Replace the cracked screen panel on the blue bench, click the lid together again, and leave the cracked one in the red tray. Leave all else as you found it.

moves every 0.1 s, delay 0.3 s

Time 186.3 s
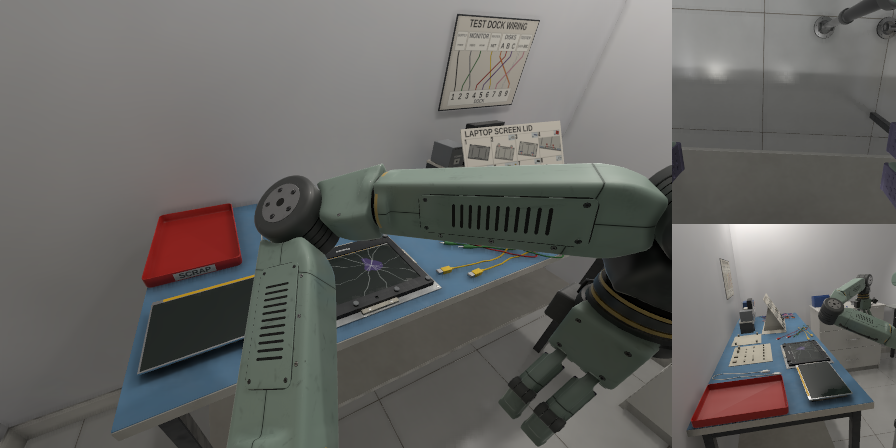C533 R565584287500600500410500457120e488548326

hold
R500497500
R500490500e500491500
R500482500e500482500
R500476500e500476500
R500476500e500476500
R500480500e500478500
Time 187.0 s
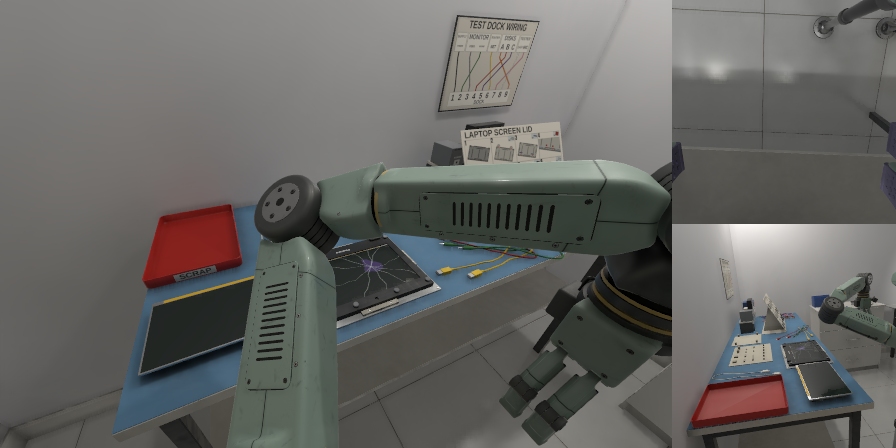C533 R565583287500600500410500457120e488548326

R500488500e500486501
hold
hold
hold
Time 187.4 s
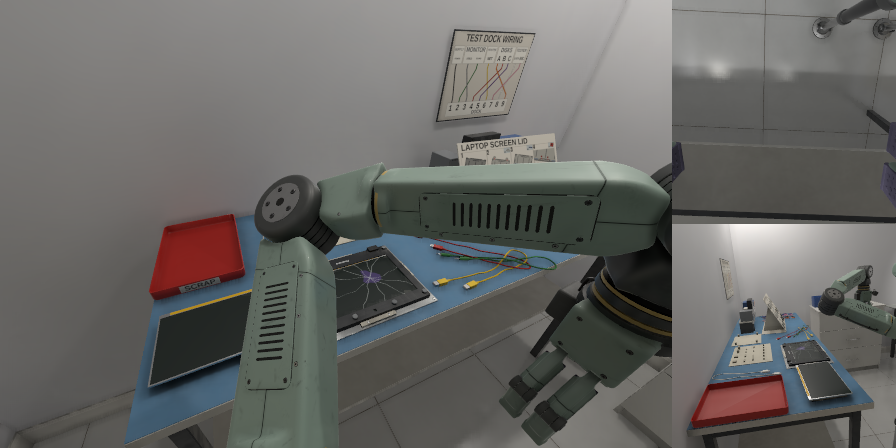C533 R565583287500600500410500457120e488548326

hold
hold
R498500508500497500460
R496501517500493500460
R493501528500487500460
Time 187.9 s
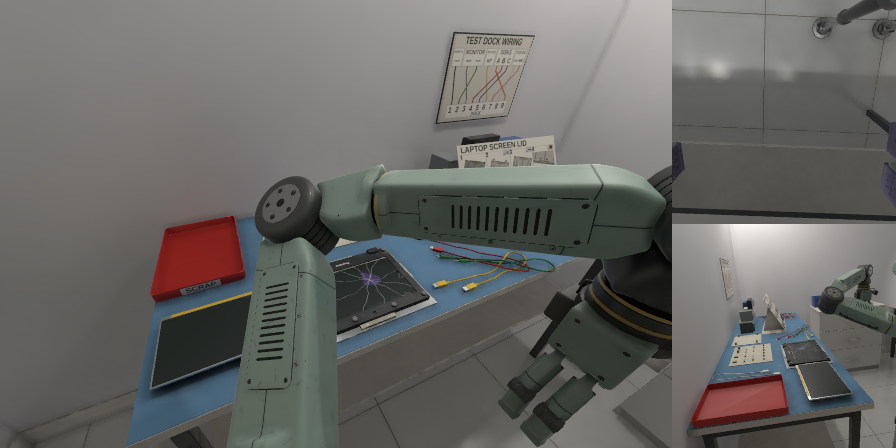C533 R565584287500600500410500457120e488548327

R490502537500483500460
R488502543500481500460
R488502545500480500460
R489501545500480500460
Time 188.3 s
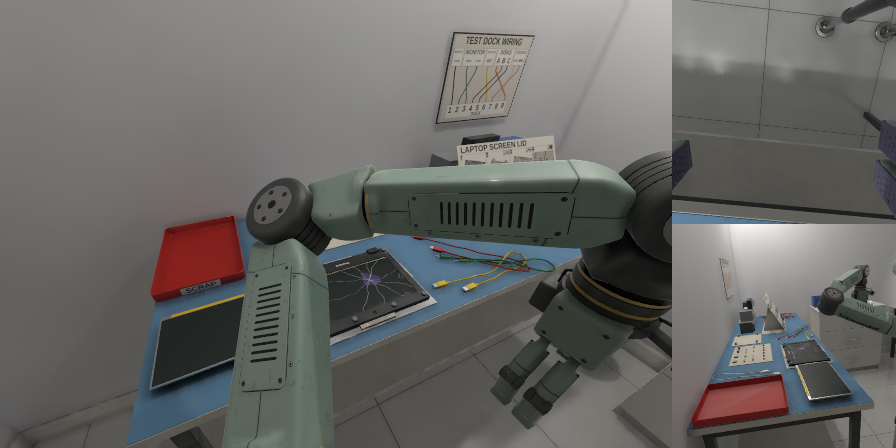C533 R564584293500600500414500449109e484549327

R489501545501480500460
R488502545501479500461
R488502545501480500500
R488502545501480500500
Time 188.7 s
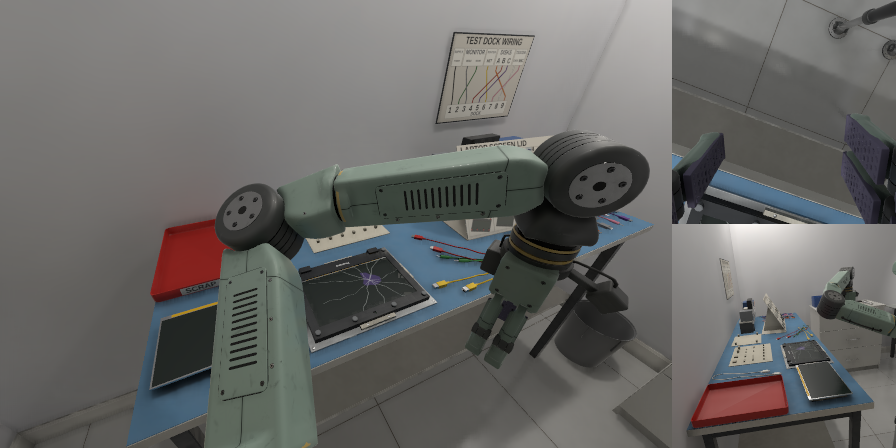C533 R559585311500600499432500427073e474550326

R488502545501480500500
R488502545500480500500
R488501545501480500500
R488501545501479500500
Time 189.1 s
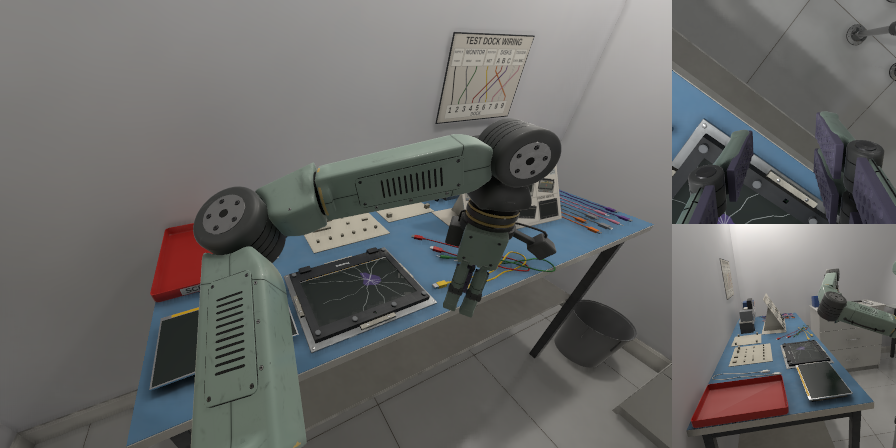C533 R554586330500600500456500410037e467551324

R489502545501480500500
R489502545501480500500
R489502544501480501500
R489502545501479500500
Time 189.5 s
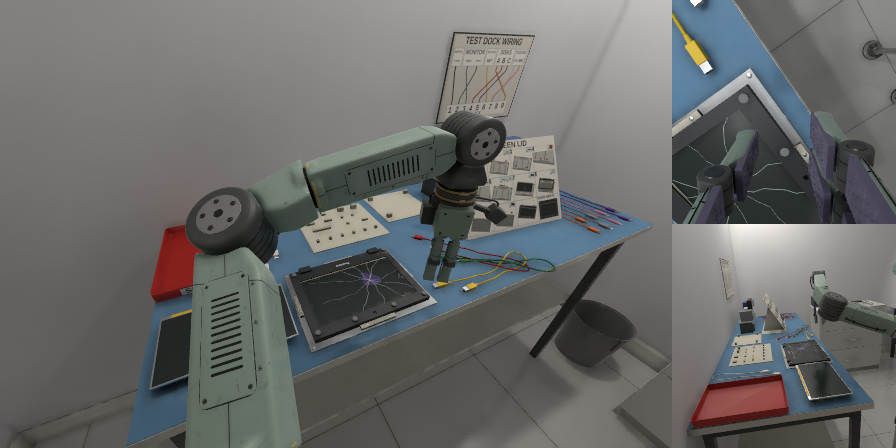C533 R549586349500600500484500401035e466550323

R489502545501480500500
R489502543501481500500
R490501539501482500500
R493501530501487500500
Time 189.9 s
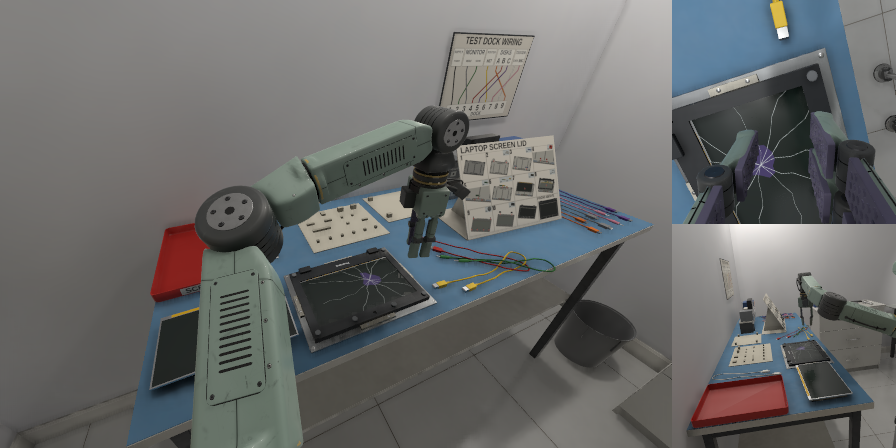C533 R544587367500600499513499401034e469550324

R496501520501491500500
R499501510
hold
hold
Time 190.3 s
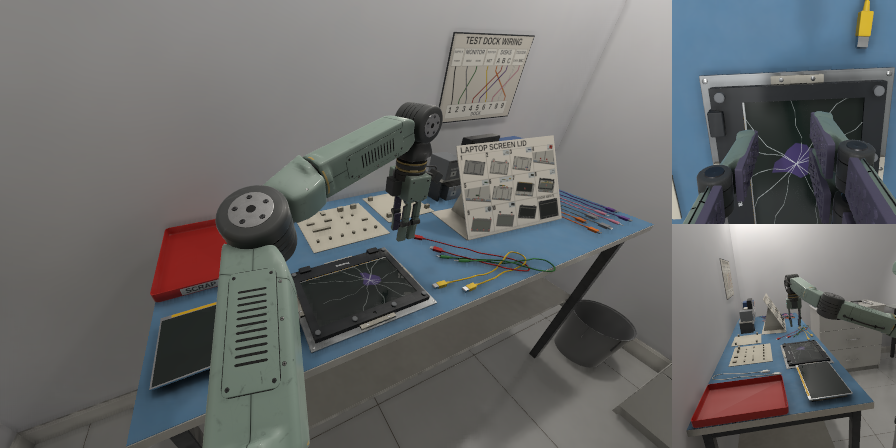C533 R540588383500600499537499407034e474551326

hold
R496506504
R490514510
R483525517
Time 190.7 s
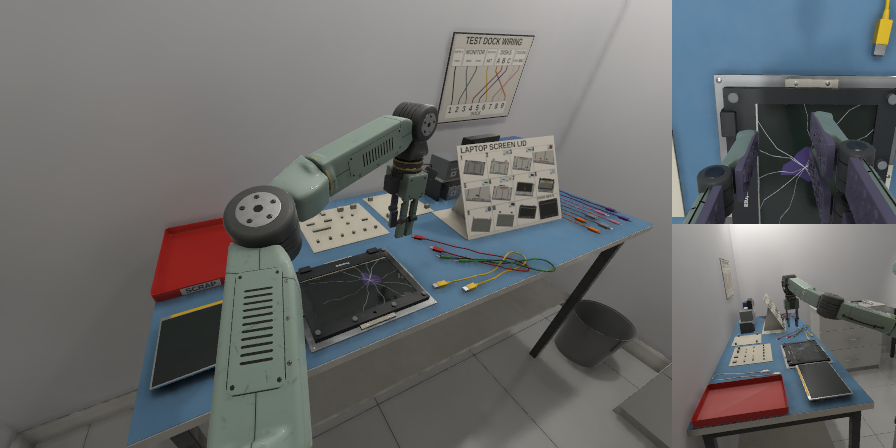C533 R539588385500600500540500408035e475551326

R478533522
R476537524
R478538522500501500500
R486534514
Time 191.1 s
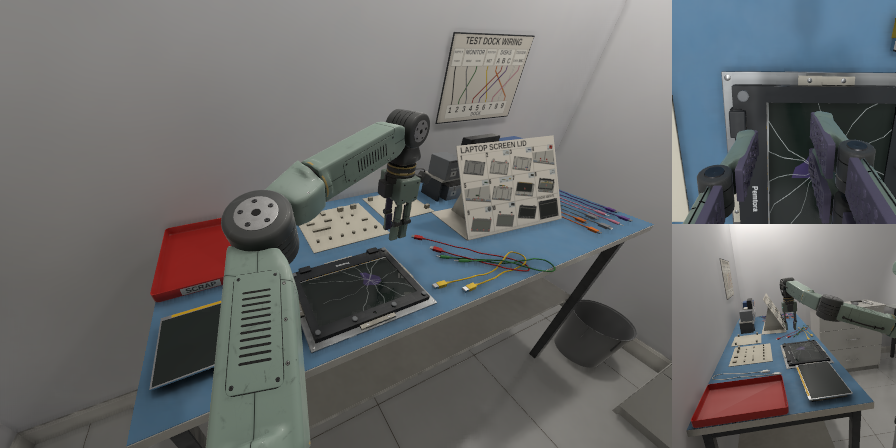C533 R536593389500600500540500408035e474554327

R494527506
R499520501
R500513500
R500507499
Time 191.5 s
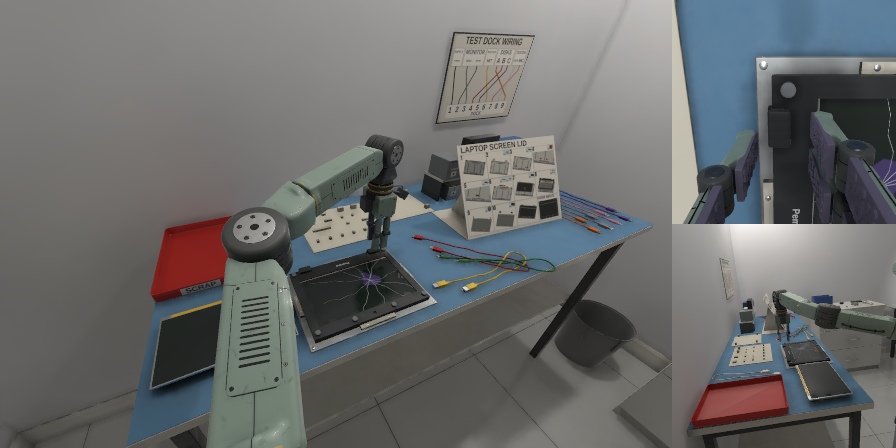C533 R527608397500600500539500408034e471562329

hold
hold
R501499500500500500466
hold
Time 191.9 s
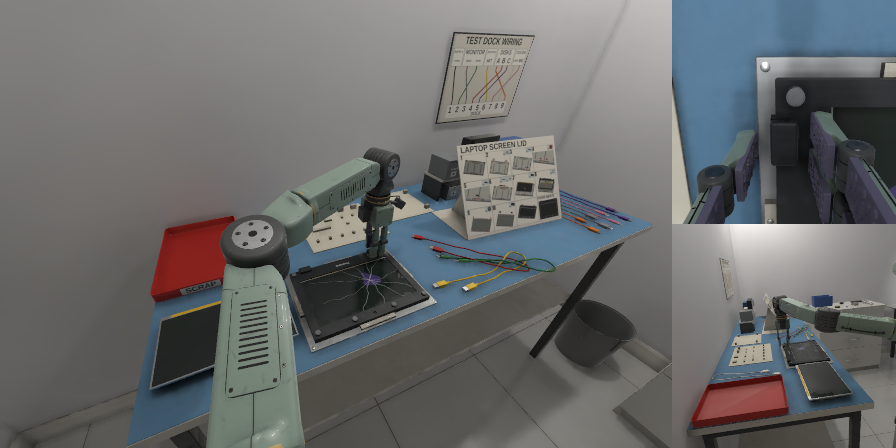C533 R527615398500600500539500408035e469565329

hold
hold
hold
R500500500
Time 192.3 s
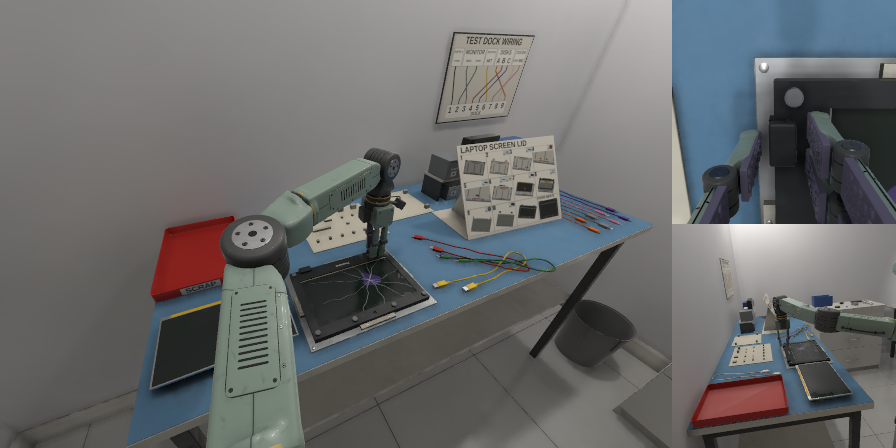C533 R527614398500600500539500408027e469565329

hold
hold
hold
hold
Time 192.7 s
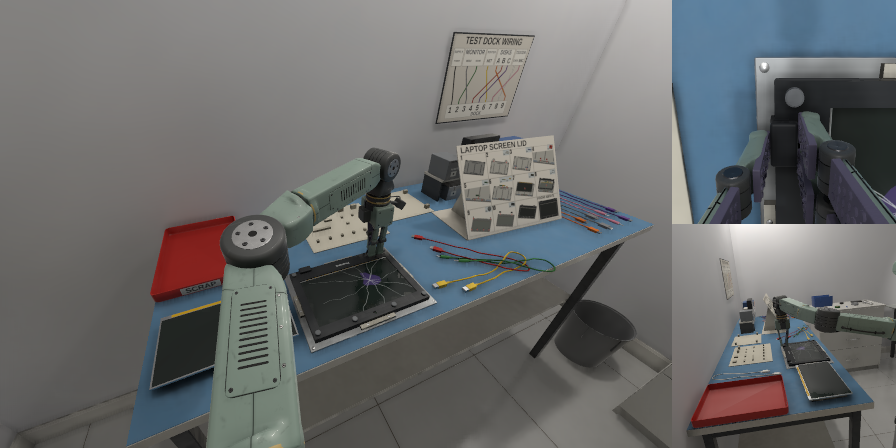C533 R527614398500600500539500408018e470565329

R500495500
R501489500
R506483502
R515480505
R529486509
R540495512
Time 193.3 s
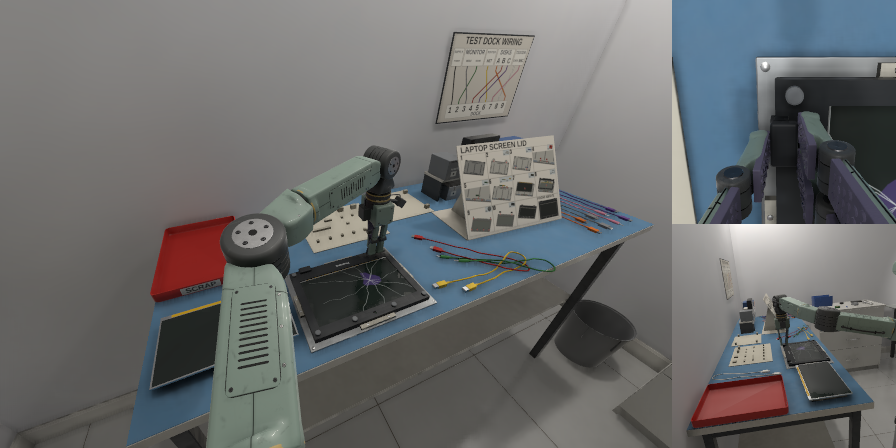C533 R527612398500600500539500408018e470564329

R543506513
R537512512
R523518508
R511521504
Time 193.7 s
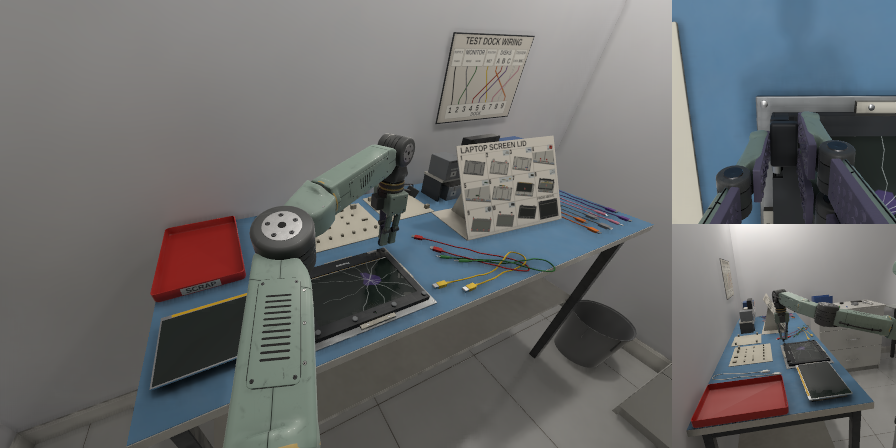C533 R538607401500600499539499408018e484562331

R502519502
R500513501
R500507500
R500503499
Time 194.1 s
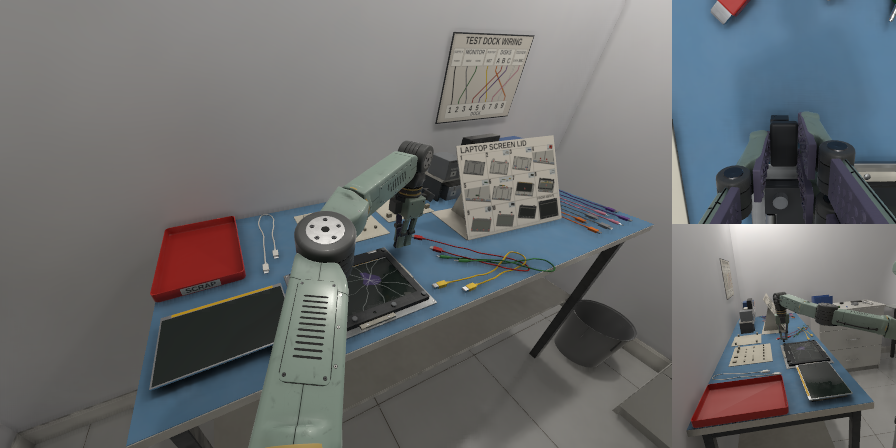C533 R548613404500600500539500408018e496565332

hold
hold
R500501500500500500516
hold
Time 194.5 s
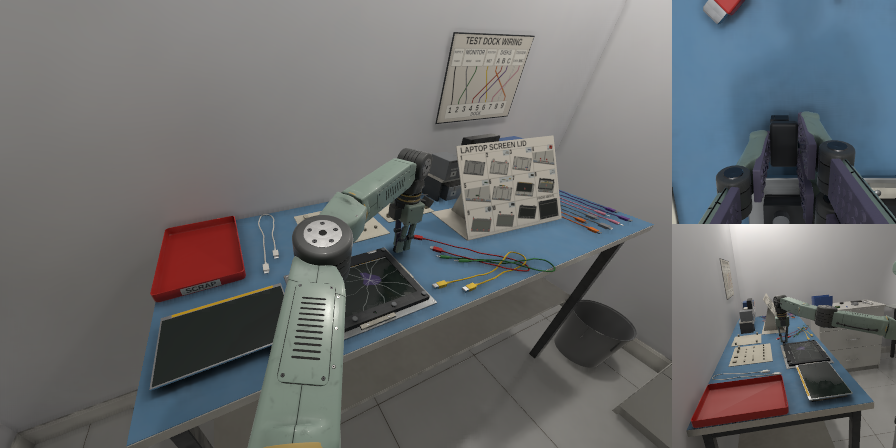C533 R549616404500600500539500408018e495567333

hold
hold
hold
hold
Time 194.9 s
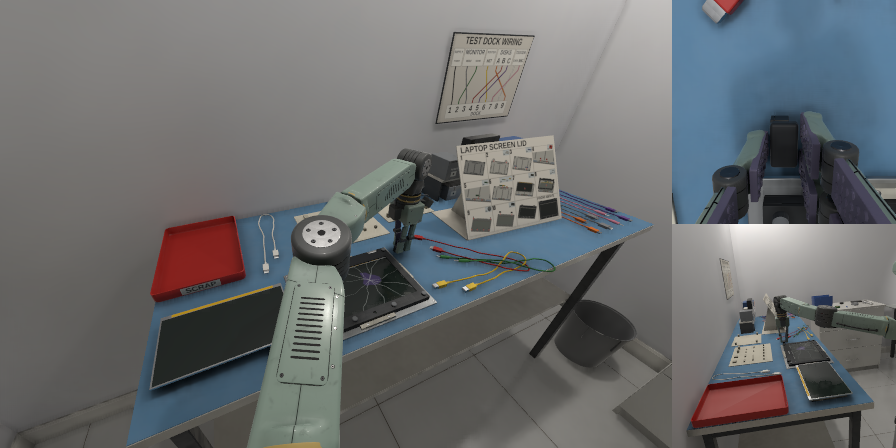C533 R548617404500600500539500408024e494567332

R500499500
R500491500
R498482499
R487477495
R474478490
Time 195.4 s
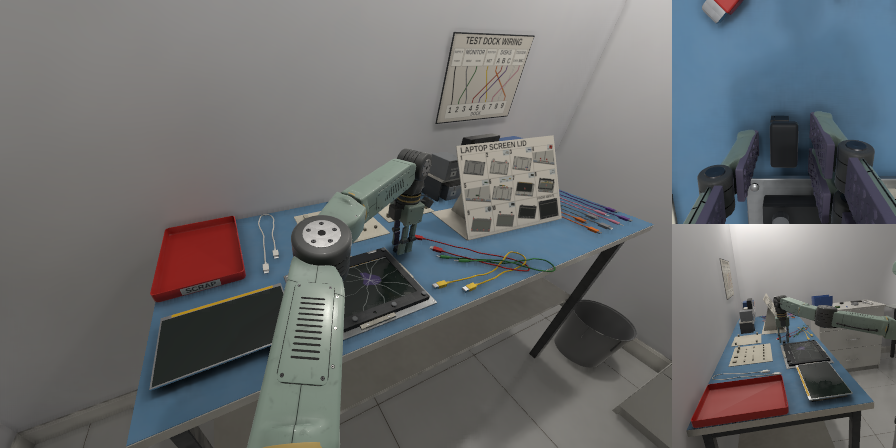C533 R548617404500600500539500408034e495567332

R460486486
R452494482
R449500480
R449500480e445502486
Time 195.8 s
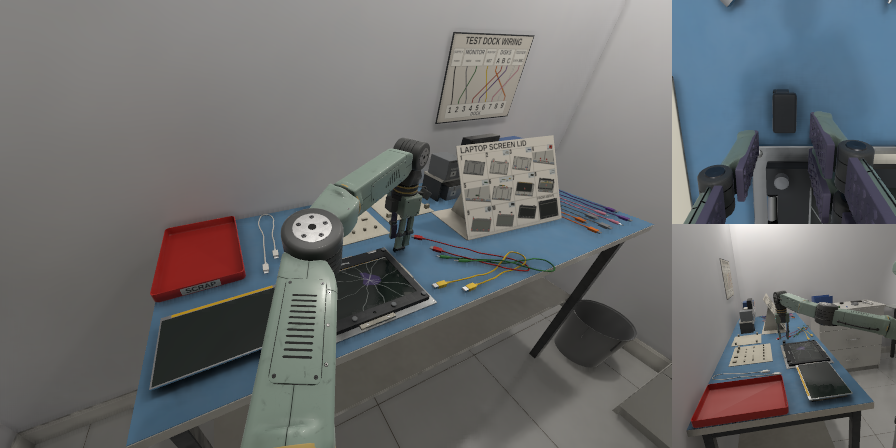C533 R544609402500600501539501408034e489563332

R449500480
R448501480
R449500480
R449500480
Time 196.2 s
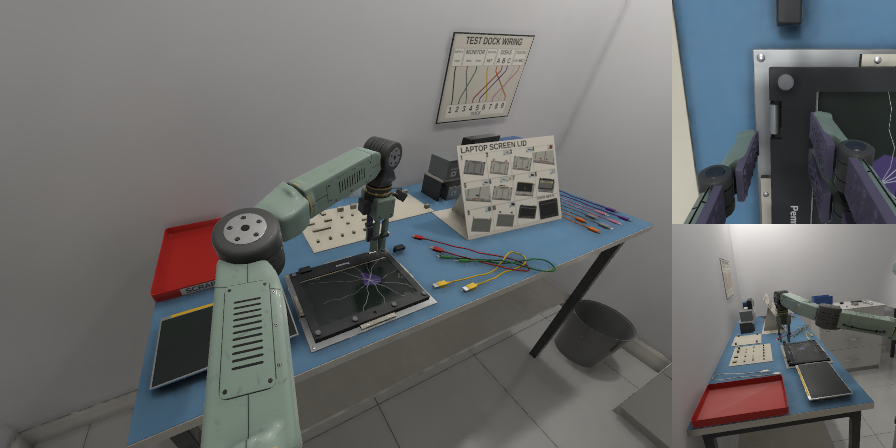C533 R524607395500600501539501408034e465561327

R448500480
R448501480
R452501481
R455503483
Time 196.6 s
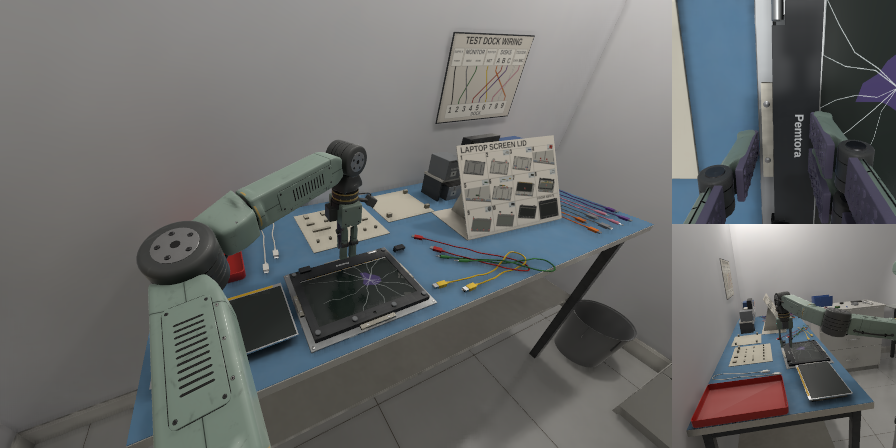C533 R503607387500600501539501408034e446561318

R470510488
R486517495
R498518499
R500514500
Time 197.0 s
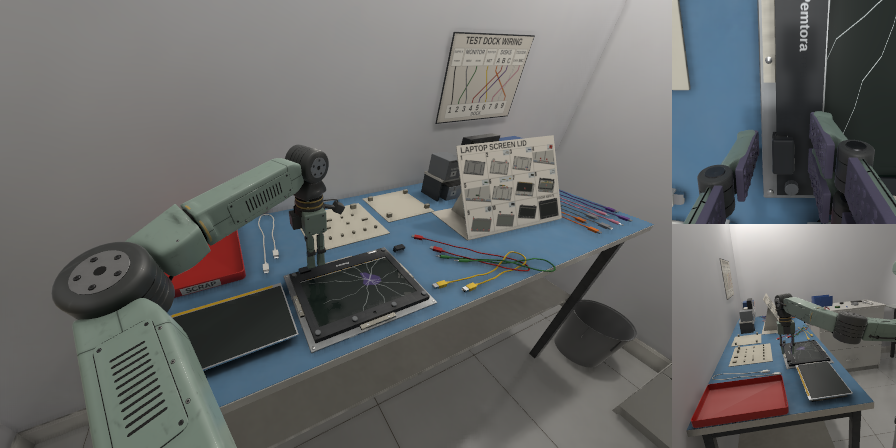C533 R483608379500600501539501408034e431562306

R500507500
hold
hold
R501500500500500500466
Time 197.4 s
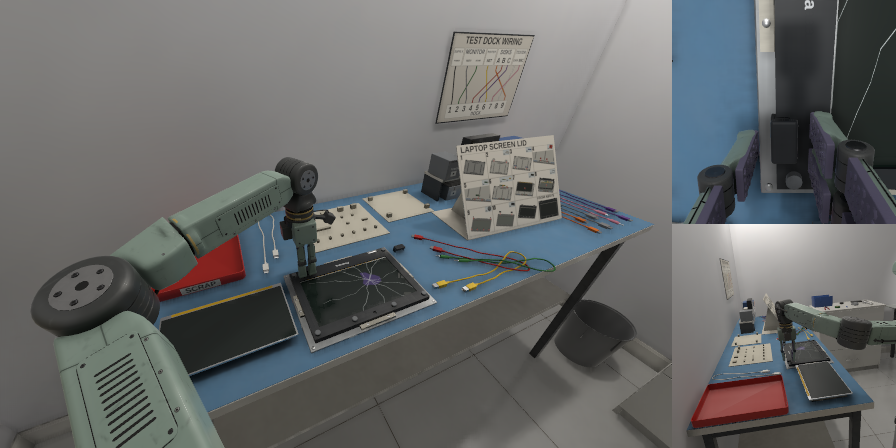C533 R480614377500600500539500408034e428565304

hold
hold
hold
hold
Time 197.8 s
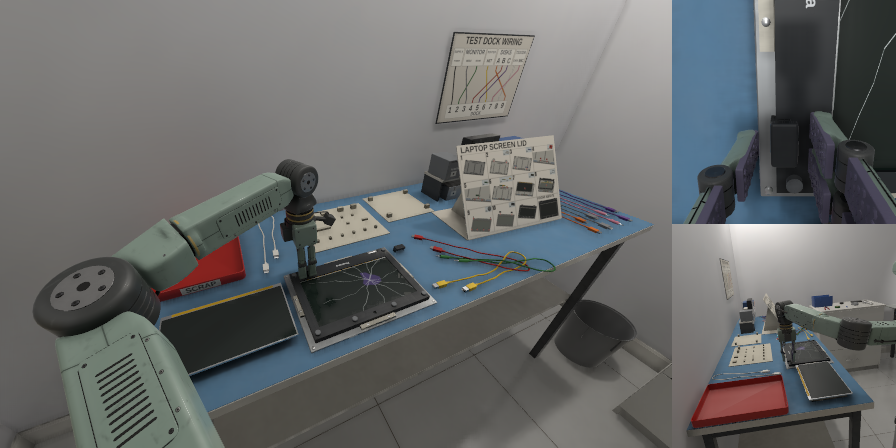C533 R480615378500600500539500408033e428566304

hold
hold
hold
hold
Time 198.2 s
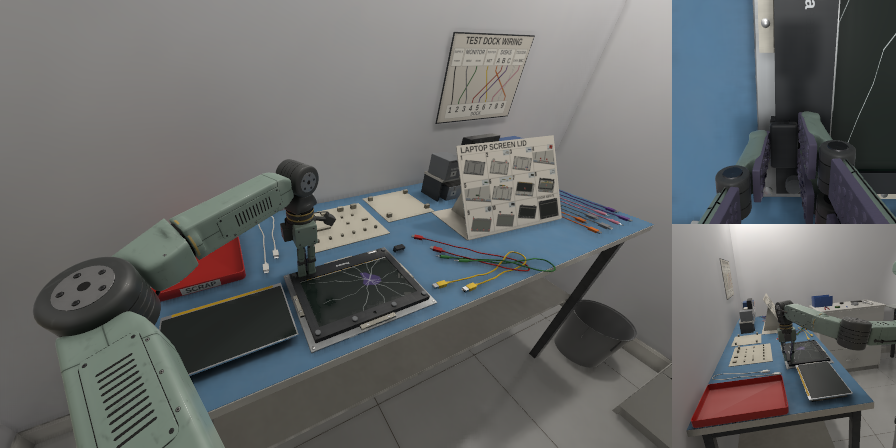C533 R480615378500600500539500408018e428565304

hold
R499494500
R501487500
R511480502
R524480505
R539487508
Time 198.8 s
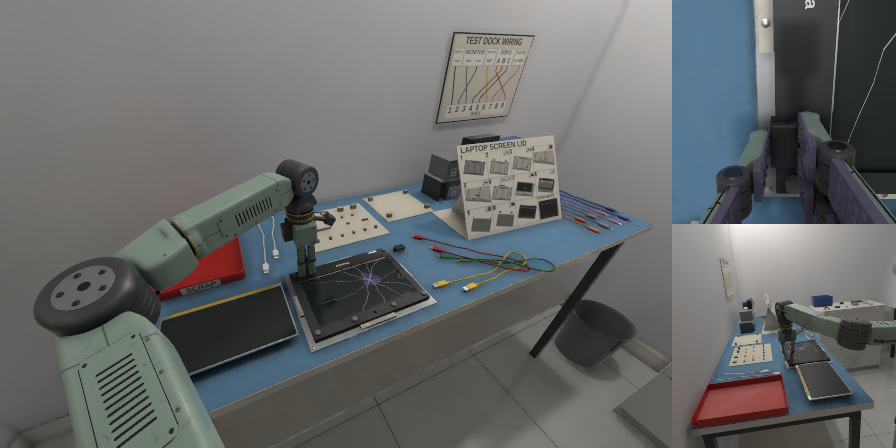C533 R480614378500600500539500408018e428565304

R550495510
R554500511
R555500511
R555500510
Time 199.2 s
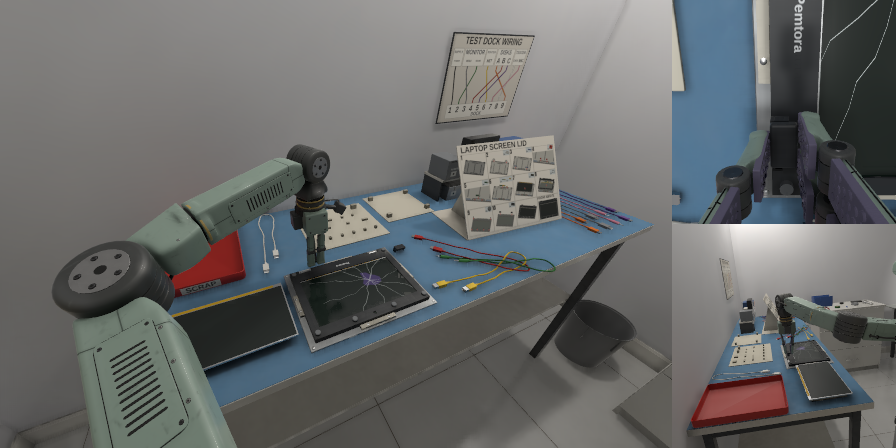C533 R489607379500600500539500408018e434561309

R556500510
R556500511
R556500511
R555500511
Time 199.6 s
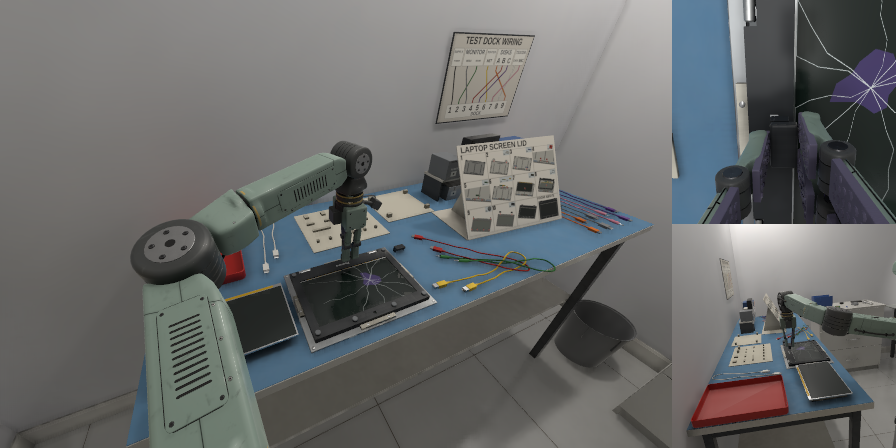C533 R511607384500600500539500408018e449560319

R554501511
R553503511
R549507510
R533516507
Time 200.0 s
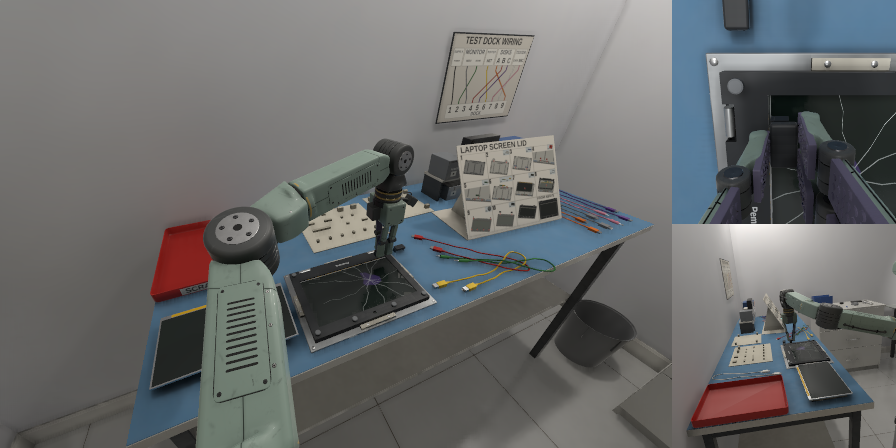C533 R534607388500600500539500408018e469560328

R518524503
R505523502
R501515501
R500507500
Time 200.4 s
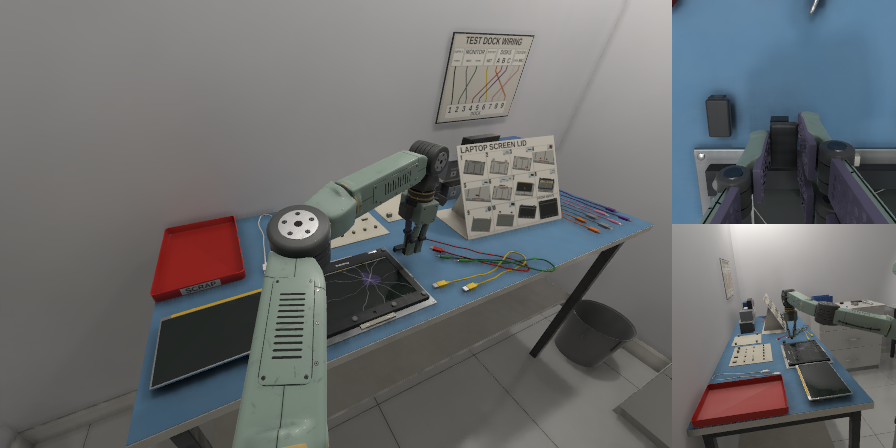C533 R553610392500600500539500408018e487562331

hold
hold
hold
R499500500500500500516
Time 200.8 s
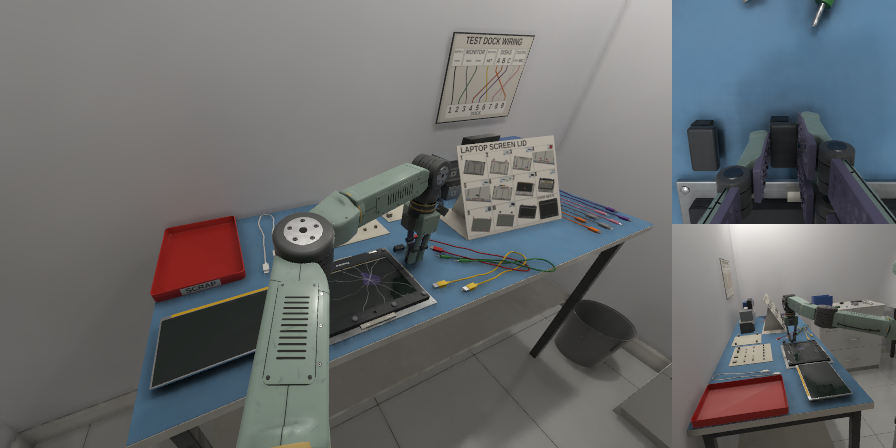C533 R555617392500600500539500408018e488565332

hold
hold
hold
hold
hold
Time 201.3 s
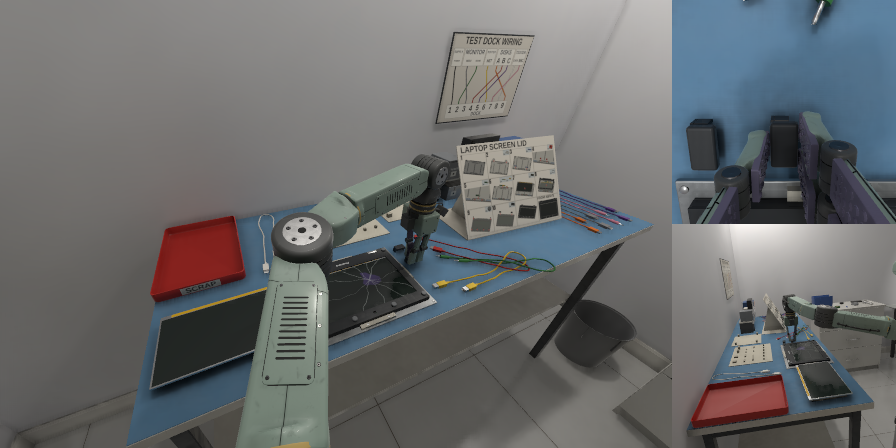C533 R554617392500600500539500408022e487565332

R500496500
R500488500
R500478500
R501469500
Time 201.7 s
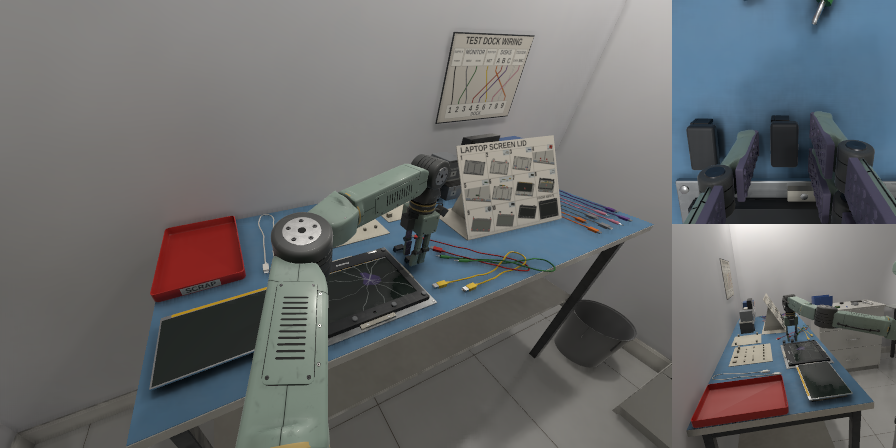C533 R554617392500600500539500408034e487565332

R501469500
R500474500
R500486500
R500494500
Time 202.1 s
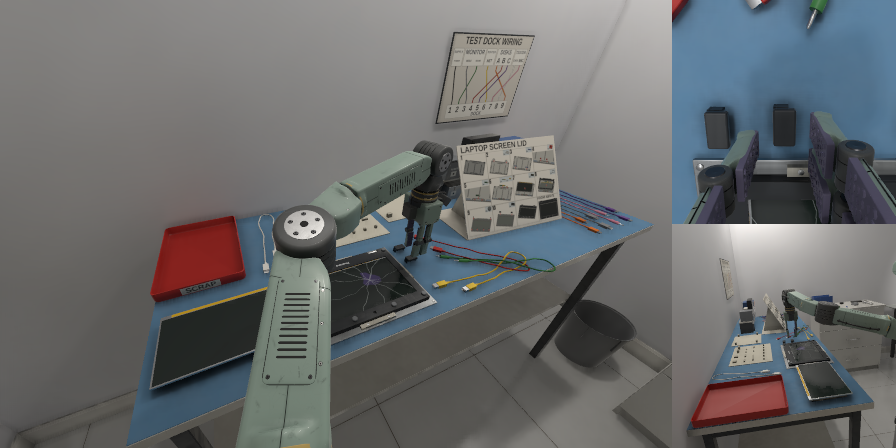C533 R554607392500600501539500408034e489562331

R500499500
hold
hold
B500498500
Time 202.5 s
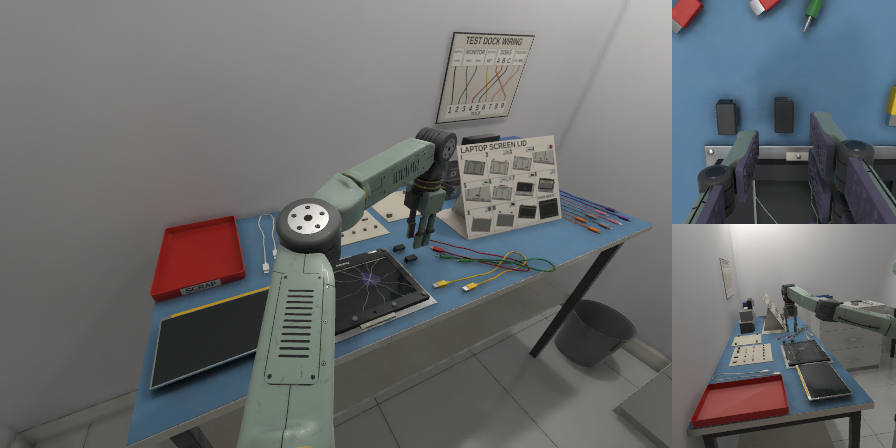C533 R554601392500600500539500408034e491558330

B500493499
B501485498
B501477497
B501470496
B501464495
B502461494
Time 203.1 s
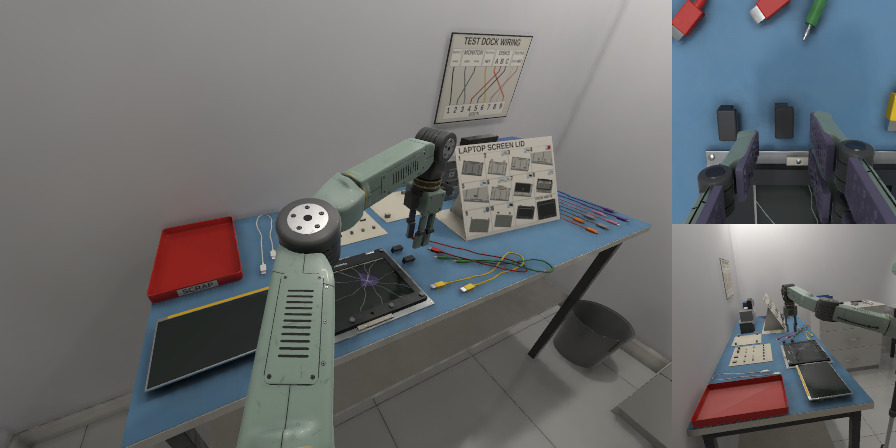C533 R554601392500600501539500408034e491558331

B502460494
B502460495
B501462495
B501465495
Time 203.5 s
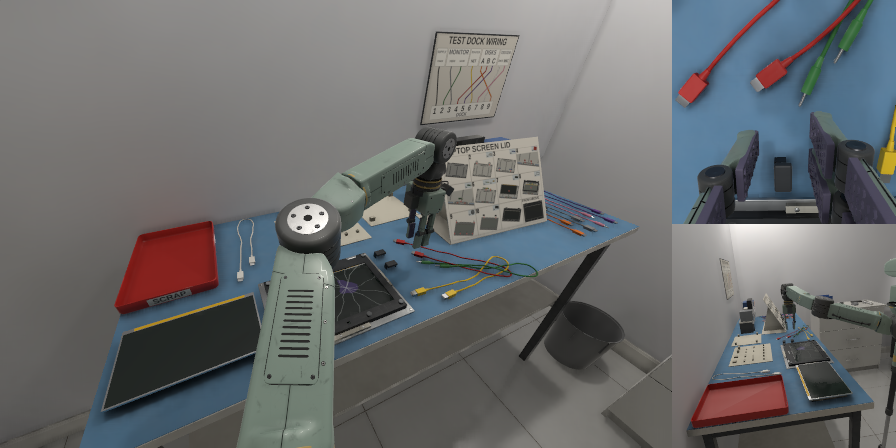C533 R554601392500600500539500408034e490558330

B501471496
B501477497
B501484498
hold
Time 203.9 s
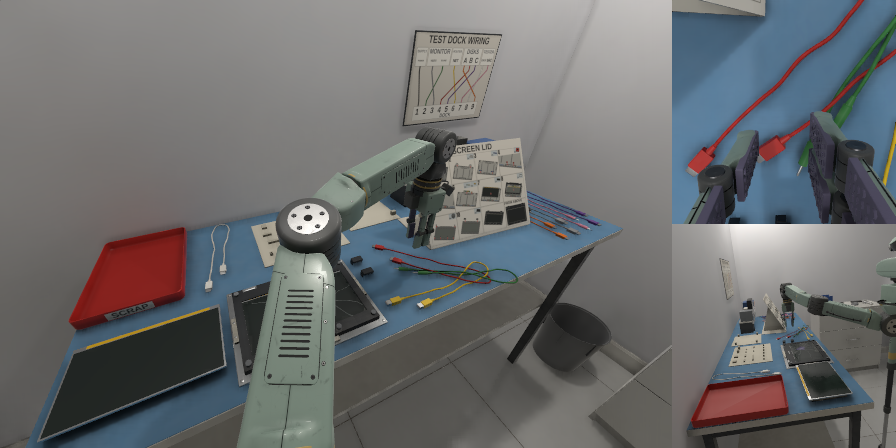C533 R554601392500600500539500408034e490558330

hold
hold
hold
hold
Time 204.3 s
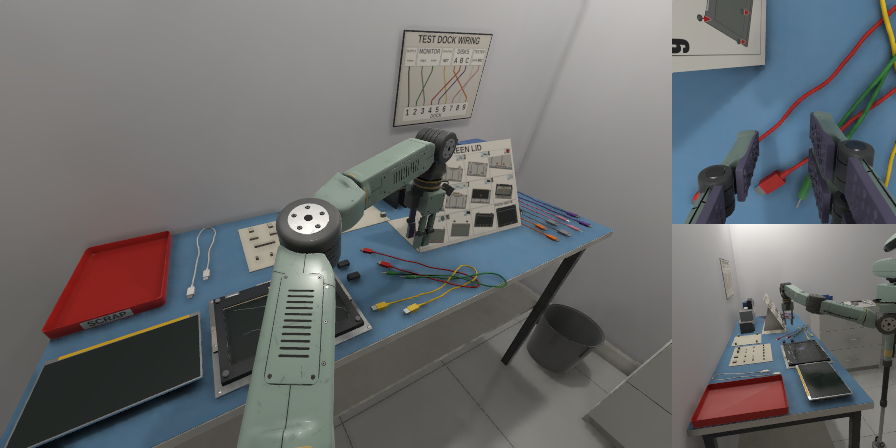C533 R554602392500600500539500408034e490558330

hold
hold
R491500497500500500490
R481501494
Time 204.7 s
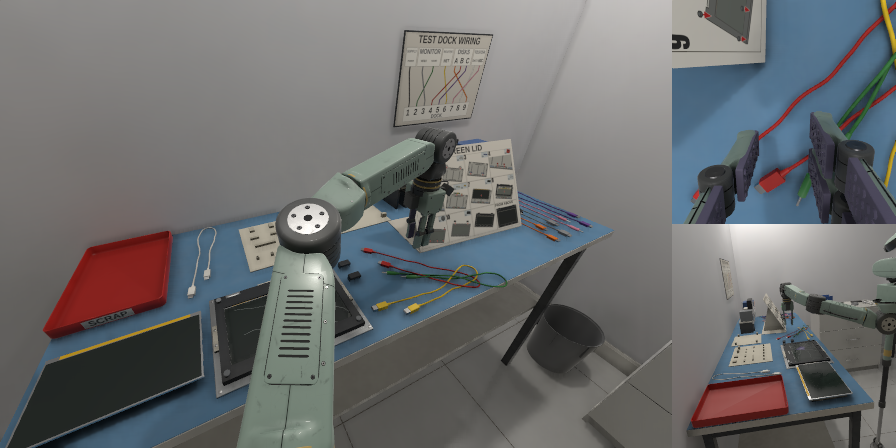C533 R554601392500600500539500408034e490558330

R468501490
R459502487
R452502484
R448502483499499500500
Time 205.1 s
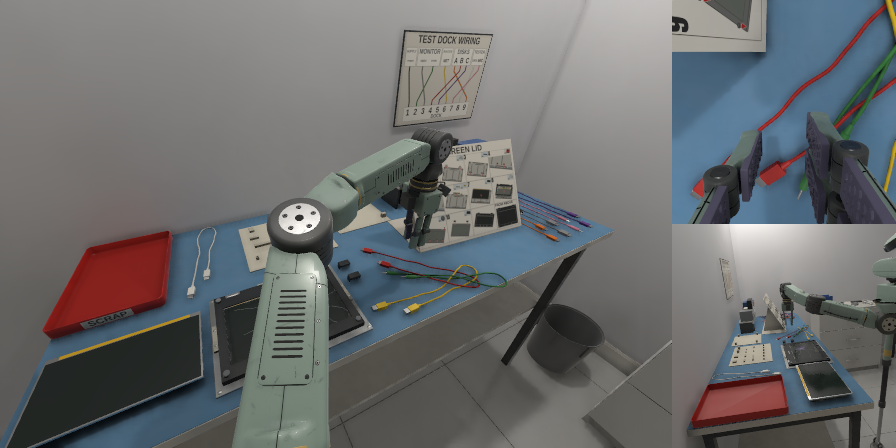C533 R551602391500600501539501408026e486558330

R448502483
R447503483
R447503482
R448503482499499500500
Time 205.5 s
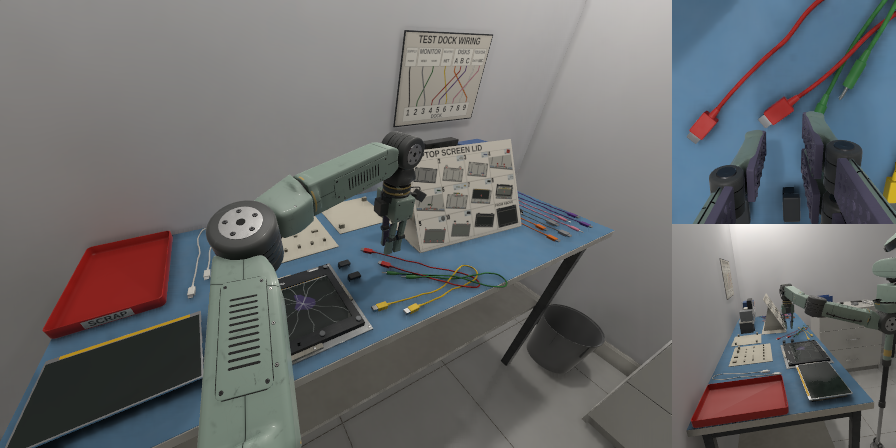C533 R533602385500600501539501408024e465557326

R448502483
R448502483
R447503483
R448503483
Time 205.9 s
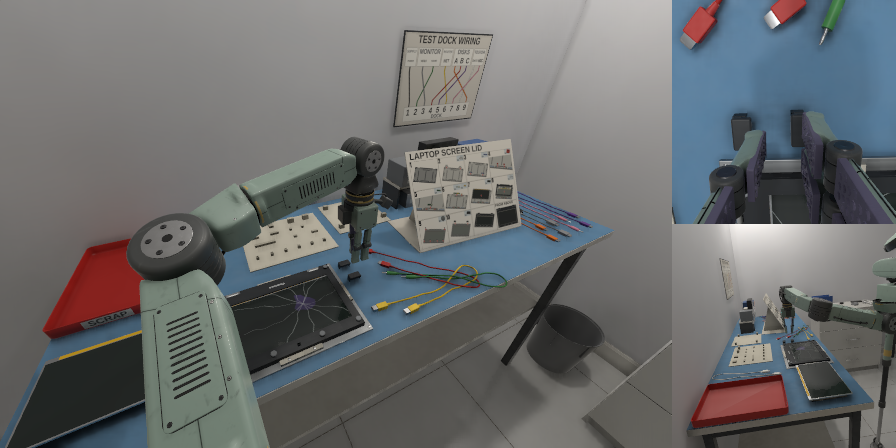C533 R511603378500600501540501408024e445557316

R447503483499499501500
R447502483
R448502483
R447502483
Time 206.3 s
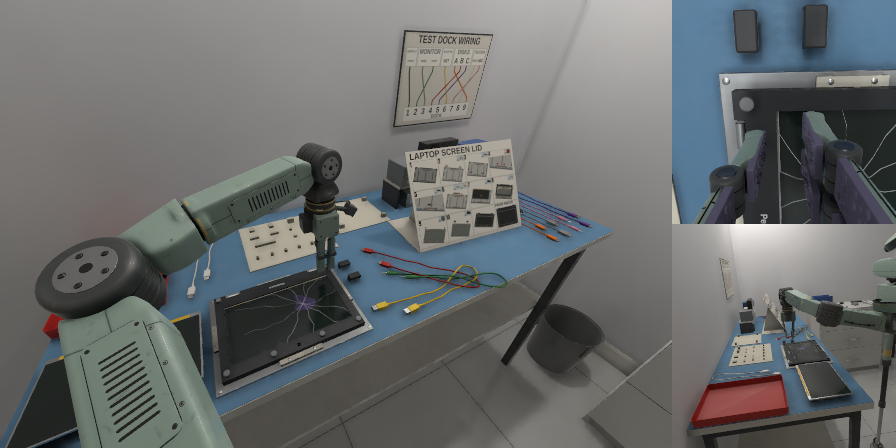C533 R489605371500600501540501409024e430559304

R449503483
R449503483499499500500
R448503483e483497463
R449502484e487493465
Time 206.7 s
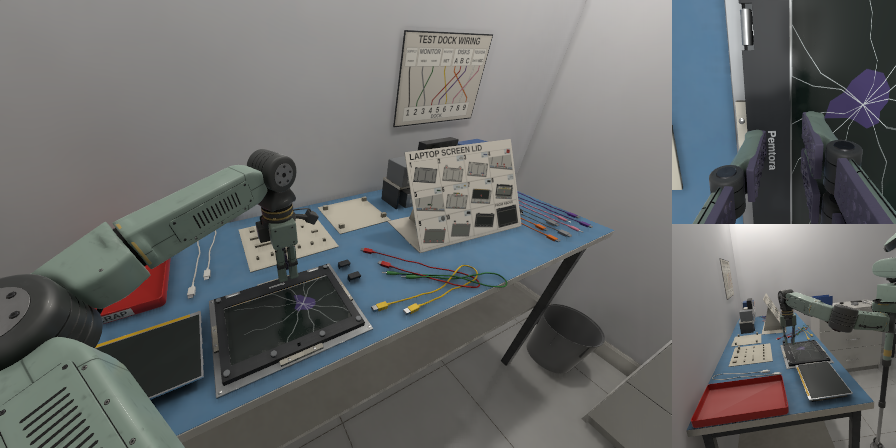C533 R468605364500600501541501409024e418561290

R448502483e488496466
R453504484
R467512489
R482519495500499501500
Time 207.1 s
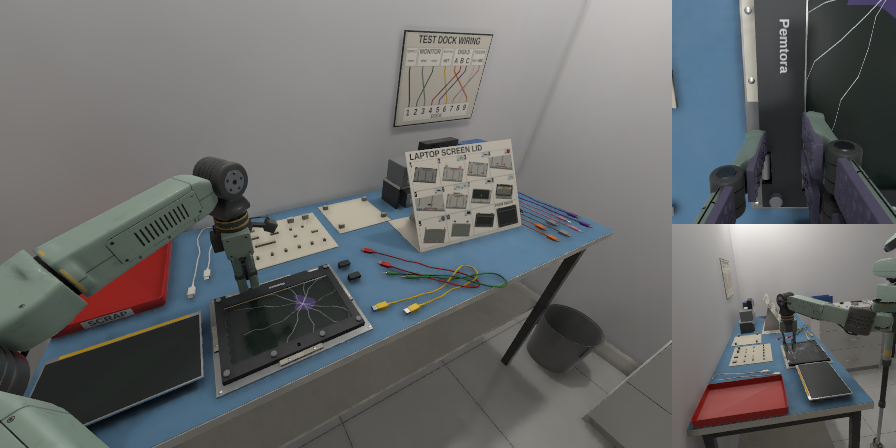C533 R446607357500600500542500409024e411560275

R494519499
R499514500
R500507499500500500500
hold
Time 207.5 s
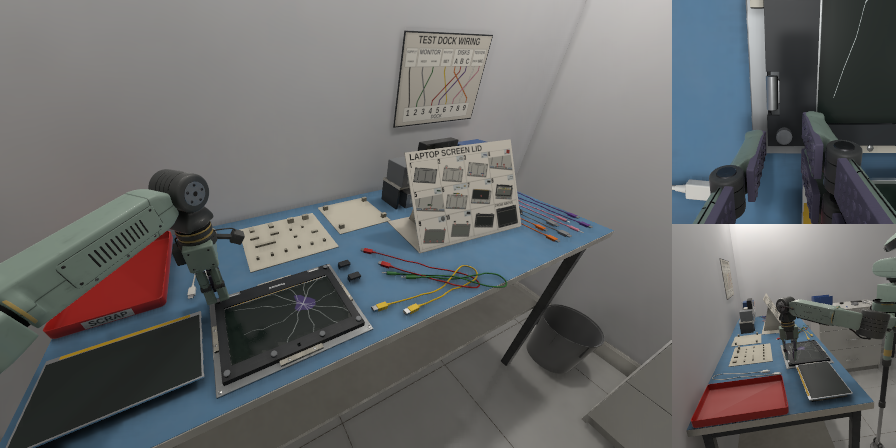C533 R432611352500600500542500409024e407563266

R500500500
R500500501500500500476
hold
R500500500
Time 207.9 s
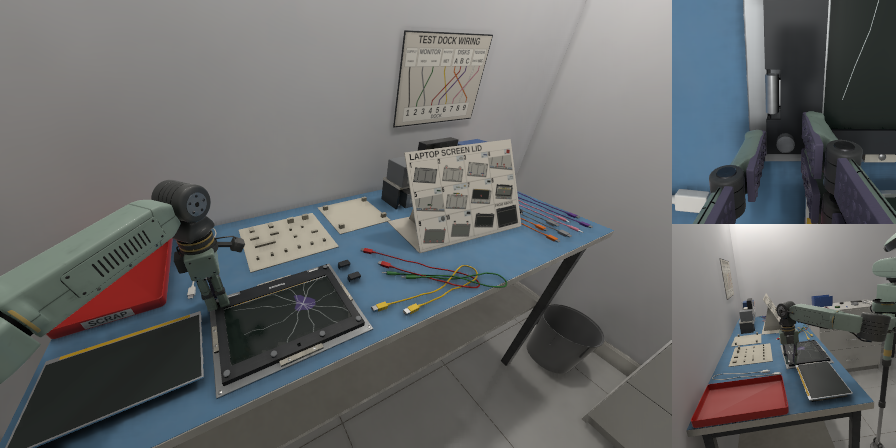C533 R432615352500600500543500410024e407565266

hold
hold
hold
hold
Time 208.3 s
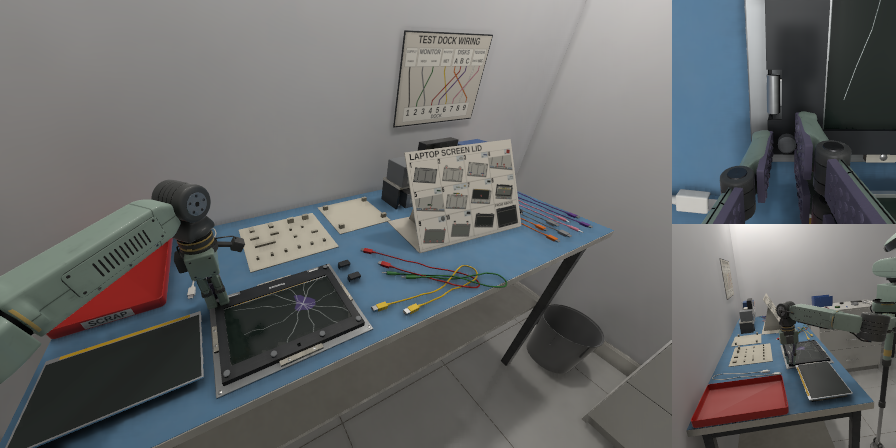C533 R432615352500600500543500409011e407565266

hold
R500493500
R500486502
R503479512
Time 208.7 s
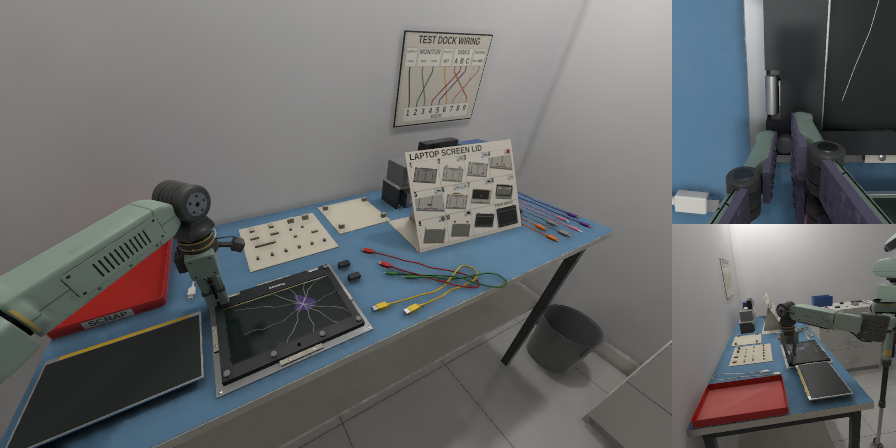C533 R432615352500600500543500410009e407565266

R507478525
R511487540
R513496550
R514500555
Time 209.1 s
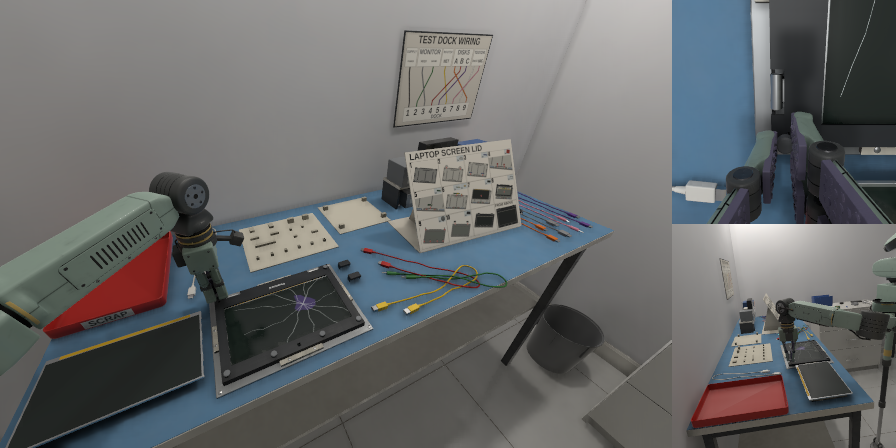C533 R432610354500600500543500410009e408563268

R515501557
R514500553
R513501549
R509502537
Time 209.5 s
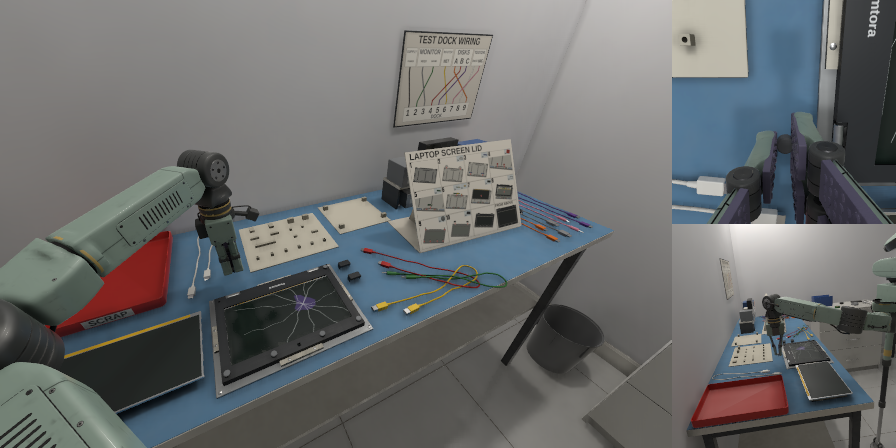C533 R437607373501600499543499410009e416561287

R506504523
R502503510
hold
hold
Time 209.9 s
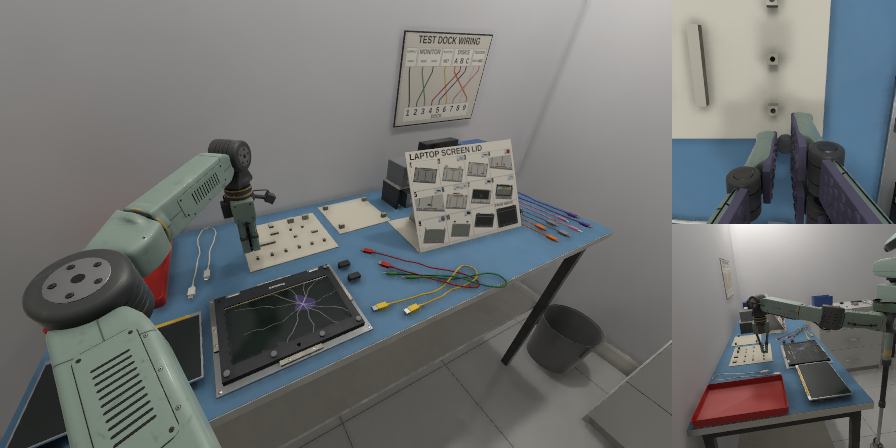C533 R442607392500600499543499410009e429562305

hold
R501507499
R501514498
R501517498
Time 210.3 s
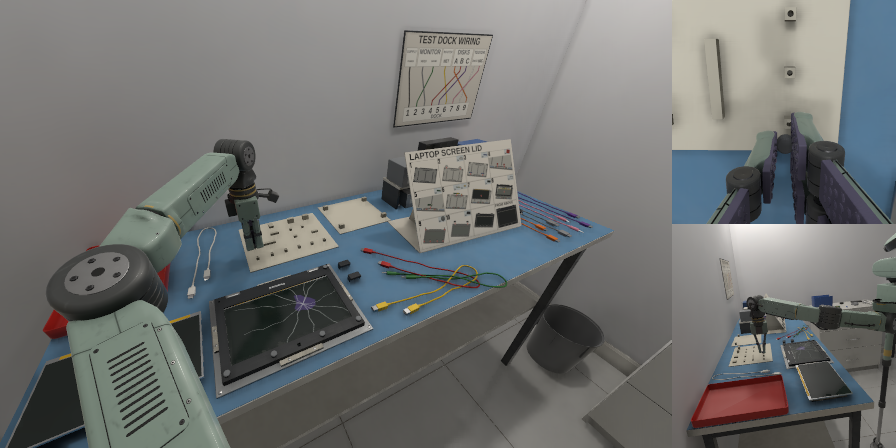C533 R443608395500600500543500410009e431562306

R501515499
R501512500
R500510500
R500505500
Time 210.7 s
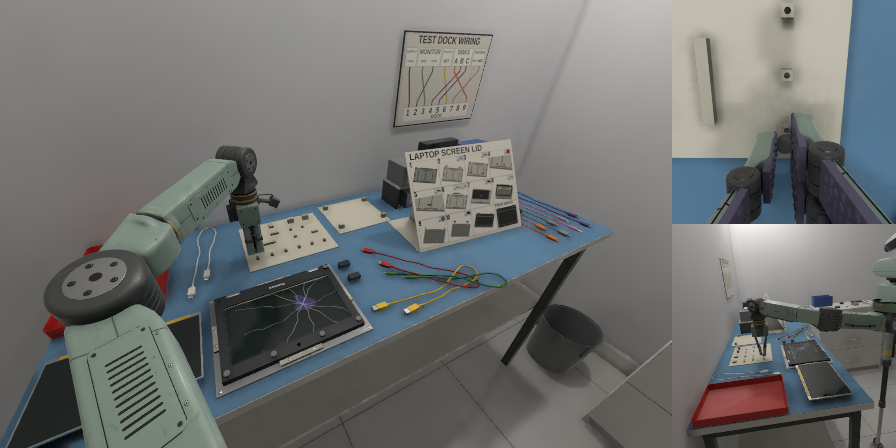C533 R443612394500600500543500410009e430564306

R500502500
hold
hold
R500501500500500500515
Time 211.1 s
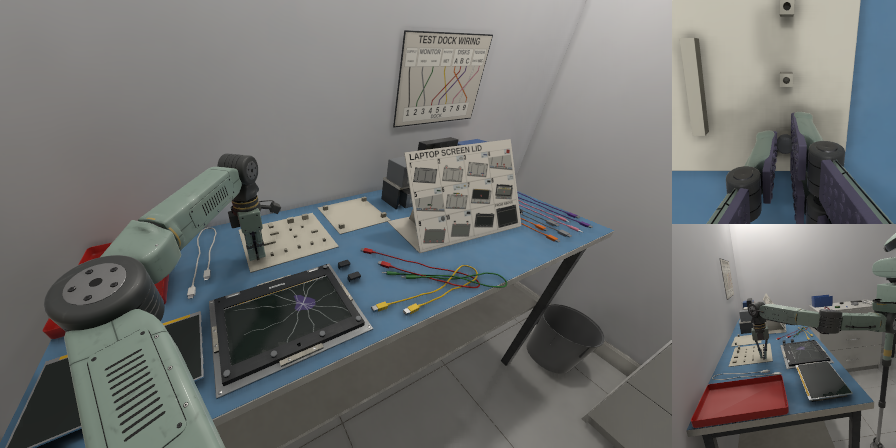C533 R443616394500600500543500410009e429566306

hold
hold
hold
hold
hold
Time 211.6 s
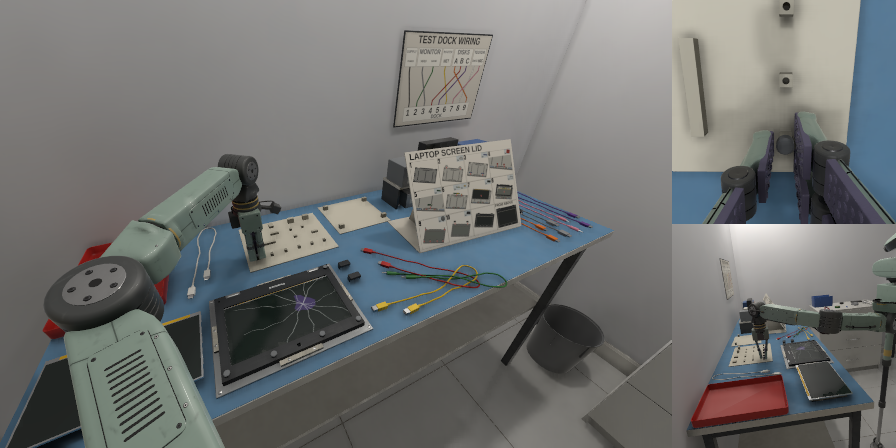C533 R443616394500600500543500410017e429566305

R500494500
R500485499
R501479490
R503480473
R504486457
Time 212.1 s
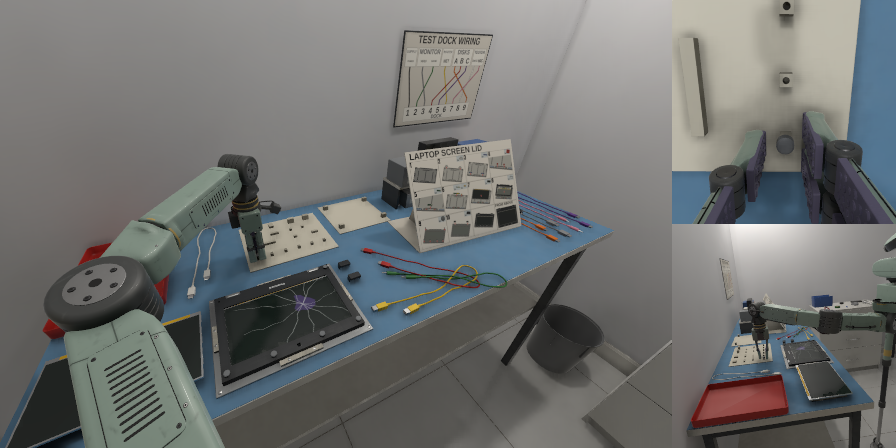C533 R443616394500600500543500410024e429566305

R505493448
R505498443
R505500442
R505500441
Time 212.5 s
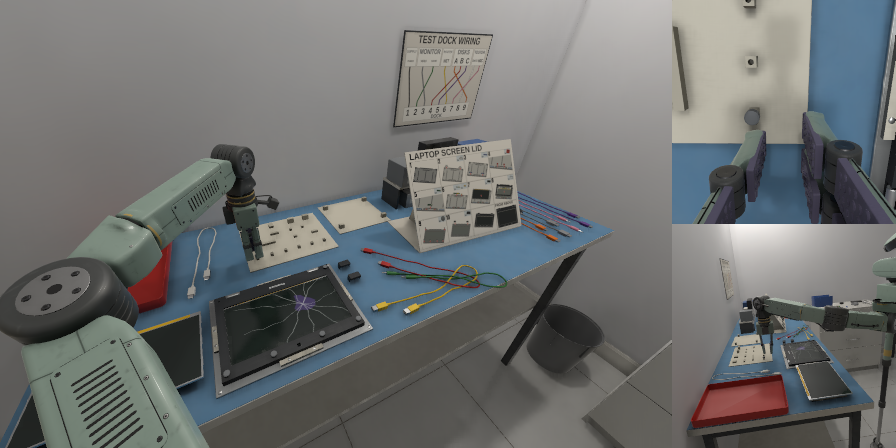C533 R444608385499600501543501410024e423561298

R506500442
R506500442
R506500442e486504454
R505500442
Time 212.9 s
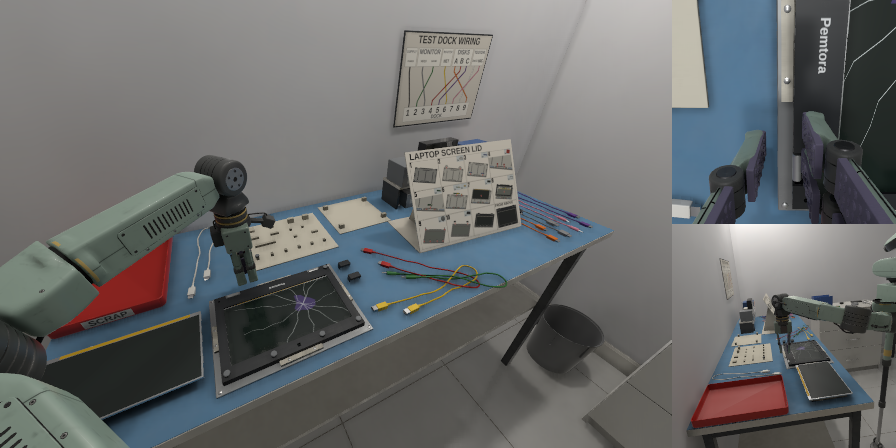C533 R447608361499600501543501410024e412560278

R505501443
R506500442
R506500442
R505505450
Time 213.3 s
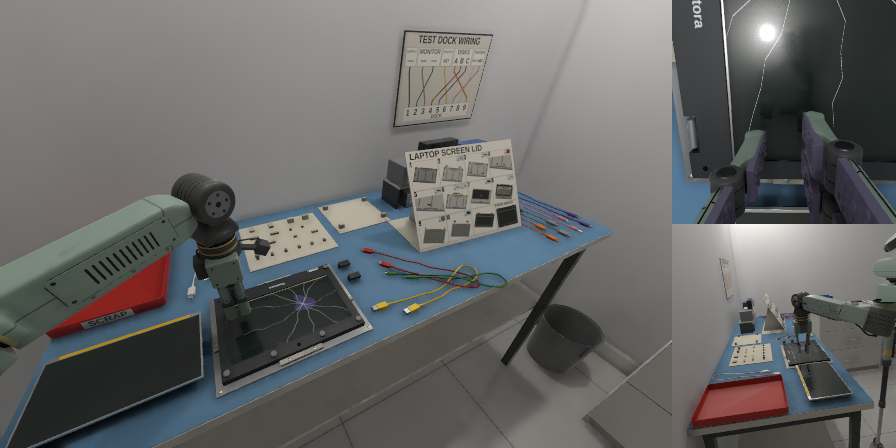C533 R449607338499600501543501409024e406560258

R503515468
R502520484
R501518494
R500511498
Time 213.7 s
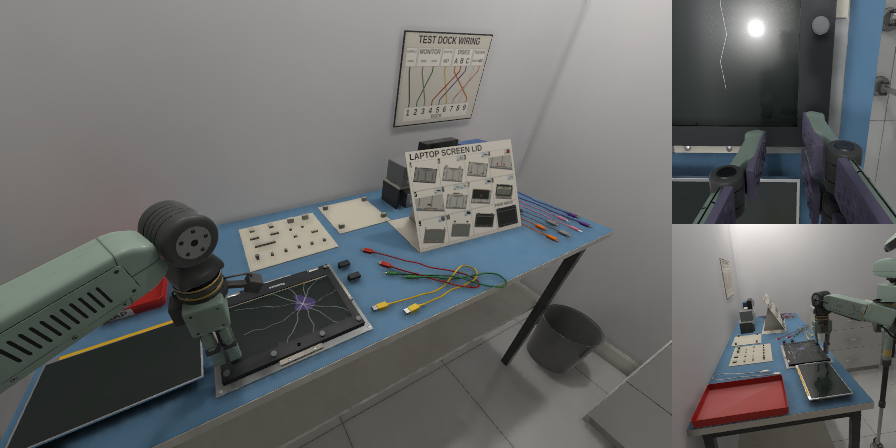C533 R451608315499600501543501410024e405562239

hold
hold
hold
R500500501500500500476
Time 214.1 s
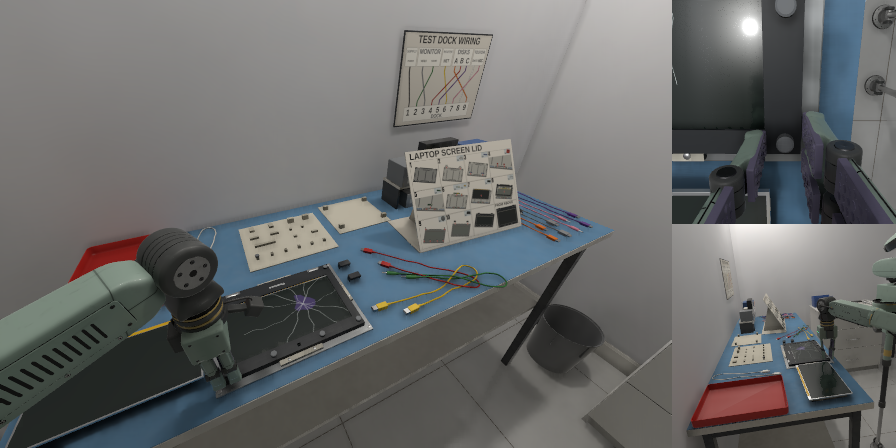C533 R451615311500600500543500410024e404566235

hold
R500500500
hold
hold
hold
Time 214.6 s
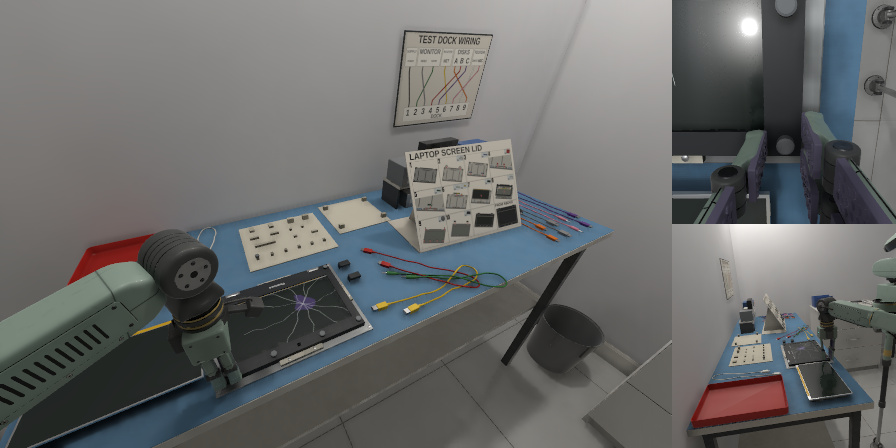C533 R451615311500600500543500410020e404566235

hold
hold
hold
hold
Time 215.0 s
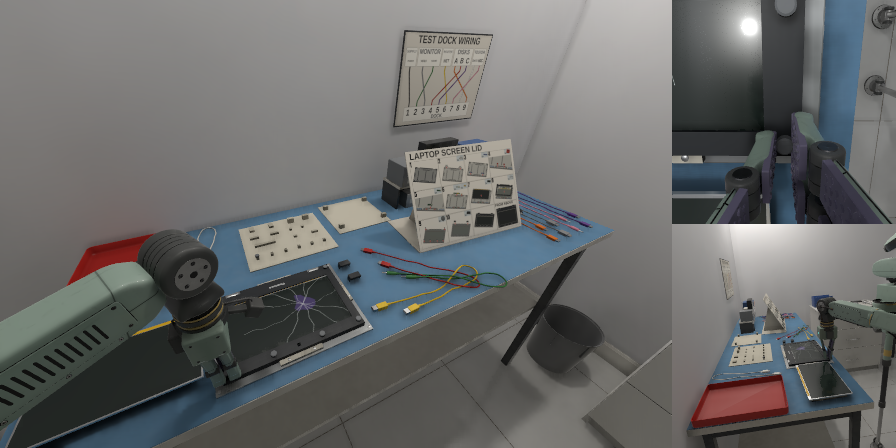C533 R451615311500600500543500410009e404566235

R500493500
R500487502
R500481512
R500481524
R501488539
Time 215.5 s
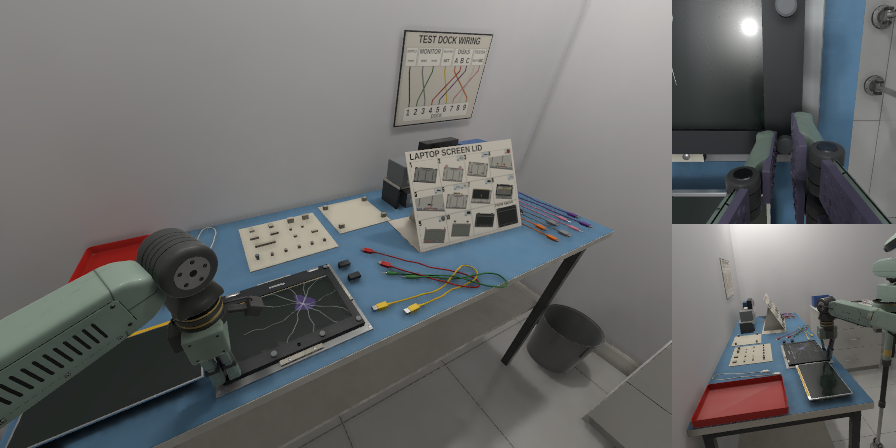C533 R451614311500600500543500410009e404566235

R501495550
R501500556
R501501558
R501500557
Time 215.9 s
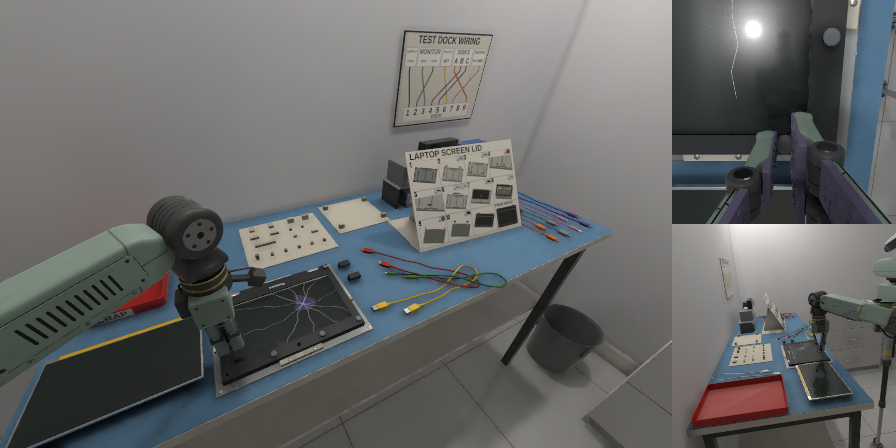C533 R452607323500600499543499410009e405561244

R501500556
R501500556
R501501556
R501501557
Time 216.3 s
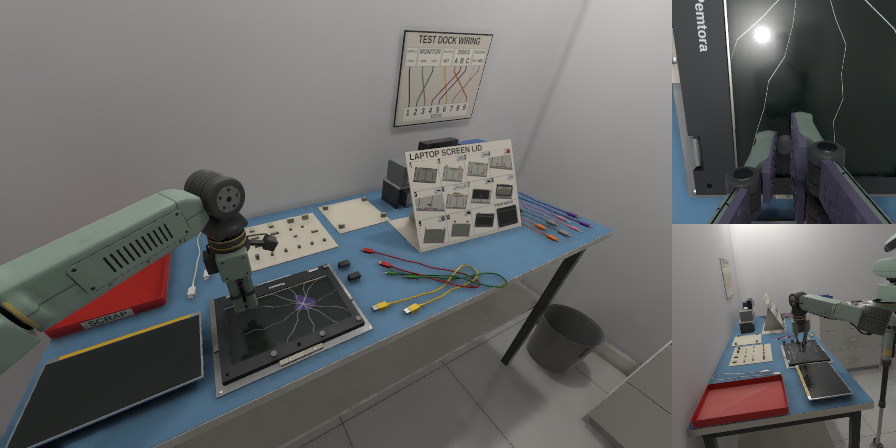C533 R452607346500600499543499410009e408559266

R501501556
R501500557
R501501556
R500501554
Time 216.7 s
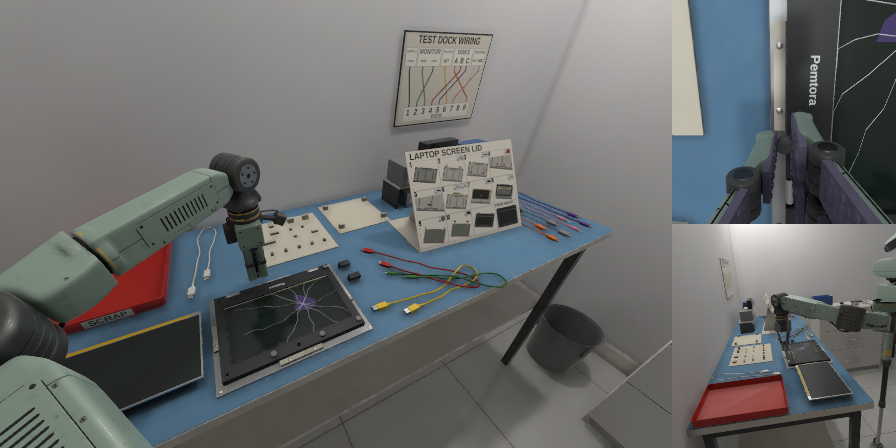C533 R453607369500600499543499410009e416559285

R500502549
R500506535
R500509520
R499508508
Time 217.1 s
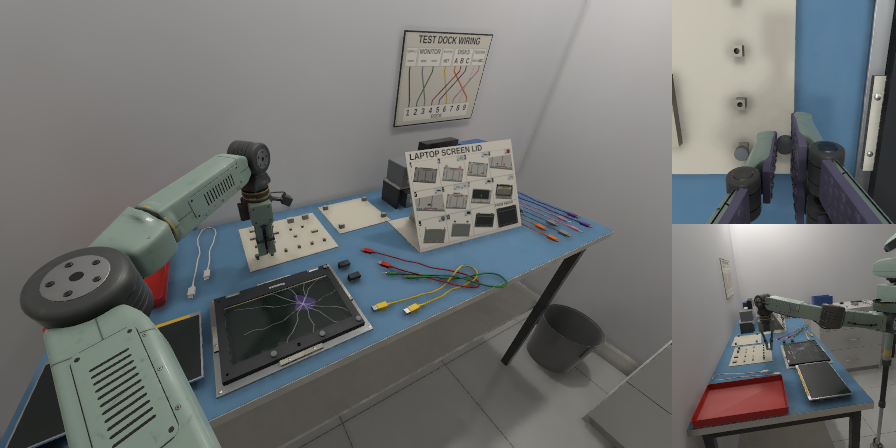C533 R453607391501600499543499410009e429561303

hold
hold
hold
R500505500
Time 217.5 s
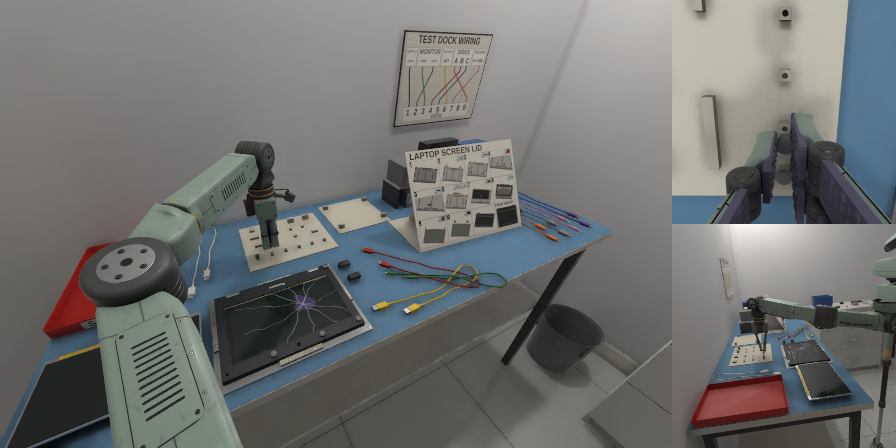C533 R453610398500600500543500410009e436563311

R500510500
R500512500
R500511500
R500509500
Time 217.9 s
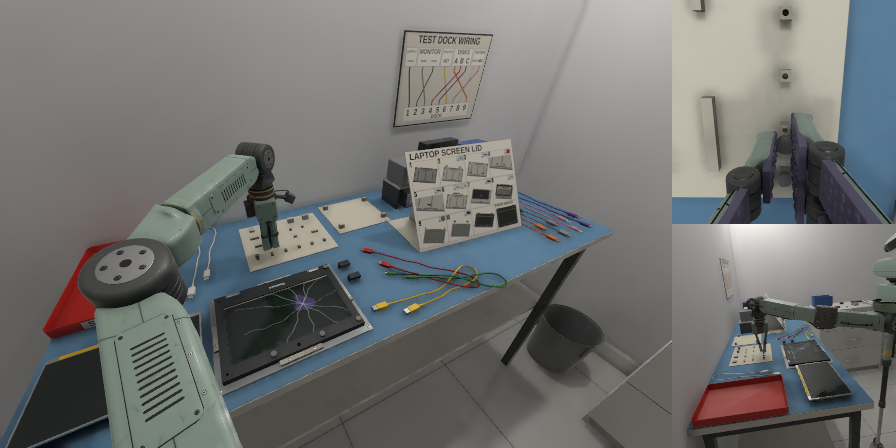C533 R453611398500600500543500410009e436563311

R500508500
hold
hold
hold
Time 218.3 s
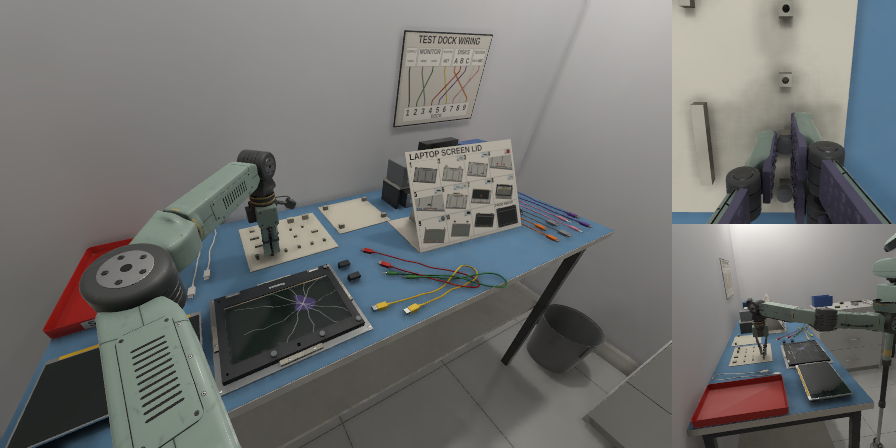C533 R453615398500600500543500410009e435565311

R500501500500500500515
hold
hold
hold
hold
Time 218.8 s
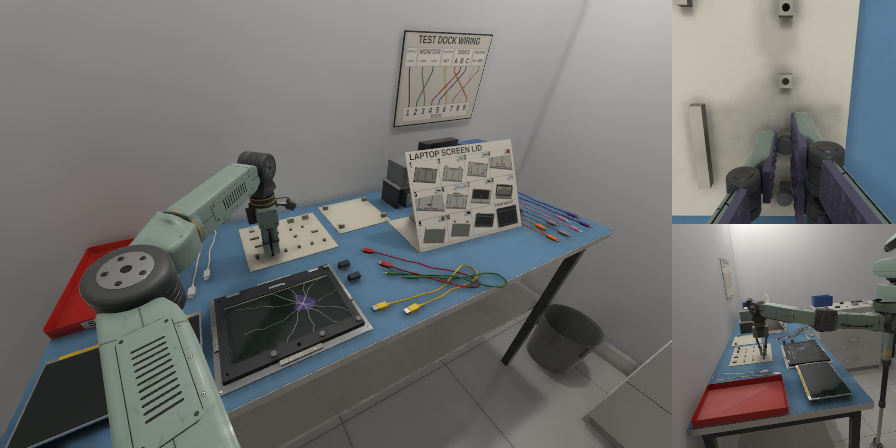C533 R453616398500600500543500410010e435565311

hold
R500494500
R500485500
R502479491
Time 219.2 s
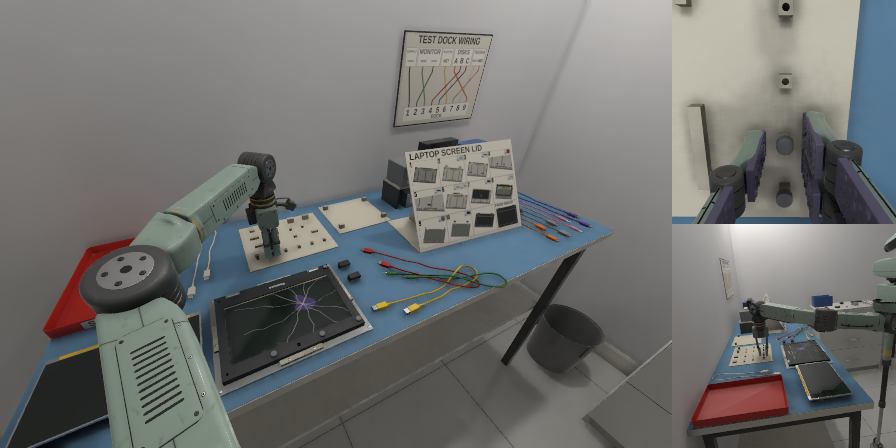C533 R453616398500600500543500410024e435566311

R506480475
R508485460
R511492451
R512498446
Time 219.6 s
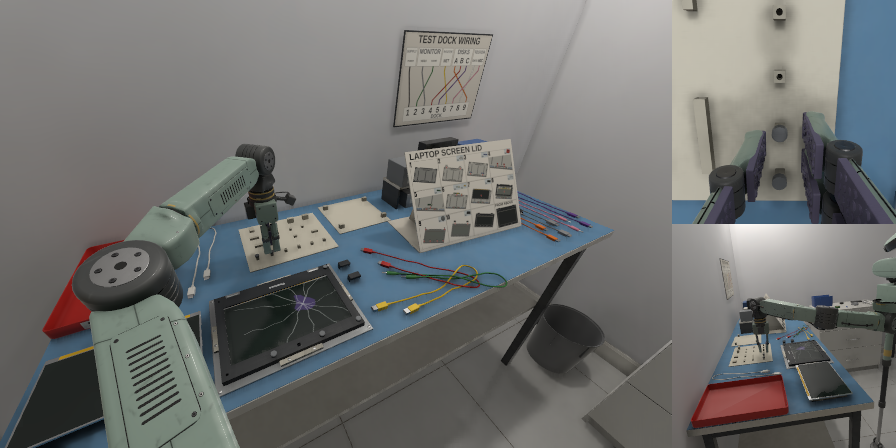C533 R454610396500600500543500410024e434563310

R512500444
R512500443
R513500444
R513500445
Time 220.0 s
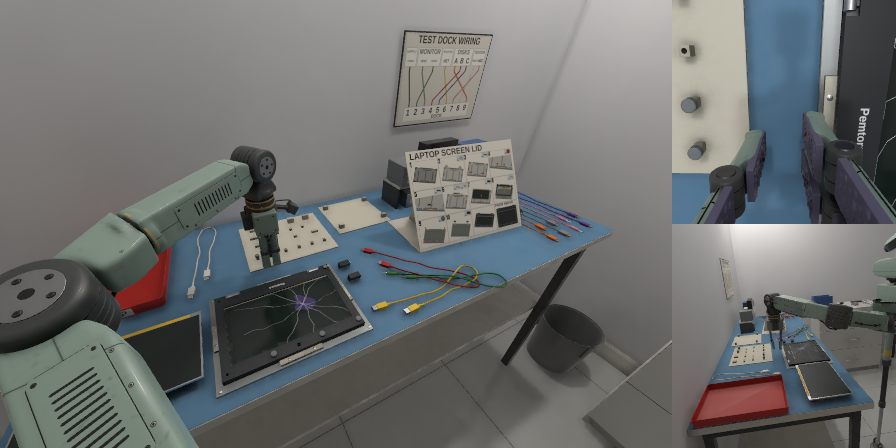C533 R458607376499600501543501410024e423559296

R513500444
R512500444e486502466
R512500444
R512500445
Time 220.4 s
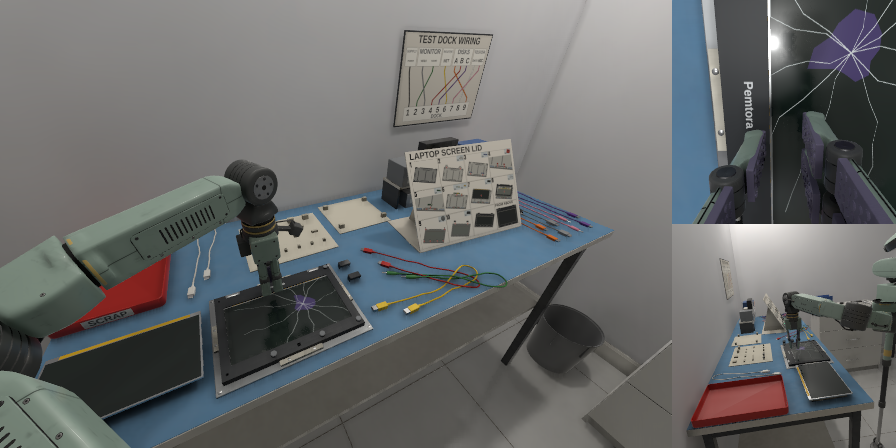C533 R463607353499600501543501410024e414557280

R512500446
R511506454
R507515469
R504519486
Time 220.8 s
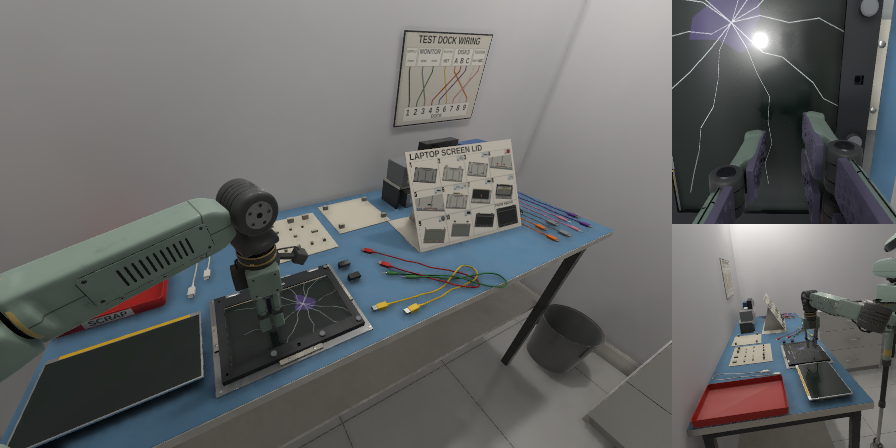C533 R468607331499600501543501410024e409557265

R502517495
R501511499
hold
R500501500
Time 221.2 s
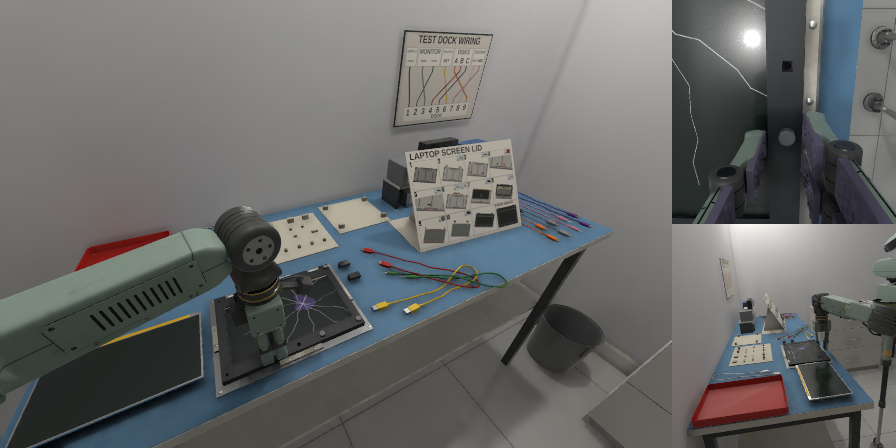C533 R471613320500600501543501410024e406559257

hold
R500500500500500500476
R500500500
hold
hold
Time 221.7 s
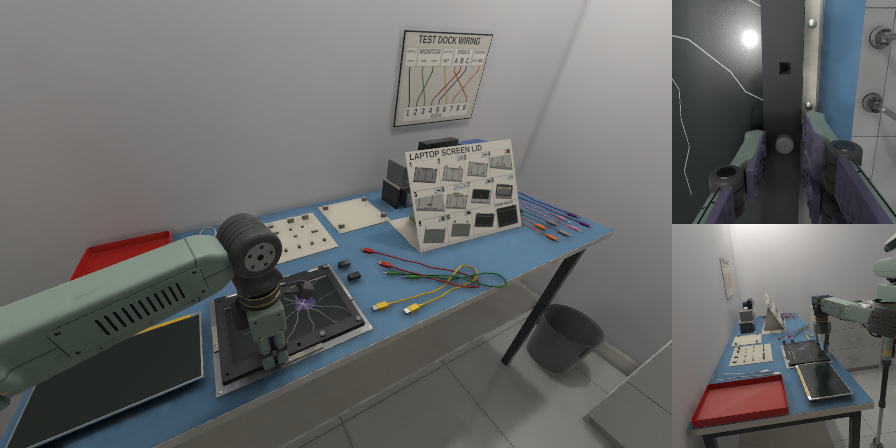C533 R471615320500600500543500410024e406561257

hold
hold
hold
hold
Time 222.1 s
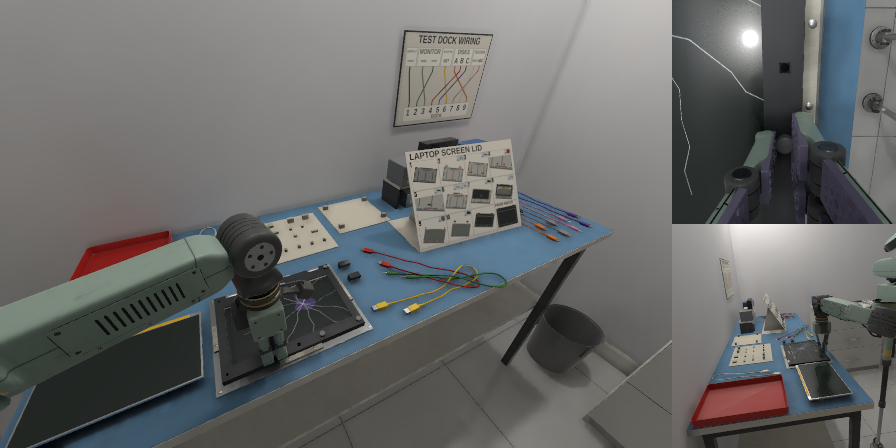C533 R471615320500600500543500410010e406561257

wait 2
R500494500
R500488501
R499481510
R497479522
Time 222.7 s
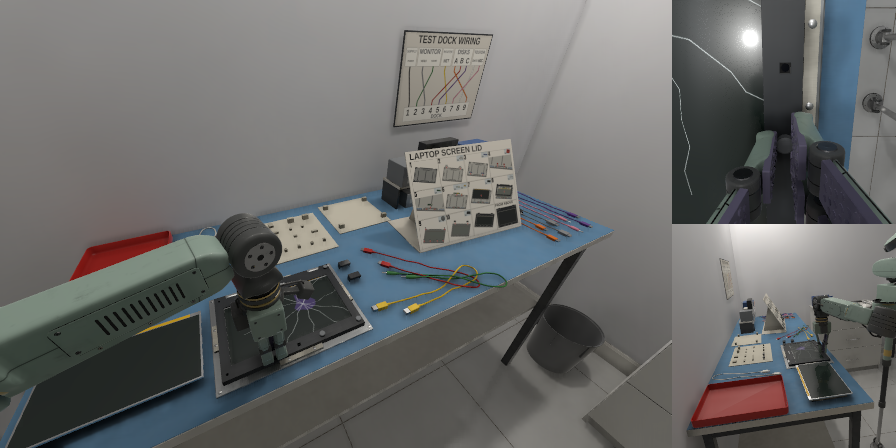C533 R471615320500600500543500410009e406561257

R496488537
R496496547
R495500553500500500500
R494500554
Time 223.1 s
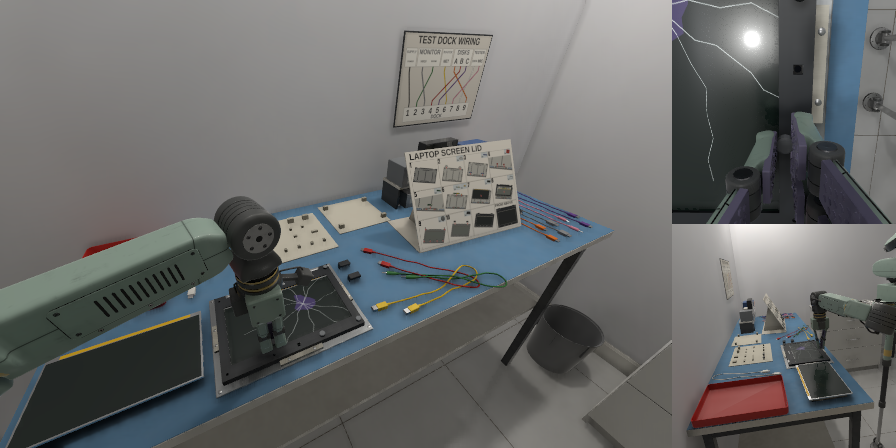C533 R470608324500600500543500410009e407558260

R494501554
R495501553
R495500555
R495500556
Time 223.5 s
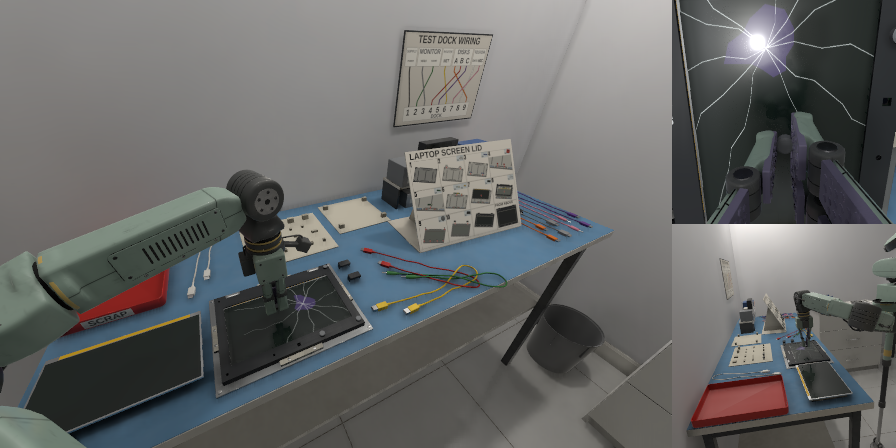C533 R468607345501600499543498410009e412557275

R495501555
R495501554
R494500555
R494501554
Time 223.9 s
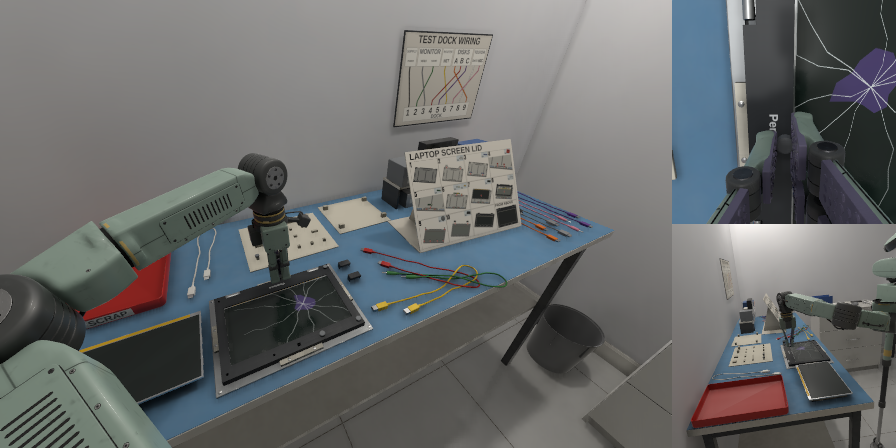C533 R466607367501600498543498410009e420558291

R495501550
R496501545
R497505532
R498509518
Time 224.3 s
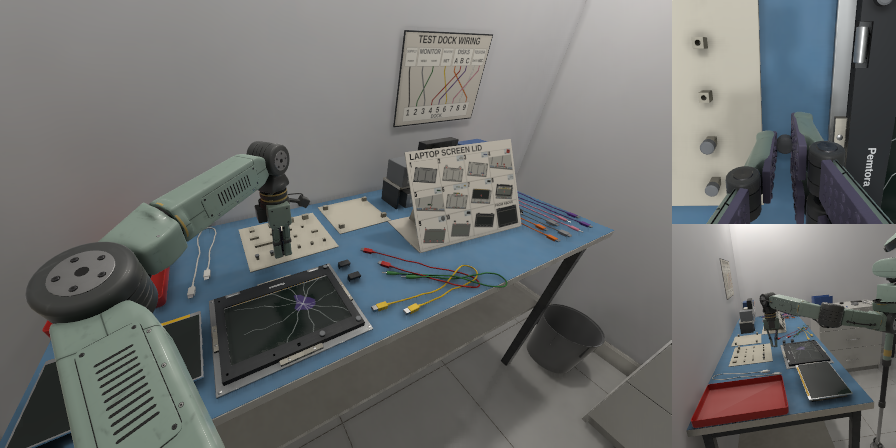C533 R464607389501600498543498410009e432560306

R498507508
hold
hold
hold
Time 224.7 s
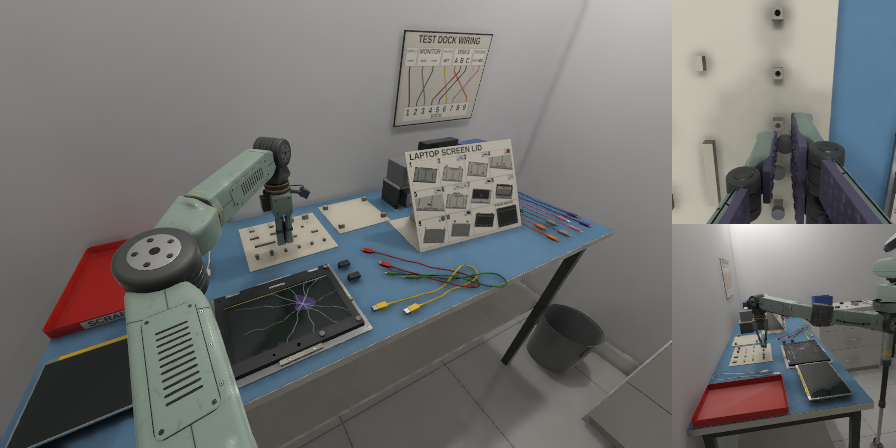C533 R463609402500600499543499410009e442562316

R500506500
R500511500
R500512500
R500510500
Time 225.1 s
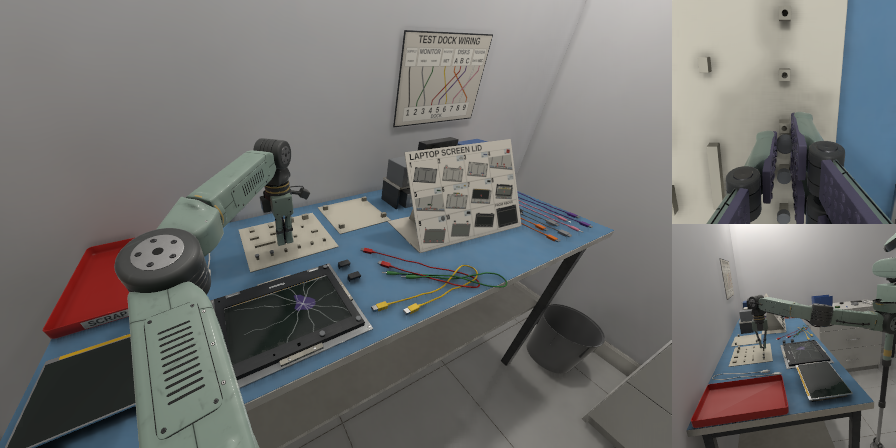C533 R462610403500600500543500410009e443562316

R500509500
R500508500
hold
hold
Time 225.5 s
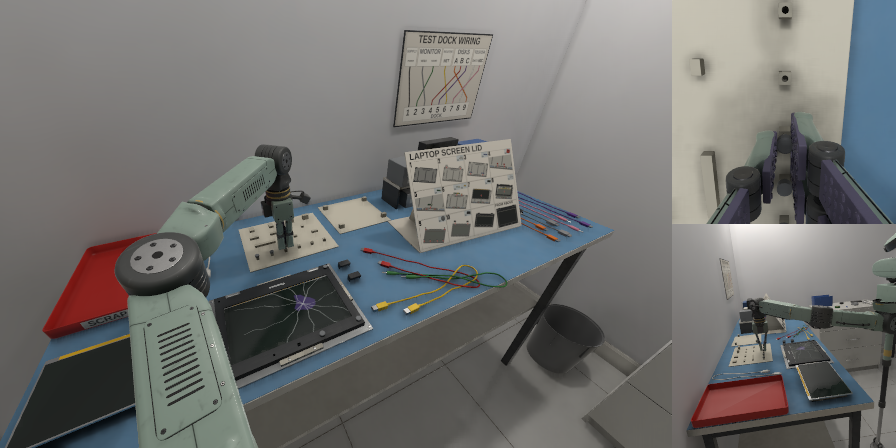C533 R463614403500600500543500410009e442564316

R500501500500500500515
hold
hold
hold
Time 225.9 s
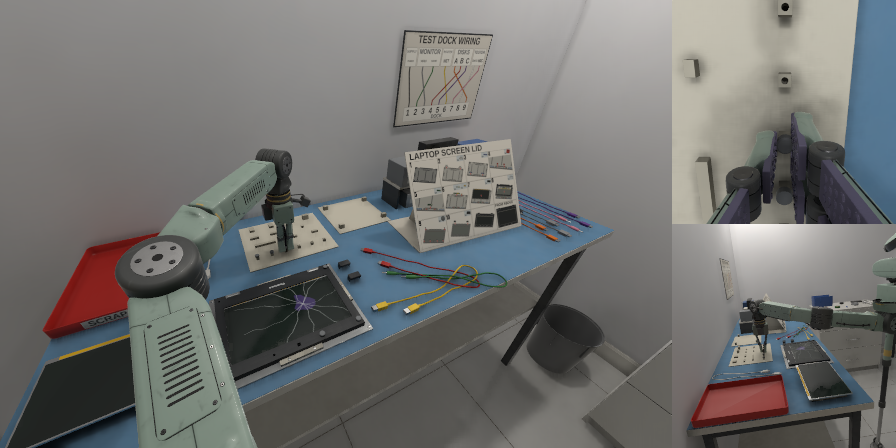C533 R462616403500600500543500410009e441565316

R500498500
R500491500
R502482498
R507478485
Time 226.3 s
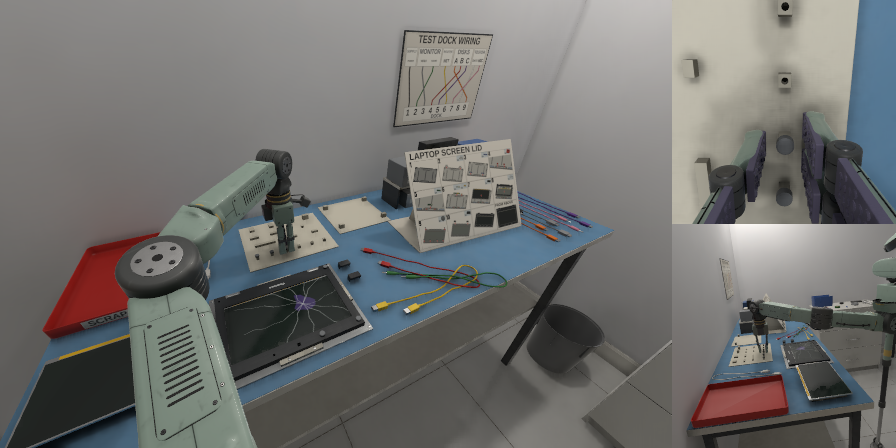C533 R462616403500600500543500410024e441565316

R512482470
R517489457
R521495451
R521500449
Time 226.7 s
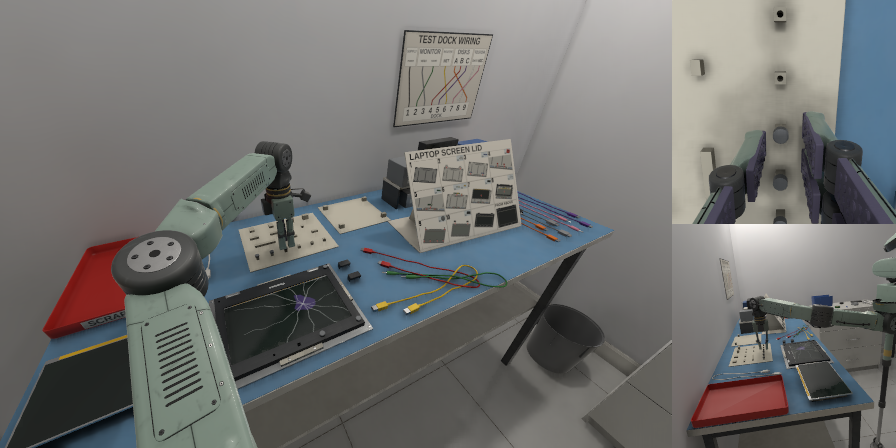C533 R464610401500600500543500409024e441562314

R522500448
R522500449
R523500448
R522500448
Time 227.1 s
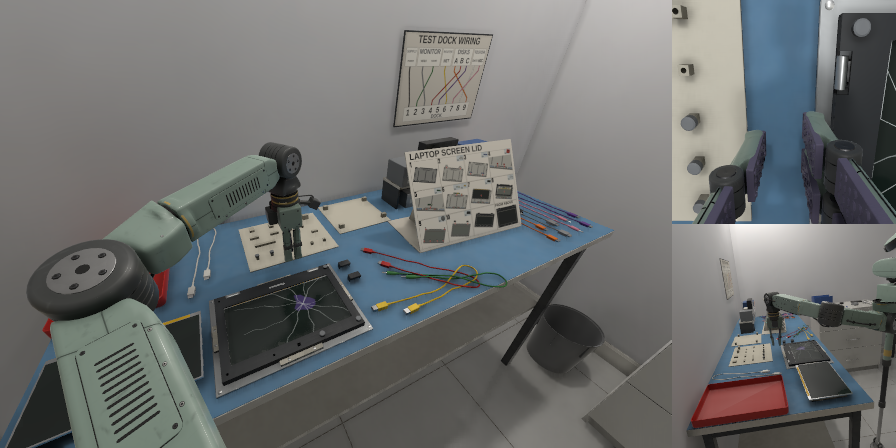C533 R471607382499600501543501409024e429558303

R522500448
R522500449
R522500448
R522500448
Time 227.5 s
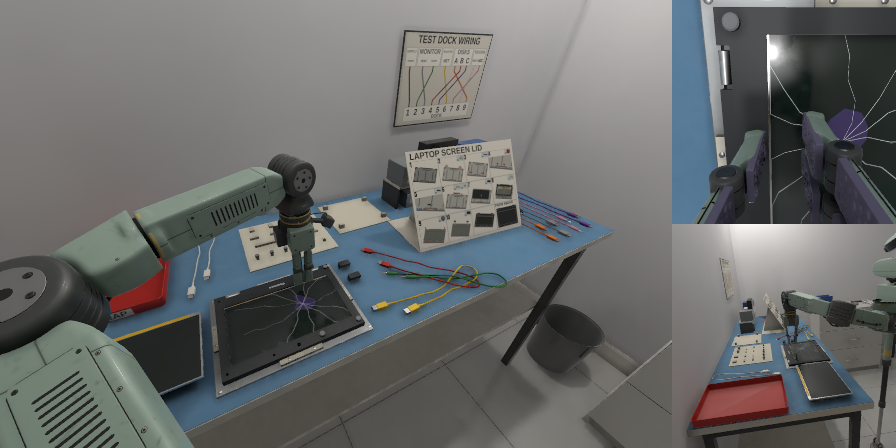C533 R480607361499600501543501410024e422556293

R520502452
R514511466
R508518481
R504519493
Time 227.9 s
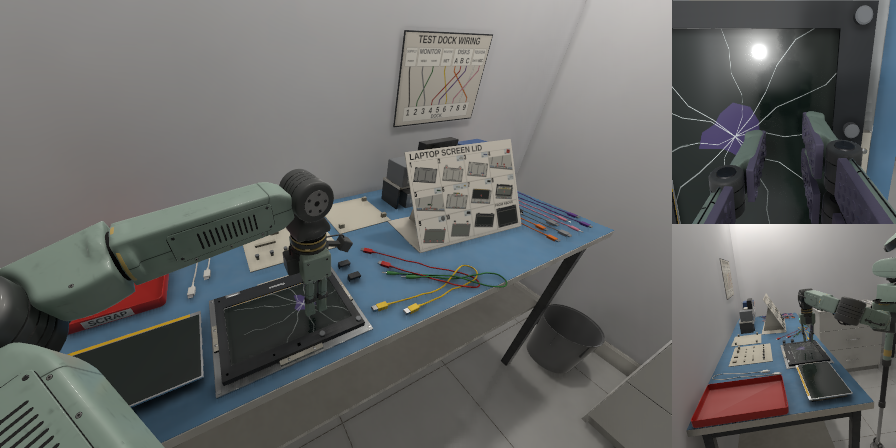C533 R489607340499600501543501409024e418553285

R501514498
R500507499
R500503500
hold
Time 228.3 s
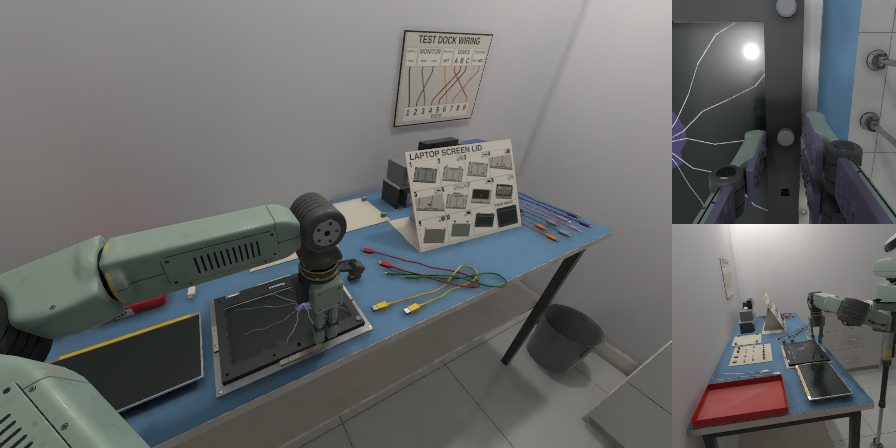C533 R493613331500600500543500410024e417554283

R500500500500500500476
hold
hold
hold
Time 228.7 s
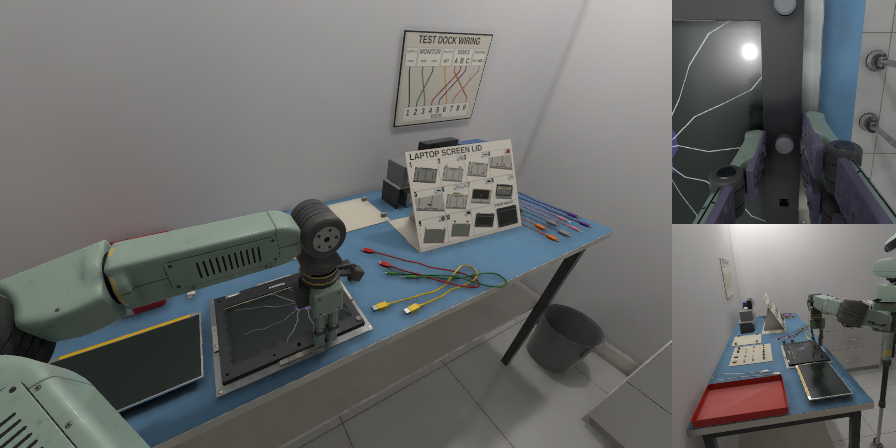C533 R493615331500600500543500410024e416555283

hold
hold
hold
hold
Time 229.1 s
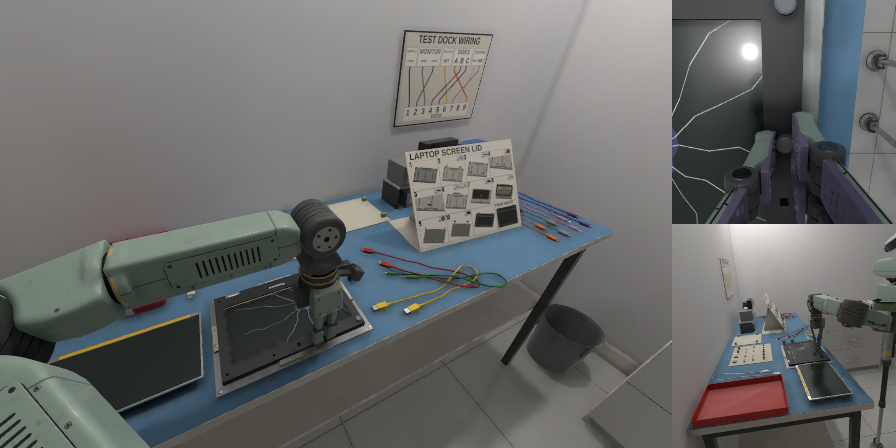C533 R493615331500600500543500410010e416555283

R500493500
R500486502
R497480513
R493481526
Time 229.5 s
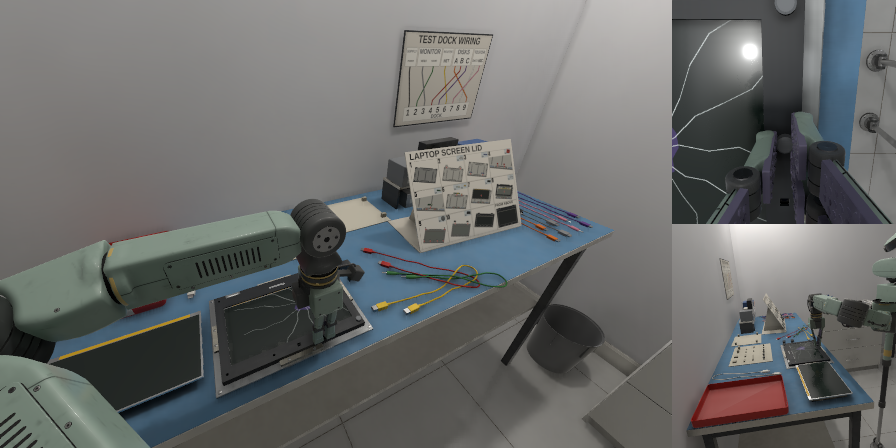C533 R493615331500600500543500410009e416555283

R488489542
R486496551
R484500556
R484501557
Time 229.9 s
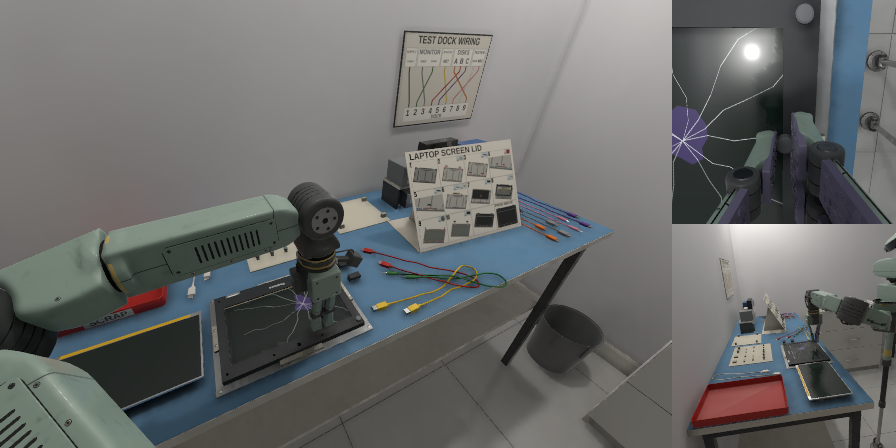C533 R492608336500600500543500410009e418553284

R484501556
R484501556
R484500557
R484500557
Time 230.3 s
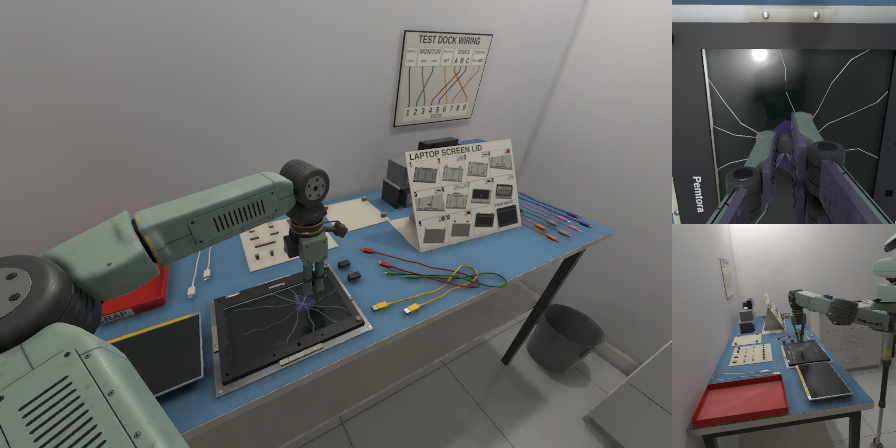C533 R486607357500600499543499410009e423555293

R484501557
R485501557
R485501554
R487501549
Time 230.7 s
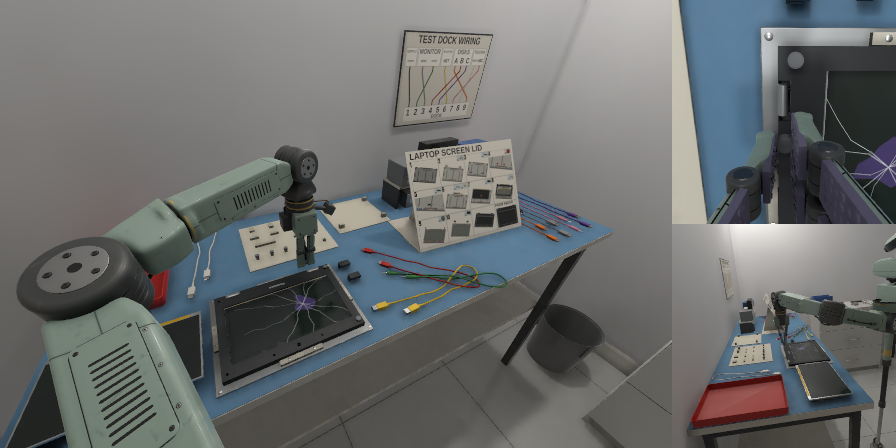C533 R479607380501600498543498410009e431557305

R490505535
R495509521
R497507509
hold
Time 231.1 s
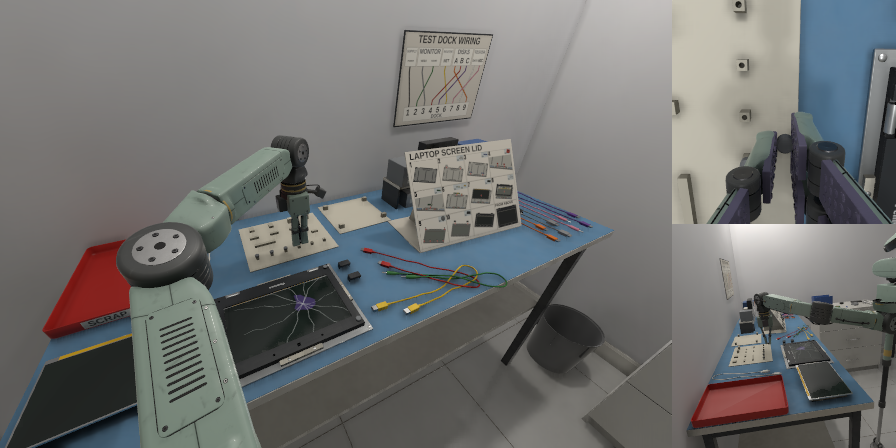C533 R473607402501600498543498410009e446560318

R500500500
hold
R500500500
R500501500
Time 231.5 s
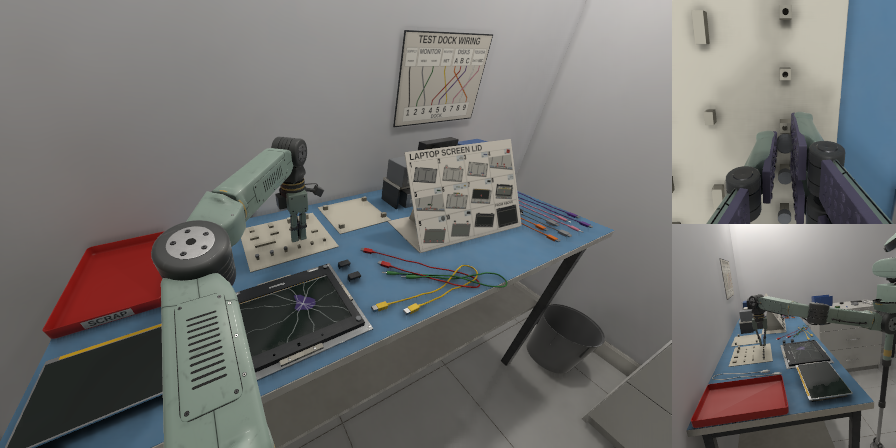C533 R472610407500600500543500410009e451562321

R500505500
R500510500
R500512500
R500510500
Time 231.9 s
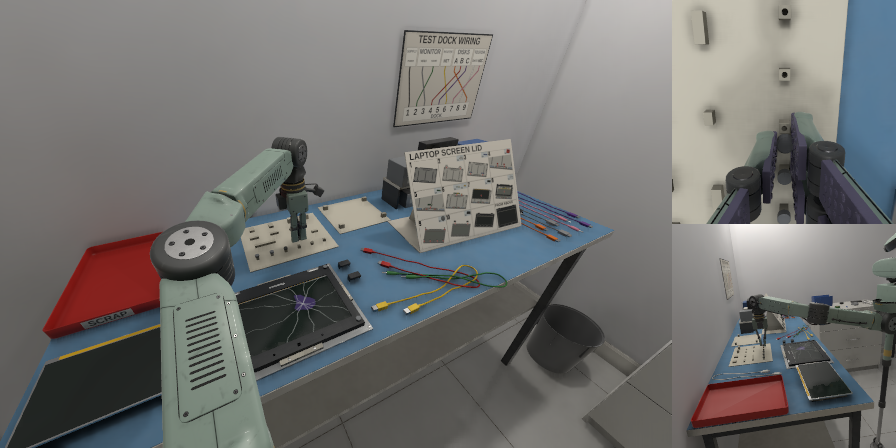C533 R472610407500600500543500410009e450562321

R500509500
R500508500
hold
hold
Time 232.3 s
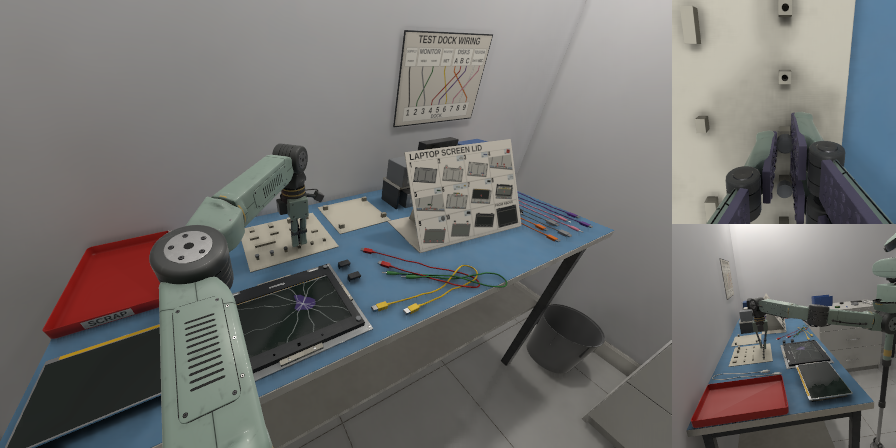C533 R472614407500600500543500410009e449564321

R500501500500500500515
hold
hold
hold
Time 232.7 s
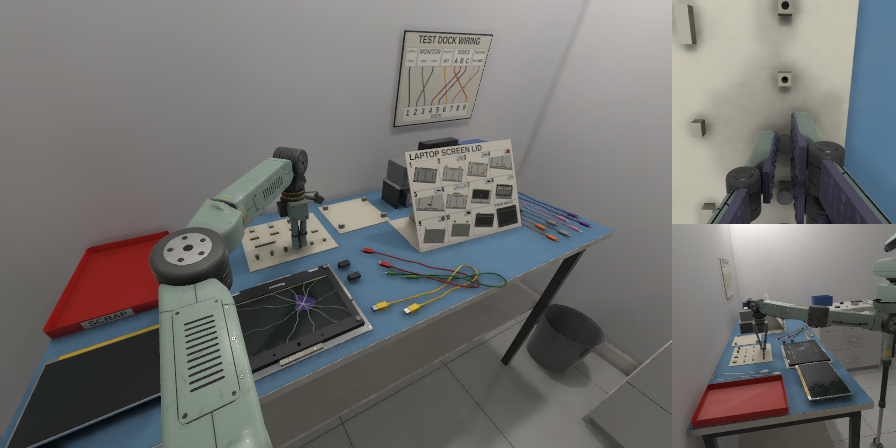C533 R472616407500600500543500410009e449565321

hold
hold
R500498500
R500490500
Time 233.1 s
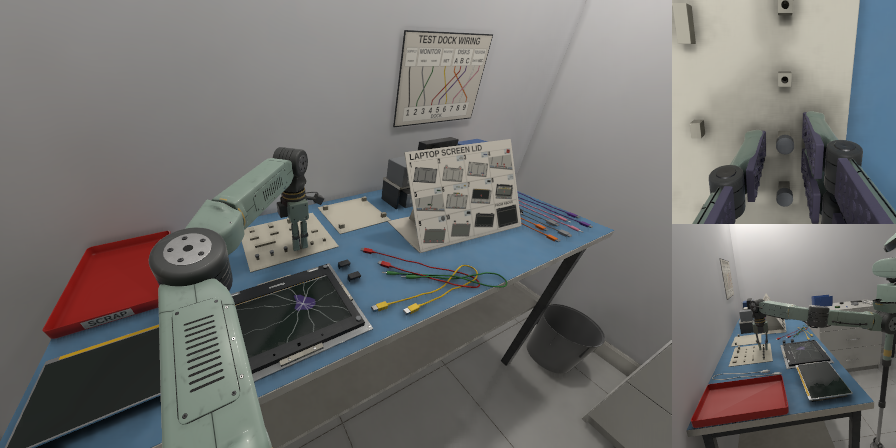C533 R472616407500600500543500410024e449565321

R502482498
R509479486
R517482472
R522489461
R526495455
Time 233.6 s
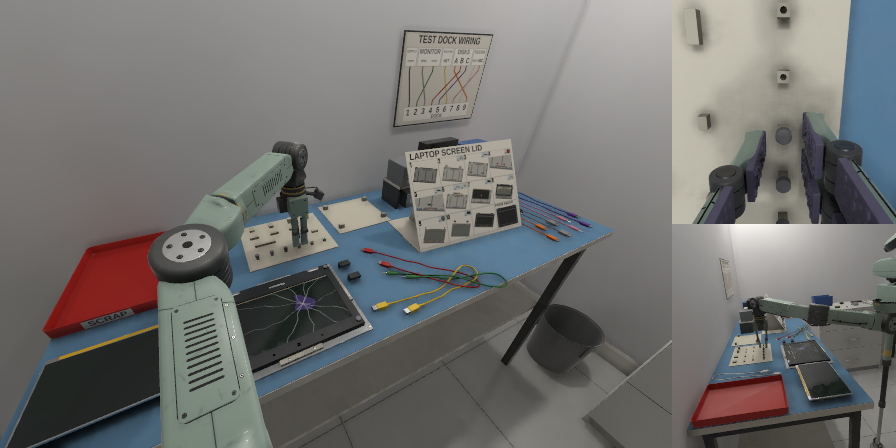C533 R472611406500600500543500410024e449563320

R528500453
R529500453
R529500452
R529500451e486497486
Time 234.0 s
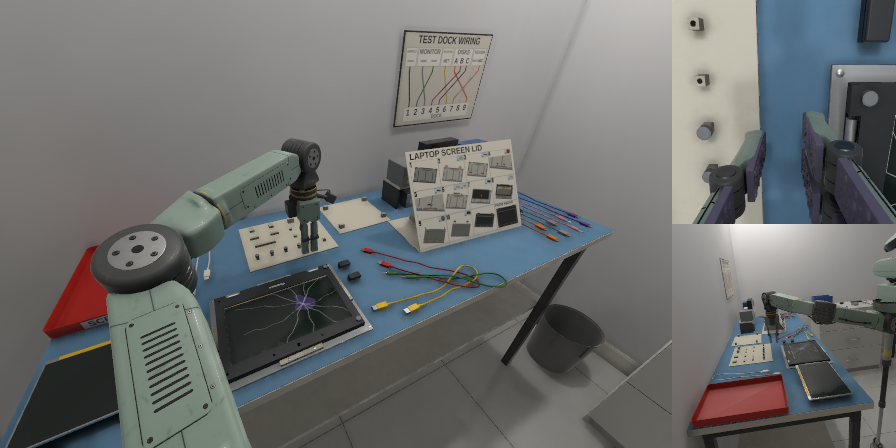C533 R482607390500600501543501409024e440558313

R529500452
R530501451
R529500451
R529500452
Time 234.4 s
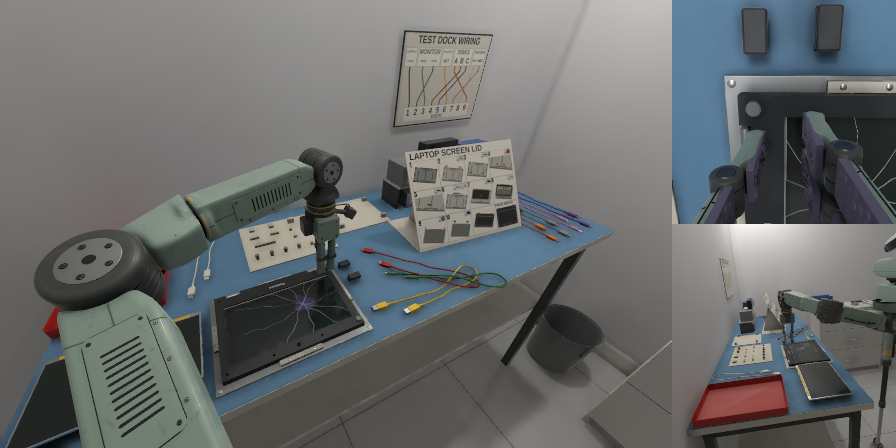C533 R494607371499600501543501410024e433556306

R528500453
R527502455
R519510468
R511518482
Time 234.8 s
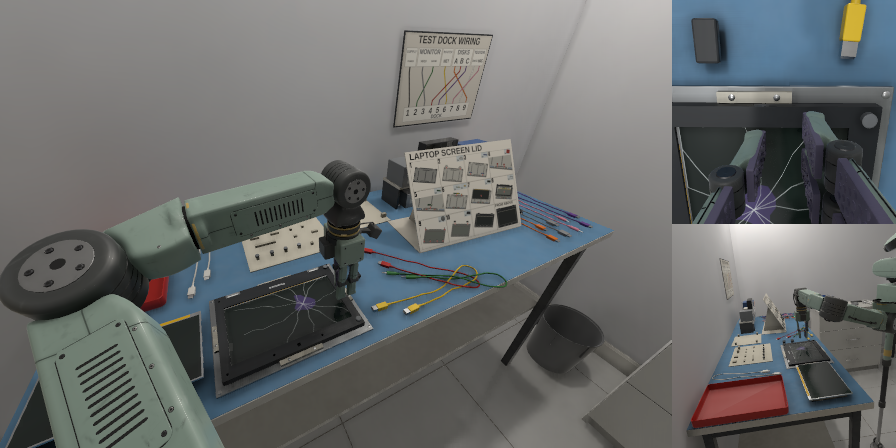C533 R505607351500600501543501410024e430553302

R505520493
R502515498
hold
R500502500
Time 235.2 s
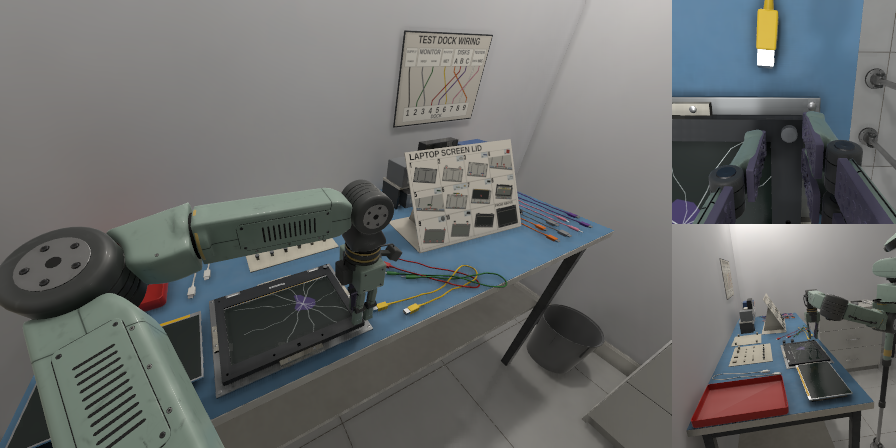C533 R512612340500600500543500410024e430552301

hold
R500500500500500500476
hold
hold
hold
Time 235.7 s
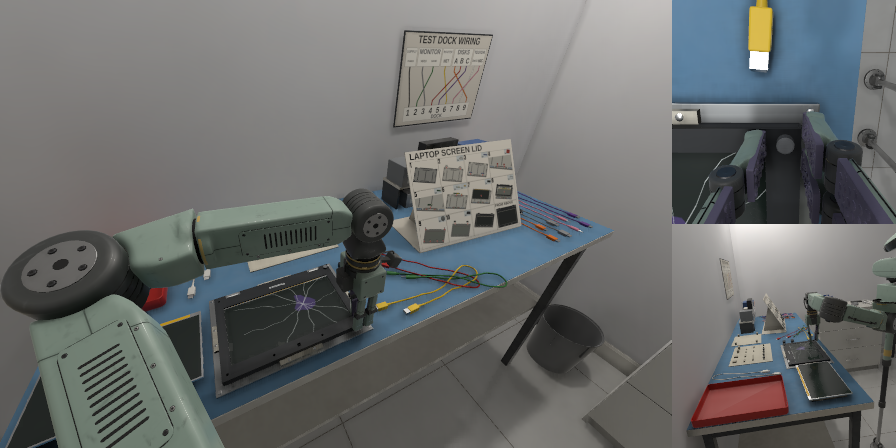C533 R512615340500600500543500410024e430554302

hold
hold
hold
hold
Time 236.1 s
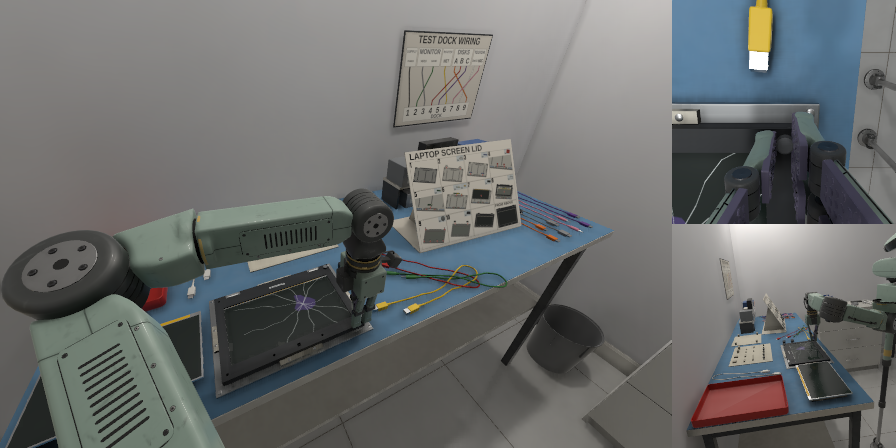C533 R512615340500600500543500410010e430554302

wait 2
R500494500
R499487502
R495480511
R489480524
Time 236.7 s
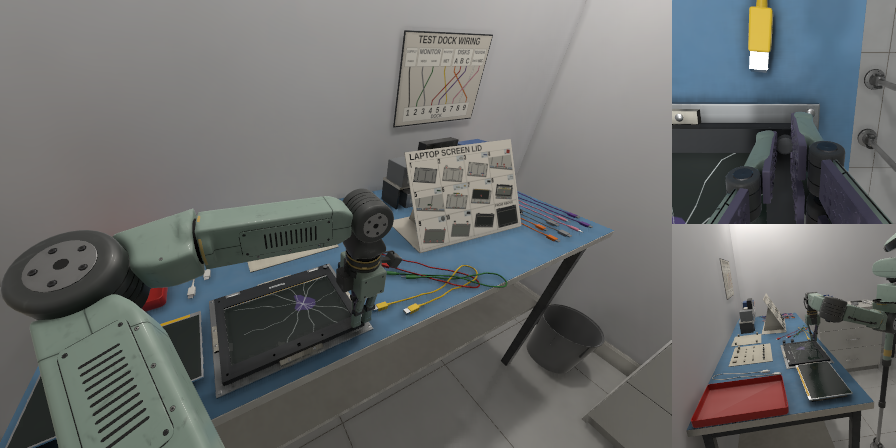C533 R512615340500600500543500410009e430554302

R483488539
R480496548
R478500552
R477501554
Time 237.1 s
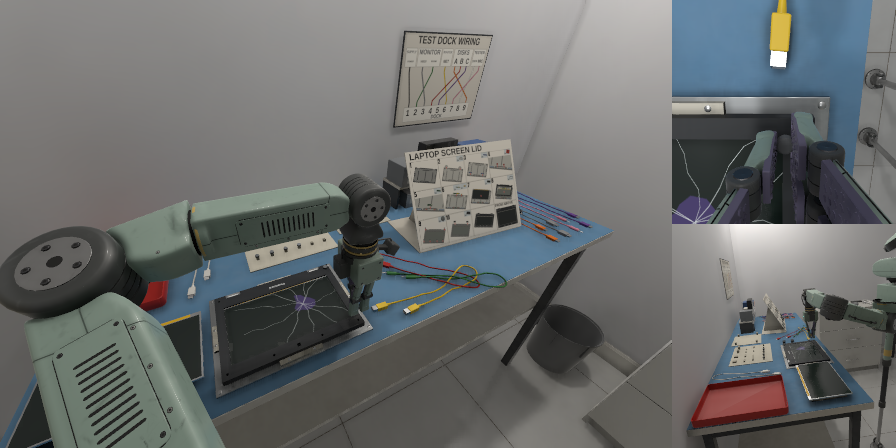C533 R510608344500600500543500410009e431552302

R477501553
R477501554
R477501553
R477500553
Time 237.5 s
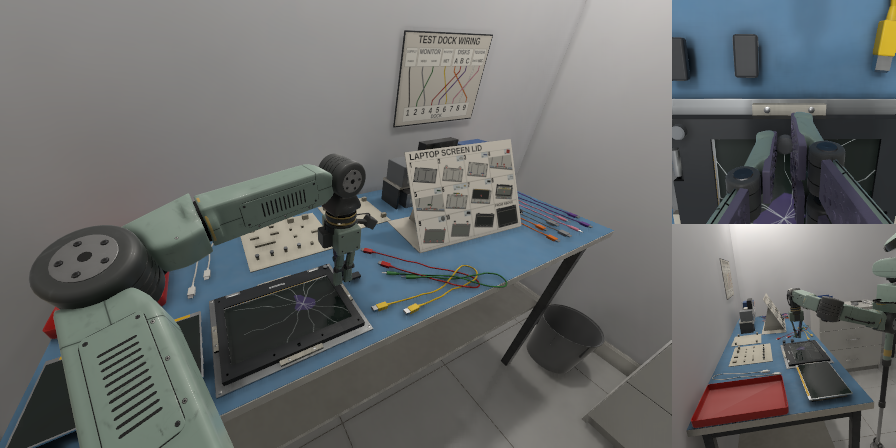C533 R502607365500600499543499410009e434555306

R477501553
R478501554
R479501551
R480501547
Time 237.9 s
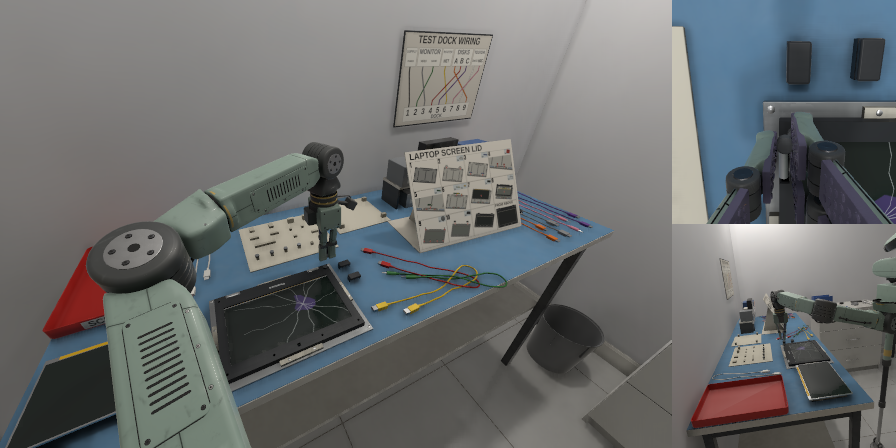C533 R492607386501600499543498410009e441558313

R486505533
R492508520
R497507508
hold
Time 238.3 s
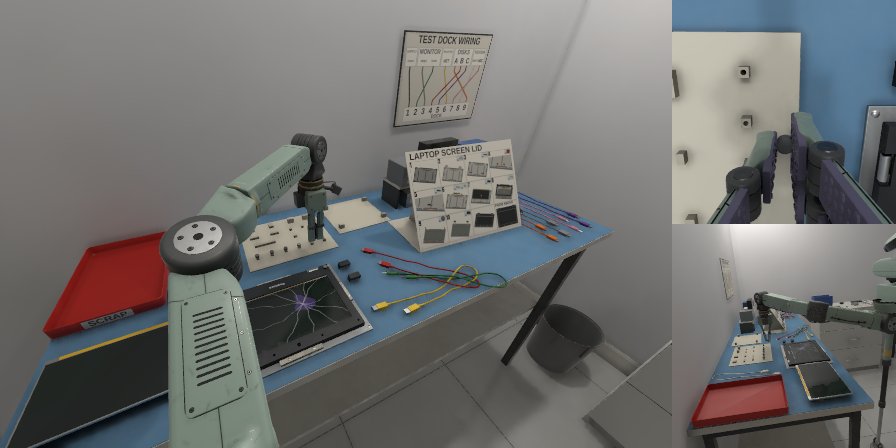C533 R484607407501600498543498410009e455561323

hold
hold
R501505501
R501510501
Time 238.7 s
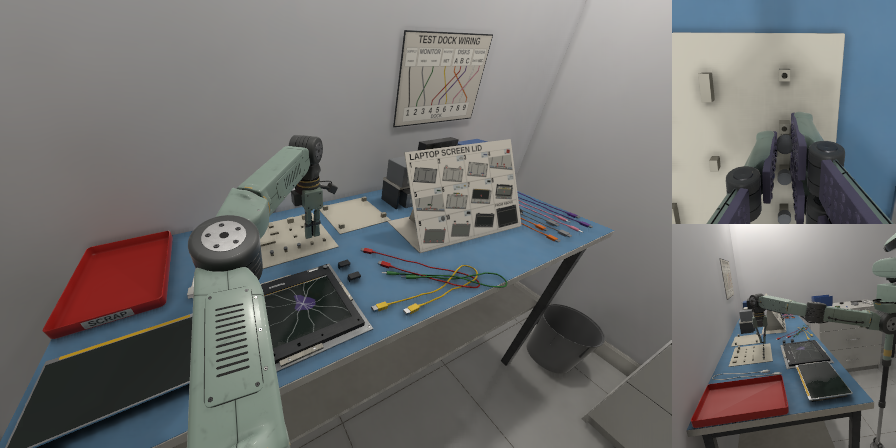C533 R481610412500600500543500410009e460563325

R500513500
R500511500
R500509500
R500508500
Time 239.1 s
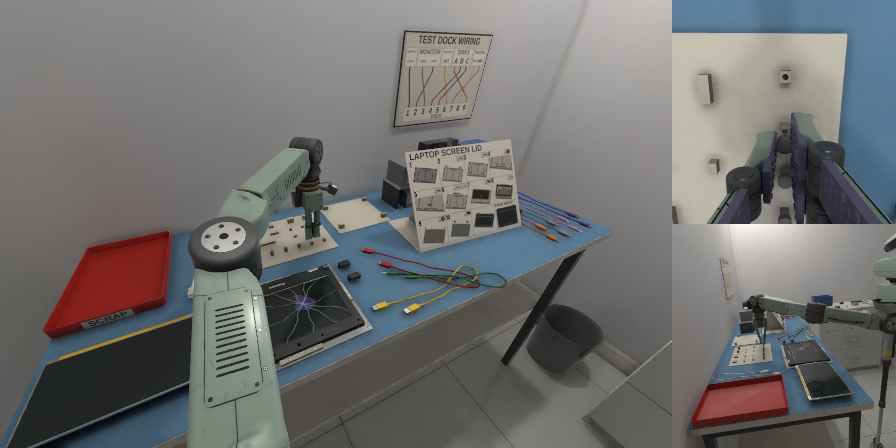C533 R482612412500600500543500410009e460564325

hold
hold
hold
R500501500500500500515
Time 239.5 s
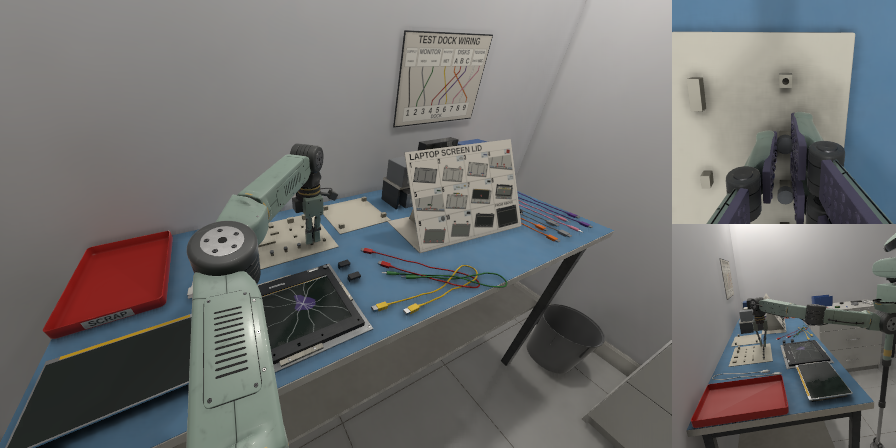C533 R482616412500600500543500410009e458565325

hold
hold
hold
hold
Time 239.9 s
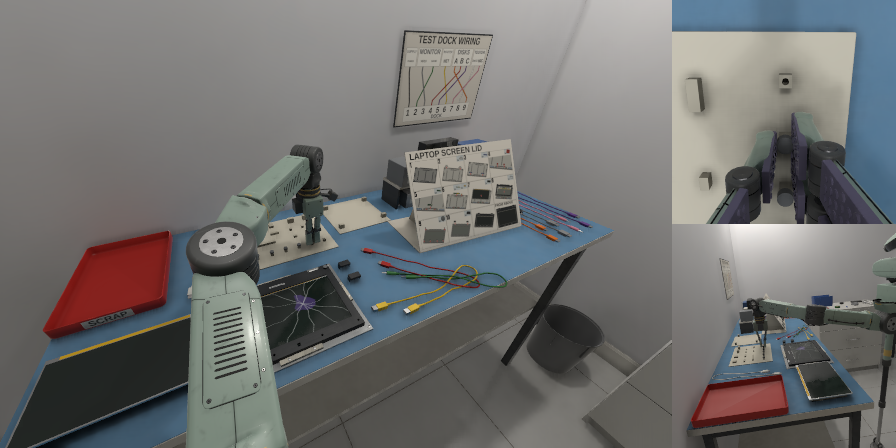C533 R482616412500600500543500410011e458566325

hold
R500495500
R500486500
R503479492
R509479477
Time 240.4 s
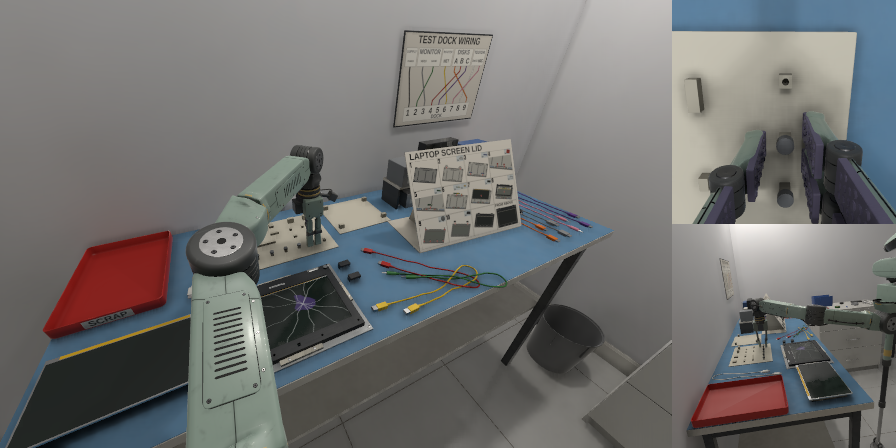C533 R482616412500600500543500410024e458566325

R513485463
R517492453
R518498450
R519500448
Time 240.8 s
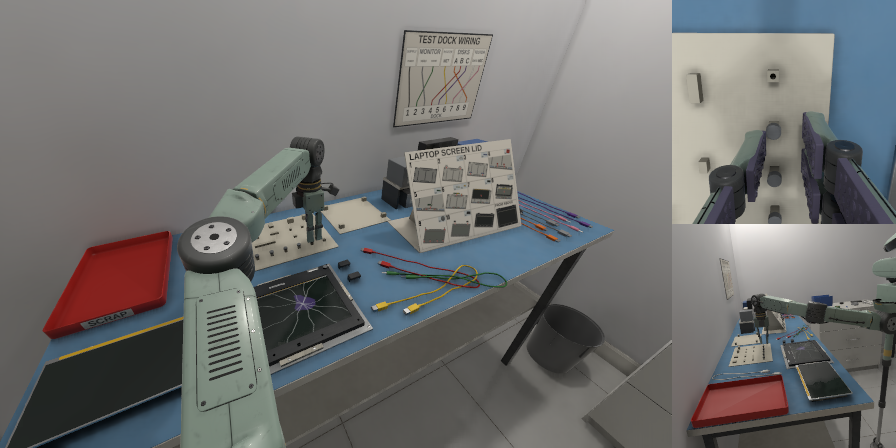C533 R483610408500600500543500410024e455562323

R515506458
R510515473
R505520487
R502518496
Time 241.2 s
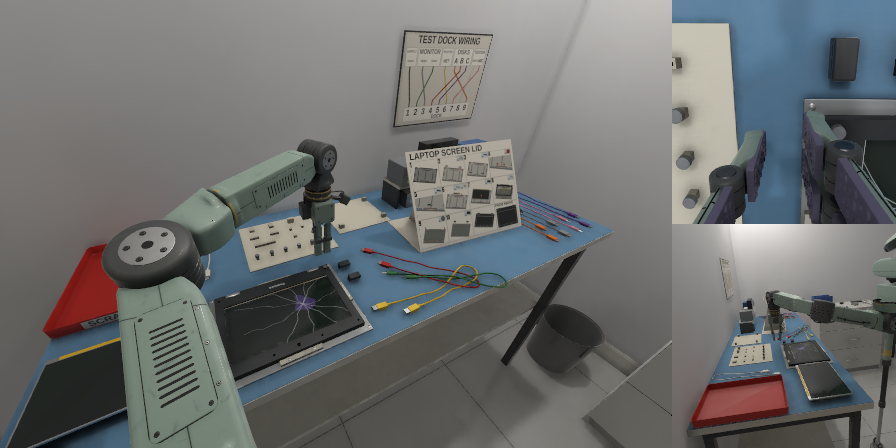C533 R490607388499600501543501410024e441557313

R501511499
hold
R500501500
R500501500500500500476
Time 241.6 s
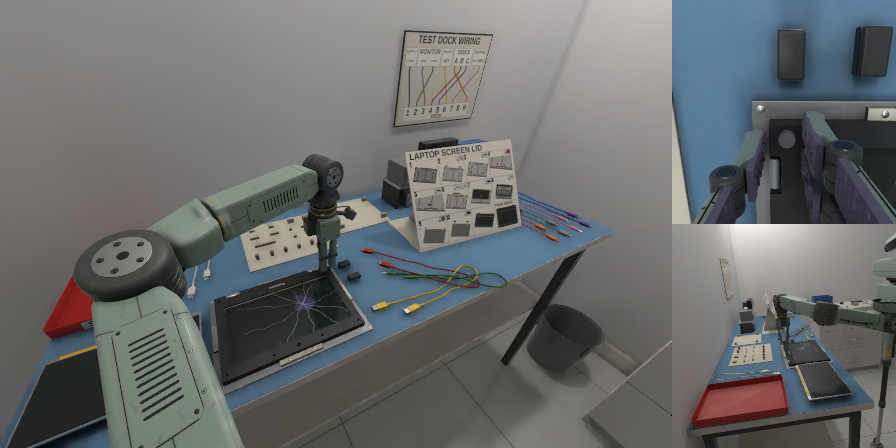C533 R493614381500600500543500410024e437560310

hold
R500500500
hold
hold
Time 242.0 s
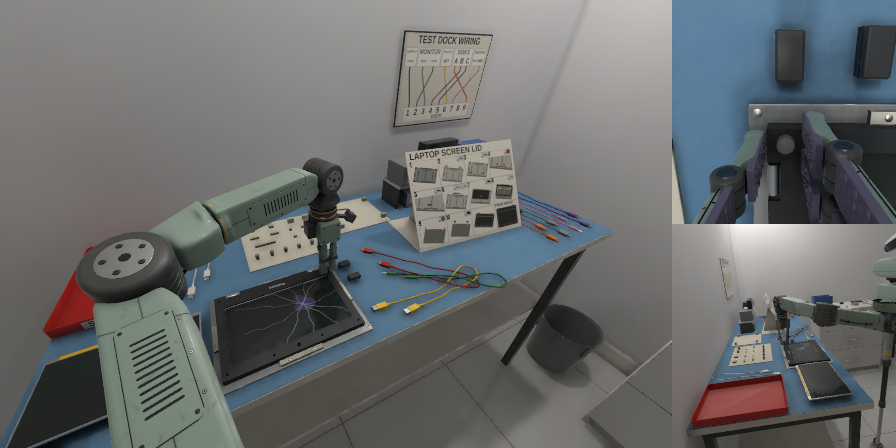C533 R493615381500600500543500410022e437560311

hold
hold
hold
hold
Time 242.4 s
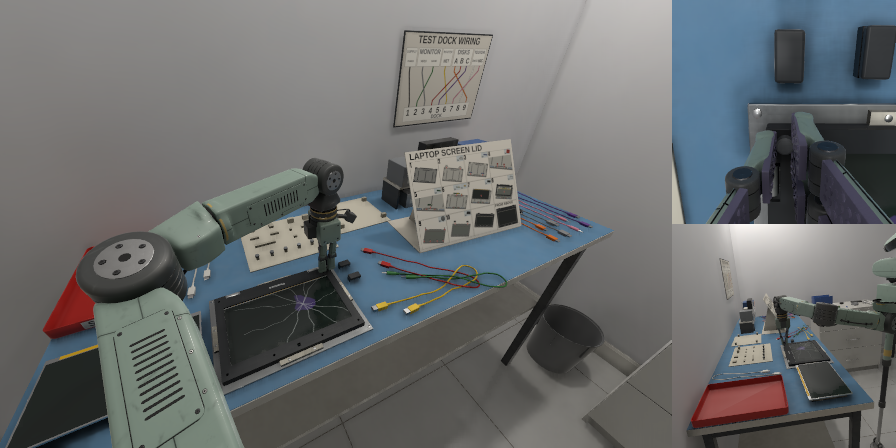C533 R493615381500600500543500410009e437560311

hold
R500494500
R500488501
R499481508
R499478518
R499487532
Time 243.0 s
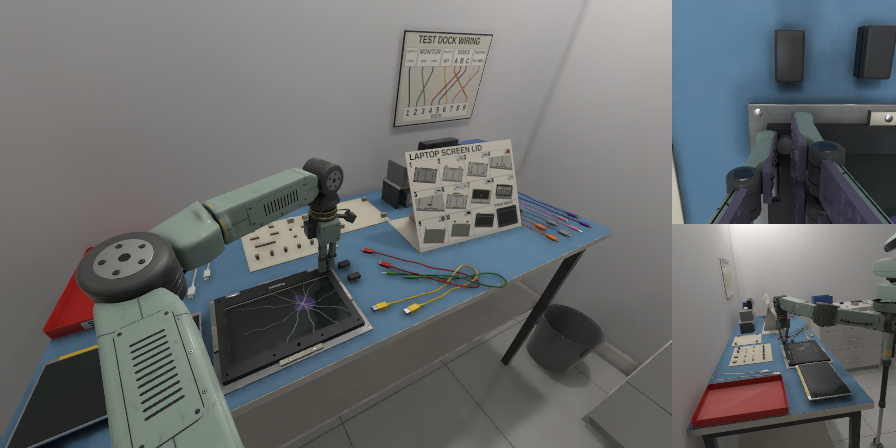C533 R493615381500600500543500410009e437560311

R498495544
R497501550
R497501552
R498501548
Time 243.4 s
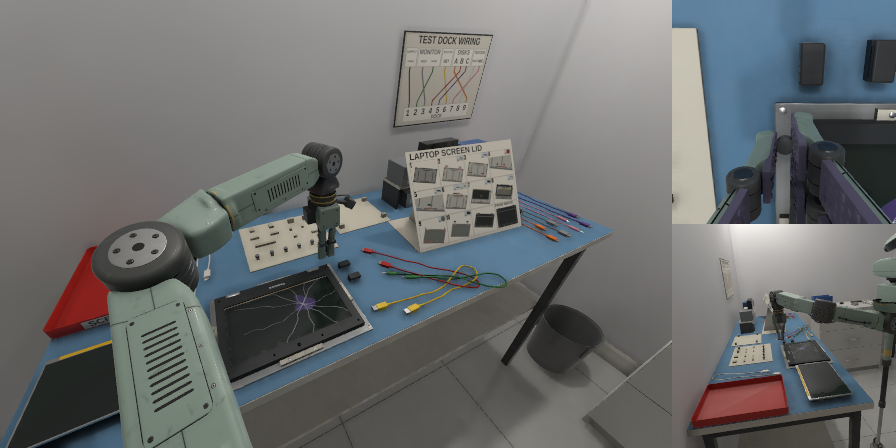C533 R493607388500600500543500410009e442558314

R498501543
R498506530
R499509516
R499507506
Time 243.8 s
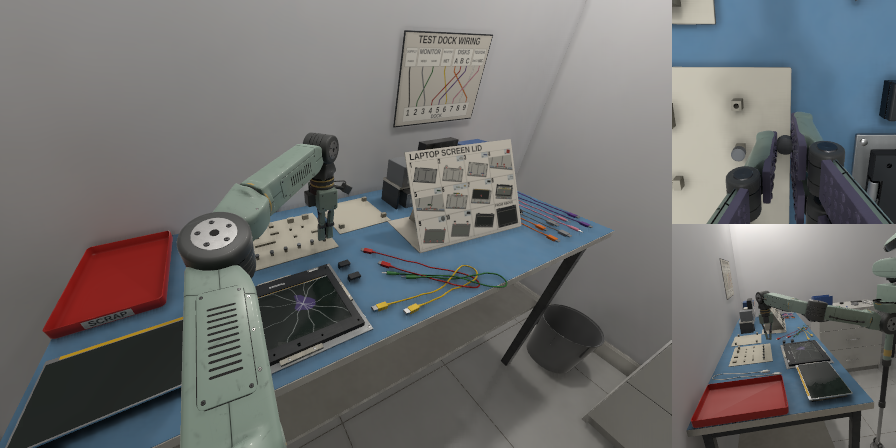C533 R492607408501600499543498410009e461561325

R499503502
hold
hold
R500505500
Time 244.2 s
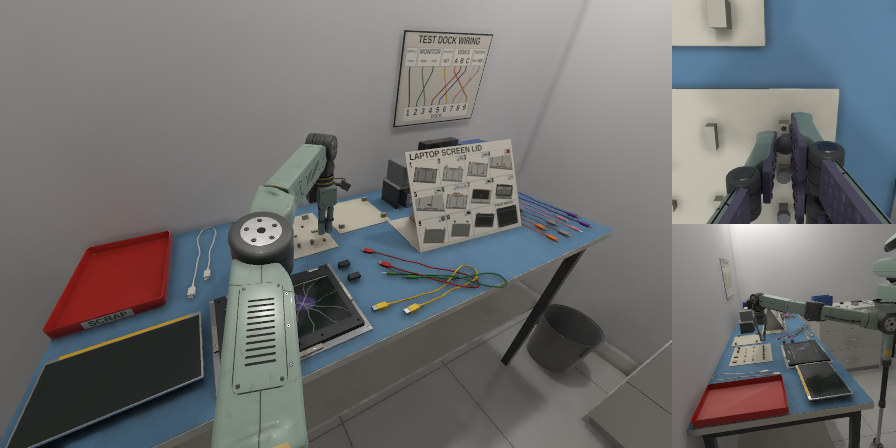C533 R491610416500600500543500410009e472564329

R500510500
R500512500
R500511500
R500509500
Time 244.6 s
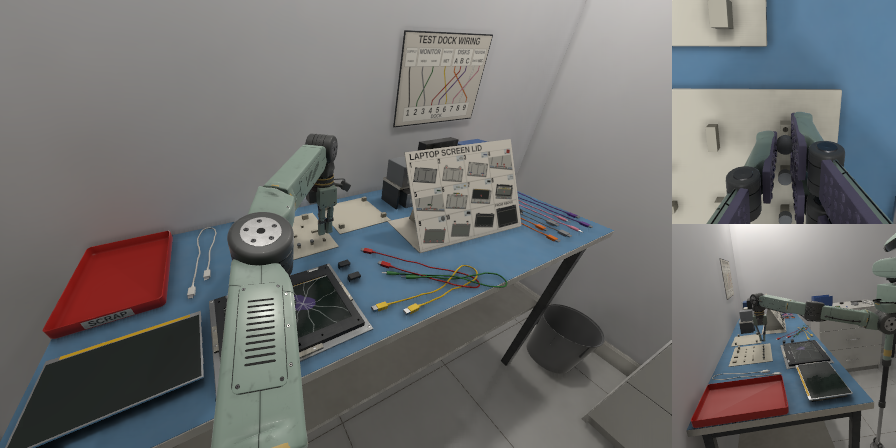C533 R491611416500600500543500410009e472564329

R500507500
R500504500
hold
hold
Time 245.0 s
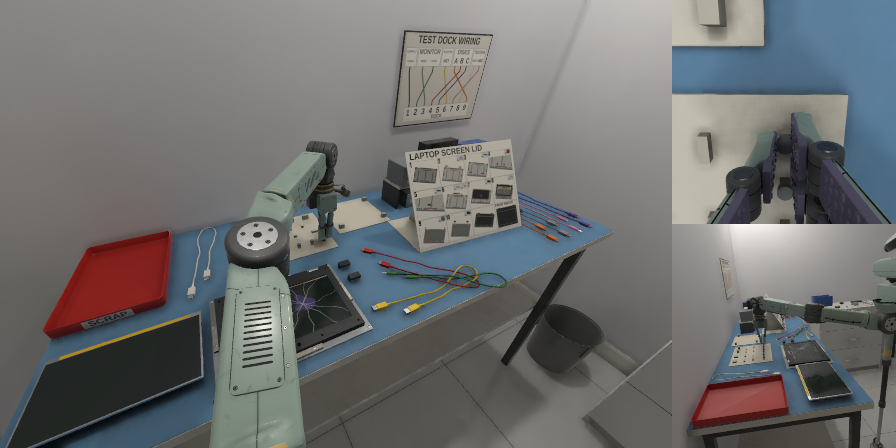C533 R491615416500600500543500410009e470566329

R501501500500500500515
hold
hold
hold
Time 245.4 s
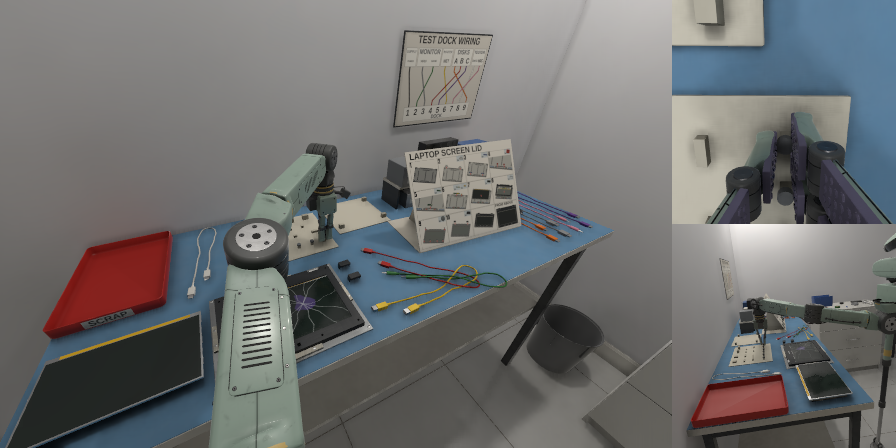C533 R491616416500600500543500410009e469566329

hold
hold
R500498500
R500492500
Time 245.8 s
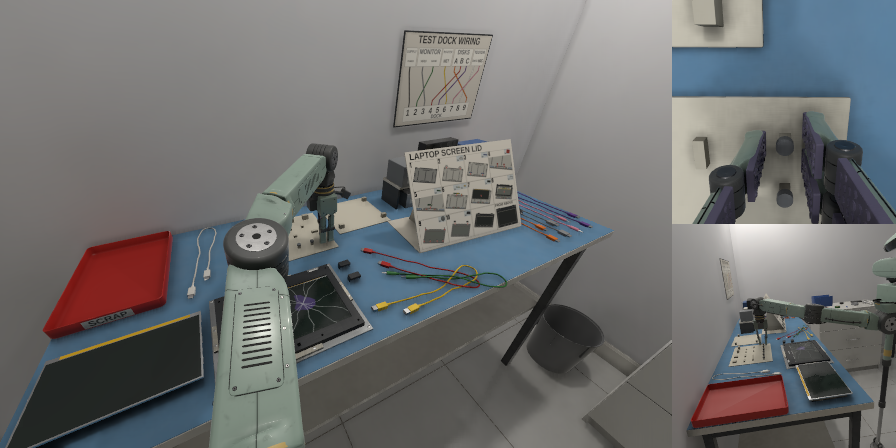C533 R491616416500600500543500410024e470566329

R500483500
R500474500
R500468500
R500472500
R500481500
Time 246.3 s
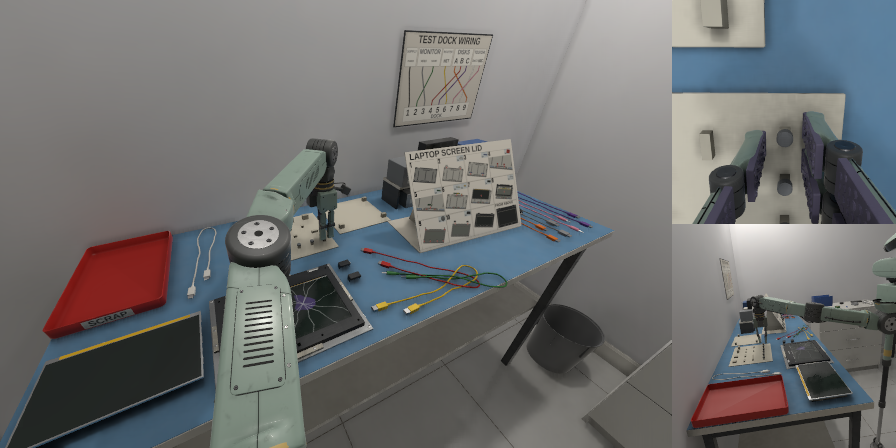C533 R491612416500600500543500410024e471565329

R499491500
hold
hold
hold
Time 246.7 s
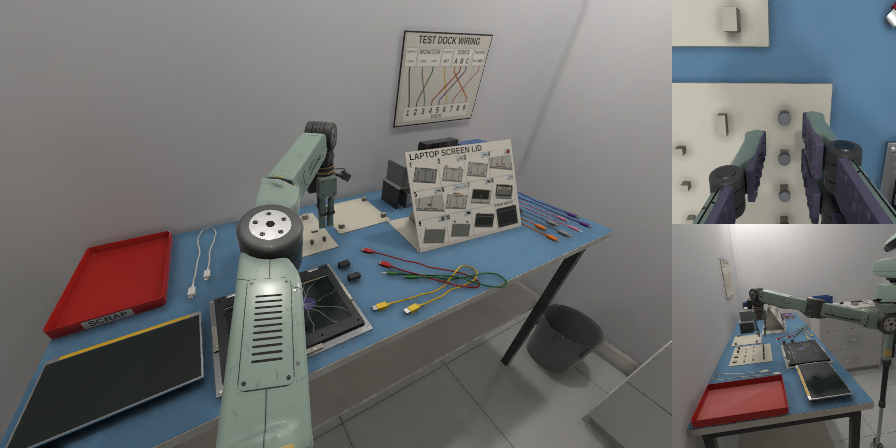C533 R491602416500600500543500410024e476560329

B503503500
B513509500
B526517500
B539525500
B546530500
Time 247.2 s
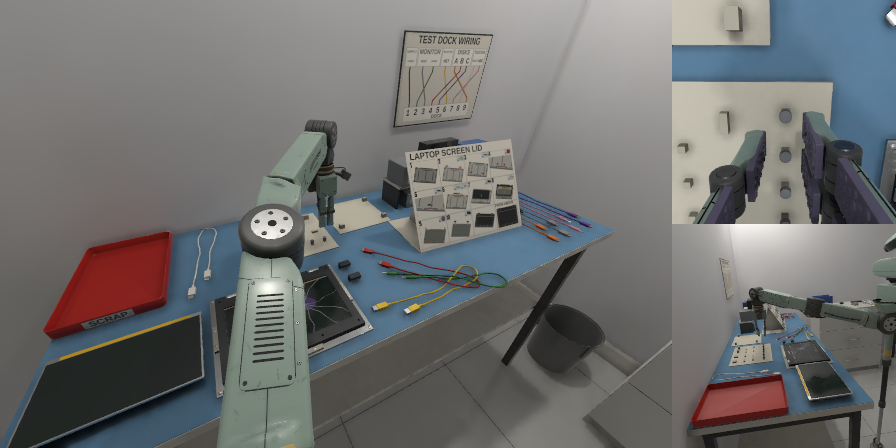C533 R491601416500600500543500410024e476560329

B549533500
B544530500
B538525500
B524516500
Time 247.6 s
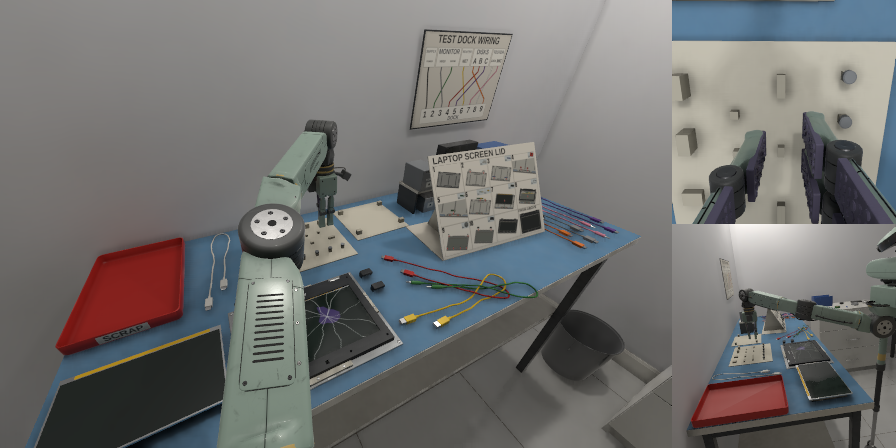C533 R491602416500600500543500410024e479560328

B511507501
hold
hold
hold
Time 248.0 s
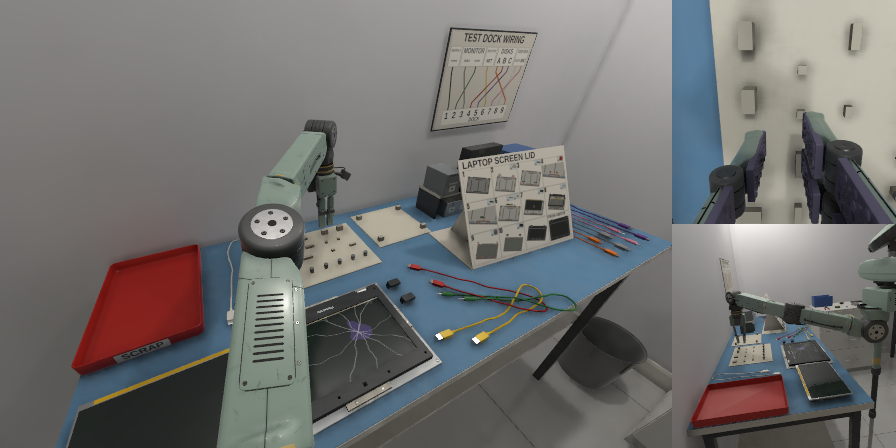C533 R491602416500600500543500410024e477560329

hold
hold
hold
R500501492500500500522
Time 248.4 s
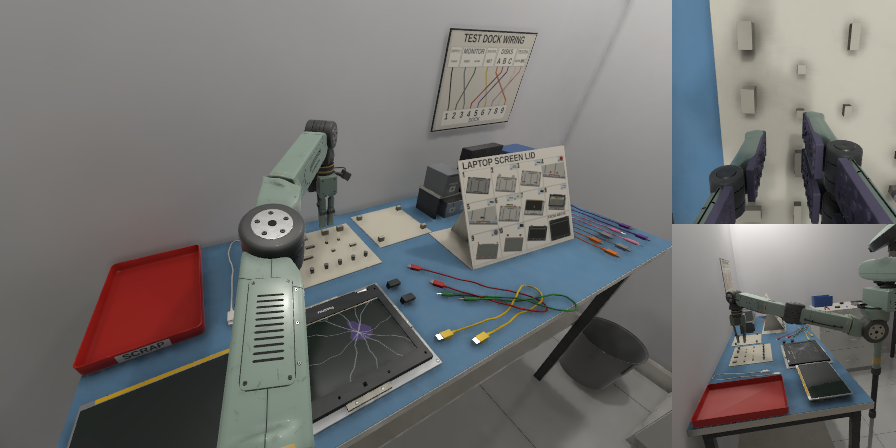C533 R491602416500600500543500410024e476560329

R501502481
R501502467499500499500
R502503456
R502504448498500499500
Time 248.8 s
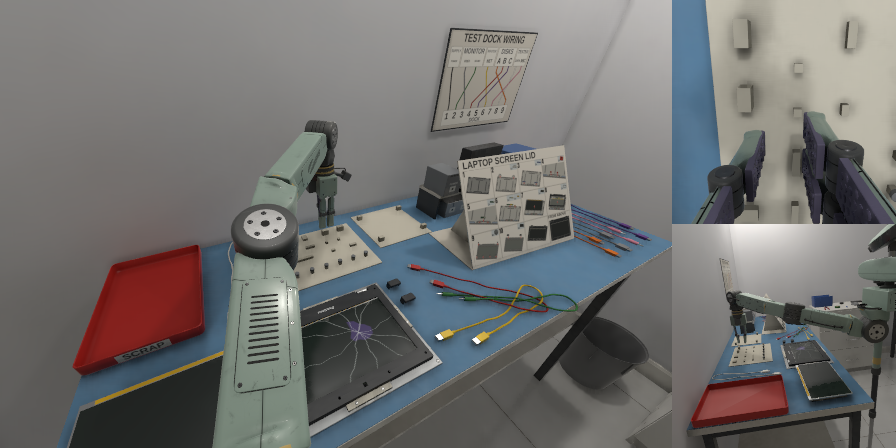C533 R491602414500600500543500410028e474560329

R502504445498500499500
R502504445497500499500
R503504446497500498500
R503505445497500498500
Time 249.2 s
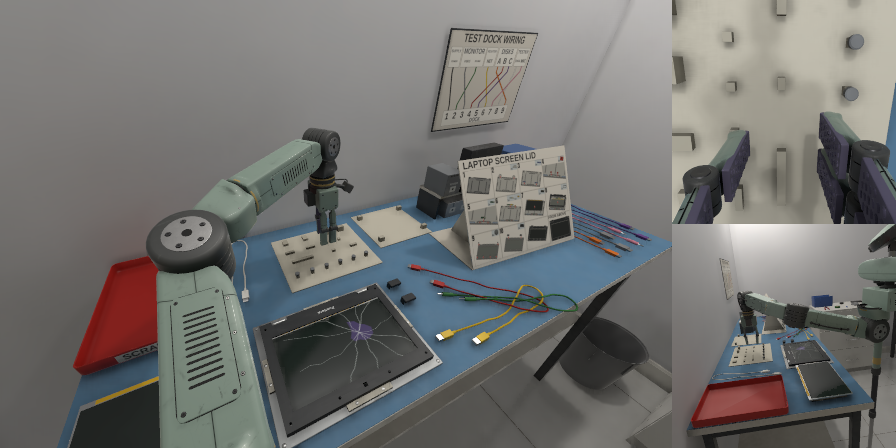C533 R492603396500600499543500409046e452557320

R502505445
R502504446497500499500
R503504446497500499500
R503507448497500499500
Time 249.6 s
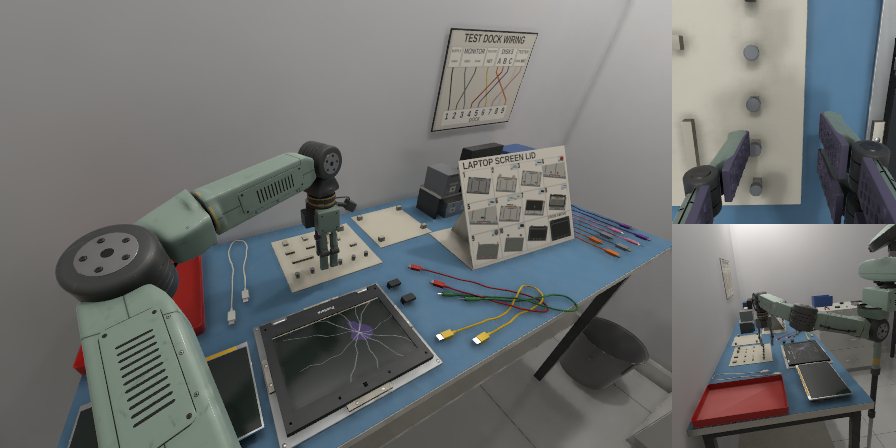C533 R493605374501600498542497410046e436556308

R502510454497500499500
R501517468
R501522484
R500520495
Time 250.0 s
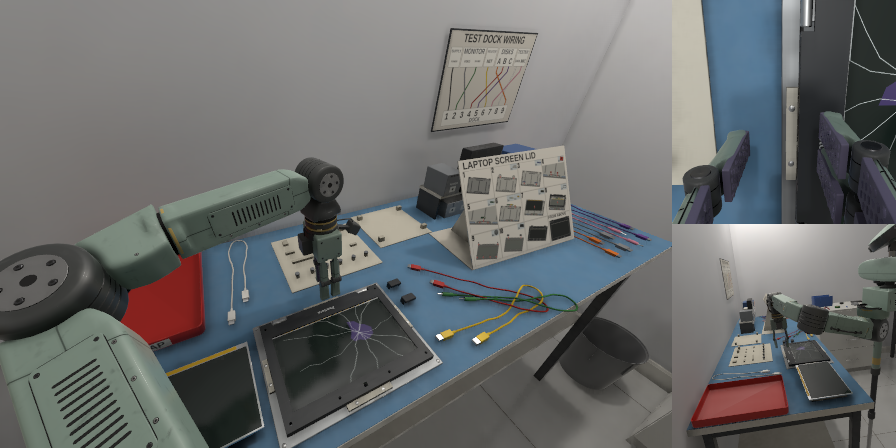C533 R494608353502600496542495410046e426555298

R500514499
R500507500
hold
hold
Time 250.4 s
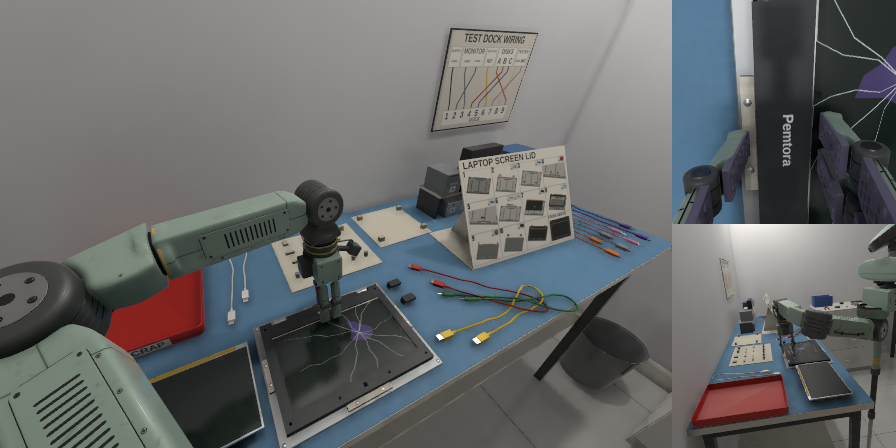C533 R494615347503600494542493410046e422558294

R500500500500500500460
R500500500500500500460
R500500500500500500460
R500501500500500500460
R500501500
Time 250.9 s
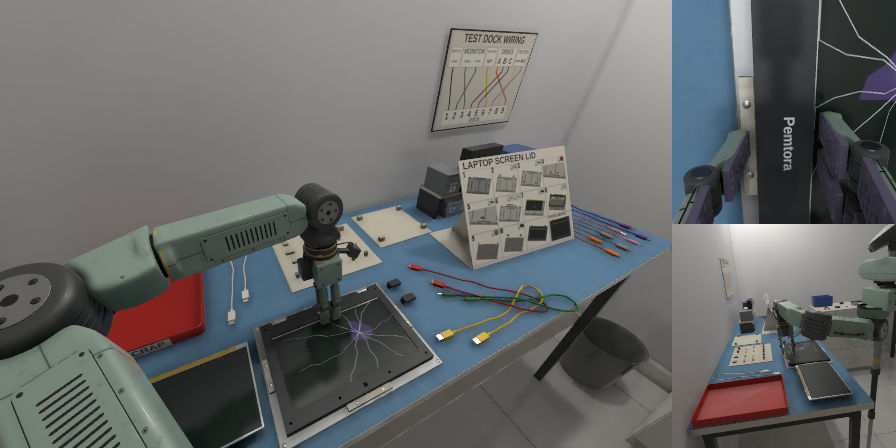C533 R494616347503600494542493410044e422559294

hold
hold
hold
R500498500
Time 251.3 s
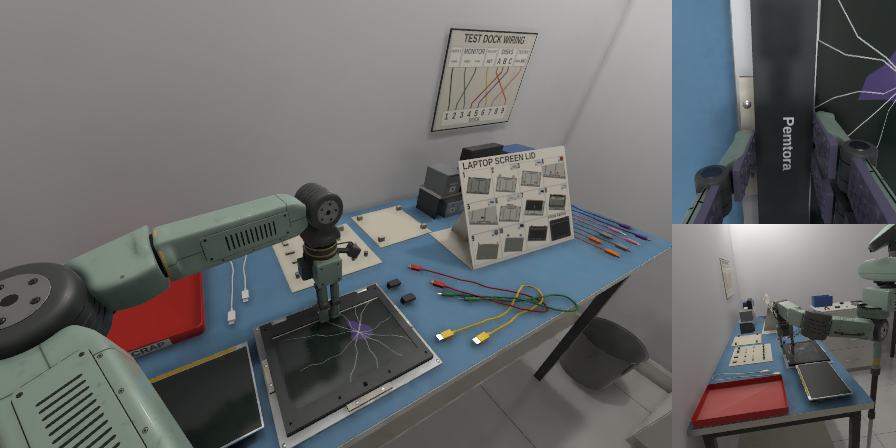C533 R494616347503600494542493410036e422559294

R500496500
R500492500
R500488500
R500484500
R500481500
R500481500
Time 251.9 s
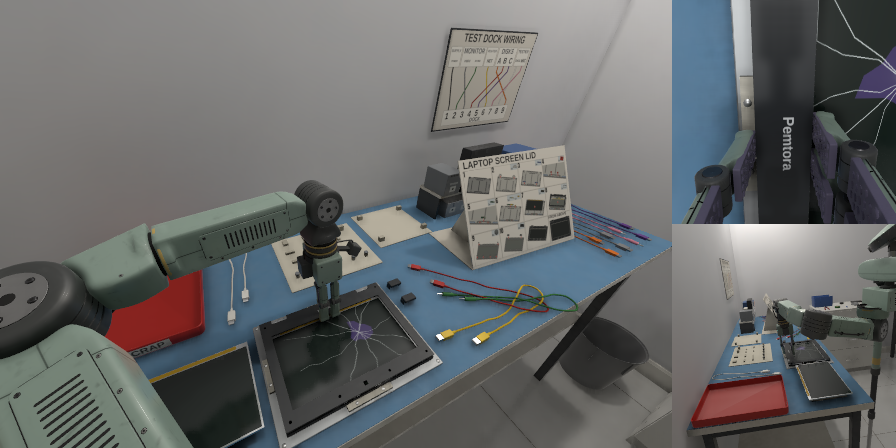C533 R494614347503600494542493410036e422558294

R500485500
R500492500
hold
hold
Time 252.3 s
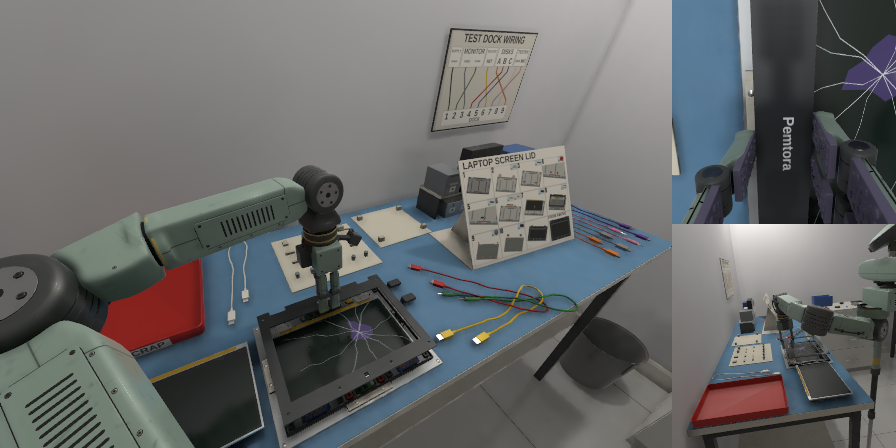C533 R494607347503600494543494410036e423555293

R502500504500503500500
R503500509500507500500
R505500515499511500500
R506501520499515500500
R507501523500517500500
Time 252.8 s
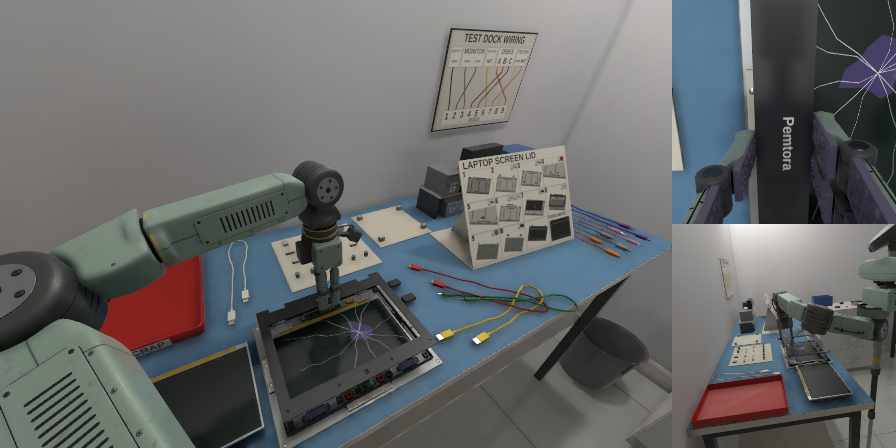C533 R494606347503600494541494409036e423554294

R508500525501519500500
R508500525501519500500
R508500526500519500500
R508501526500519500500
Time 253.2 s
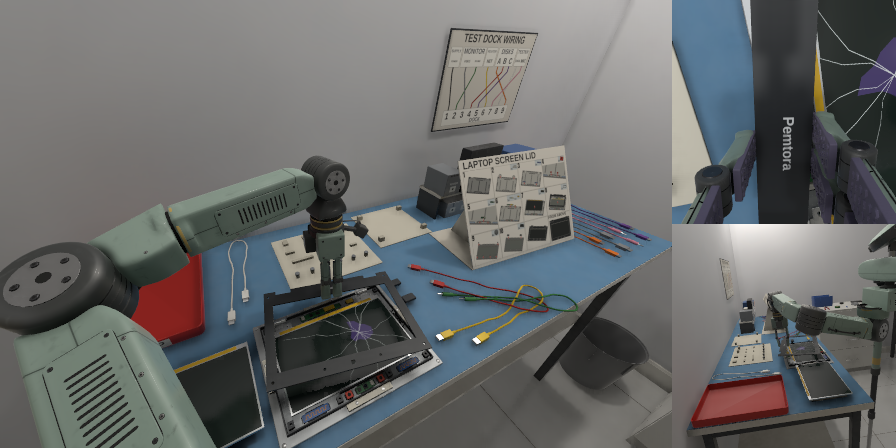C533 R497606355501600492522492403036e428556301

R508500525501519500500
R508500525501519500500
R508500525500519500500
R508501526500519500500
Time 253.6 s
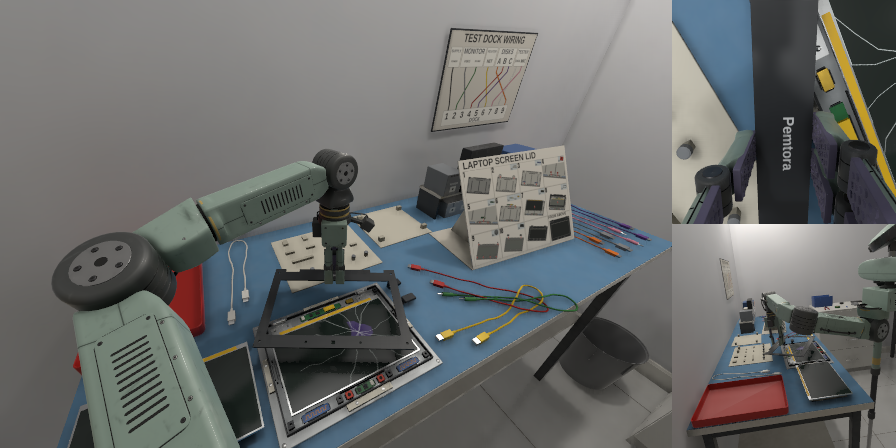C533 R500606365500600492495492400036e435559309

R508501525501519500500
R508500525501519500500
R508500525501519500500
R508500526500519500500
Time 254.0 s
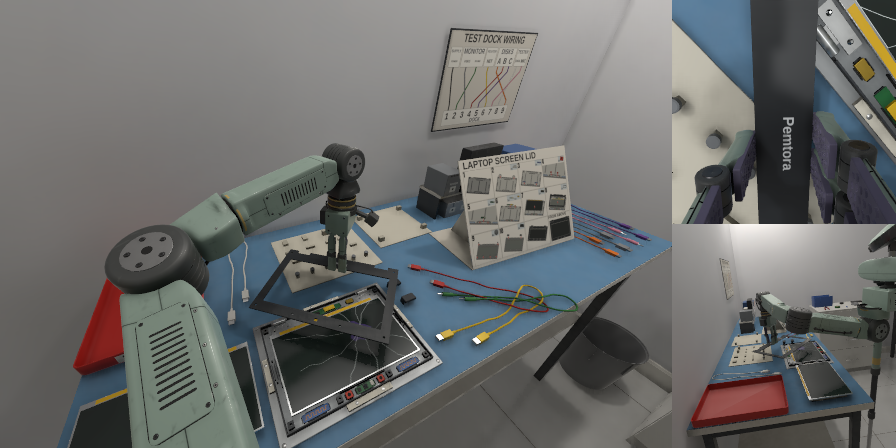C533 R503606376498600492468492406036e443560316

R508500526500520500500
R508500525501519500500
R508500525501519500500
R507500525501519500500
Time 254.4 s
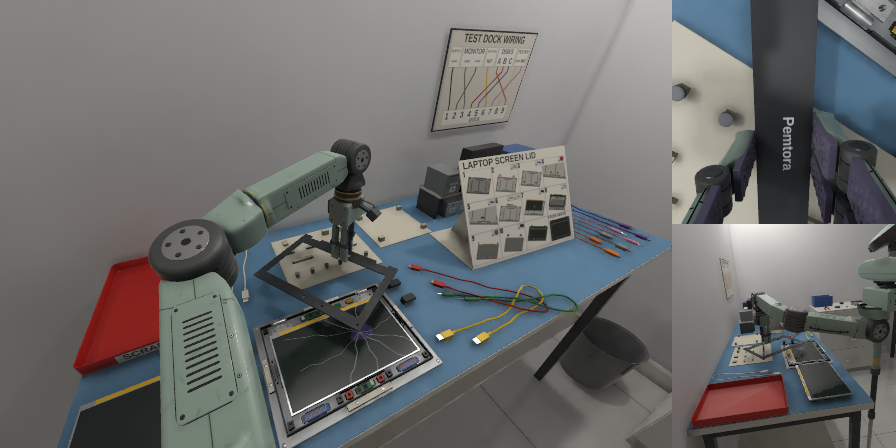C533 R506607386496600493444492418036e452562322

R508500525501519500500
R507501524501518500500
R507500521501516500500
R505500516501511500500
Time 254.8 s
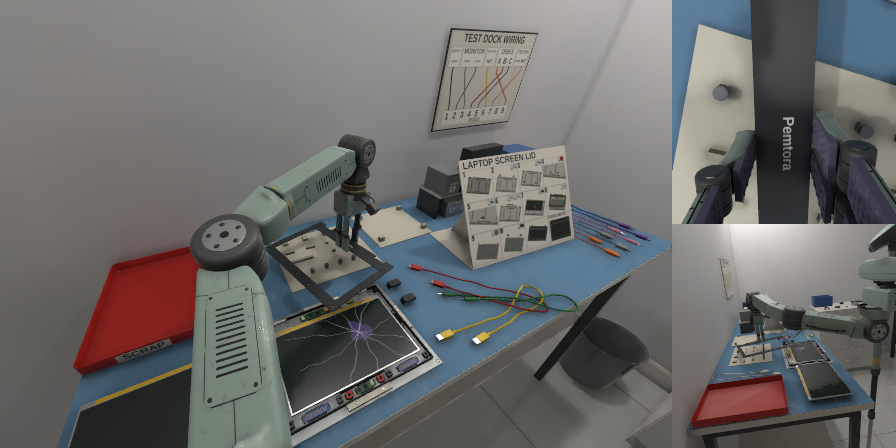C533 R510607397495600495423493436036e463563326

R503500510501507501500
R501500505
hold
R500500500500500500500
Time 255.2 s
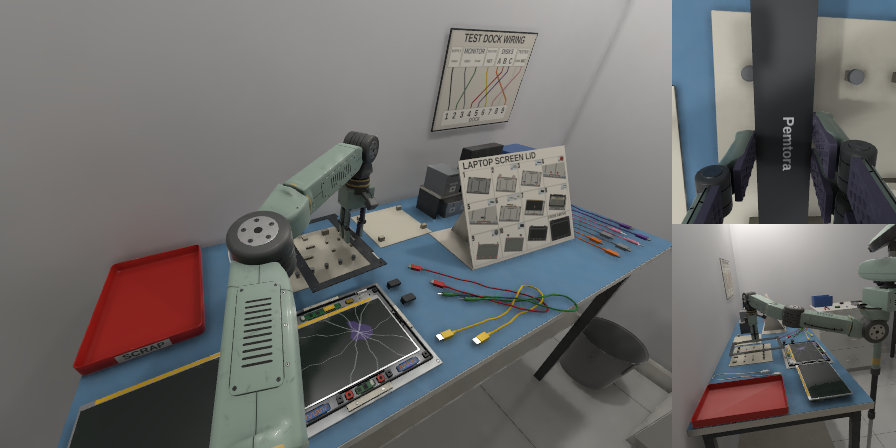C533 R512607405495600496411493455036e473563329

hold
R501501500
R506506504
R511511507
R513515507
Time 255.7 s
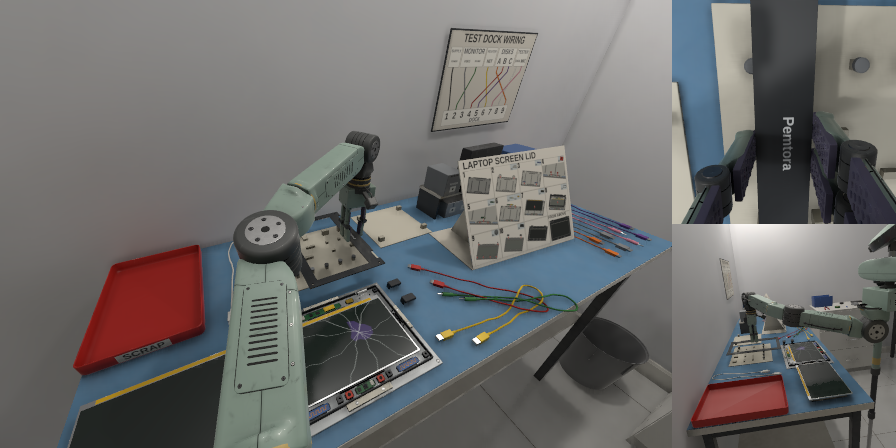C533 R513607406494600497410493458036e475563330

R510514506
R505511503
R502510501
hold
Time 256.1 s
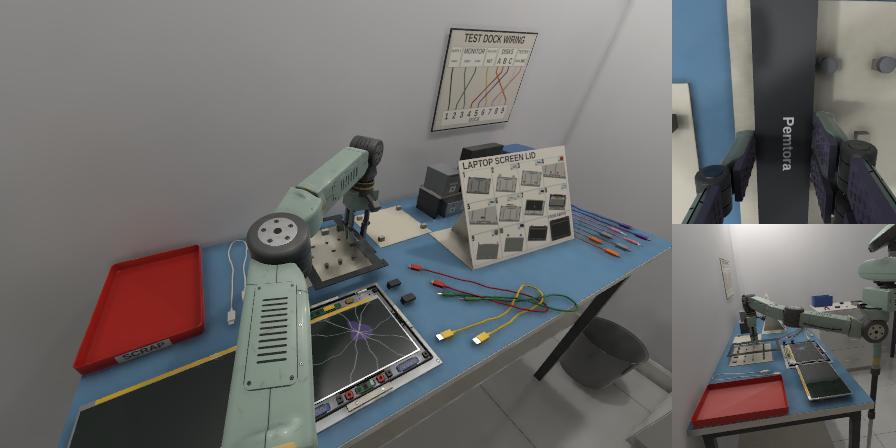C533 R516611408494600497410493458036e479565331

R500502500
hold
hold
R500501500499501500512
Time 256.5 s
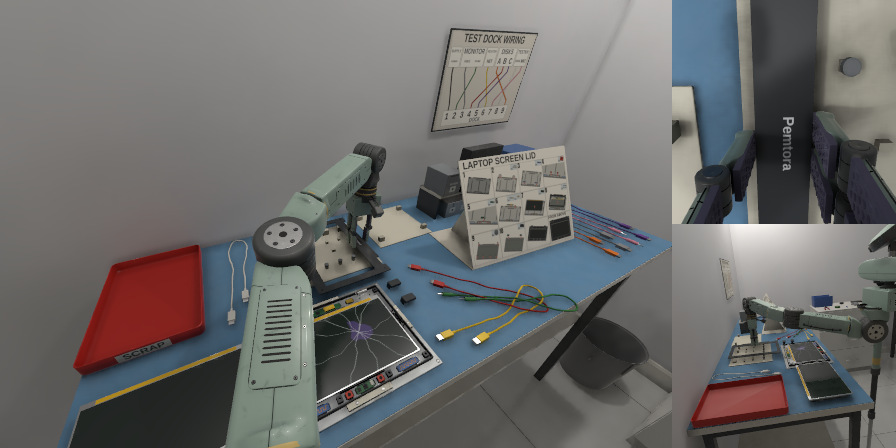C533 R518615409493600497410493457036e480567332

hold
hold
hold
R500494500
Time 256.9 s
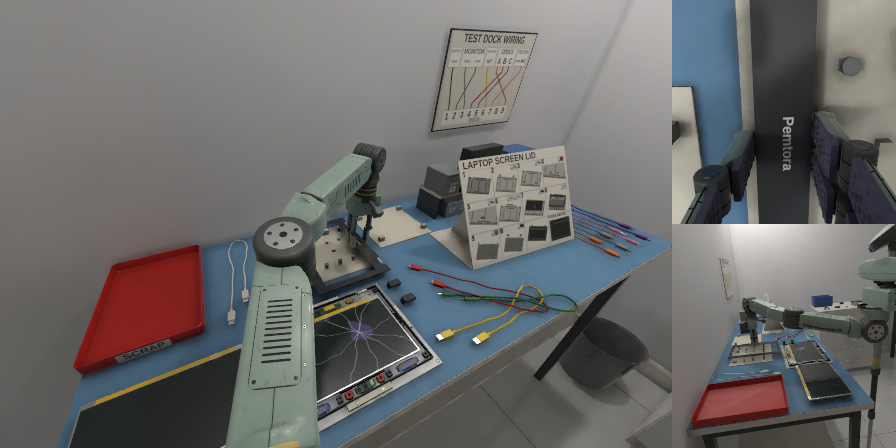C533 R517615409493600497409493458040e480567332

R500485499500499500500
R497481492500495500532
R491484480500489500500
R486491470500483500500
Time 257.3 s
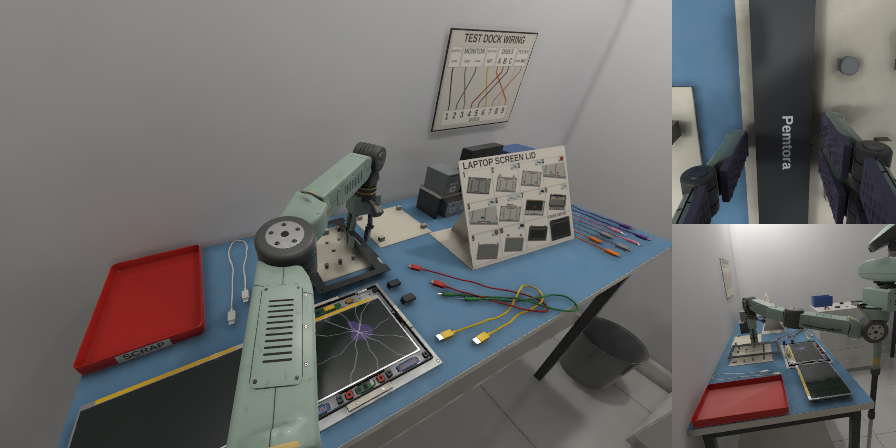C533 R517614409494600497409493458048e481567332

R484496465499480500500
R485499464499480500500
R485500463499479500500e459488481
R484500463499479500500e463486480
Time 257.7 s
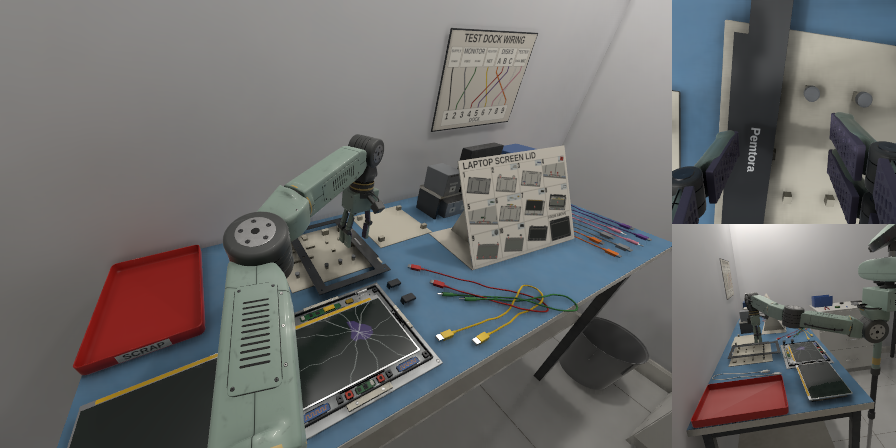C533 R514608401494600496418493443064e471563329

R483500463498479500500e465489479
R484501463498479499500
R484501463498480499500
R484500462498479500500
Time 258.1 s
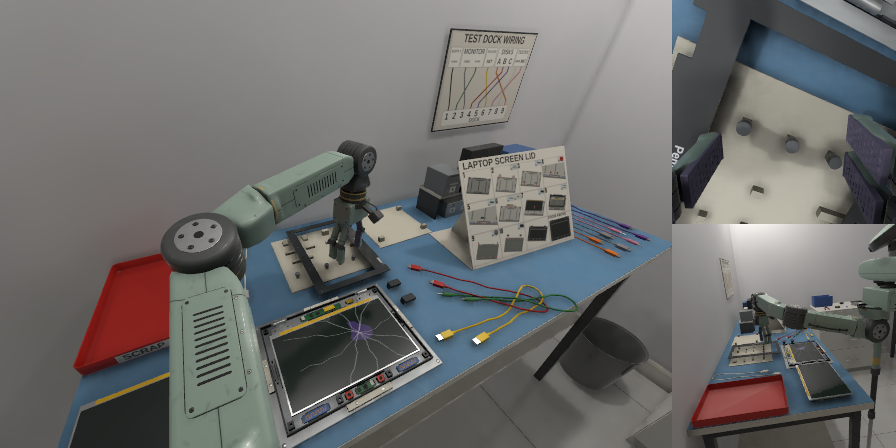C533 R508608386495600495438493422080e454560322

R485500463498479500500
R485500464499479500500
R484500463499479500500
R484500464498480500500
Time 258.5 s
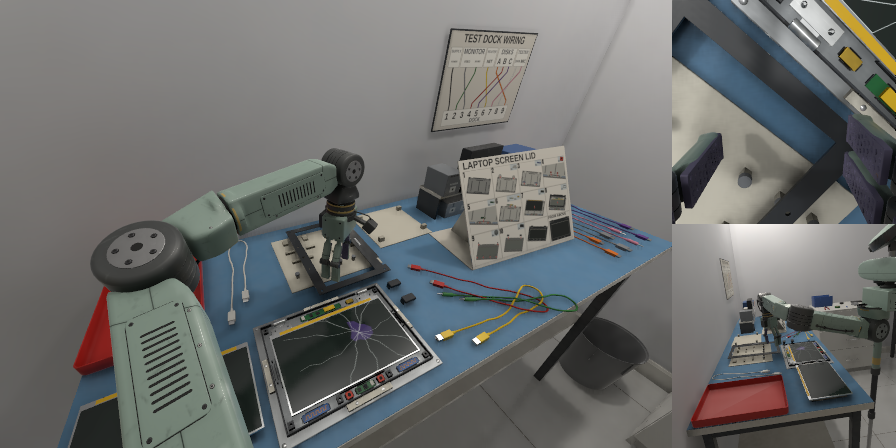C533 R501608371497600492463492408080e441557313

R484500464498480500500e475501473
R485500463499479500500e475502471
R485500464499479500500
R485500464499479500500
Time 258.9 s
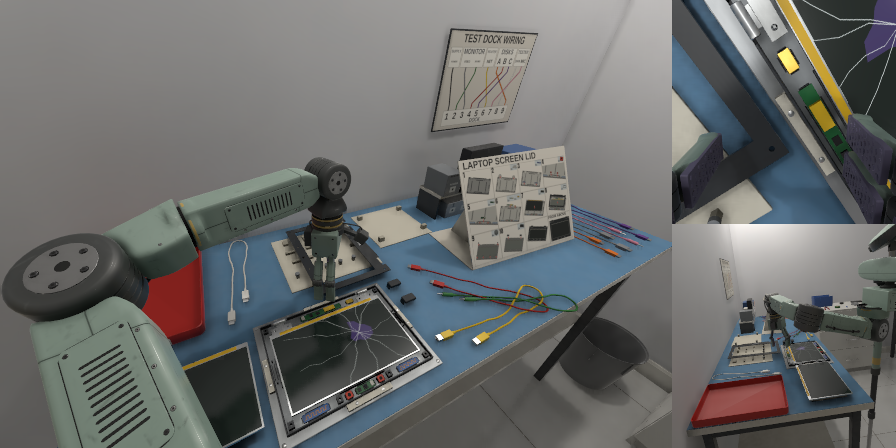C533 R495608356500600491491491401080e430555302

R485500464498480500500
R485502465498481500500
R486506468499482500500
R490511476499486500500
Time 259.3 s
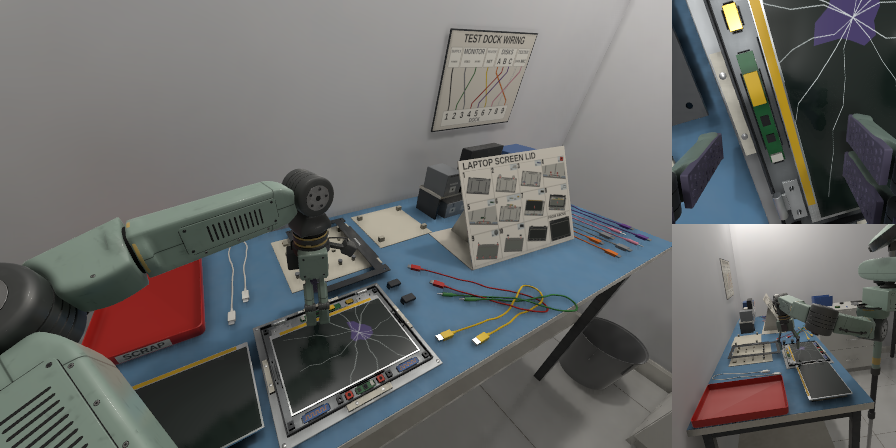C533 R489608341502600491520491403080e420554289

R495518487
R498521495499498499500
R500517499
R499510500
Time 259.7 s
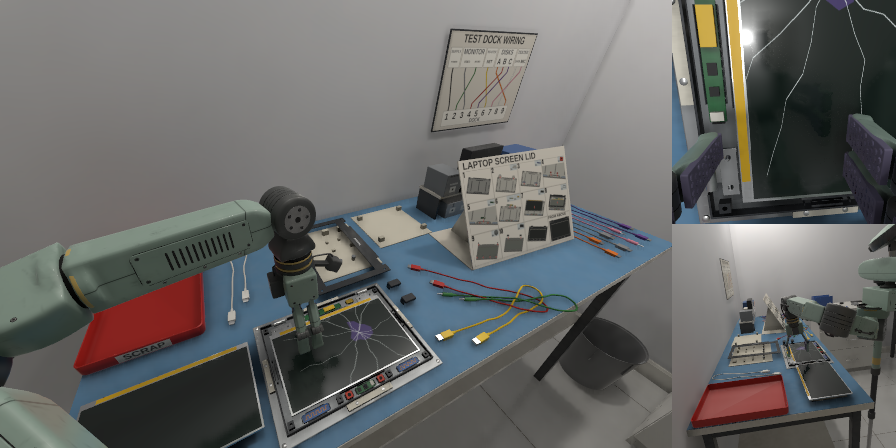C533 R484612329504599491542490410080e414553276

hold
hold
hold
R502500498
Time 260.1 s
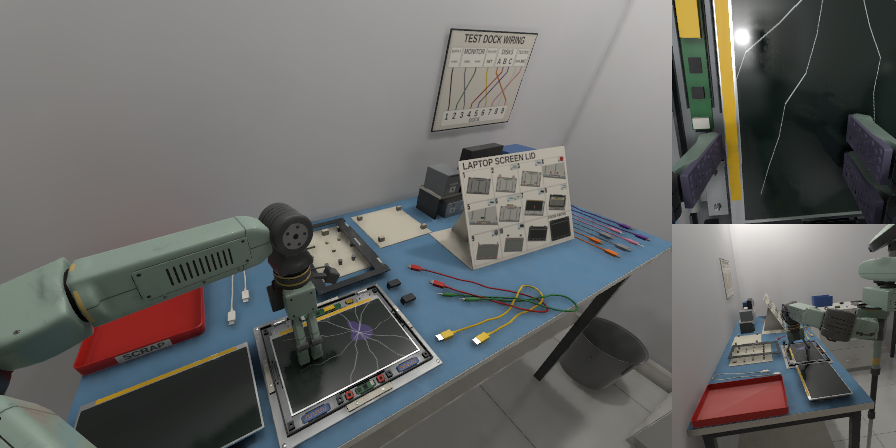C533 R483618329505599490542489410080e412556275

R503500496
R502500496
R500499498
R500494498499500500500
R501489498498500499500
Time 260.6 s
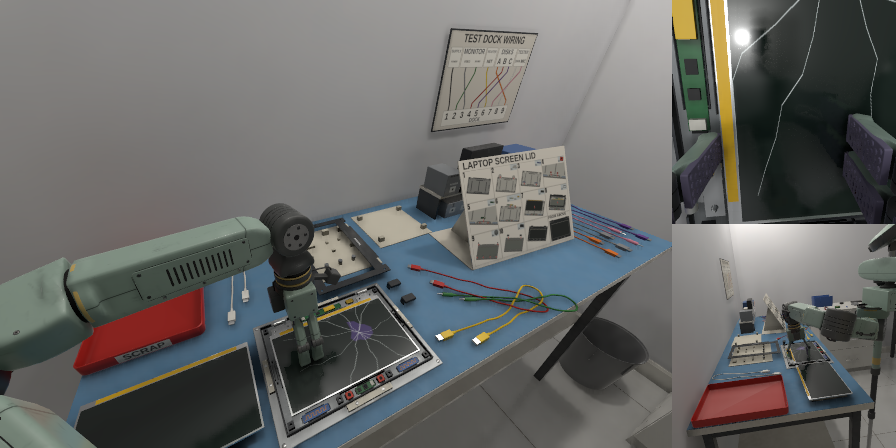C533 R484618328505599490542489410080e412556275

R501483498496500498500
R501479498494500497500
R502475496492501497500
R503472495491501496500
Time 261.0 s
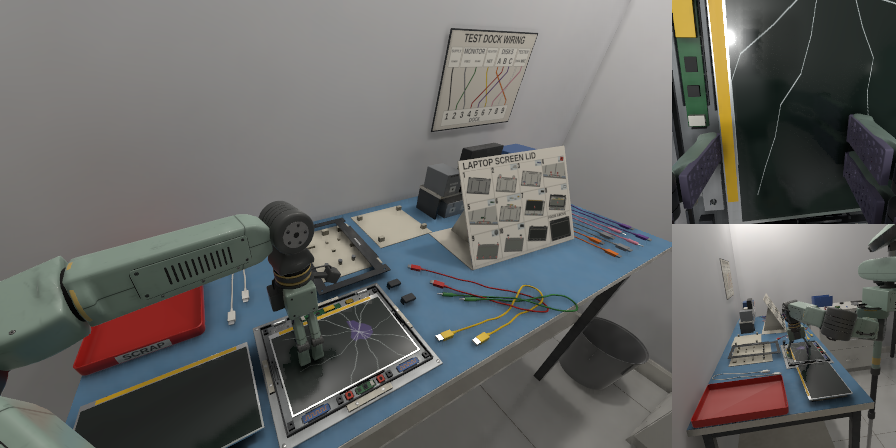C533 R484616328505599490542488410081e412555274

R504471493490500496500
R505471491490500496500
R506471489490501496500
R506472486490501495500
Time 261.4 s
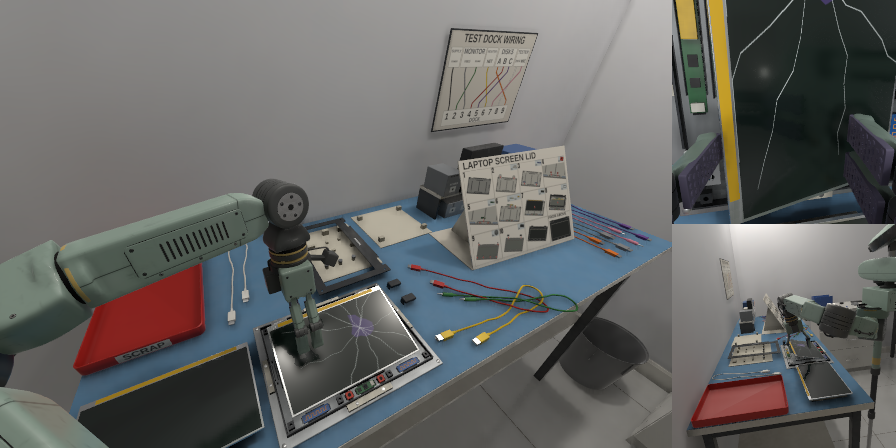C533 R484606327510598480541478412081e414553276

R507474484491501495500
R508476482492500496500
R510480480
R510484479
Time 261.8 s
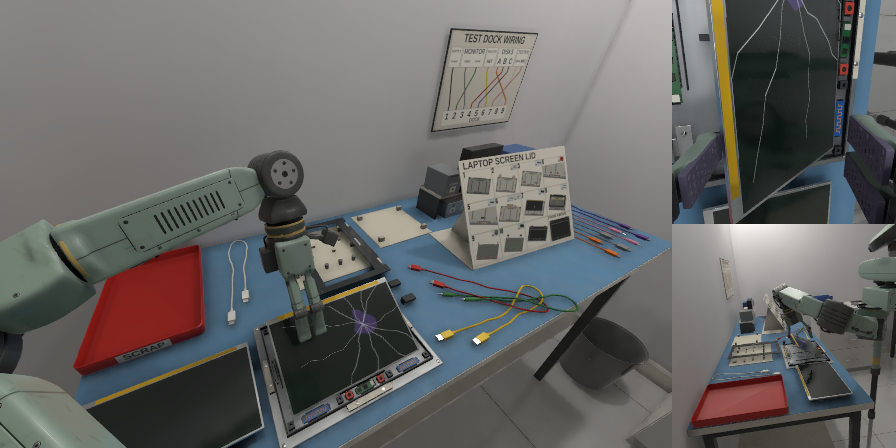C533 R486594323515594468540465415082e416550278

R510490479
R510495479497501499488
R508502482e500498495
R505503488498501499477
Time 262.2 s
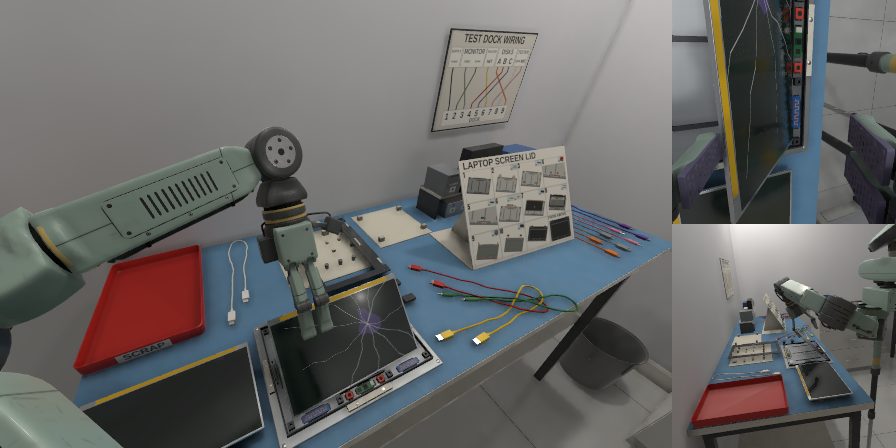C533 R489585317518591464540460418082e416547276

R501502497
R499501502499500500477
R498502506499500500500
R497503507500500500478
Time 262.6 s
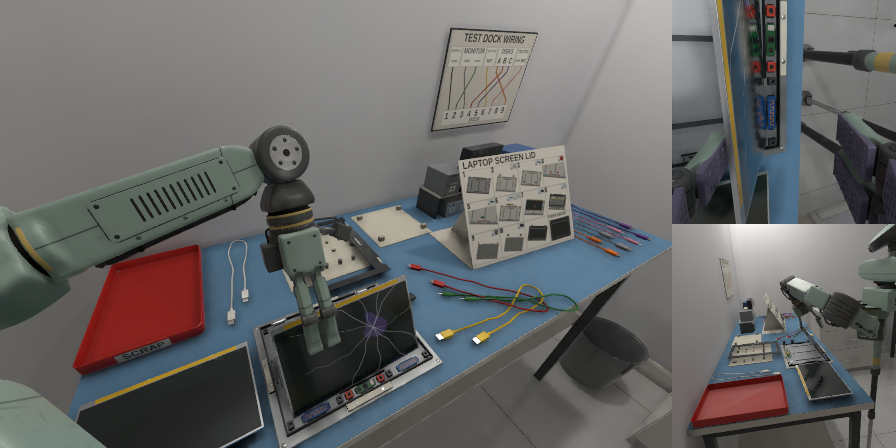C533 R492584310518591462539458418065e416545273

R496503508
R496503507500500500475
R497504507
R497504506500500500476
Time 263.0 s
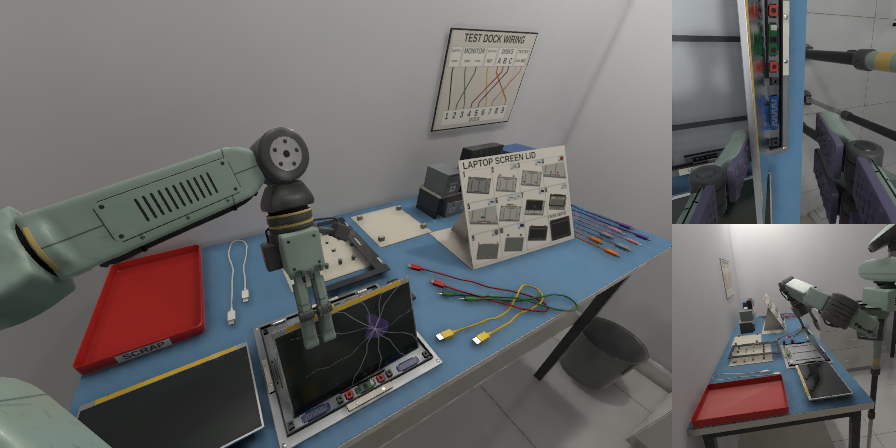C533 R491584312518591462538458418039e416546274

R497504506
R498504505
hold
hold
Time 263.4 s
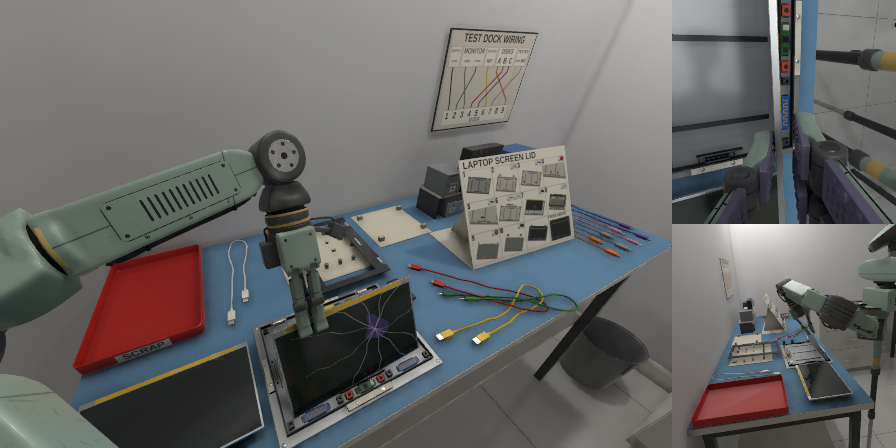C533 R490586315518590461538457418008e416547275

hold
R501491499
R499482500
R490478503500495499500
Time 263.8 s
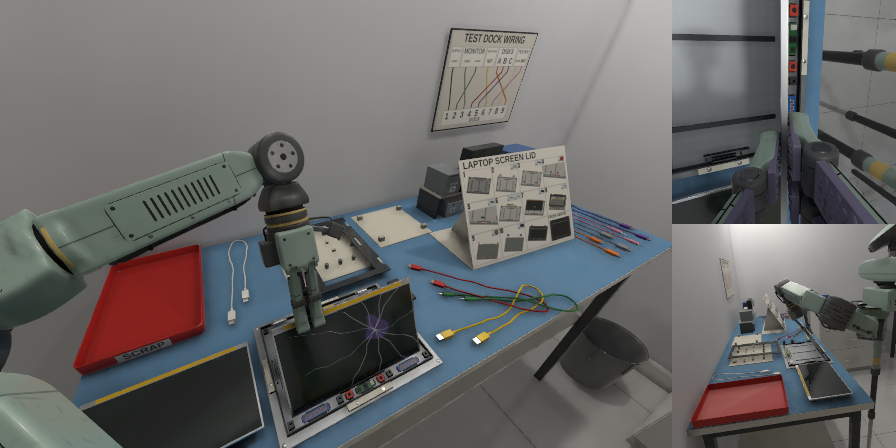C533 R489587316518590461539457418004e416548276

R479480506500490499500
R468487509500484499500
R462495511500481499500
R460500512499480499500e490503473
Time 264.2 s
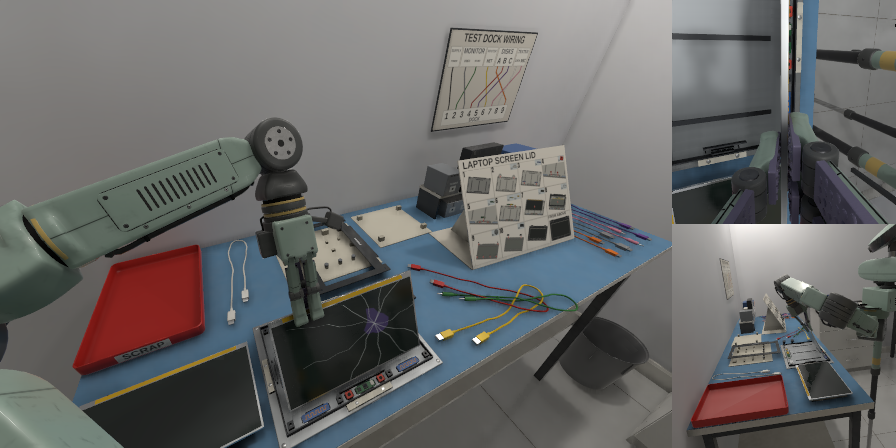C533 R488581317519591462540458419004e417546275

R459501512499480499500e492502474
R459500512500480499500
R458500512500480499500
R458500512500480499500
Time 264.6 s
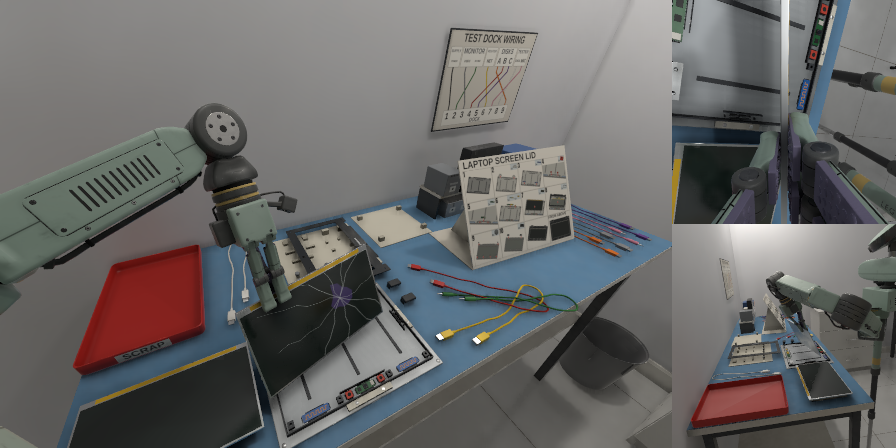C533 R473578321529590468559457432004e413546265

R459500512500480500500
R458500512500480500500
R458500512500480499500
R458500512500479499500
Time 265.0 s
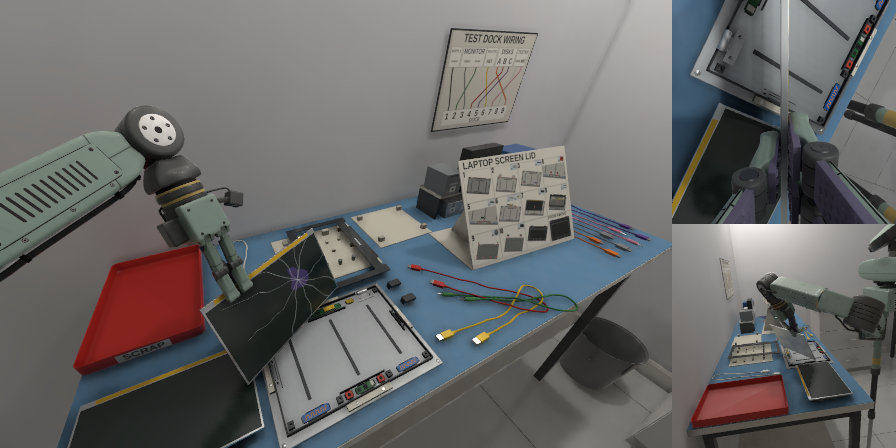C533 R457578326538589476575455451004e410548256

R459500512500479500500
R459499512500480500500
R460499512501481499500
R459499513501480499500
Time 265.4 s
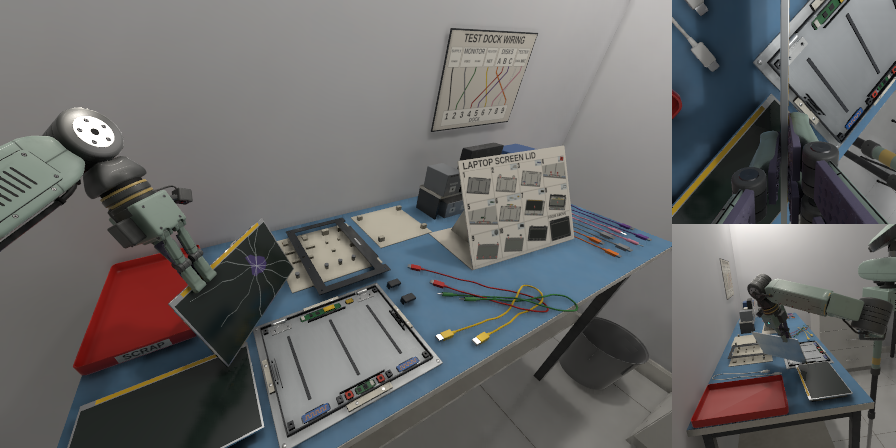C533 R439579331544589488586454476004e409549251

R459500512500480500500e501498499
R459499512500480500500e501498502
R459499512500480500500e501499503
R461500512501481500500e500500505
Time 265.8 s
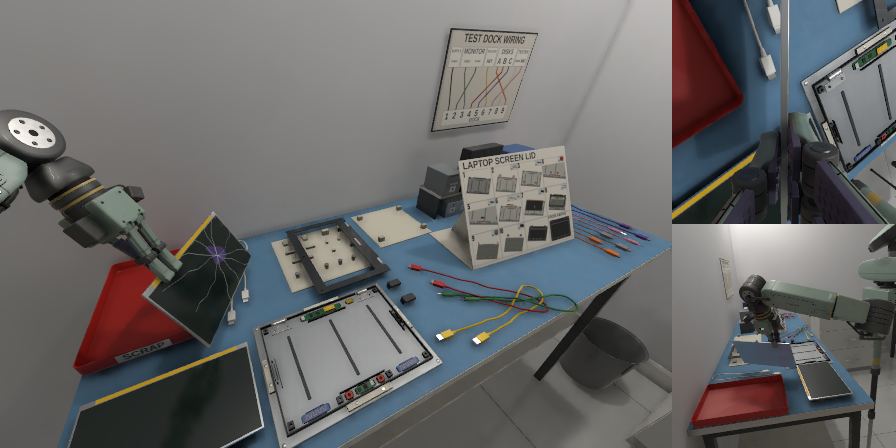C533 R422579336547589501589453501004e409550250

R465500511501483500500
R473499508501487500500
R482499506500491500500
R492499503500496500500
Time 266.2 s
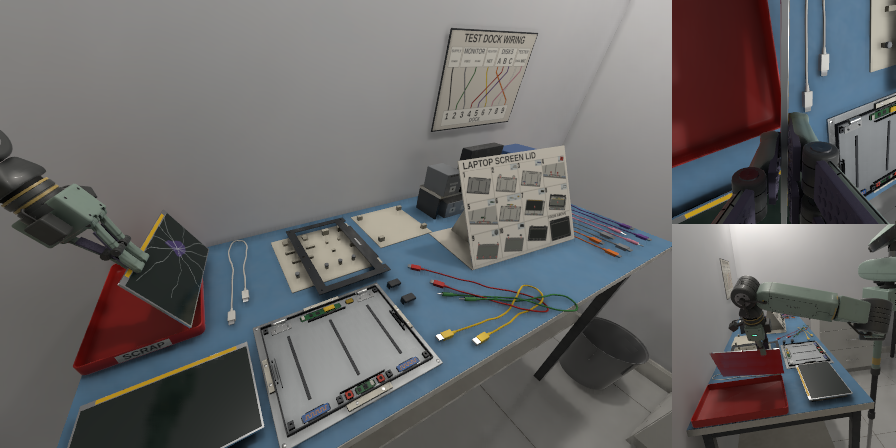C533 R405579341545588513584453526004e409549251

hold
R500499501501500500500
hold
R501501500
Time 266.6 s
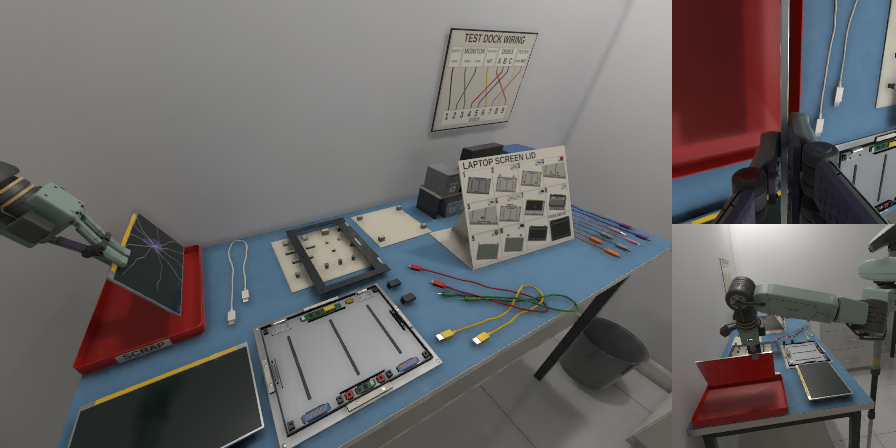C533 R397579343543588519580453538004e409549254

R503505500502500499500
R506510500502500498500
R509516500502500496500
R510519501503500496500
R508518501503500497500
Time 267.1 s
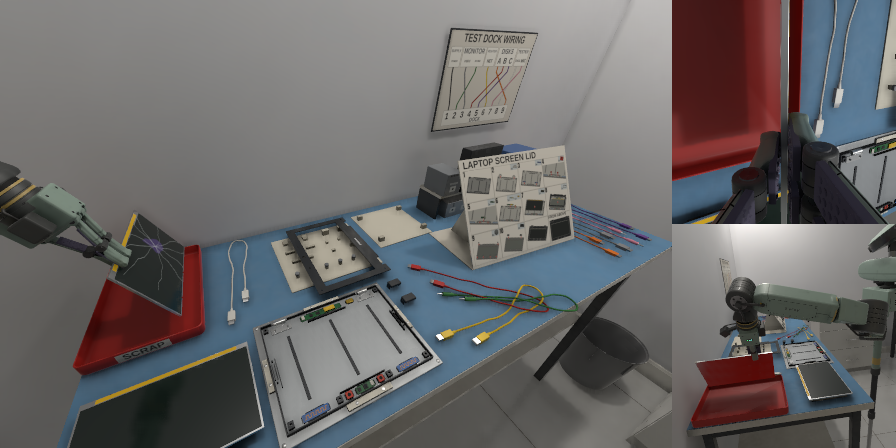C533 R397579343543588520580453538004e409550253

R506514500502500498500
R503510500
R501508500500500499526
hold
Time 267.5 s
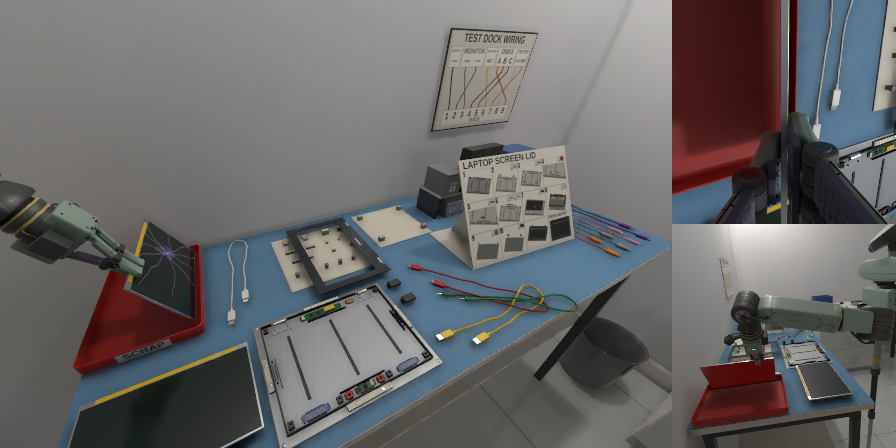C533 R401587344547585522577448536004e407555249

R498503499
R492508496
R484516493
R480523491
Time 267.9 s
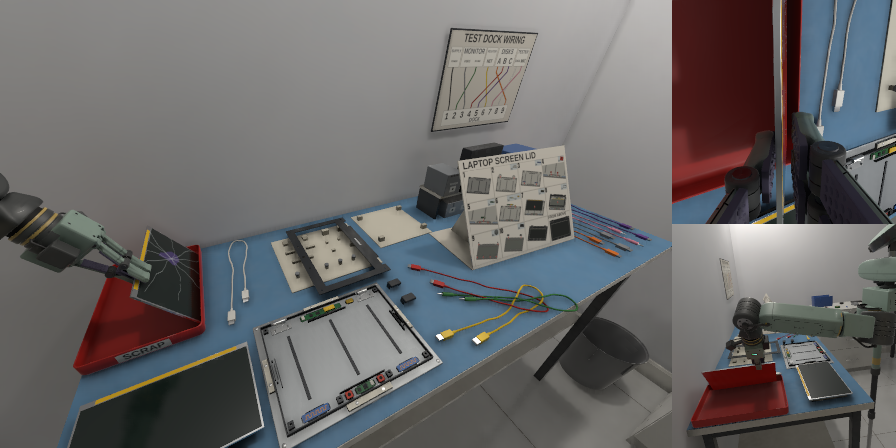C533 R402590344548585523576447536014e406557248

R479527490
R482529491
R485529492
R489527495
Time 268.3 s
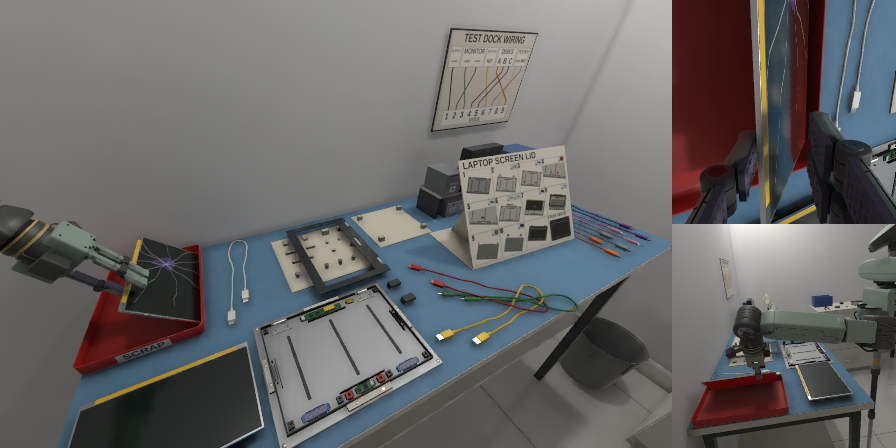C533 R396596341548584523576446536032e405560247

R491525496
R494523497
R495518498500500501500
R496511498
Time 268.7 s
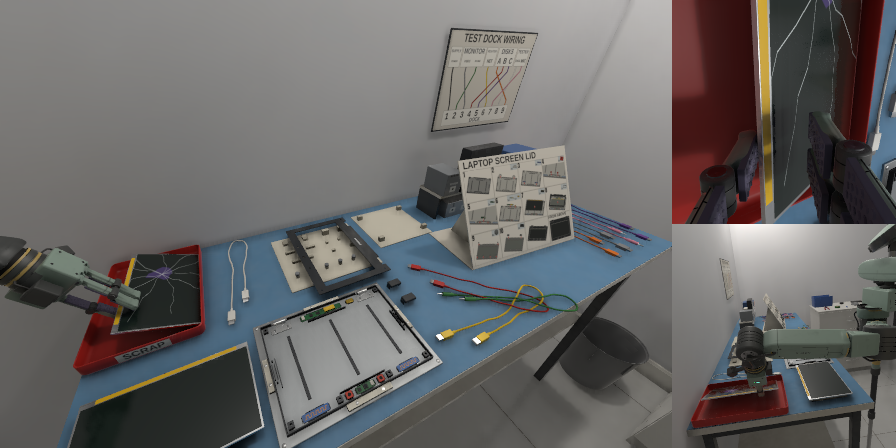C533 R390607338549584523576446536032e404566246

R495504497499500502500
R494500497499500503500
R494499498499500503500
R495500498
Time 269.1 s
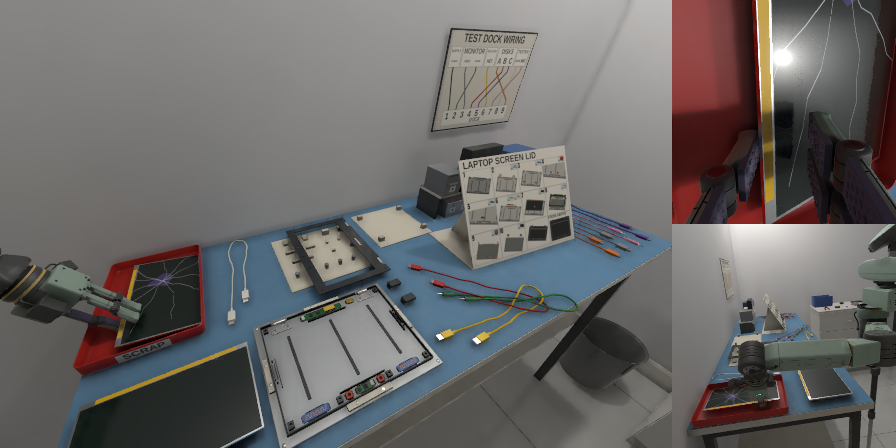C533 R388615337548585523577447536032e403570245

R496500498
R497500498
hold
hold
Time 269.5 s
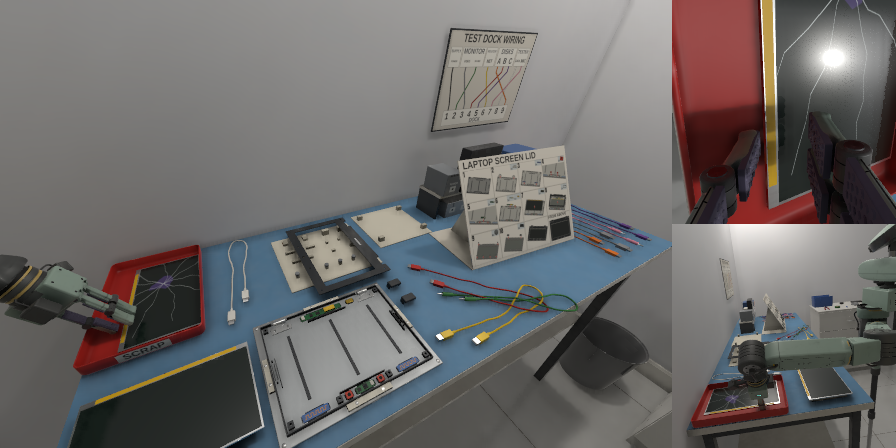C533 R385615336545586522578450537032e403569245

hold
R501492500
R500484500
R500474500
R500470501
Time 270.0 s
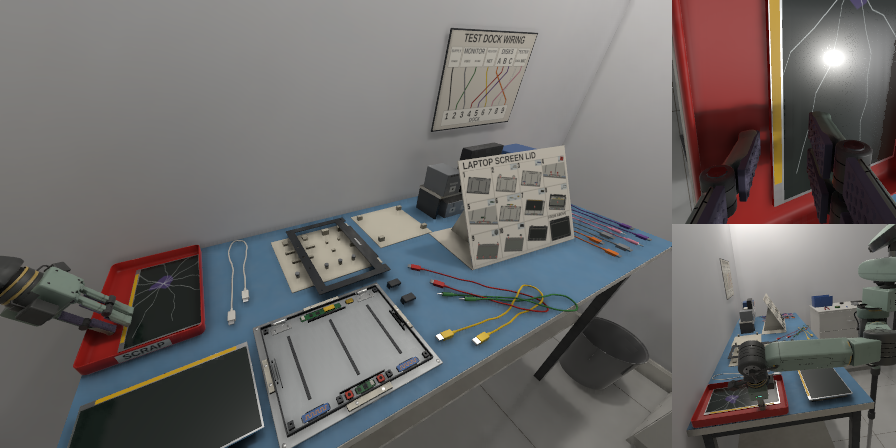C533 R385615336545587522578450537032e403569245

R500473501
R500482500
R500491499
hold
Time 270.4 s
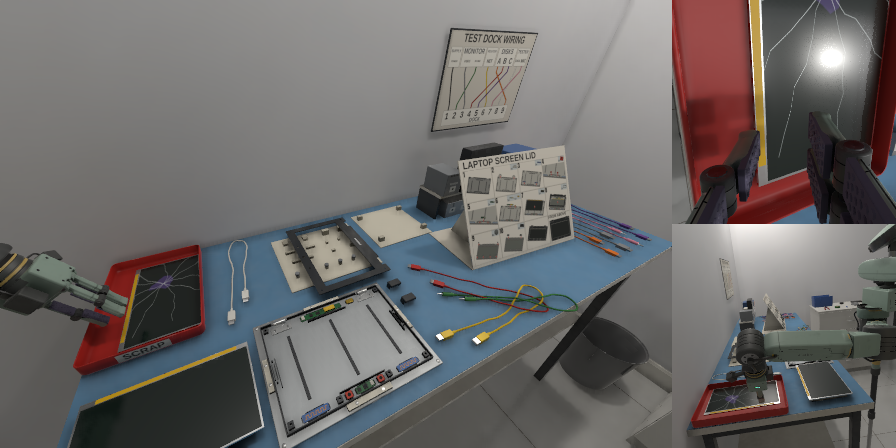C533 R385606336545587522578450537032e404565246

hold
hold
B499499501
B496496504
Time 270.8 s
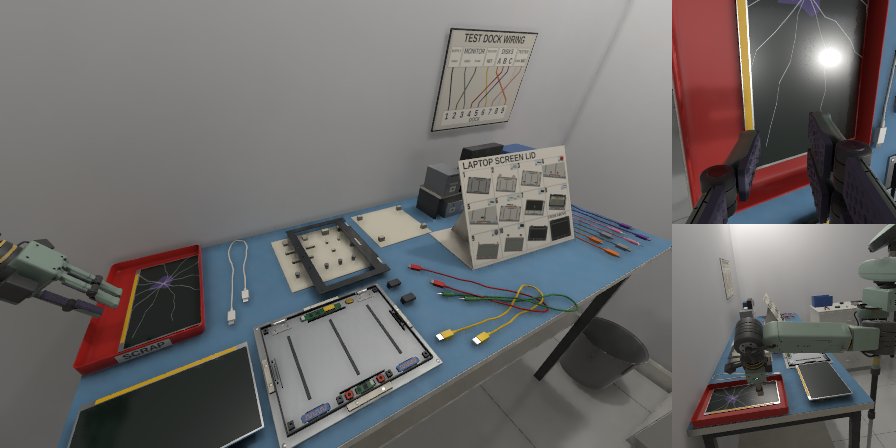C533 R385601336545587522578450537032e405563247

B492491508
B489486512
B485482516
B481477521
B478474525
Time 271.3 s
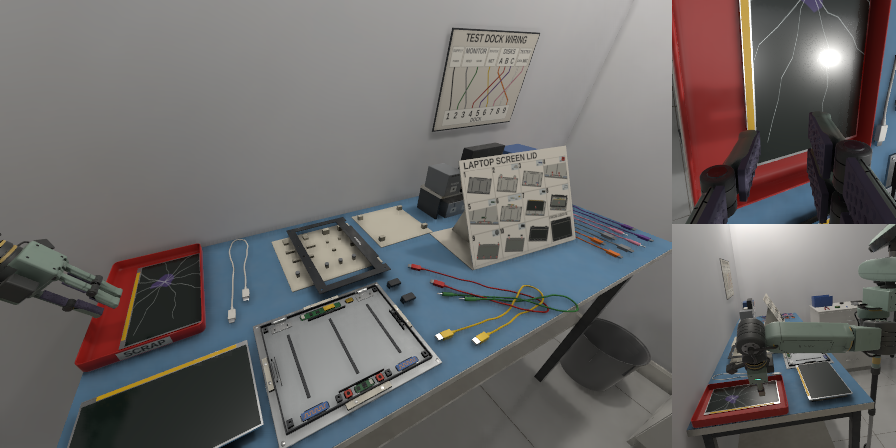C533 R385601336545586521578450537032e405563247

B475470528
B473466531
B470462534
B468459537
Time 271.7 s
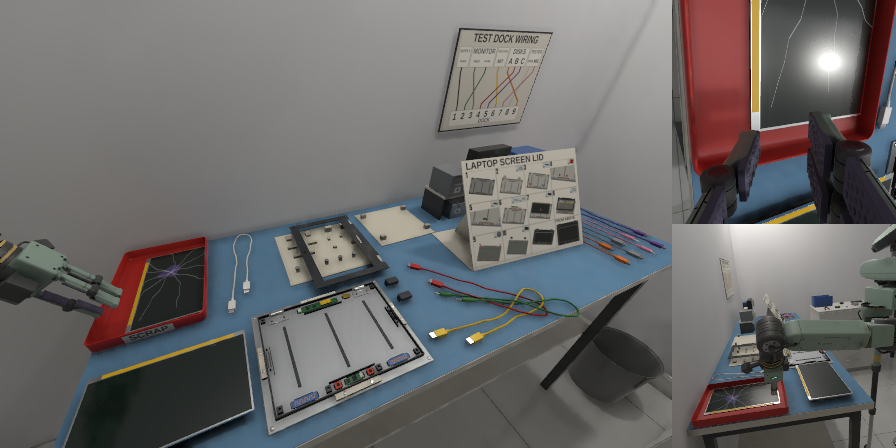C533 R385601336545586522578450537032e405563247

B465457540
B464455541
B464454542
B462452543
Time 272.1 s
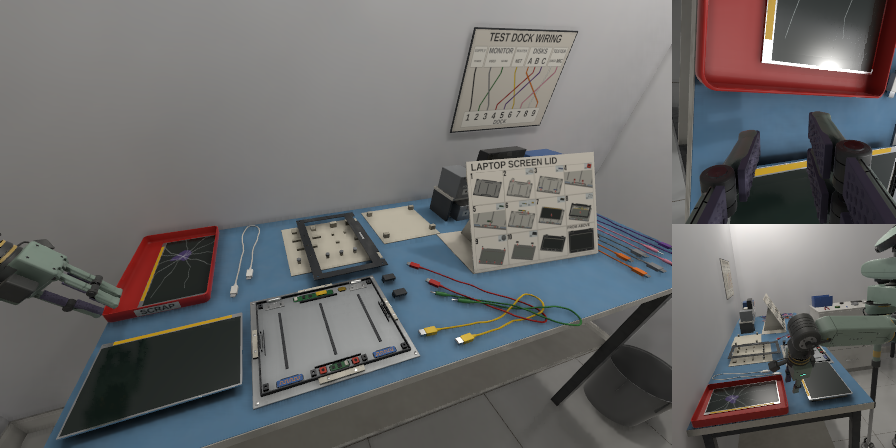C533 R385601336545586522578450537032e405563247

B462452543
B461451544
B463453543
B463454543
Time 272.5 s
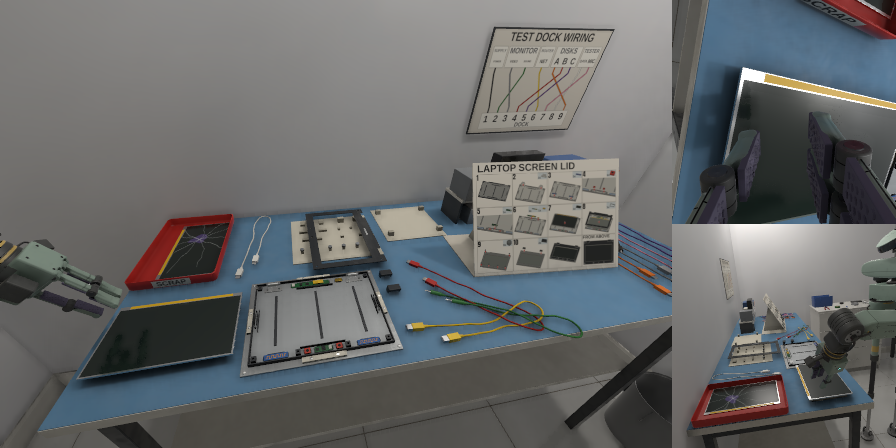C533 R385601336545586522578450537032e404563247

B464455542
B466457539
B467458538
B470462535
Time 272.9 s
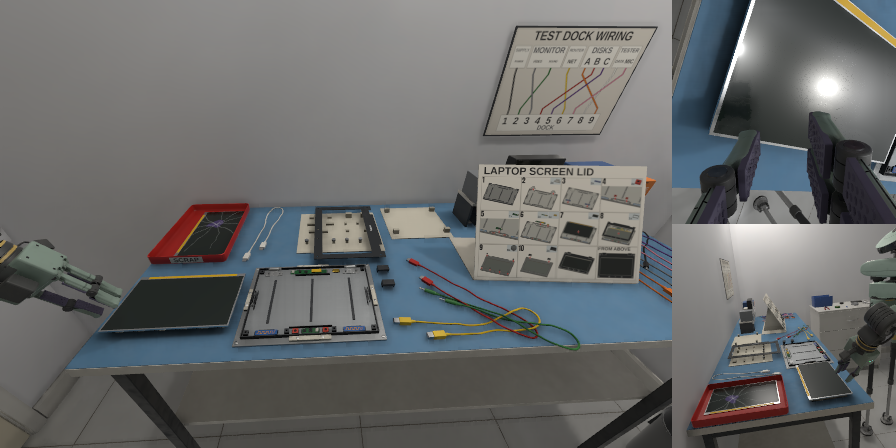C533 R385601336545586522578450537032e405563247

B472465532
B474468529
B477472526
B481477522
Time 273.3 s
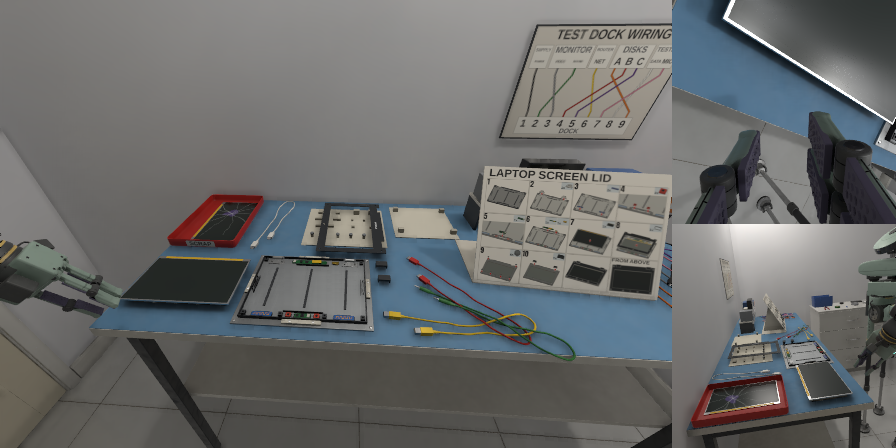C533 R385601336545586522578450537032e404563247

B485482517
B488485513
B491490509
B495495505
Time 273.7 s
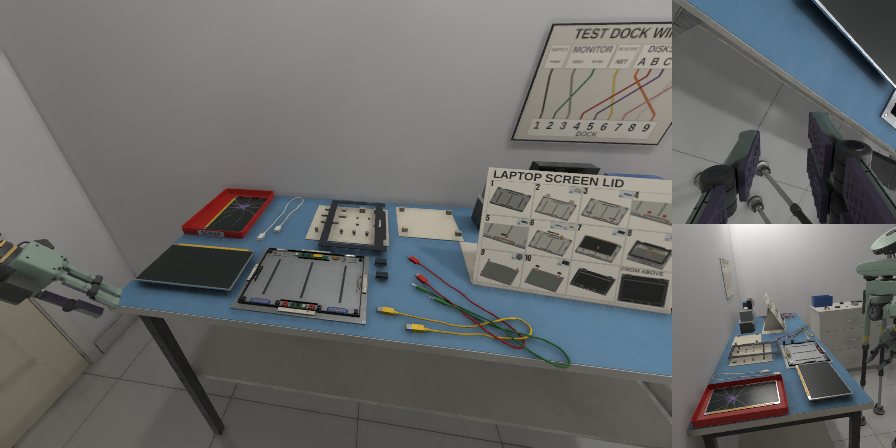C533 R385601336545587522578450537032e404563247

hold
hold
hold
hold
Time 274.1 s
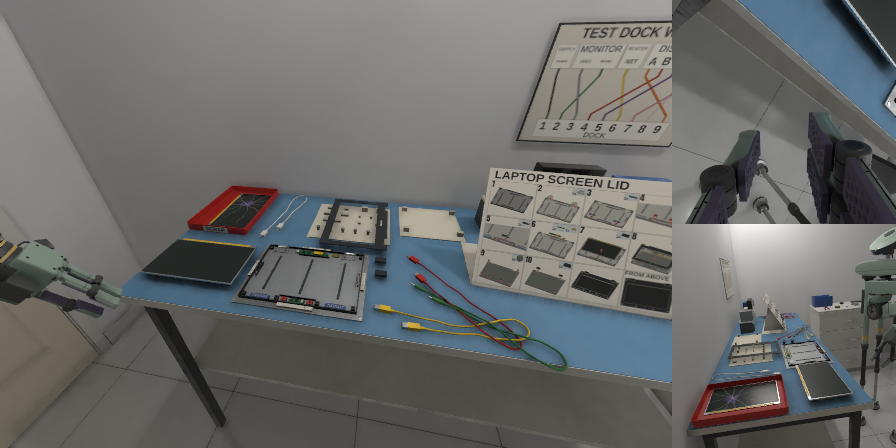C533 R385601336545587522578450537032e404563247

hold
R500500500500501500504
R501500502502503503500
R502501504505507506500
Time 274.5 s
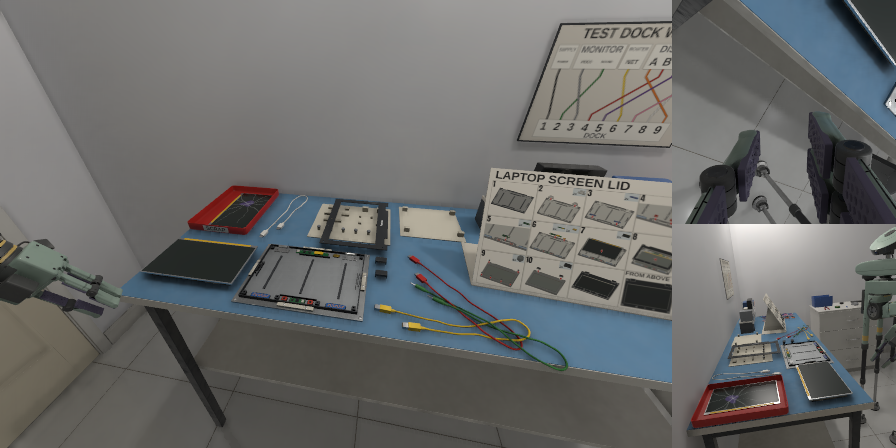C533 R385601336545587522578450537032e405563247

R504501507508513511500
R505501509511518514500
R507501511513521517500
R507502512514522519500
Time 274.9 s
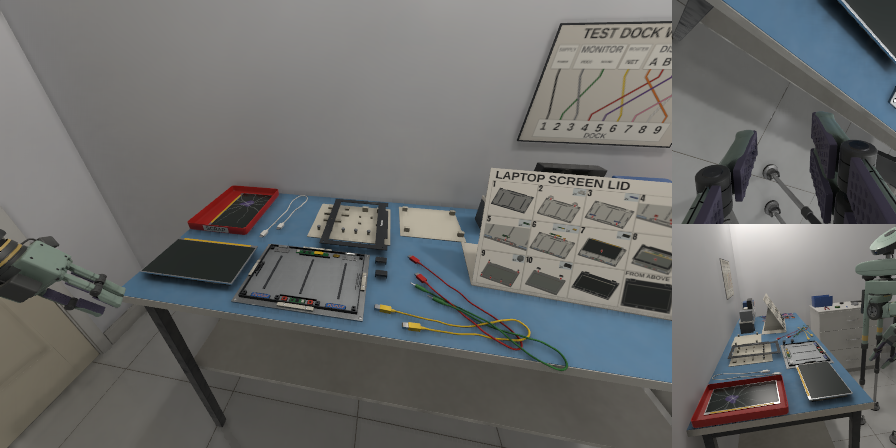C533 R385601337542588522583453529036e405563246

R507502513515523520500
R507501513515524519500
R507501512515523519500
R507501512515524519500
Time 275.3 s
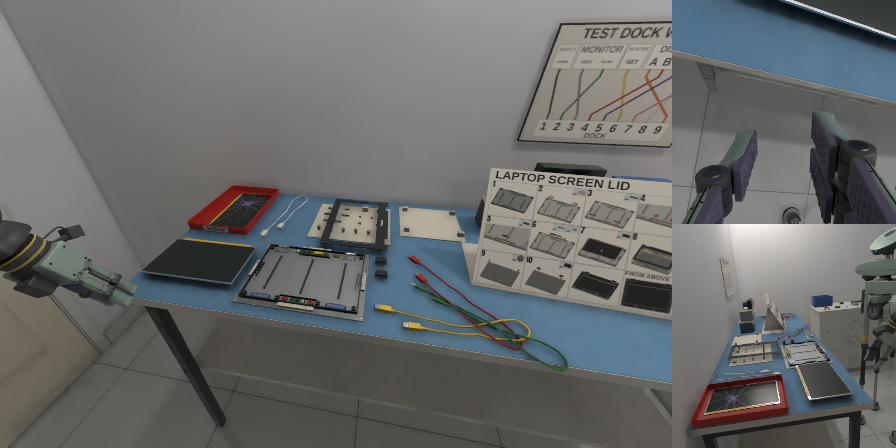C533 R388602341526592529596474494036e405563242

R507501512515524520500
R507501513515524519500
R508501513515523519500
R508502513515523519500
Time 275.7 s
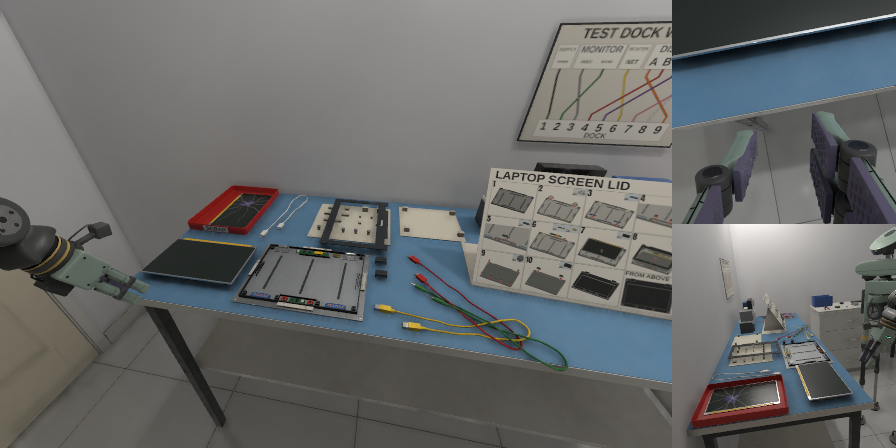C533 R391603347513590541591505460036e404566236

R508501513516524519500
R508501513515524519500
R508501513515524519500
R508501513515523519500
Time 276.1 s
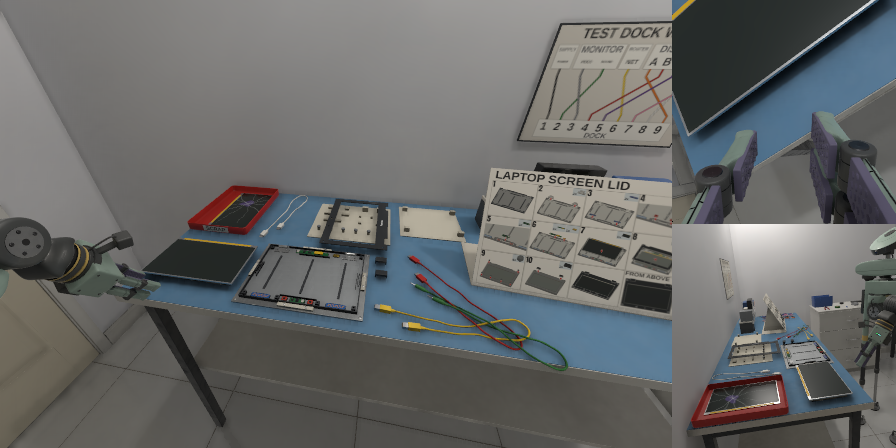C533 R394603352506582557568539437036e404572231

R508501513515523519500
R508501512515523519500
R508503511514522518500
R507506510512519516500
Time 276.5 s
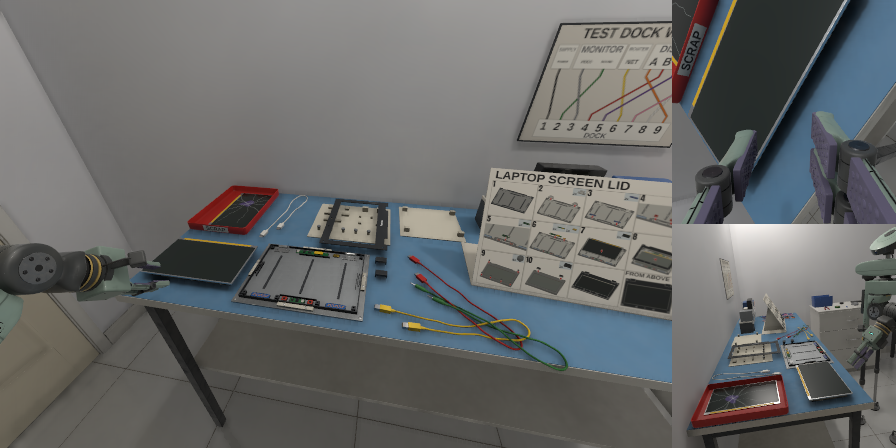C533 R397603357506570571530566432036e404583227

R504509507508512510500
R502511503504506505500
R501508500
R501504500
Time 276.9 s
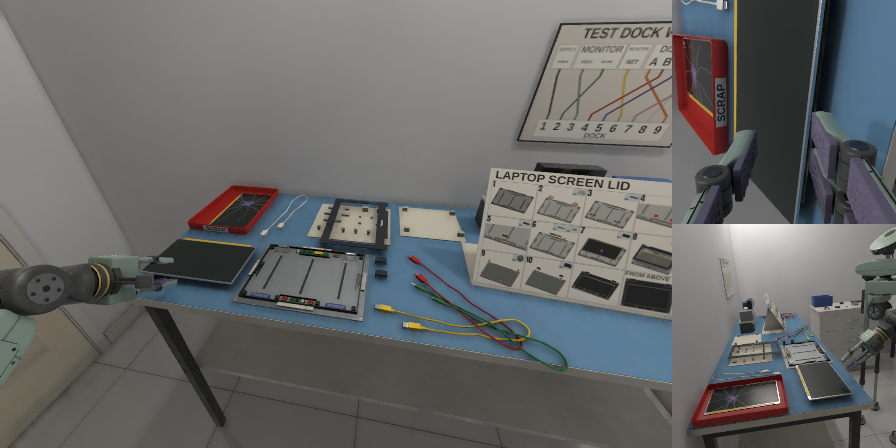C533 R400605362513559580494581442036e404595227

R500501500
hold
R500501501
R502505506
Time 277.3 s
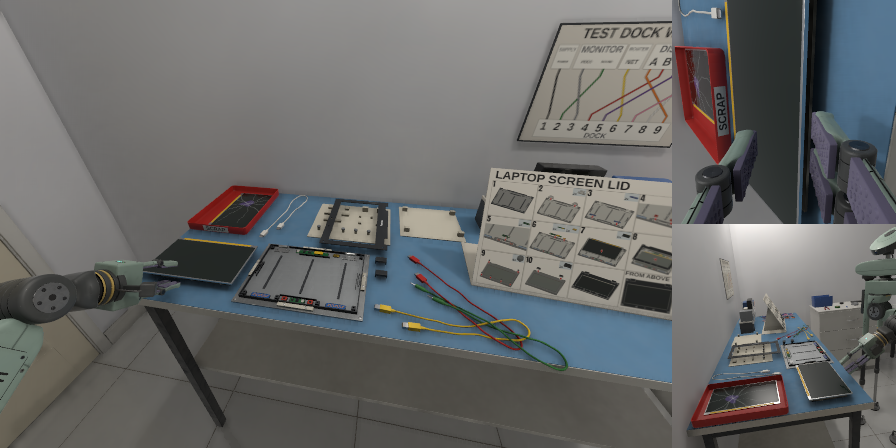C533 R401608362514557581490582444036e405599227

R505510512
R506511515
R505510514500501500500
R502508511
R502508511
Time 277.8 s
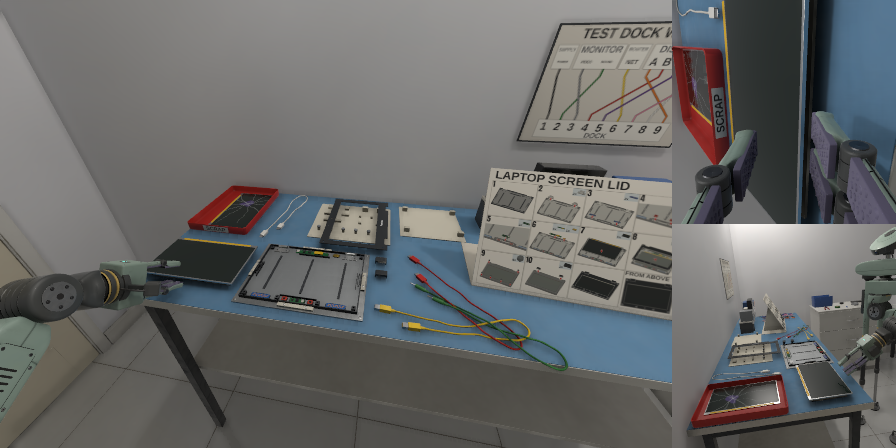C533 R401610364514557581490582443036e405600229

R502507510
R502506509
R501502505503499499500
R500497502506499499500
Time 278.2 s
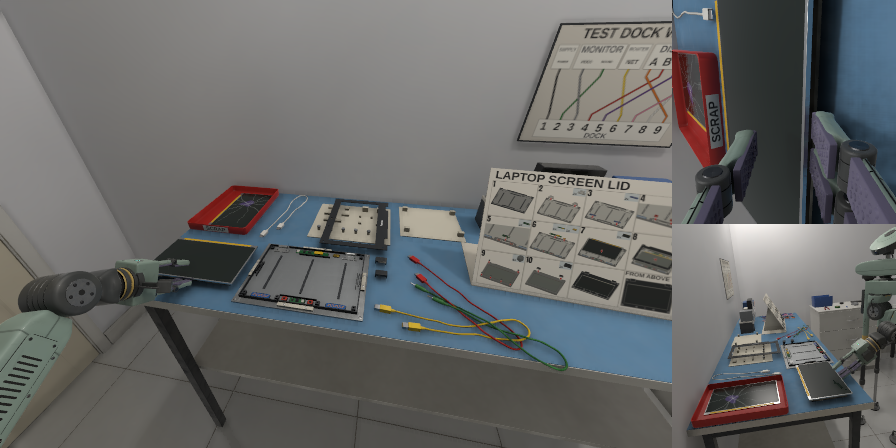C533 R403613370515558580490582443036e404601233

R500493499511500498500
R500491499514500498500
R500491499511500498500
R500490501506500499500
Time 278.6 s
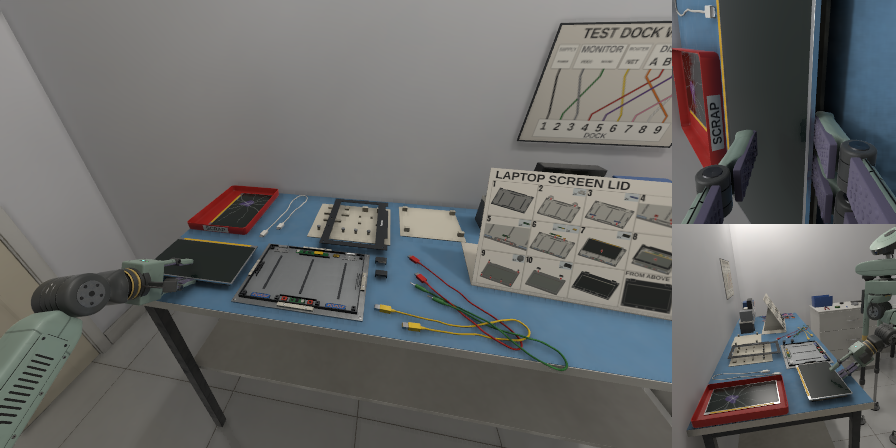C533 R403615372514554583491584446036e405603234

R500490502
R500491502501500500464
R500493501
R501494501
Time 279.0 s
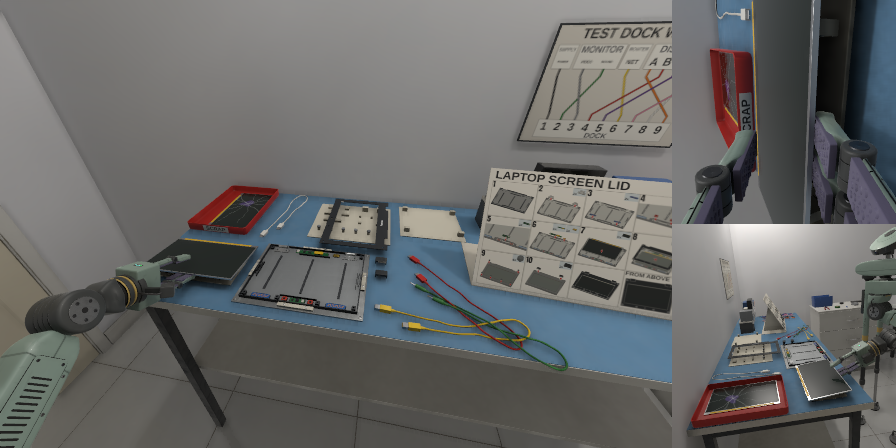C533 R403611372516542590493591459036e407611231

R501495502
R501495502
R500496502
R500496501
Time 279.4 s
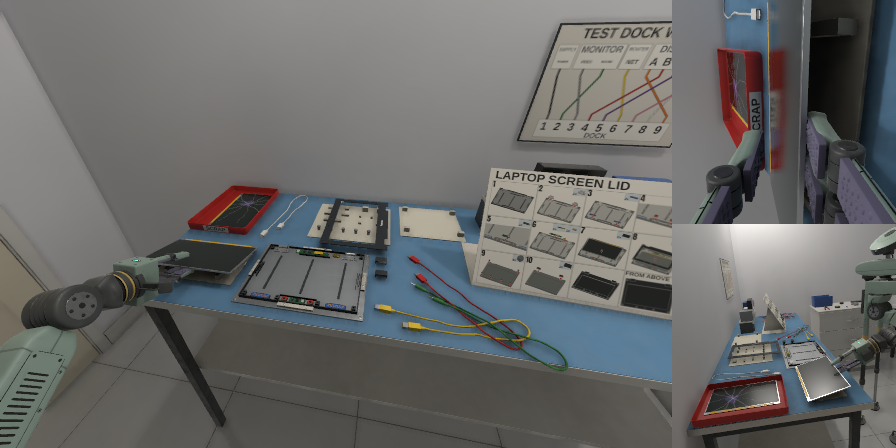C533 R403608372516541590493591460023e407609232

R500498501
hold
hold
hold
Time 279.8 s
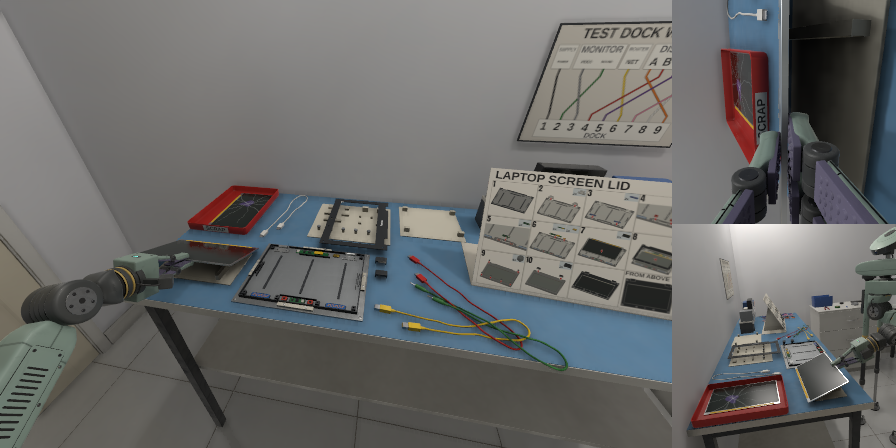C533 R404606373516541590493591460004e406608233

R500491502496500501500
R500481505492500501500
R501471508487500502500
R504466508486500503500
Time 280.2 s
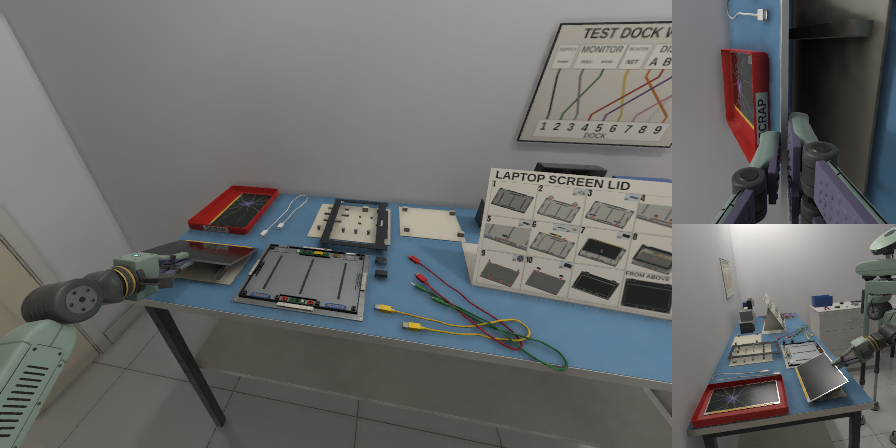C533 R404606374516541590493591459004e406608233

R517468505487500503500
R531475500491500502500
R545485495494500501500
R551492492496500501500
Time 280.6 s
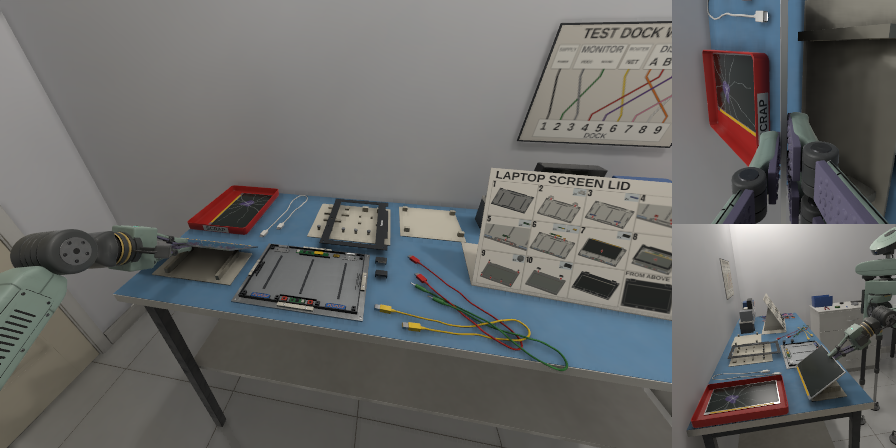C533 R405594376515558580490582443004e403591241

R556495491497500500500
R555495491497501500500
R555494490497501500500
R555494490497501500500
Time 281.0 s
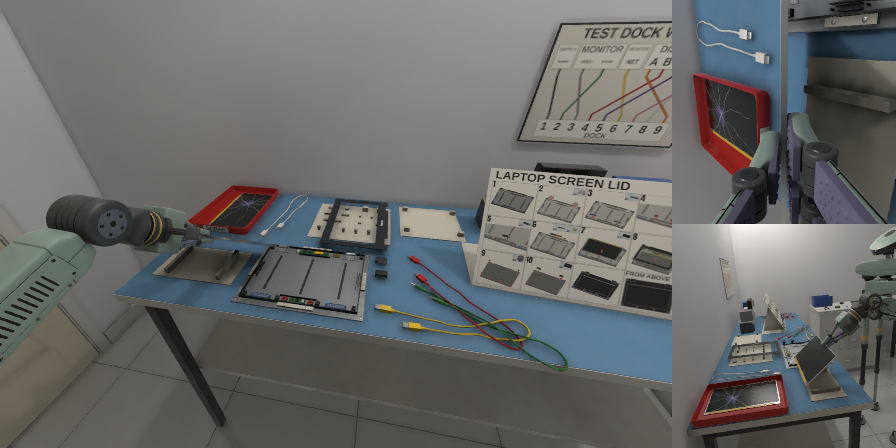C533 R423589374512565575488576436004e402577243

R556494491497501500500
R555495491496501501500
R556495491496500501500
R555495491497500500500
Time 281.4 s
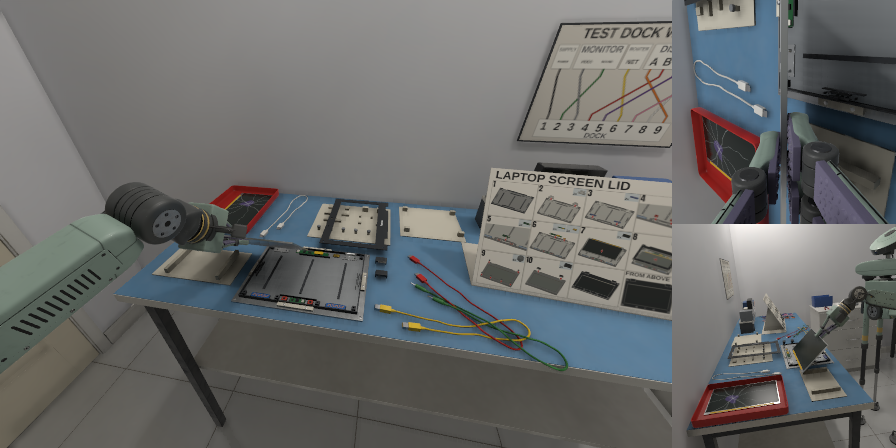C533 R446587370513569572488573432004e403568245

R553497491497501500500
R546500493497501500500
R528507496
R511513499
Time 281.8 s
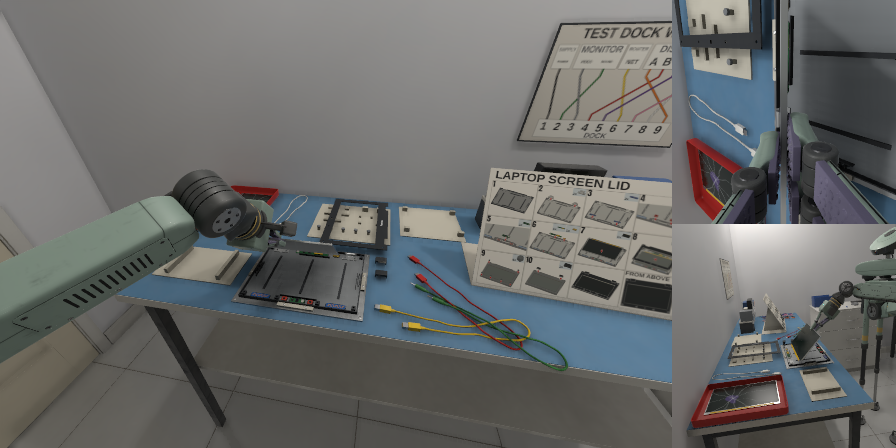C533 R469585367512573568487569428004e407557253

R501511500
hold
R500499500
hold
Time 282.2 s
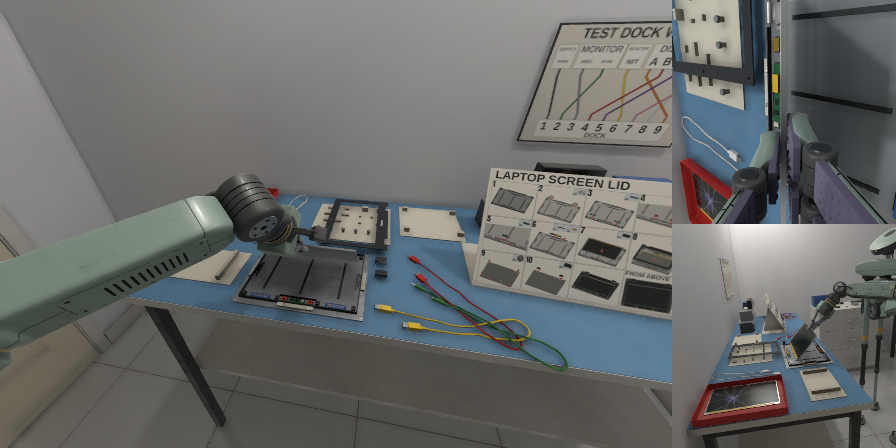C533 R479589365512574566487567427004e409552260

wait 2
R500502503
R501505506
R501506507
R501505506
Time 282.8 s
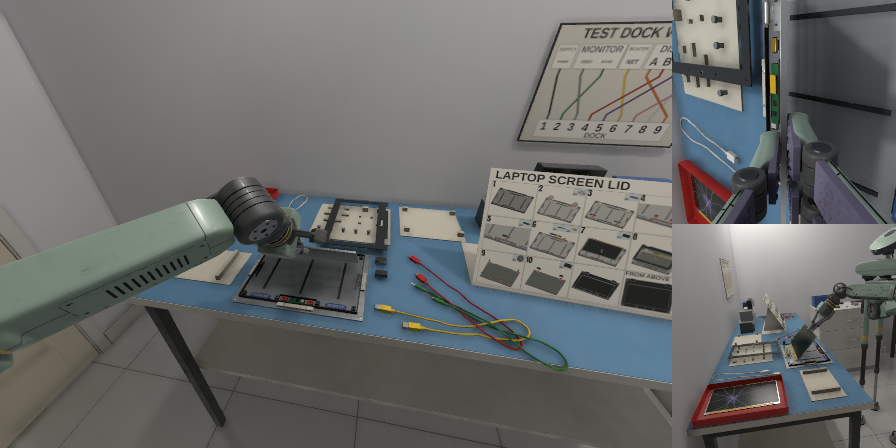C533 R479589365512574566487567427004e409553260

R501503504
R501503504
hold
hold
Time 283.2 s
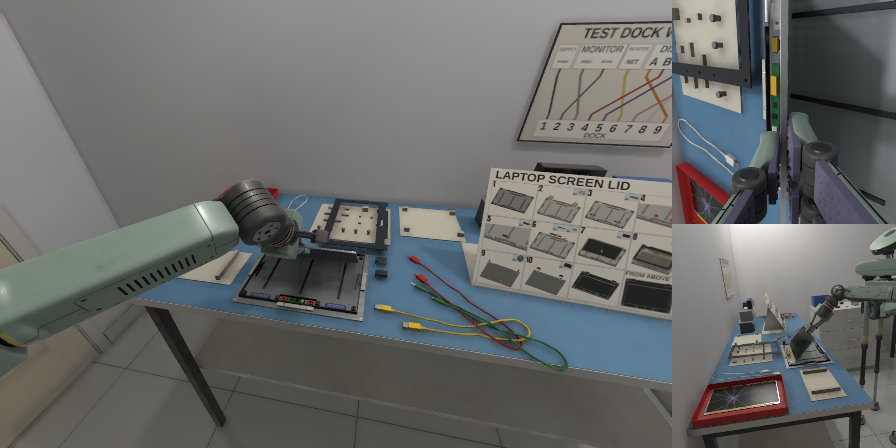C533 R479591368512574566487567427004e409554263

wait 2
R500500501500500500526
R500500501499500500500
R499508495497500501500
R498517488494500501500
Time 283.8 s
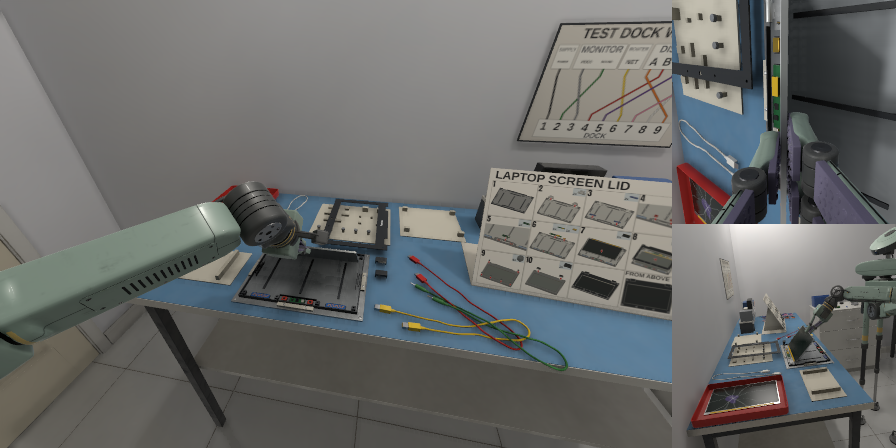C533 R479592369512574566487567427004e409554264

R497526484493500501500
R497529485493500501500
R498529487493500502500
R499528490494500501500
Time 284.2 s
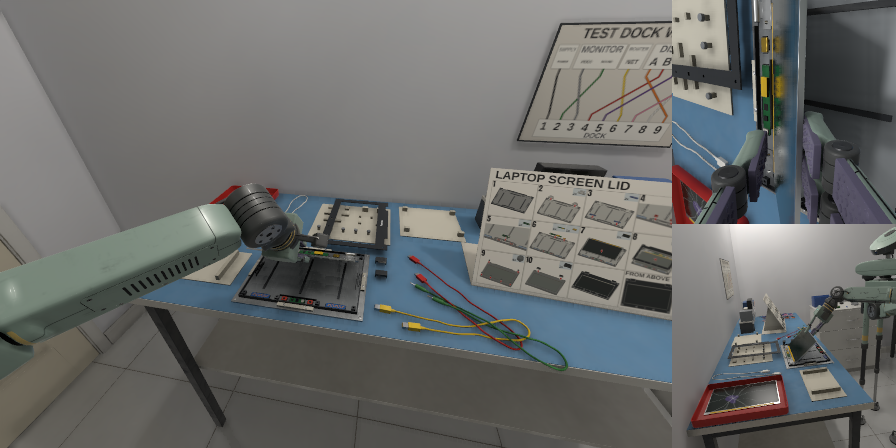C533 R479595367512577563486564424027e409554263

R499524493495500501500
R499520495495500501500
R499512497490500502500
R499506498484500503500
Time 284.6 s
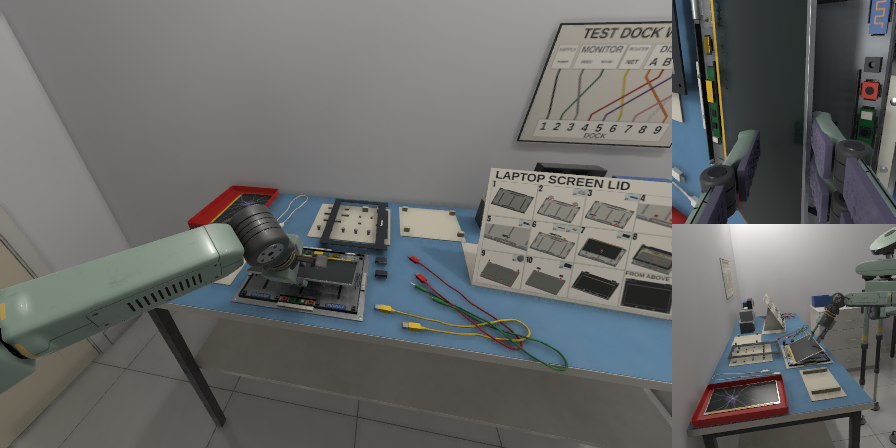C533 R478607361510583555485556419032e409556263

R500502499481500503500
R501502499482500503500e513495531
R500502498488500502500e506504520
R499501496e500509508
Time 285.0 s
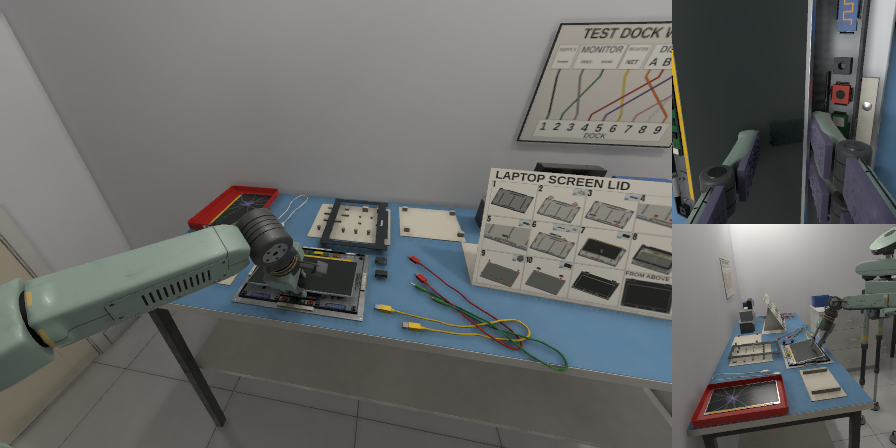C533 R478613360508590544484544412032e410555268

Re498507501
hold
hold
hold
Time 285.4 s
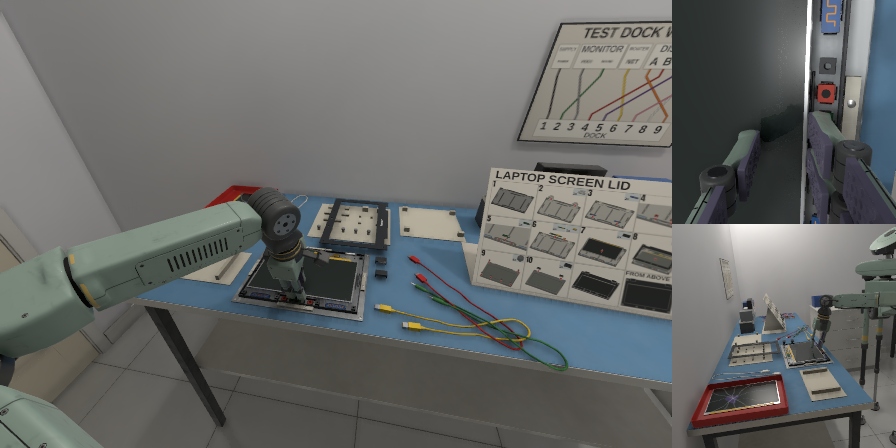C533 R478613359506596527483527405032e413555276

R498496505498500501500
R496493512495500501500
R491495525490500502500
R486501535486500503500
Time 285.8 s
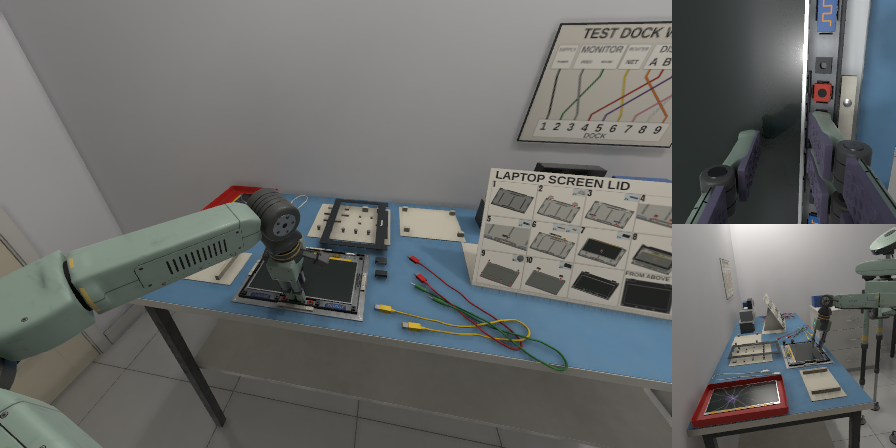C533 R478614359505596527483527405032e413556276

R485503538485500503500
R487504533487500503500
R491505522492500502500
R495506512495499502500
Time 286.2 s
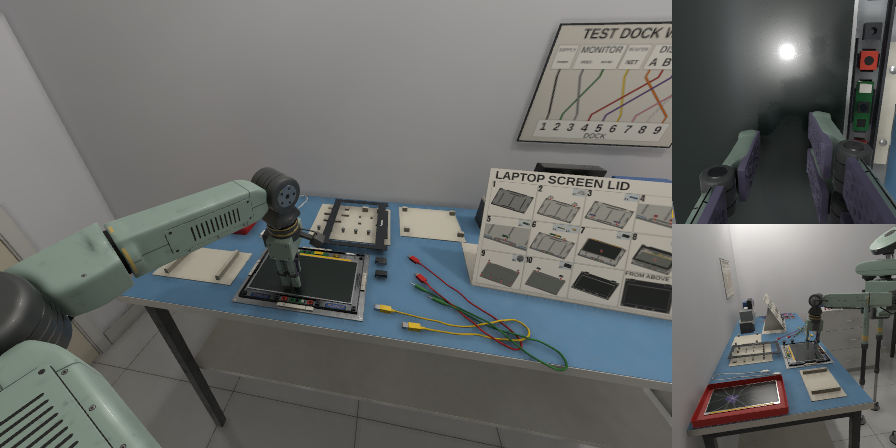C533 R473612370502599511482511402032e418555287

R498507504
R500507501
R501506500
hold
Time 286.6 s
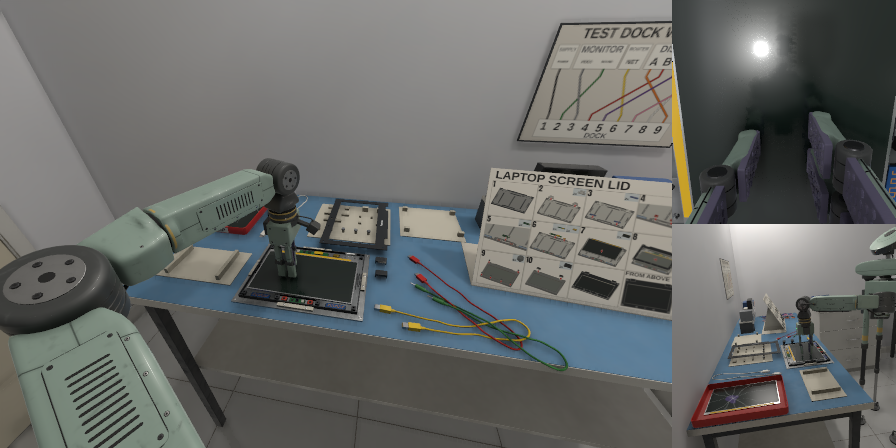C533 R470614378500600499483499402032e426557299

R503504500
hold
R503505499
R501501499
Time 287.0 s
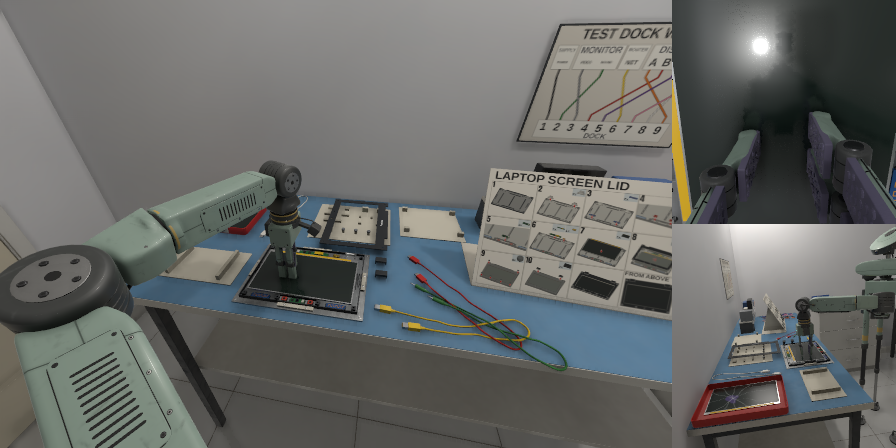C533 R470615378499600500483500402032e426557300

R501496499
R502490500
R507486499
R514486497
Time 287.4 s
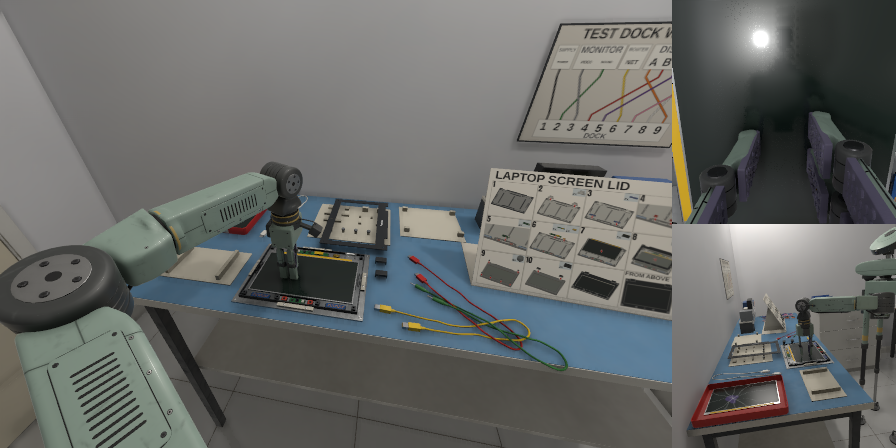C533 R471616378500600500483500402032e426557299

R516490497
R513494498
R507497499
hold
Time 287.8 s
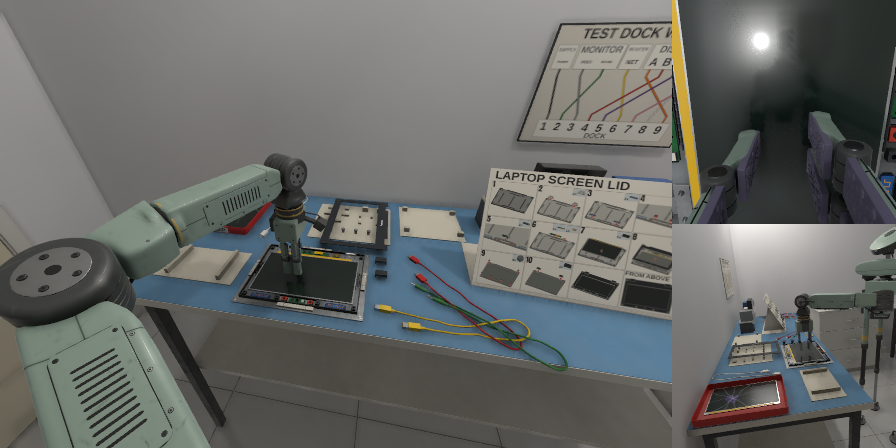C533 R475611377500600500483500402032e428555300

hold
hold
R500491500
R500483500
R500479500
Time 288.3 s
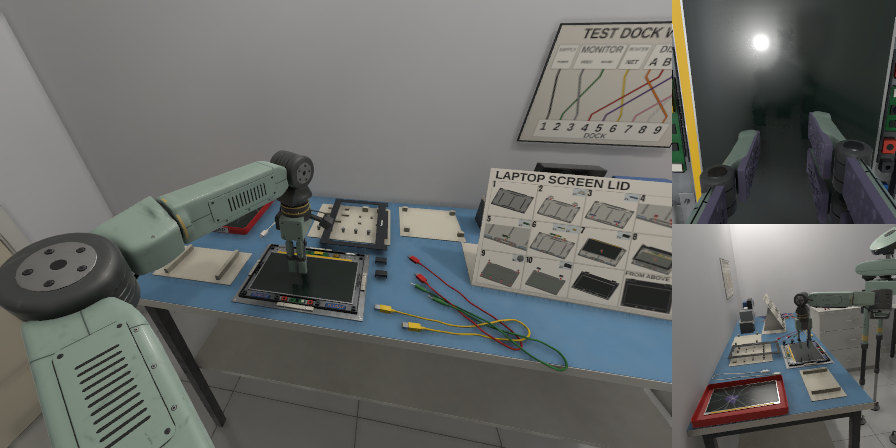C533 R477610377500600500483500402032e429554301

R500483500
R500490500
hold
R500500500
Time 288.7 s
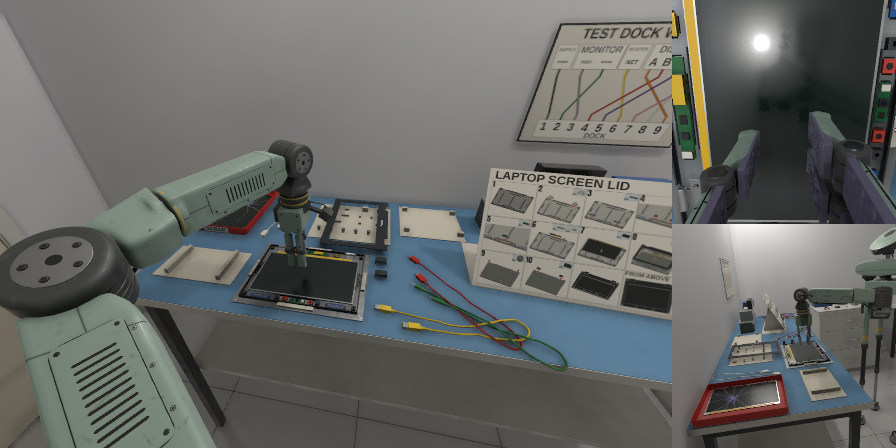C533 R477603377500600500483500402032e430551300

hold
B501500499
B509500489
B522498472
B536496455
B544494445
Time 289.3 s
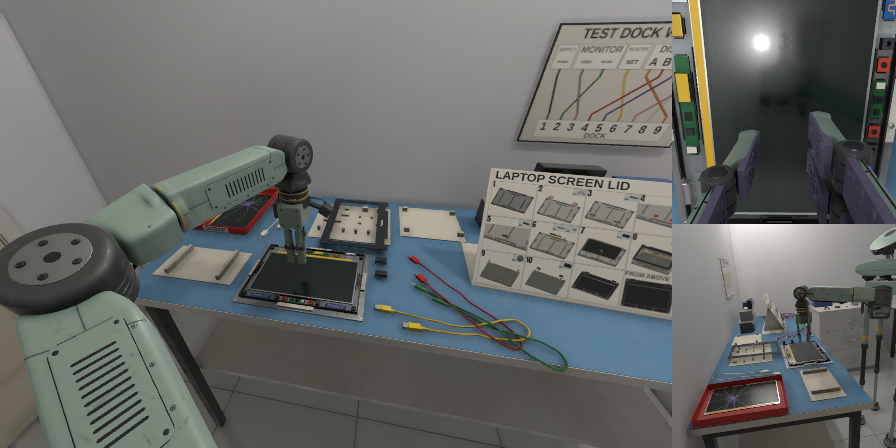C533 R477601377500600500483500402032e430550300

B544495445
B537496453
B524498469
hold
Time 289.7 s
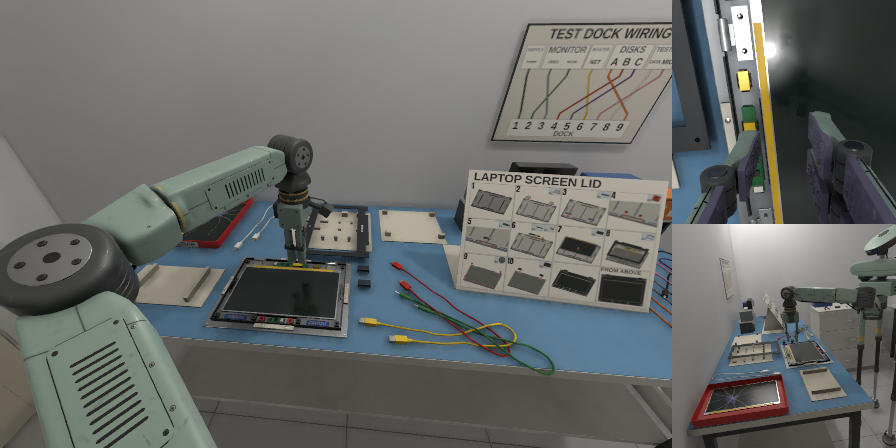C533 R477602377500600500483500402032e430550300

hold
hold
hold
hold
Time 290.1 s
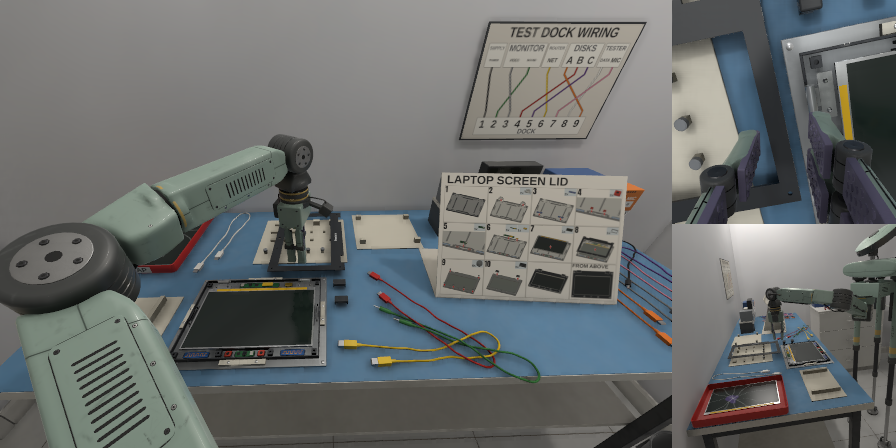C533 R477602376500600499483499402032e431550300

hold
hold
hold
R502501503500503500516
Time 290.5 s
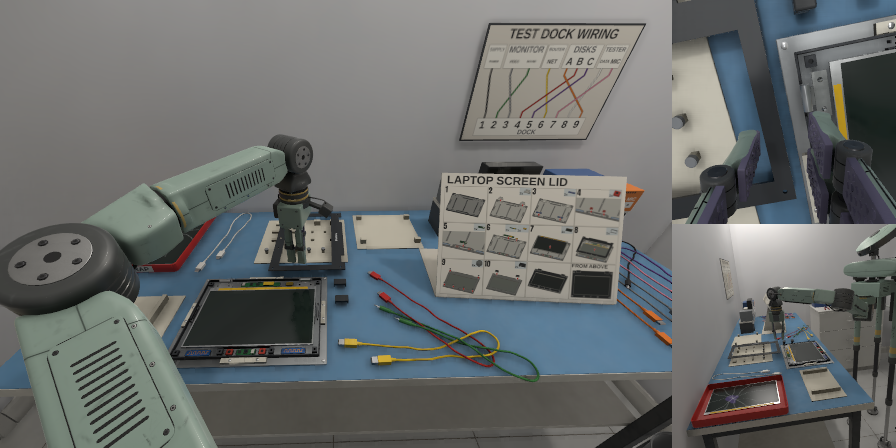C533 R477602377500600500483500402032e430550300

R504501507500507500500
R507501512500512500500
R510502516500516500500
R512502518500519500500
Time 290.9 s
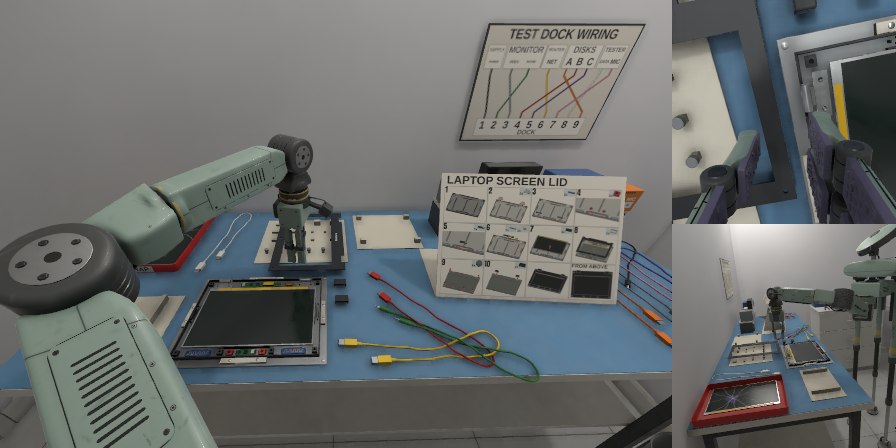C533 R478602377500600500481500402032e431550301

R512502519500520500500
R512502519500520500500
R512502519501520500500
R512502519501520500500
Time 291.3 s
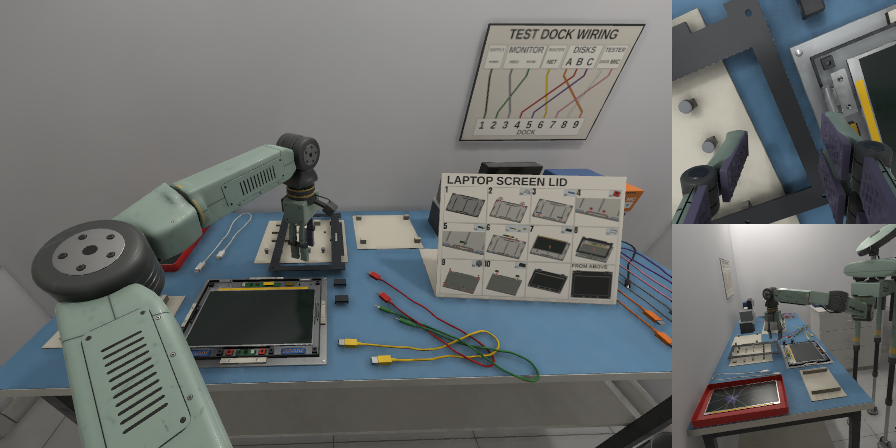C533 R481602383500600500461500408048e435553306

R512503519500520500500
R512503520500520500500
R513502520501521500500
R513502520501521500500
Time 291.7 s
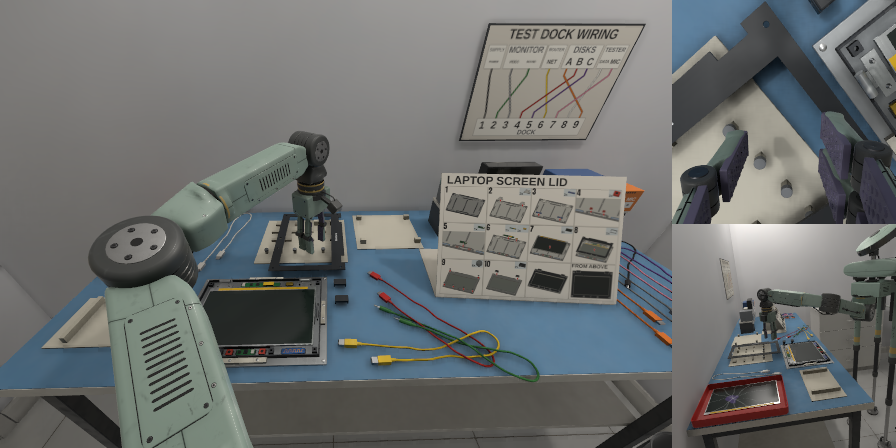C533 R486603391500600500436500423048e442556313

R512502520501520500500
R512502520500520500500
R512502519501520500500
R513502519501520500500
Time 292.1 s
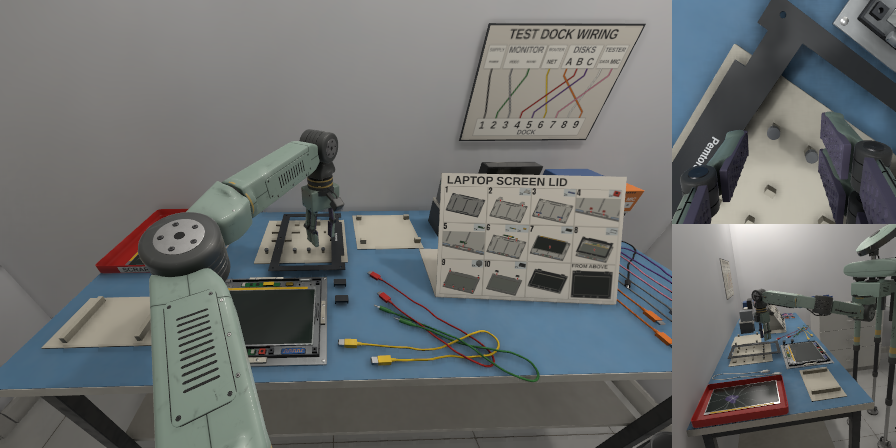C533 R491604399500600500417500445048e451558320

R512502520501520500500
R512503519500520500500
R511504518501518501500
R508508513501514501500
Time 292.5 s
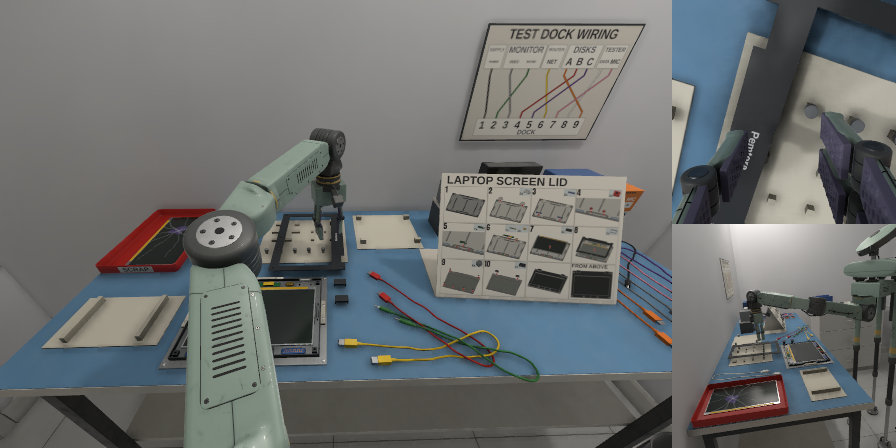C533 R496605407500600500405500470048e461560325

R505510508501508500500
R501508503500503500500
hold
hold
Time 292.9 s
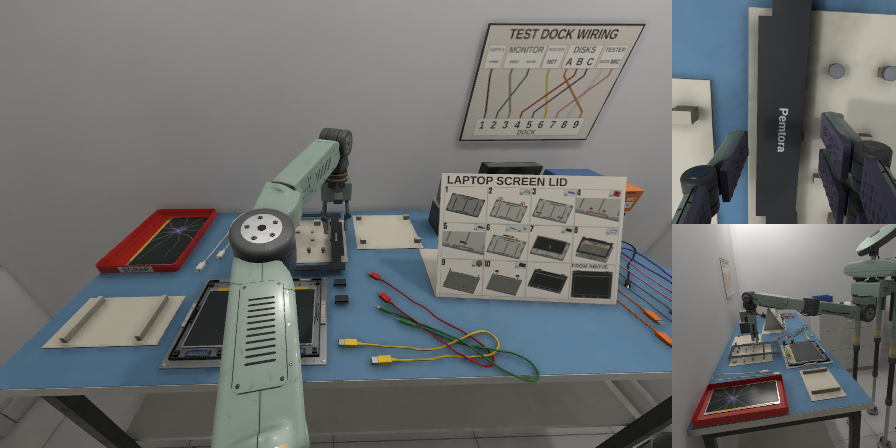C533 R501607414500600500400500495048e474562329

hold
R500505501501500500500
R501509501
R501512500
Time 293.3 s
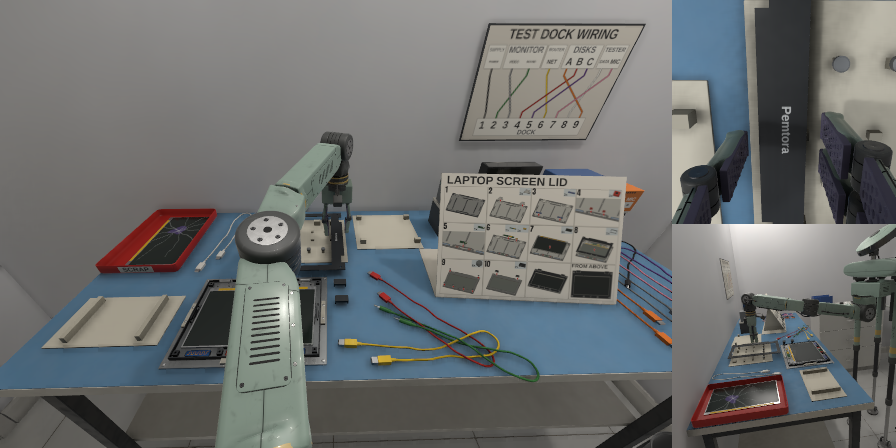C533 R501609415500600499400500498048e475563330

R500510500
R500509500
R500507500
hold
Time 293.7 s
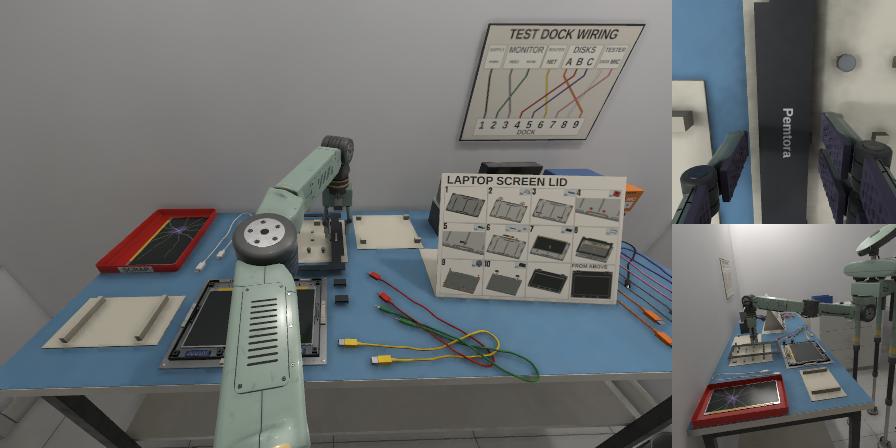C533 R501611415500600500400500498048e473565330

R500502500
hold
R500500500500500500460
R500500500500500500460
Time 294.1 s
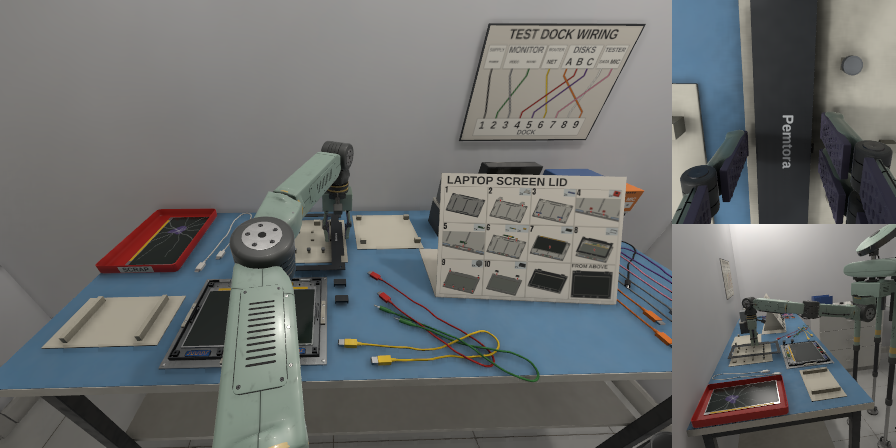C533 R501614415500600500400500498048e472566330

R500500500500500500460
R500500500500500500460
R500500500500500500463
hold
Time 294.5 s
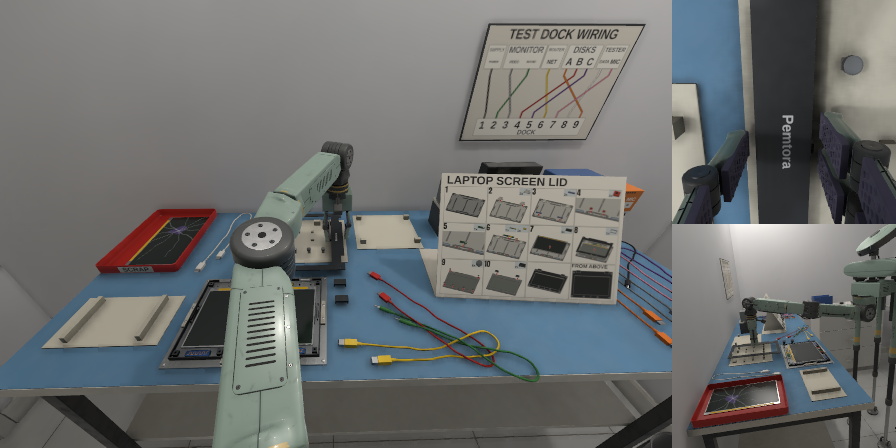C533 R501615415500600500400500498044e472566330

hold
hold
hold
hold
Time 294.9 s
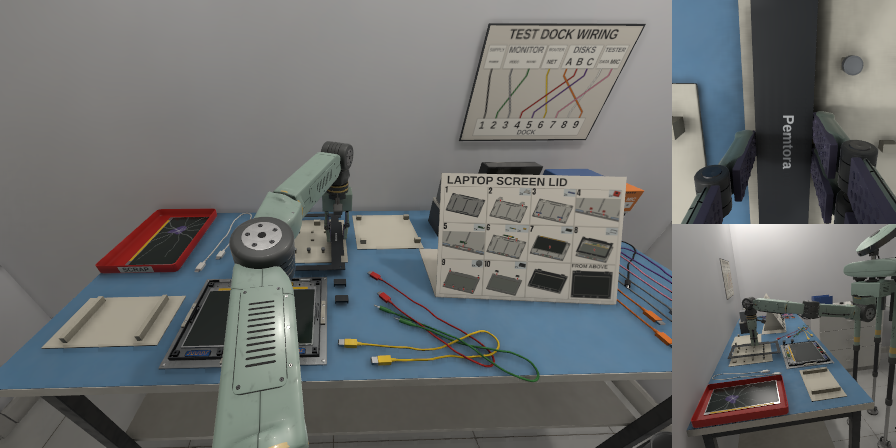C533 R501615415500600500400500498036e472566330

R500493500
R500486499
R498479496500497500500
R494478493500493500500
R487485488500488500500
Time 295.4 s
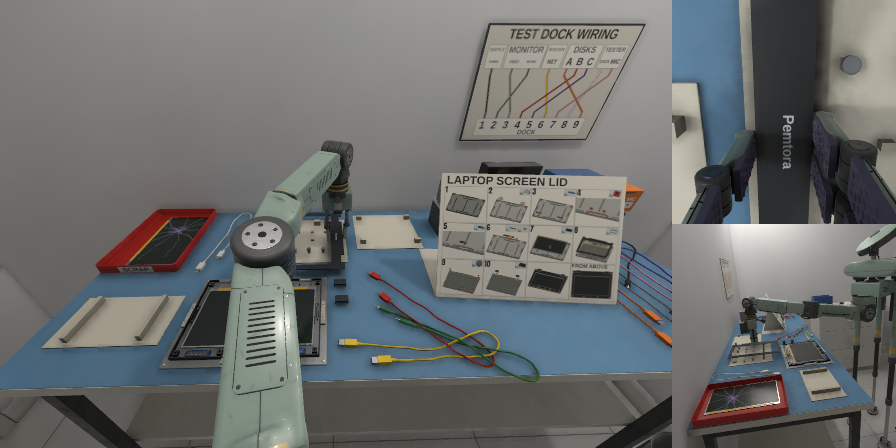C533 R501613415500600500400500498036e472566330

R482493483500484500500
R480499480500482500500
R480500478499481500500
R480501479499481500500
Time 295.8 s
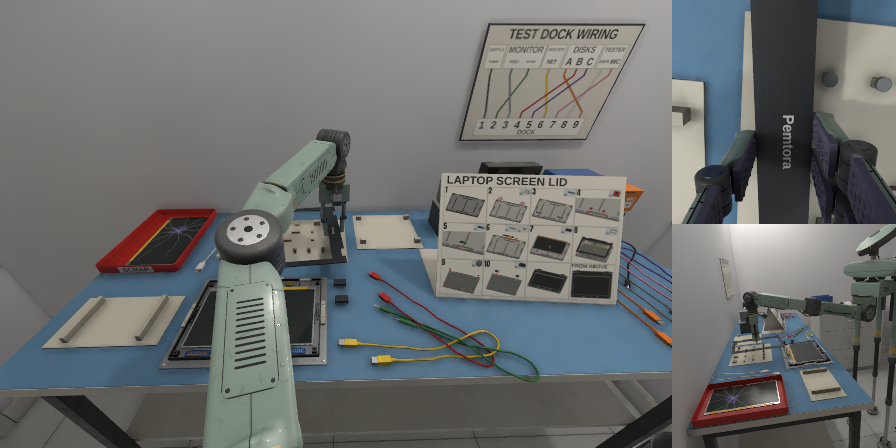C533 R498606411500600501401500486036e468562328

R480501479499481500500
R481500479499481499500
R480500479499480499500
R480500480499481500500
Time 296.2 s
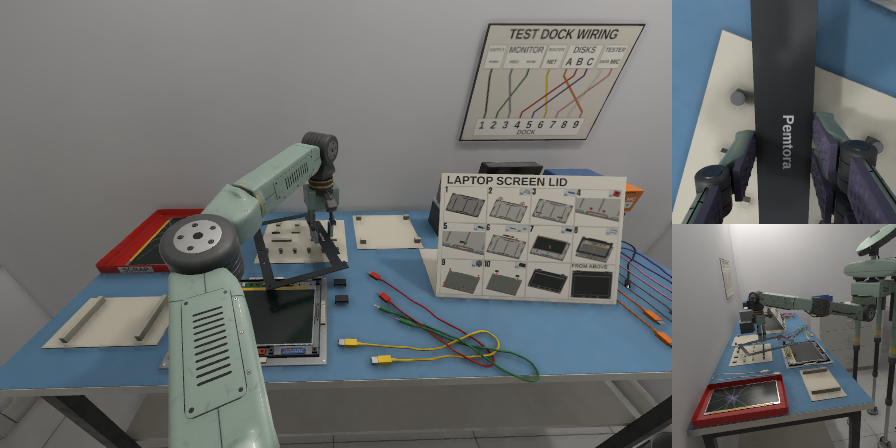C533 R489606403499600501408500460036e454560322

R480500480499480500500
R480500479500481500500
R480500479500481500500
R480500480499481500500
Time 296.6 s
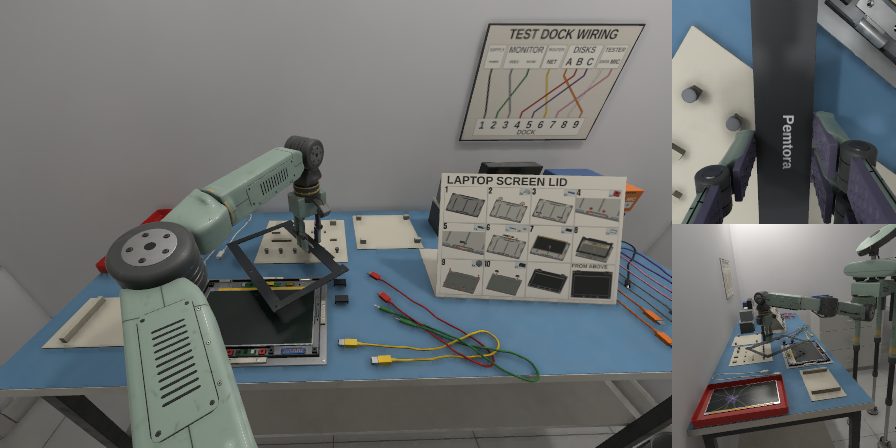C533 R481606394500600501423500436036e442559315

R481500480499481500500
R480500479499481500500
R480500479499481500500
R480499480499481500500
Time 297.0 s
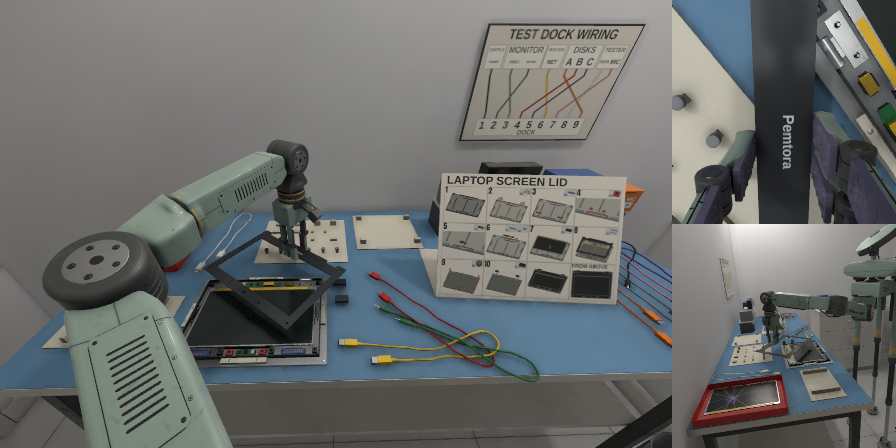C533 R473606386500600501444501417036e433557306

R480500480500481500500
R480500479500481500500
R480501479499480500500
R481502480499481500500
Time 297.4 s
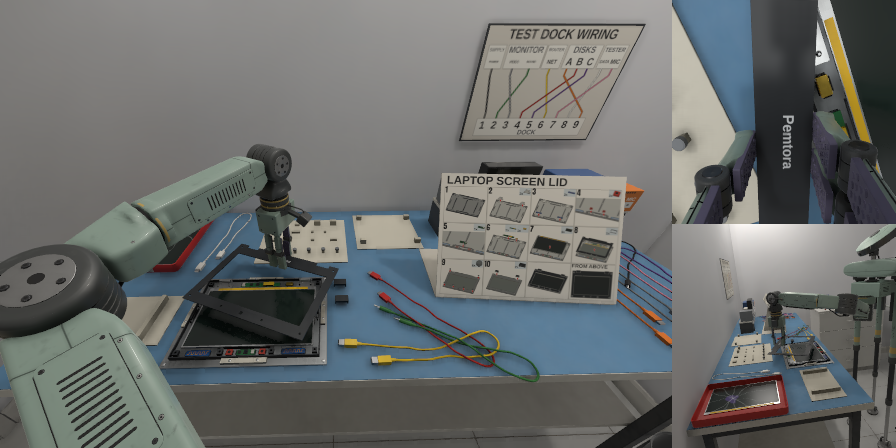C533 R465606377500600500468500405036e426555298

R483504483499484500500
R489509488500490500500
R494513494500495500500
R499511498
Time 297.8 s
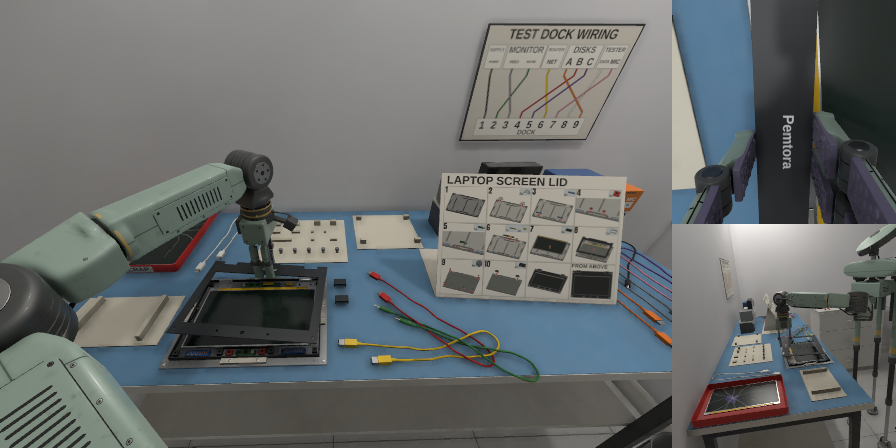C533 R457607369500600501495501400036e420554288

R500504500499500500500
hold
hold
R499505500e500499499
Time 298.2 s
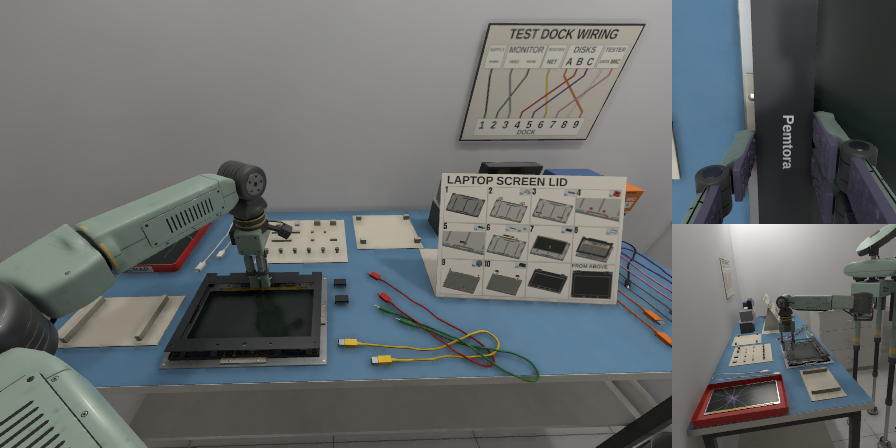C533 R455611366500600501502501400036e417555284

R499509500
R499510500
R500508500
R500507500
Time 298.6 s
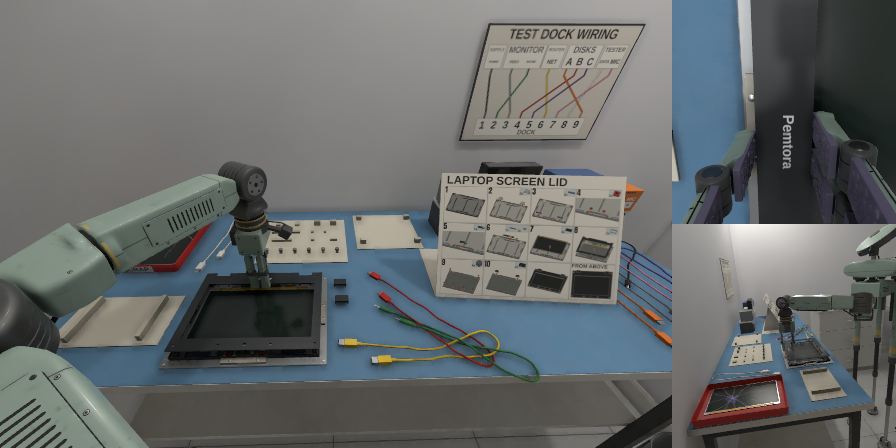C533 R455612366500600500502500400036e417555284

R500506500
hold
hold
hold
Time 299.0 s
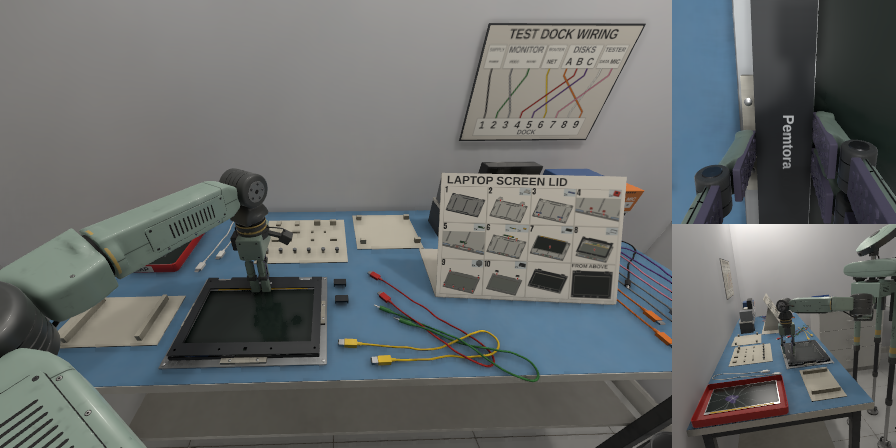C533 R455616367500600500502500400036e417556285

R500500500500500500500
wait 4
R500500500500500500512
hold
hold
hold
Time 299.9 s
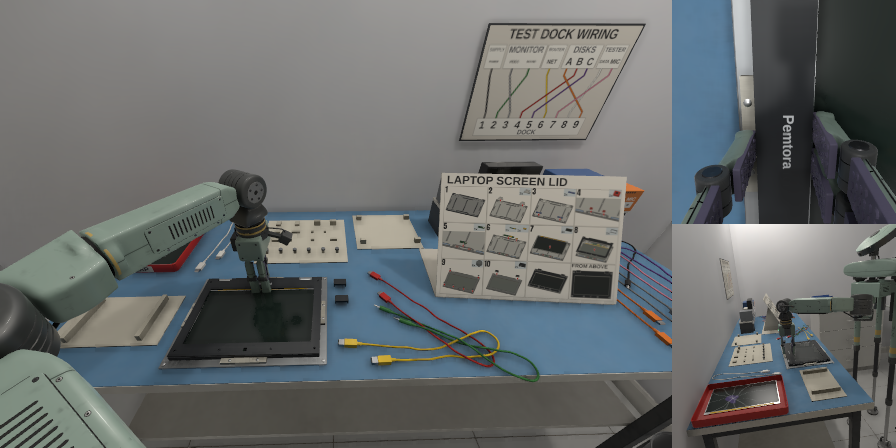C533 R455616367501600500502500400036e417556284

hold
hold
R501497500500499500500
R502490499500497501500
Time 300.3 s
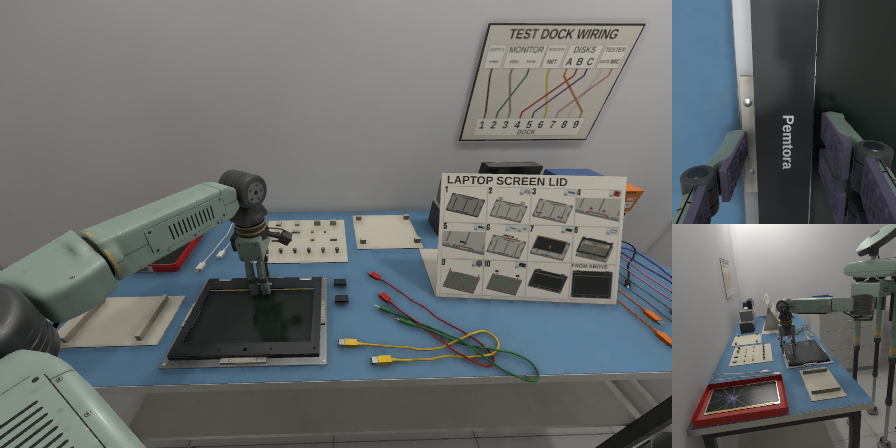C533 R455616367501600500502500400048e416556284

R504487497500493501540
R508490495500487500540
R510497494500483499540
R512501494500481499540
R512502493499480500540e498506501
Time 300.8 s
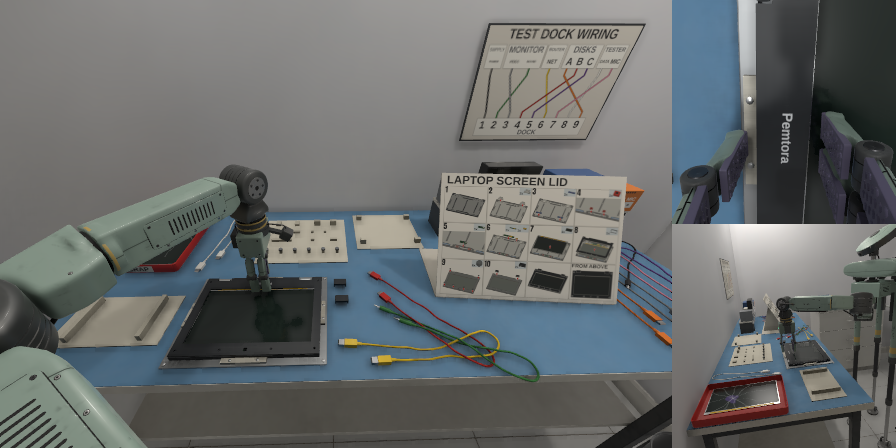C533 R455613366500600500507500400049e417554284

R512502493499480500540e497510502
R512503493500479499540
R513502493500479499533
R513502492499480499500
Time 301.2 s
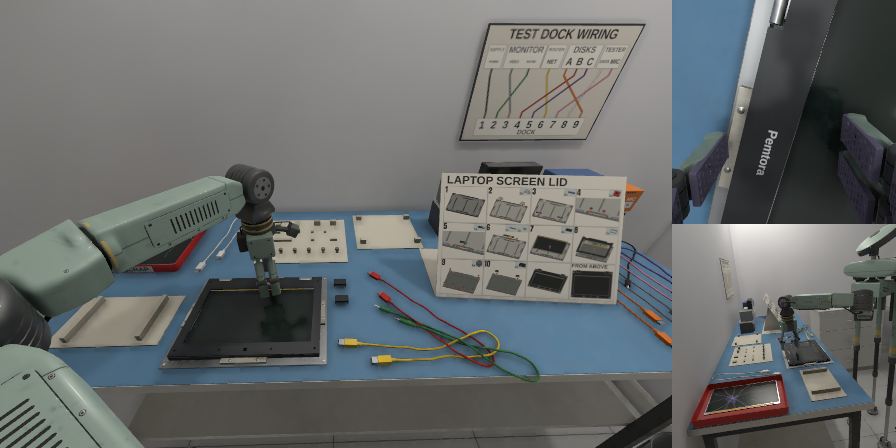C533 R460612363500600500532500405078e417553284

R512502493499480500500
R512502493500480500500e498506501
R513502493500480499500e497511502
R512503493500480499500e498506501
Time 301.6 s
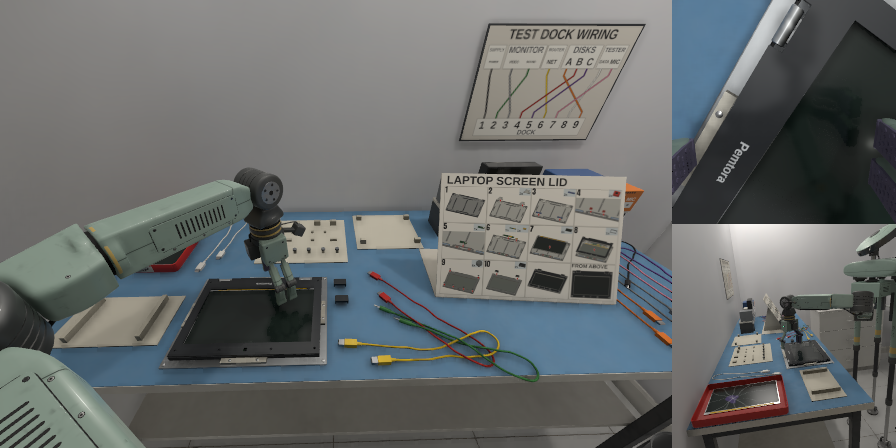C533 R465613360501600500558499419113e417553284

R512502493499480500500
R511504494499482500500
R509510495500486499500
R505514496500491499500
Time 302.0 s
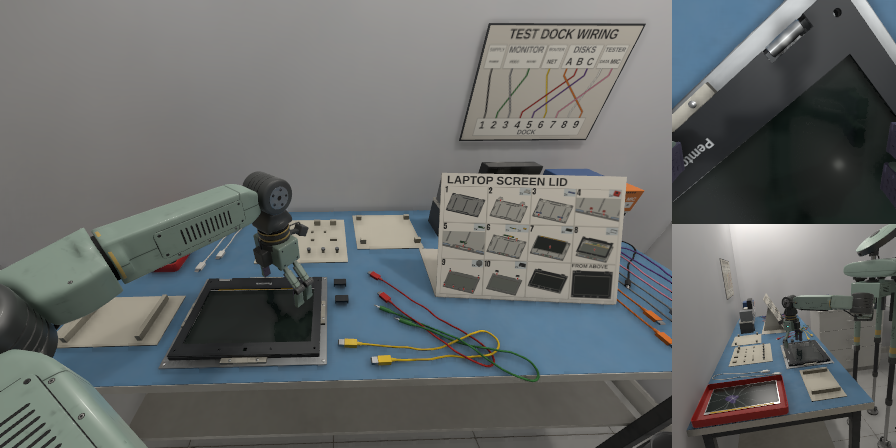C533 R470614357502600500579498439120e417555284

R503515498
R501513500500499500500
R500513500
R501515499
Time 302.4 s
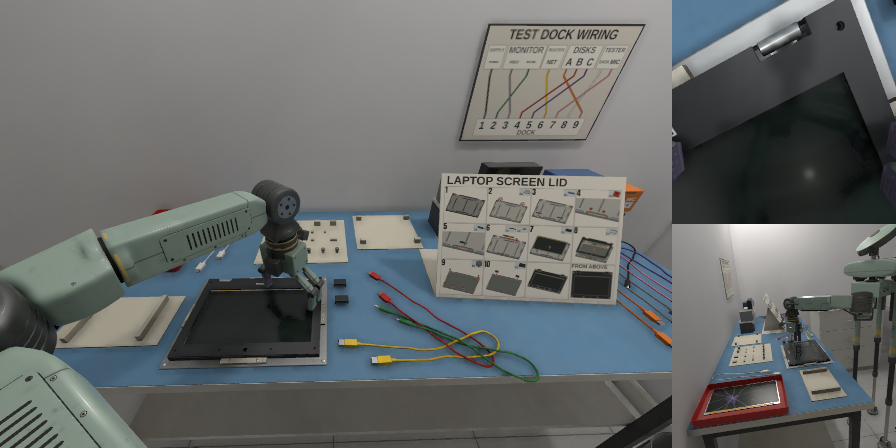C533 R474618355502600500590498457120e417554284

R501517499
R501520499
R501522499
R501523499
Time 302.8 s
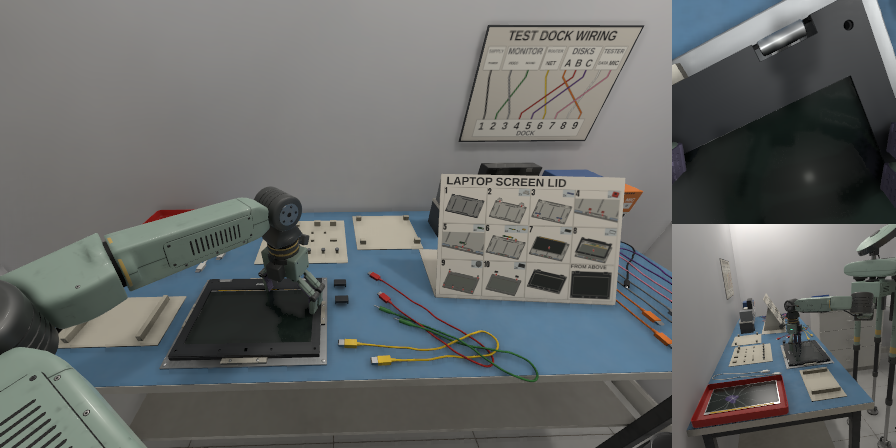C532 R474620356501600501591499458120e417555285

R501523499
hold
hold
R501514499
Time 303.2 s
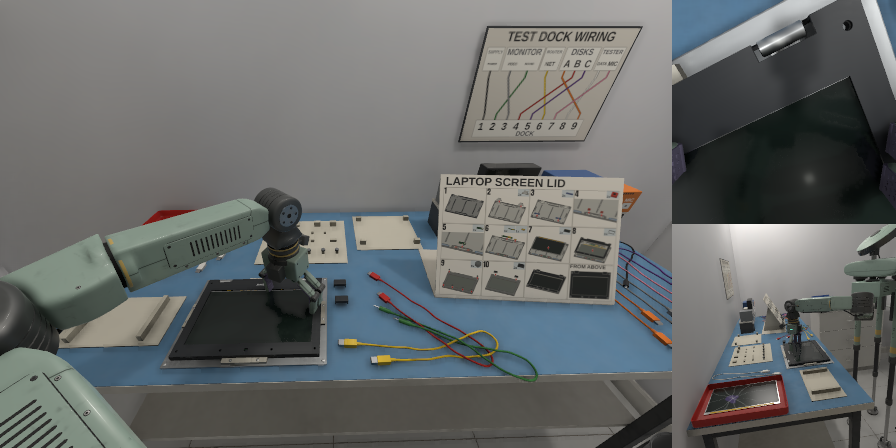C532 R474620356501600502591500458120e417556285

R500504499
R500487497498503499500
R498472493499505499490
R494471487500511499460
R491484481500516500460
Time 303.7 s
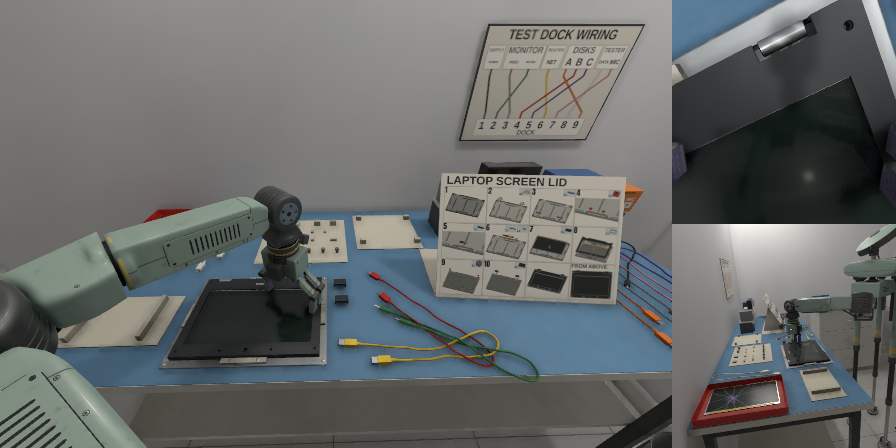C533 R474620355501600500591499458120e417555284

R491497483500515500500
R495499491500508500500
R499500498499503500460
R501500500499501500460
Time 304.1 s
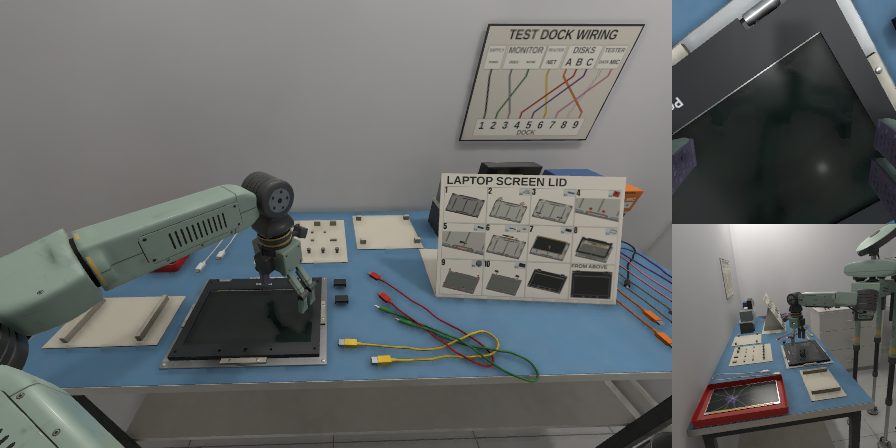C533 R471611350502600500582499443105e416552279

R500501500500500500460
R499500500500499500460
R500500500500500500460
hold
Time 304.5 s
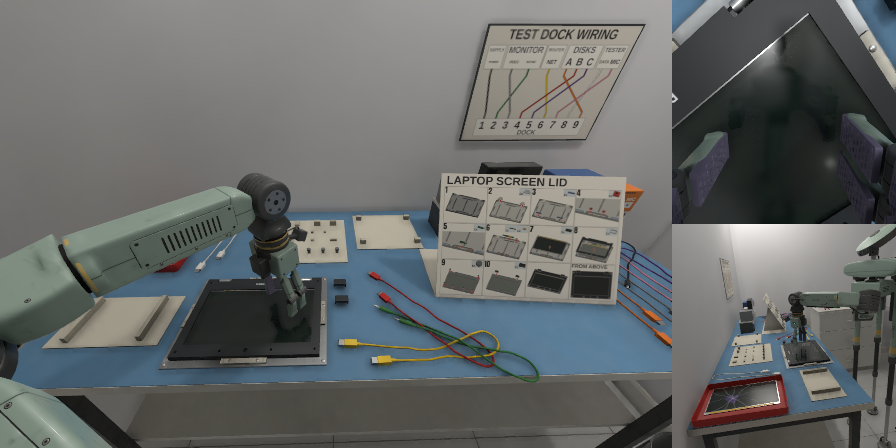C533 R471611348502600500579498439069e414553277

hold
hold
R497500494500505500500
R493500487500511500500
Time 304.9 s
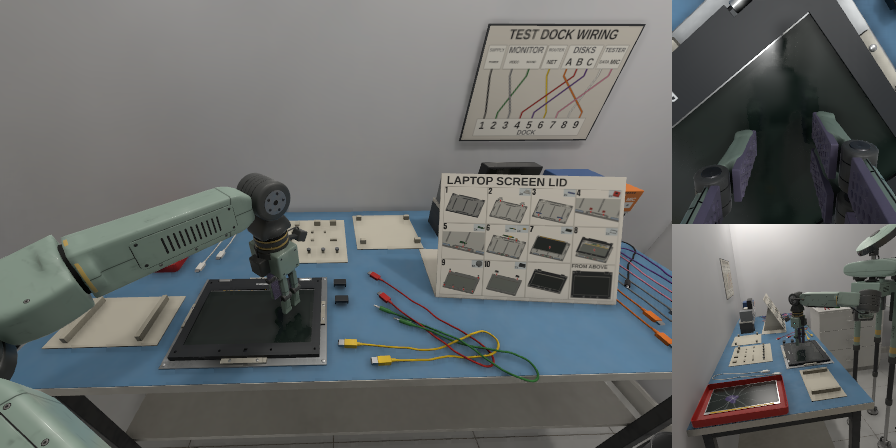C533 R471611348502600500580498439032e414553277

R490500482500516501500
R490500480500518501500
R490501479500519500500
R489501478500519500500
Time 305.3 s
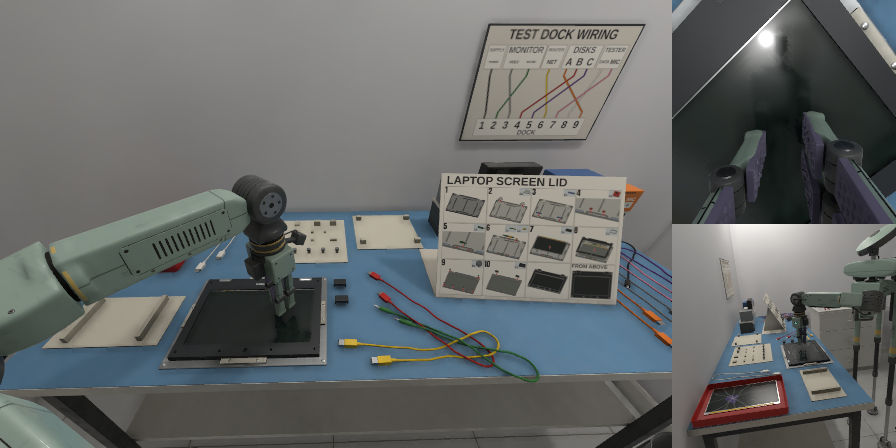C533 R469611345502600500573498432024e413554275

R488501477500519500500
R489500478500519500500
R490500478499519500500
R490501478499519501500
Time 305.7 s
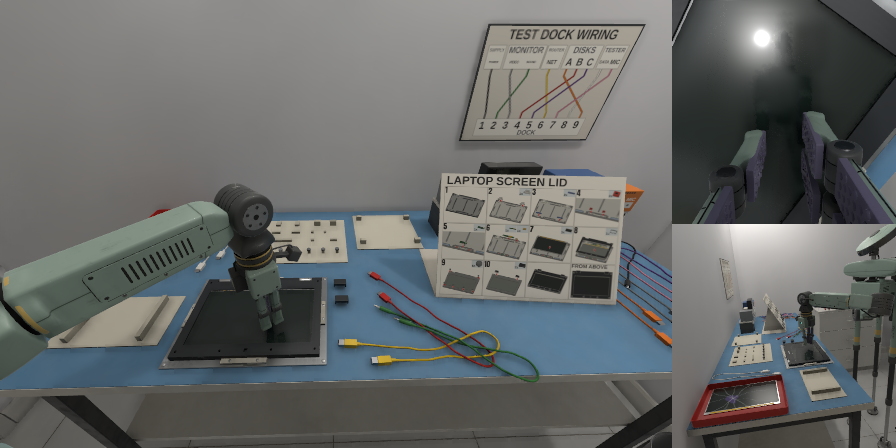C533 R465611336501600500552500415024e409557266

R490501479500518501500
R489501479500518500500
R490502480500517500500
R491504483500515500500
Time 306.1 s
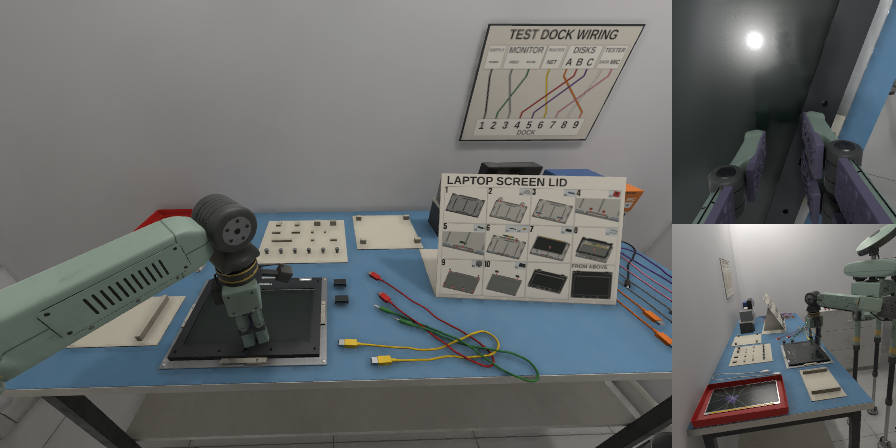C533 R460611327500600500527500404024e406561257

R495508489500510501500
R497512495499505500500
R500512498
R500509499
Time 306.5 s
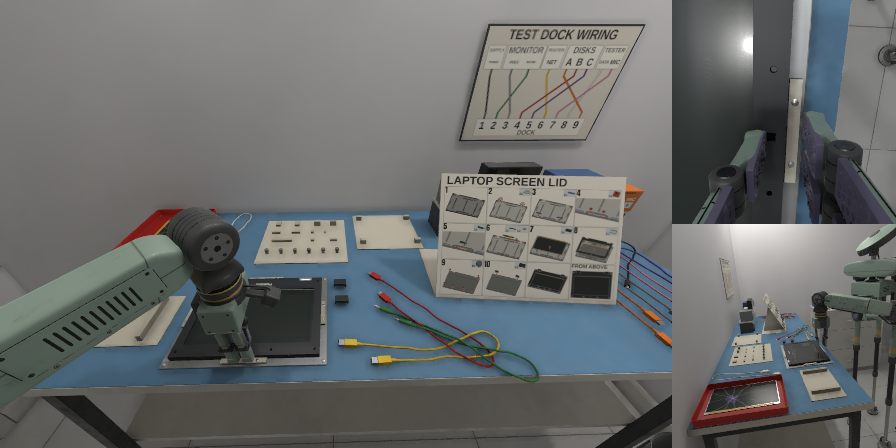C533 R456612319500600501505501400024e404566248

R500507500
R500509500
hold
hold
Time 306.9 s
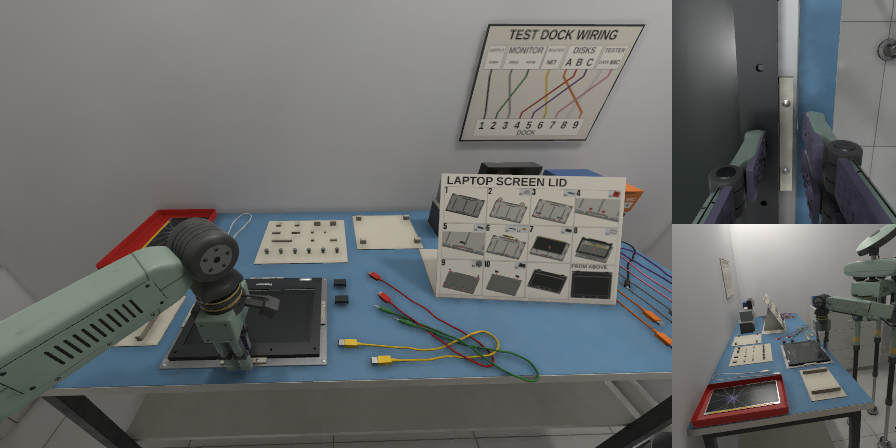C533 R456615319500600500502500400024e403568246

hold
R500500498498500500500
R500491500
R499481512
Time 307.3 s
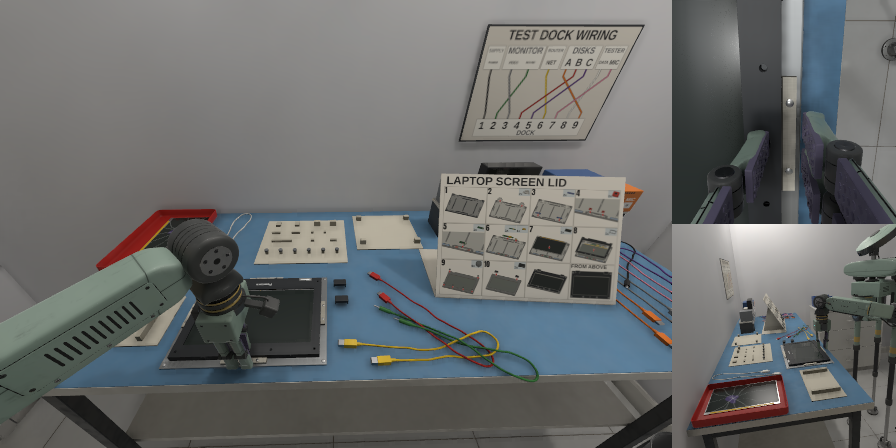C533 R456616319500600502502502400024e403569246

R498475526e507474522
R497483541e509470529
R496494549e510480537
R495500552
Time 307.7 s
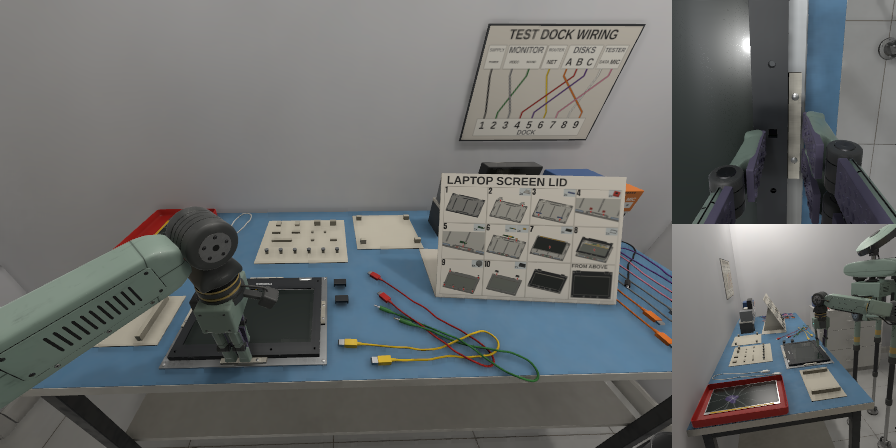C533 R456610322500600500502500400024e404566248

R495500555
R495500555
R496500554
R496501553
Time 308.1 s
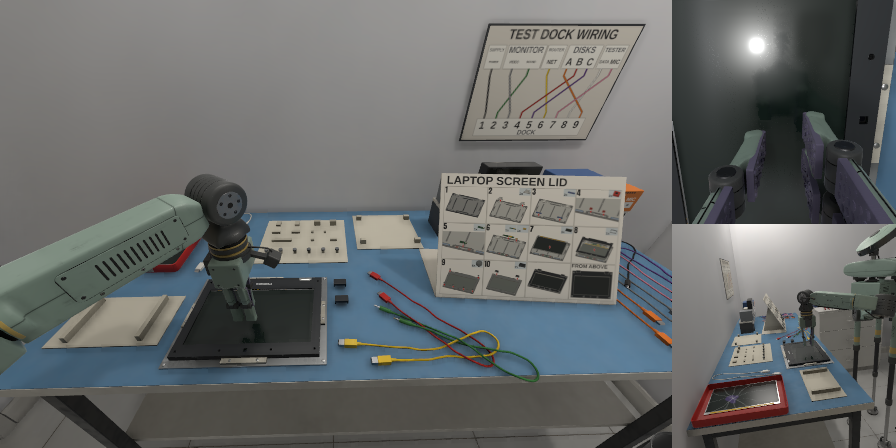C533 R454607341500600499502499400024e408558262

R495501553
R495501554
R495501554
R495500555
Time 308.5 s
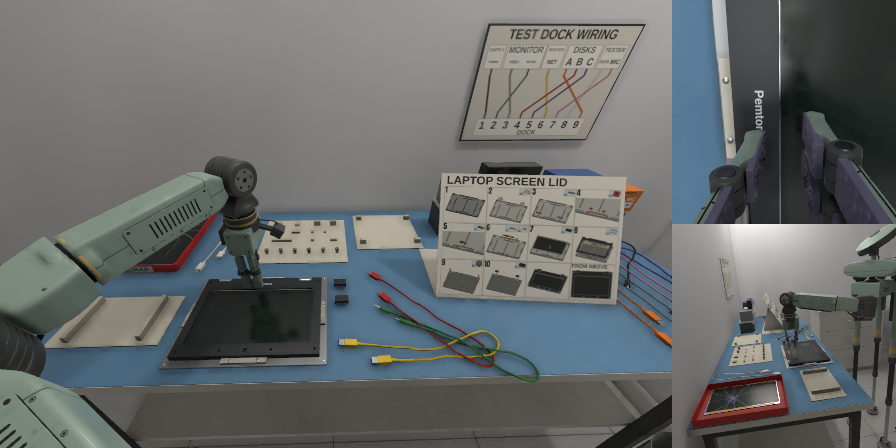C533 R452607364501600499502499400024e414558281

R495501553
R496502551
R497504545
R497509529
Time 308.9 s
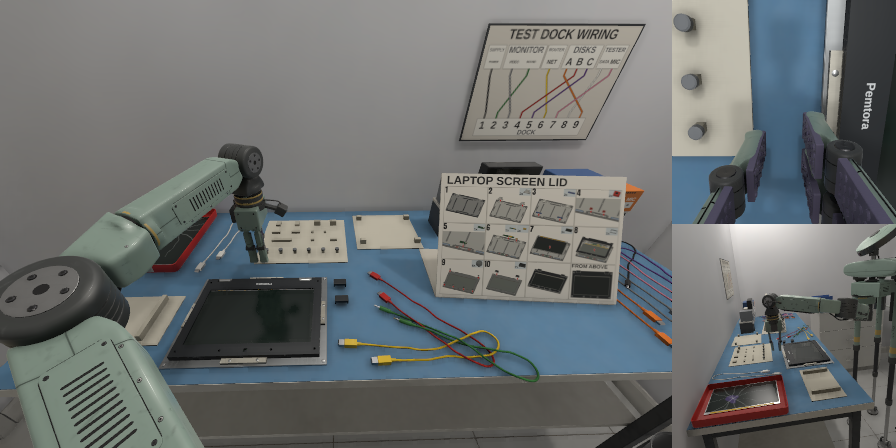C533 R450607386501600499502499400024e424560298

R498513514
R498511505
hold
hold
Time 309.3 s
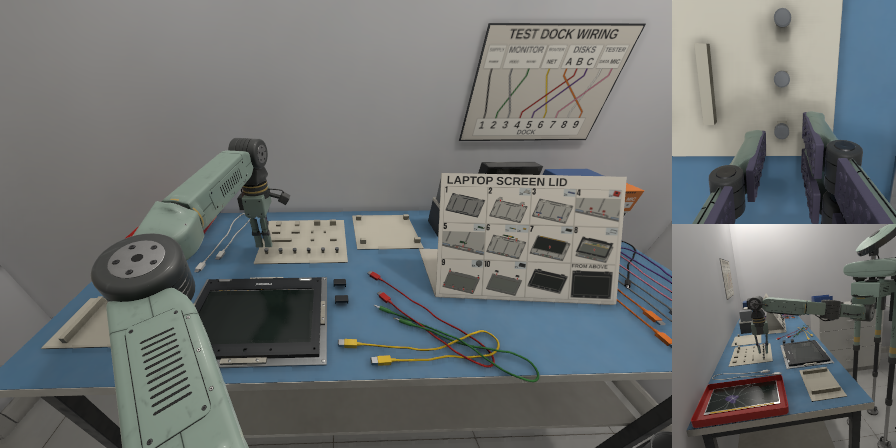C533 R449610401501600499502499400024e438562312

hold
R500504499
R500508497
R500511497
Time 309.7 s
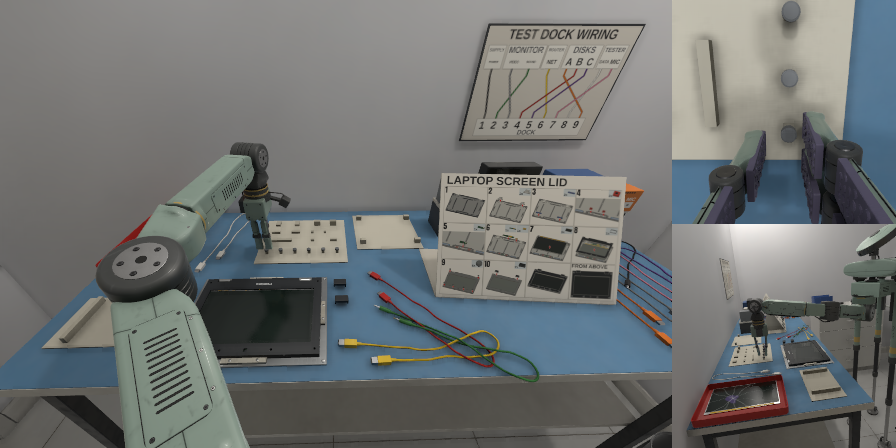C533 R449611402500600500502500400024e438564313

R500510499
R500507500
hold
hold
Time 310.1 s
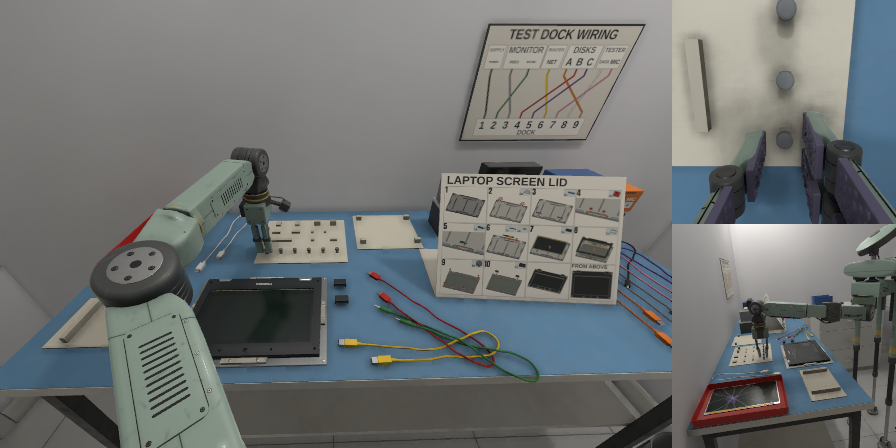C533 R449615401500600500502500400024e437565312

R500499500501500500476
hold
hold
hold
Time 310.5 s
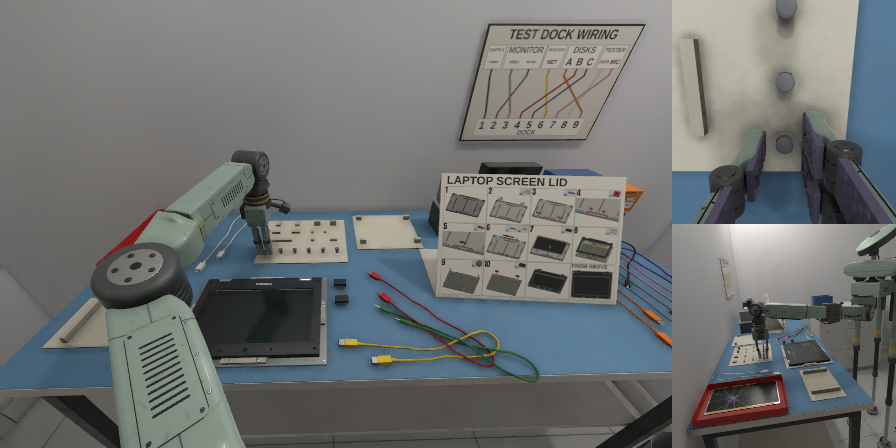C533 R449616401500600500502500400024e436566312

hold
hold
hold
hold
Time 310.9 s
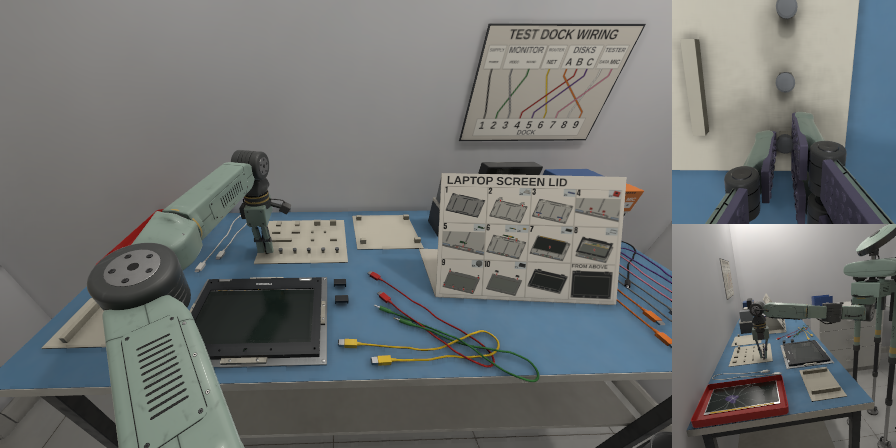C533 R449616401500600501502501400010e436566312

hold
hold
R500493500
R498485498
R491480489
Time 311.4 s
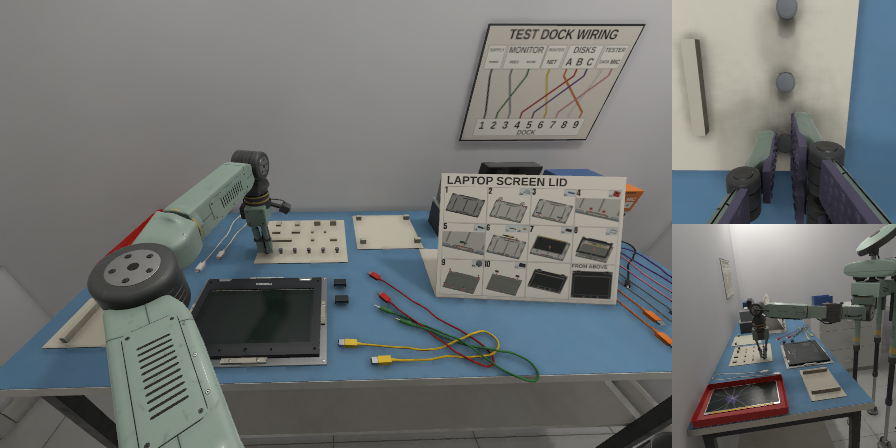C533 R449616401500600501502501400009e436566312

R481480477
R472488466
R466495459499500500500
R464500456
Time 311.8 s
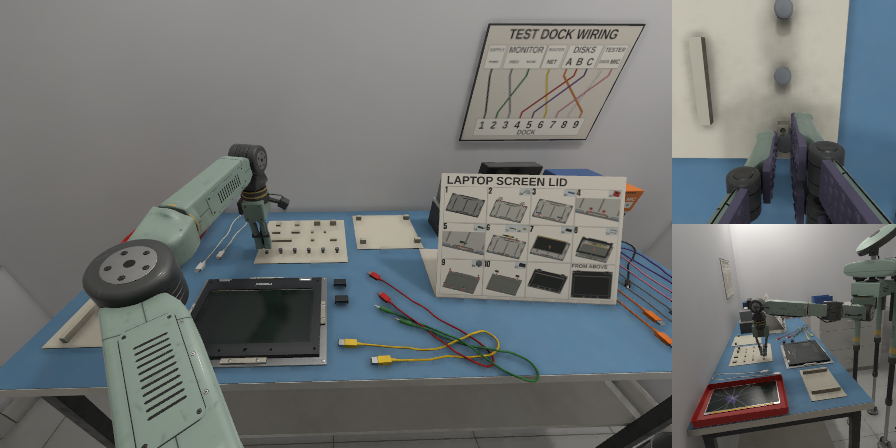C533 R447611399500600501502501400009e435563310

R463500455
R466500457
R468501461
R478507473
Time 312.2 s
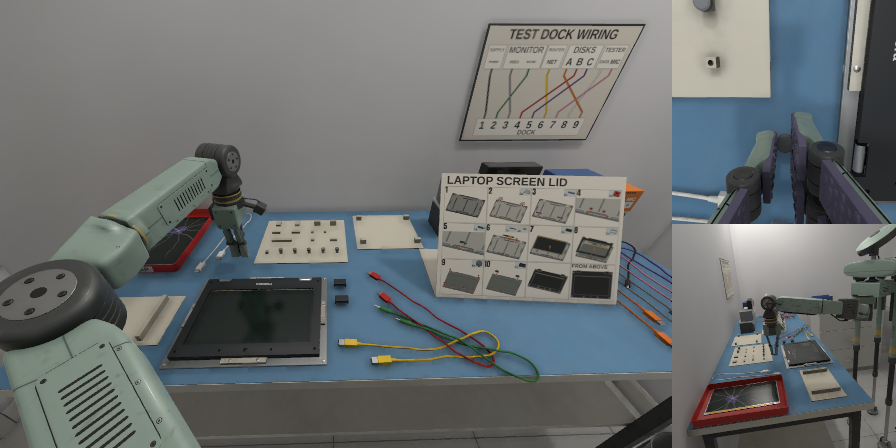C533 R435608384499600501502501400009e422560295

R488511486
R496509495
R498503498
hold
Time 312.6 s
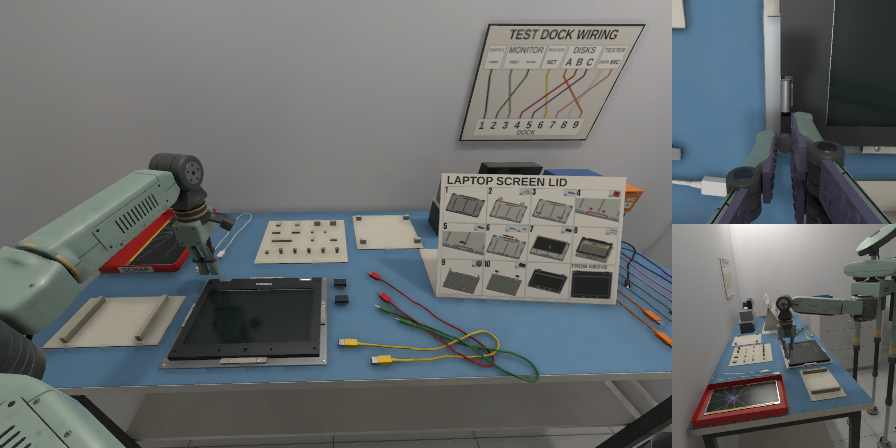C533 R422608369500600501502501400009e413561280

hold
R500505501
R500510500
R500511500
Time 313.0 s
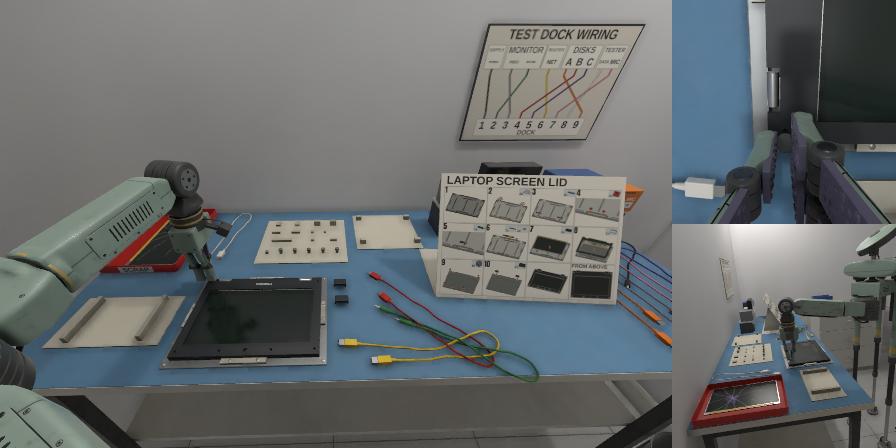C533 R421610367500600500502500400009e412562278

R500509500
R500509500
R500511500
R500510500
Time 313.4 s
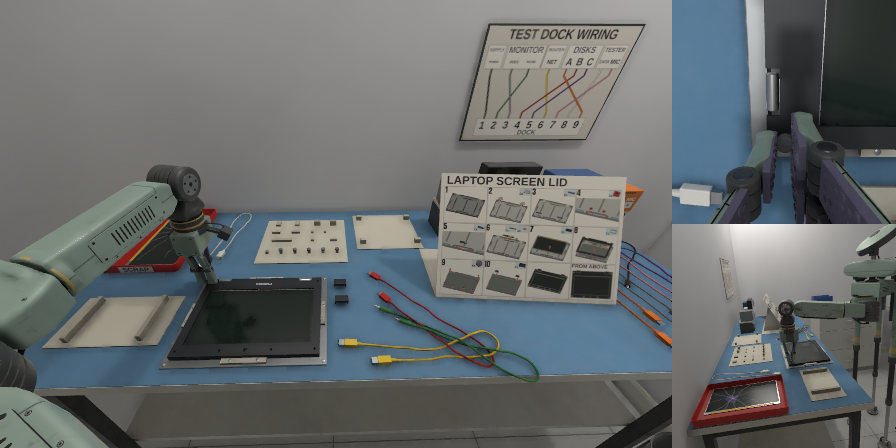C533 R421613367500600500502500400009e411563278

hold
R500506500
hold
hold
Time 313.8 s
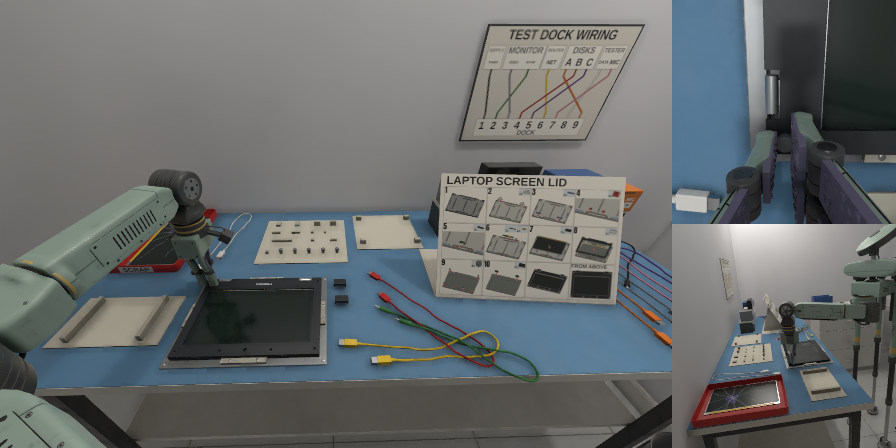C533 R421615367499600501502501400009e411564278

R500503500
R500501500499500500515
R500500500
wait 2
R500498501
R500492501
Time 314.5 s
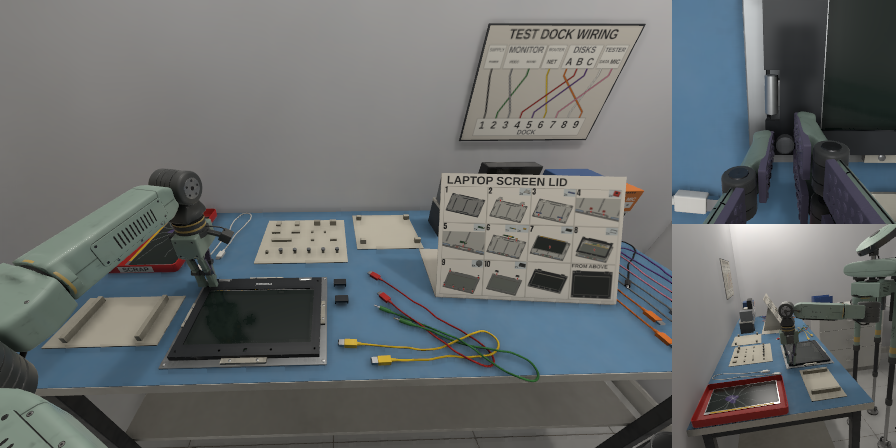C533 R421615367499600500502500400016e411564278

R502484502
R512482510
R524485521
R533492530
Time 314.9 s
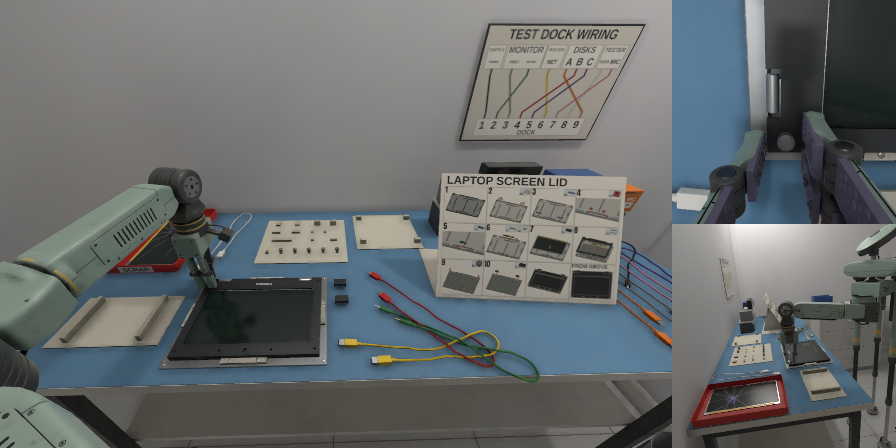C533 R421614367499600500502500400024e412563278

R538497534
R540500535
R539501535
R540501536
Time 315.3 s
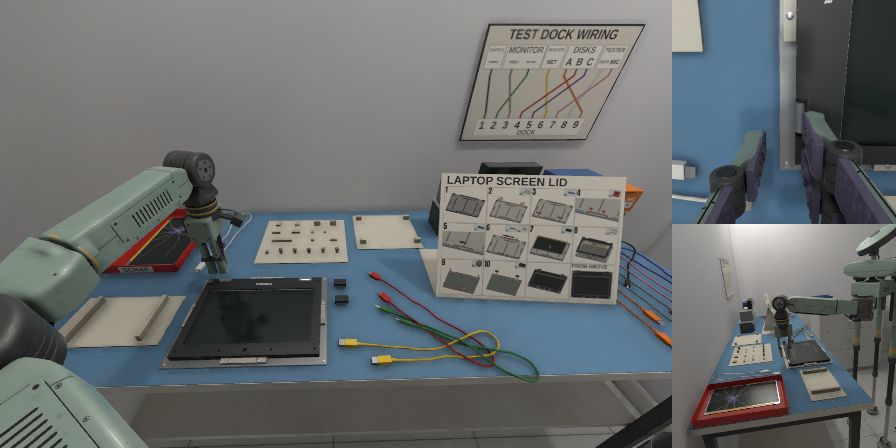C533 R429608375500600500502500400024e416560286

R539501535
R536502532
R532503528
R521508519
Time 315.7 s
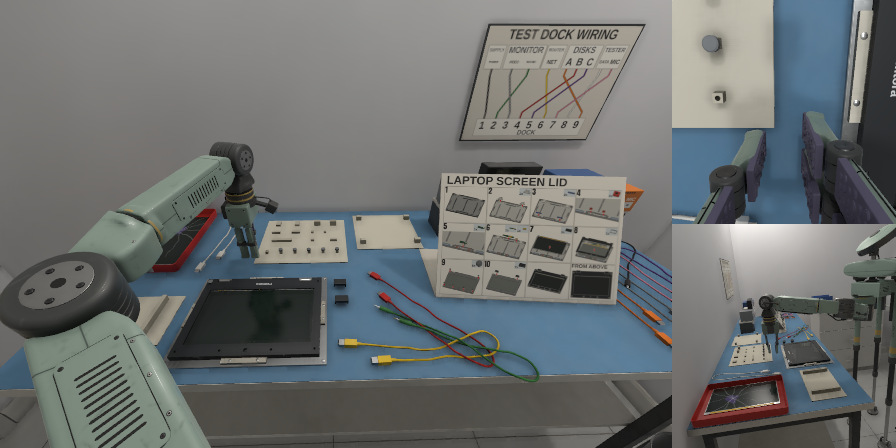C533 R446608389500600499502499400024e428560302

R510512509
R502509503
hold
R500500500
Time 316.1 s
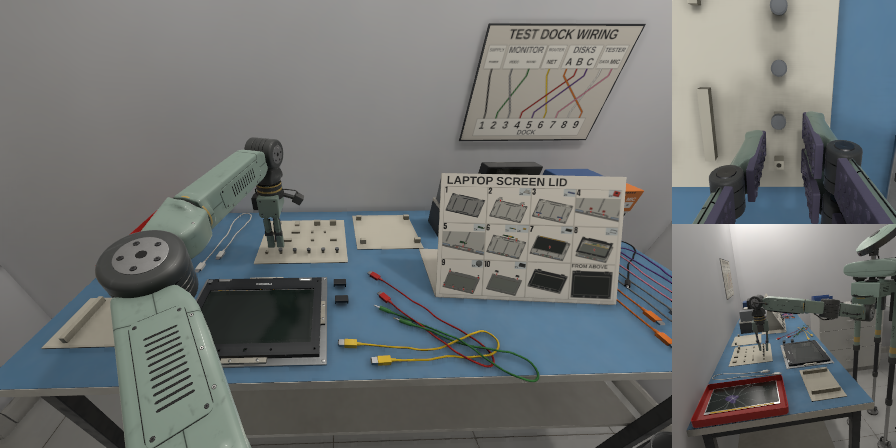C533 R459609401500600499502499400024e440562314

hold
hold
R500505500
R500509500
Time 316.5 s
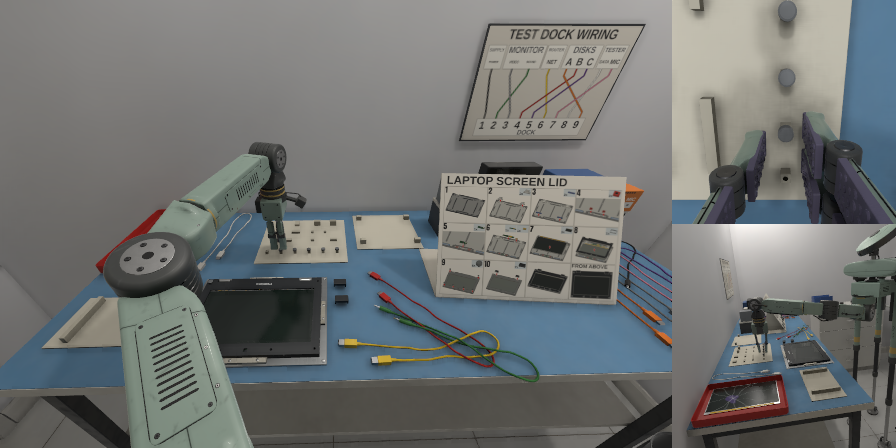C533 R459611401499600500502500400024e440563314

R500511500
R499510500
R500506500
R500502500
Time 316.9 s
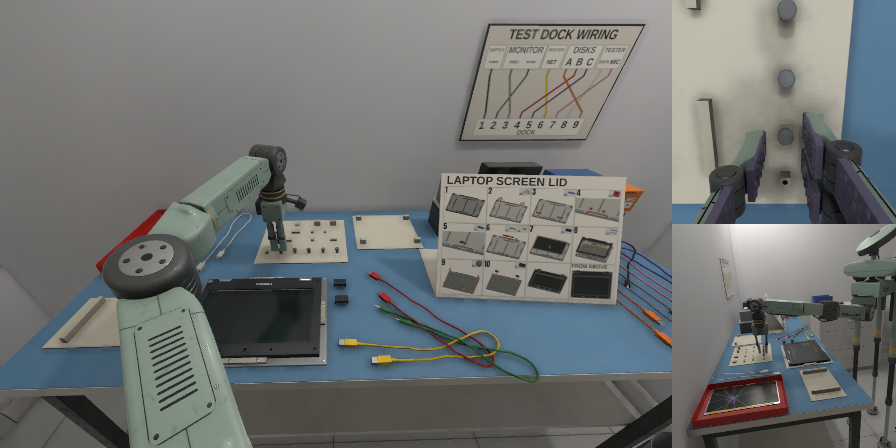C533 R459613401499600500502500400024e439564314

hold
R500500500500500499476
hold
hold
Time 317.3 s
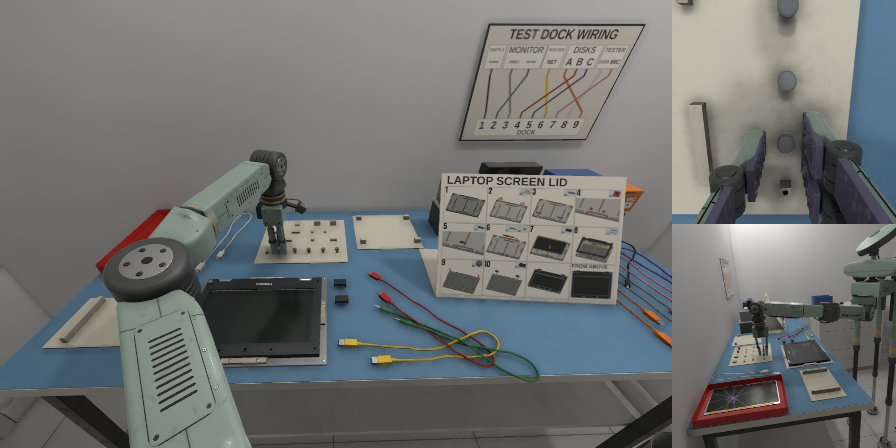C533 R459616401499600500502500400024e439565314

hold
hold
hold
hold
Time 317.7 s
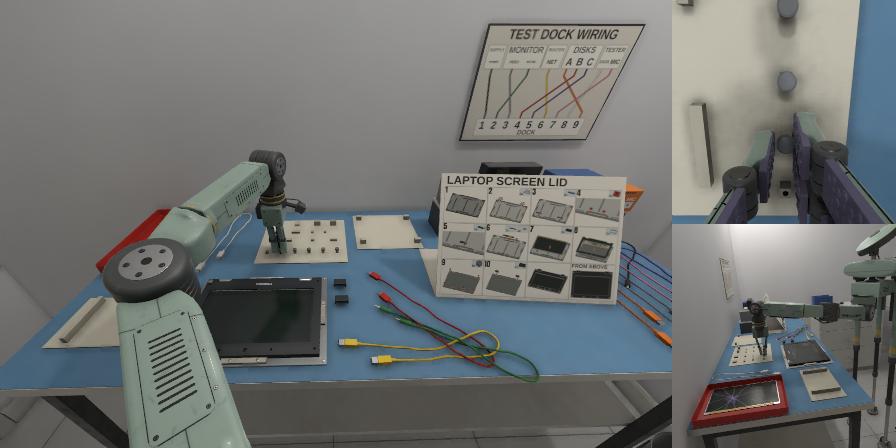C533 R459616401500600500502500400010e439565314

hold
hold
hold
R500493500
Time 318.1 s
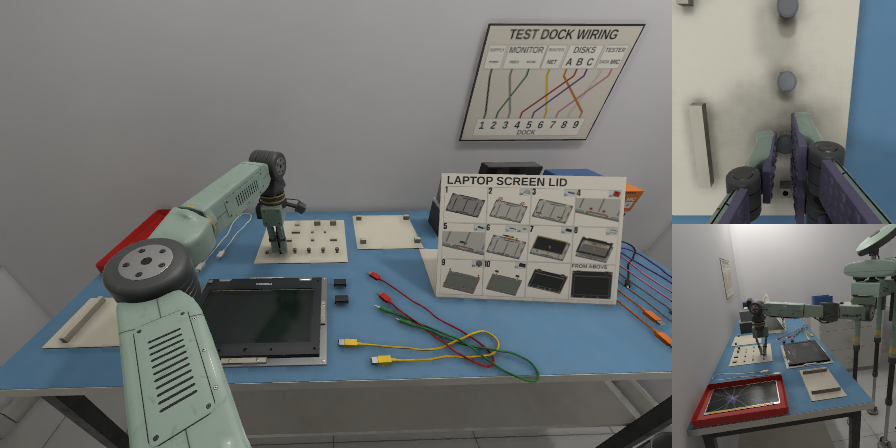C533 R459616401500600500502500400009e439565314

R499485498
R494479488
R488479475
R482487462
R479495453
R477500449
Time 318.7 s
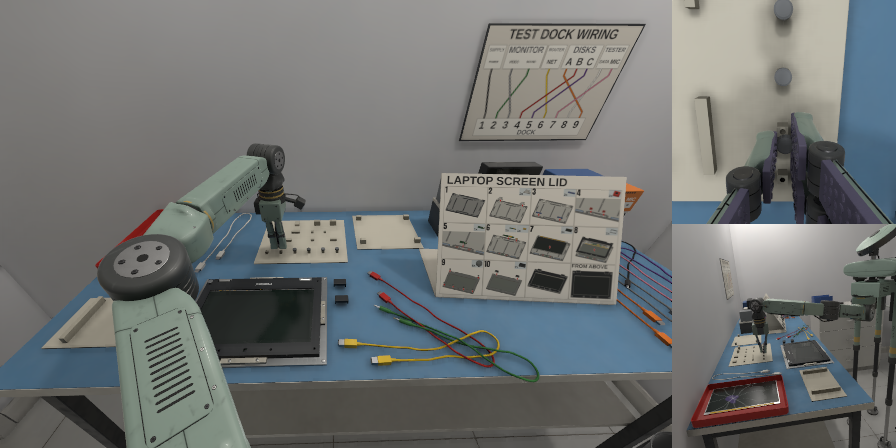C533 R458611400500600500502500400009e438562312

R476501448
R476500448
R476500448
R477500449499500500500
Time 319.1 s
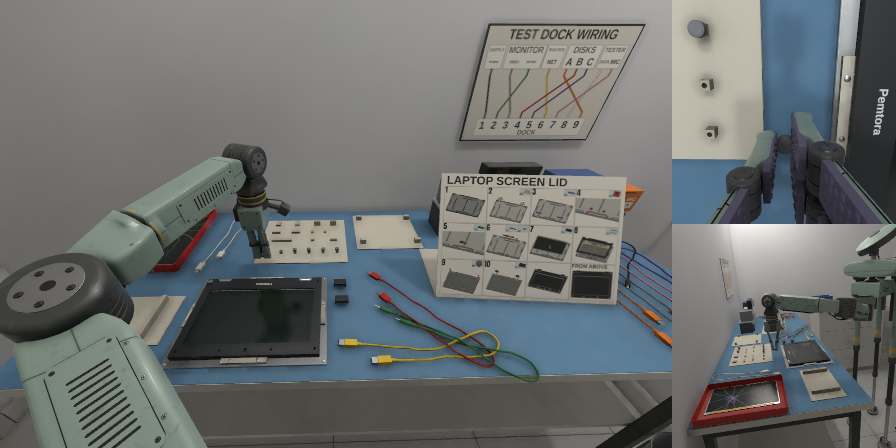C533 R450608382500600501502501400009e423559296

R476501448
R477501450
R476500449
R476500448
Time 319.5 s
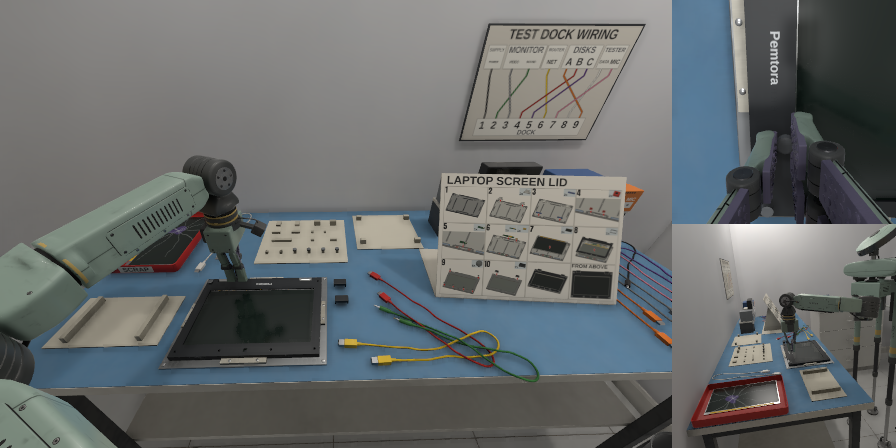C533 R440607361500600501502501400009e412559276

R476500448
R478501452
R480502457
R486507469
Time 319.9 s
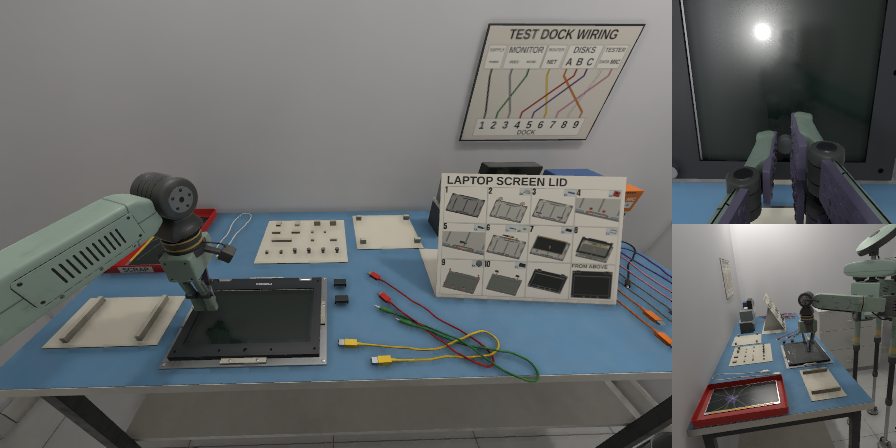C533 R431607340499600501502501400009e406560254

R493511484
R498509495
hold
hold
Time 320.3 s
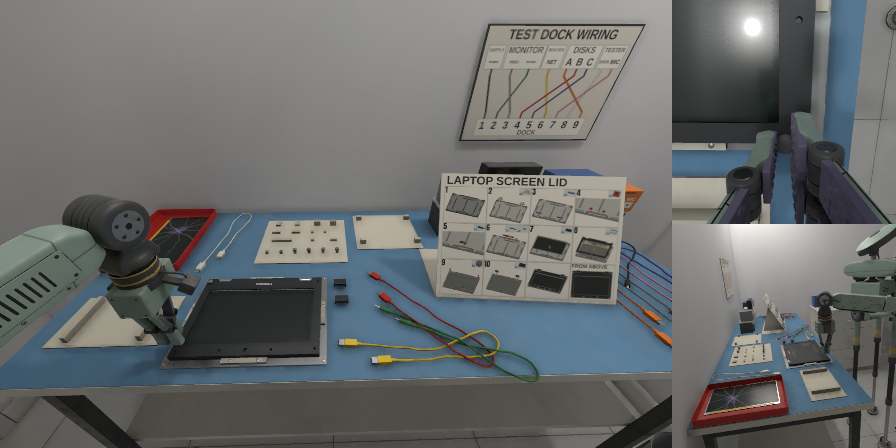C533 R423609323500600501502501400009e405562236

R499505500
R499510500
R499511500
R500509500
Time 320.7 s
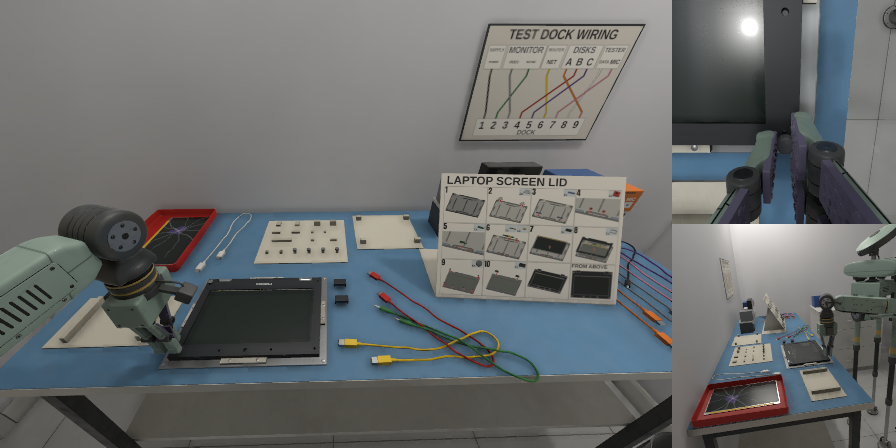C533 R422611322500600500502500400009e405564234

R500509500
R500511500
hold
R500506500
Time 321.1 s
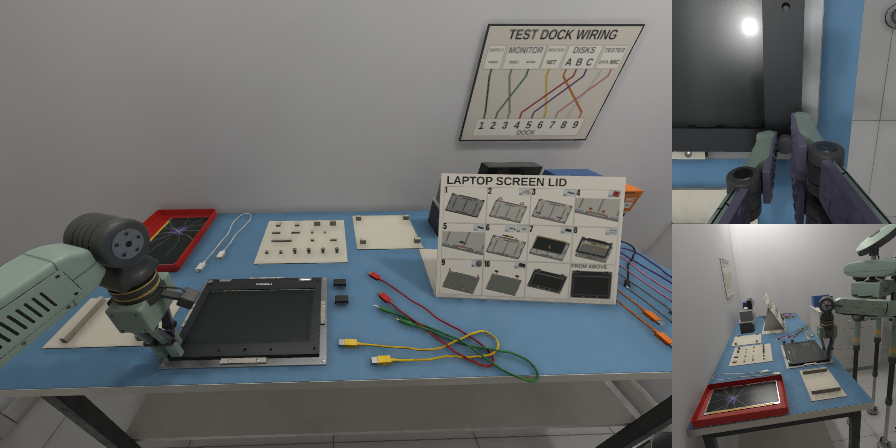C533 R422614322500600500502500400009e404565234

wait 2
R500503500
R500501500500500500515
hold
R500500500
hold
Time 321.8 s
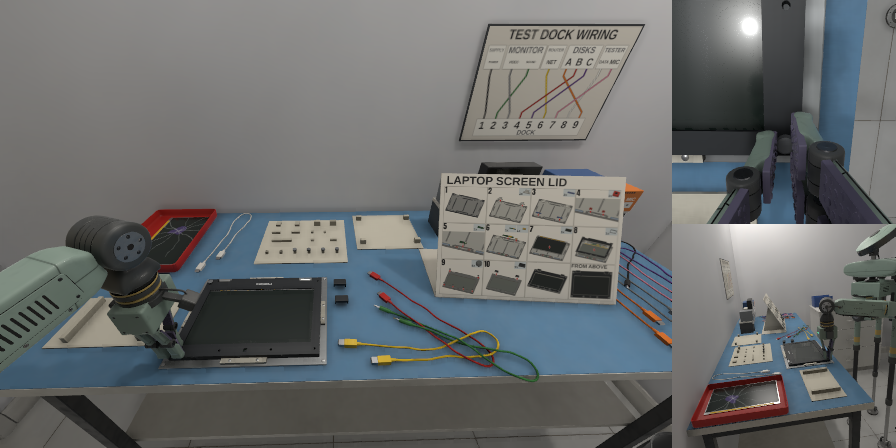C533 R422615322500600500502500400009e404566234

hold
hold
R500499500
R500491501
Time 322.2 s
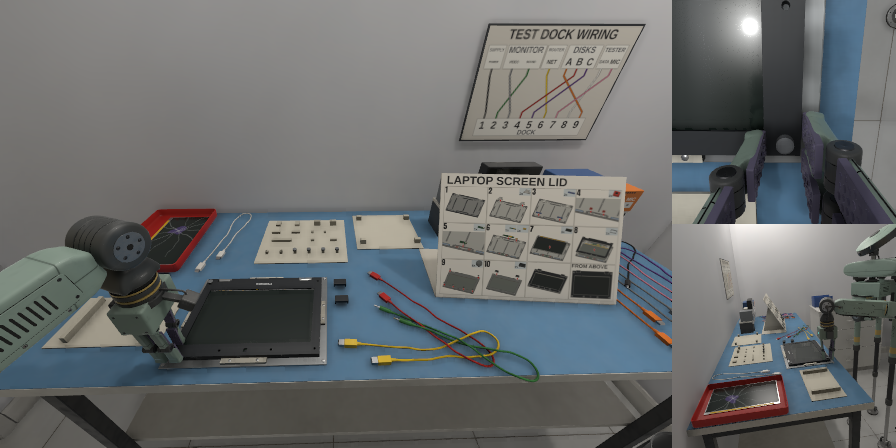C533 R422615322500600500502500400024e404566234

R502482503
R510480517
R519485532
R526493544
R528498547
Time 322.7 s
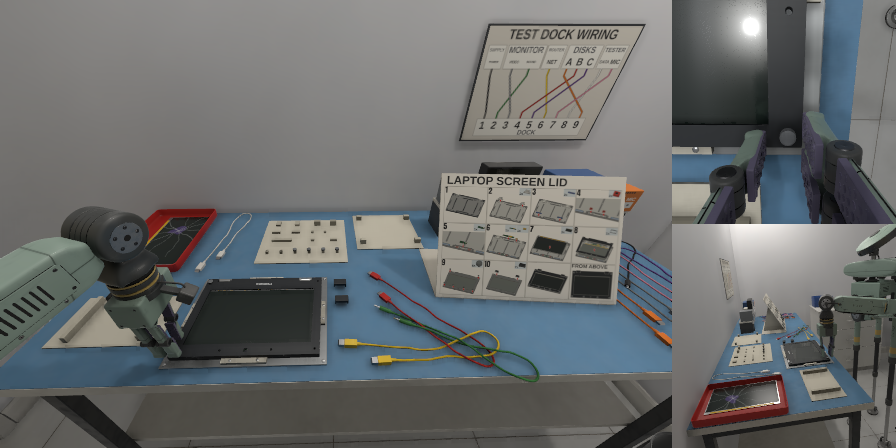C533 R423610323500600500502500400024e405564235

R529500548
R529500549
R530501550
R530500550
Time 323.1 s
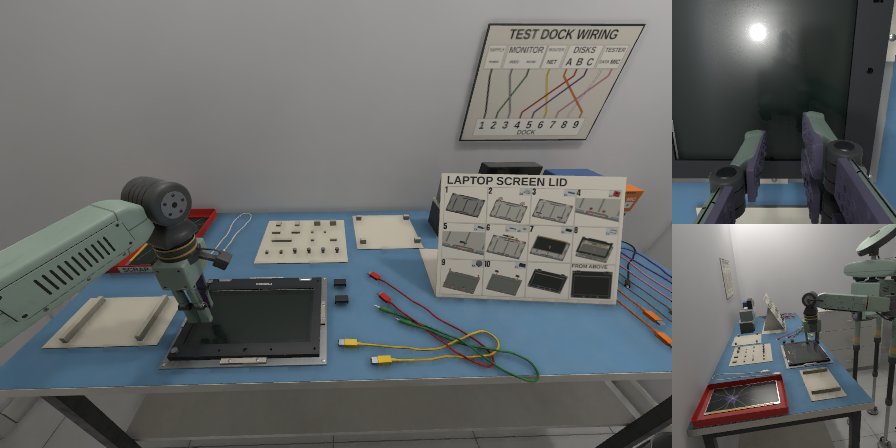C533 R433607340500600500502500400024e406560253

R529500549
R530500550
R529501550
R529500550
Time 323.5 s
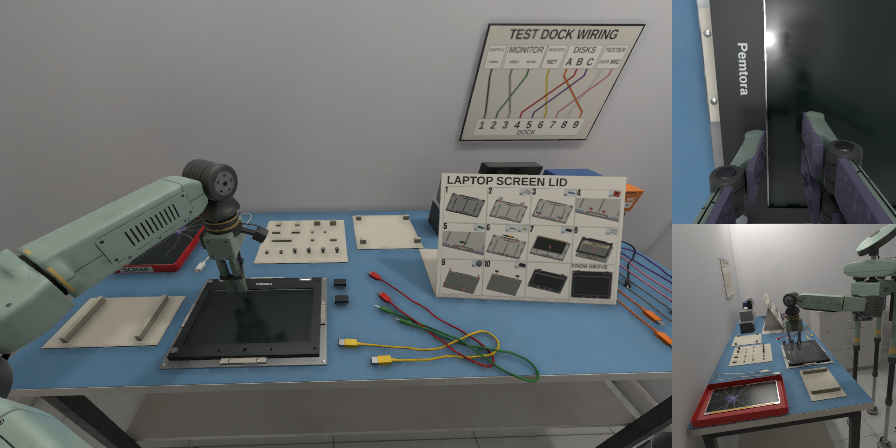C533 R445607361500600499502499400024e412558275

R528500549
R529500549
R528502547501500500500
R524503542
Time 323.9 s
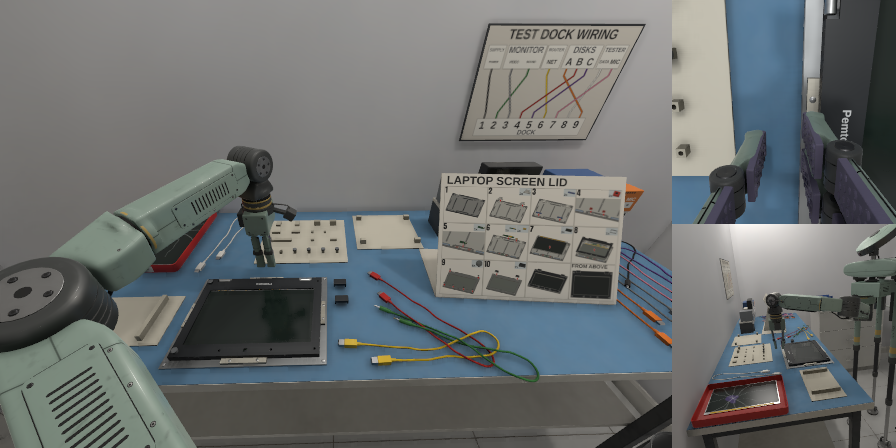C533 R458607381500600499502499400024e423558296

R516508528
R508512515
R501511506
hold
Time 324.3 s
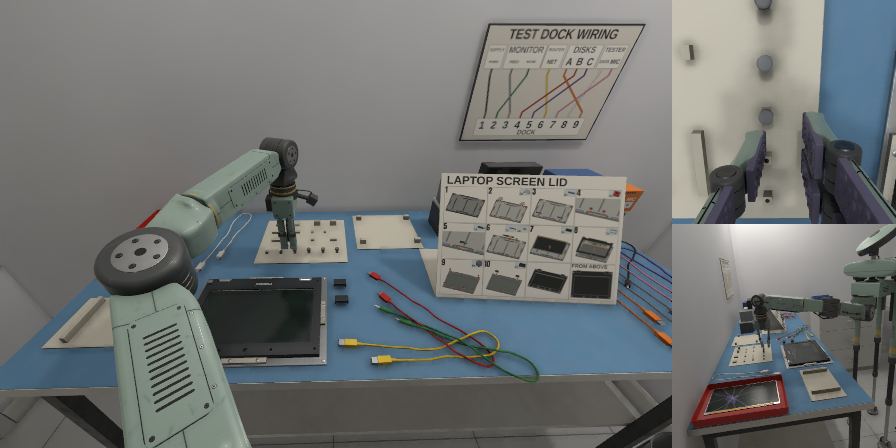C533 R468608399500600499502499400024e440560313

hold
hold
R500505500
R500510499
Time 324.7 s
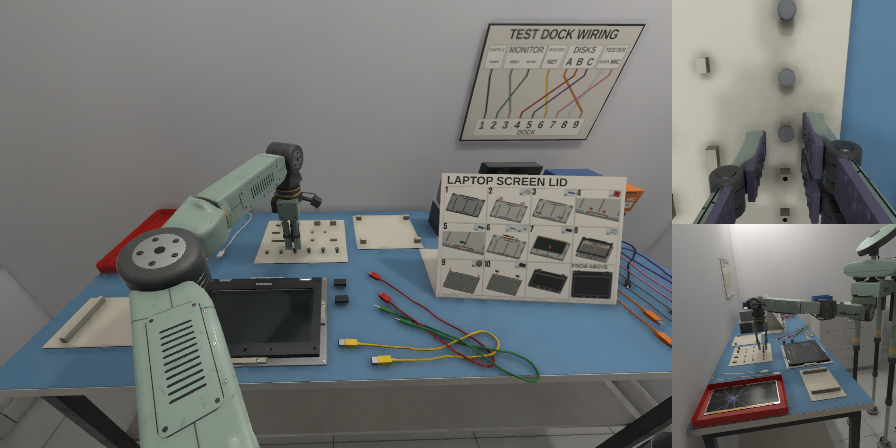C533 R470611401500600500502500400024e443562316

R500512499
R500509500
R500506500
hold
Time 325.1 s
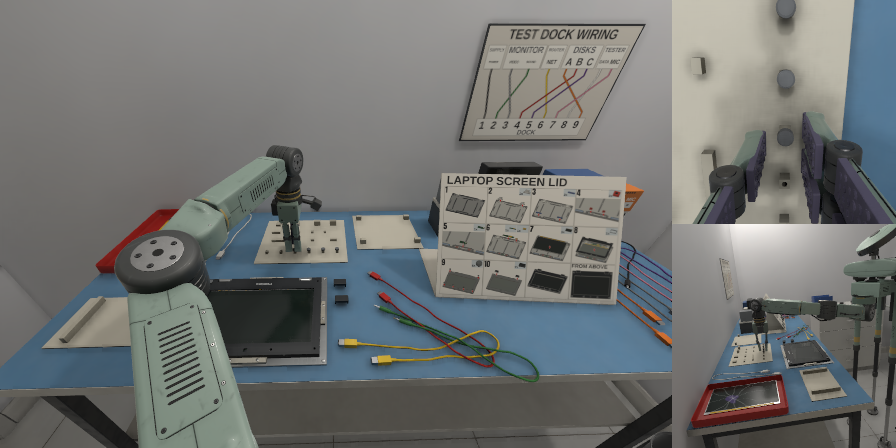C533 R470614401500600500502500400024e442563316

hold
R500500500500500500476
hold
hold
hold
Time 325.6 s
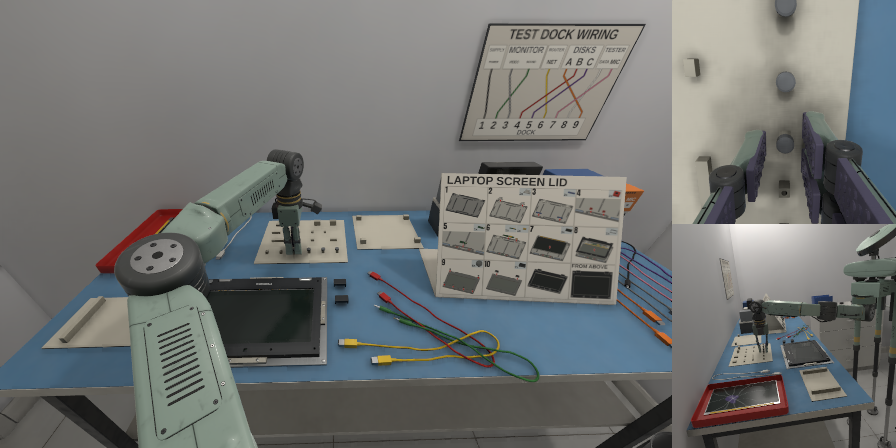C533 R470616401500600500502500400024e442564316

hold
hold
hold
hold
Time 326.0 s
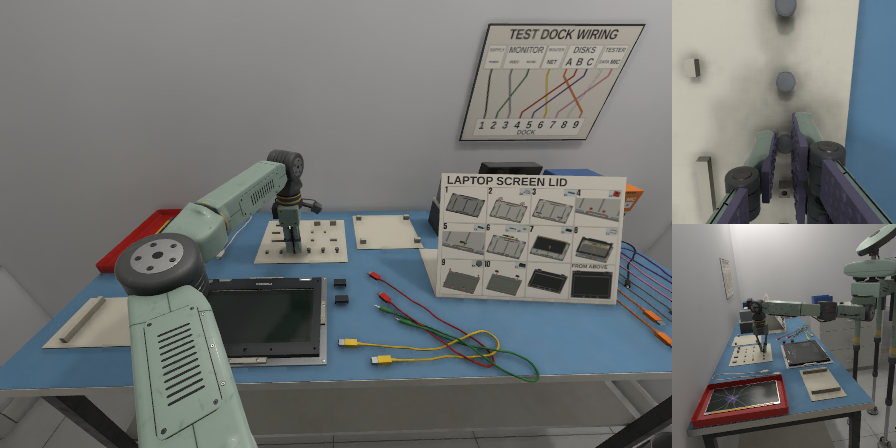C533 R470616401500600500502500400010e442564316

R500493500
R499486498
R497479489
R493479477
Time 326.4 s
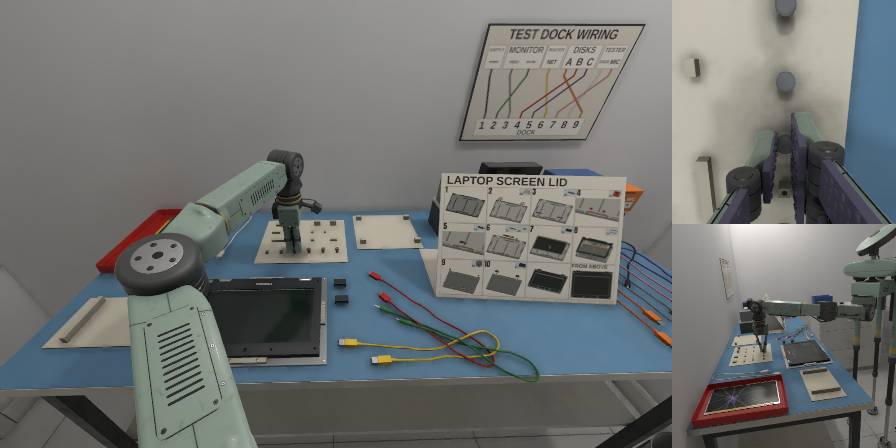C533 R470616401500600500502500400009e442564316

R488485464
R484495454
R483500449
R483500448
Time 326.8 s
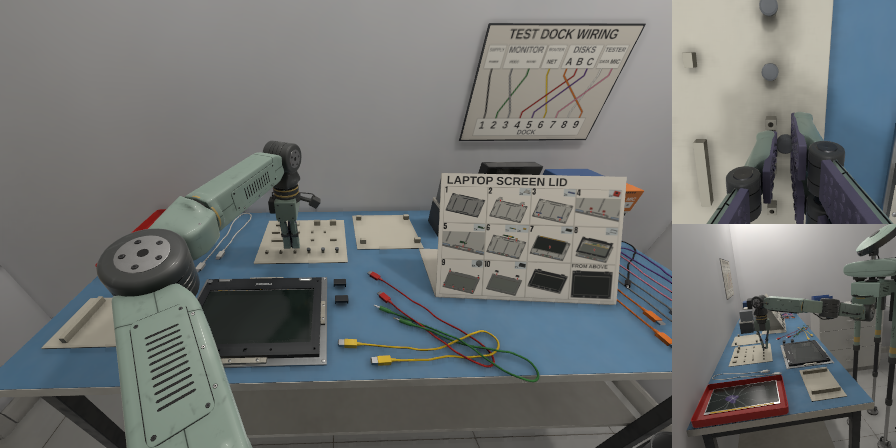C533 R468609397500600501502501400009e438560312

R483500448
R483500449
R483501449
R483500448
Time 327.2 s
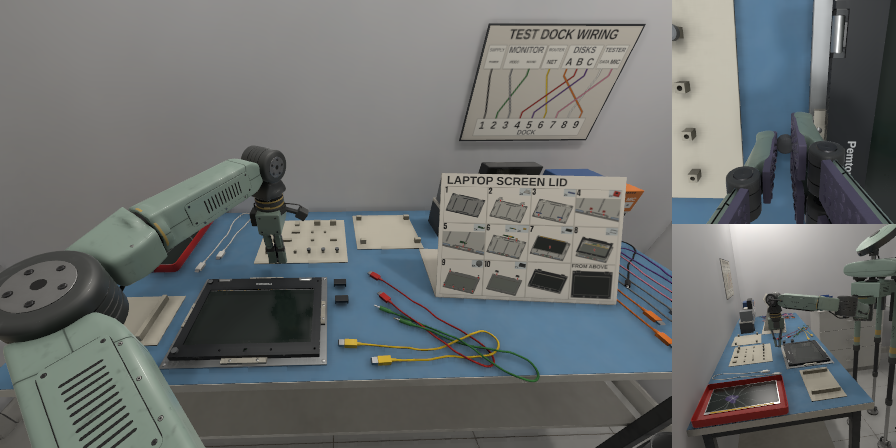C533 R462607377499600502502502400009e423558296

R483500448
R483500448
R483501448
R483501450
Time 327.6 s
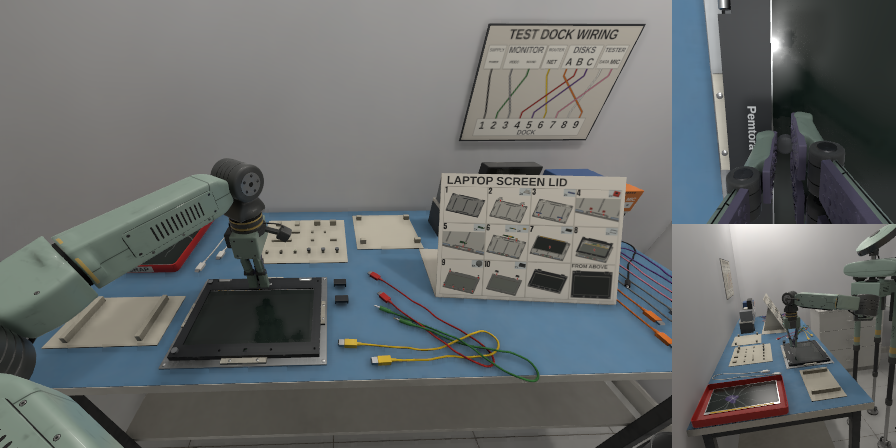C533 R455608357499600501502501400009e413557277

R484501451
R486502456
R490506470
R494510485
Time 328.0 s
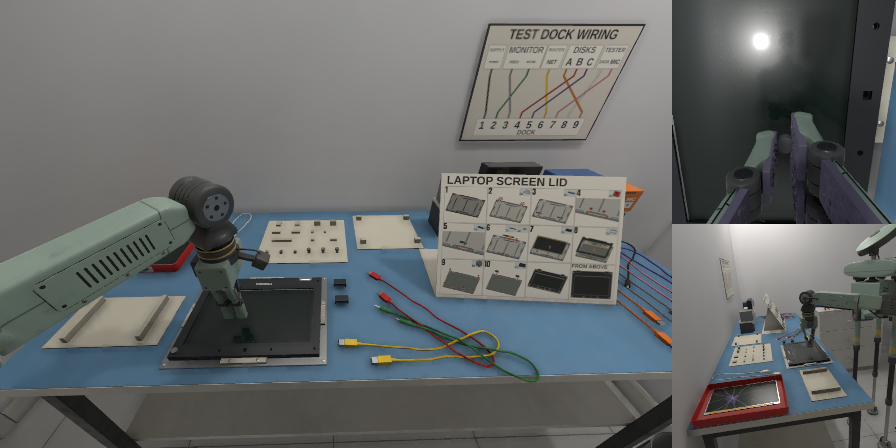C533 R448608336500600501502501400009e407558256

R498509495
hold
hold
hold
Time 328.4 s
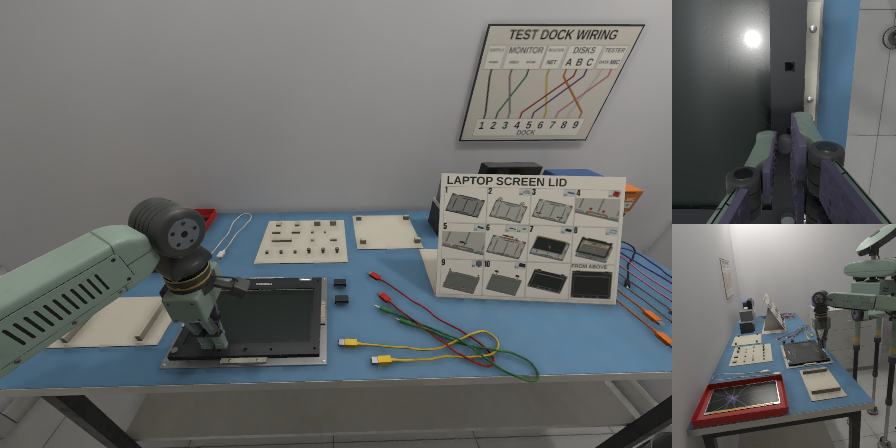C533 R444610323500600501502501400009e405561242

R499505501
R499509500
R500511500
R500509500
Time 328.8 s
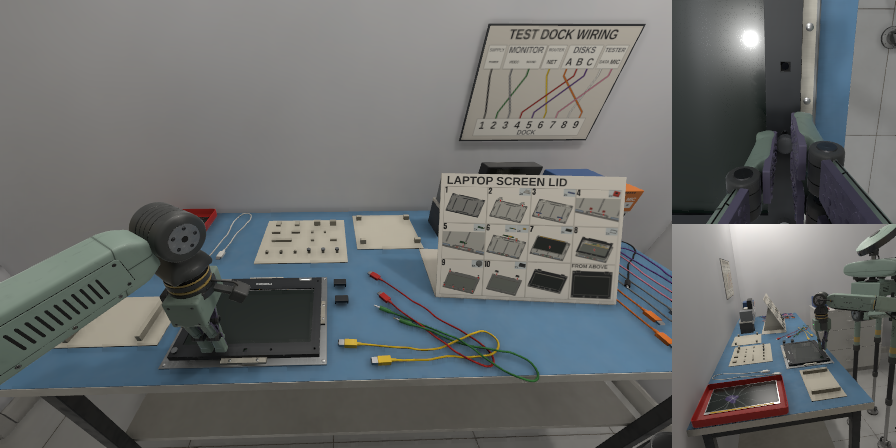C533 R444611322500600500502500400009e405561241

R500509500
R500510500
R500509500
hold
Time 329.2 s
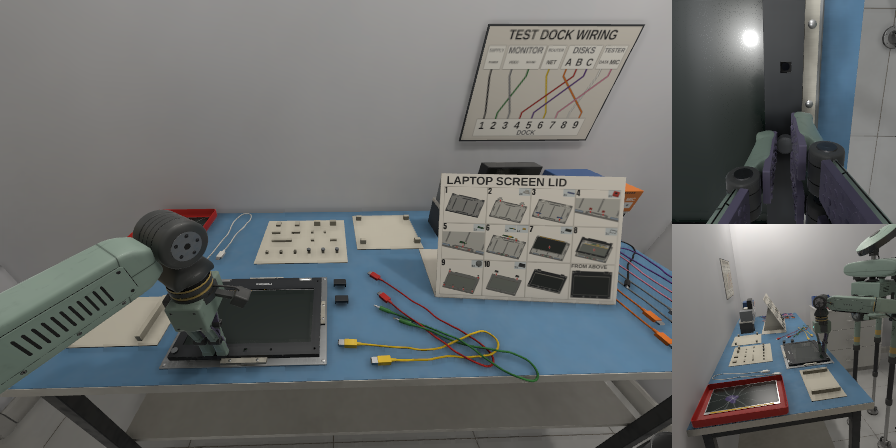C533 R443614323500600500502500400009e404563242

hold
R500503500
R500501500499500500515
R500500500
R500500500500500500500
hold
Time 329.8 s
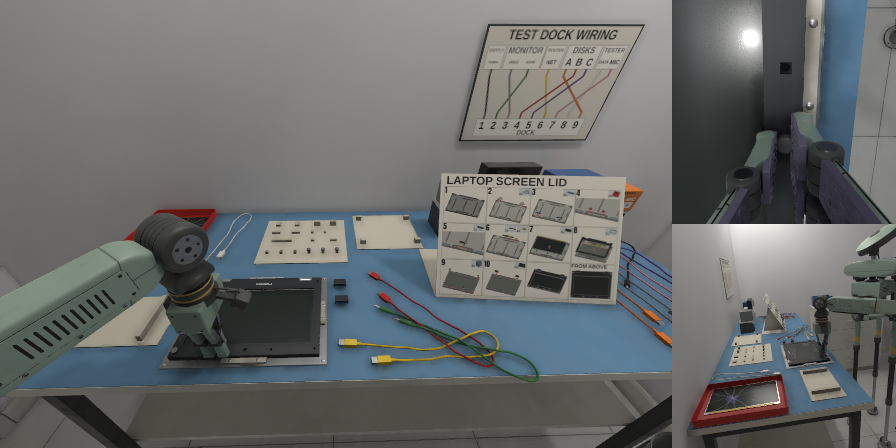C533 R443615322500600500502500400009e404563241

hold
hold
R500499500
R500491500
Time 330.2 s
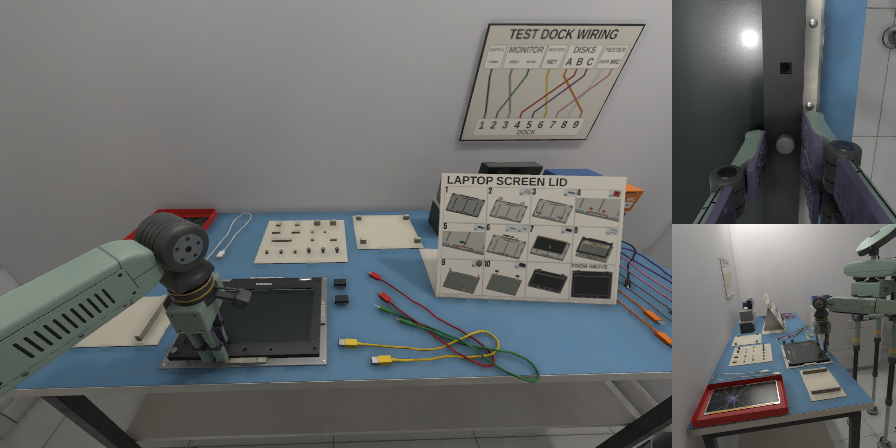C533 R443615322500600500502500400024e404563241

R501483503
R507481516
R514485531
R520492543
R523497548
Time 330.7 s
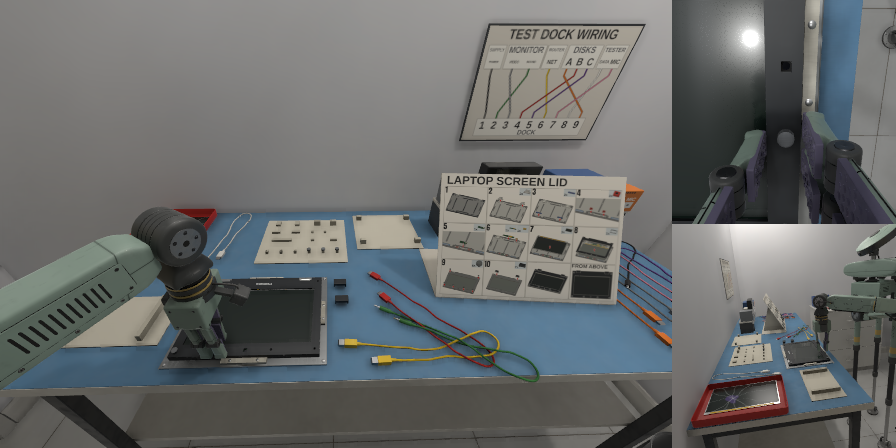C533 R444612323500600500502500400024e405562242

R523500549
R523500550
R523501550
R523501550
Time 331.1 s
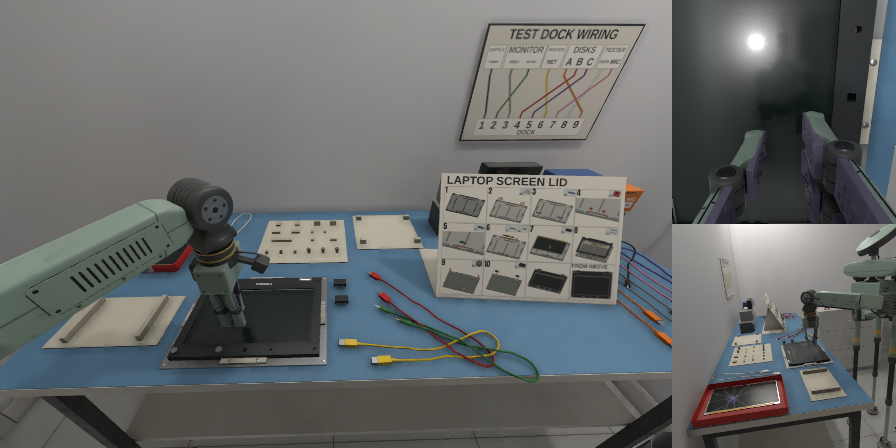C533 R451607338500600500502500400024e407557260

R523500550
R523500549
R523501550
R523501550
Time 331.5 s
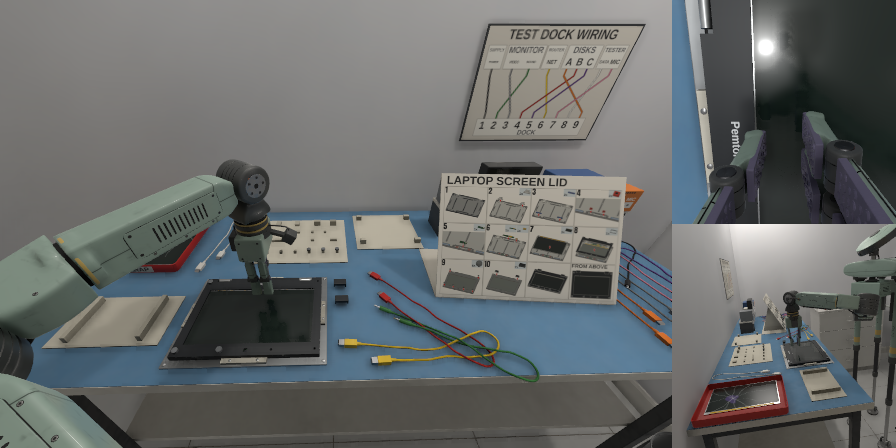C533 R460607359500600499502499400024e415556282

R523501550
R522501549
R521501547
R519504542
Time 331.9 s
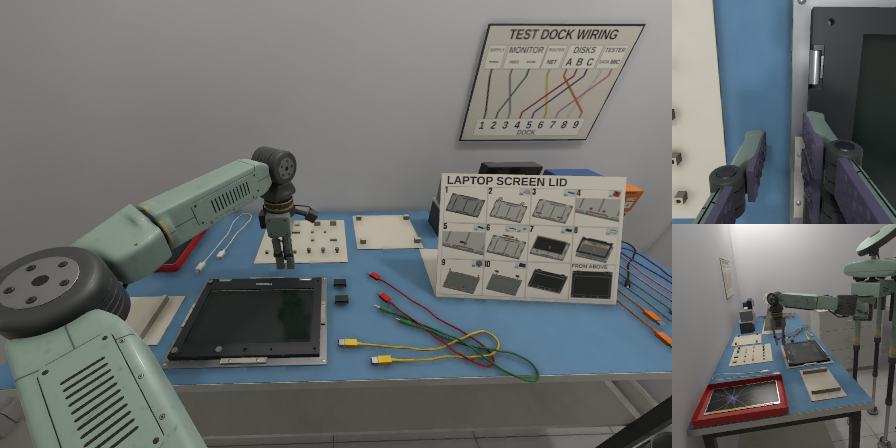C533 R470607379500600499502499400024e428557301

R513509528
R506513515
R500510505
hold
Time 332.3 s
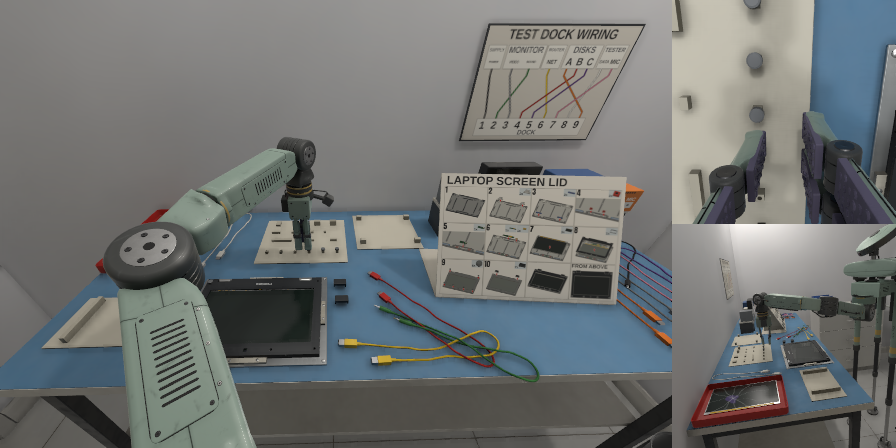C533 R479608398500600499502499400024e444559316

hold
hold
R500505501
R500510501
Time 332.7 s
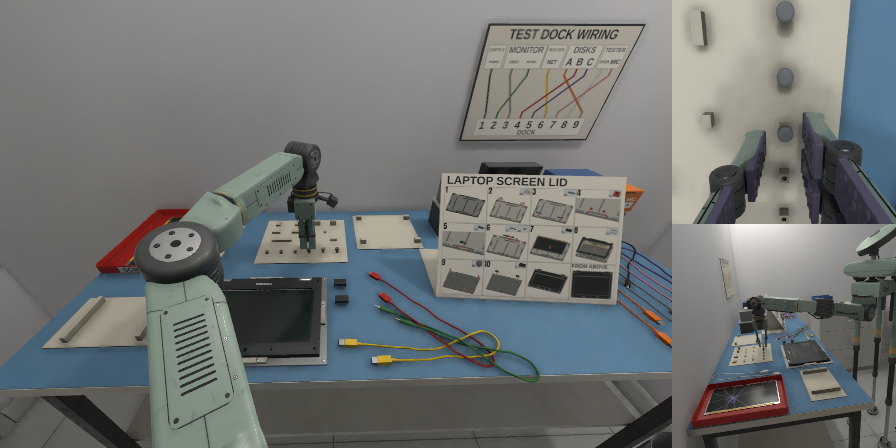C533 R480611402500600500502500400024e447561318

R500512500
R499509500
R500505500
R500502500
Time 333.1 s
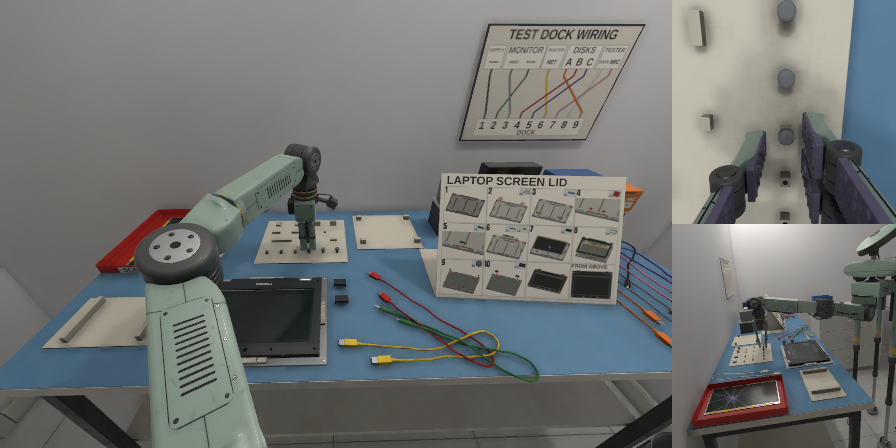C533 R480613402500600500502500400024e447562319

hold
R500500500500500500476
hold
hold
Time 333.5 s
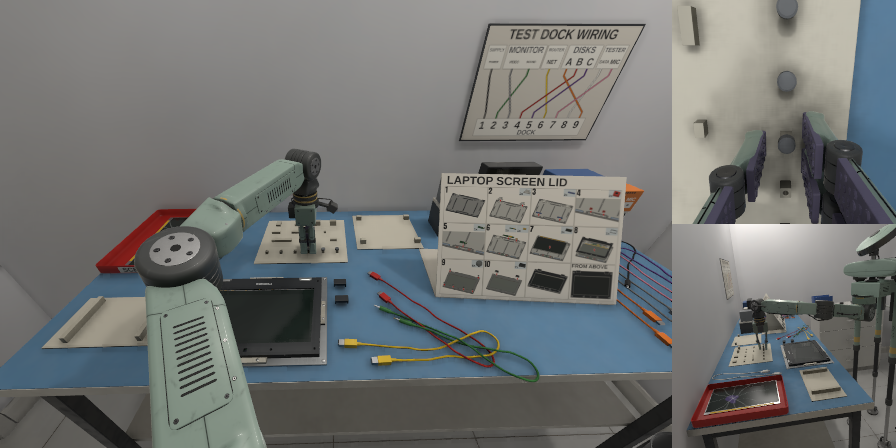C533 R480616402500600500502500400024e446563318

hold
hold
hold
hold
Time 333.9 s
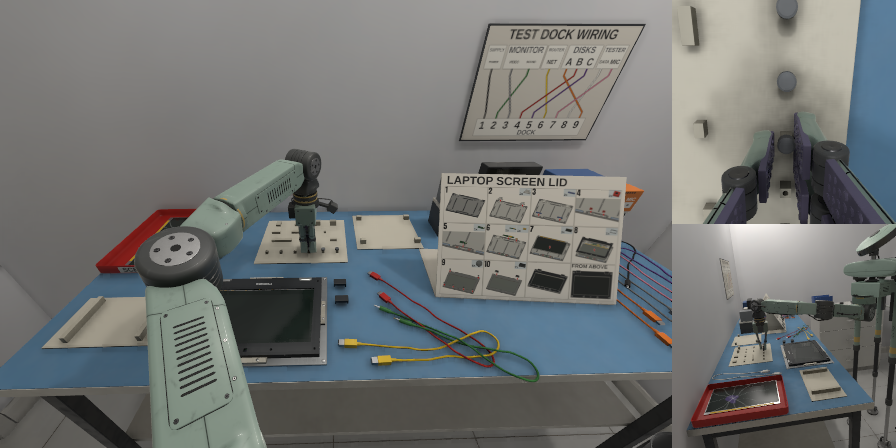C533 R480616402500600500502500400010e446563319

hold
R500492500
R499485497
R498479485
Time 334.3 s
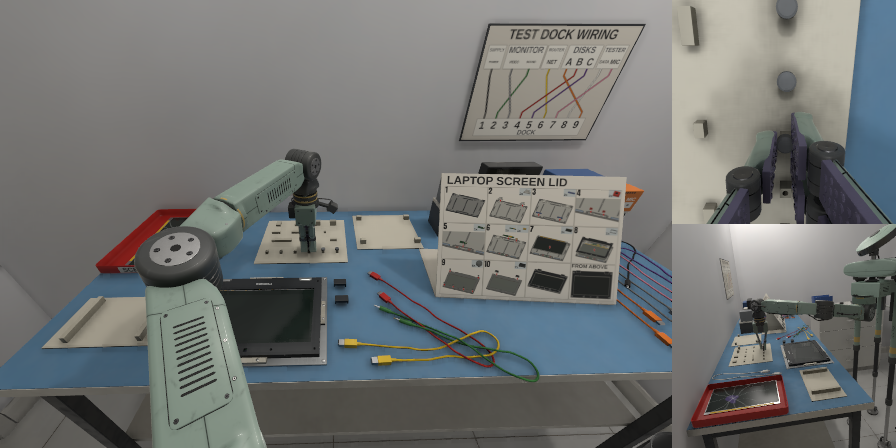C533 R480616402500600500502500400009e446563319

R495480470
R493487457
R492495447
R492500442
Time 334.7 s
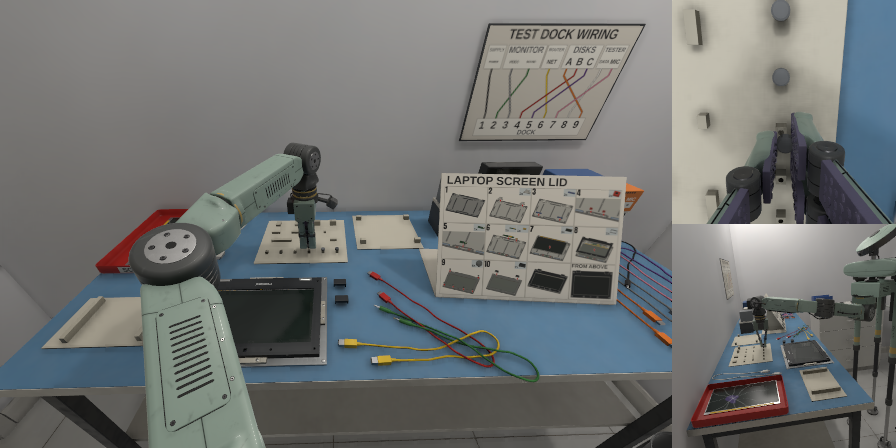C533 R480611399500600500502500400009e445560317

R492500442
R491500442
R491500442
R492501442
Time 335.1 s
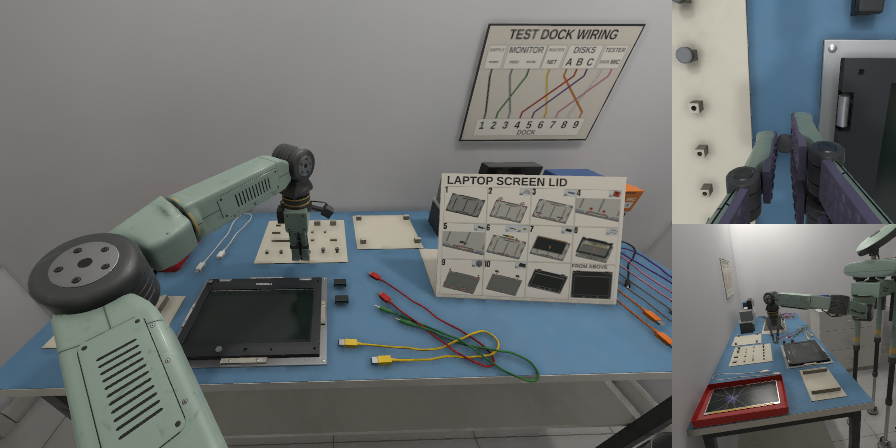C533 R477608380499600501502501400009e430556303

R492500442
R492500443
R492500443
R492501445
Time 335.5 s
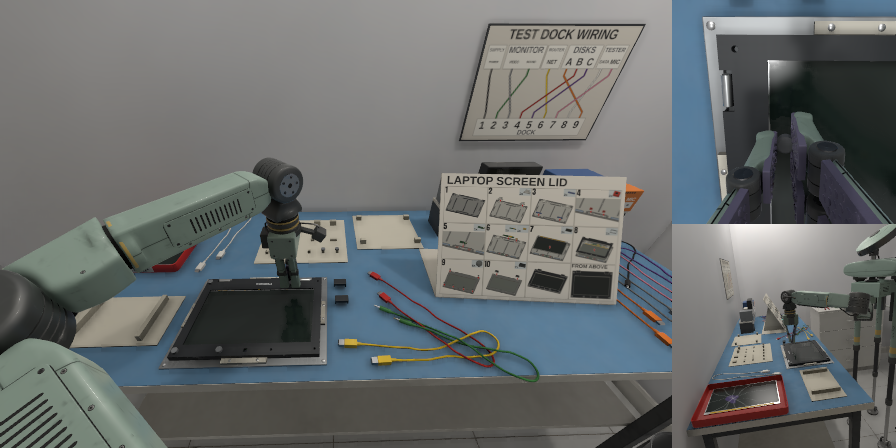C533 R473608356499600501502501400009e418554285

R493502450
R495506464
R497510481
R499509493
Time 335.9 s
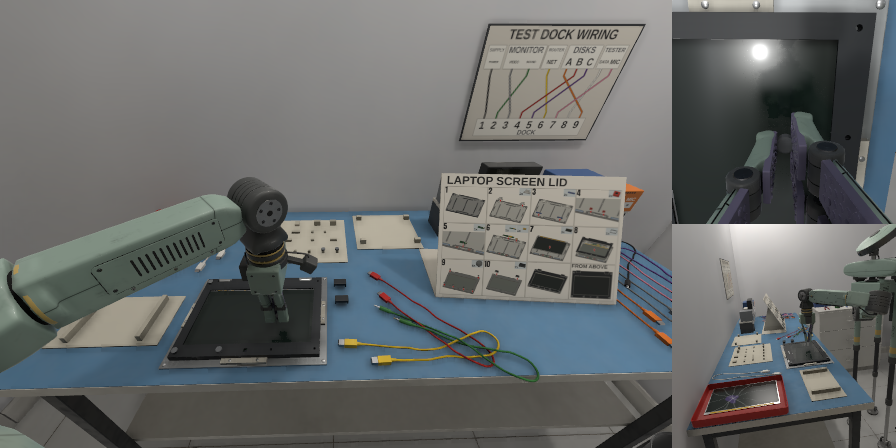C533 R470608333499600501502501400009e410555266

hold
hold
hold
R500505500
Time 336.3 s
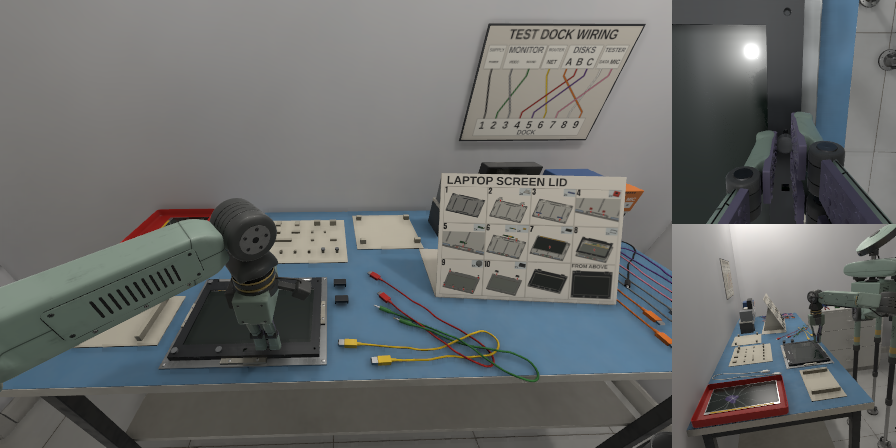C533 R469611323500600500502500400009e407557257

R499509500
R500511500
R500509500
R500509500
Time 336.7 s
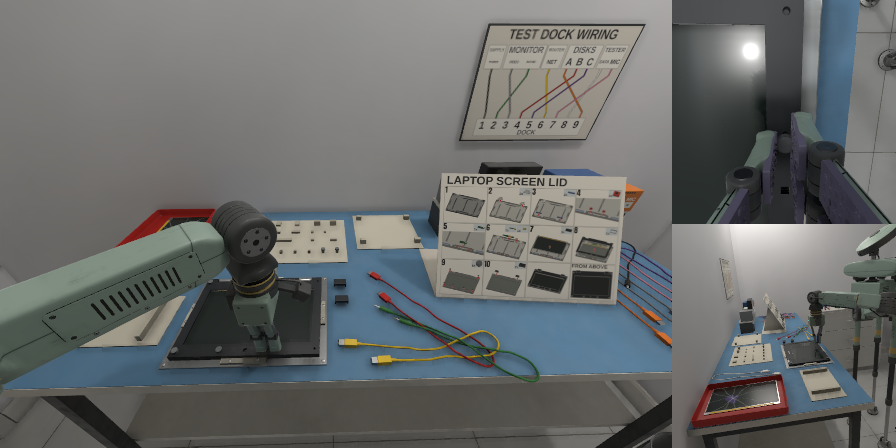C533 R469612323500600500502500400009e407557257

R500510500
R500509500
hold
hold
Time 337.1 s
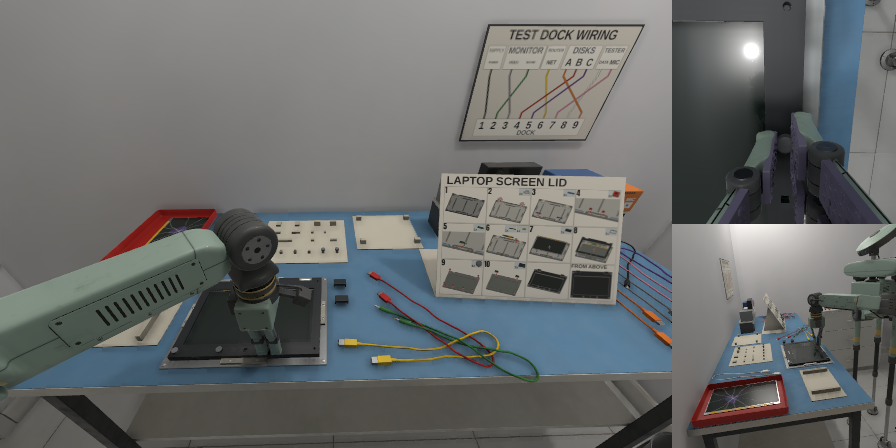C533 R468615323499600500502500400009e407558257

R500503500
R500501500500500499515
R500500500
R500500500500500500500
hold
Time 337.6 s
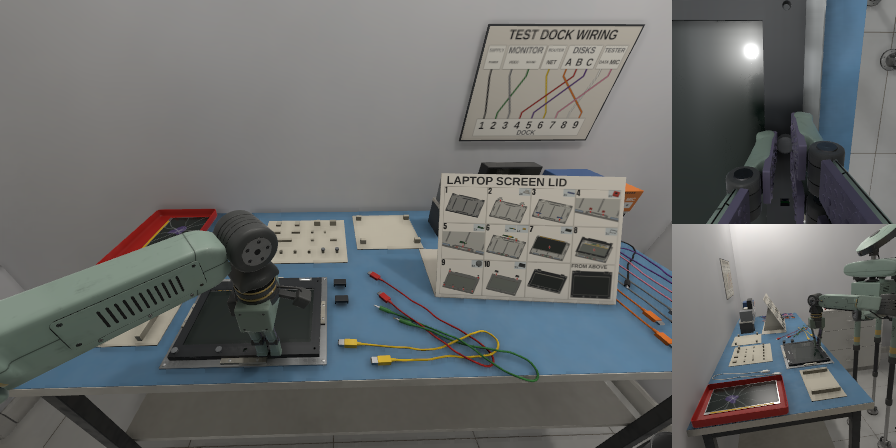C533 R468615323500600500502500400009e407559257

R500498500
R500490500
R501482504
R505481520
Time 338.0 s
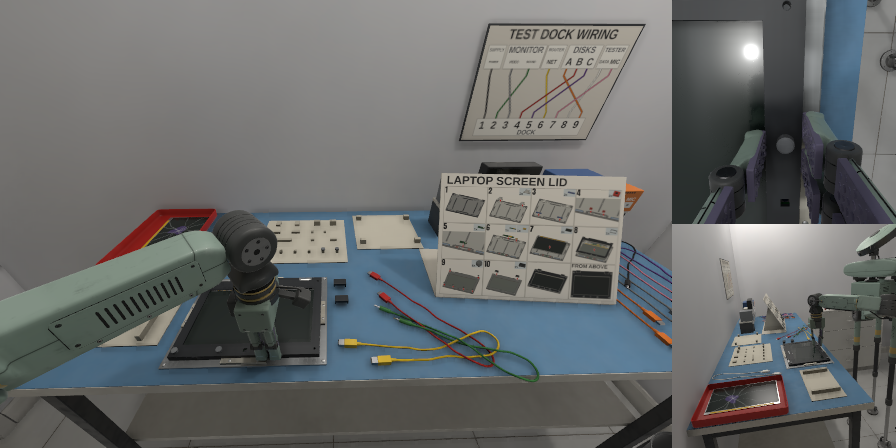C533 R468615323500600500502500400024e407559257

R511486537
R514493550
R515498555
R516500556
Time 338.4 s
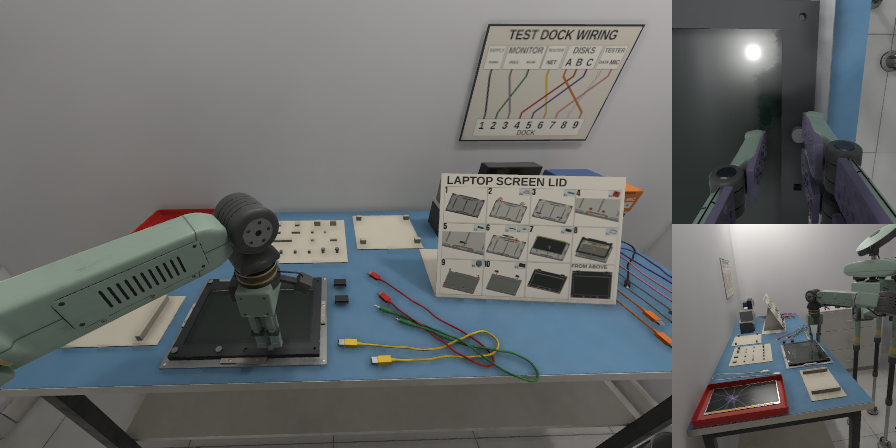C533 R470609328500600500502500400024e408556260

R516500556
R515500555
R516500557
R516501556
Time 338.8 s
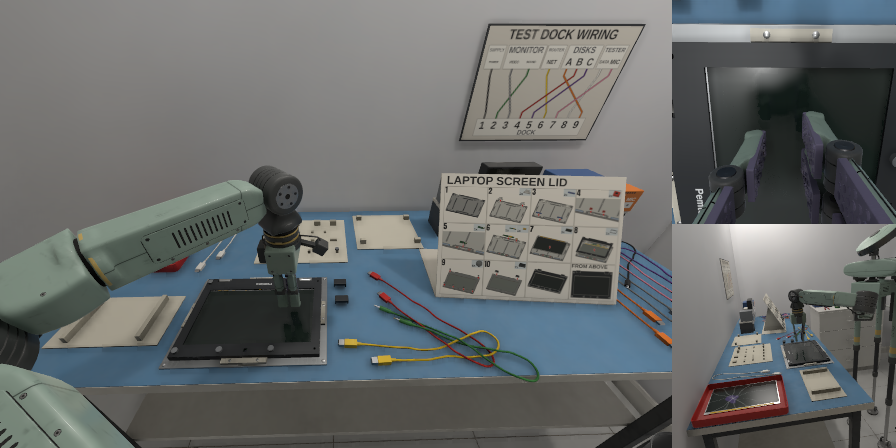C533 R476607350500600499502499400024e415554280

R515501556
R515501557
R515501556
R515501554
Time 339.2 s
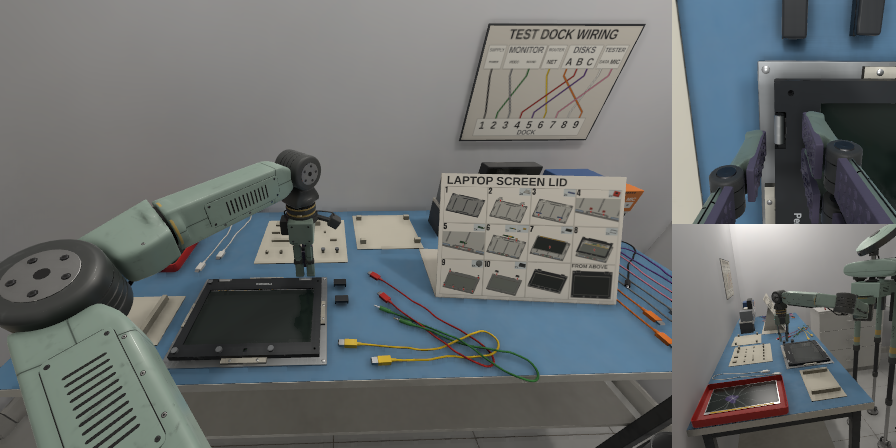C533 R482607373500600499502499400024e427555299

R513503547
R509508533
R505513517
R501511507
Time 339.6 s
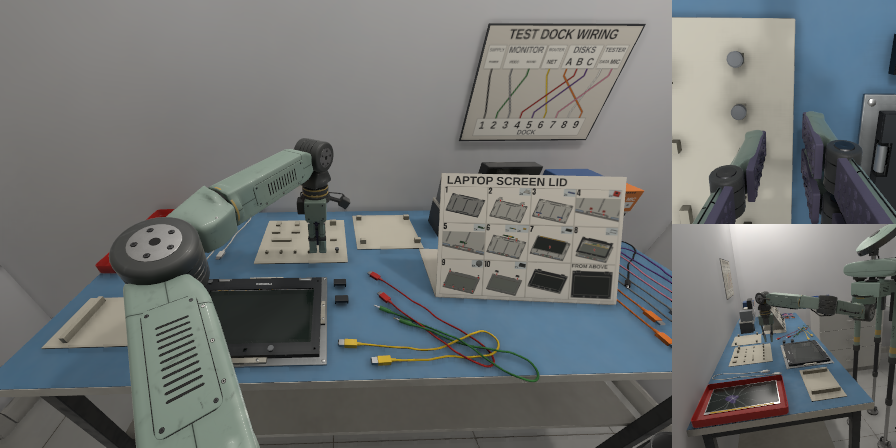C533 R489607395500600499502499400024e444557315

hold
hold
hold
R500505500
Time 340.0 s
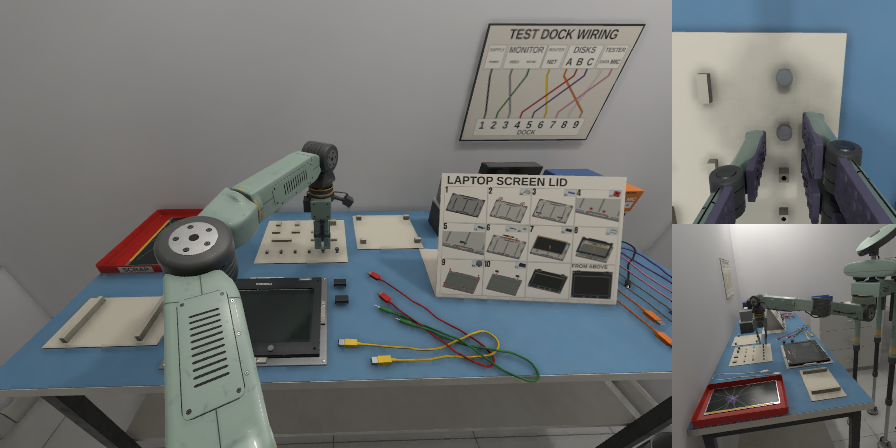C533 R491611402500600500502500400024e452561321

R501510500
R500512500
R500510500
R500506500
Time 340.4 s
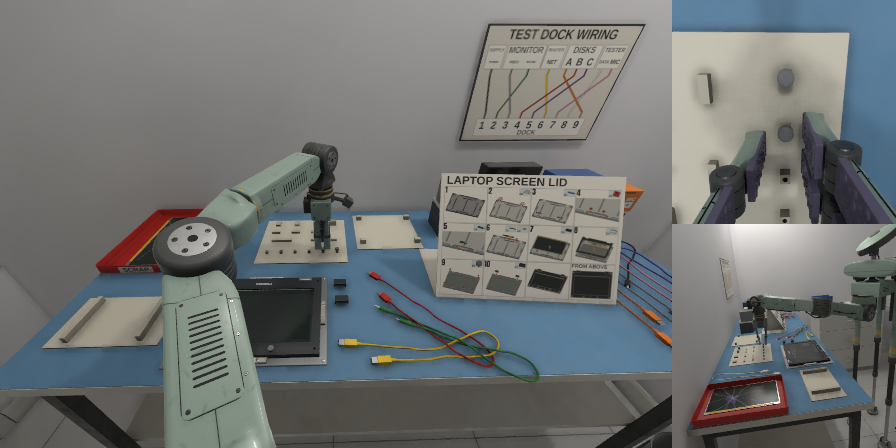C533 R491612402500600500502500400024e451561321

hold
hold
R500499500500500500476
hold
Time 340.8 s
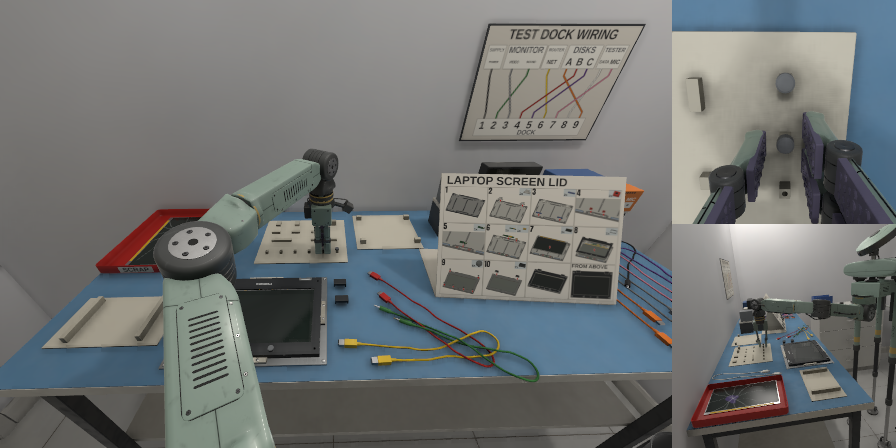C533 R491616402500600500502500400024e451563321

hold
hold
hold
hold
hold
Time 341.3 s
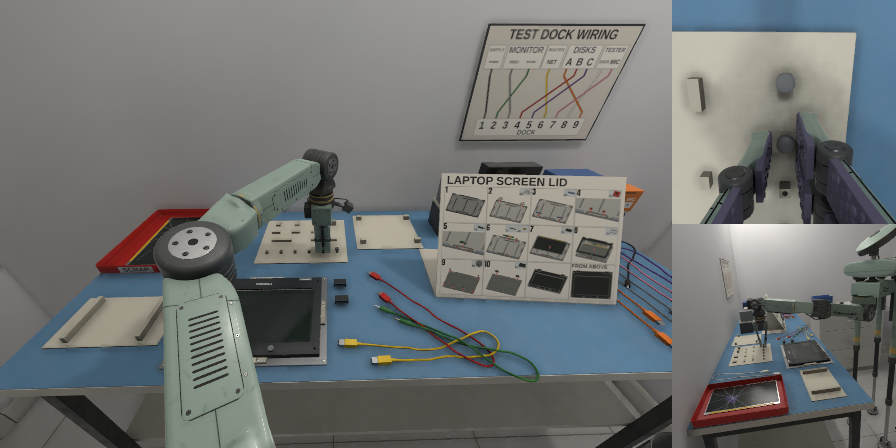C533 R491616402500600500502500400012e451563321

hold
hold
hold
R500493500
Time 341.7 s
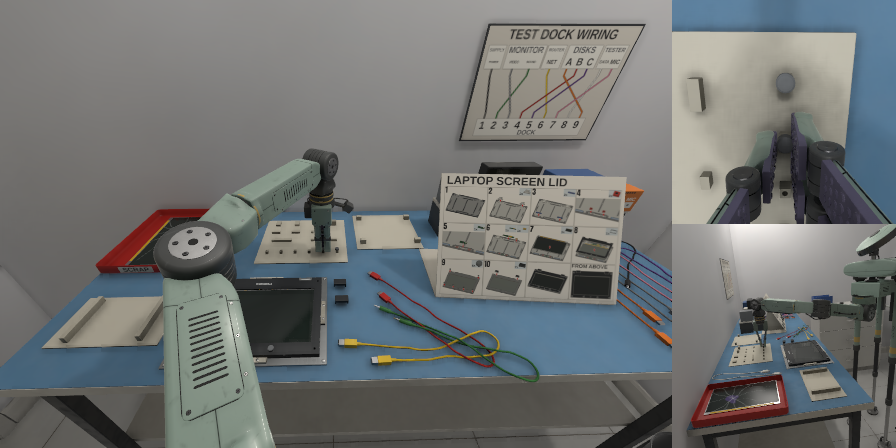C533 R491616402500600500502500400009e451563321

R500485498
R500479486
R500480471
R498487456
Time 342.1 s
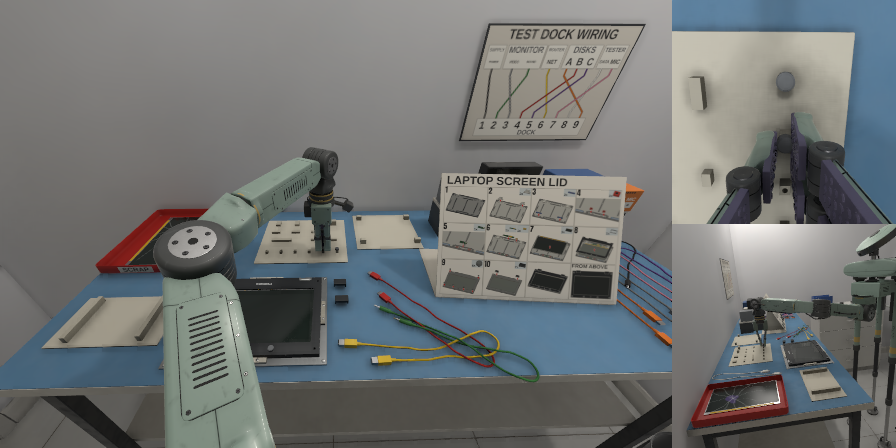C533 R491614402500600500502500400009e451562321

R499495448
R499500443
R499500443
R499501442
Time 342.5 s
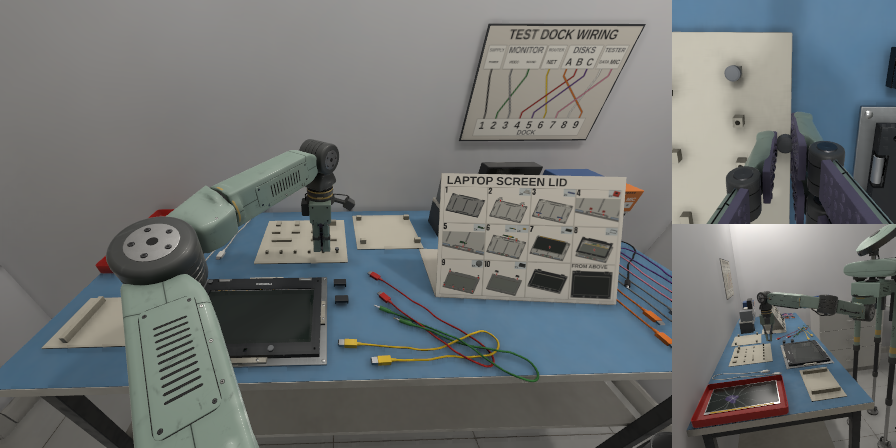C533 R490607389500600501502501400009e443557315

R499501441
R500500442
R500500442
R500500441
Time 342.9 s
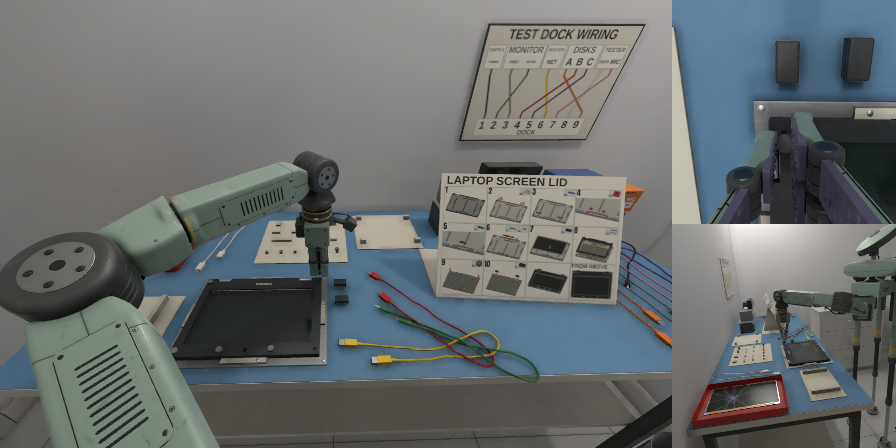C533 R490608365500600502502502400009e429554301

R499500442
R499501446
R499502449
R500506465
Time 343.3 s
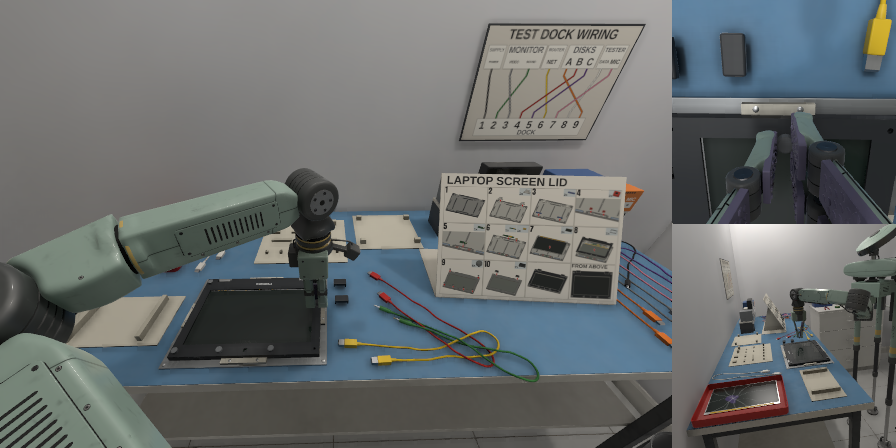C533 R490607342500600502502502400009e420551287

R500511482
R501509493
hold
R500500499
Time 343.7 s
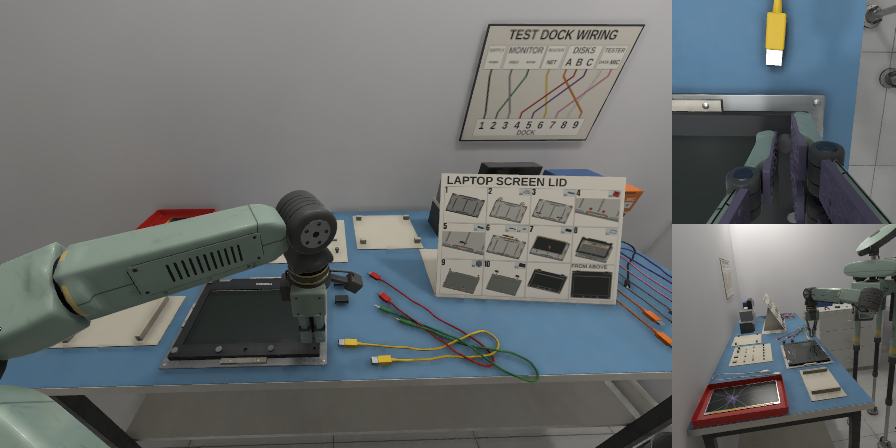C533 R490609325500600501502501400009e414551275

hold
R500501500
R500505500
R500509500
R499510500
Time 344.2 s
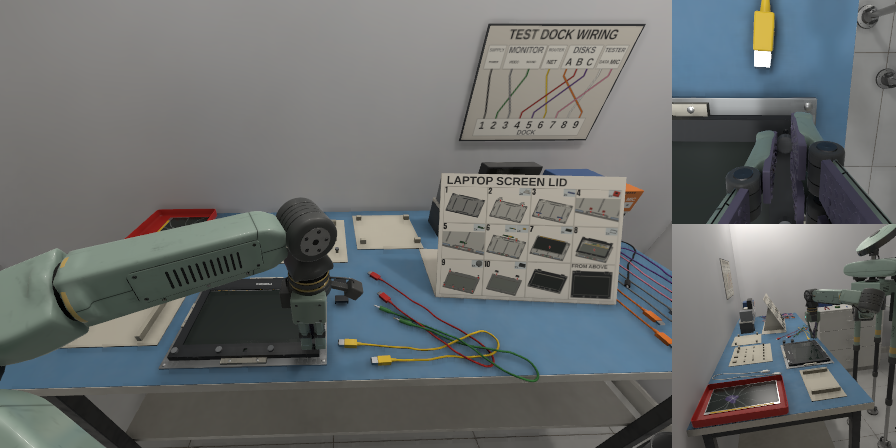C533 R490611324500600500502500400009e414552275

R500509500
R500509500
R500510500
R500509500
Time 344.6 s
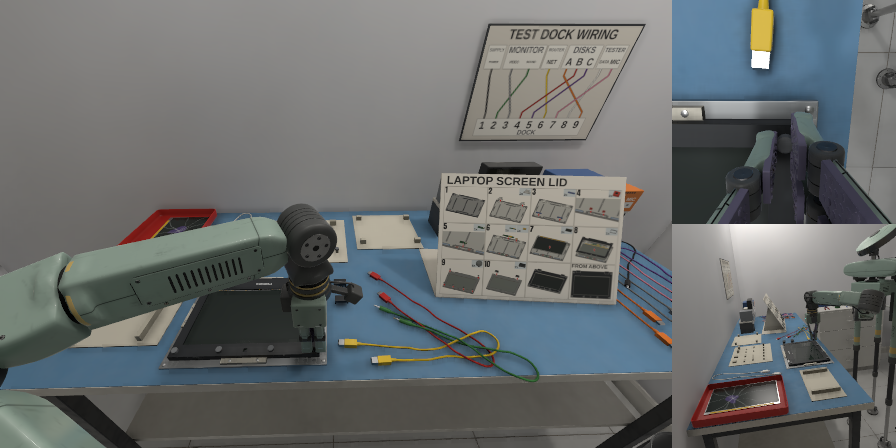C533 R490613324500600500502500400009e413553275

hold
hold
R500503500
R500501500499500500515
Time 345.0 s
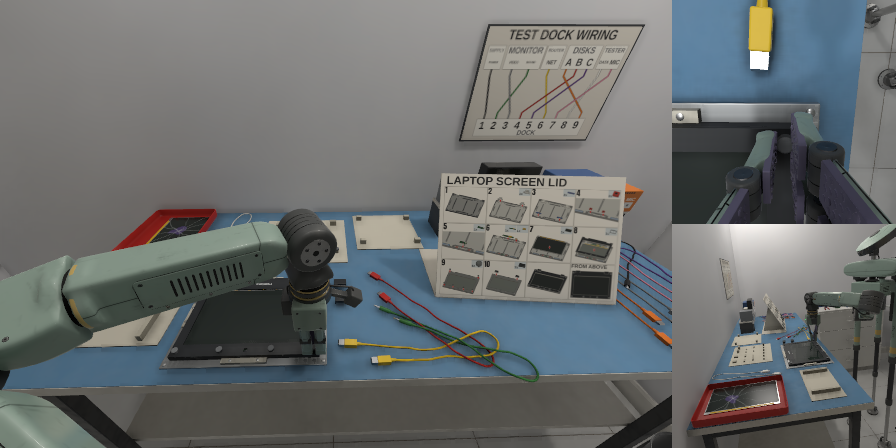C533 R490615324500600501502501400009e413554276

hold
R500500500
hold
hold
hold
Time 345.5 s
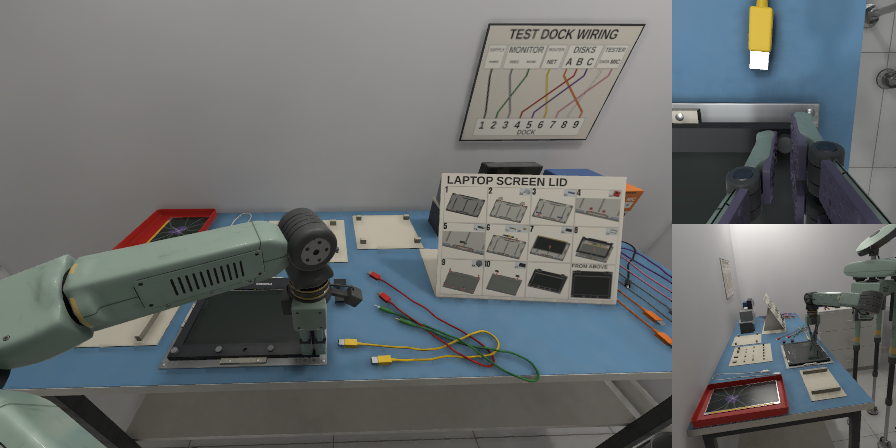C533 R490615323500600500502500400009e413554275

hold
hold
R499499500
R500491500
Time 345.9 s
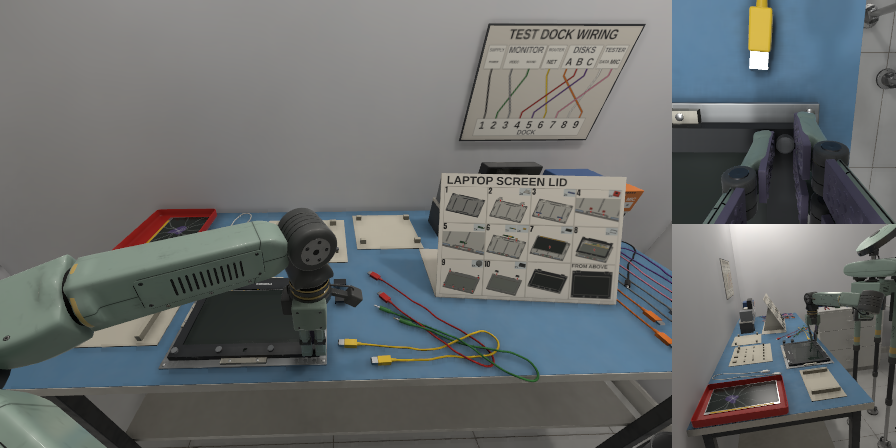C533 R490615323500600500502500400016e413554275

R500482504
R503481519
R505487536
R507493550500500500500
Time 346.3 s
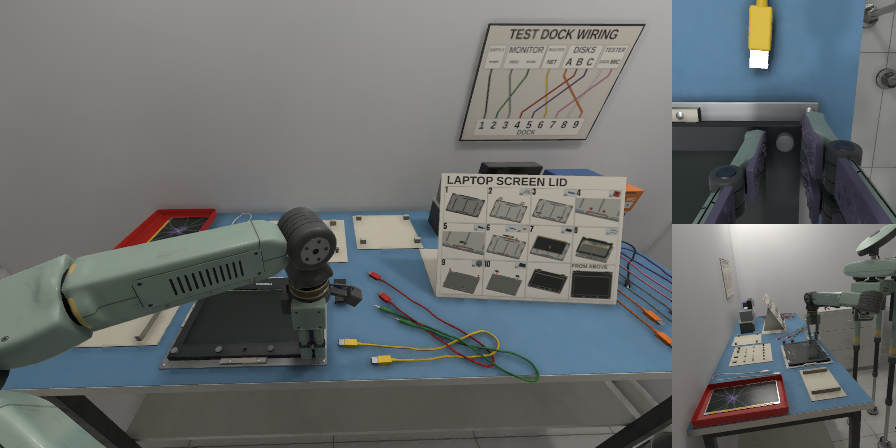C533 R490614323500600500502500400024e413553275

R508497556
R509500556
R509501556
R508501556
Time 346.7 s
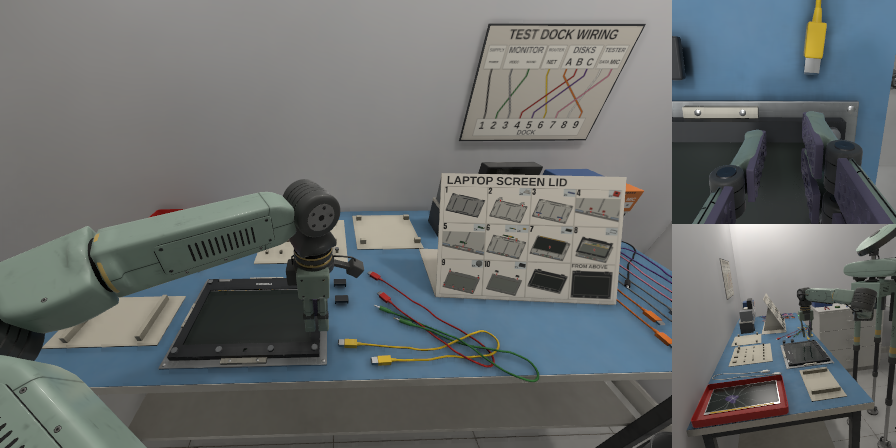C533 R491608336500600499502499400024e418551283

R508500556
R508500557
R509500557
R508501558
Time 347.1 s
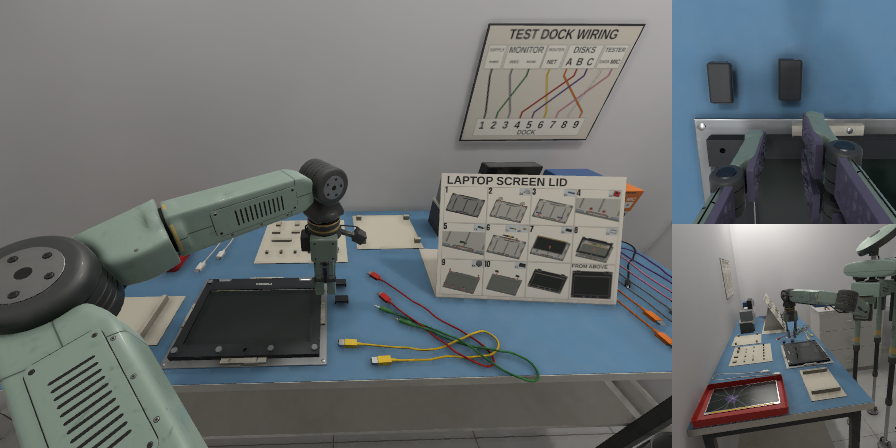C533 R495608359500600499502499400024e428552299

R508501557
R508502554
R507503547
R505508534
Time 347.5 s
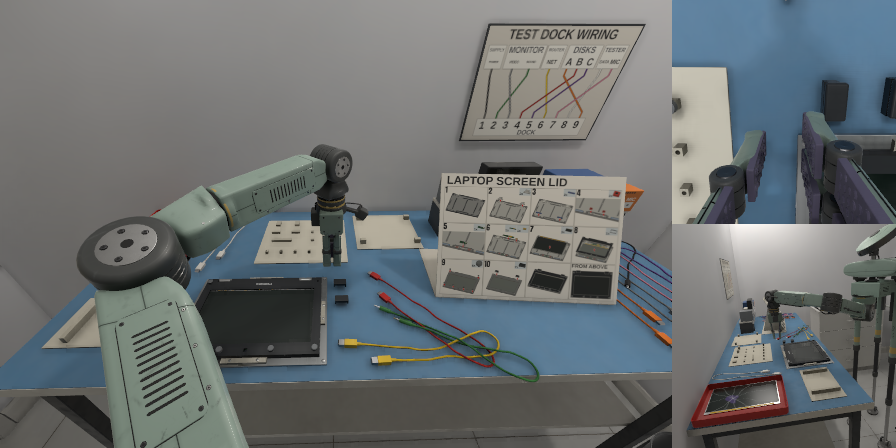C533 R498607382500600499502499400024e442555313

R503513517
R501510506
hold
hold
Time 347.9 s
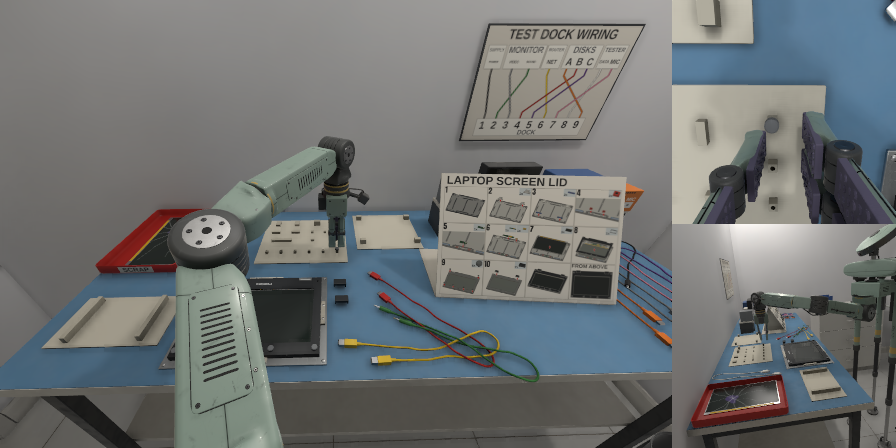C533 R501609401500600499502499400024e457559323

hold
R499505500
R499510500
R499512500
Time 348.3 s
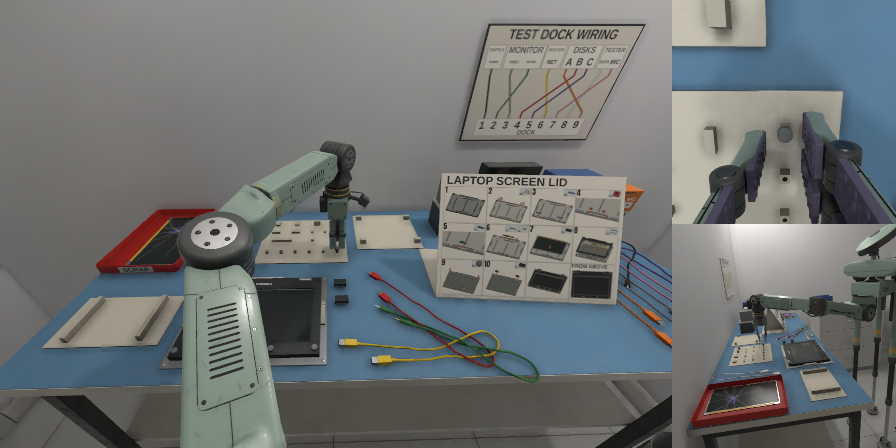C533 R501611402500600500502500400024e458560324

R500510501
R500506500
hold
R500500500
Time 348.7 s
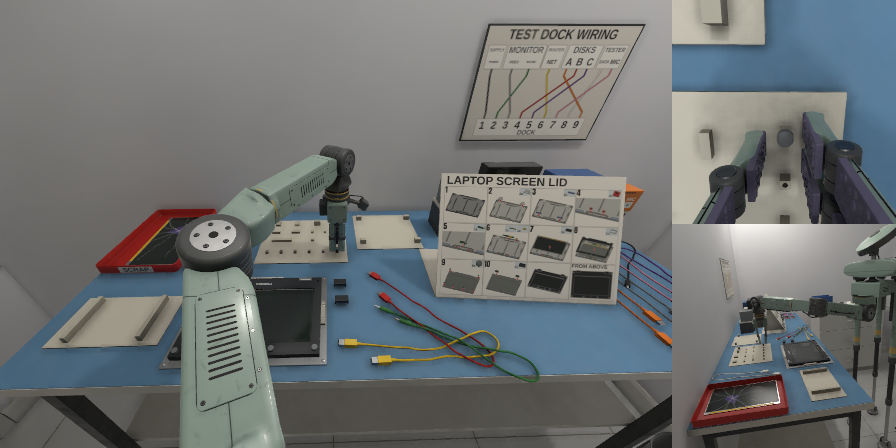C533 R501614402500600500502500400024e457562324

R500500500500500500476
hold
R500500500
hold
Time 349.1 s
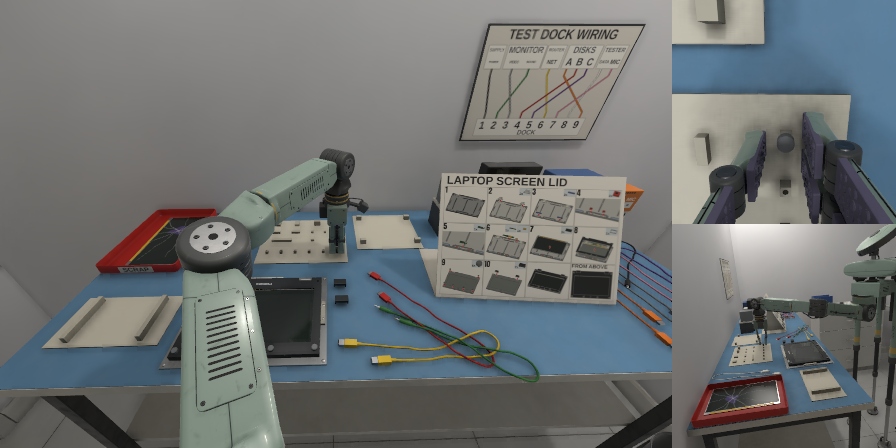C533 R501616402500600500502500400024e457562324

hold
hold
hold
hold
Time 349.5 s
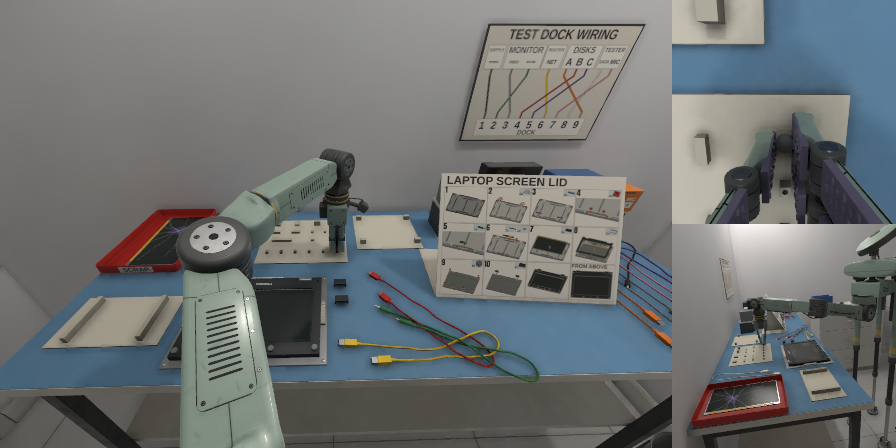C533 R501616402500600500502500400010e457562324

R500494500
R499487499
R497480491
R493479481
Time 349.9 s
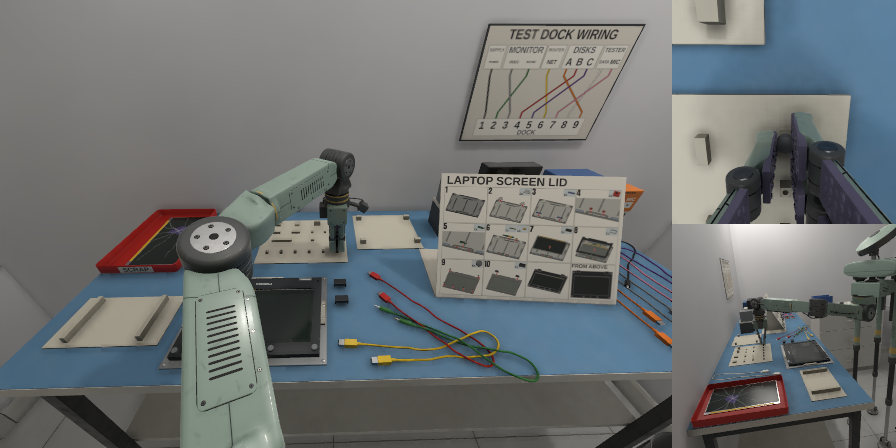C533 R501616402500600500502500400009e457562324

R488485468
R484494458
R482499453
R481500452
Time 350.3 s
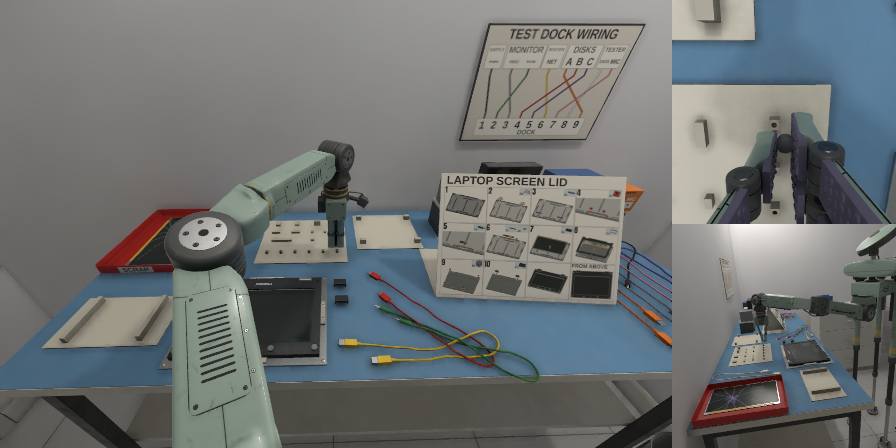C533 R500609399500600501502501400009e454558321

R483501455
R486503461
R491507474
R495510487
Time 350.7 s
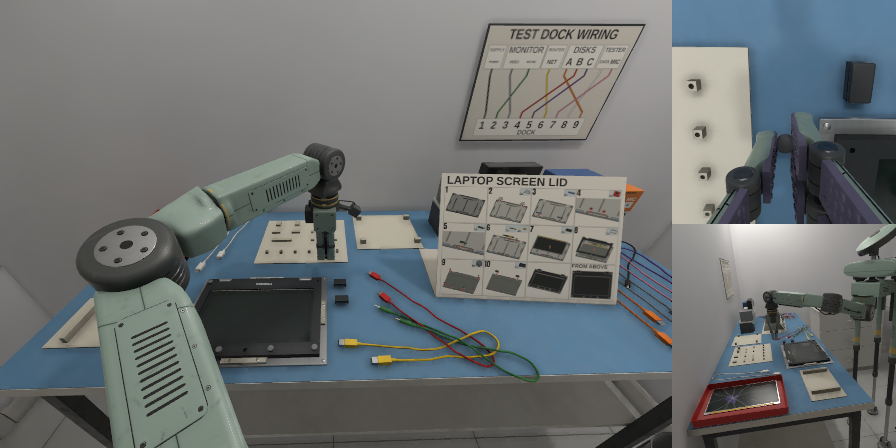C533 R493607381500600501502501400009e437555309

R499509496
hold
hold
hold
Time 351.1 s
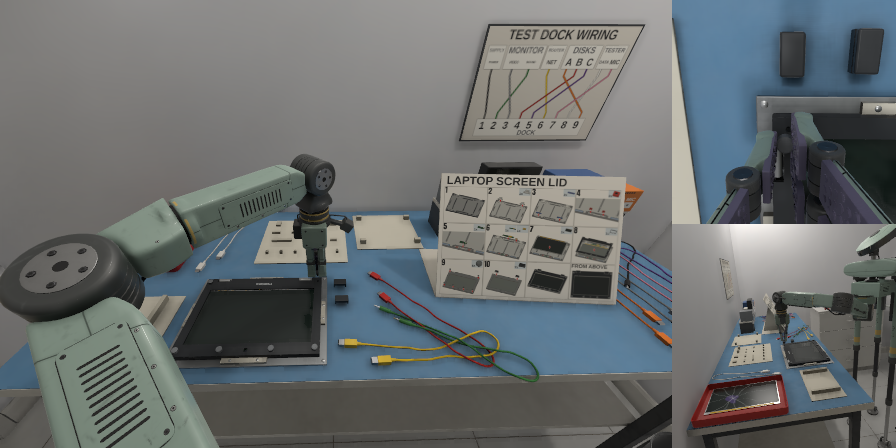C533 R489610369500600500502500400009e429555301

R499505500
R499509499
R500511499
R500509500
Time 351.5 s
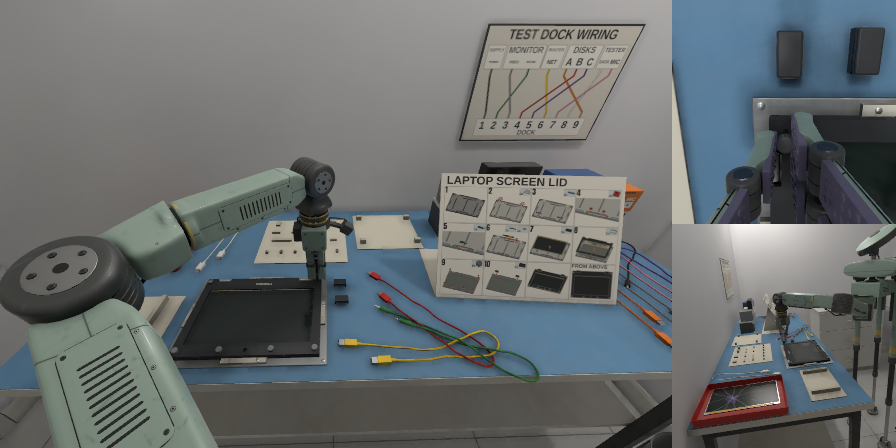C533 R489611369500600500502500400009e429555301

R500510500
R500511500
hold
hold
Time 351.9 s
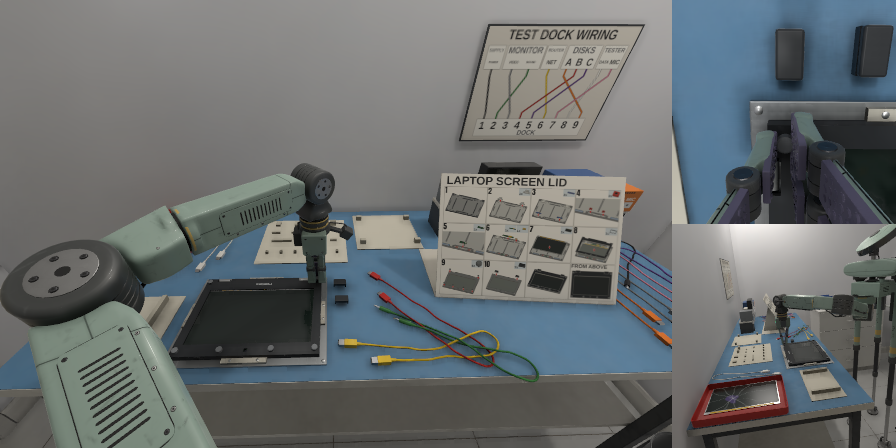C533 R488614369500600500502500400009e428557302

R499503500
R499501500500500500515
R499500500
hold
R500500500
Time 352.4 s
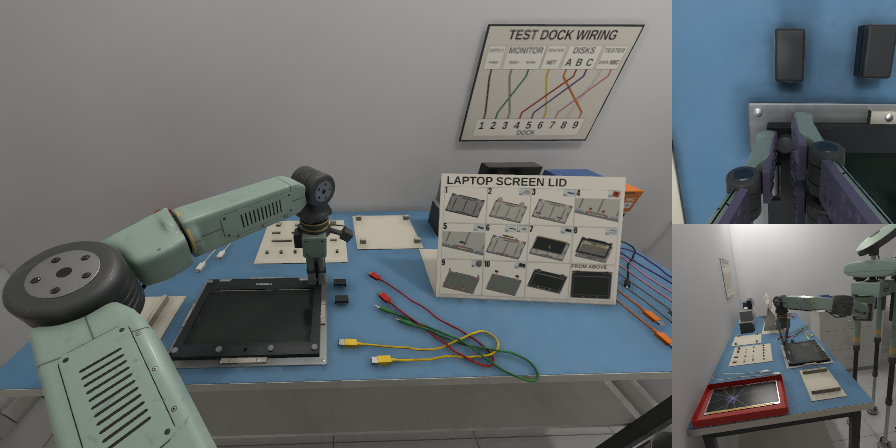C533 R488615369500600500502500400009e428557302

hold
hold
R501499500
R501493500
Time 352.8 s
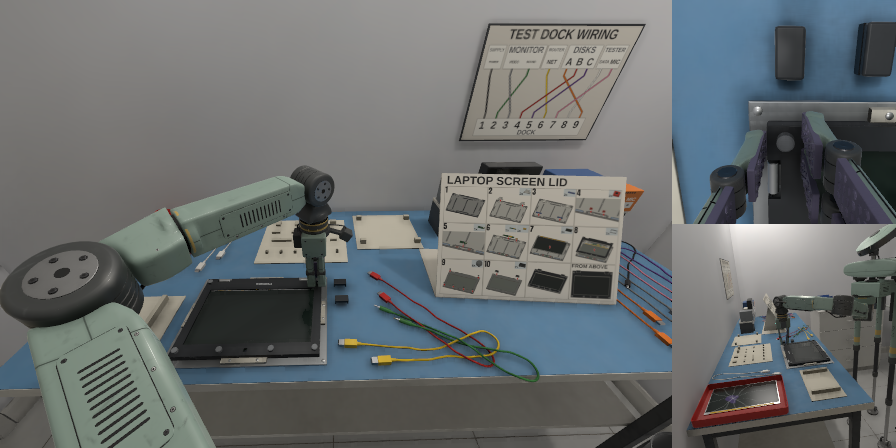C533 R488615369500600501502501400024e428557301

R502486500500500500510
R512481500
R524483500
R532493499
R533503499
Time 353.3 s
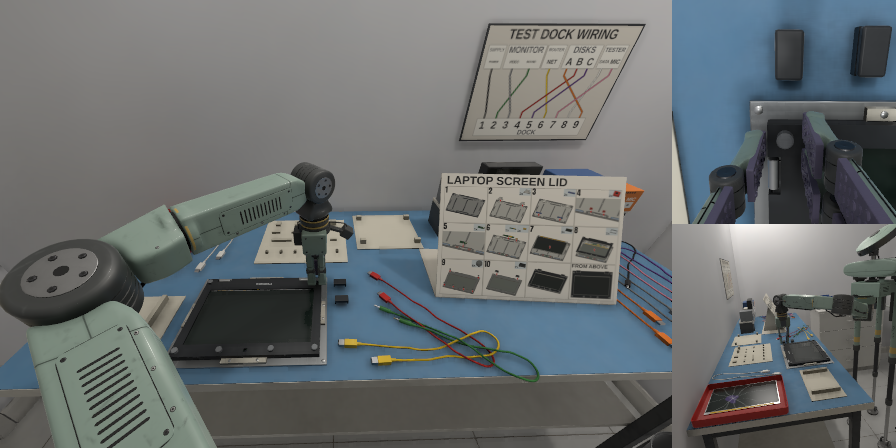C533 R489612369500600500502500400025e429556301

R522510500
R511512500
hold
R501503499
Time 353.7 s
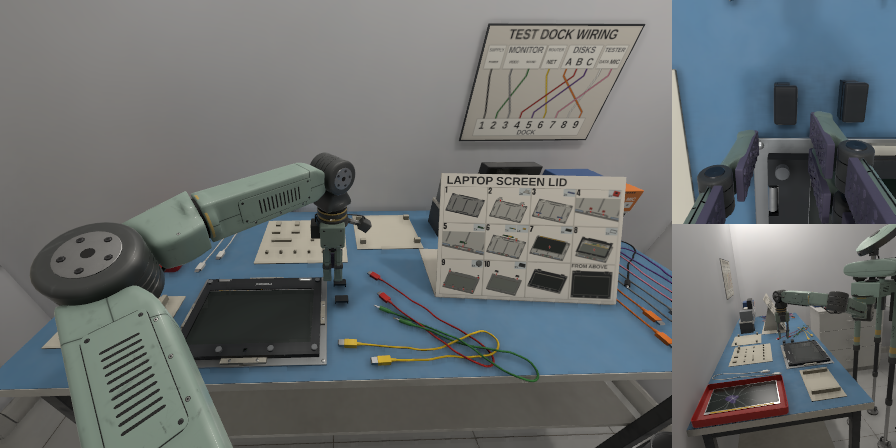C533 R500609369500600500502500400034e435553306

hold
hold
R500506501
R500511500
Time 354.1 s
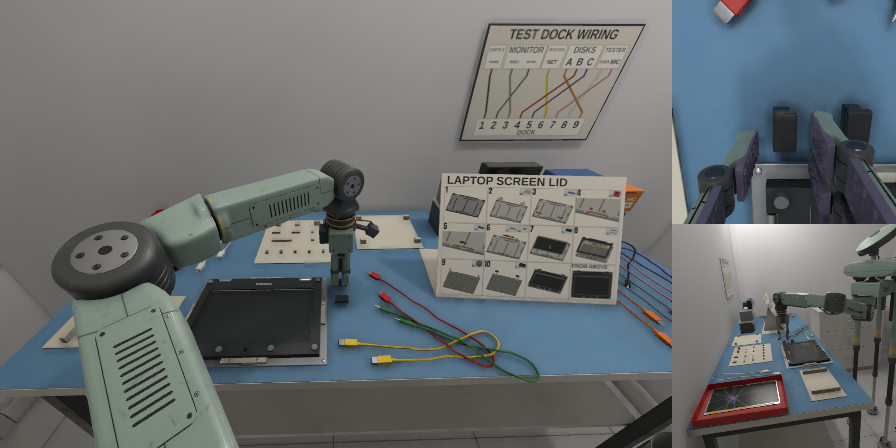C533 R503612369500600500502500400034e436554308

R500512500
R499510500
R500506500
hold
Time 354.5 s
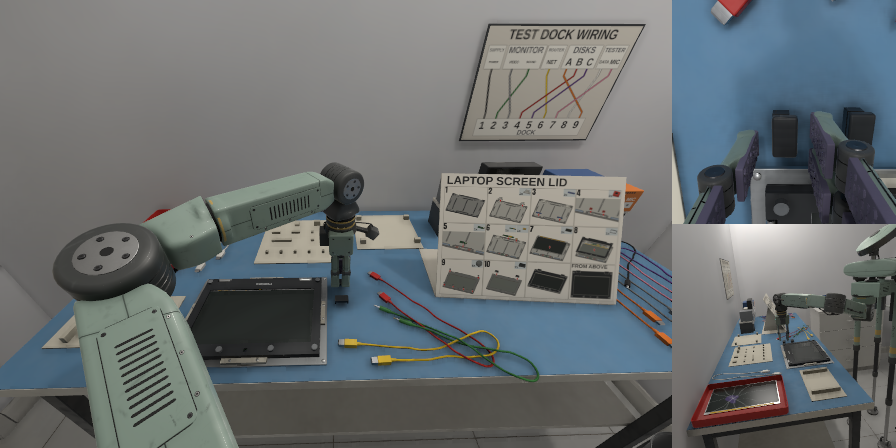C533 R503614369500600500502500400034e436556308

hold
R500500500500500500466
hold
hold
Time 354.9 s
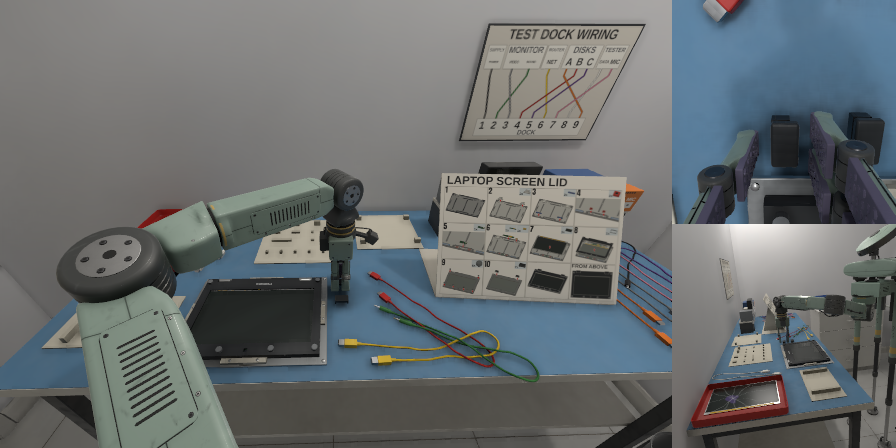C533 R503617369500600500502500400034e435557308

hold
hold
hold
hold
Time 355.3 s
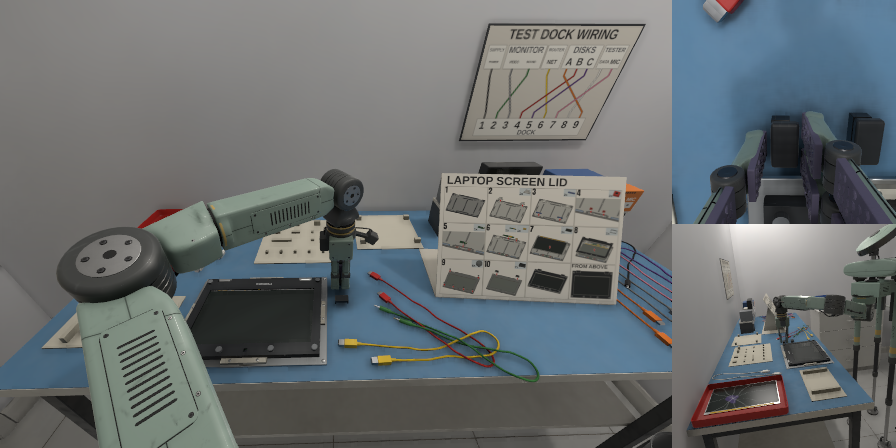C533 R503617369500600500502500400019e435557308

hold
hold
hold
R500492500
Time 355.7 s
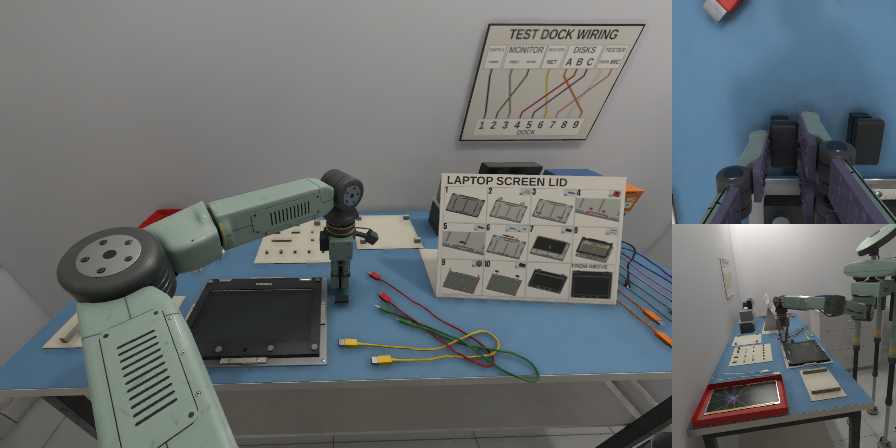C533 R503617369500600500502500400018e435557308

R498484500
R491477500500500499500
R481476501500500497500
R467483503500500495500
R457493504499500494500
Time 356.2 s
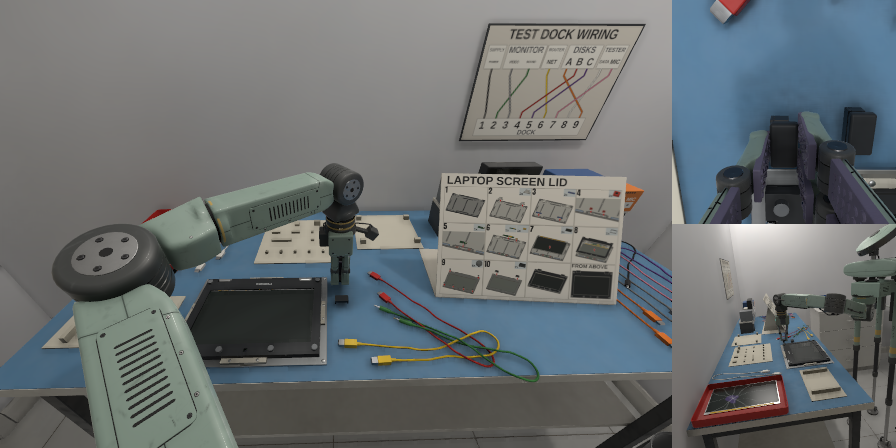C533 R502613369500600500502500400018e435555308

R455502504499500494500
R461505504500500495500
R477509502
R491511501
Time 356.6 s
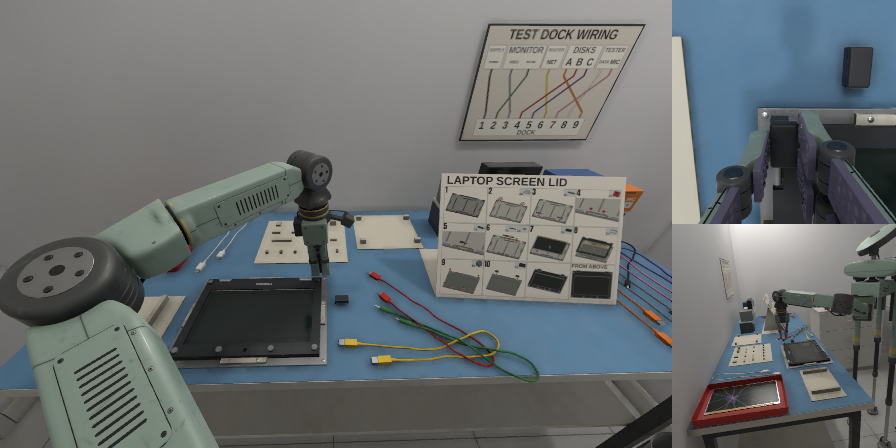C533 R488607370507600500502500400018e429555301

R499509500
hold
hold
hold
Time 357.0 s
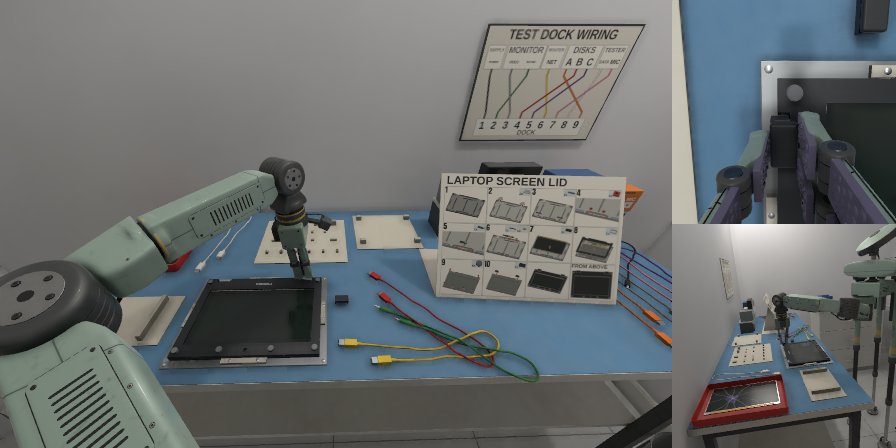C533 R480611370510599500502500400018e423560296

R500503501
R500505501
R499505500
hold
R498501500500500502500
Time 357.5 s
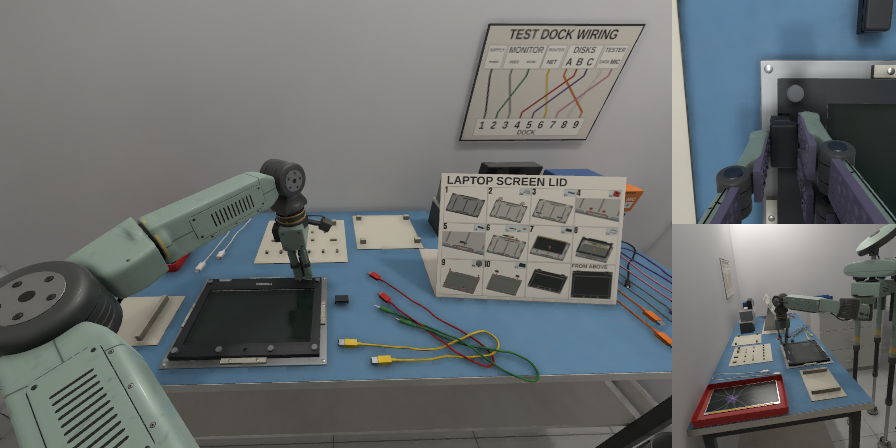C533 R480611371510599500502500400018e423560296

R499501500500500504500
R500502500500500507500
R501503500500500508500
R501503500500500506500
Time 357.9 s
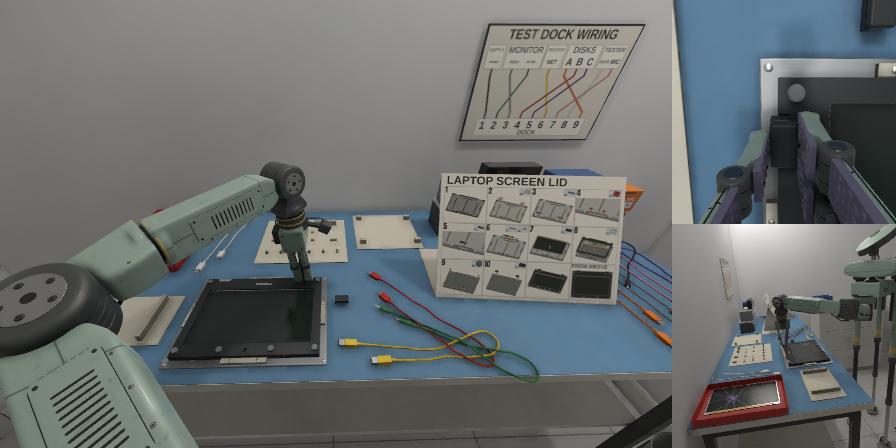C533 R480613371510600500502500400018e423561296

R500504500
R500506499
R500509499
hold
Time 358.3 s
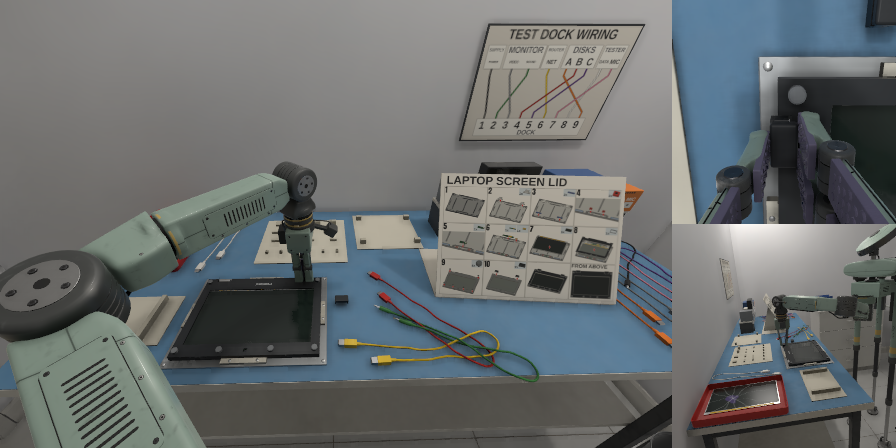C533 R480614371501600500502500400018e425558298

hold
hold
R500503501
R500501501499500500516
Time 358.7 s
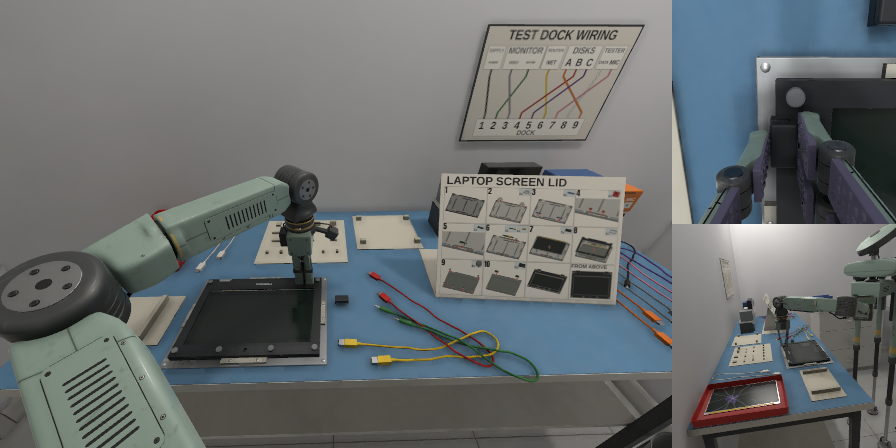C533 R480615371500600501502501400018e425559299

R500500500
hold
hold
hold
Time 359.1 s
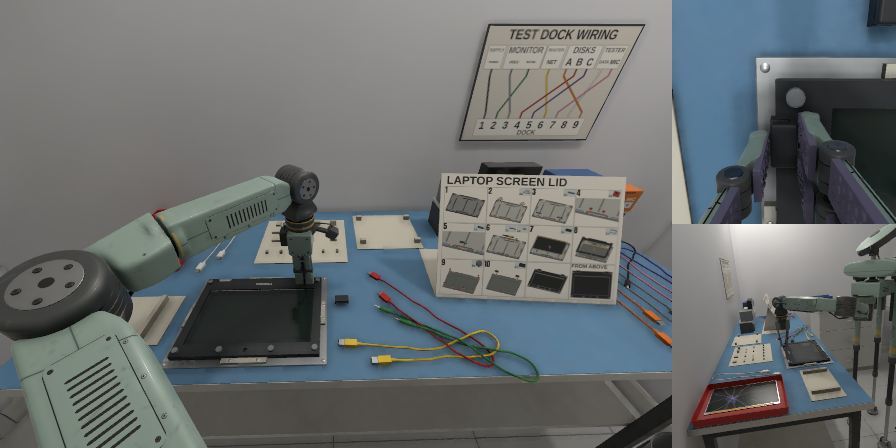C533 R481615370500600500502500400019e425558299

R500500501
R500499501
R500492500
R502484498
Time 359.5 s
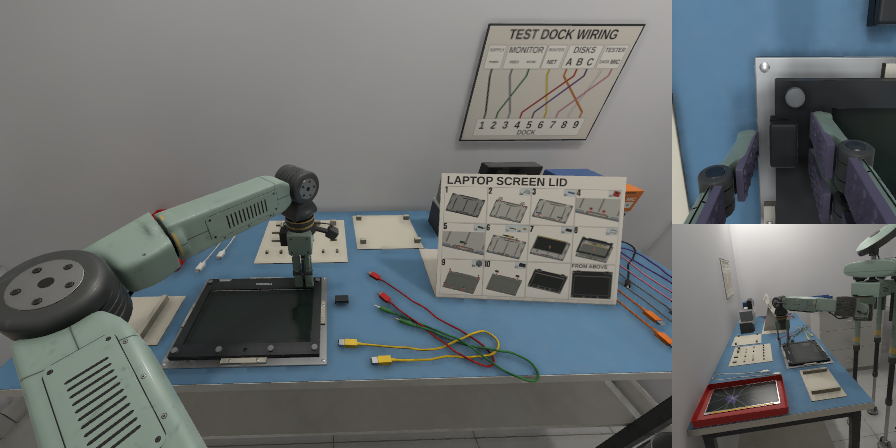C533 R480615370500600500502500400034e425558299

R513481491
R525484484
R536491477
R541497473
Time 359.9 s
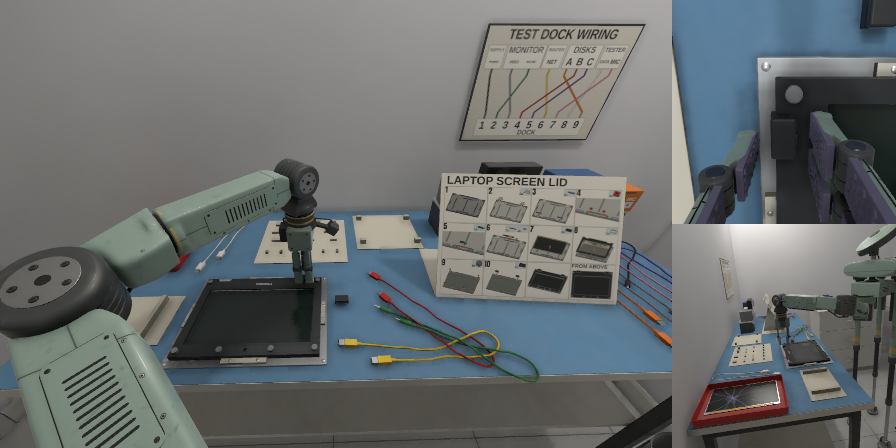C533 R481611370500600500502500400034e426557299

R540502473500500500500
R536505477
R523510485
R511513493
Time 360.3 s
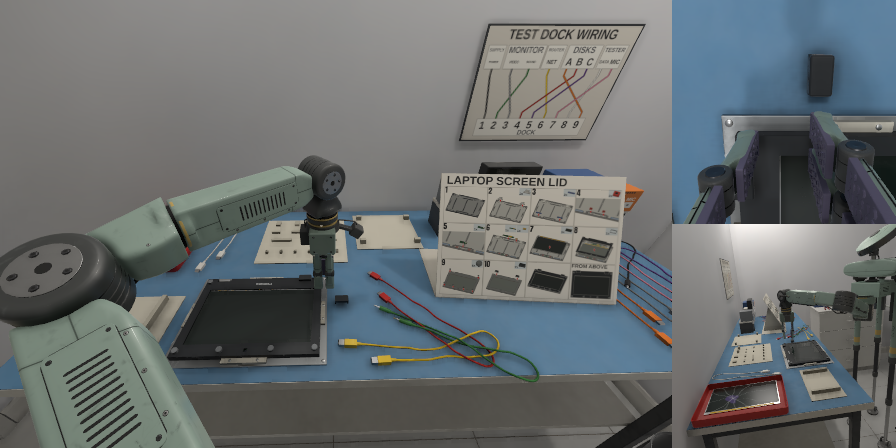C533 R496608360500600500502500400034e428553299

R502509499
R500504500
hold
R500500500
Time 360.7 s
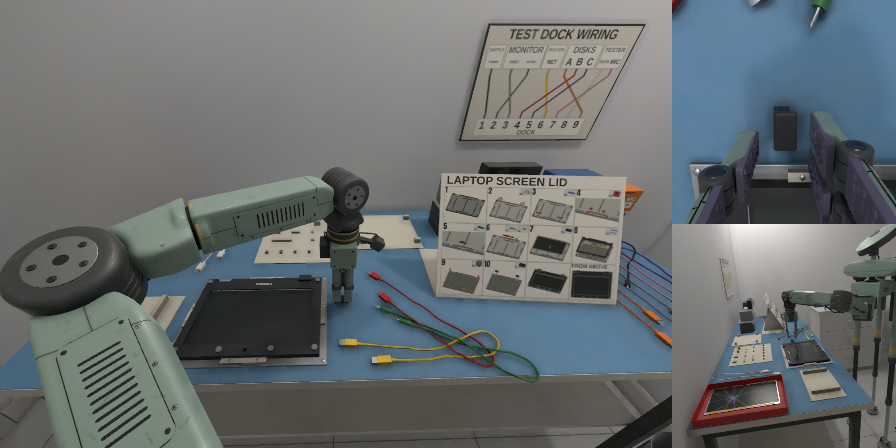C533 R504612355500600500502500400034e431552302

R500501500
R500505500
R499510499
R499512499
R500510500
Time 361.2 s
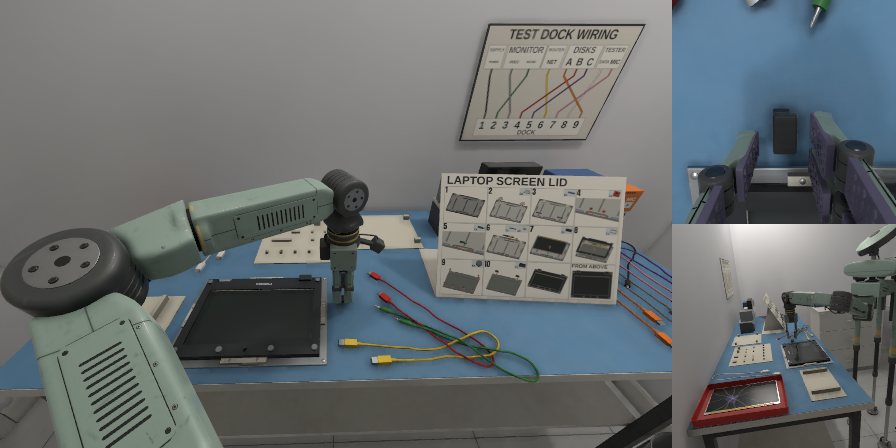C533 R504612355500600500502500400034e431553302

R501506500
hold
hold
R499500500500500500466
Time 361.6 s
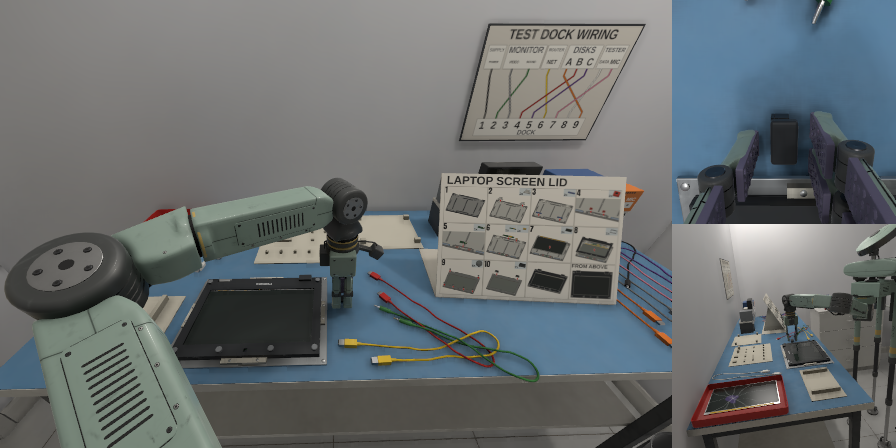C533 R504617355500600500502500400034e430555302

hold
R500500500
hold
hold
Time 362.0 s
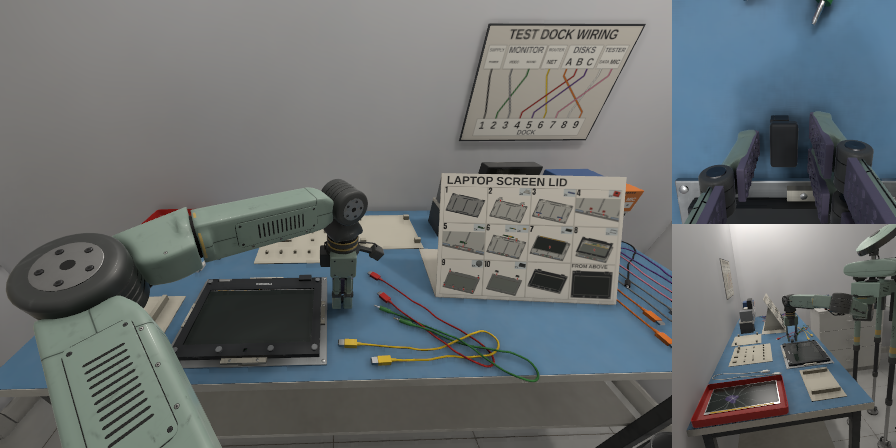C533 R504617355500600500502500400031e430555302

hold
hold
hold
hold
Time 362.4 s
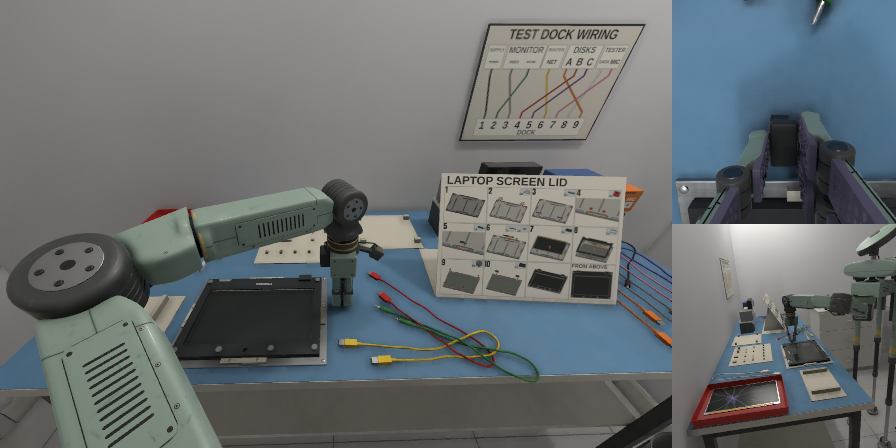C533 R504617355500600500502500400018e430555302

hold
R500491500
R497481501
R485475503
R471478505500500499500
R457486508500500498500
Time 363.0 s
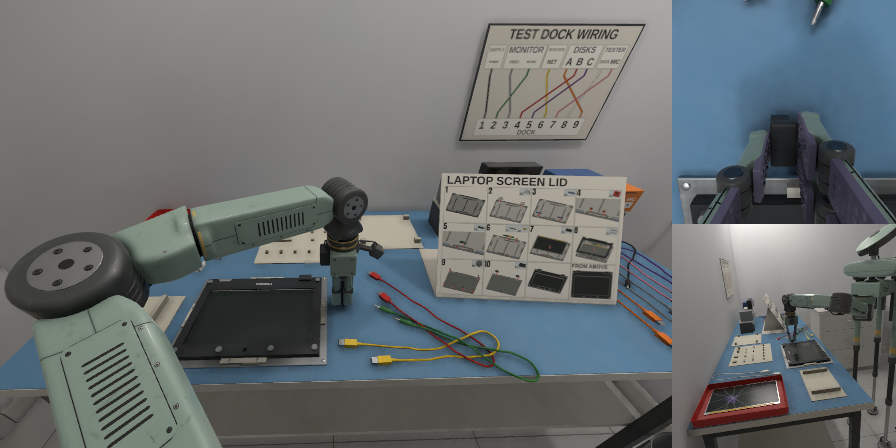C533 R504615355500600500502500400018e430555302

R450495510500500498500
R445500511500500498500
R445501510500500498500
R444500510500499498500
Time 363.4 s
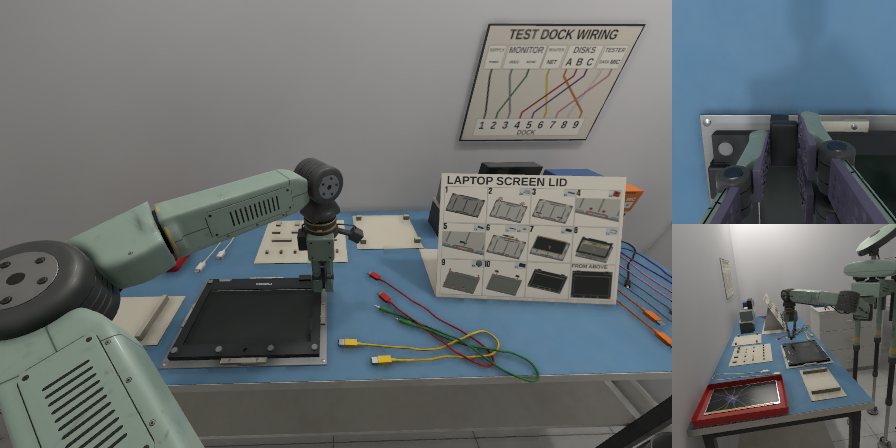C533 R490607357502600500502500400018e426553296

R445500511
R445500511500500499500
R444500511500500498500
R445500510500500498500
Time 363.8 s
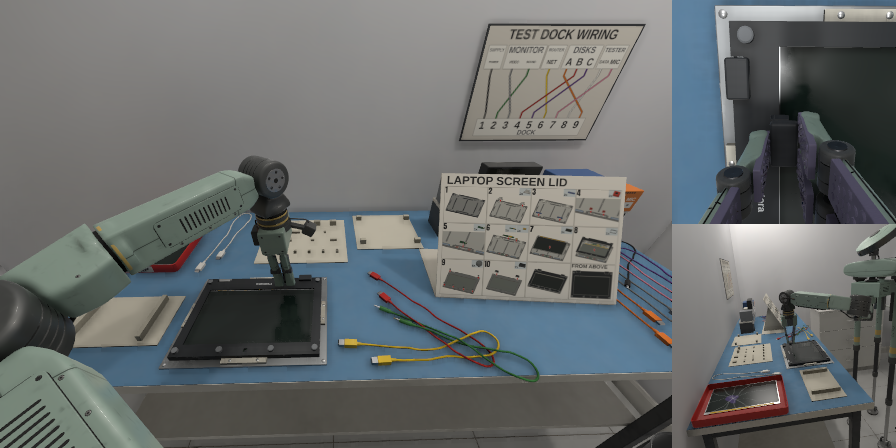C533 R468607362506600500503500400018e417557287

R445501510501500498500
R448501510501500499500
R453503509500500499500
R470508506
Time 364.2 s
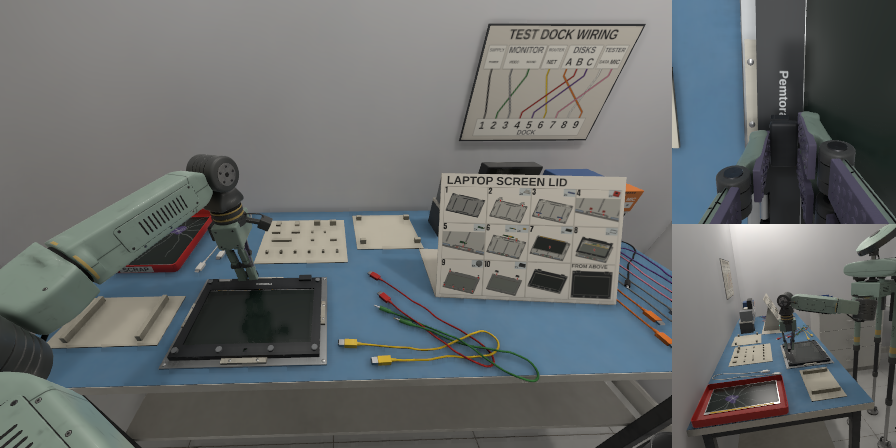C533 R445607366509600500502499400018e414561281

R487513503
R498510501
hold
R501501500
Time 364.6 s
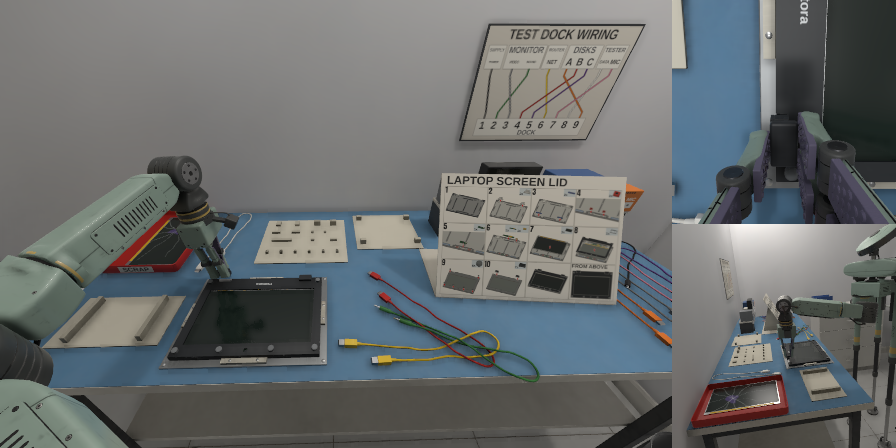C533 R429609369511599500502499400018e413564281

R500500500
R500501500
R500502500
R500505500
hold
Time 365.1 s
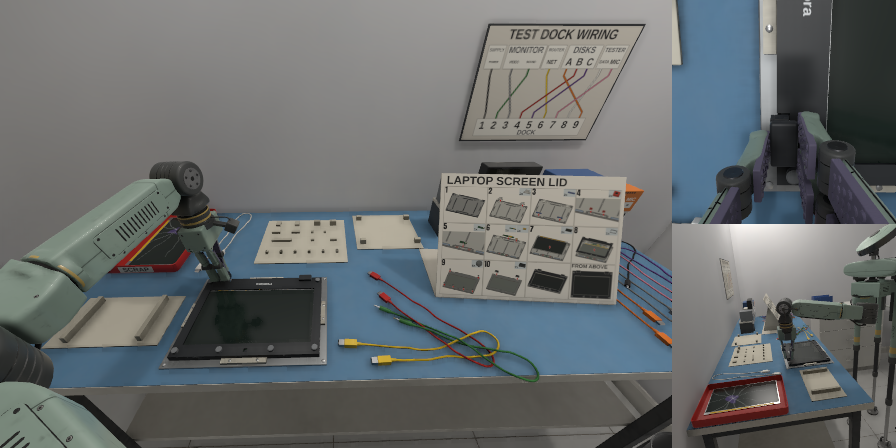C533 R428611369510599500502500400018e412565281

R499502500
R499501500500500502500
R499501500500500504500
R500502500500500507500
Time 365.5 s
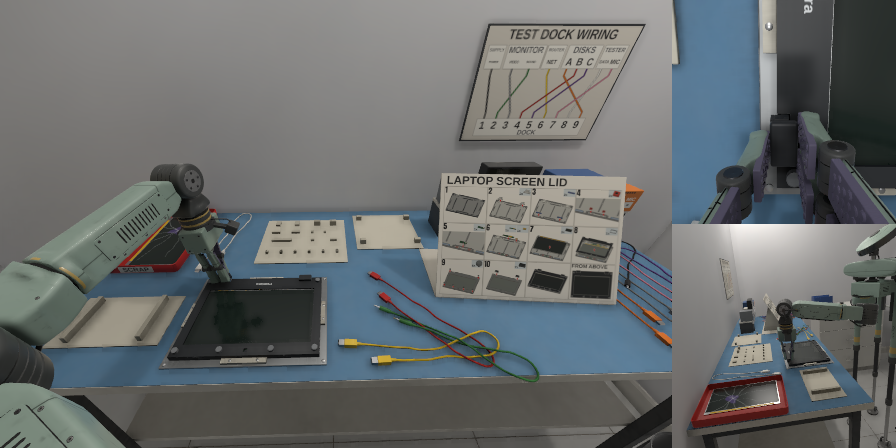C533 R428612369510599500502500400018e412566280

R501503500500500508500
R501504500500500506500
R500504500
R500506500
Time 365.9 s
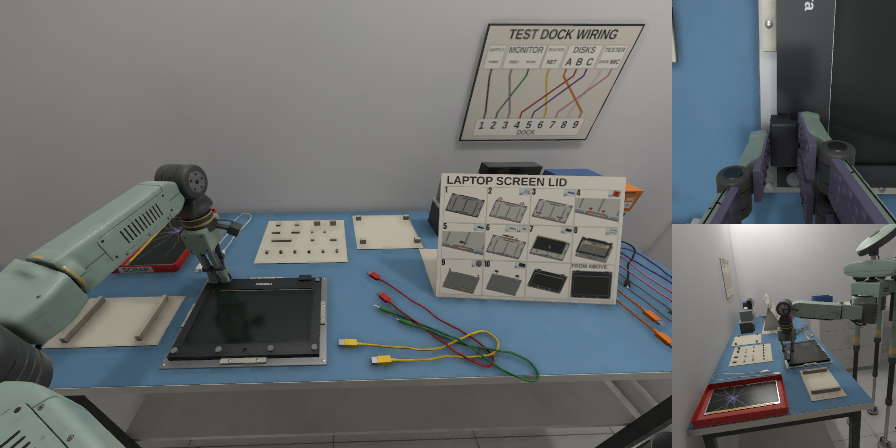C533 R428613369506600500502500400018e412565281

R500508500
R500507500
hold
hold
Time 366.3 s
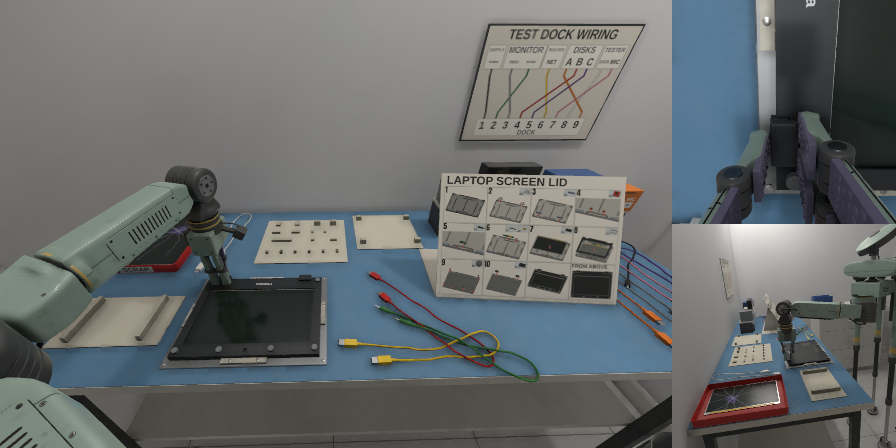C533 R429615369501600500502500400018e412564281

R500503500
R500501500500500500516
R500500500
hold
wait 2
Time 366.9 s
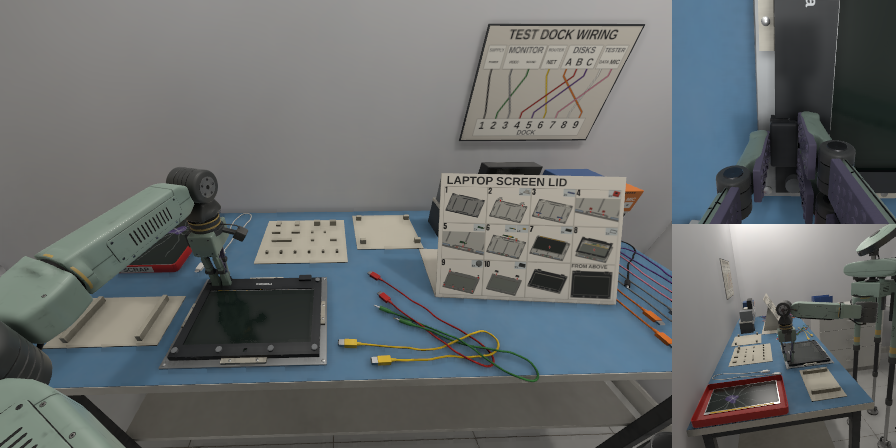C533 R429615369500600500502500400018e412564281

hold
R500499500
R500493500
R500484500
R500473498
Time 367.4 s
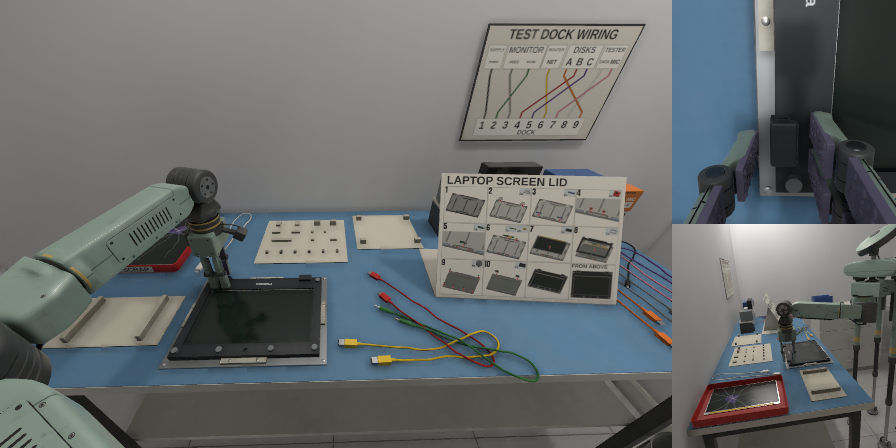C533 R429615369500600500502500400034e412564281

R500465494500500500526
R500460487
R500459480
R501462477
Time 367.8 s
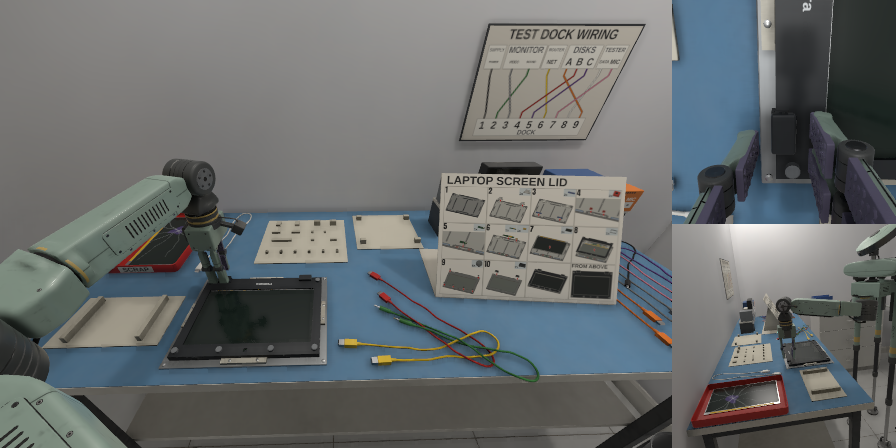C533 R429609369500600500502500400034e413561281

R501466478
R500476484
R500485489
R500493495
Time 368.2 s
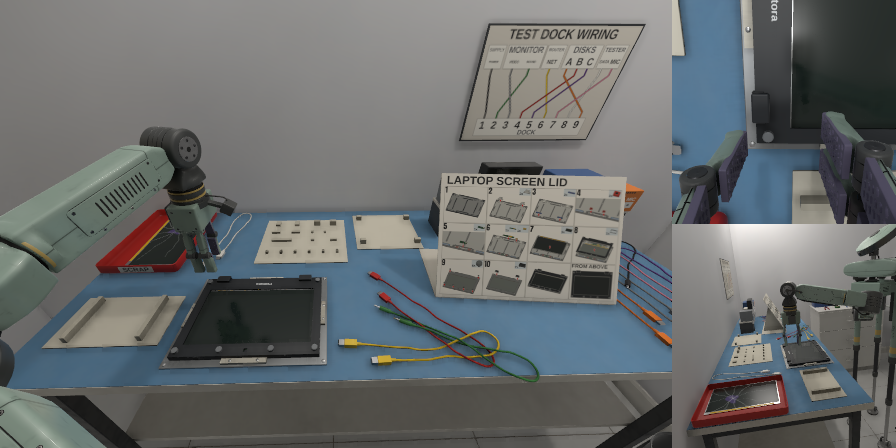C533 R429592362500600501502501400053e413553275

hold
hold
R500500500
hold
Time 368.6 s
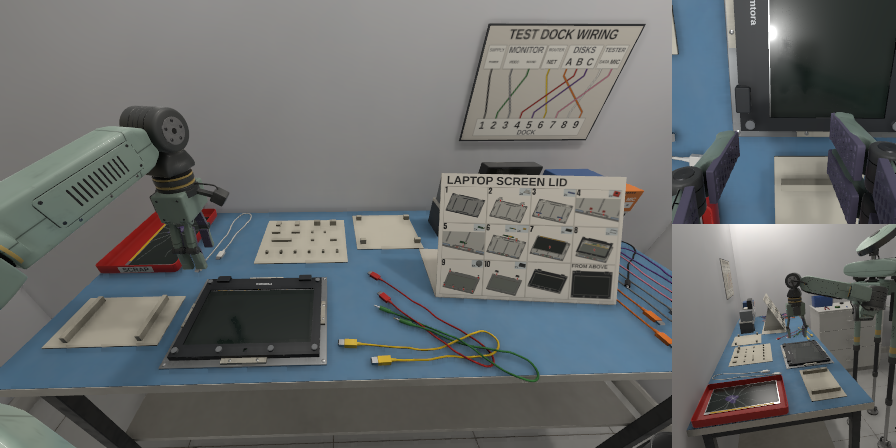C533 R429585357500600500502500400060e413550271

hold
hold
hold
hold
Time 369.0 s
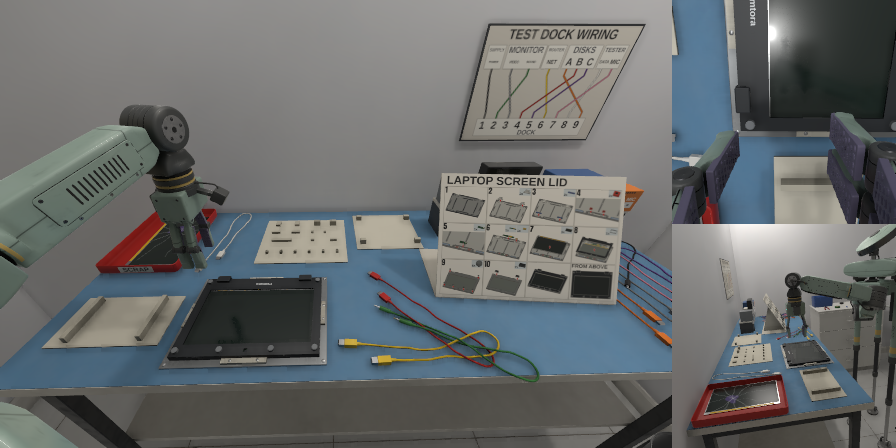C533 R429585357500600500502500400060e413549271

hold
hold
hold
hold
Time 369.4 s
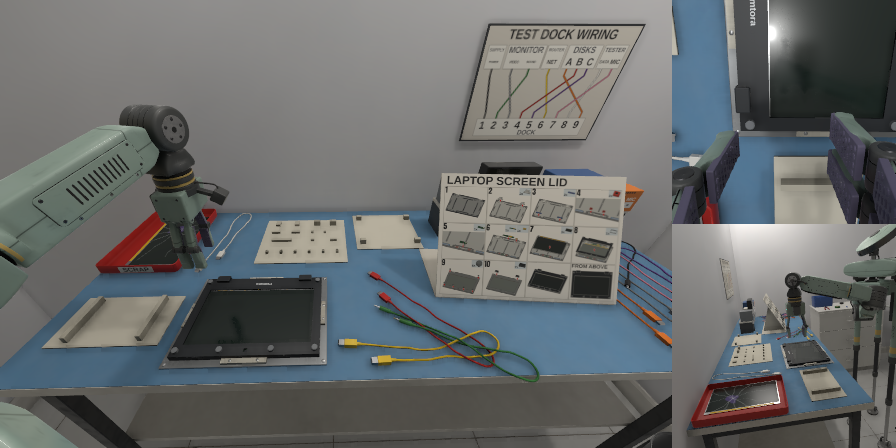C533 R429585357500600500502500400060e413549271

done
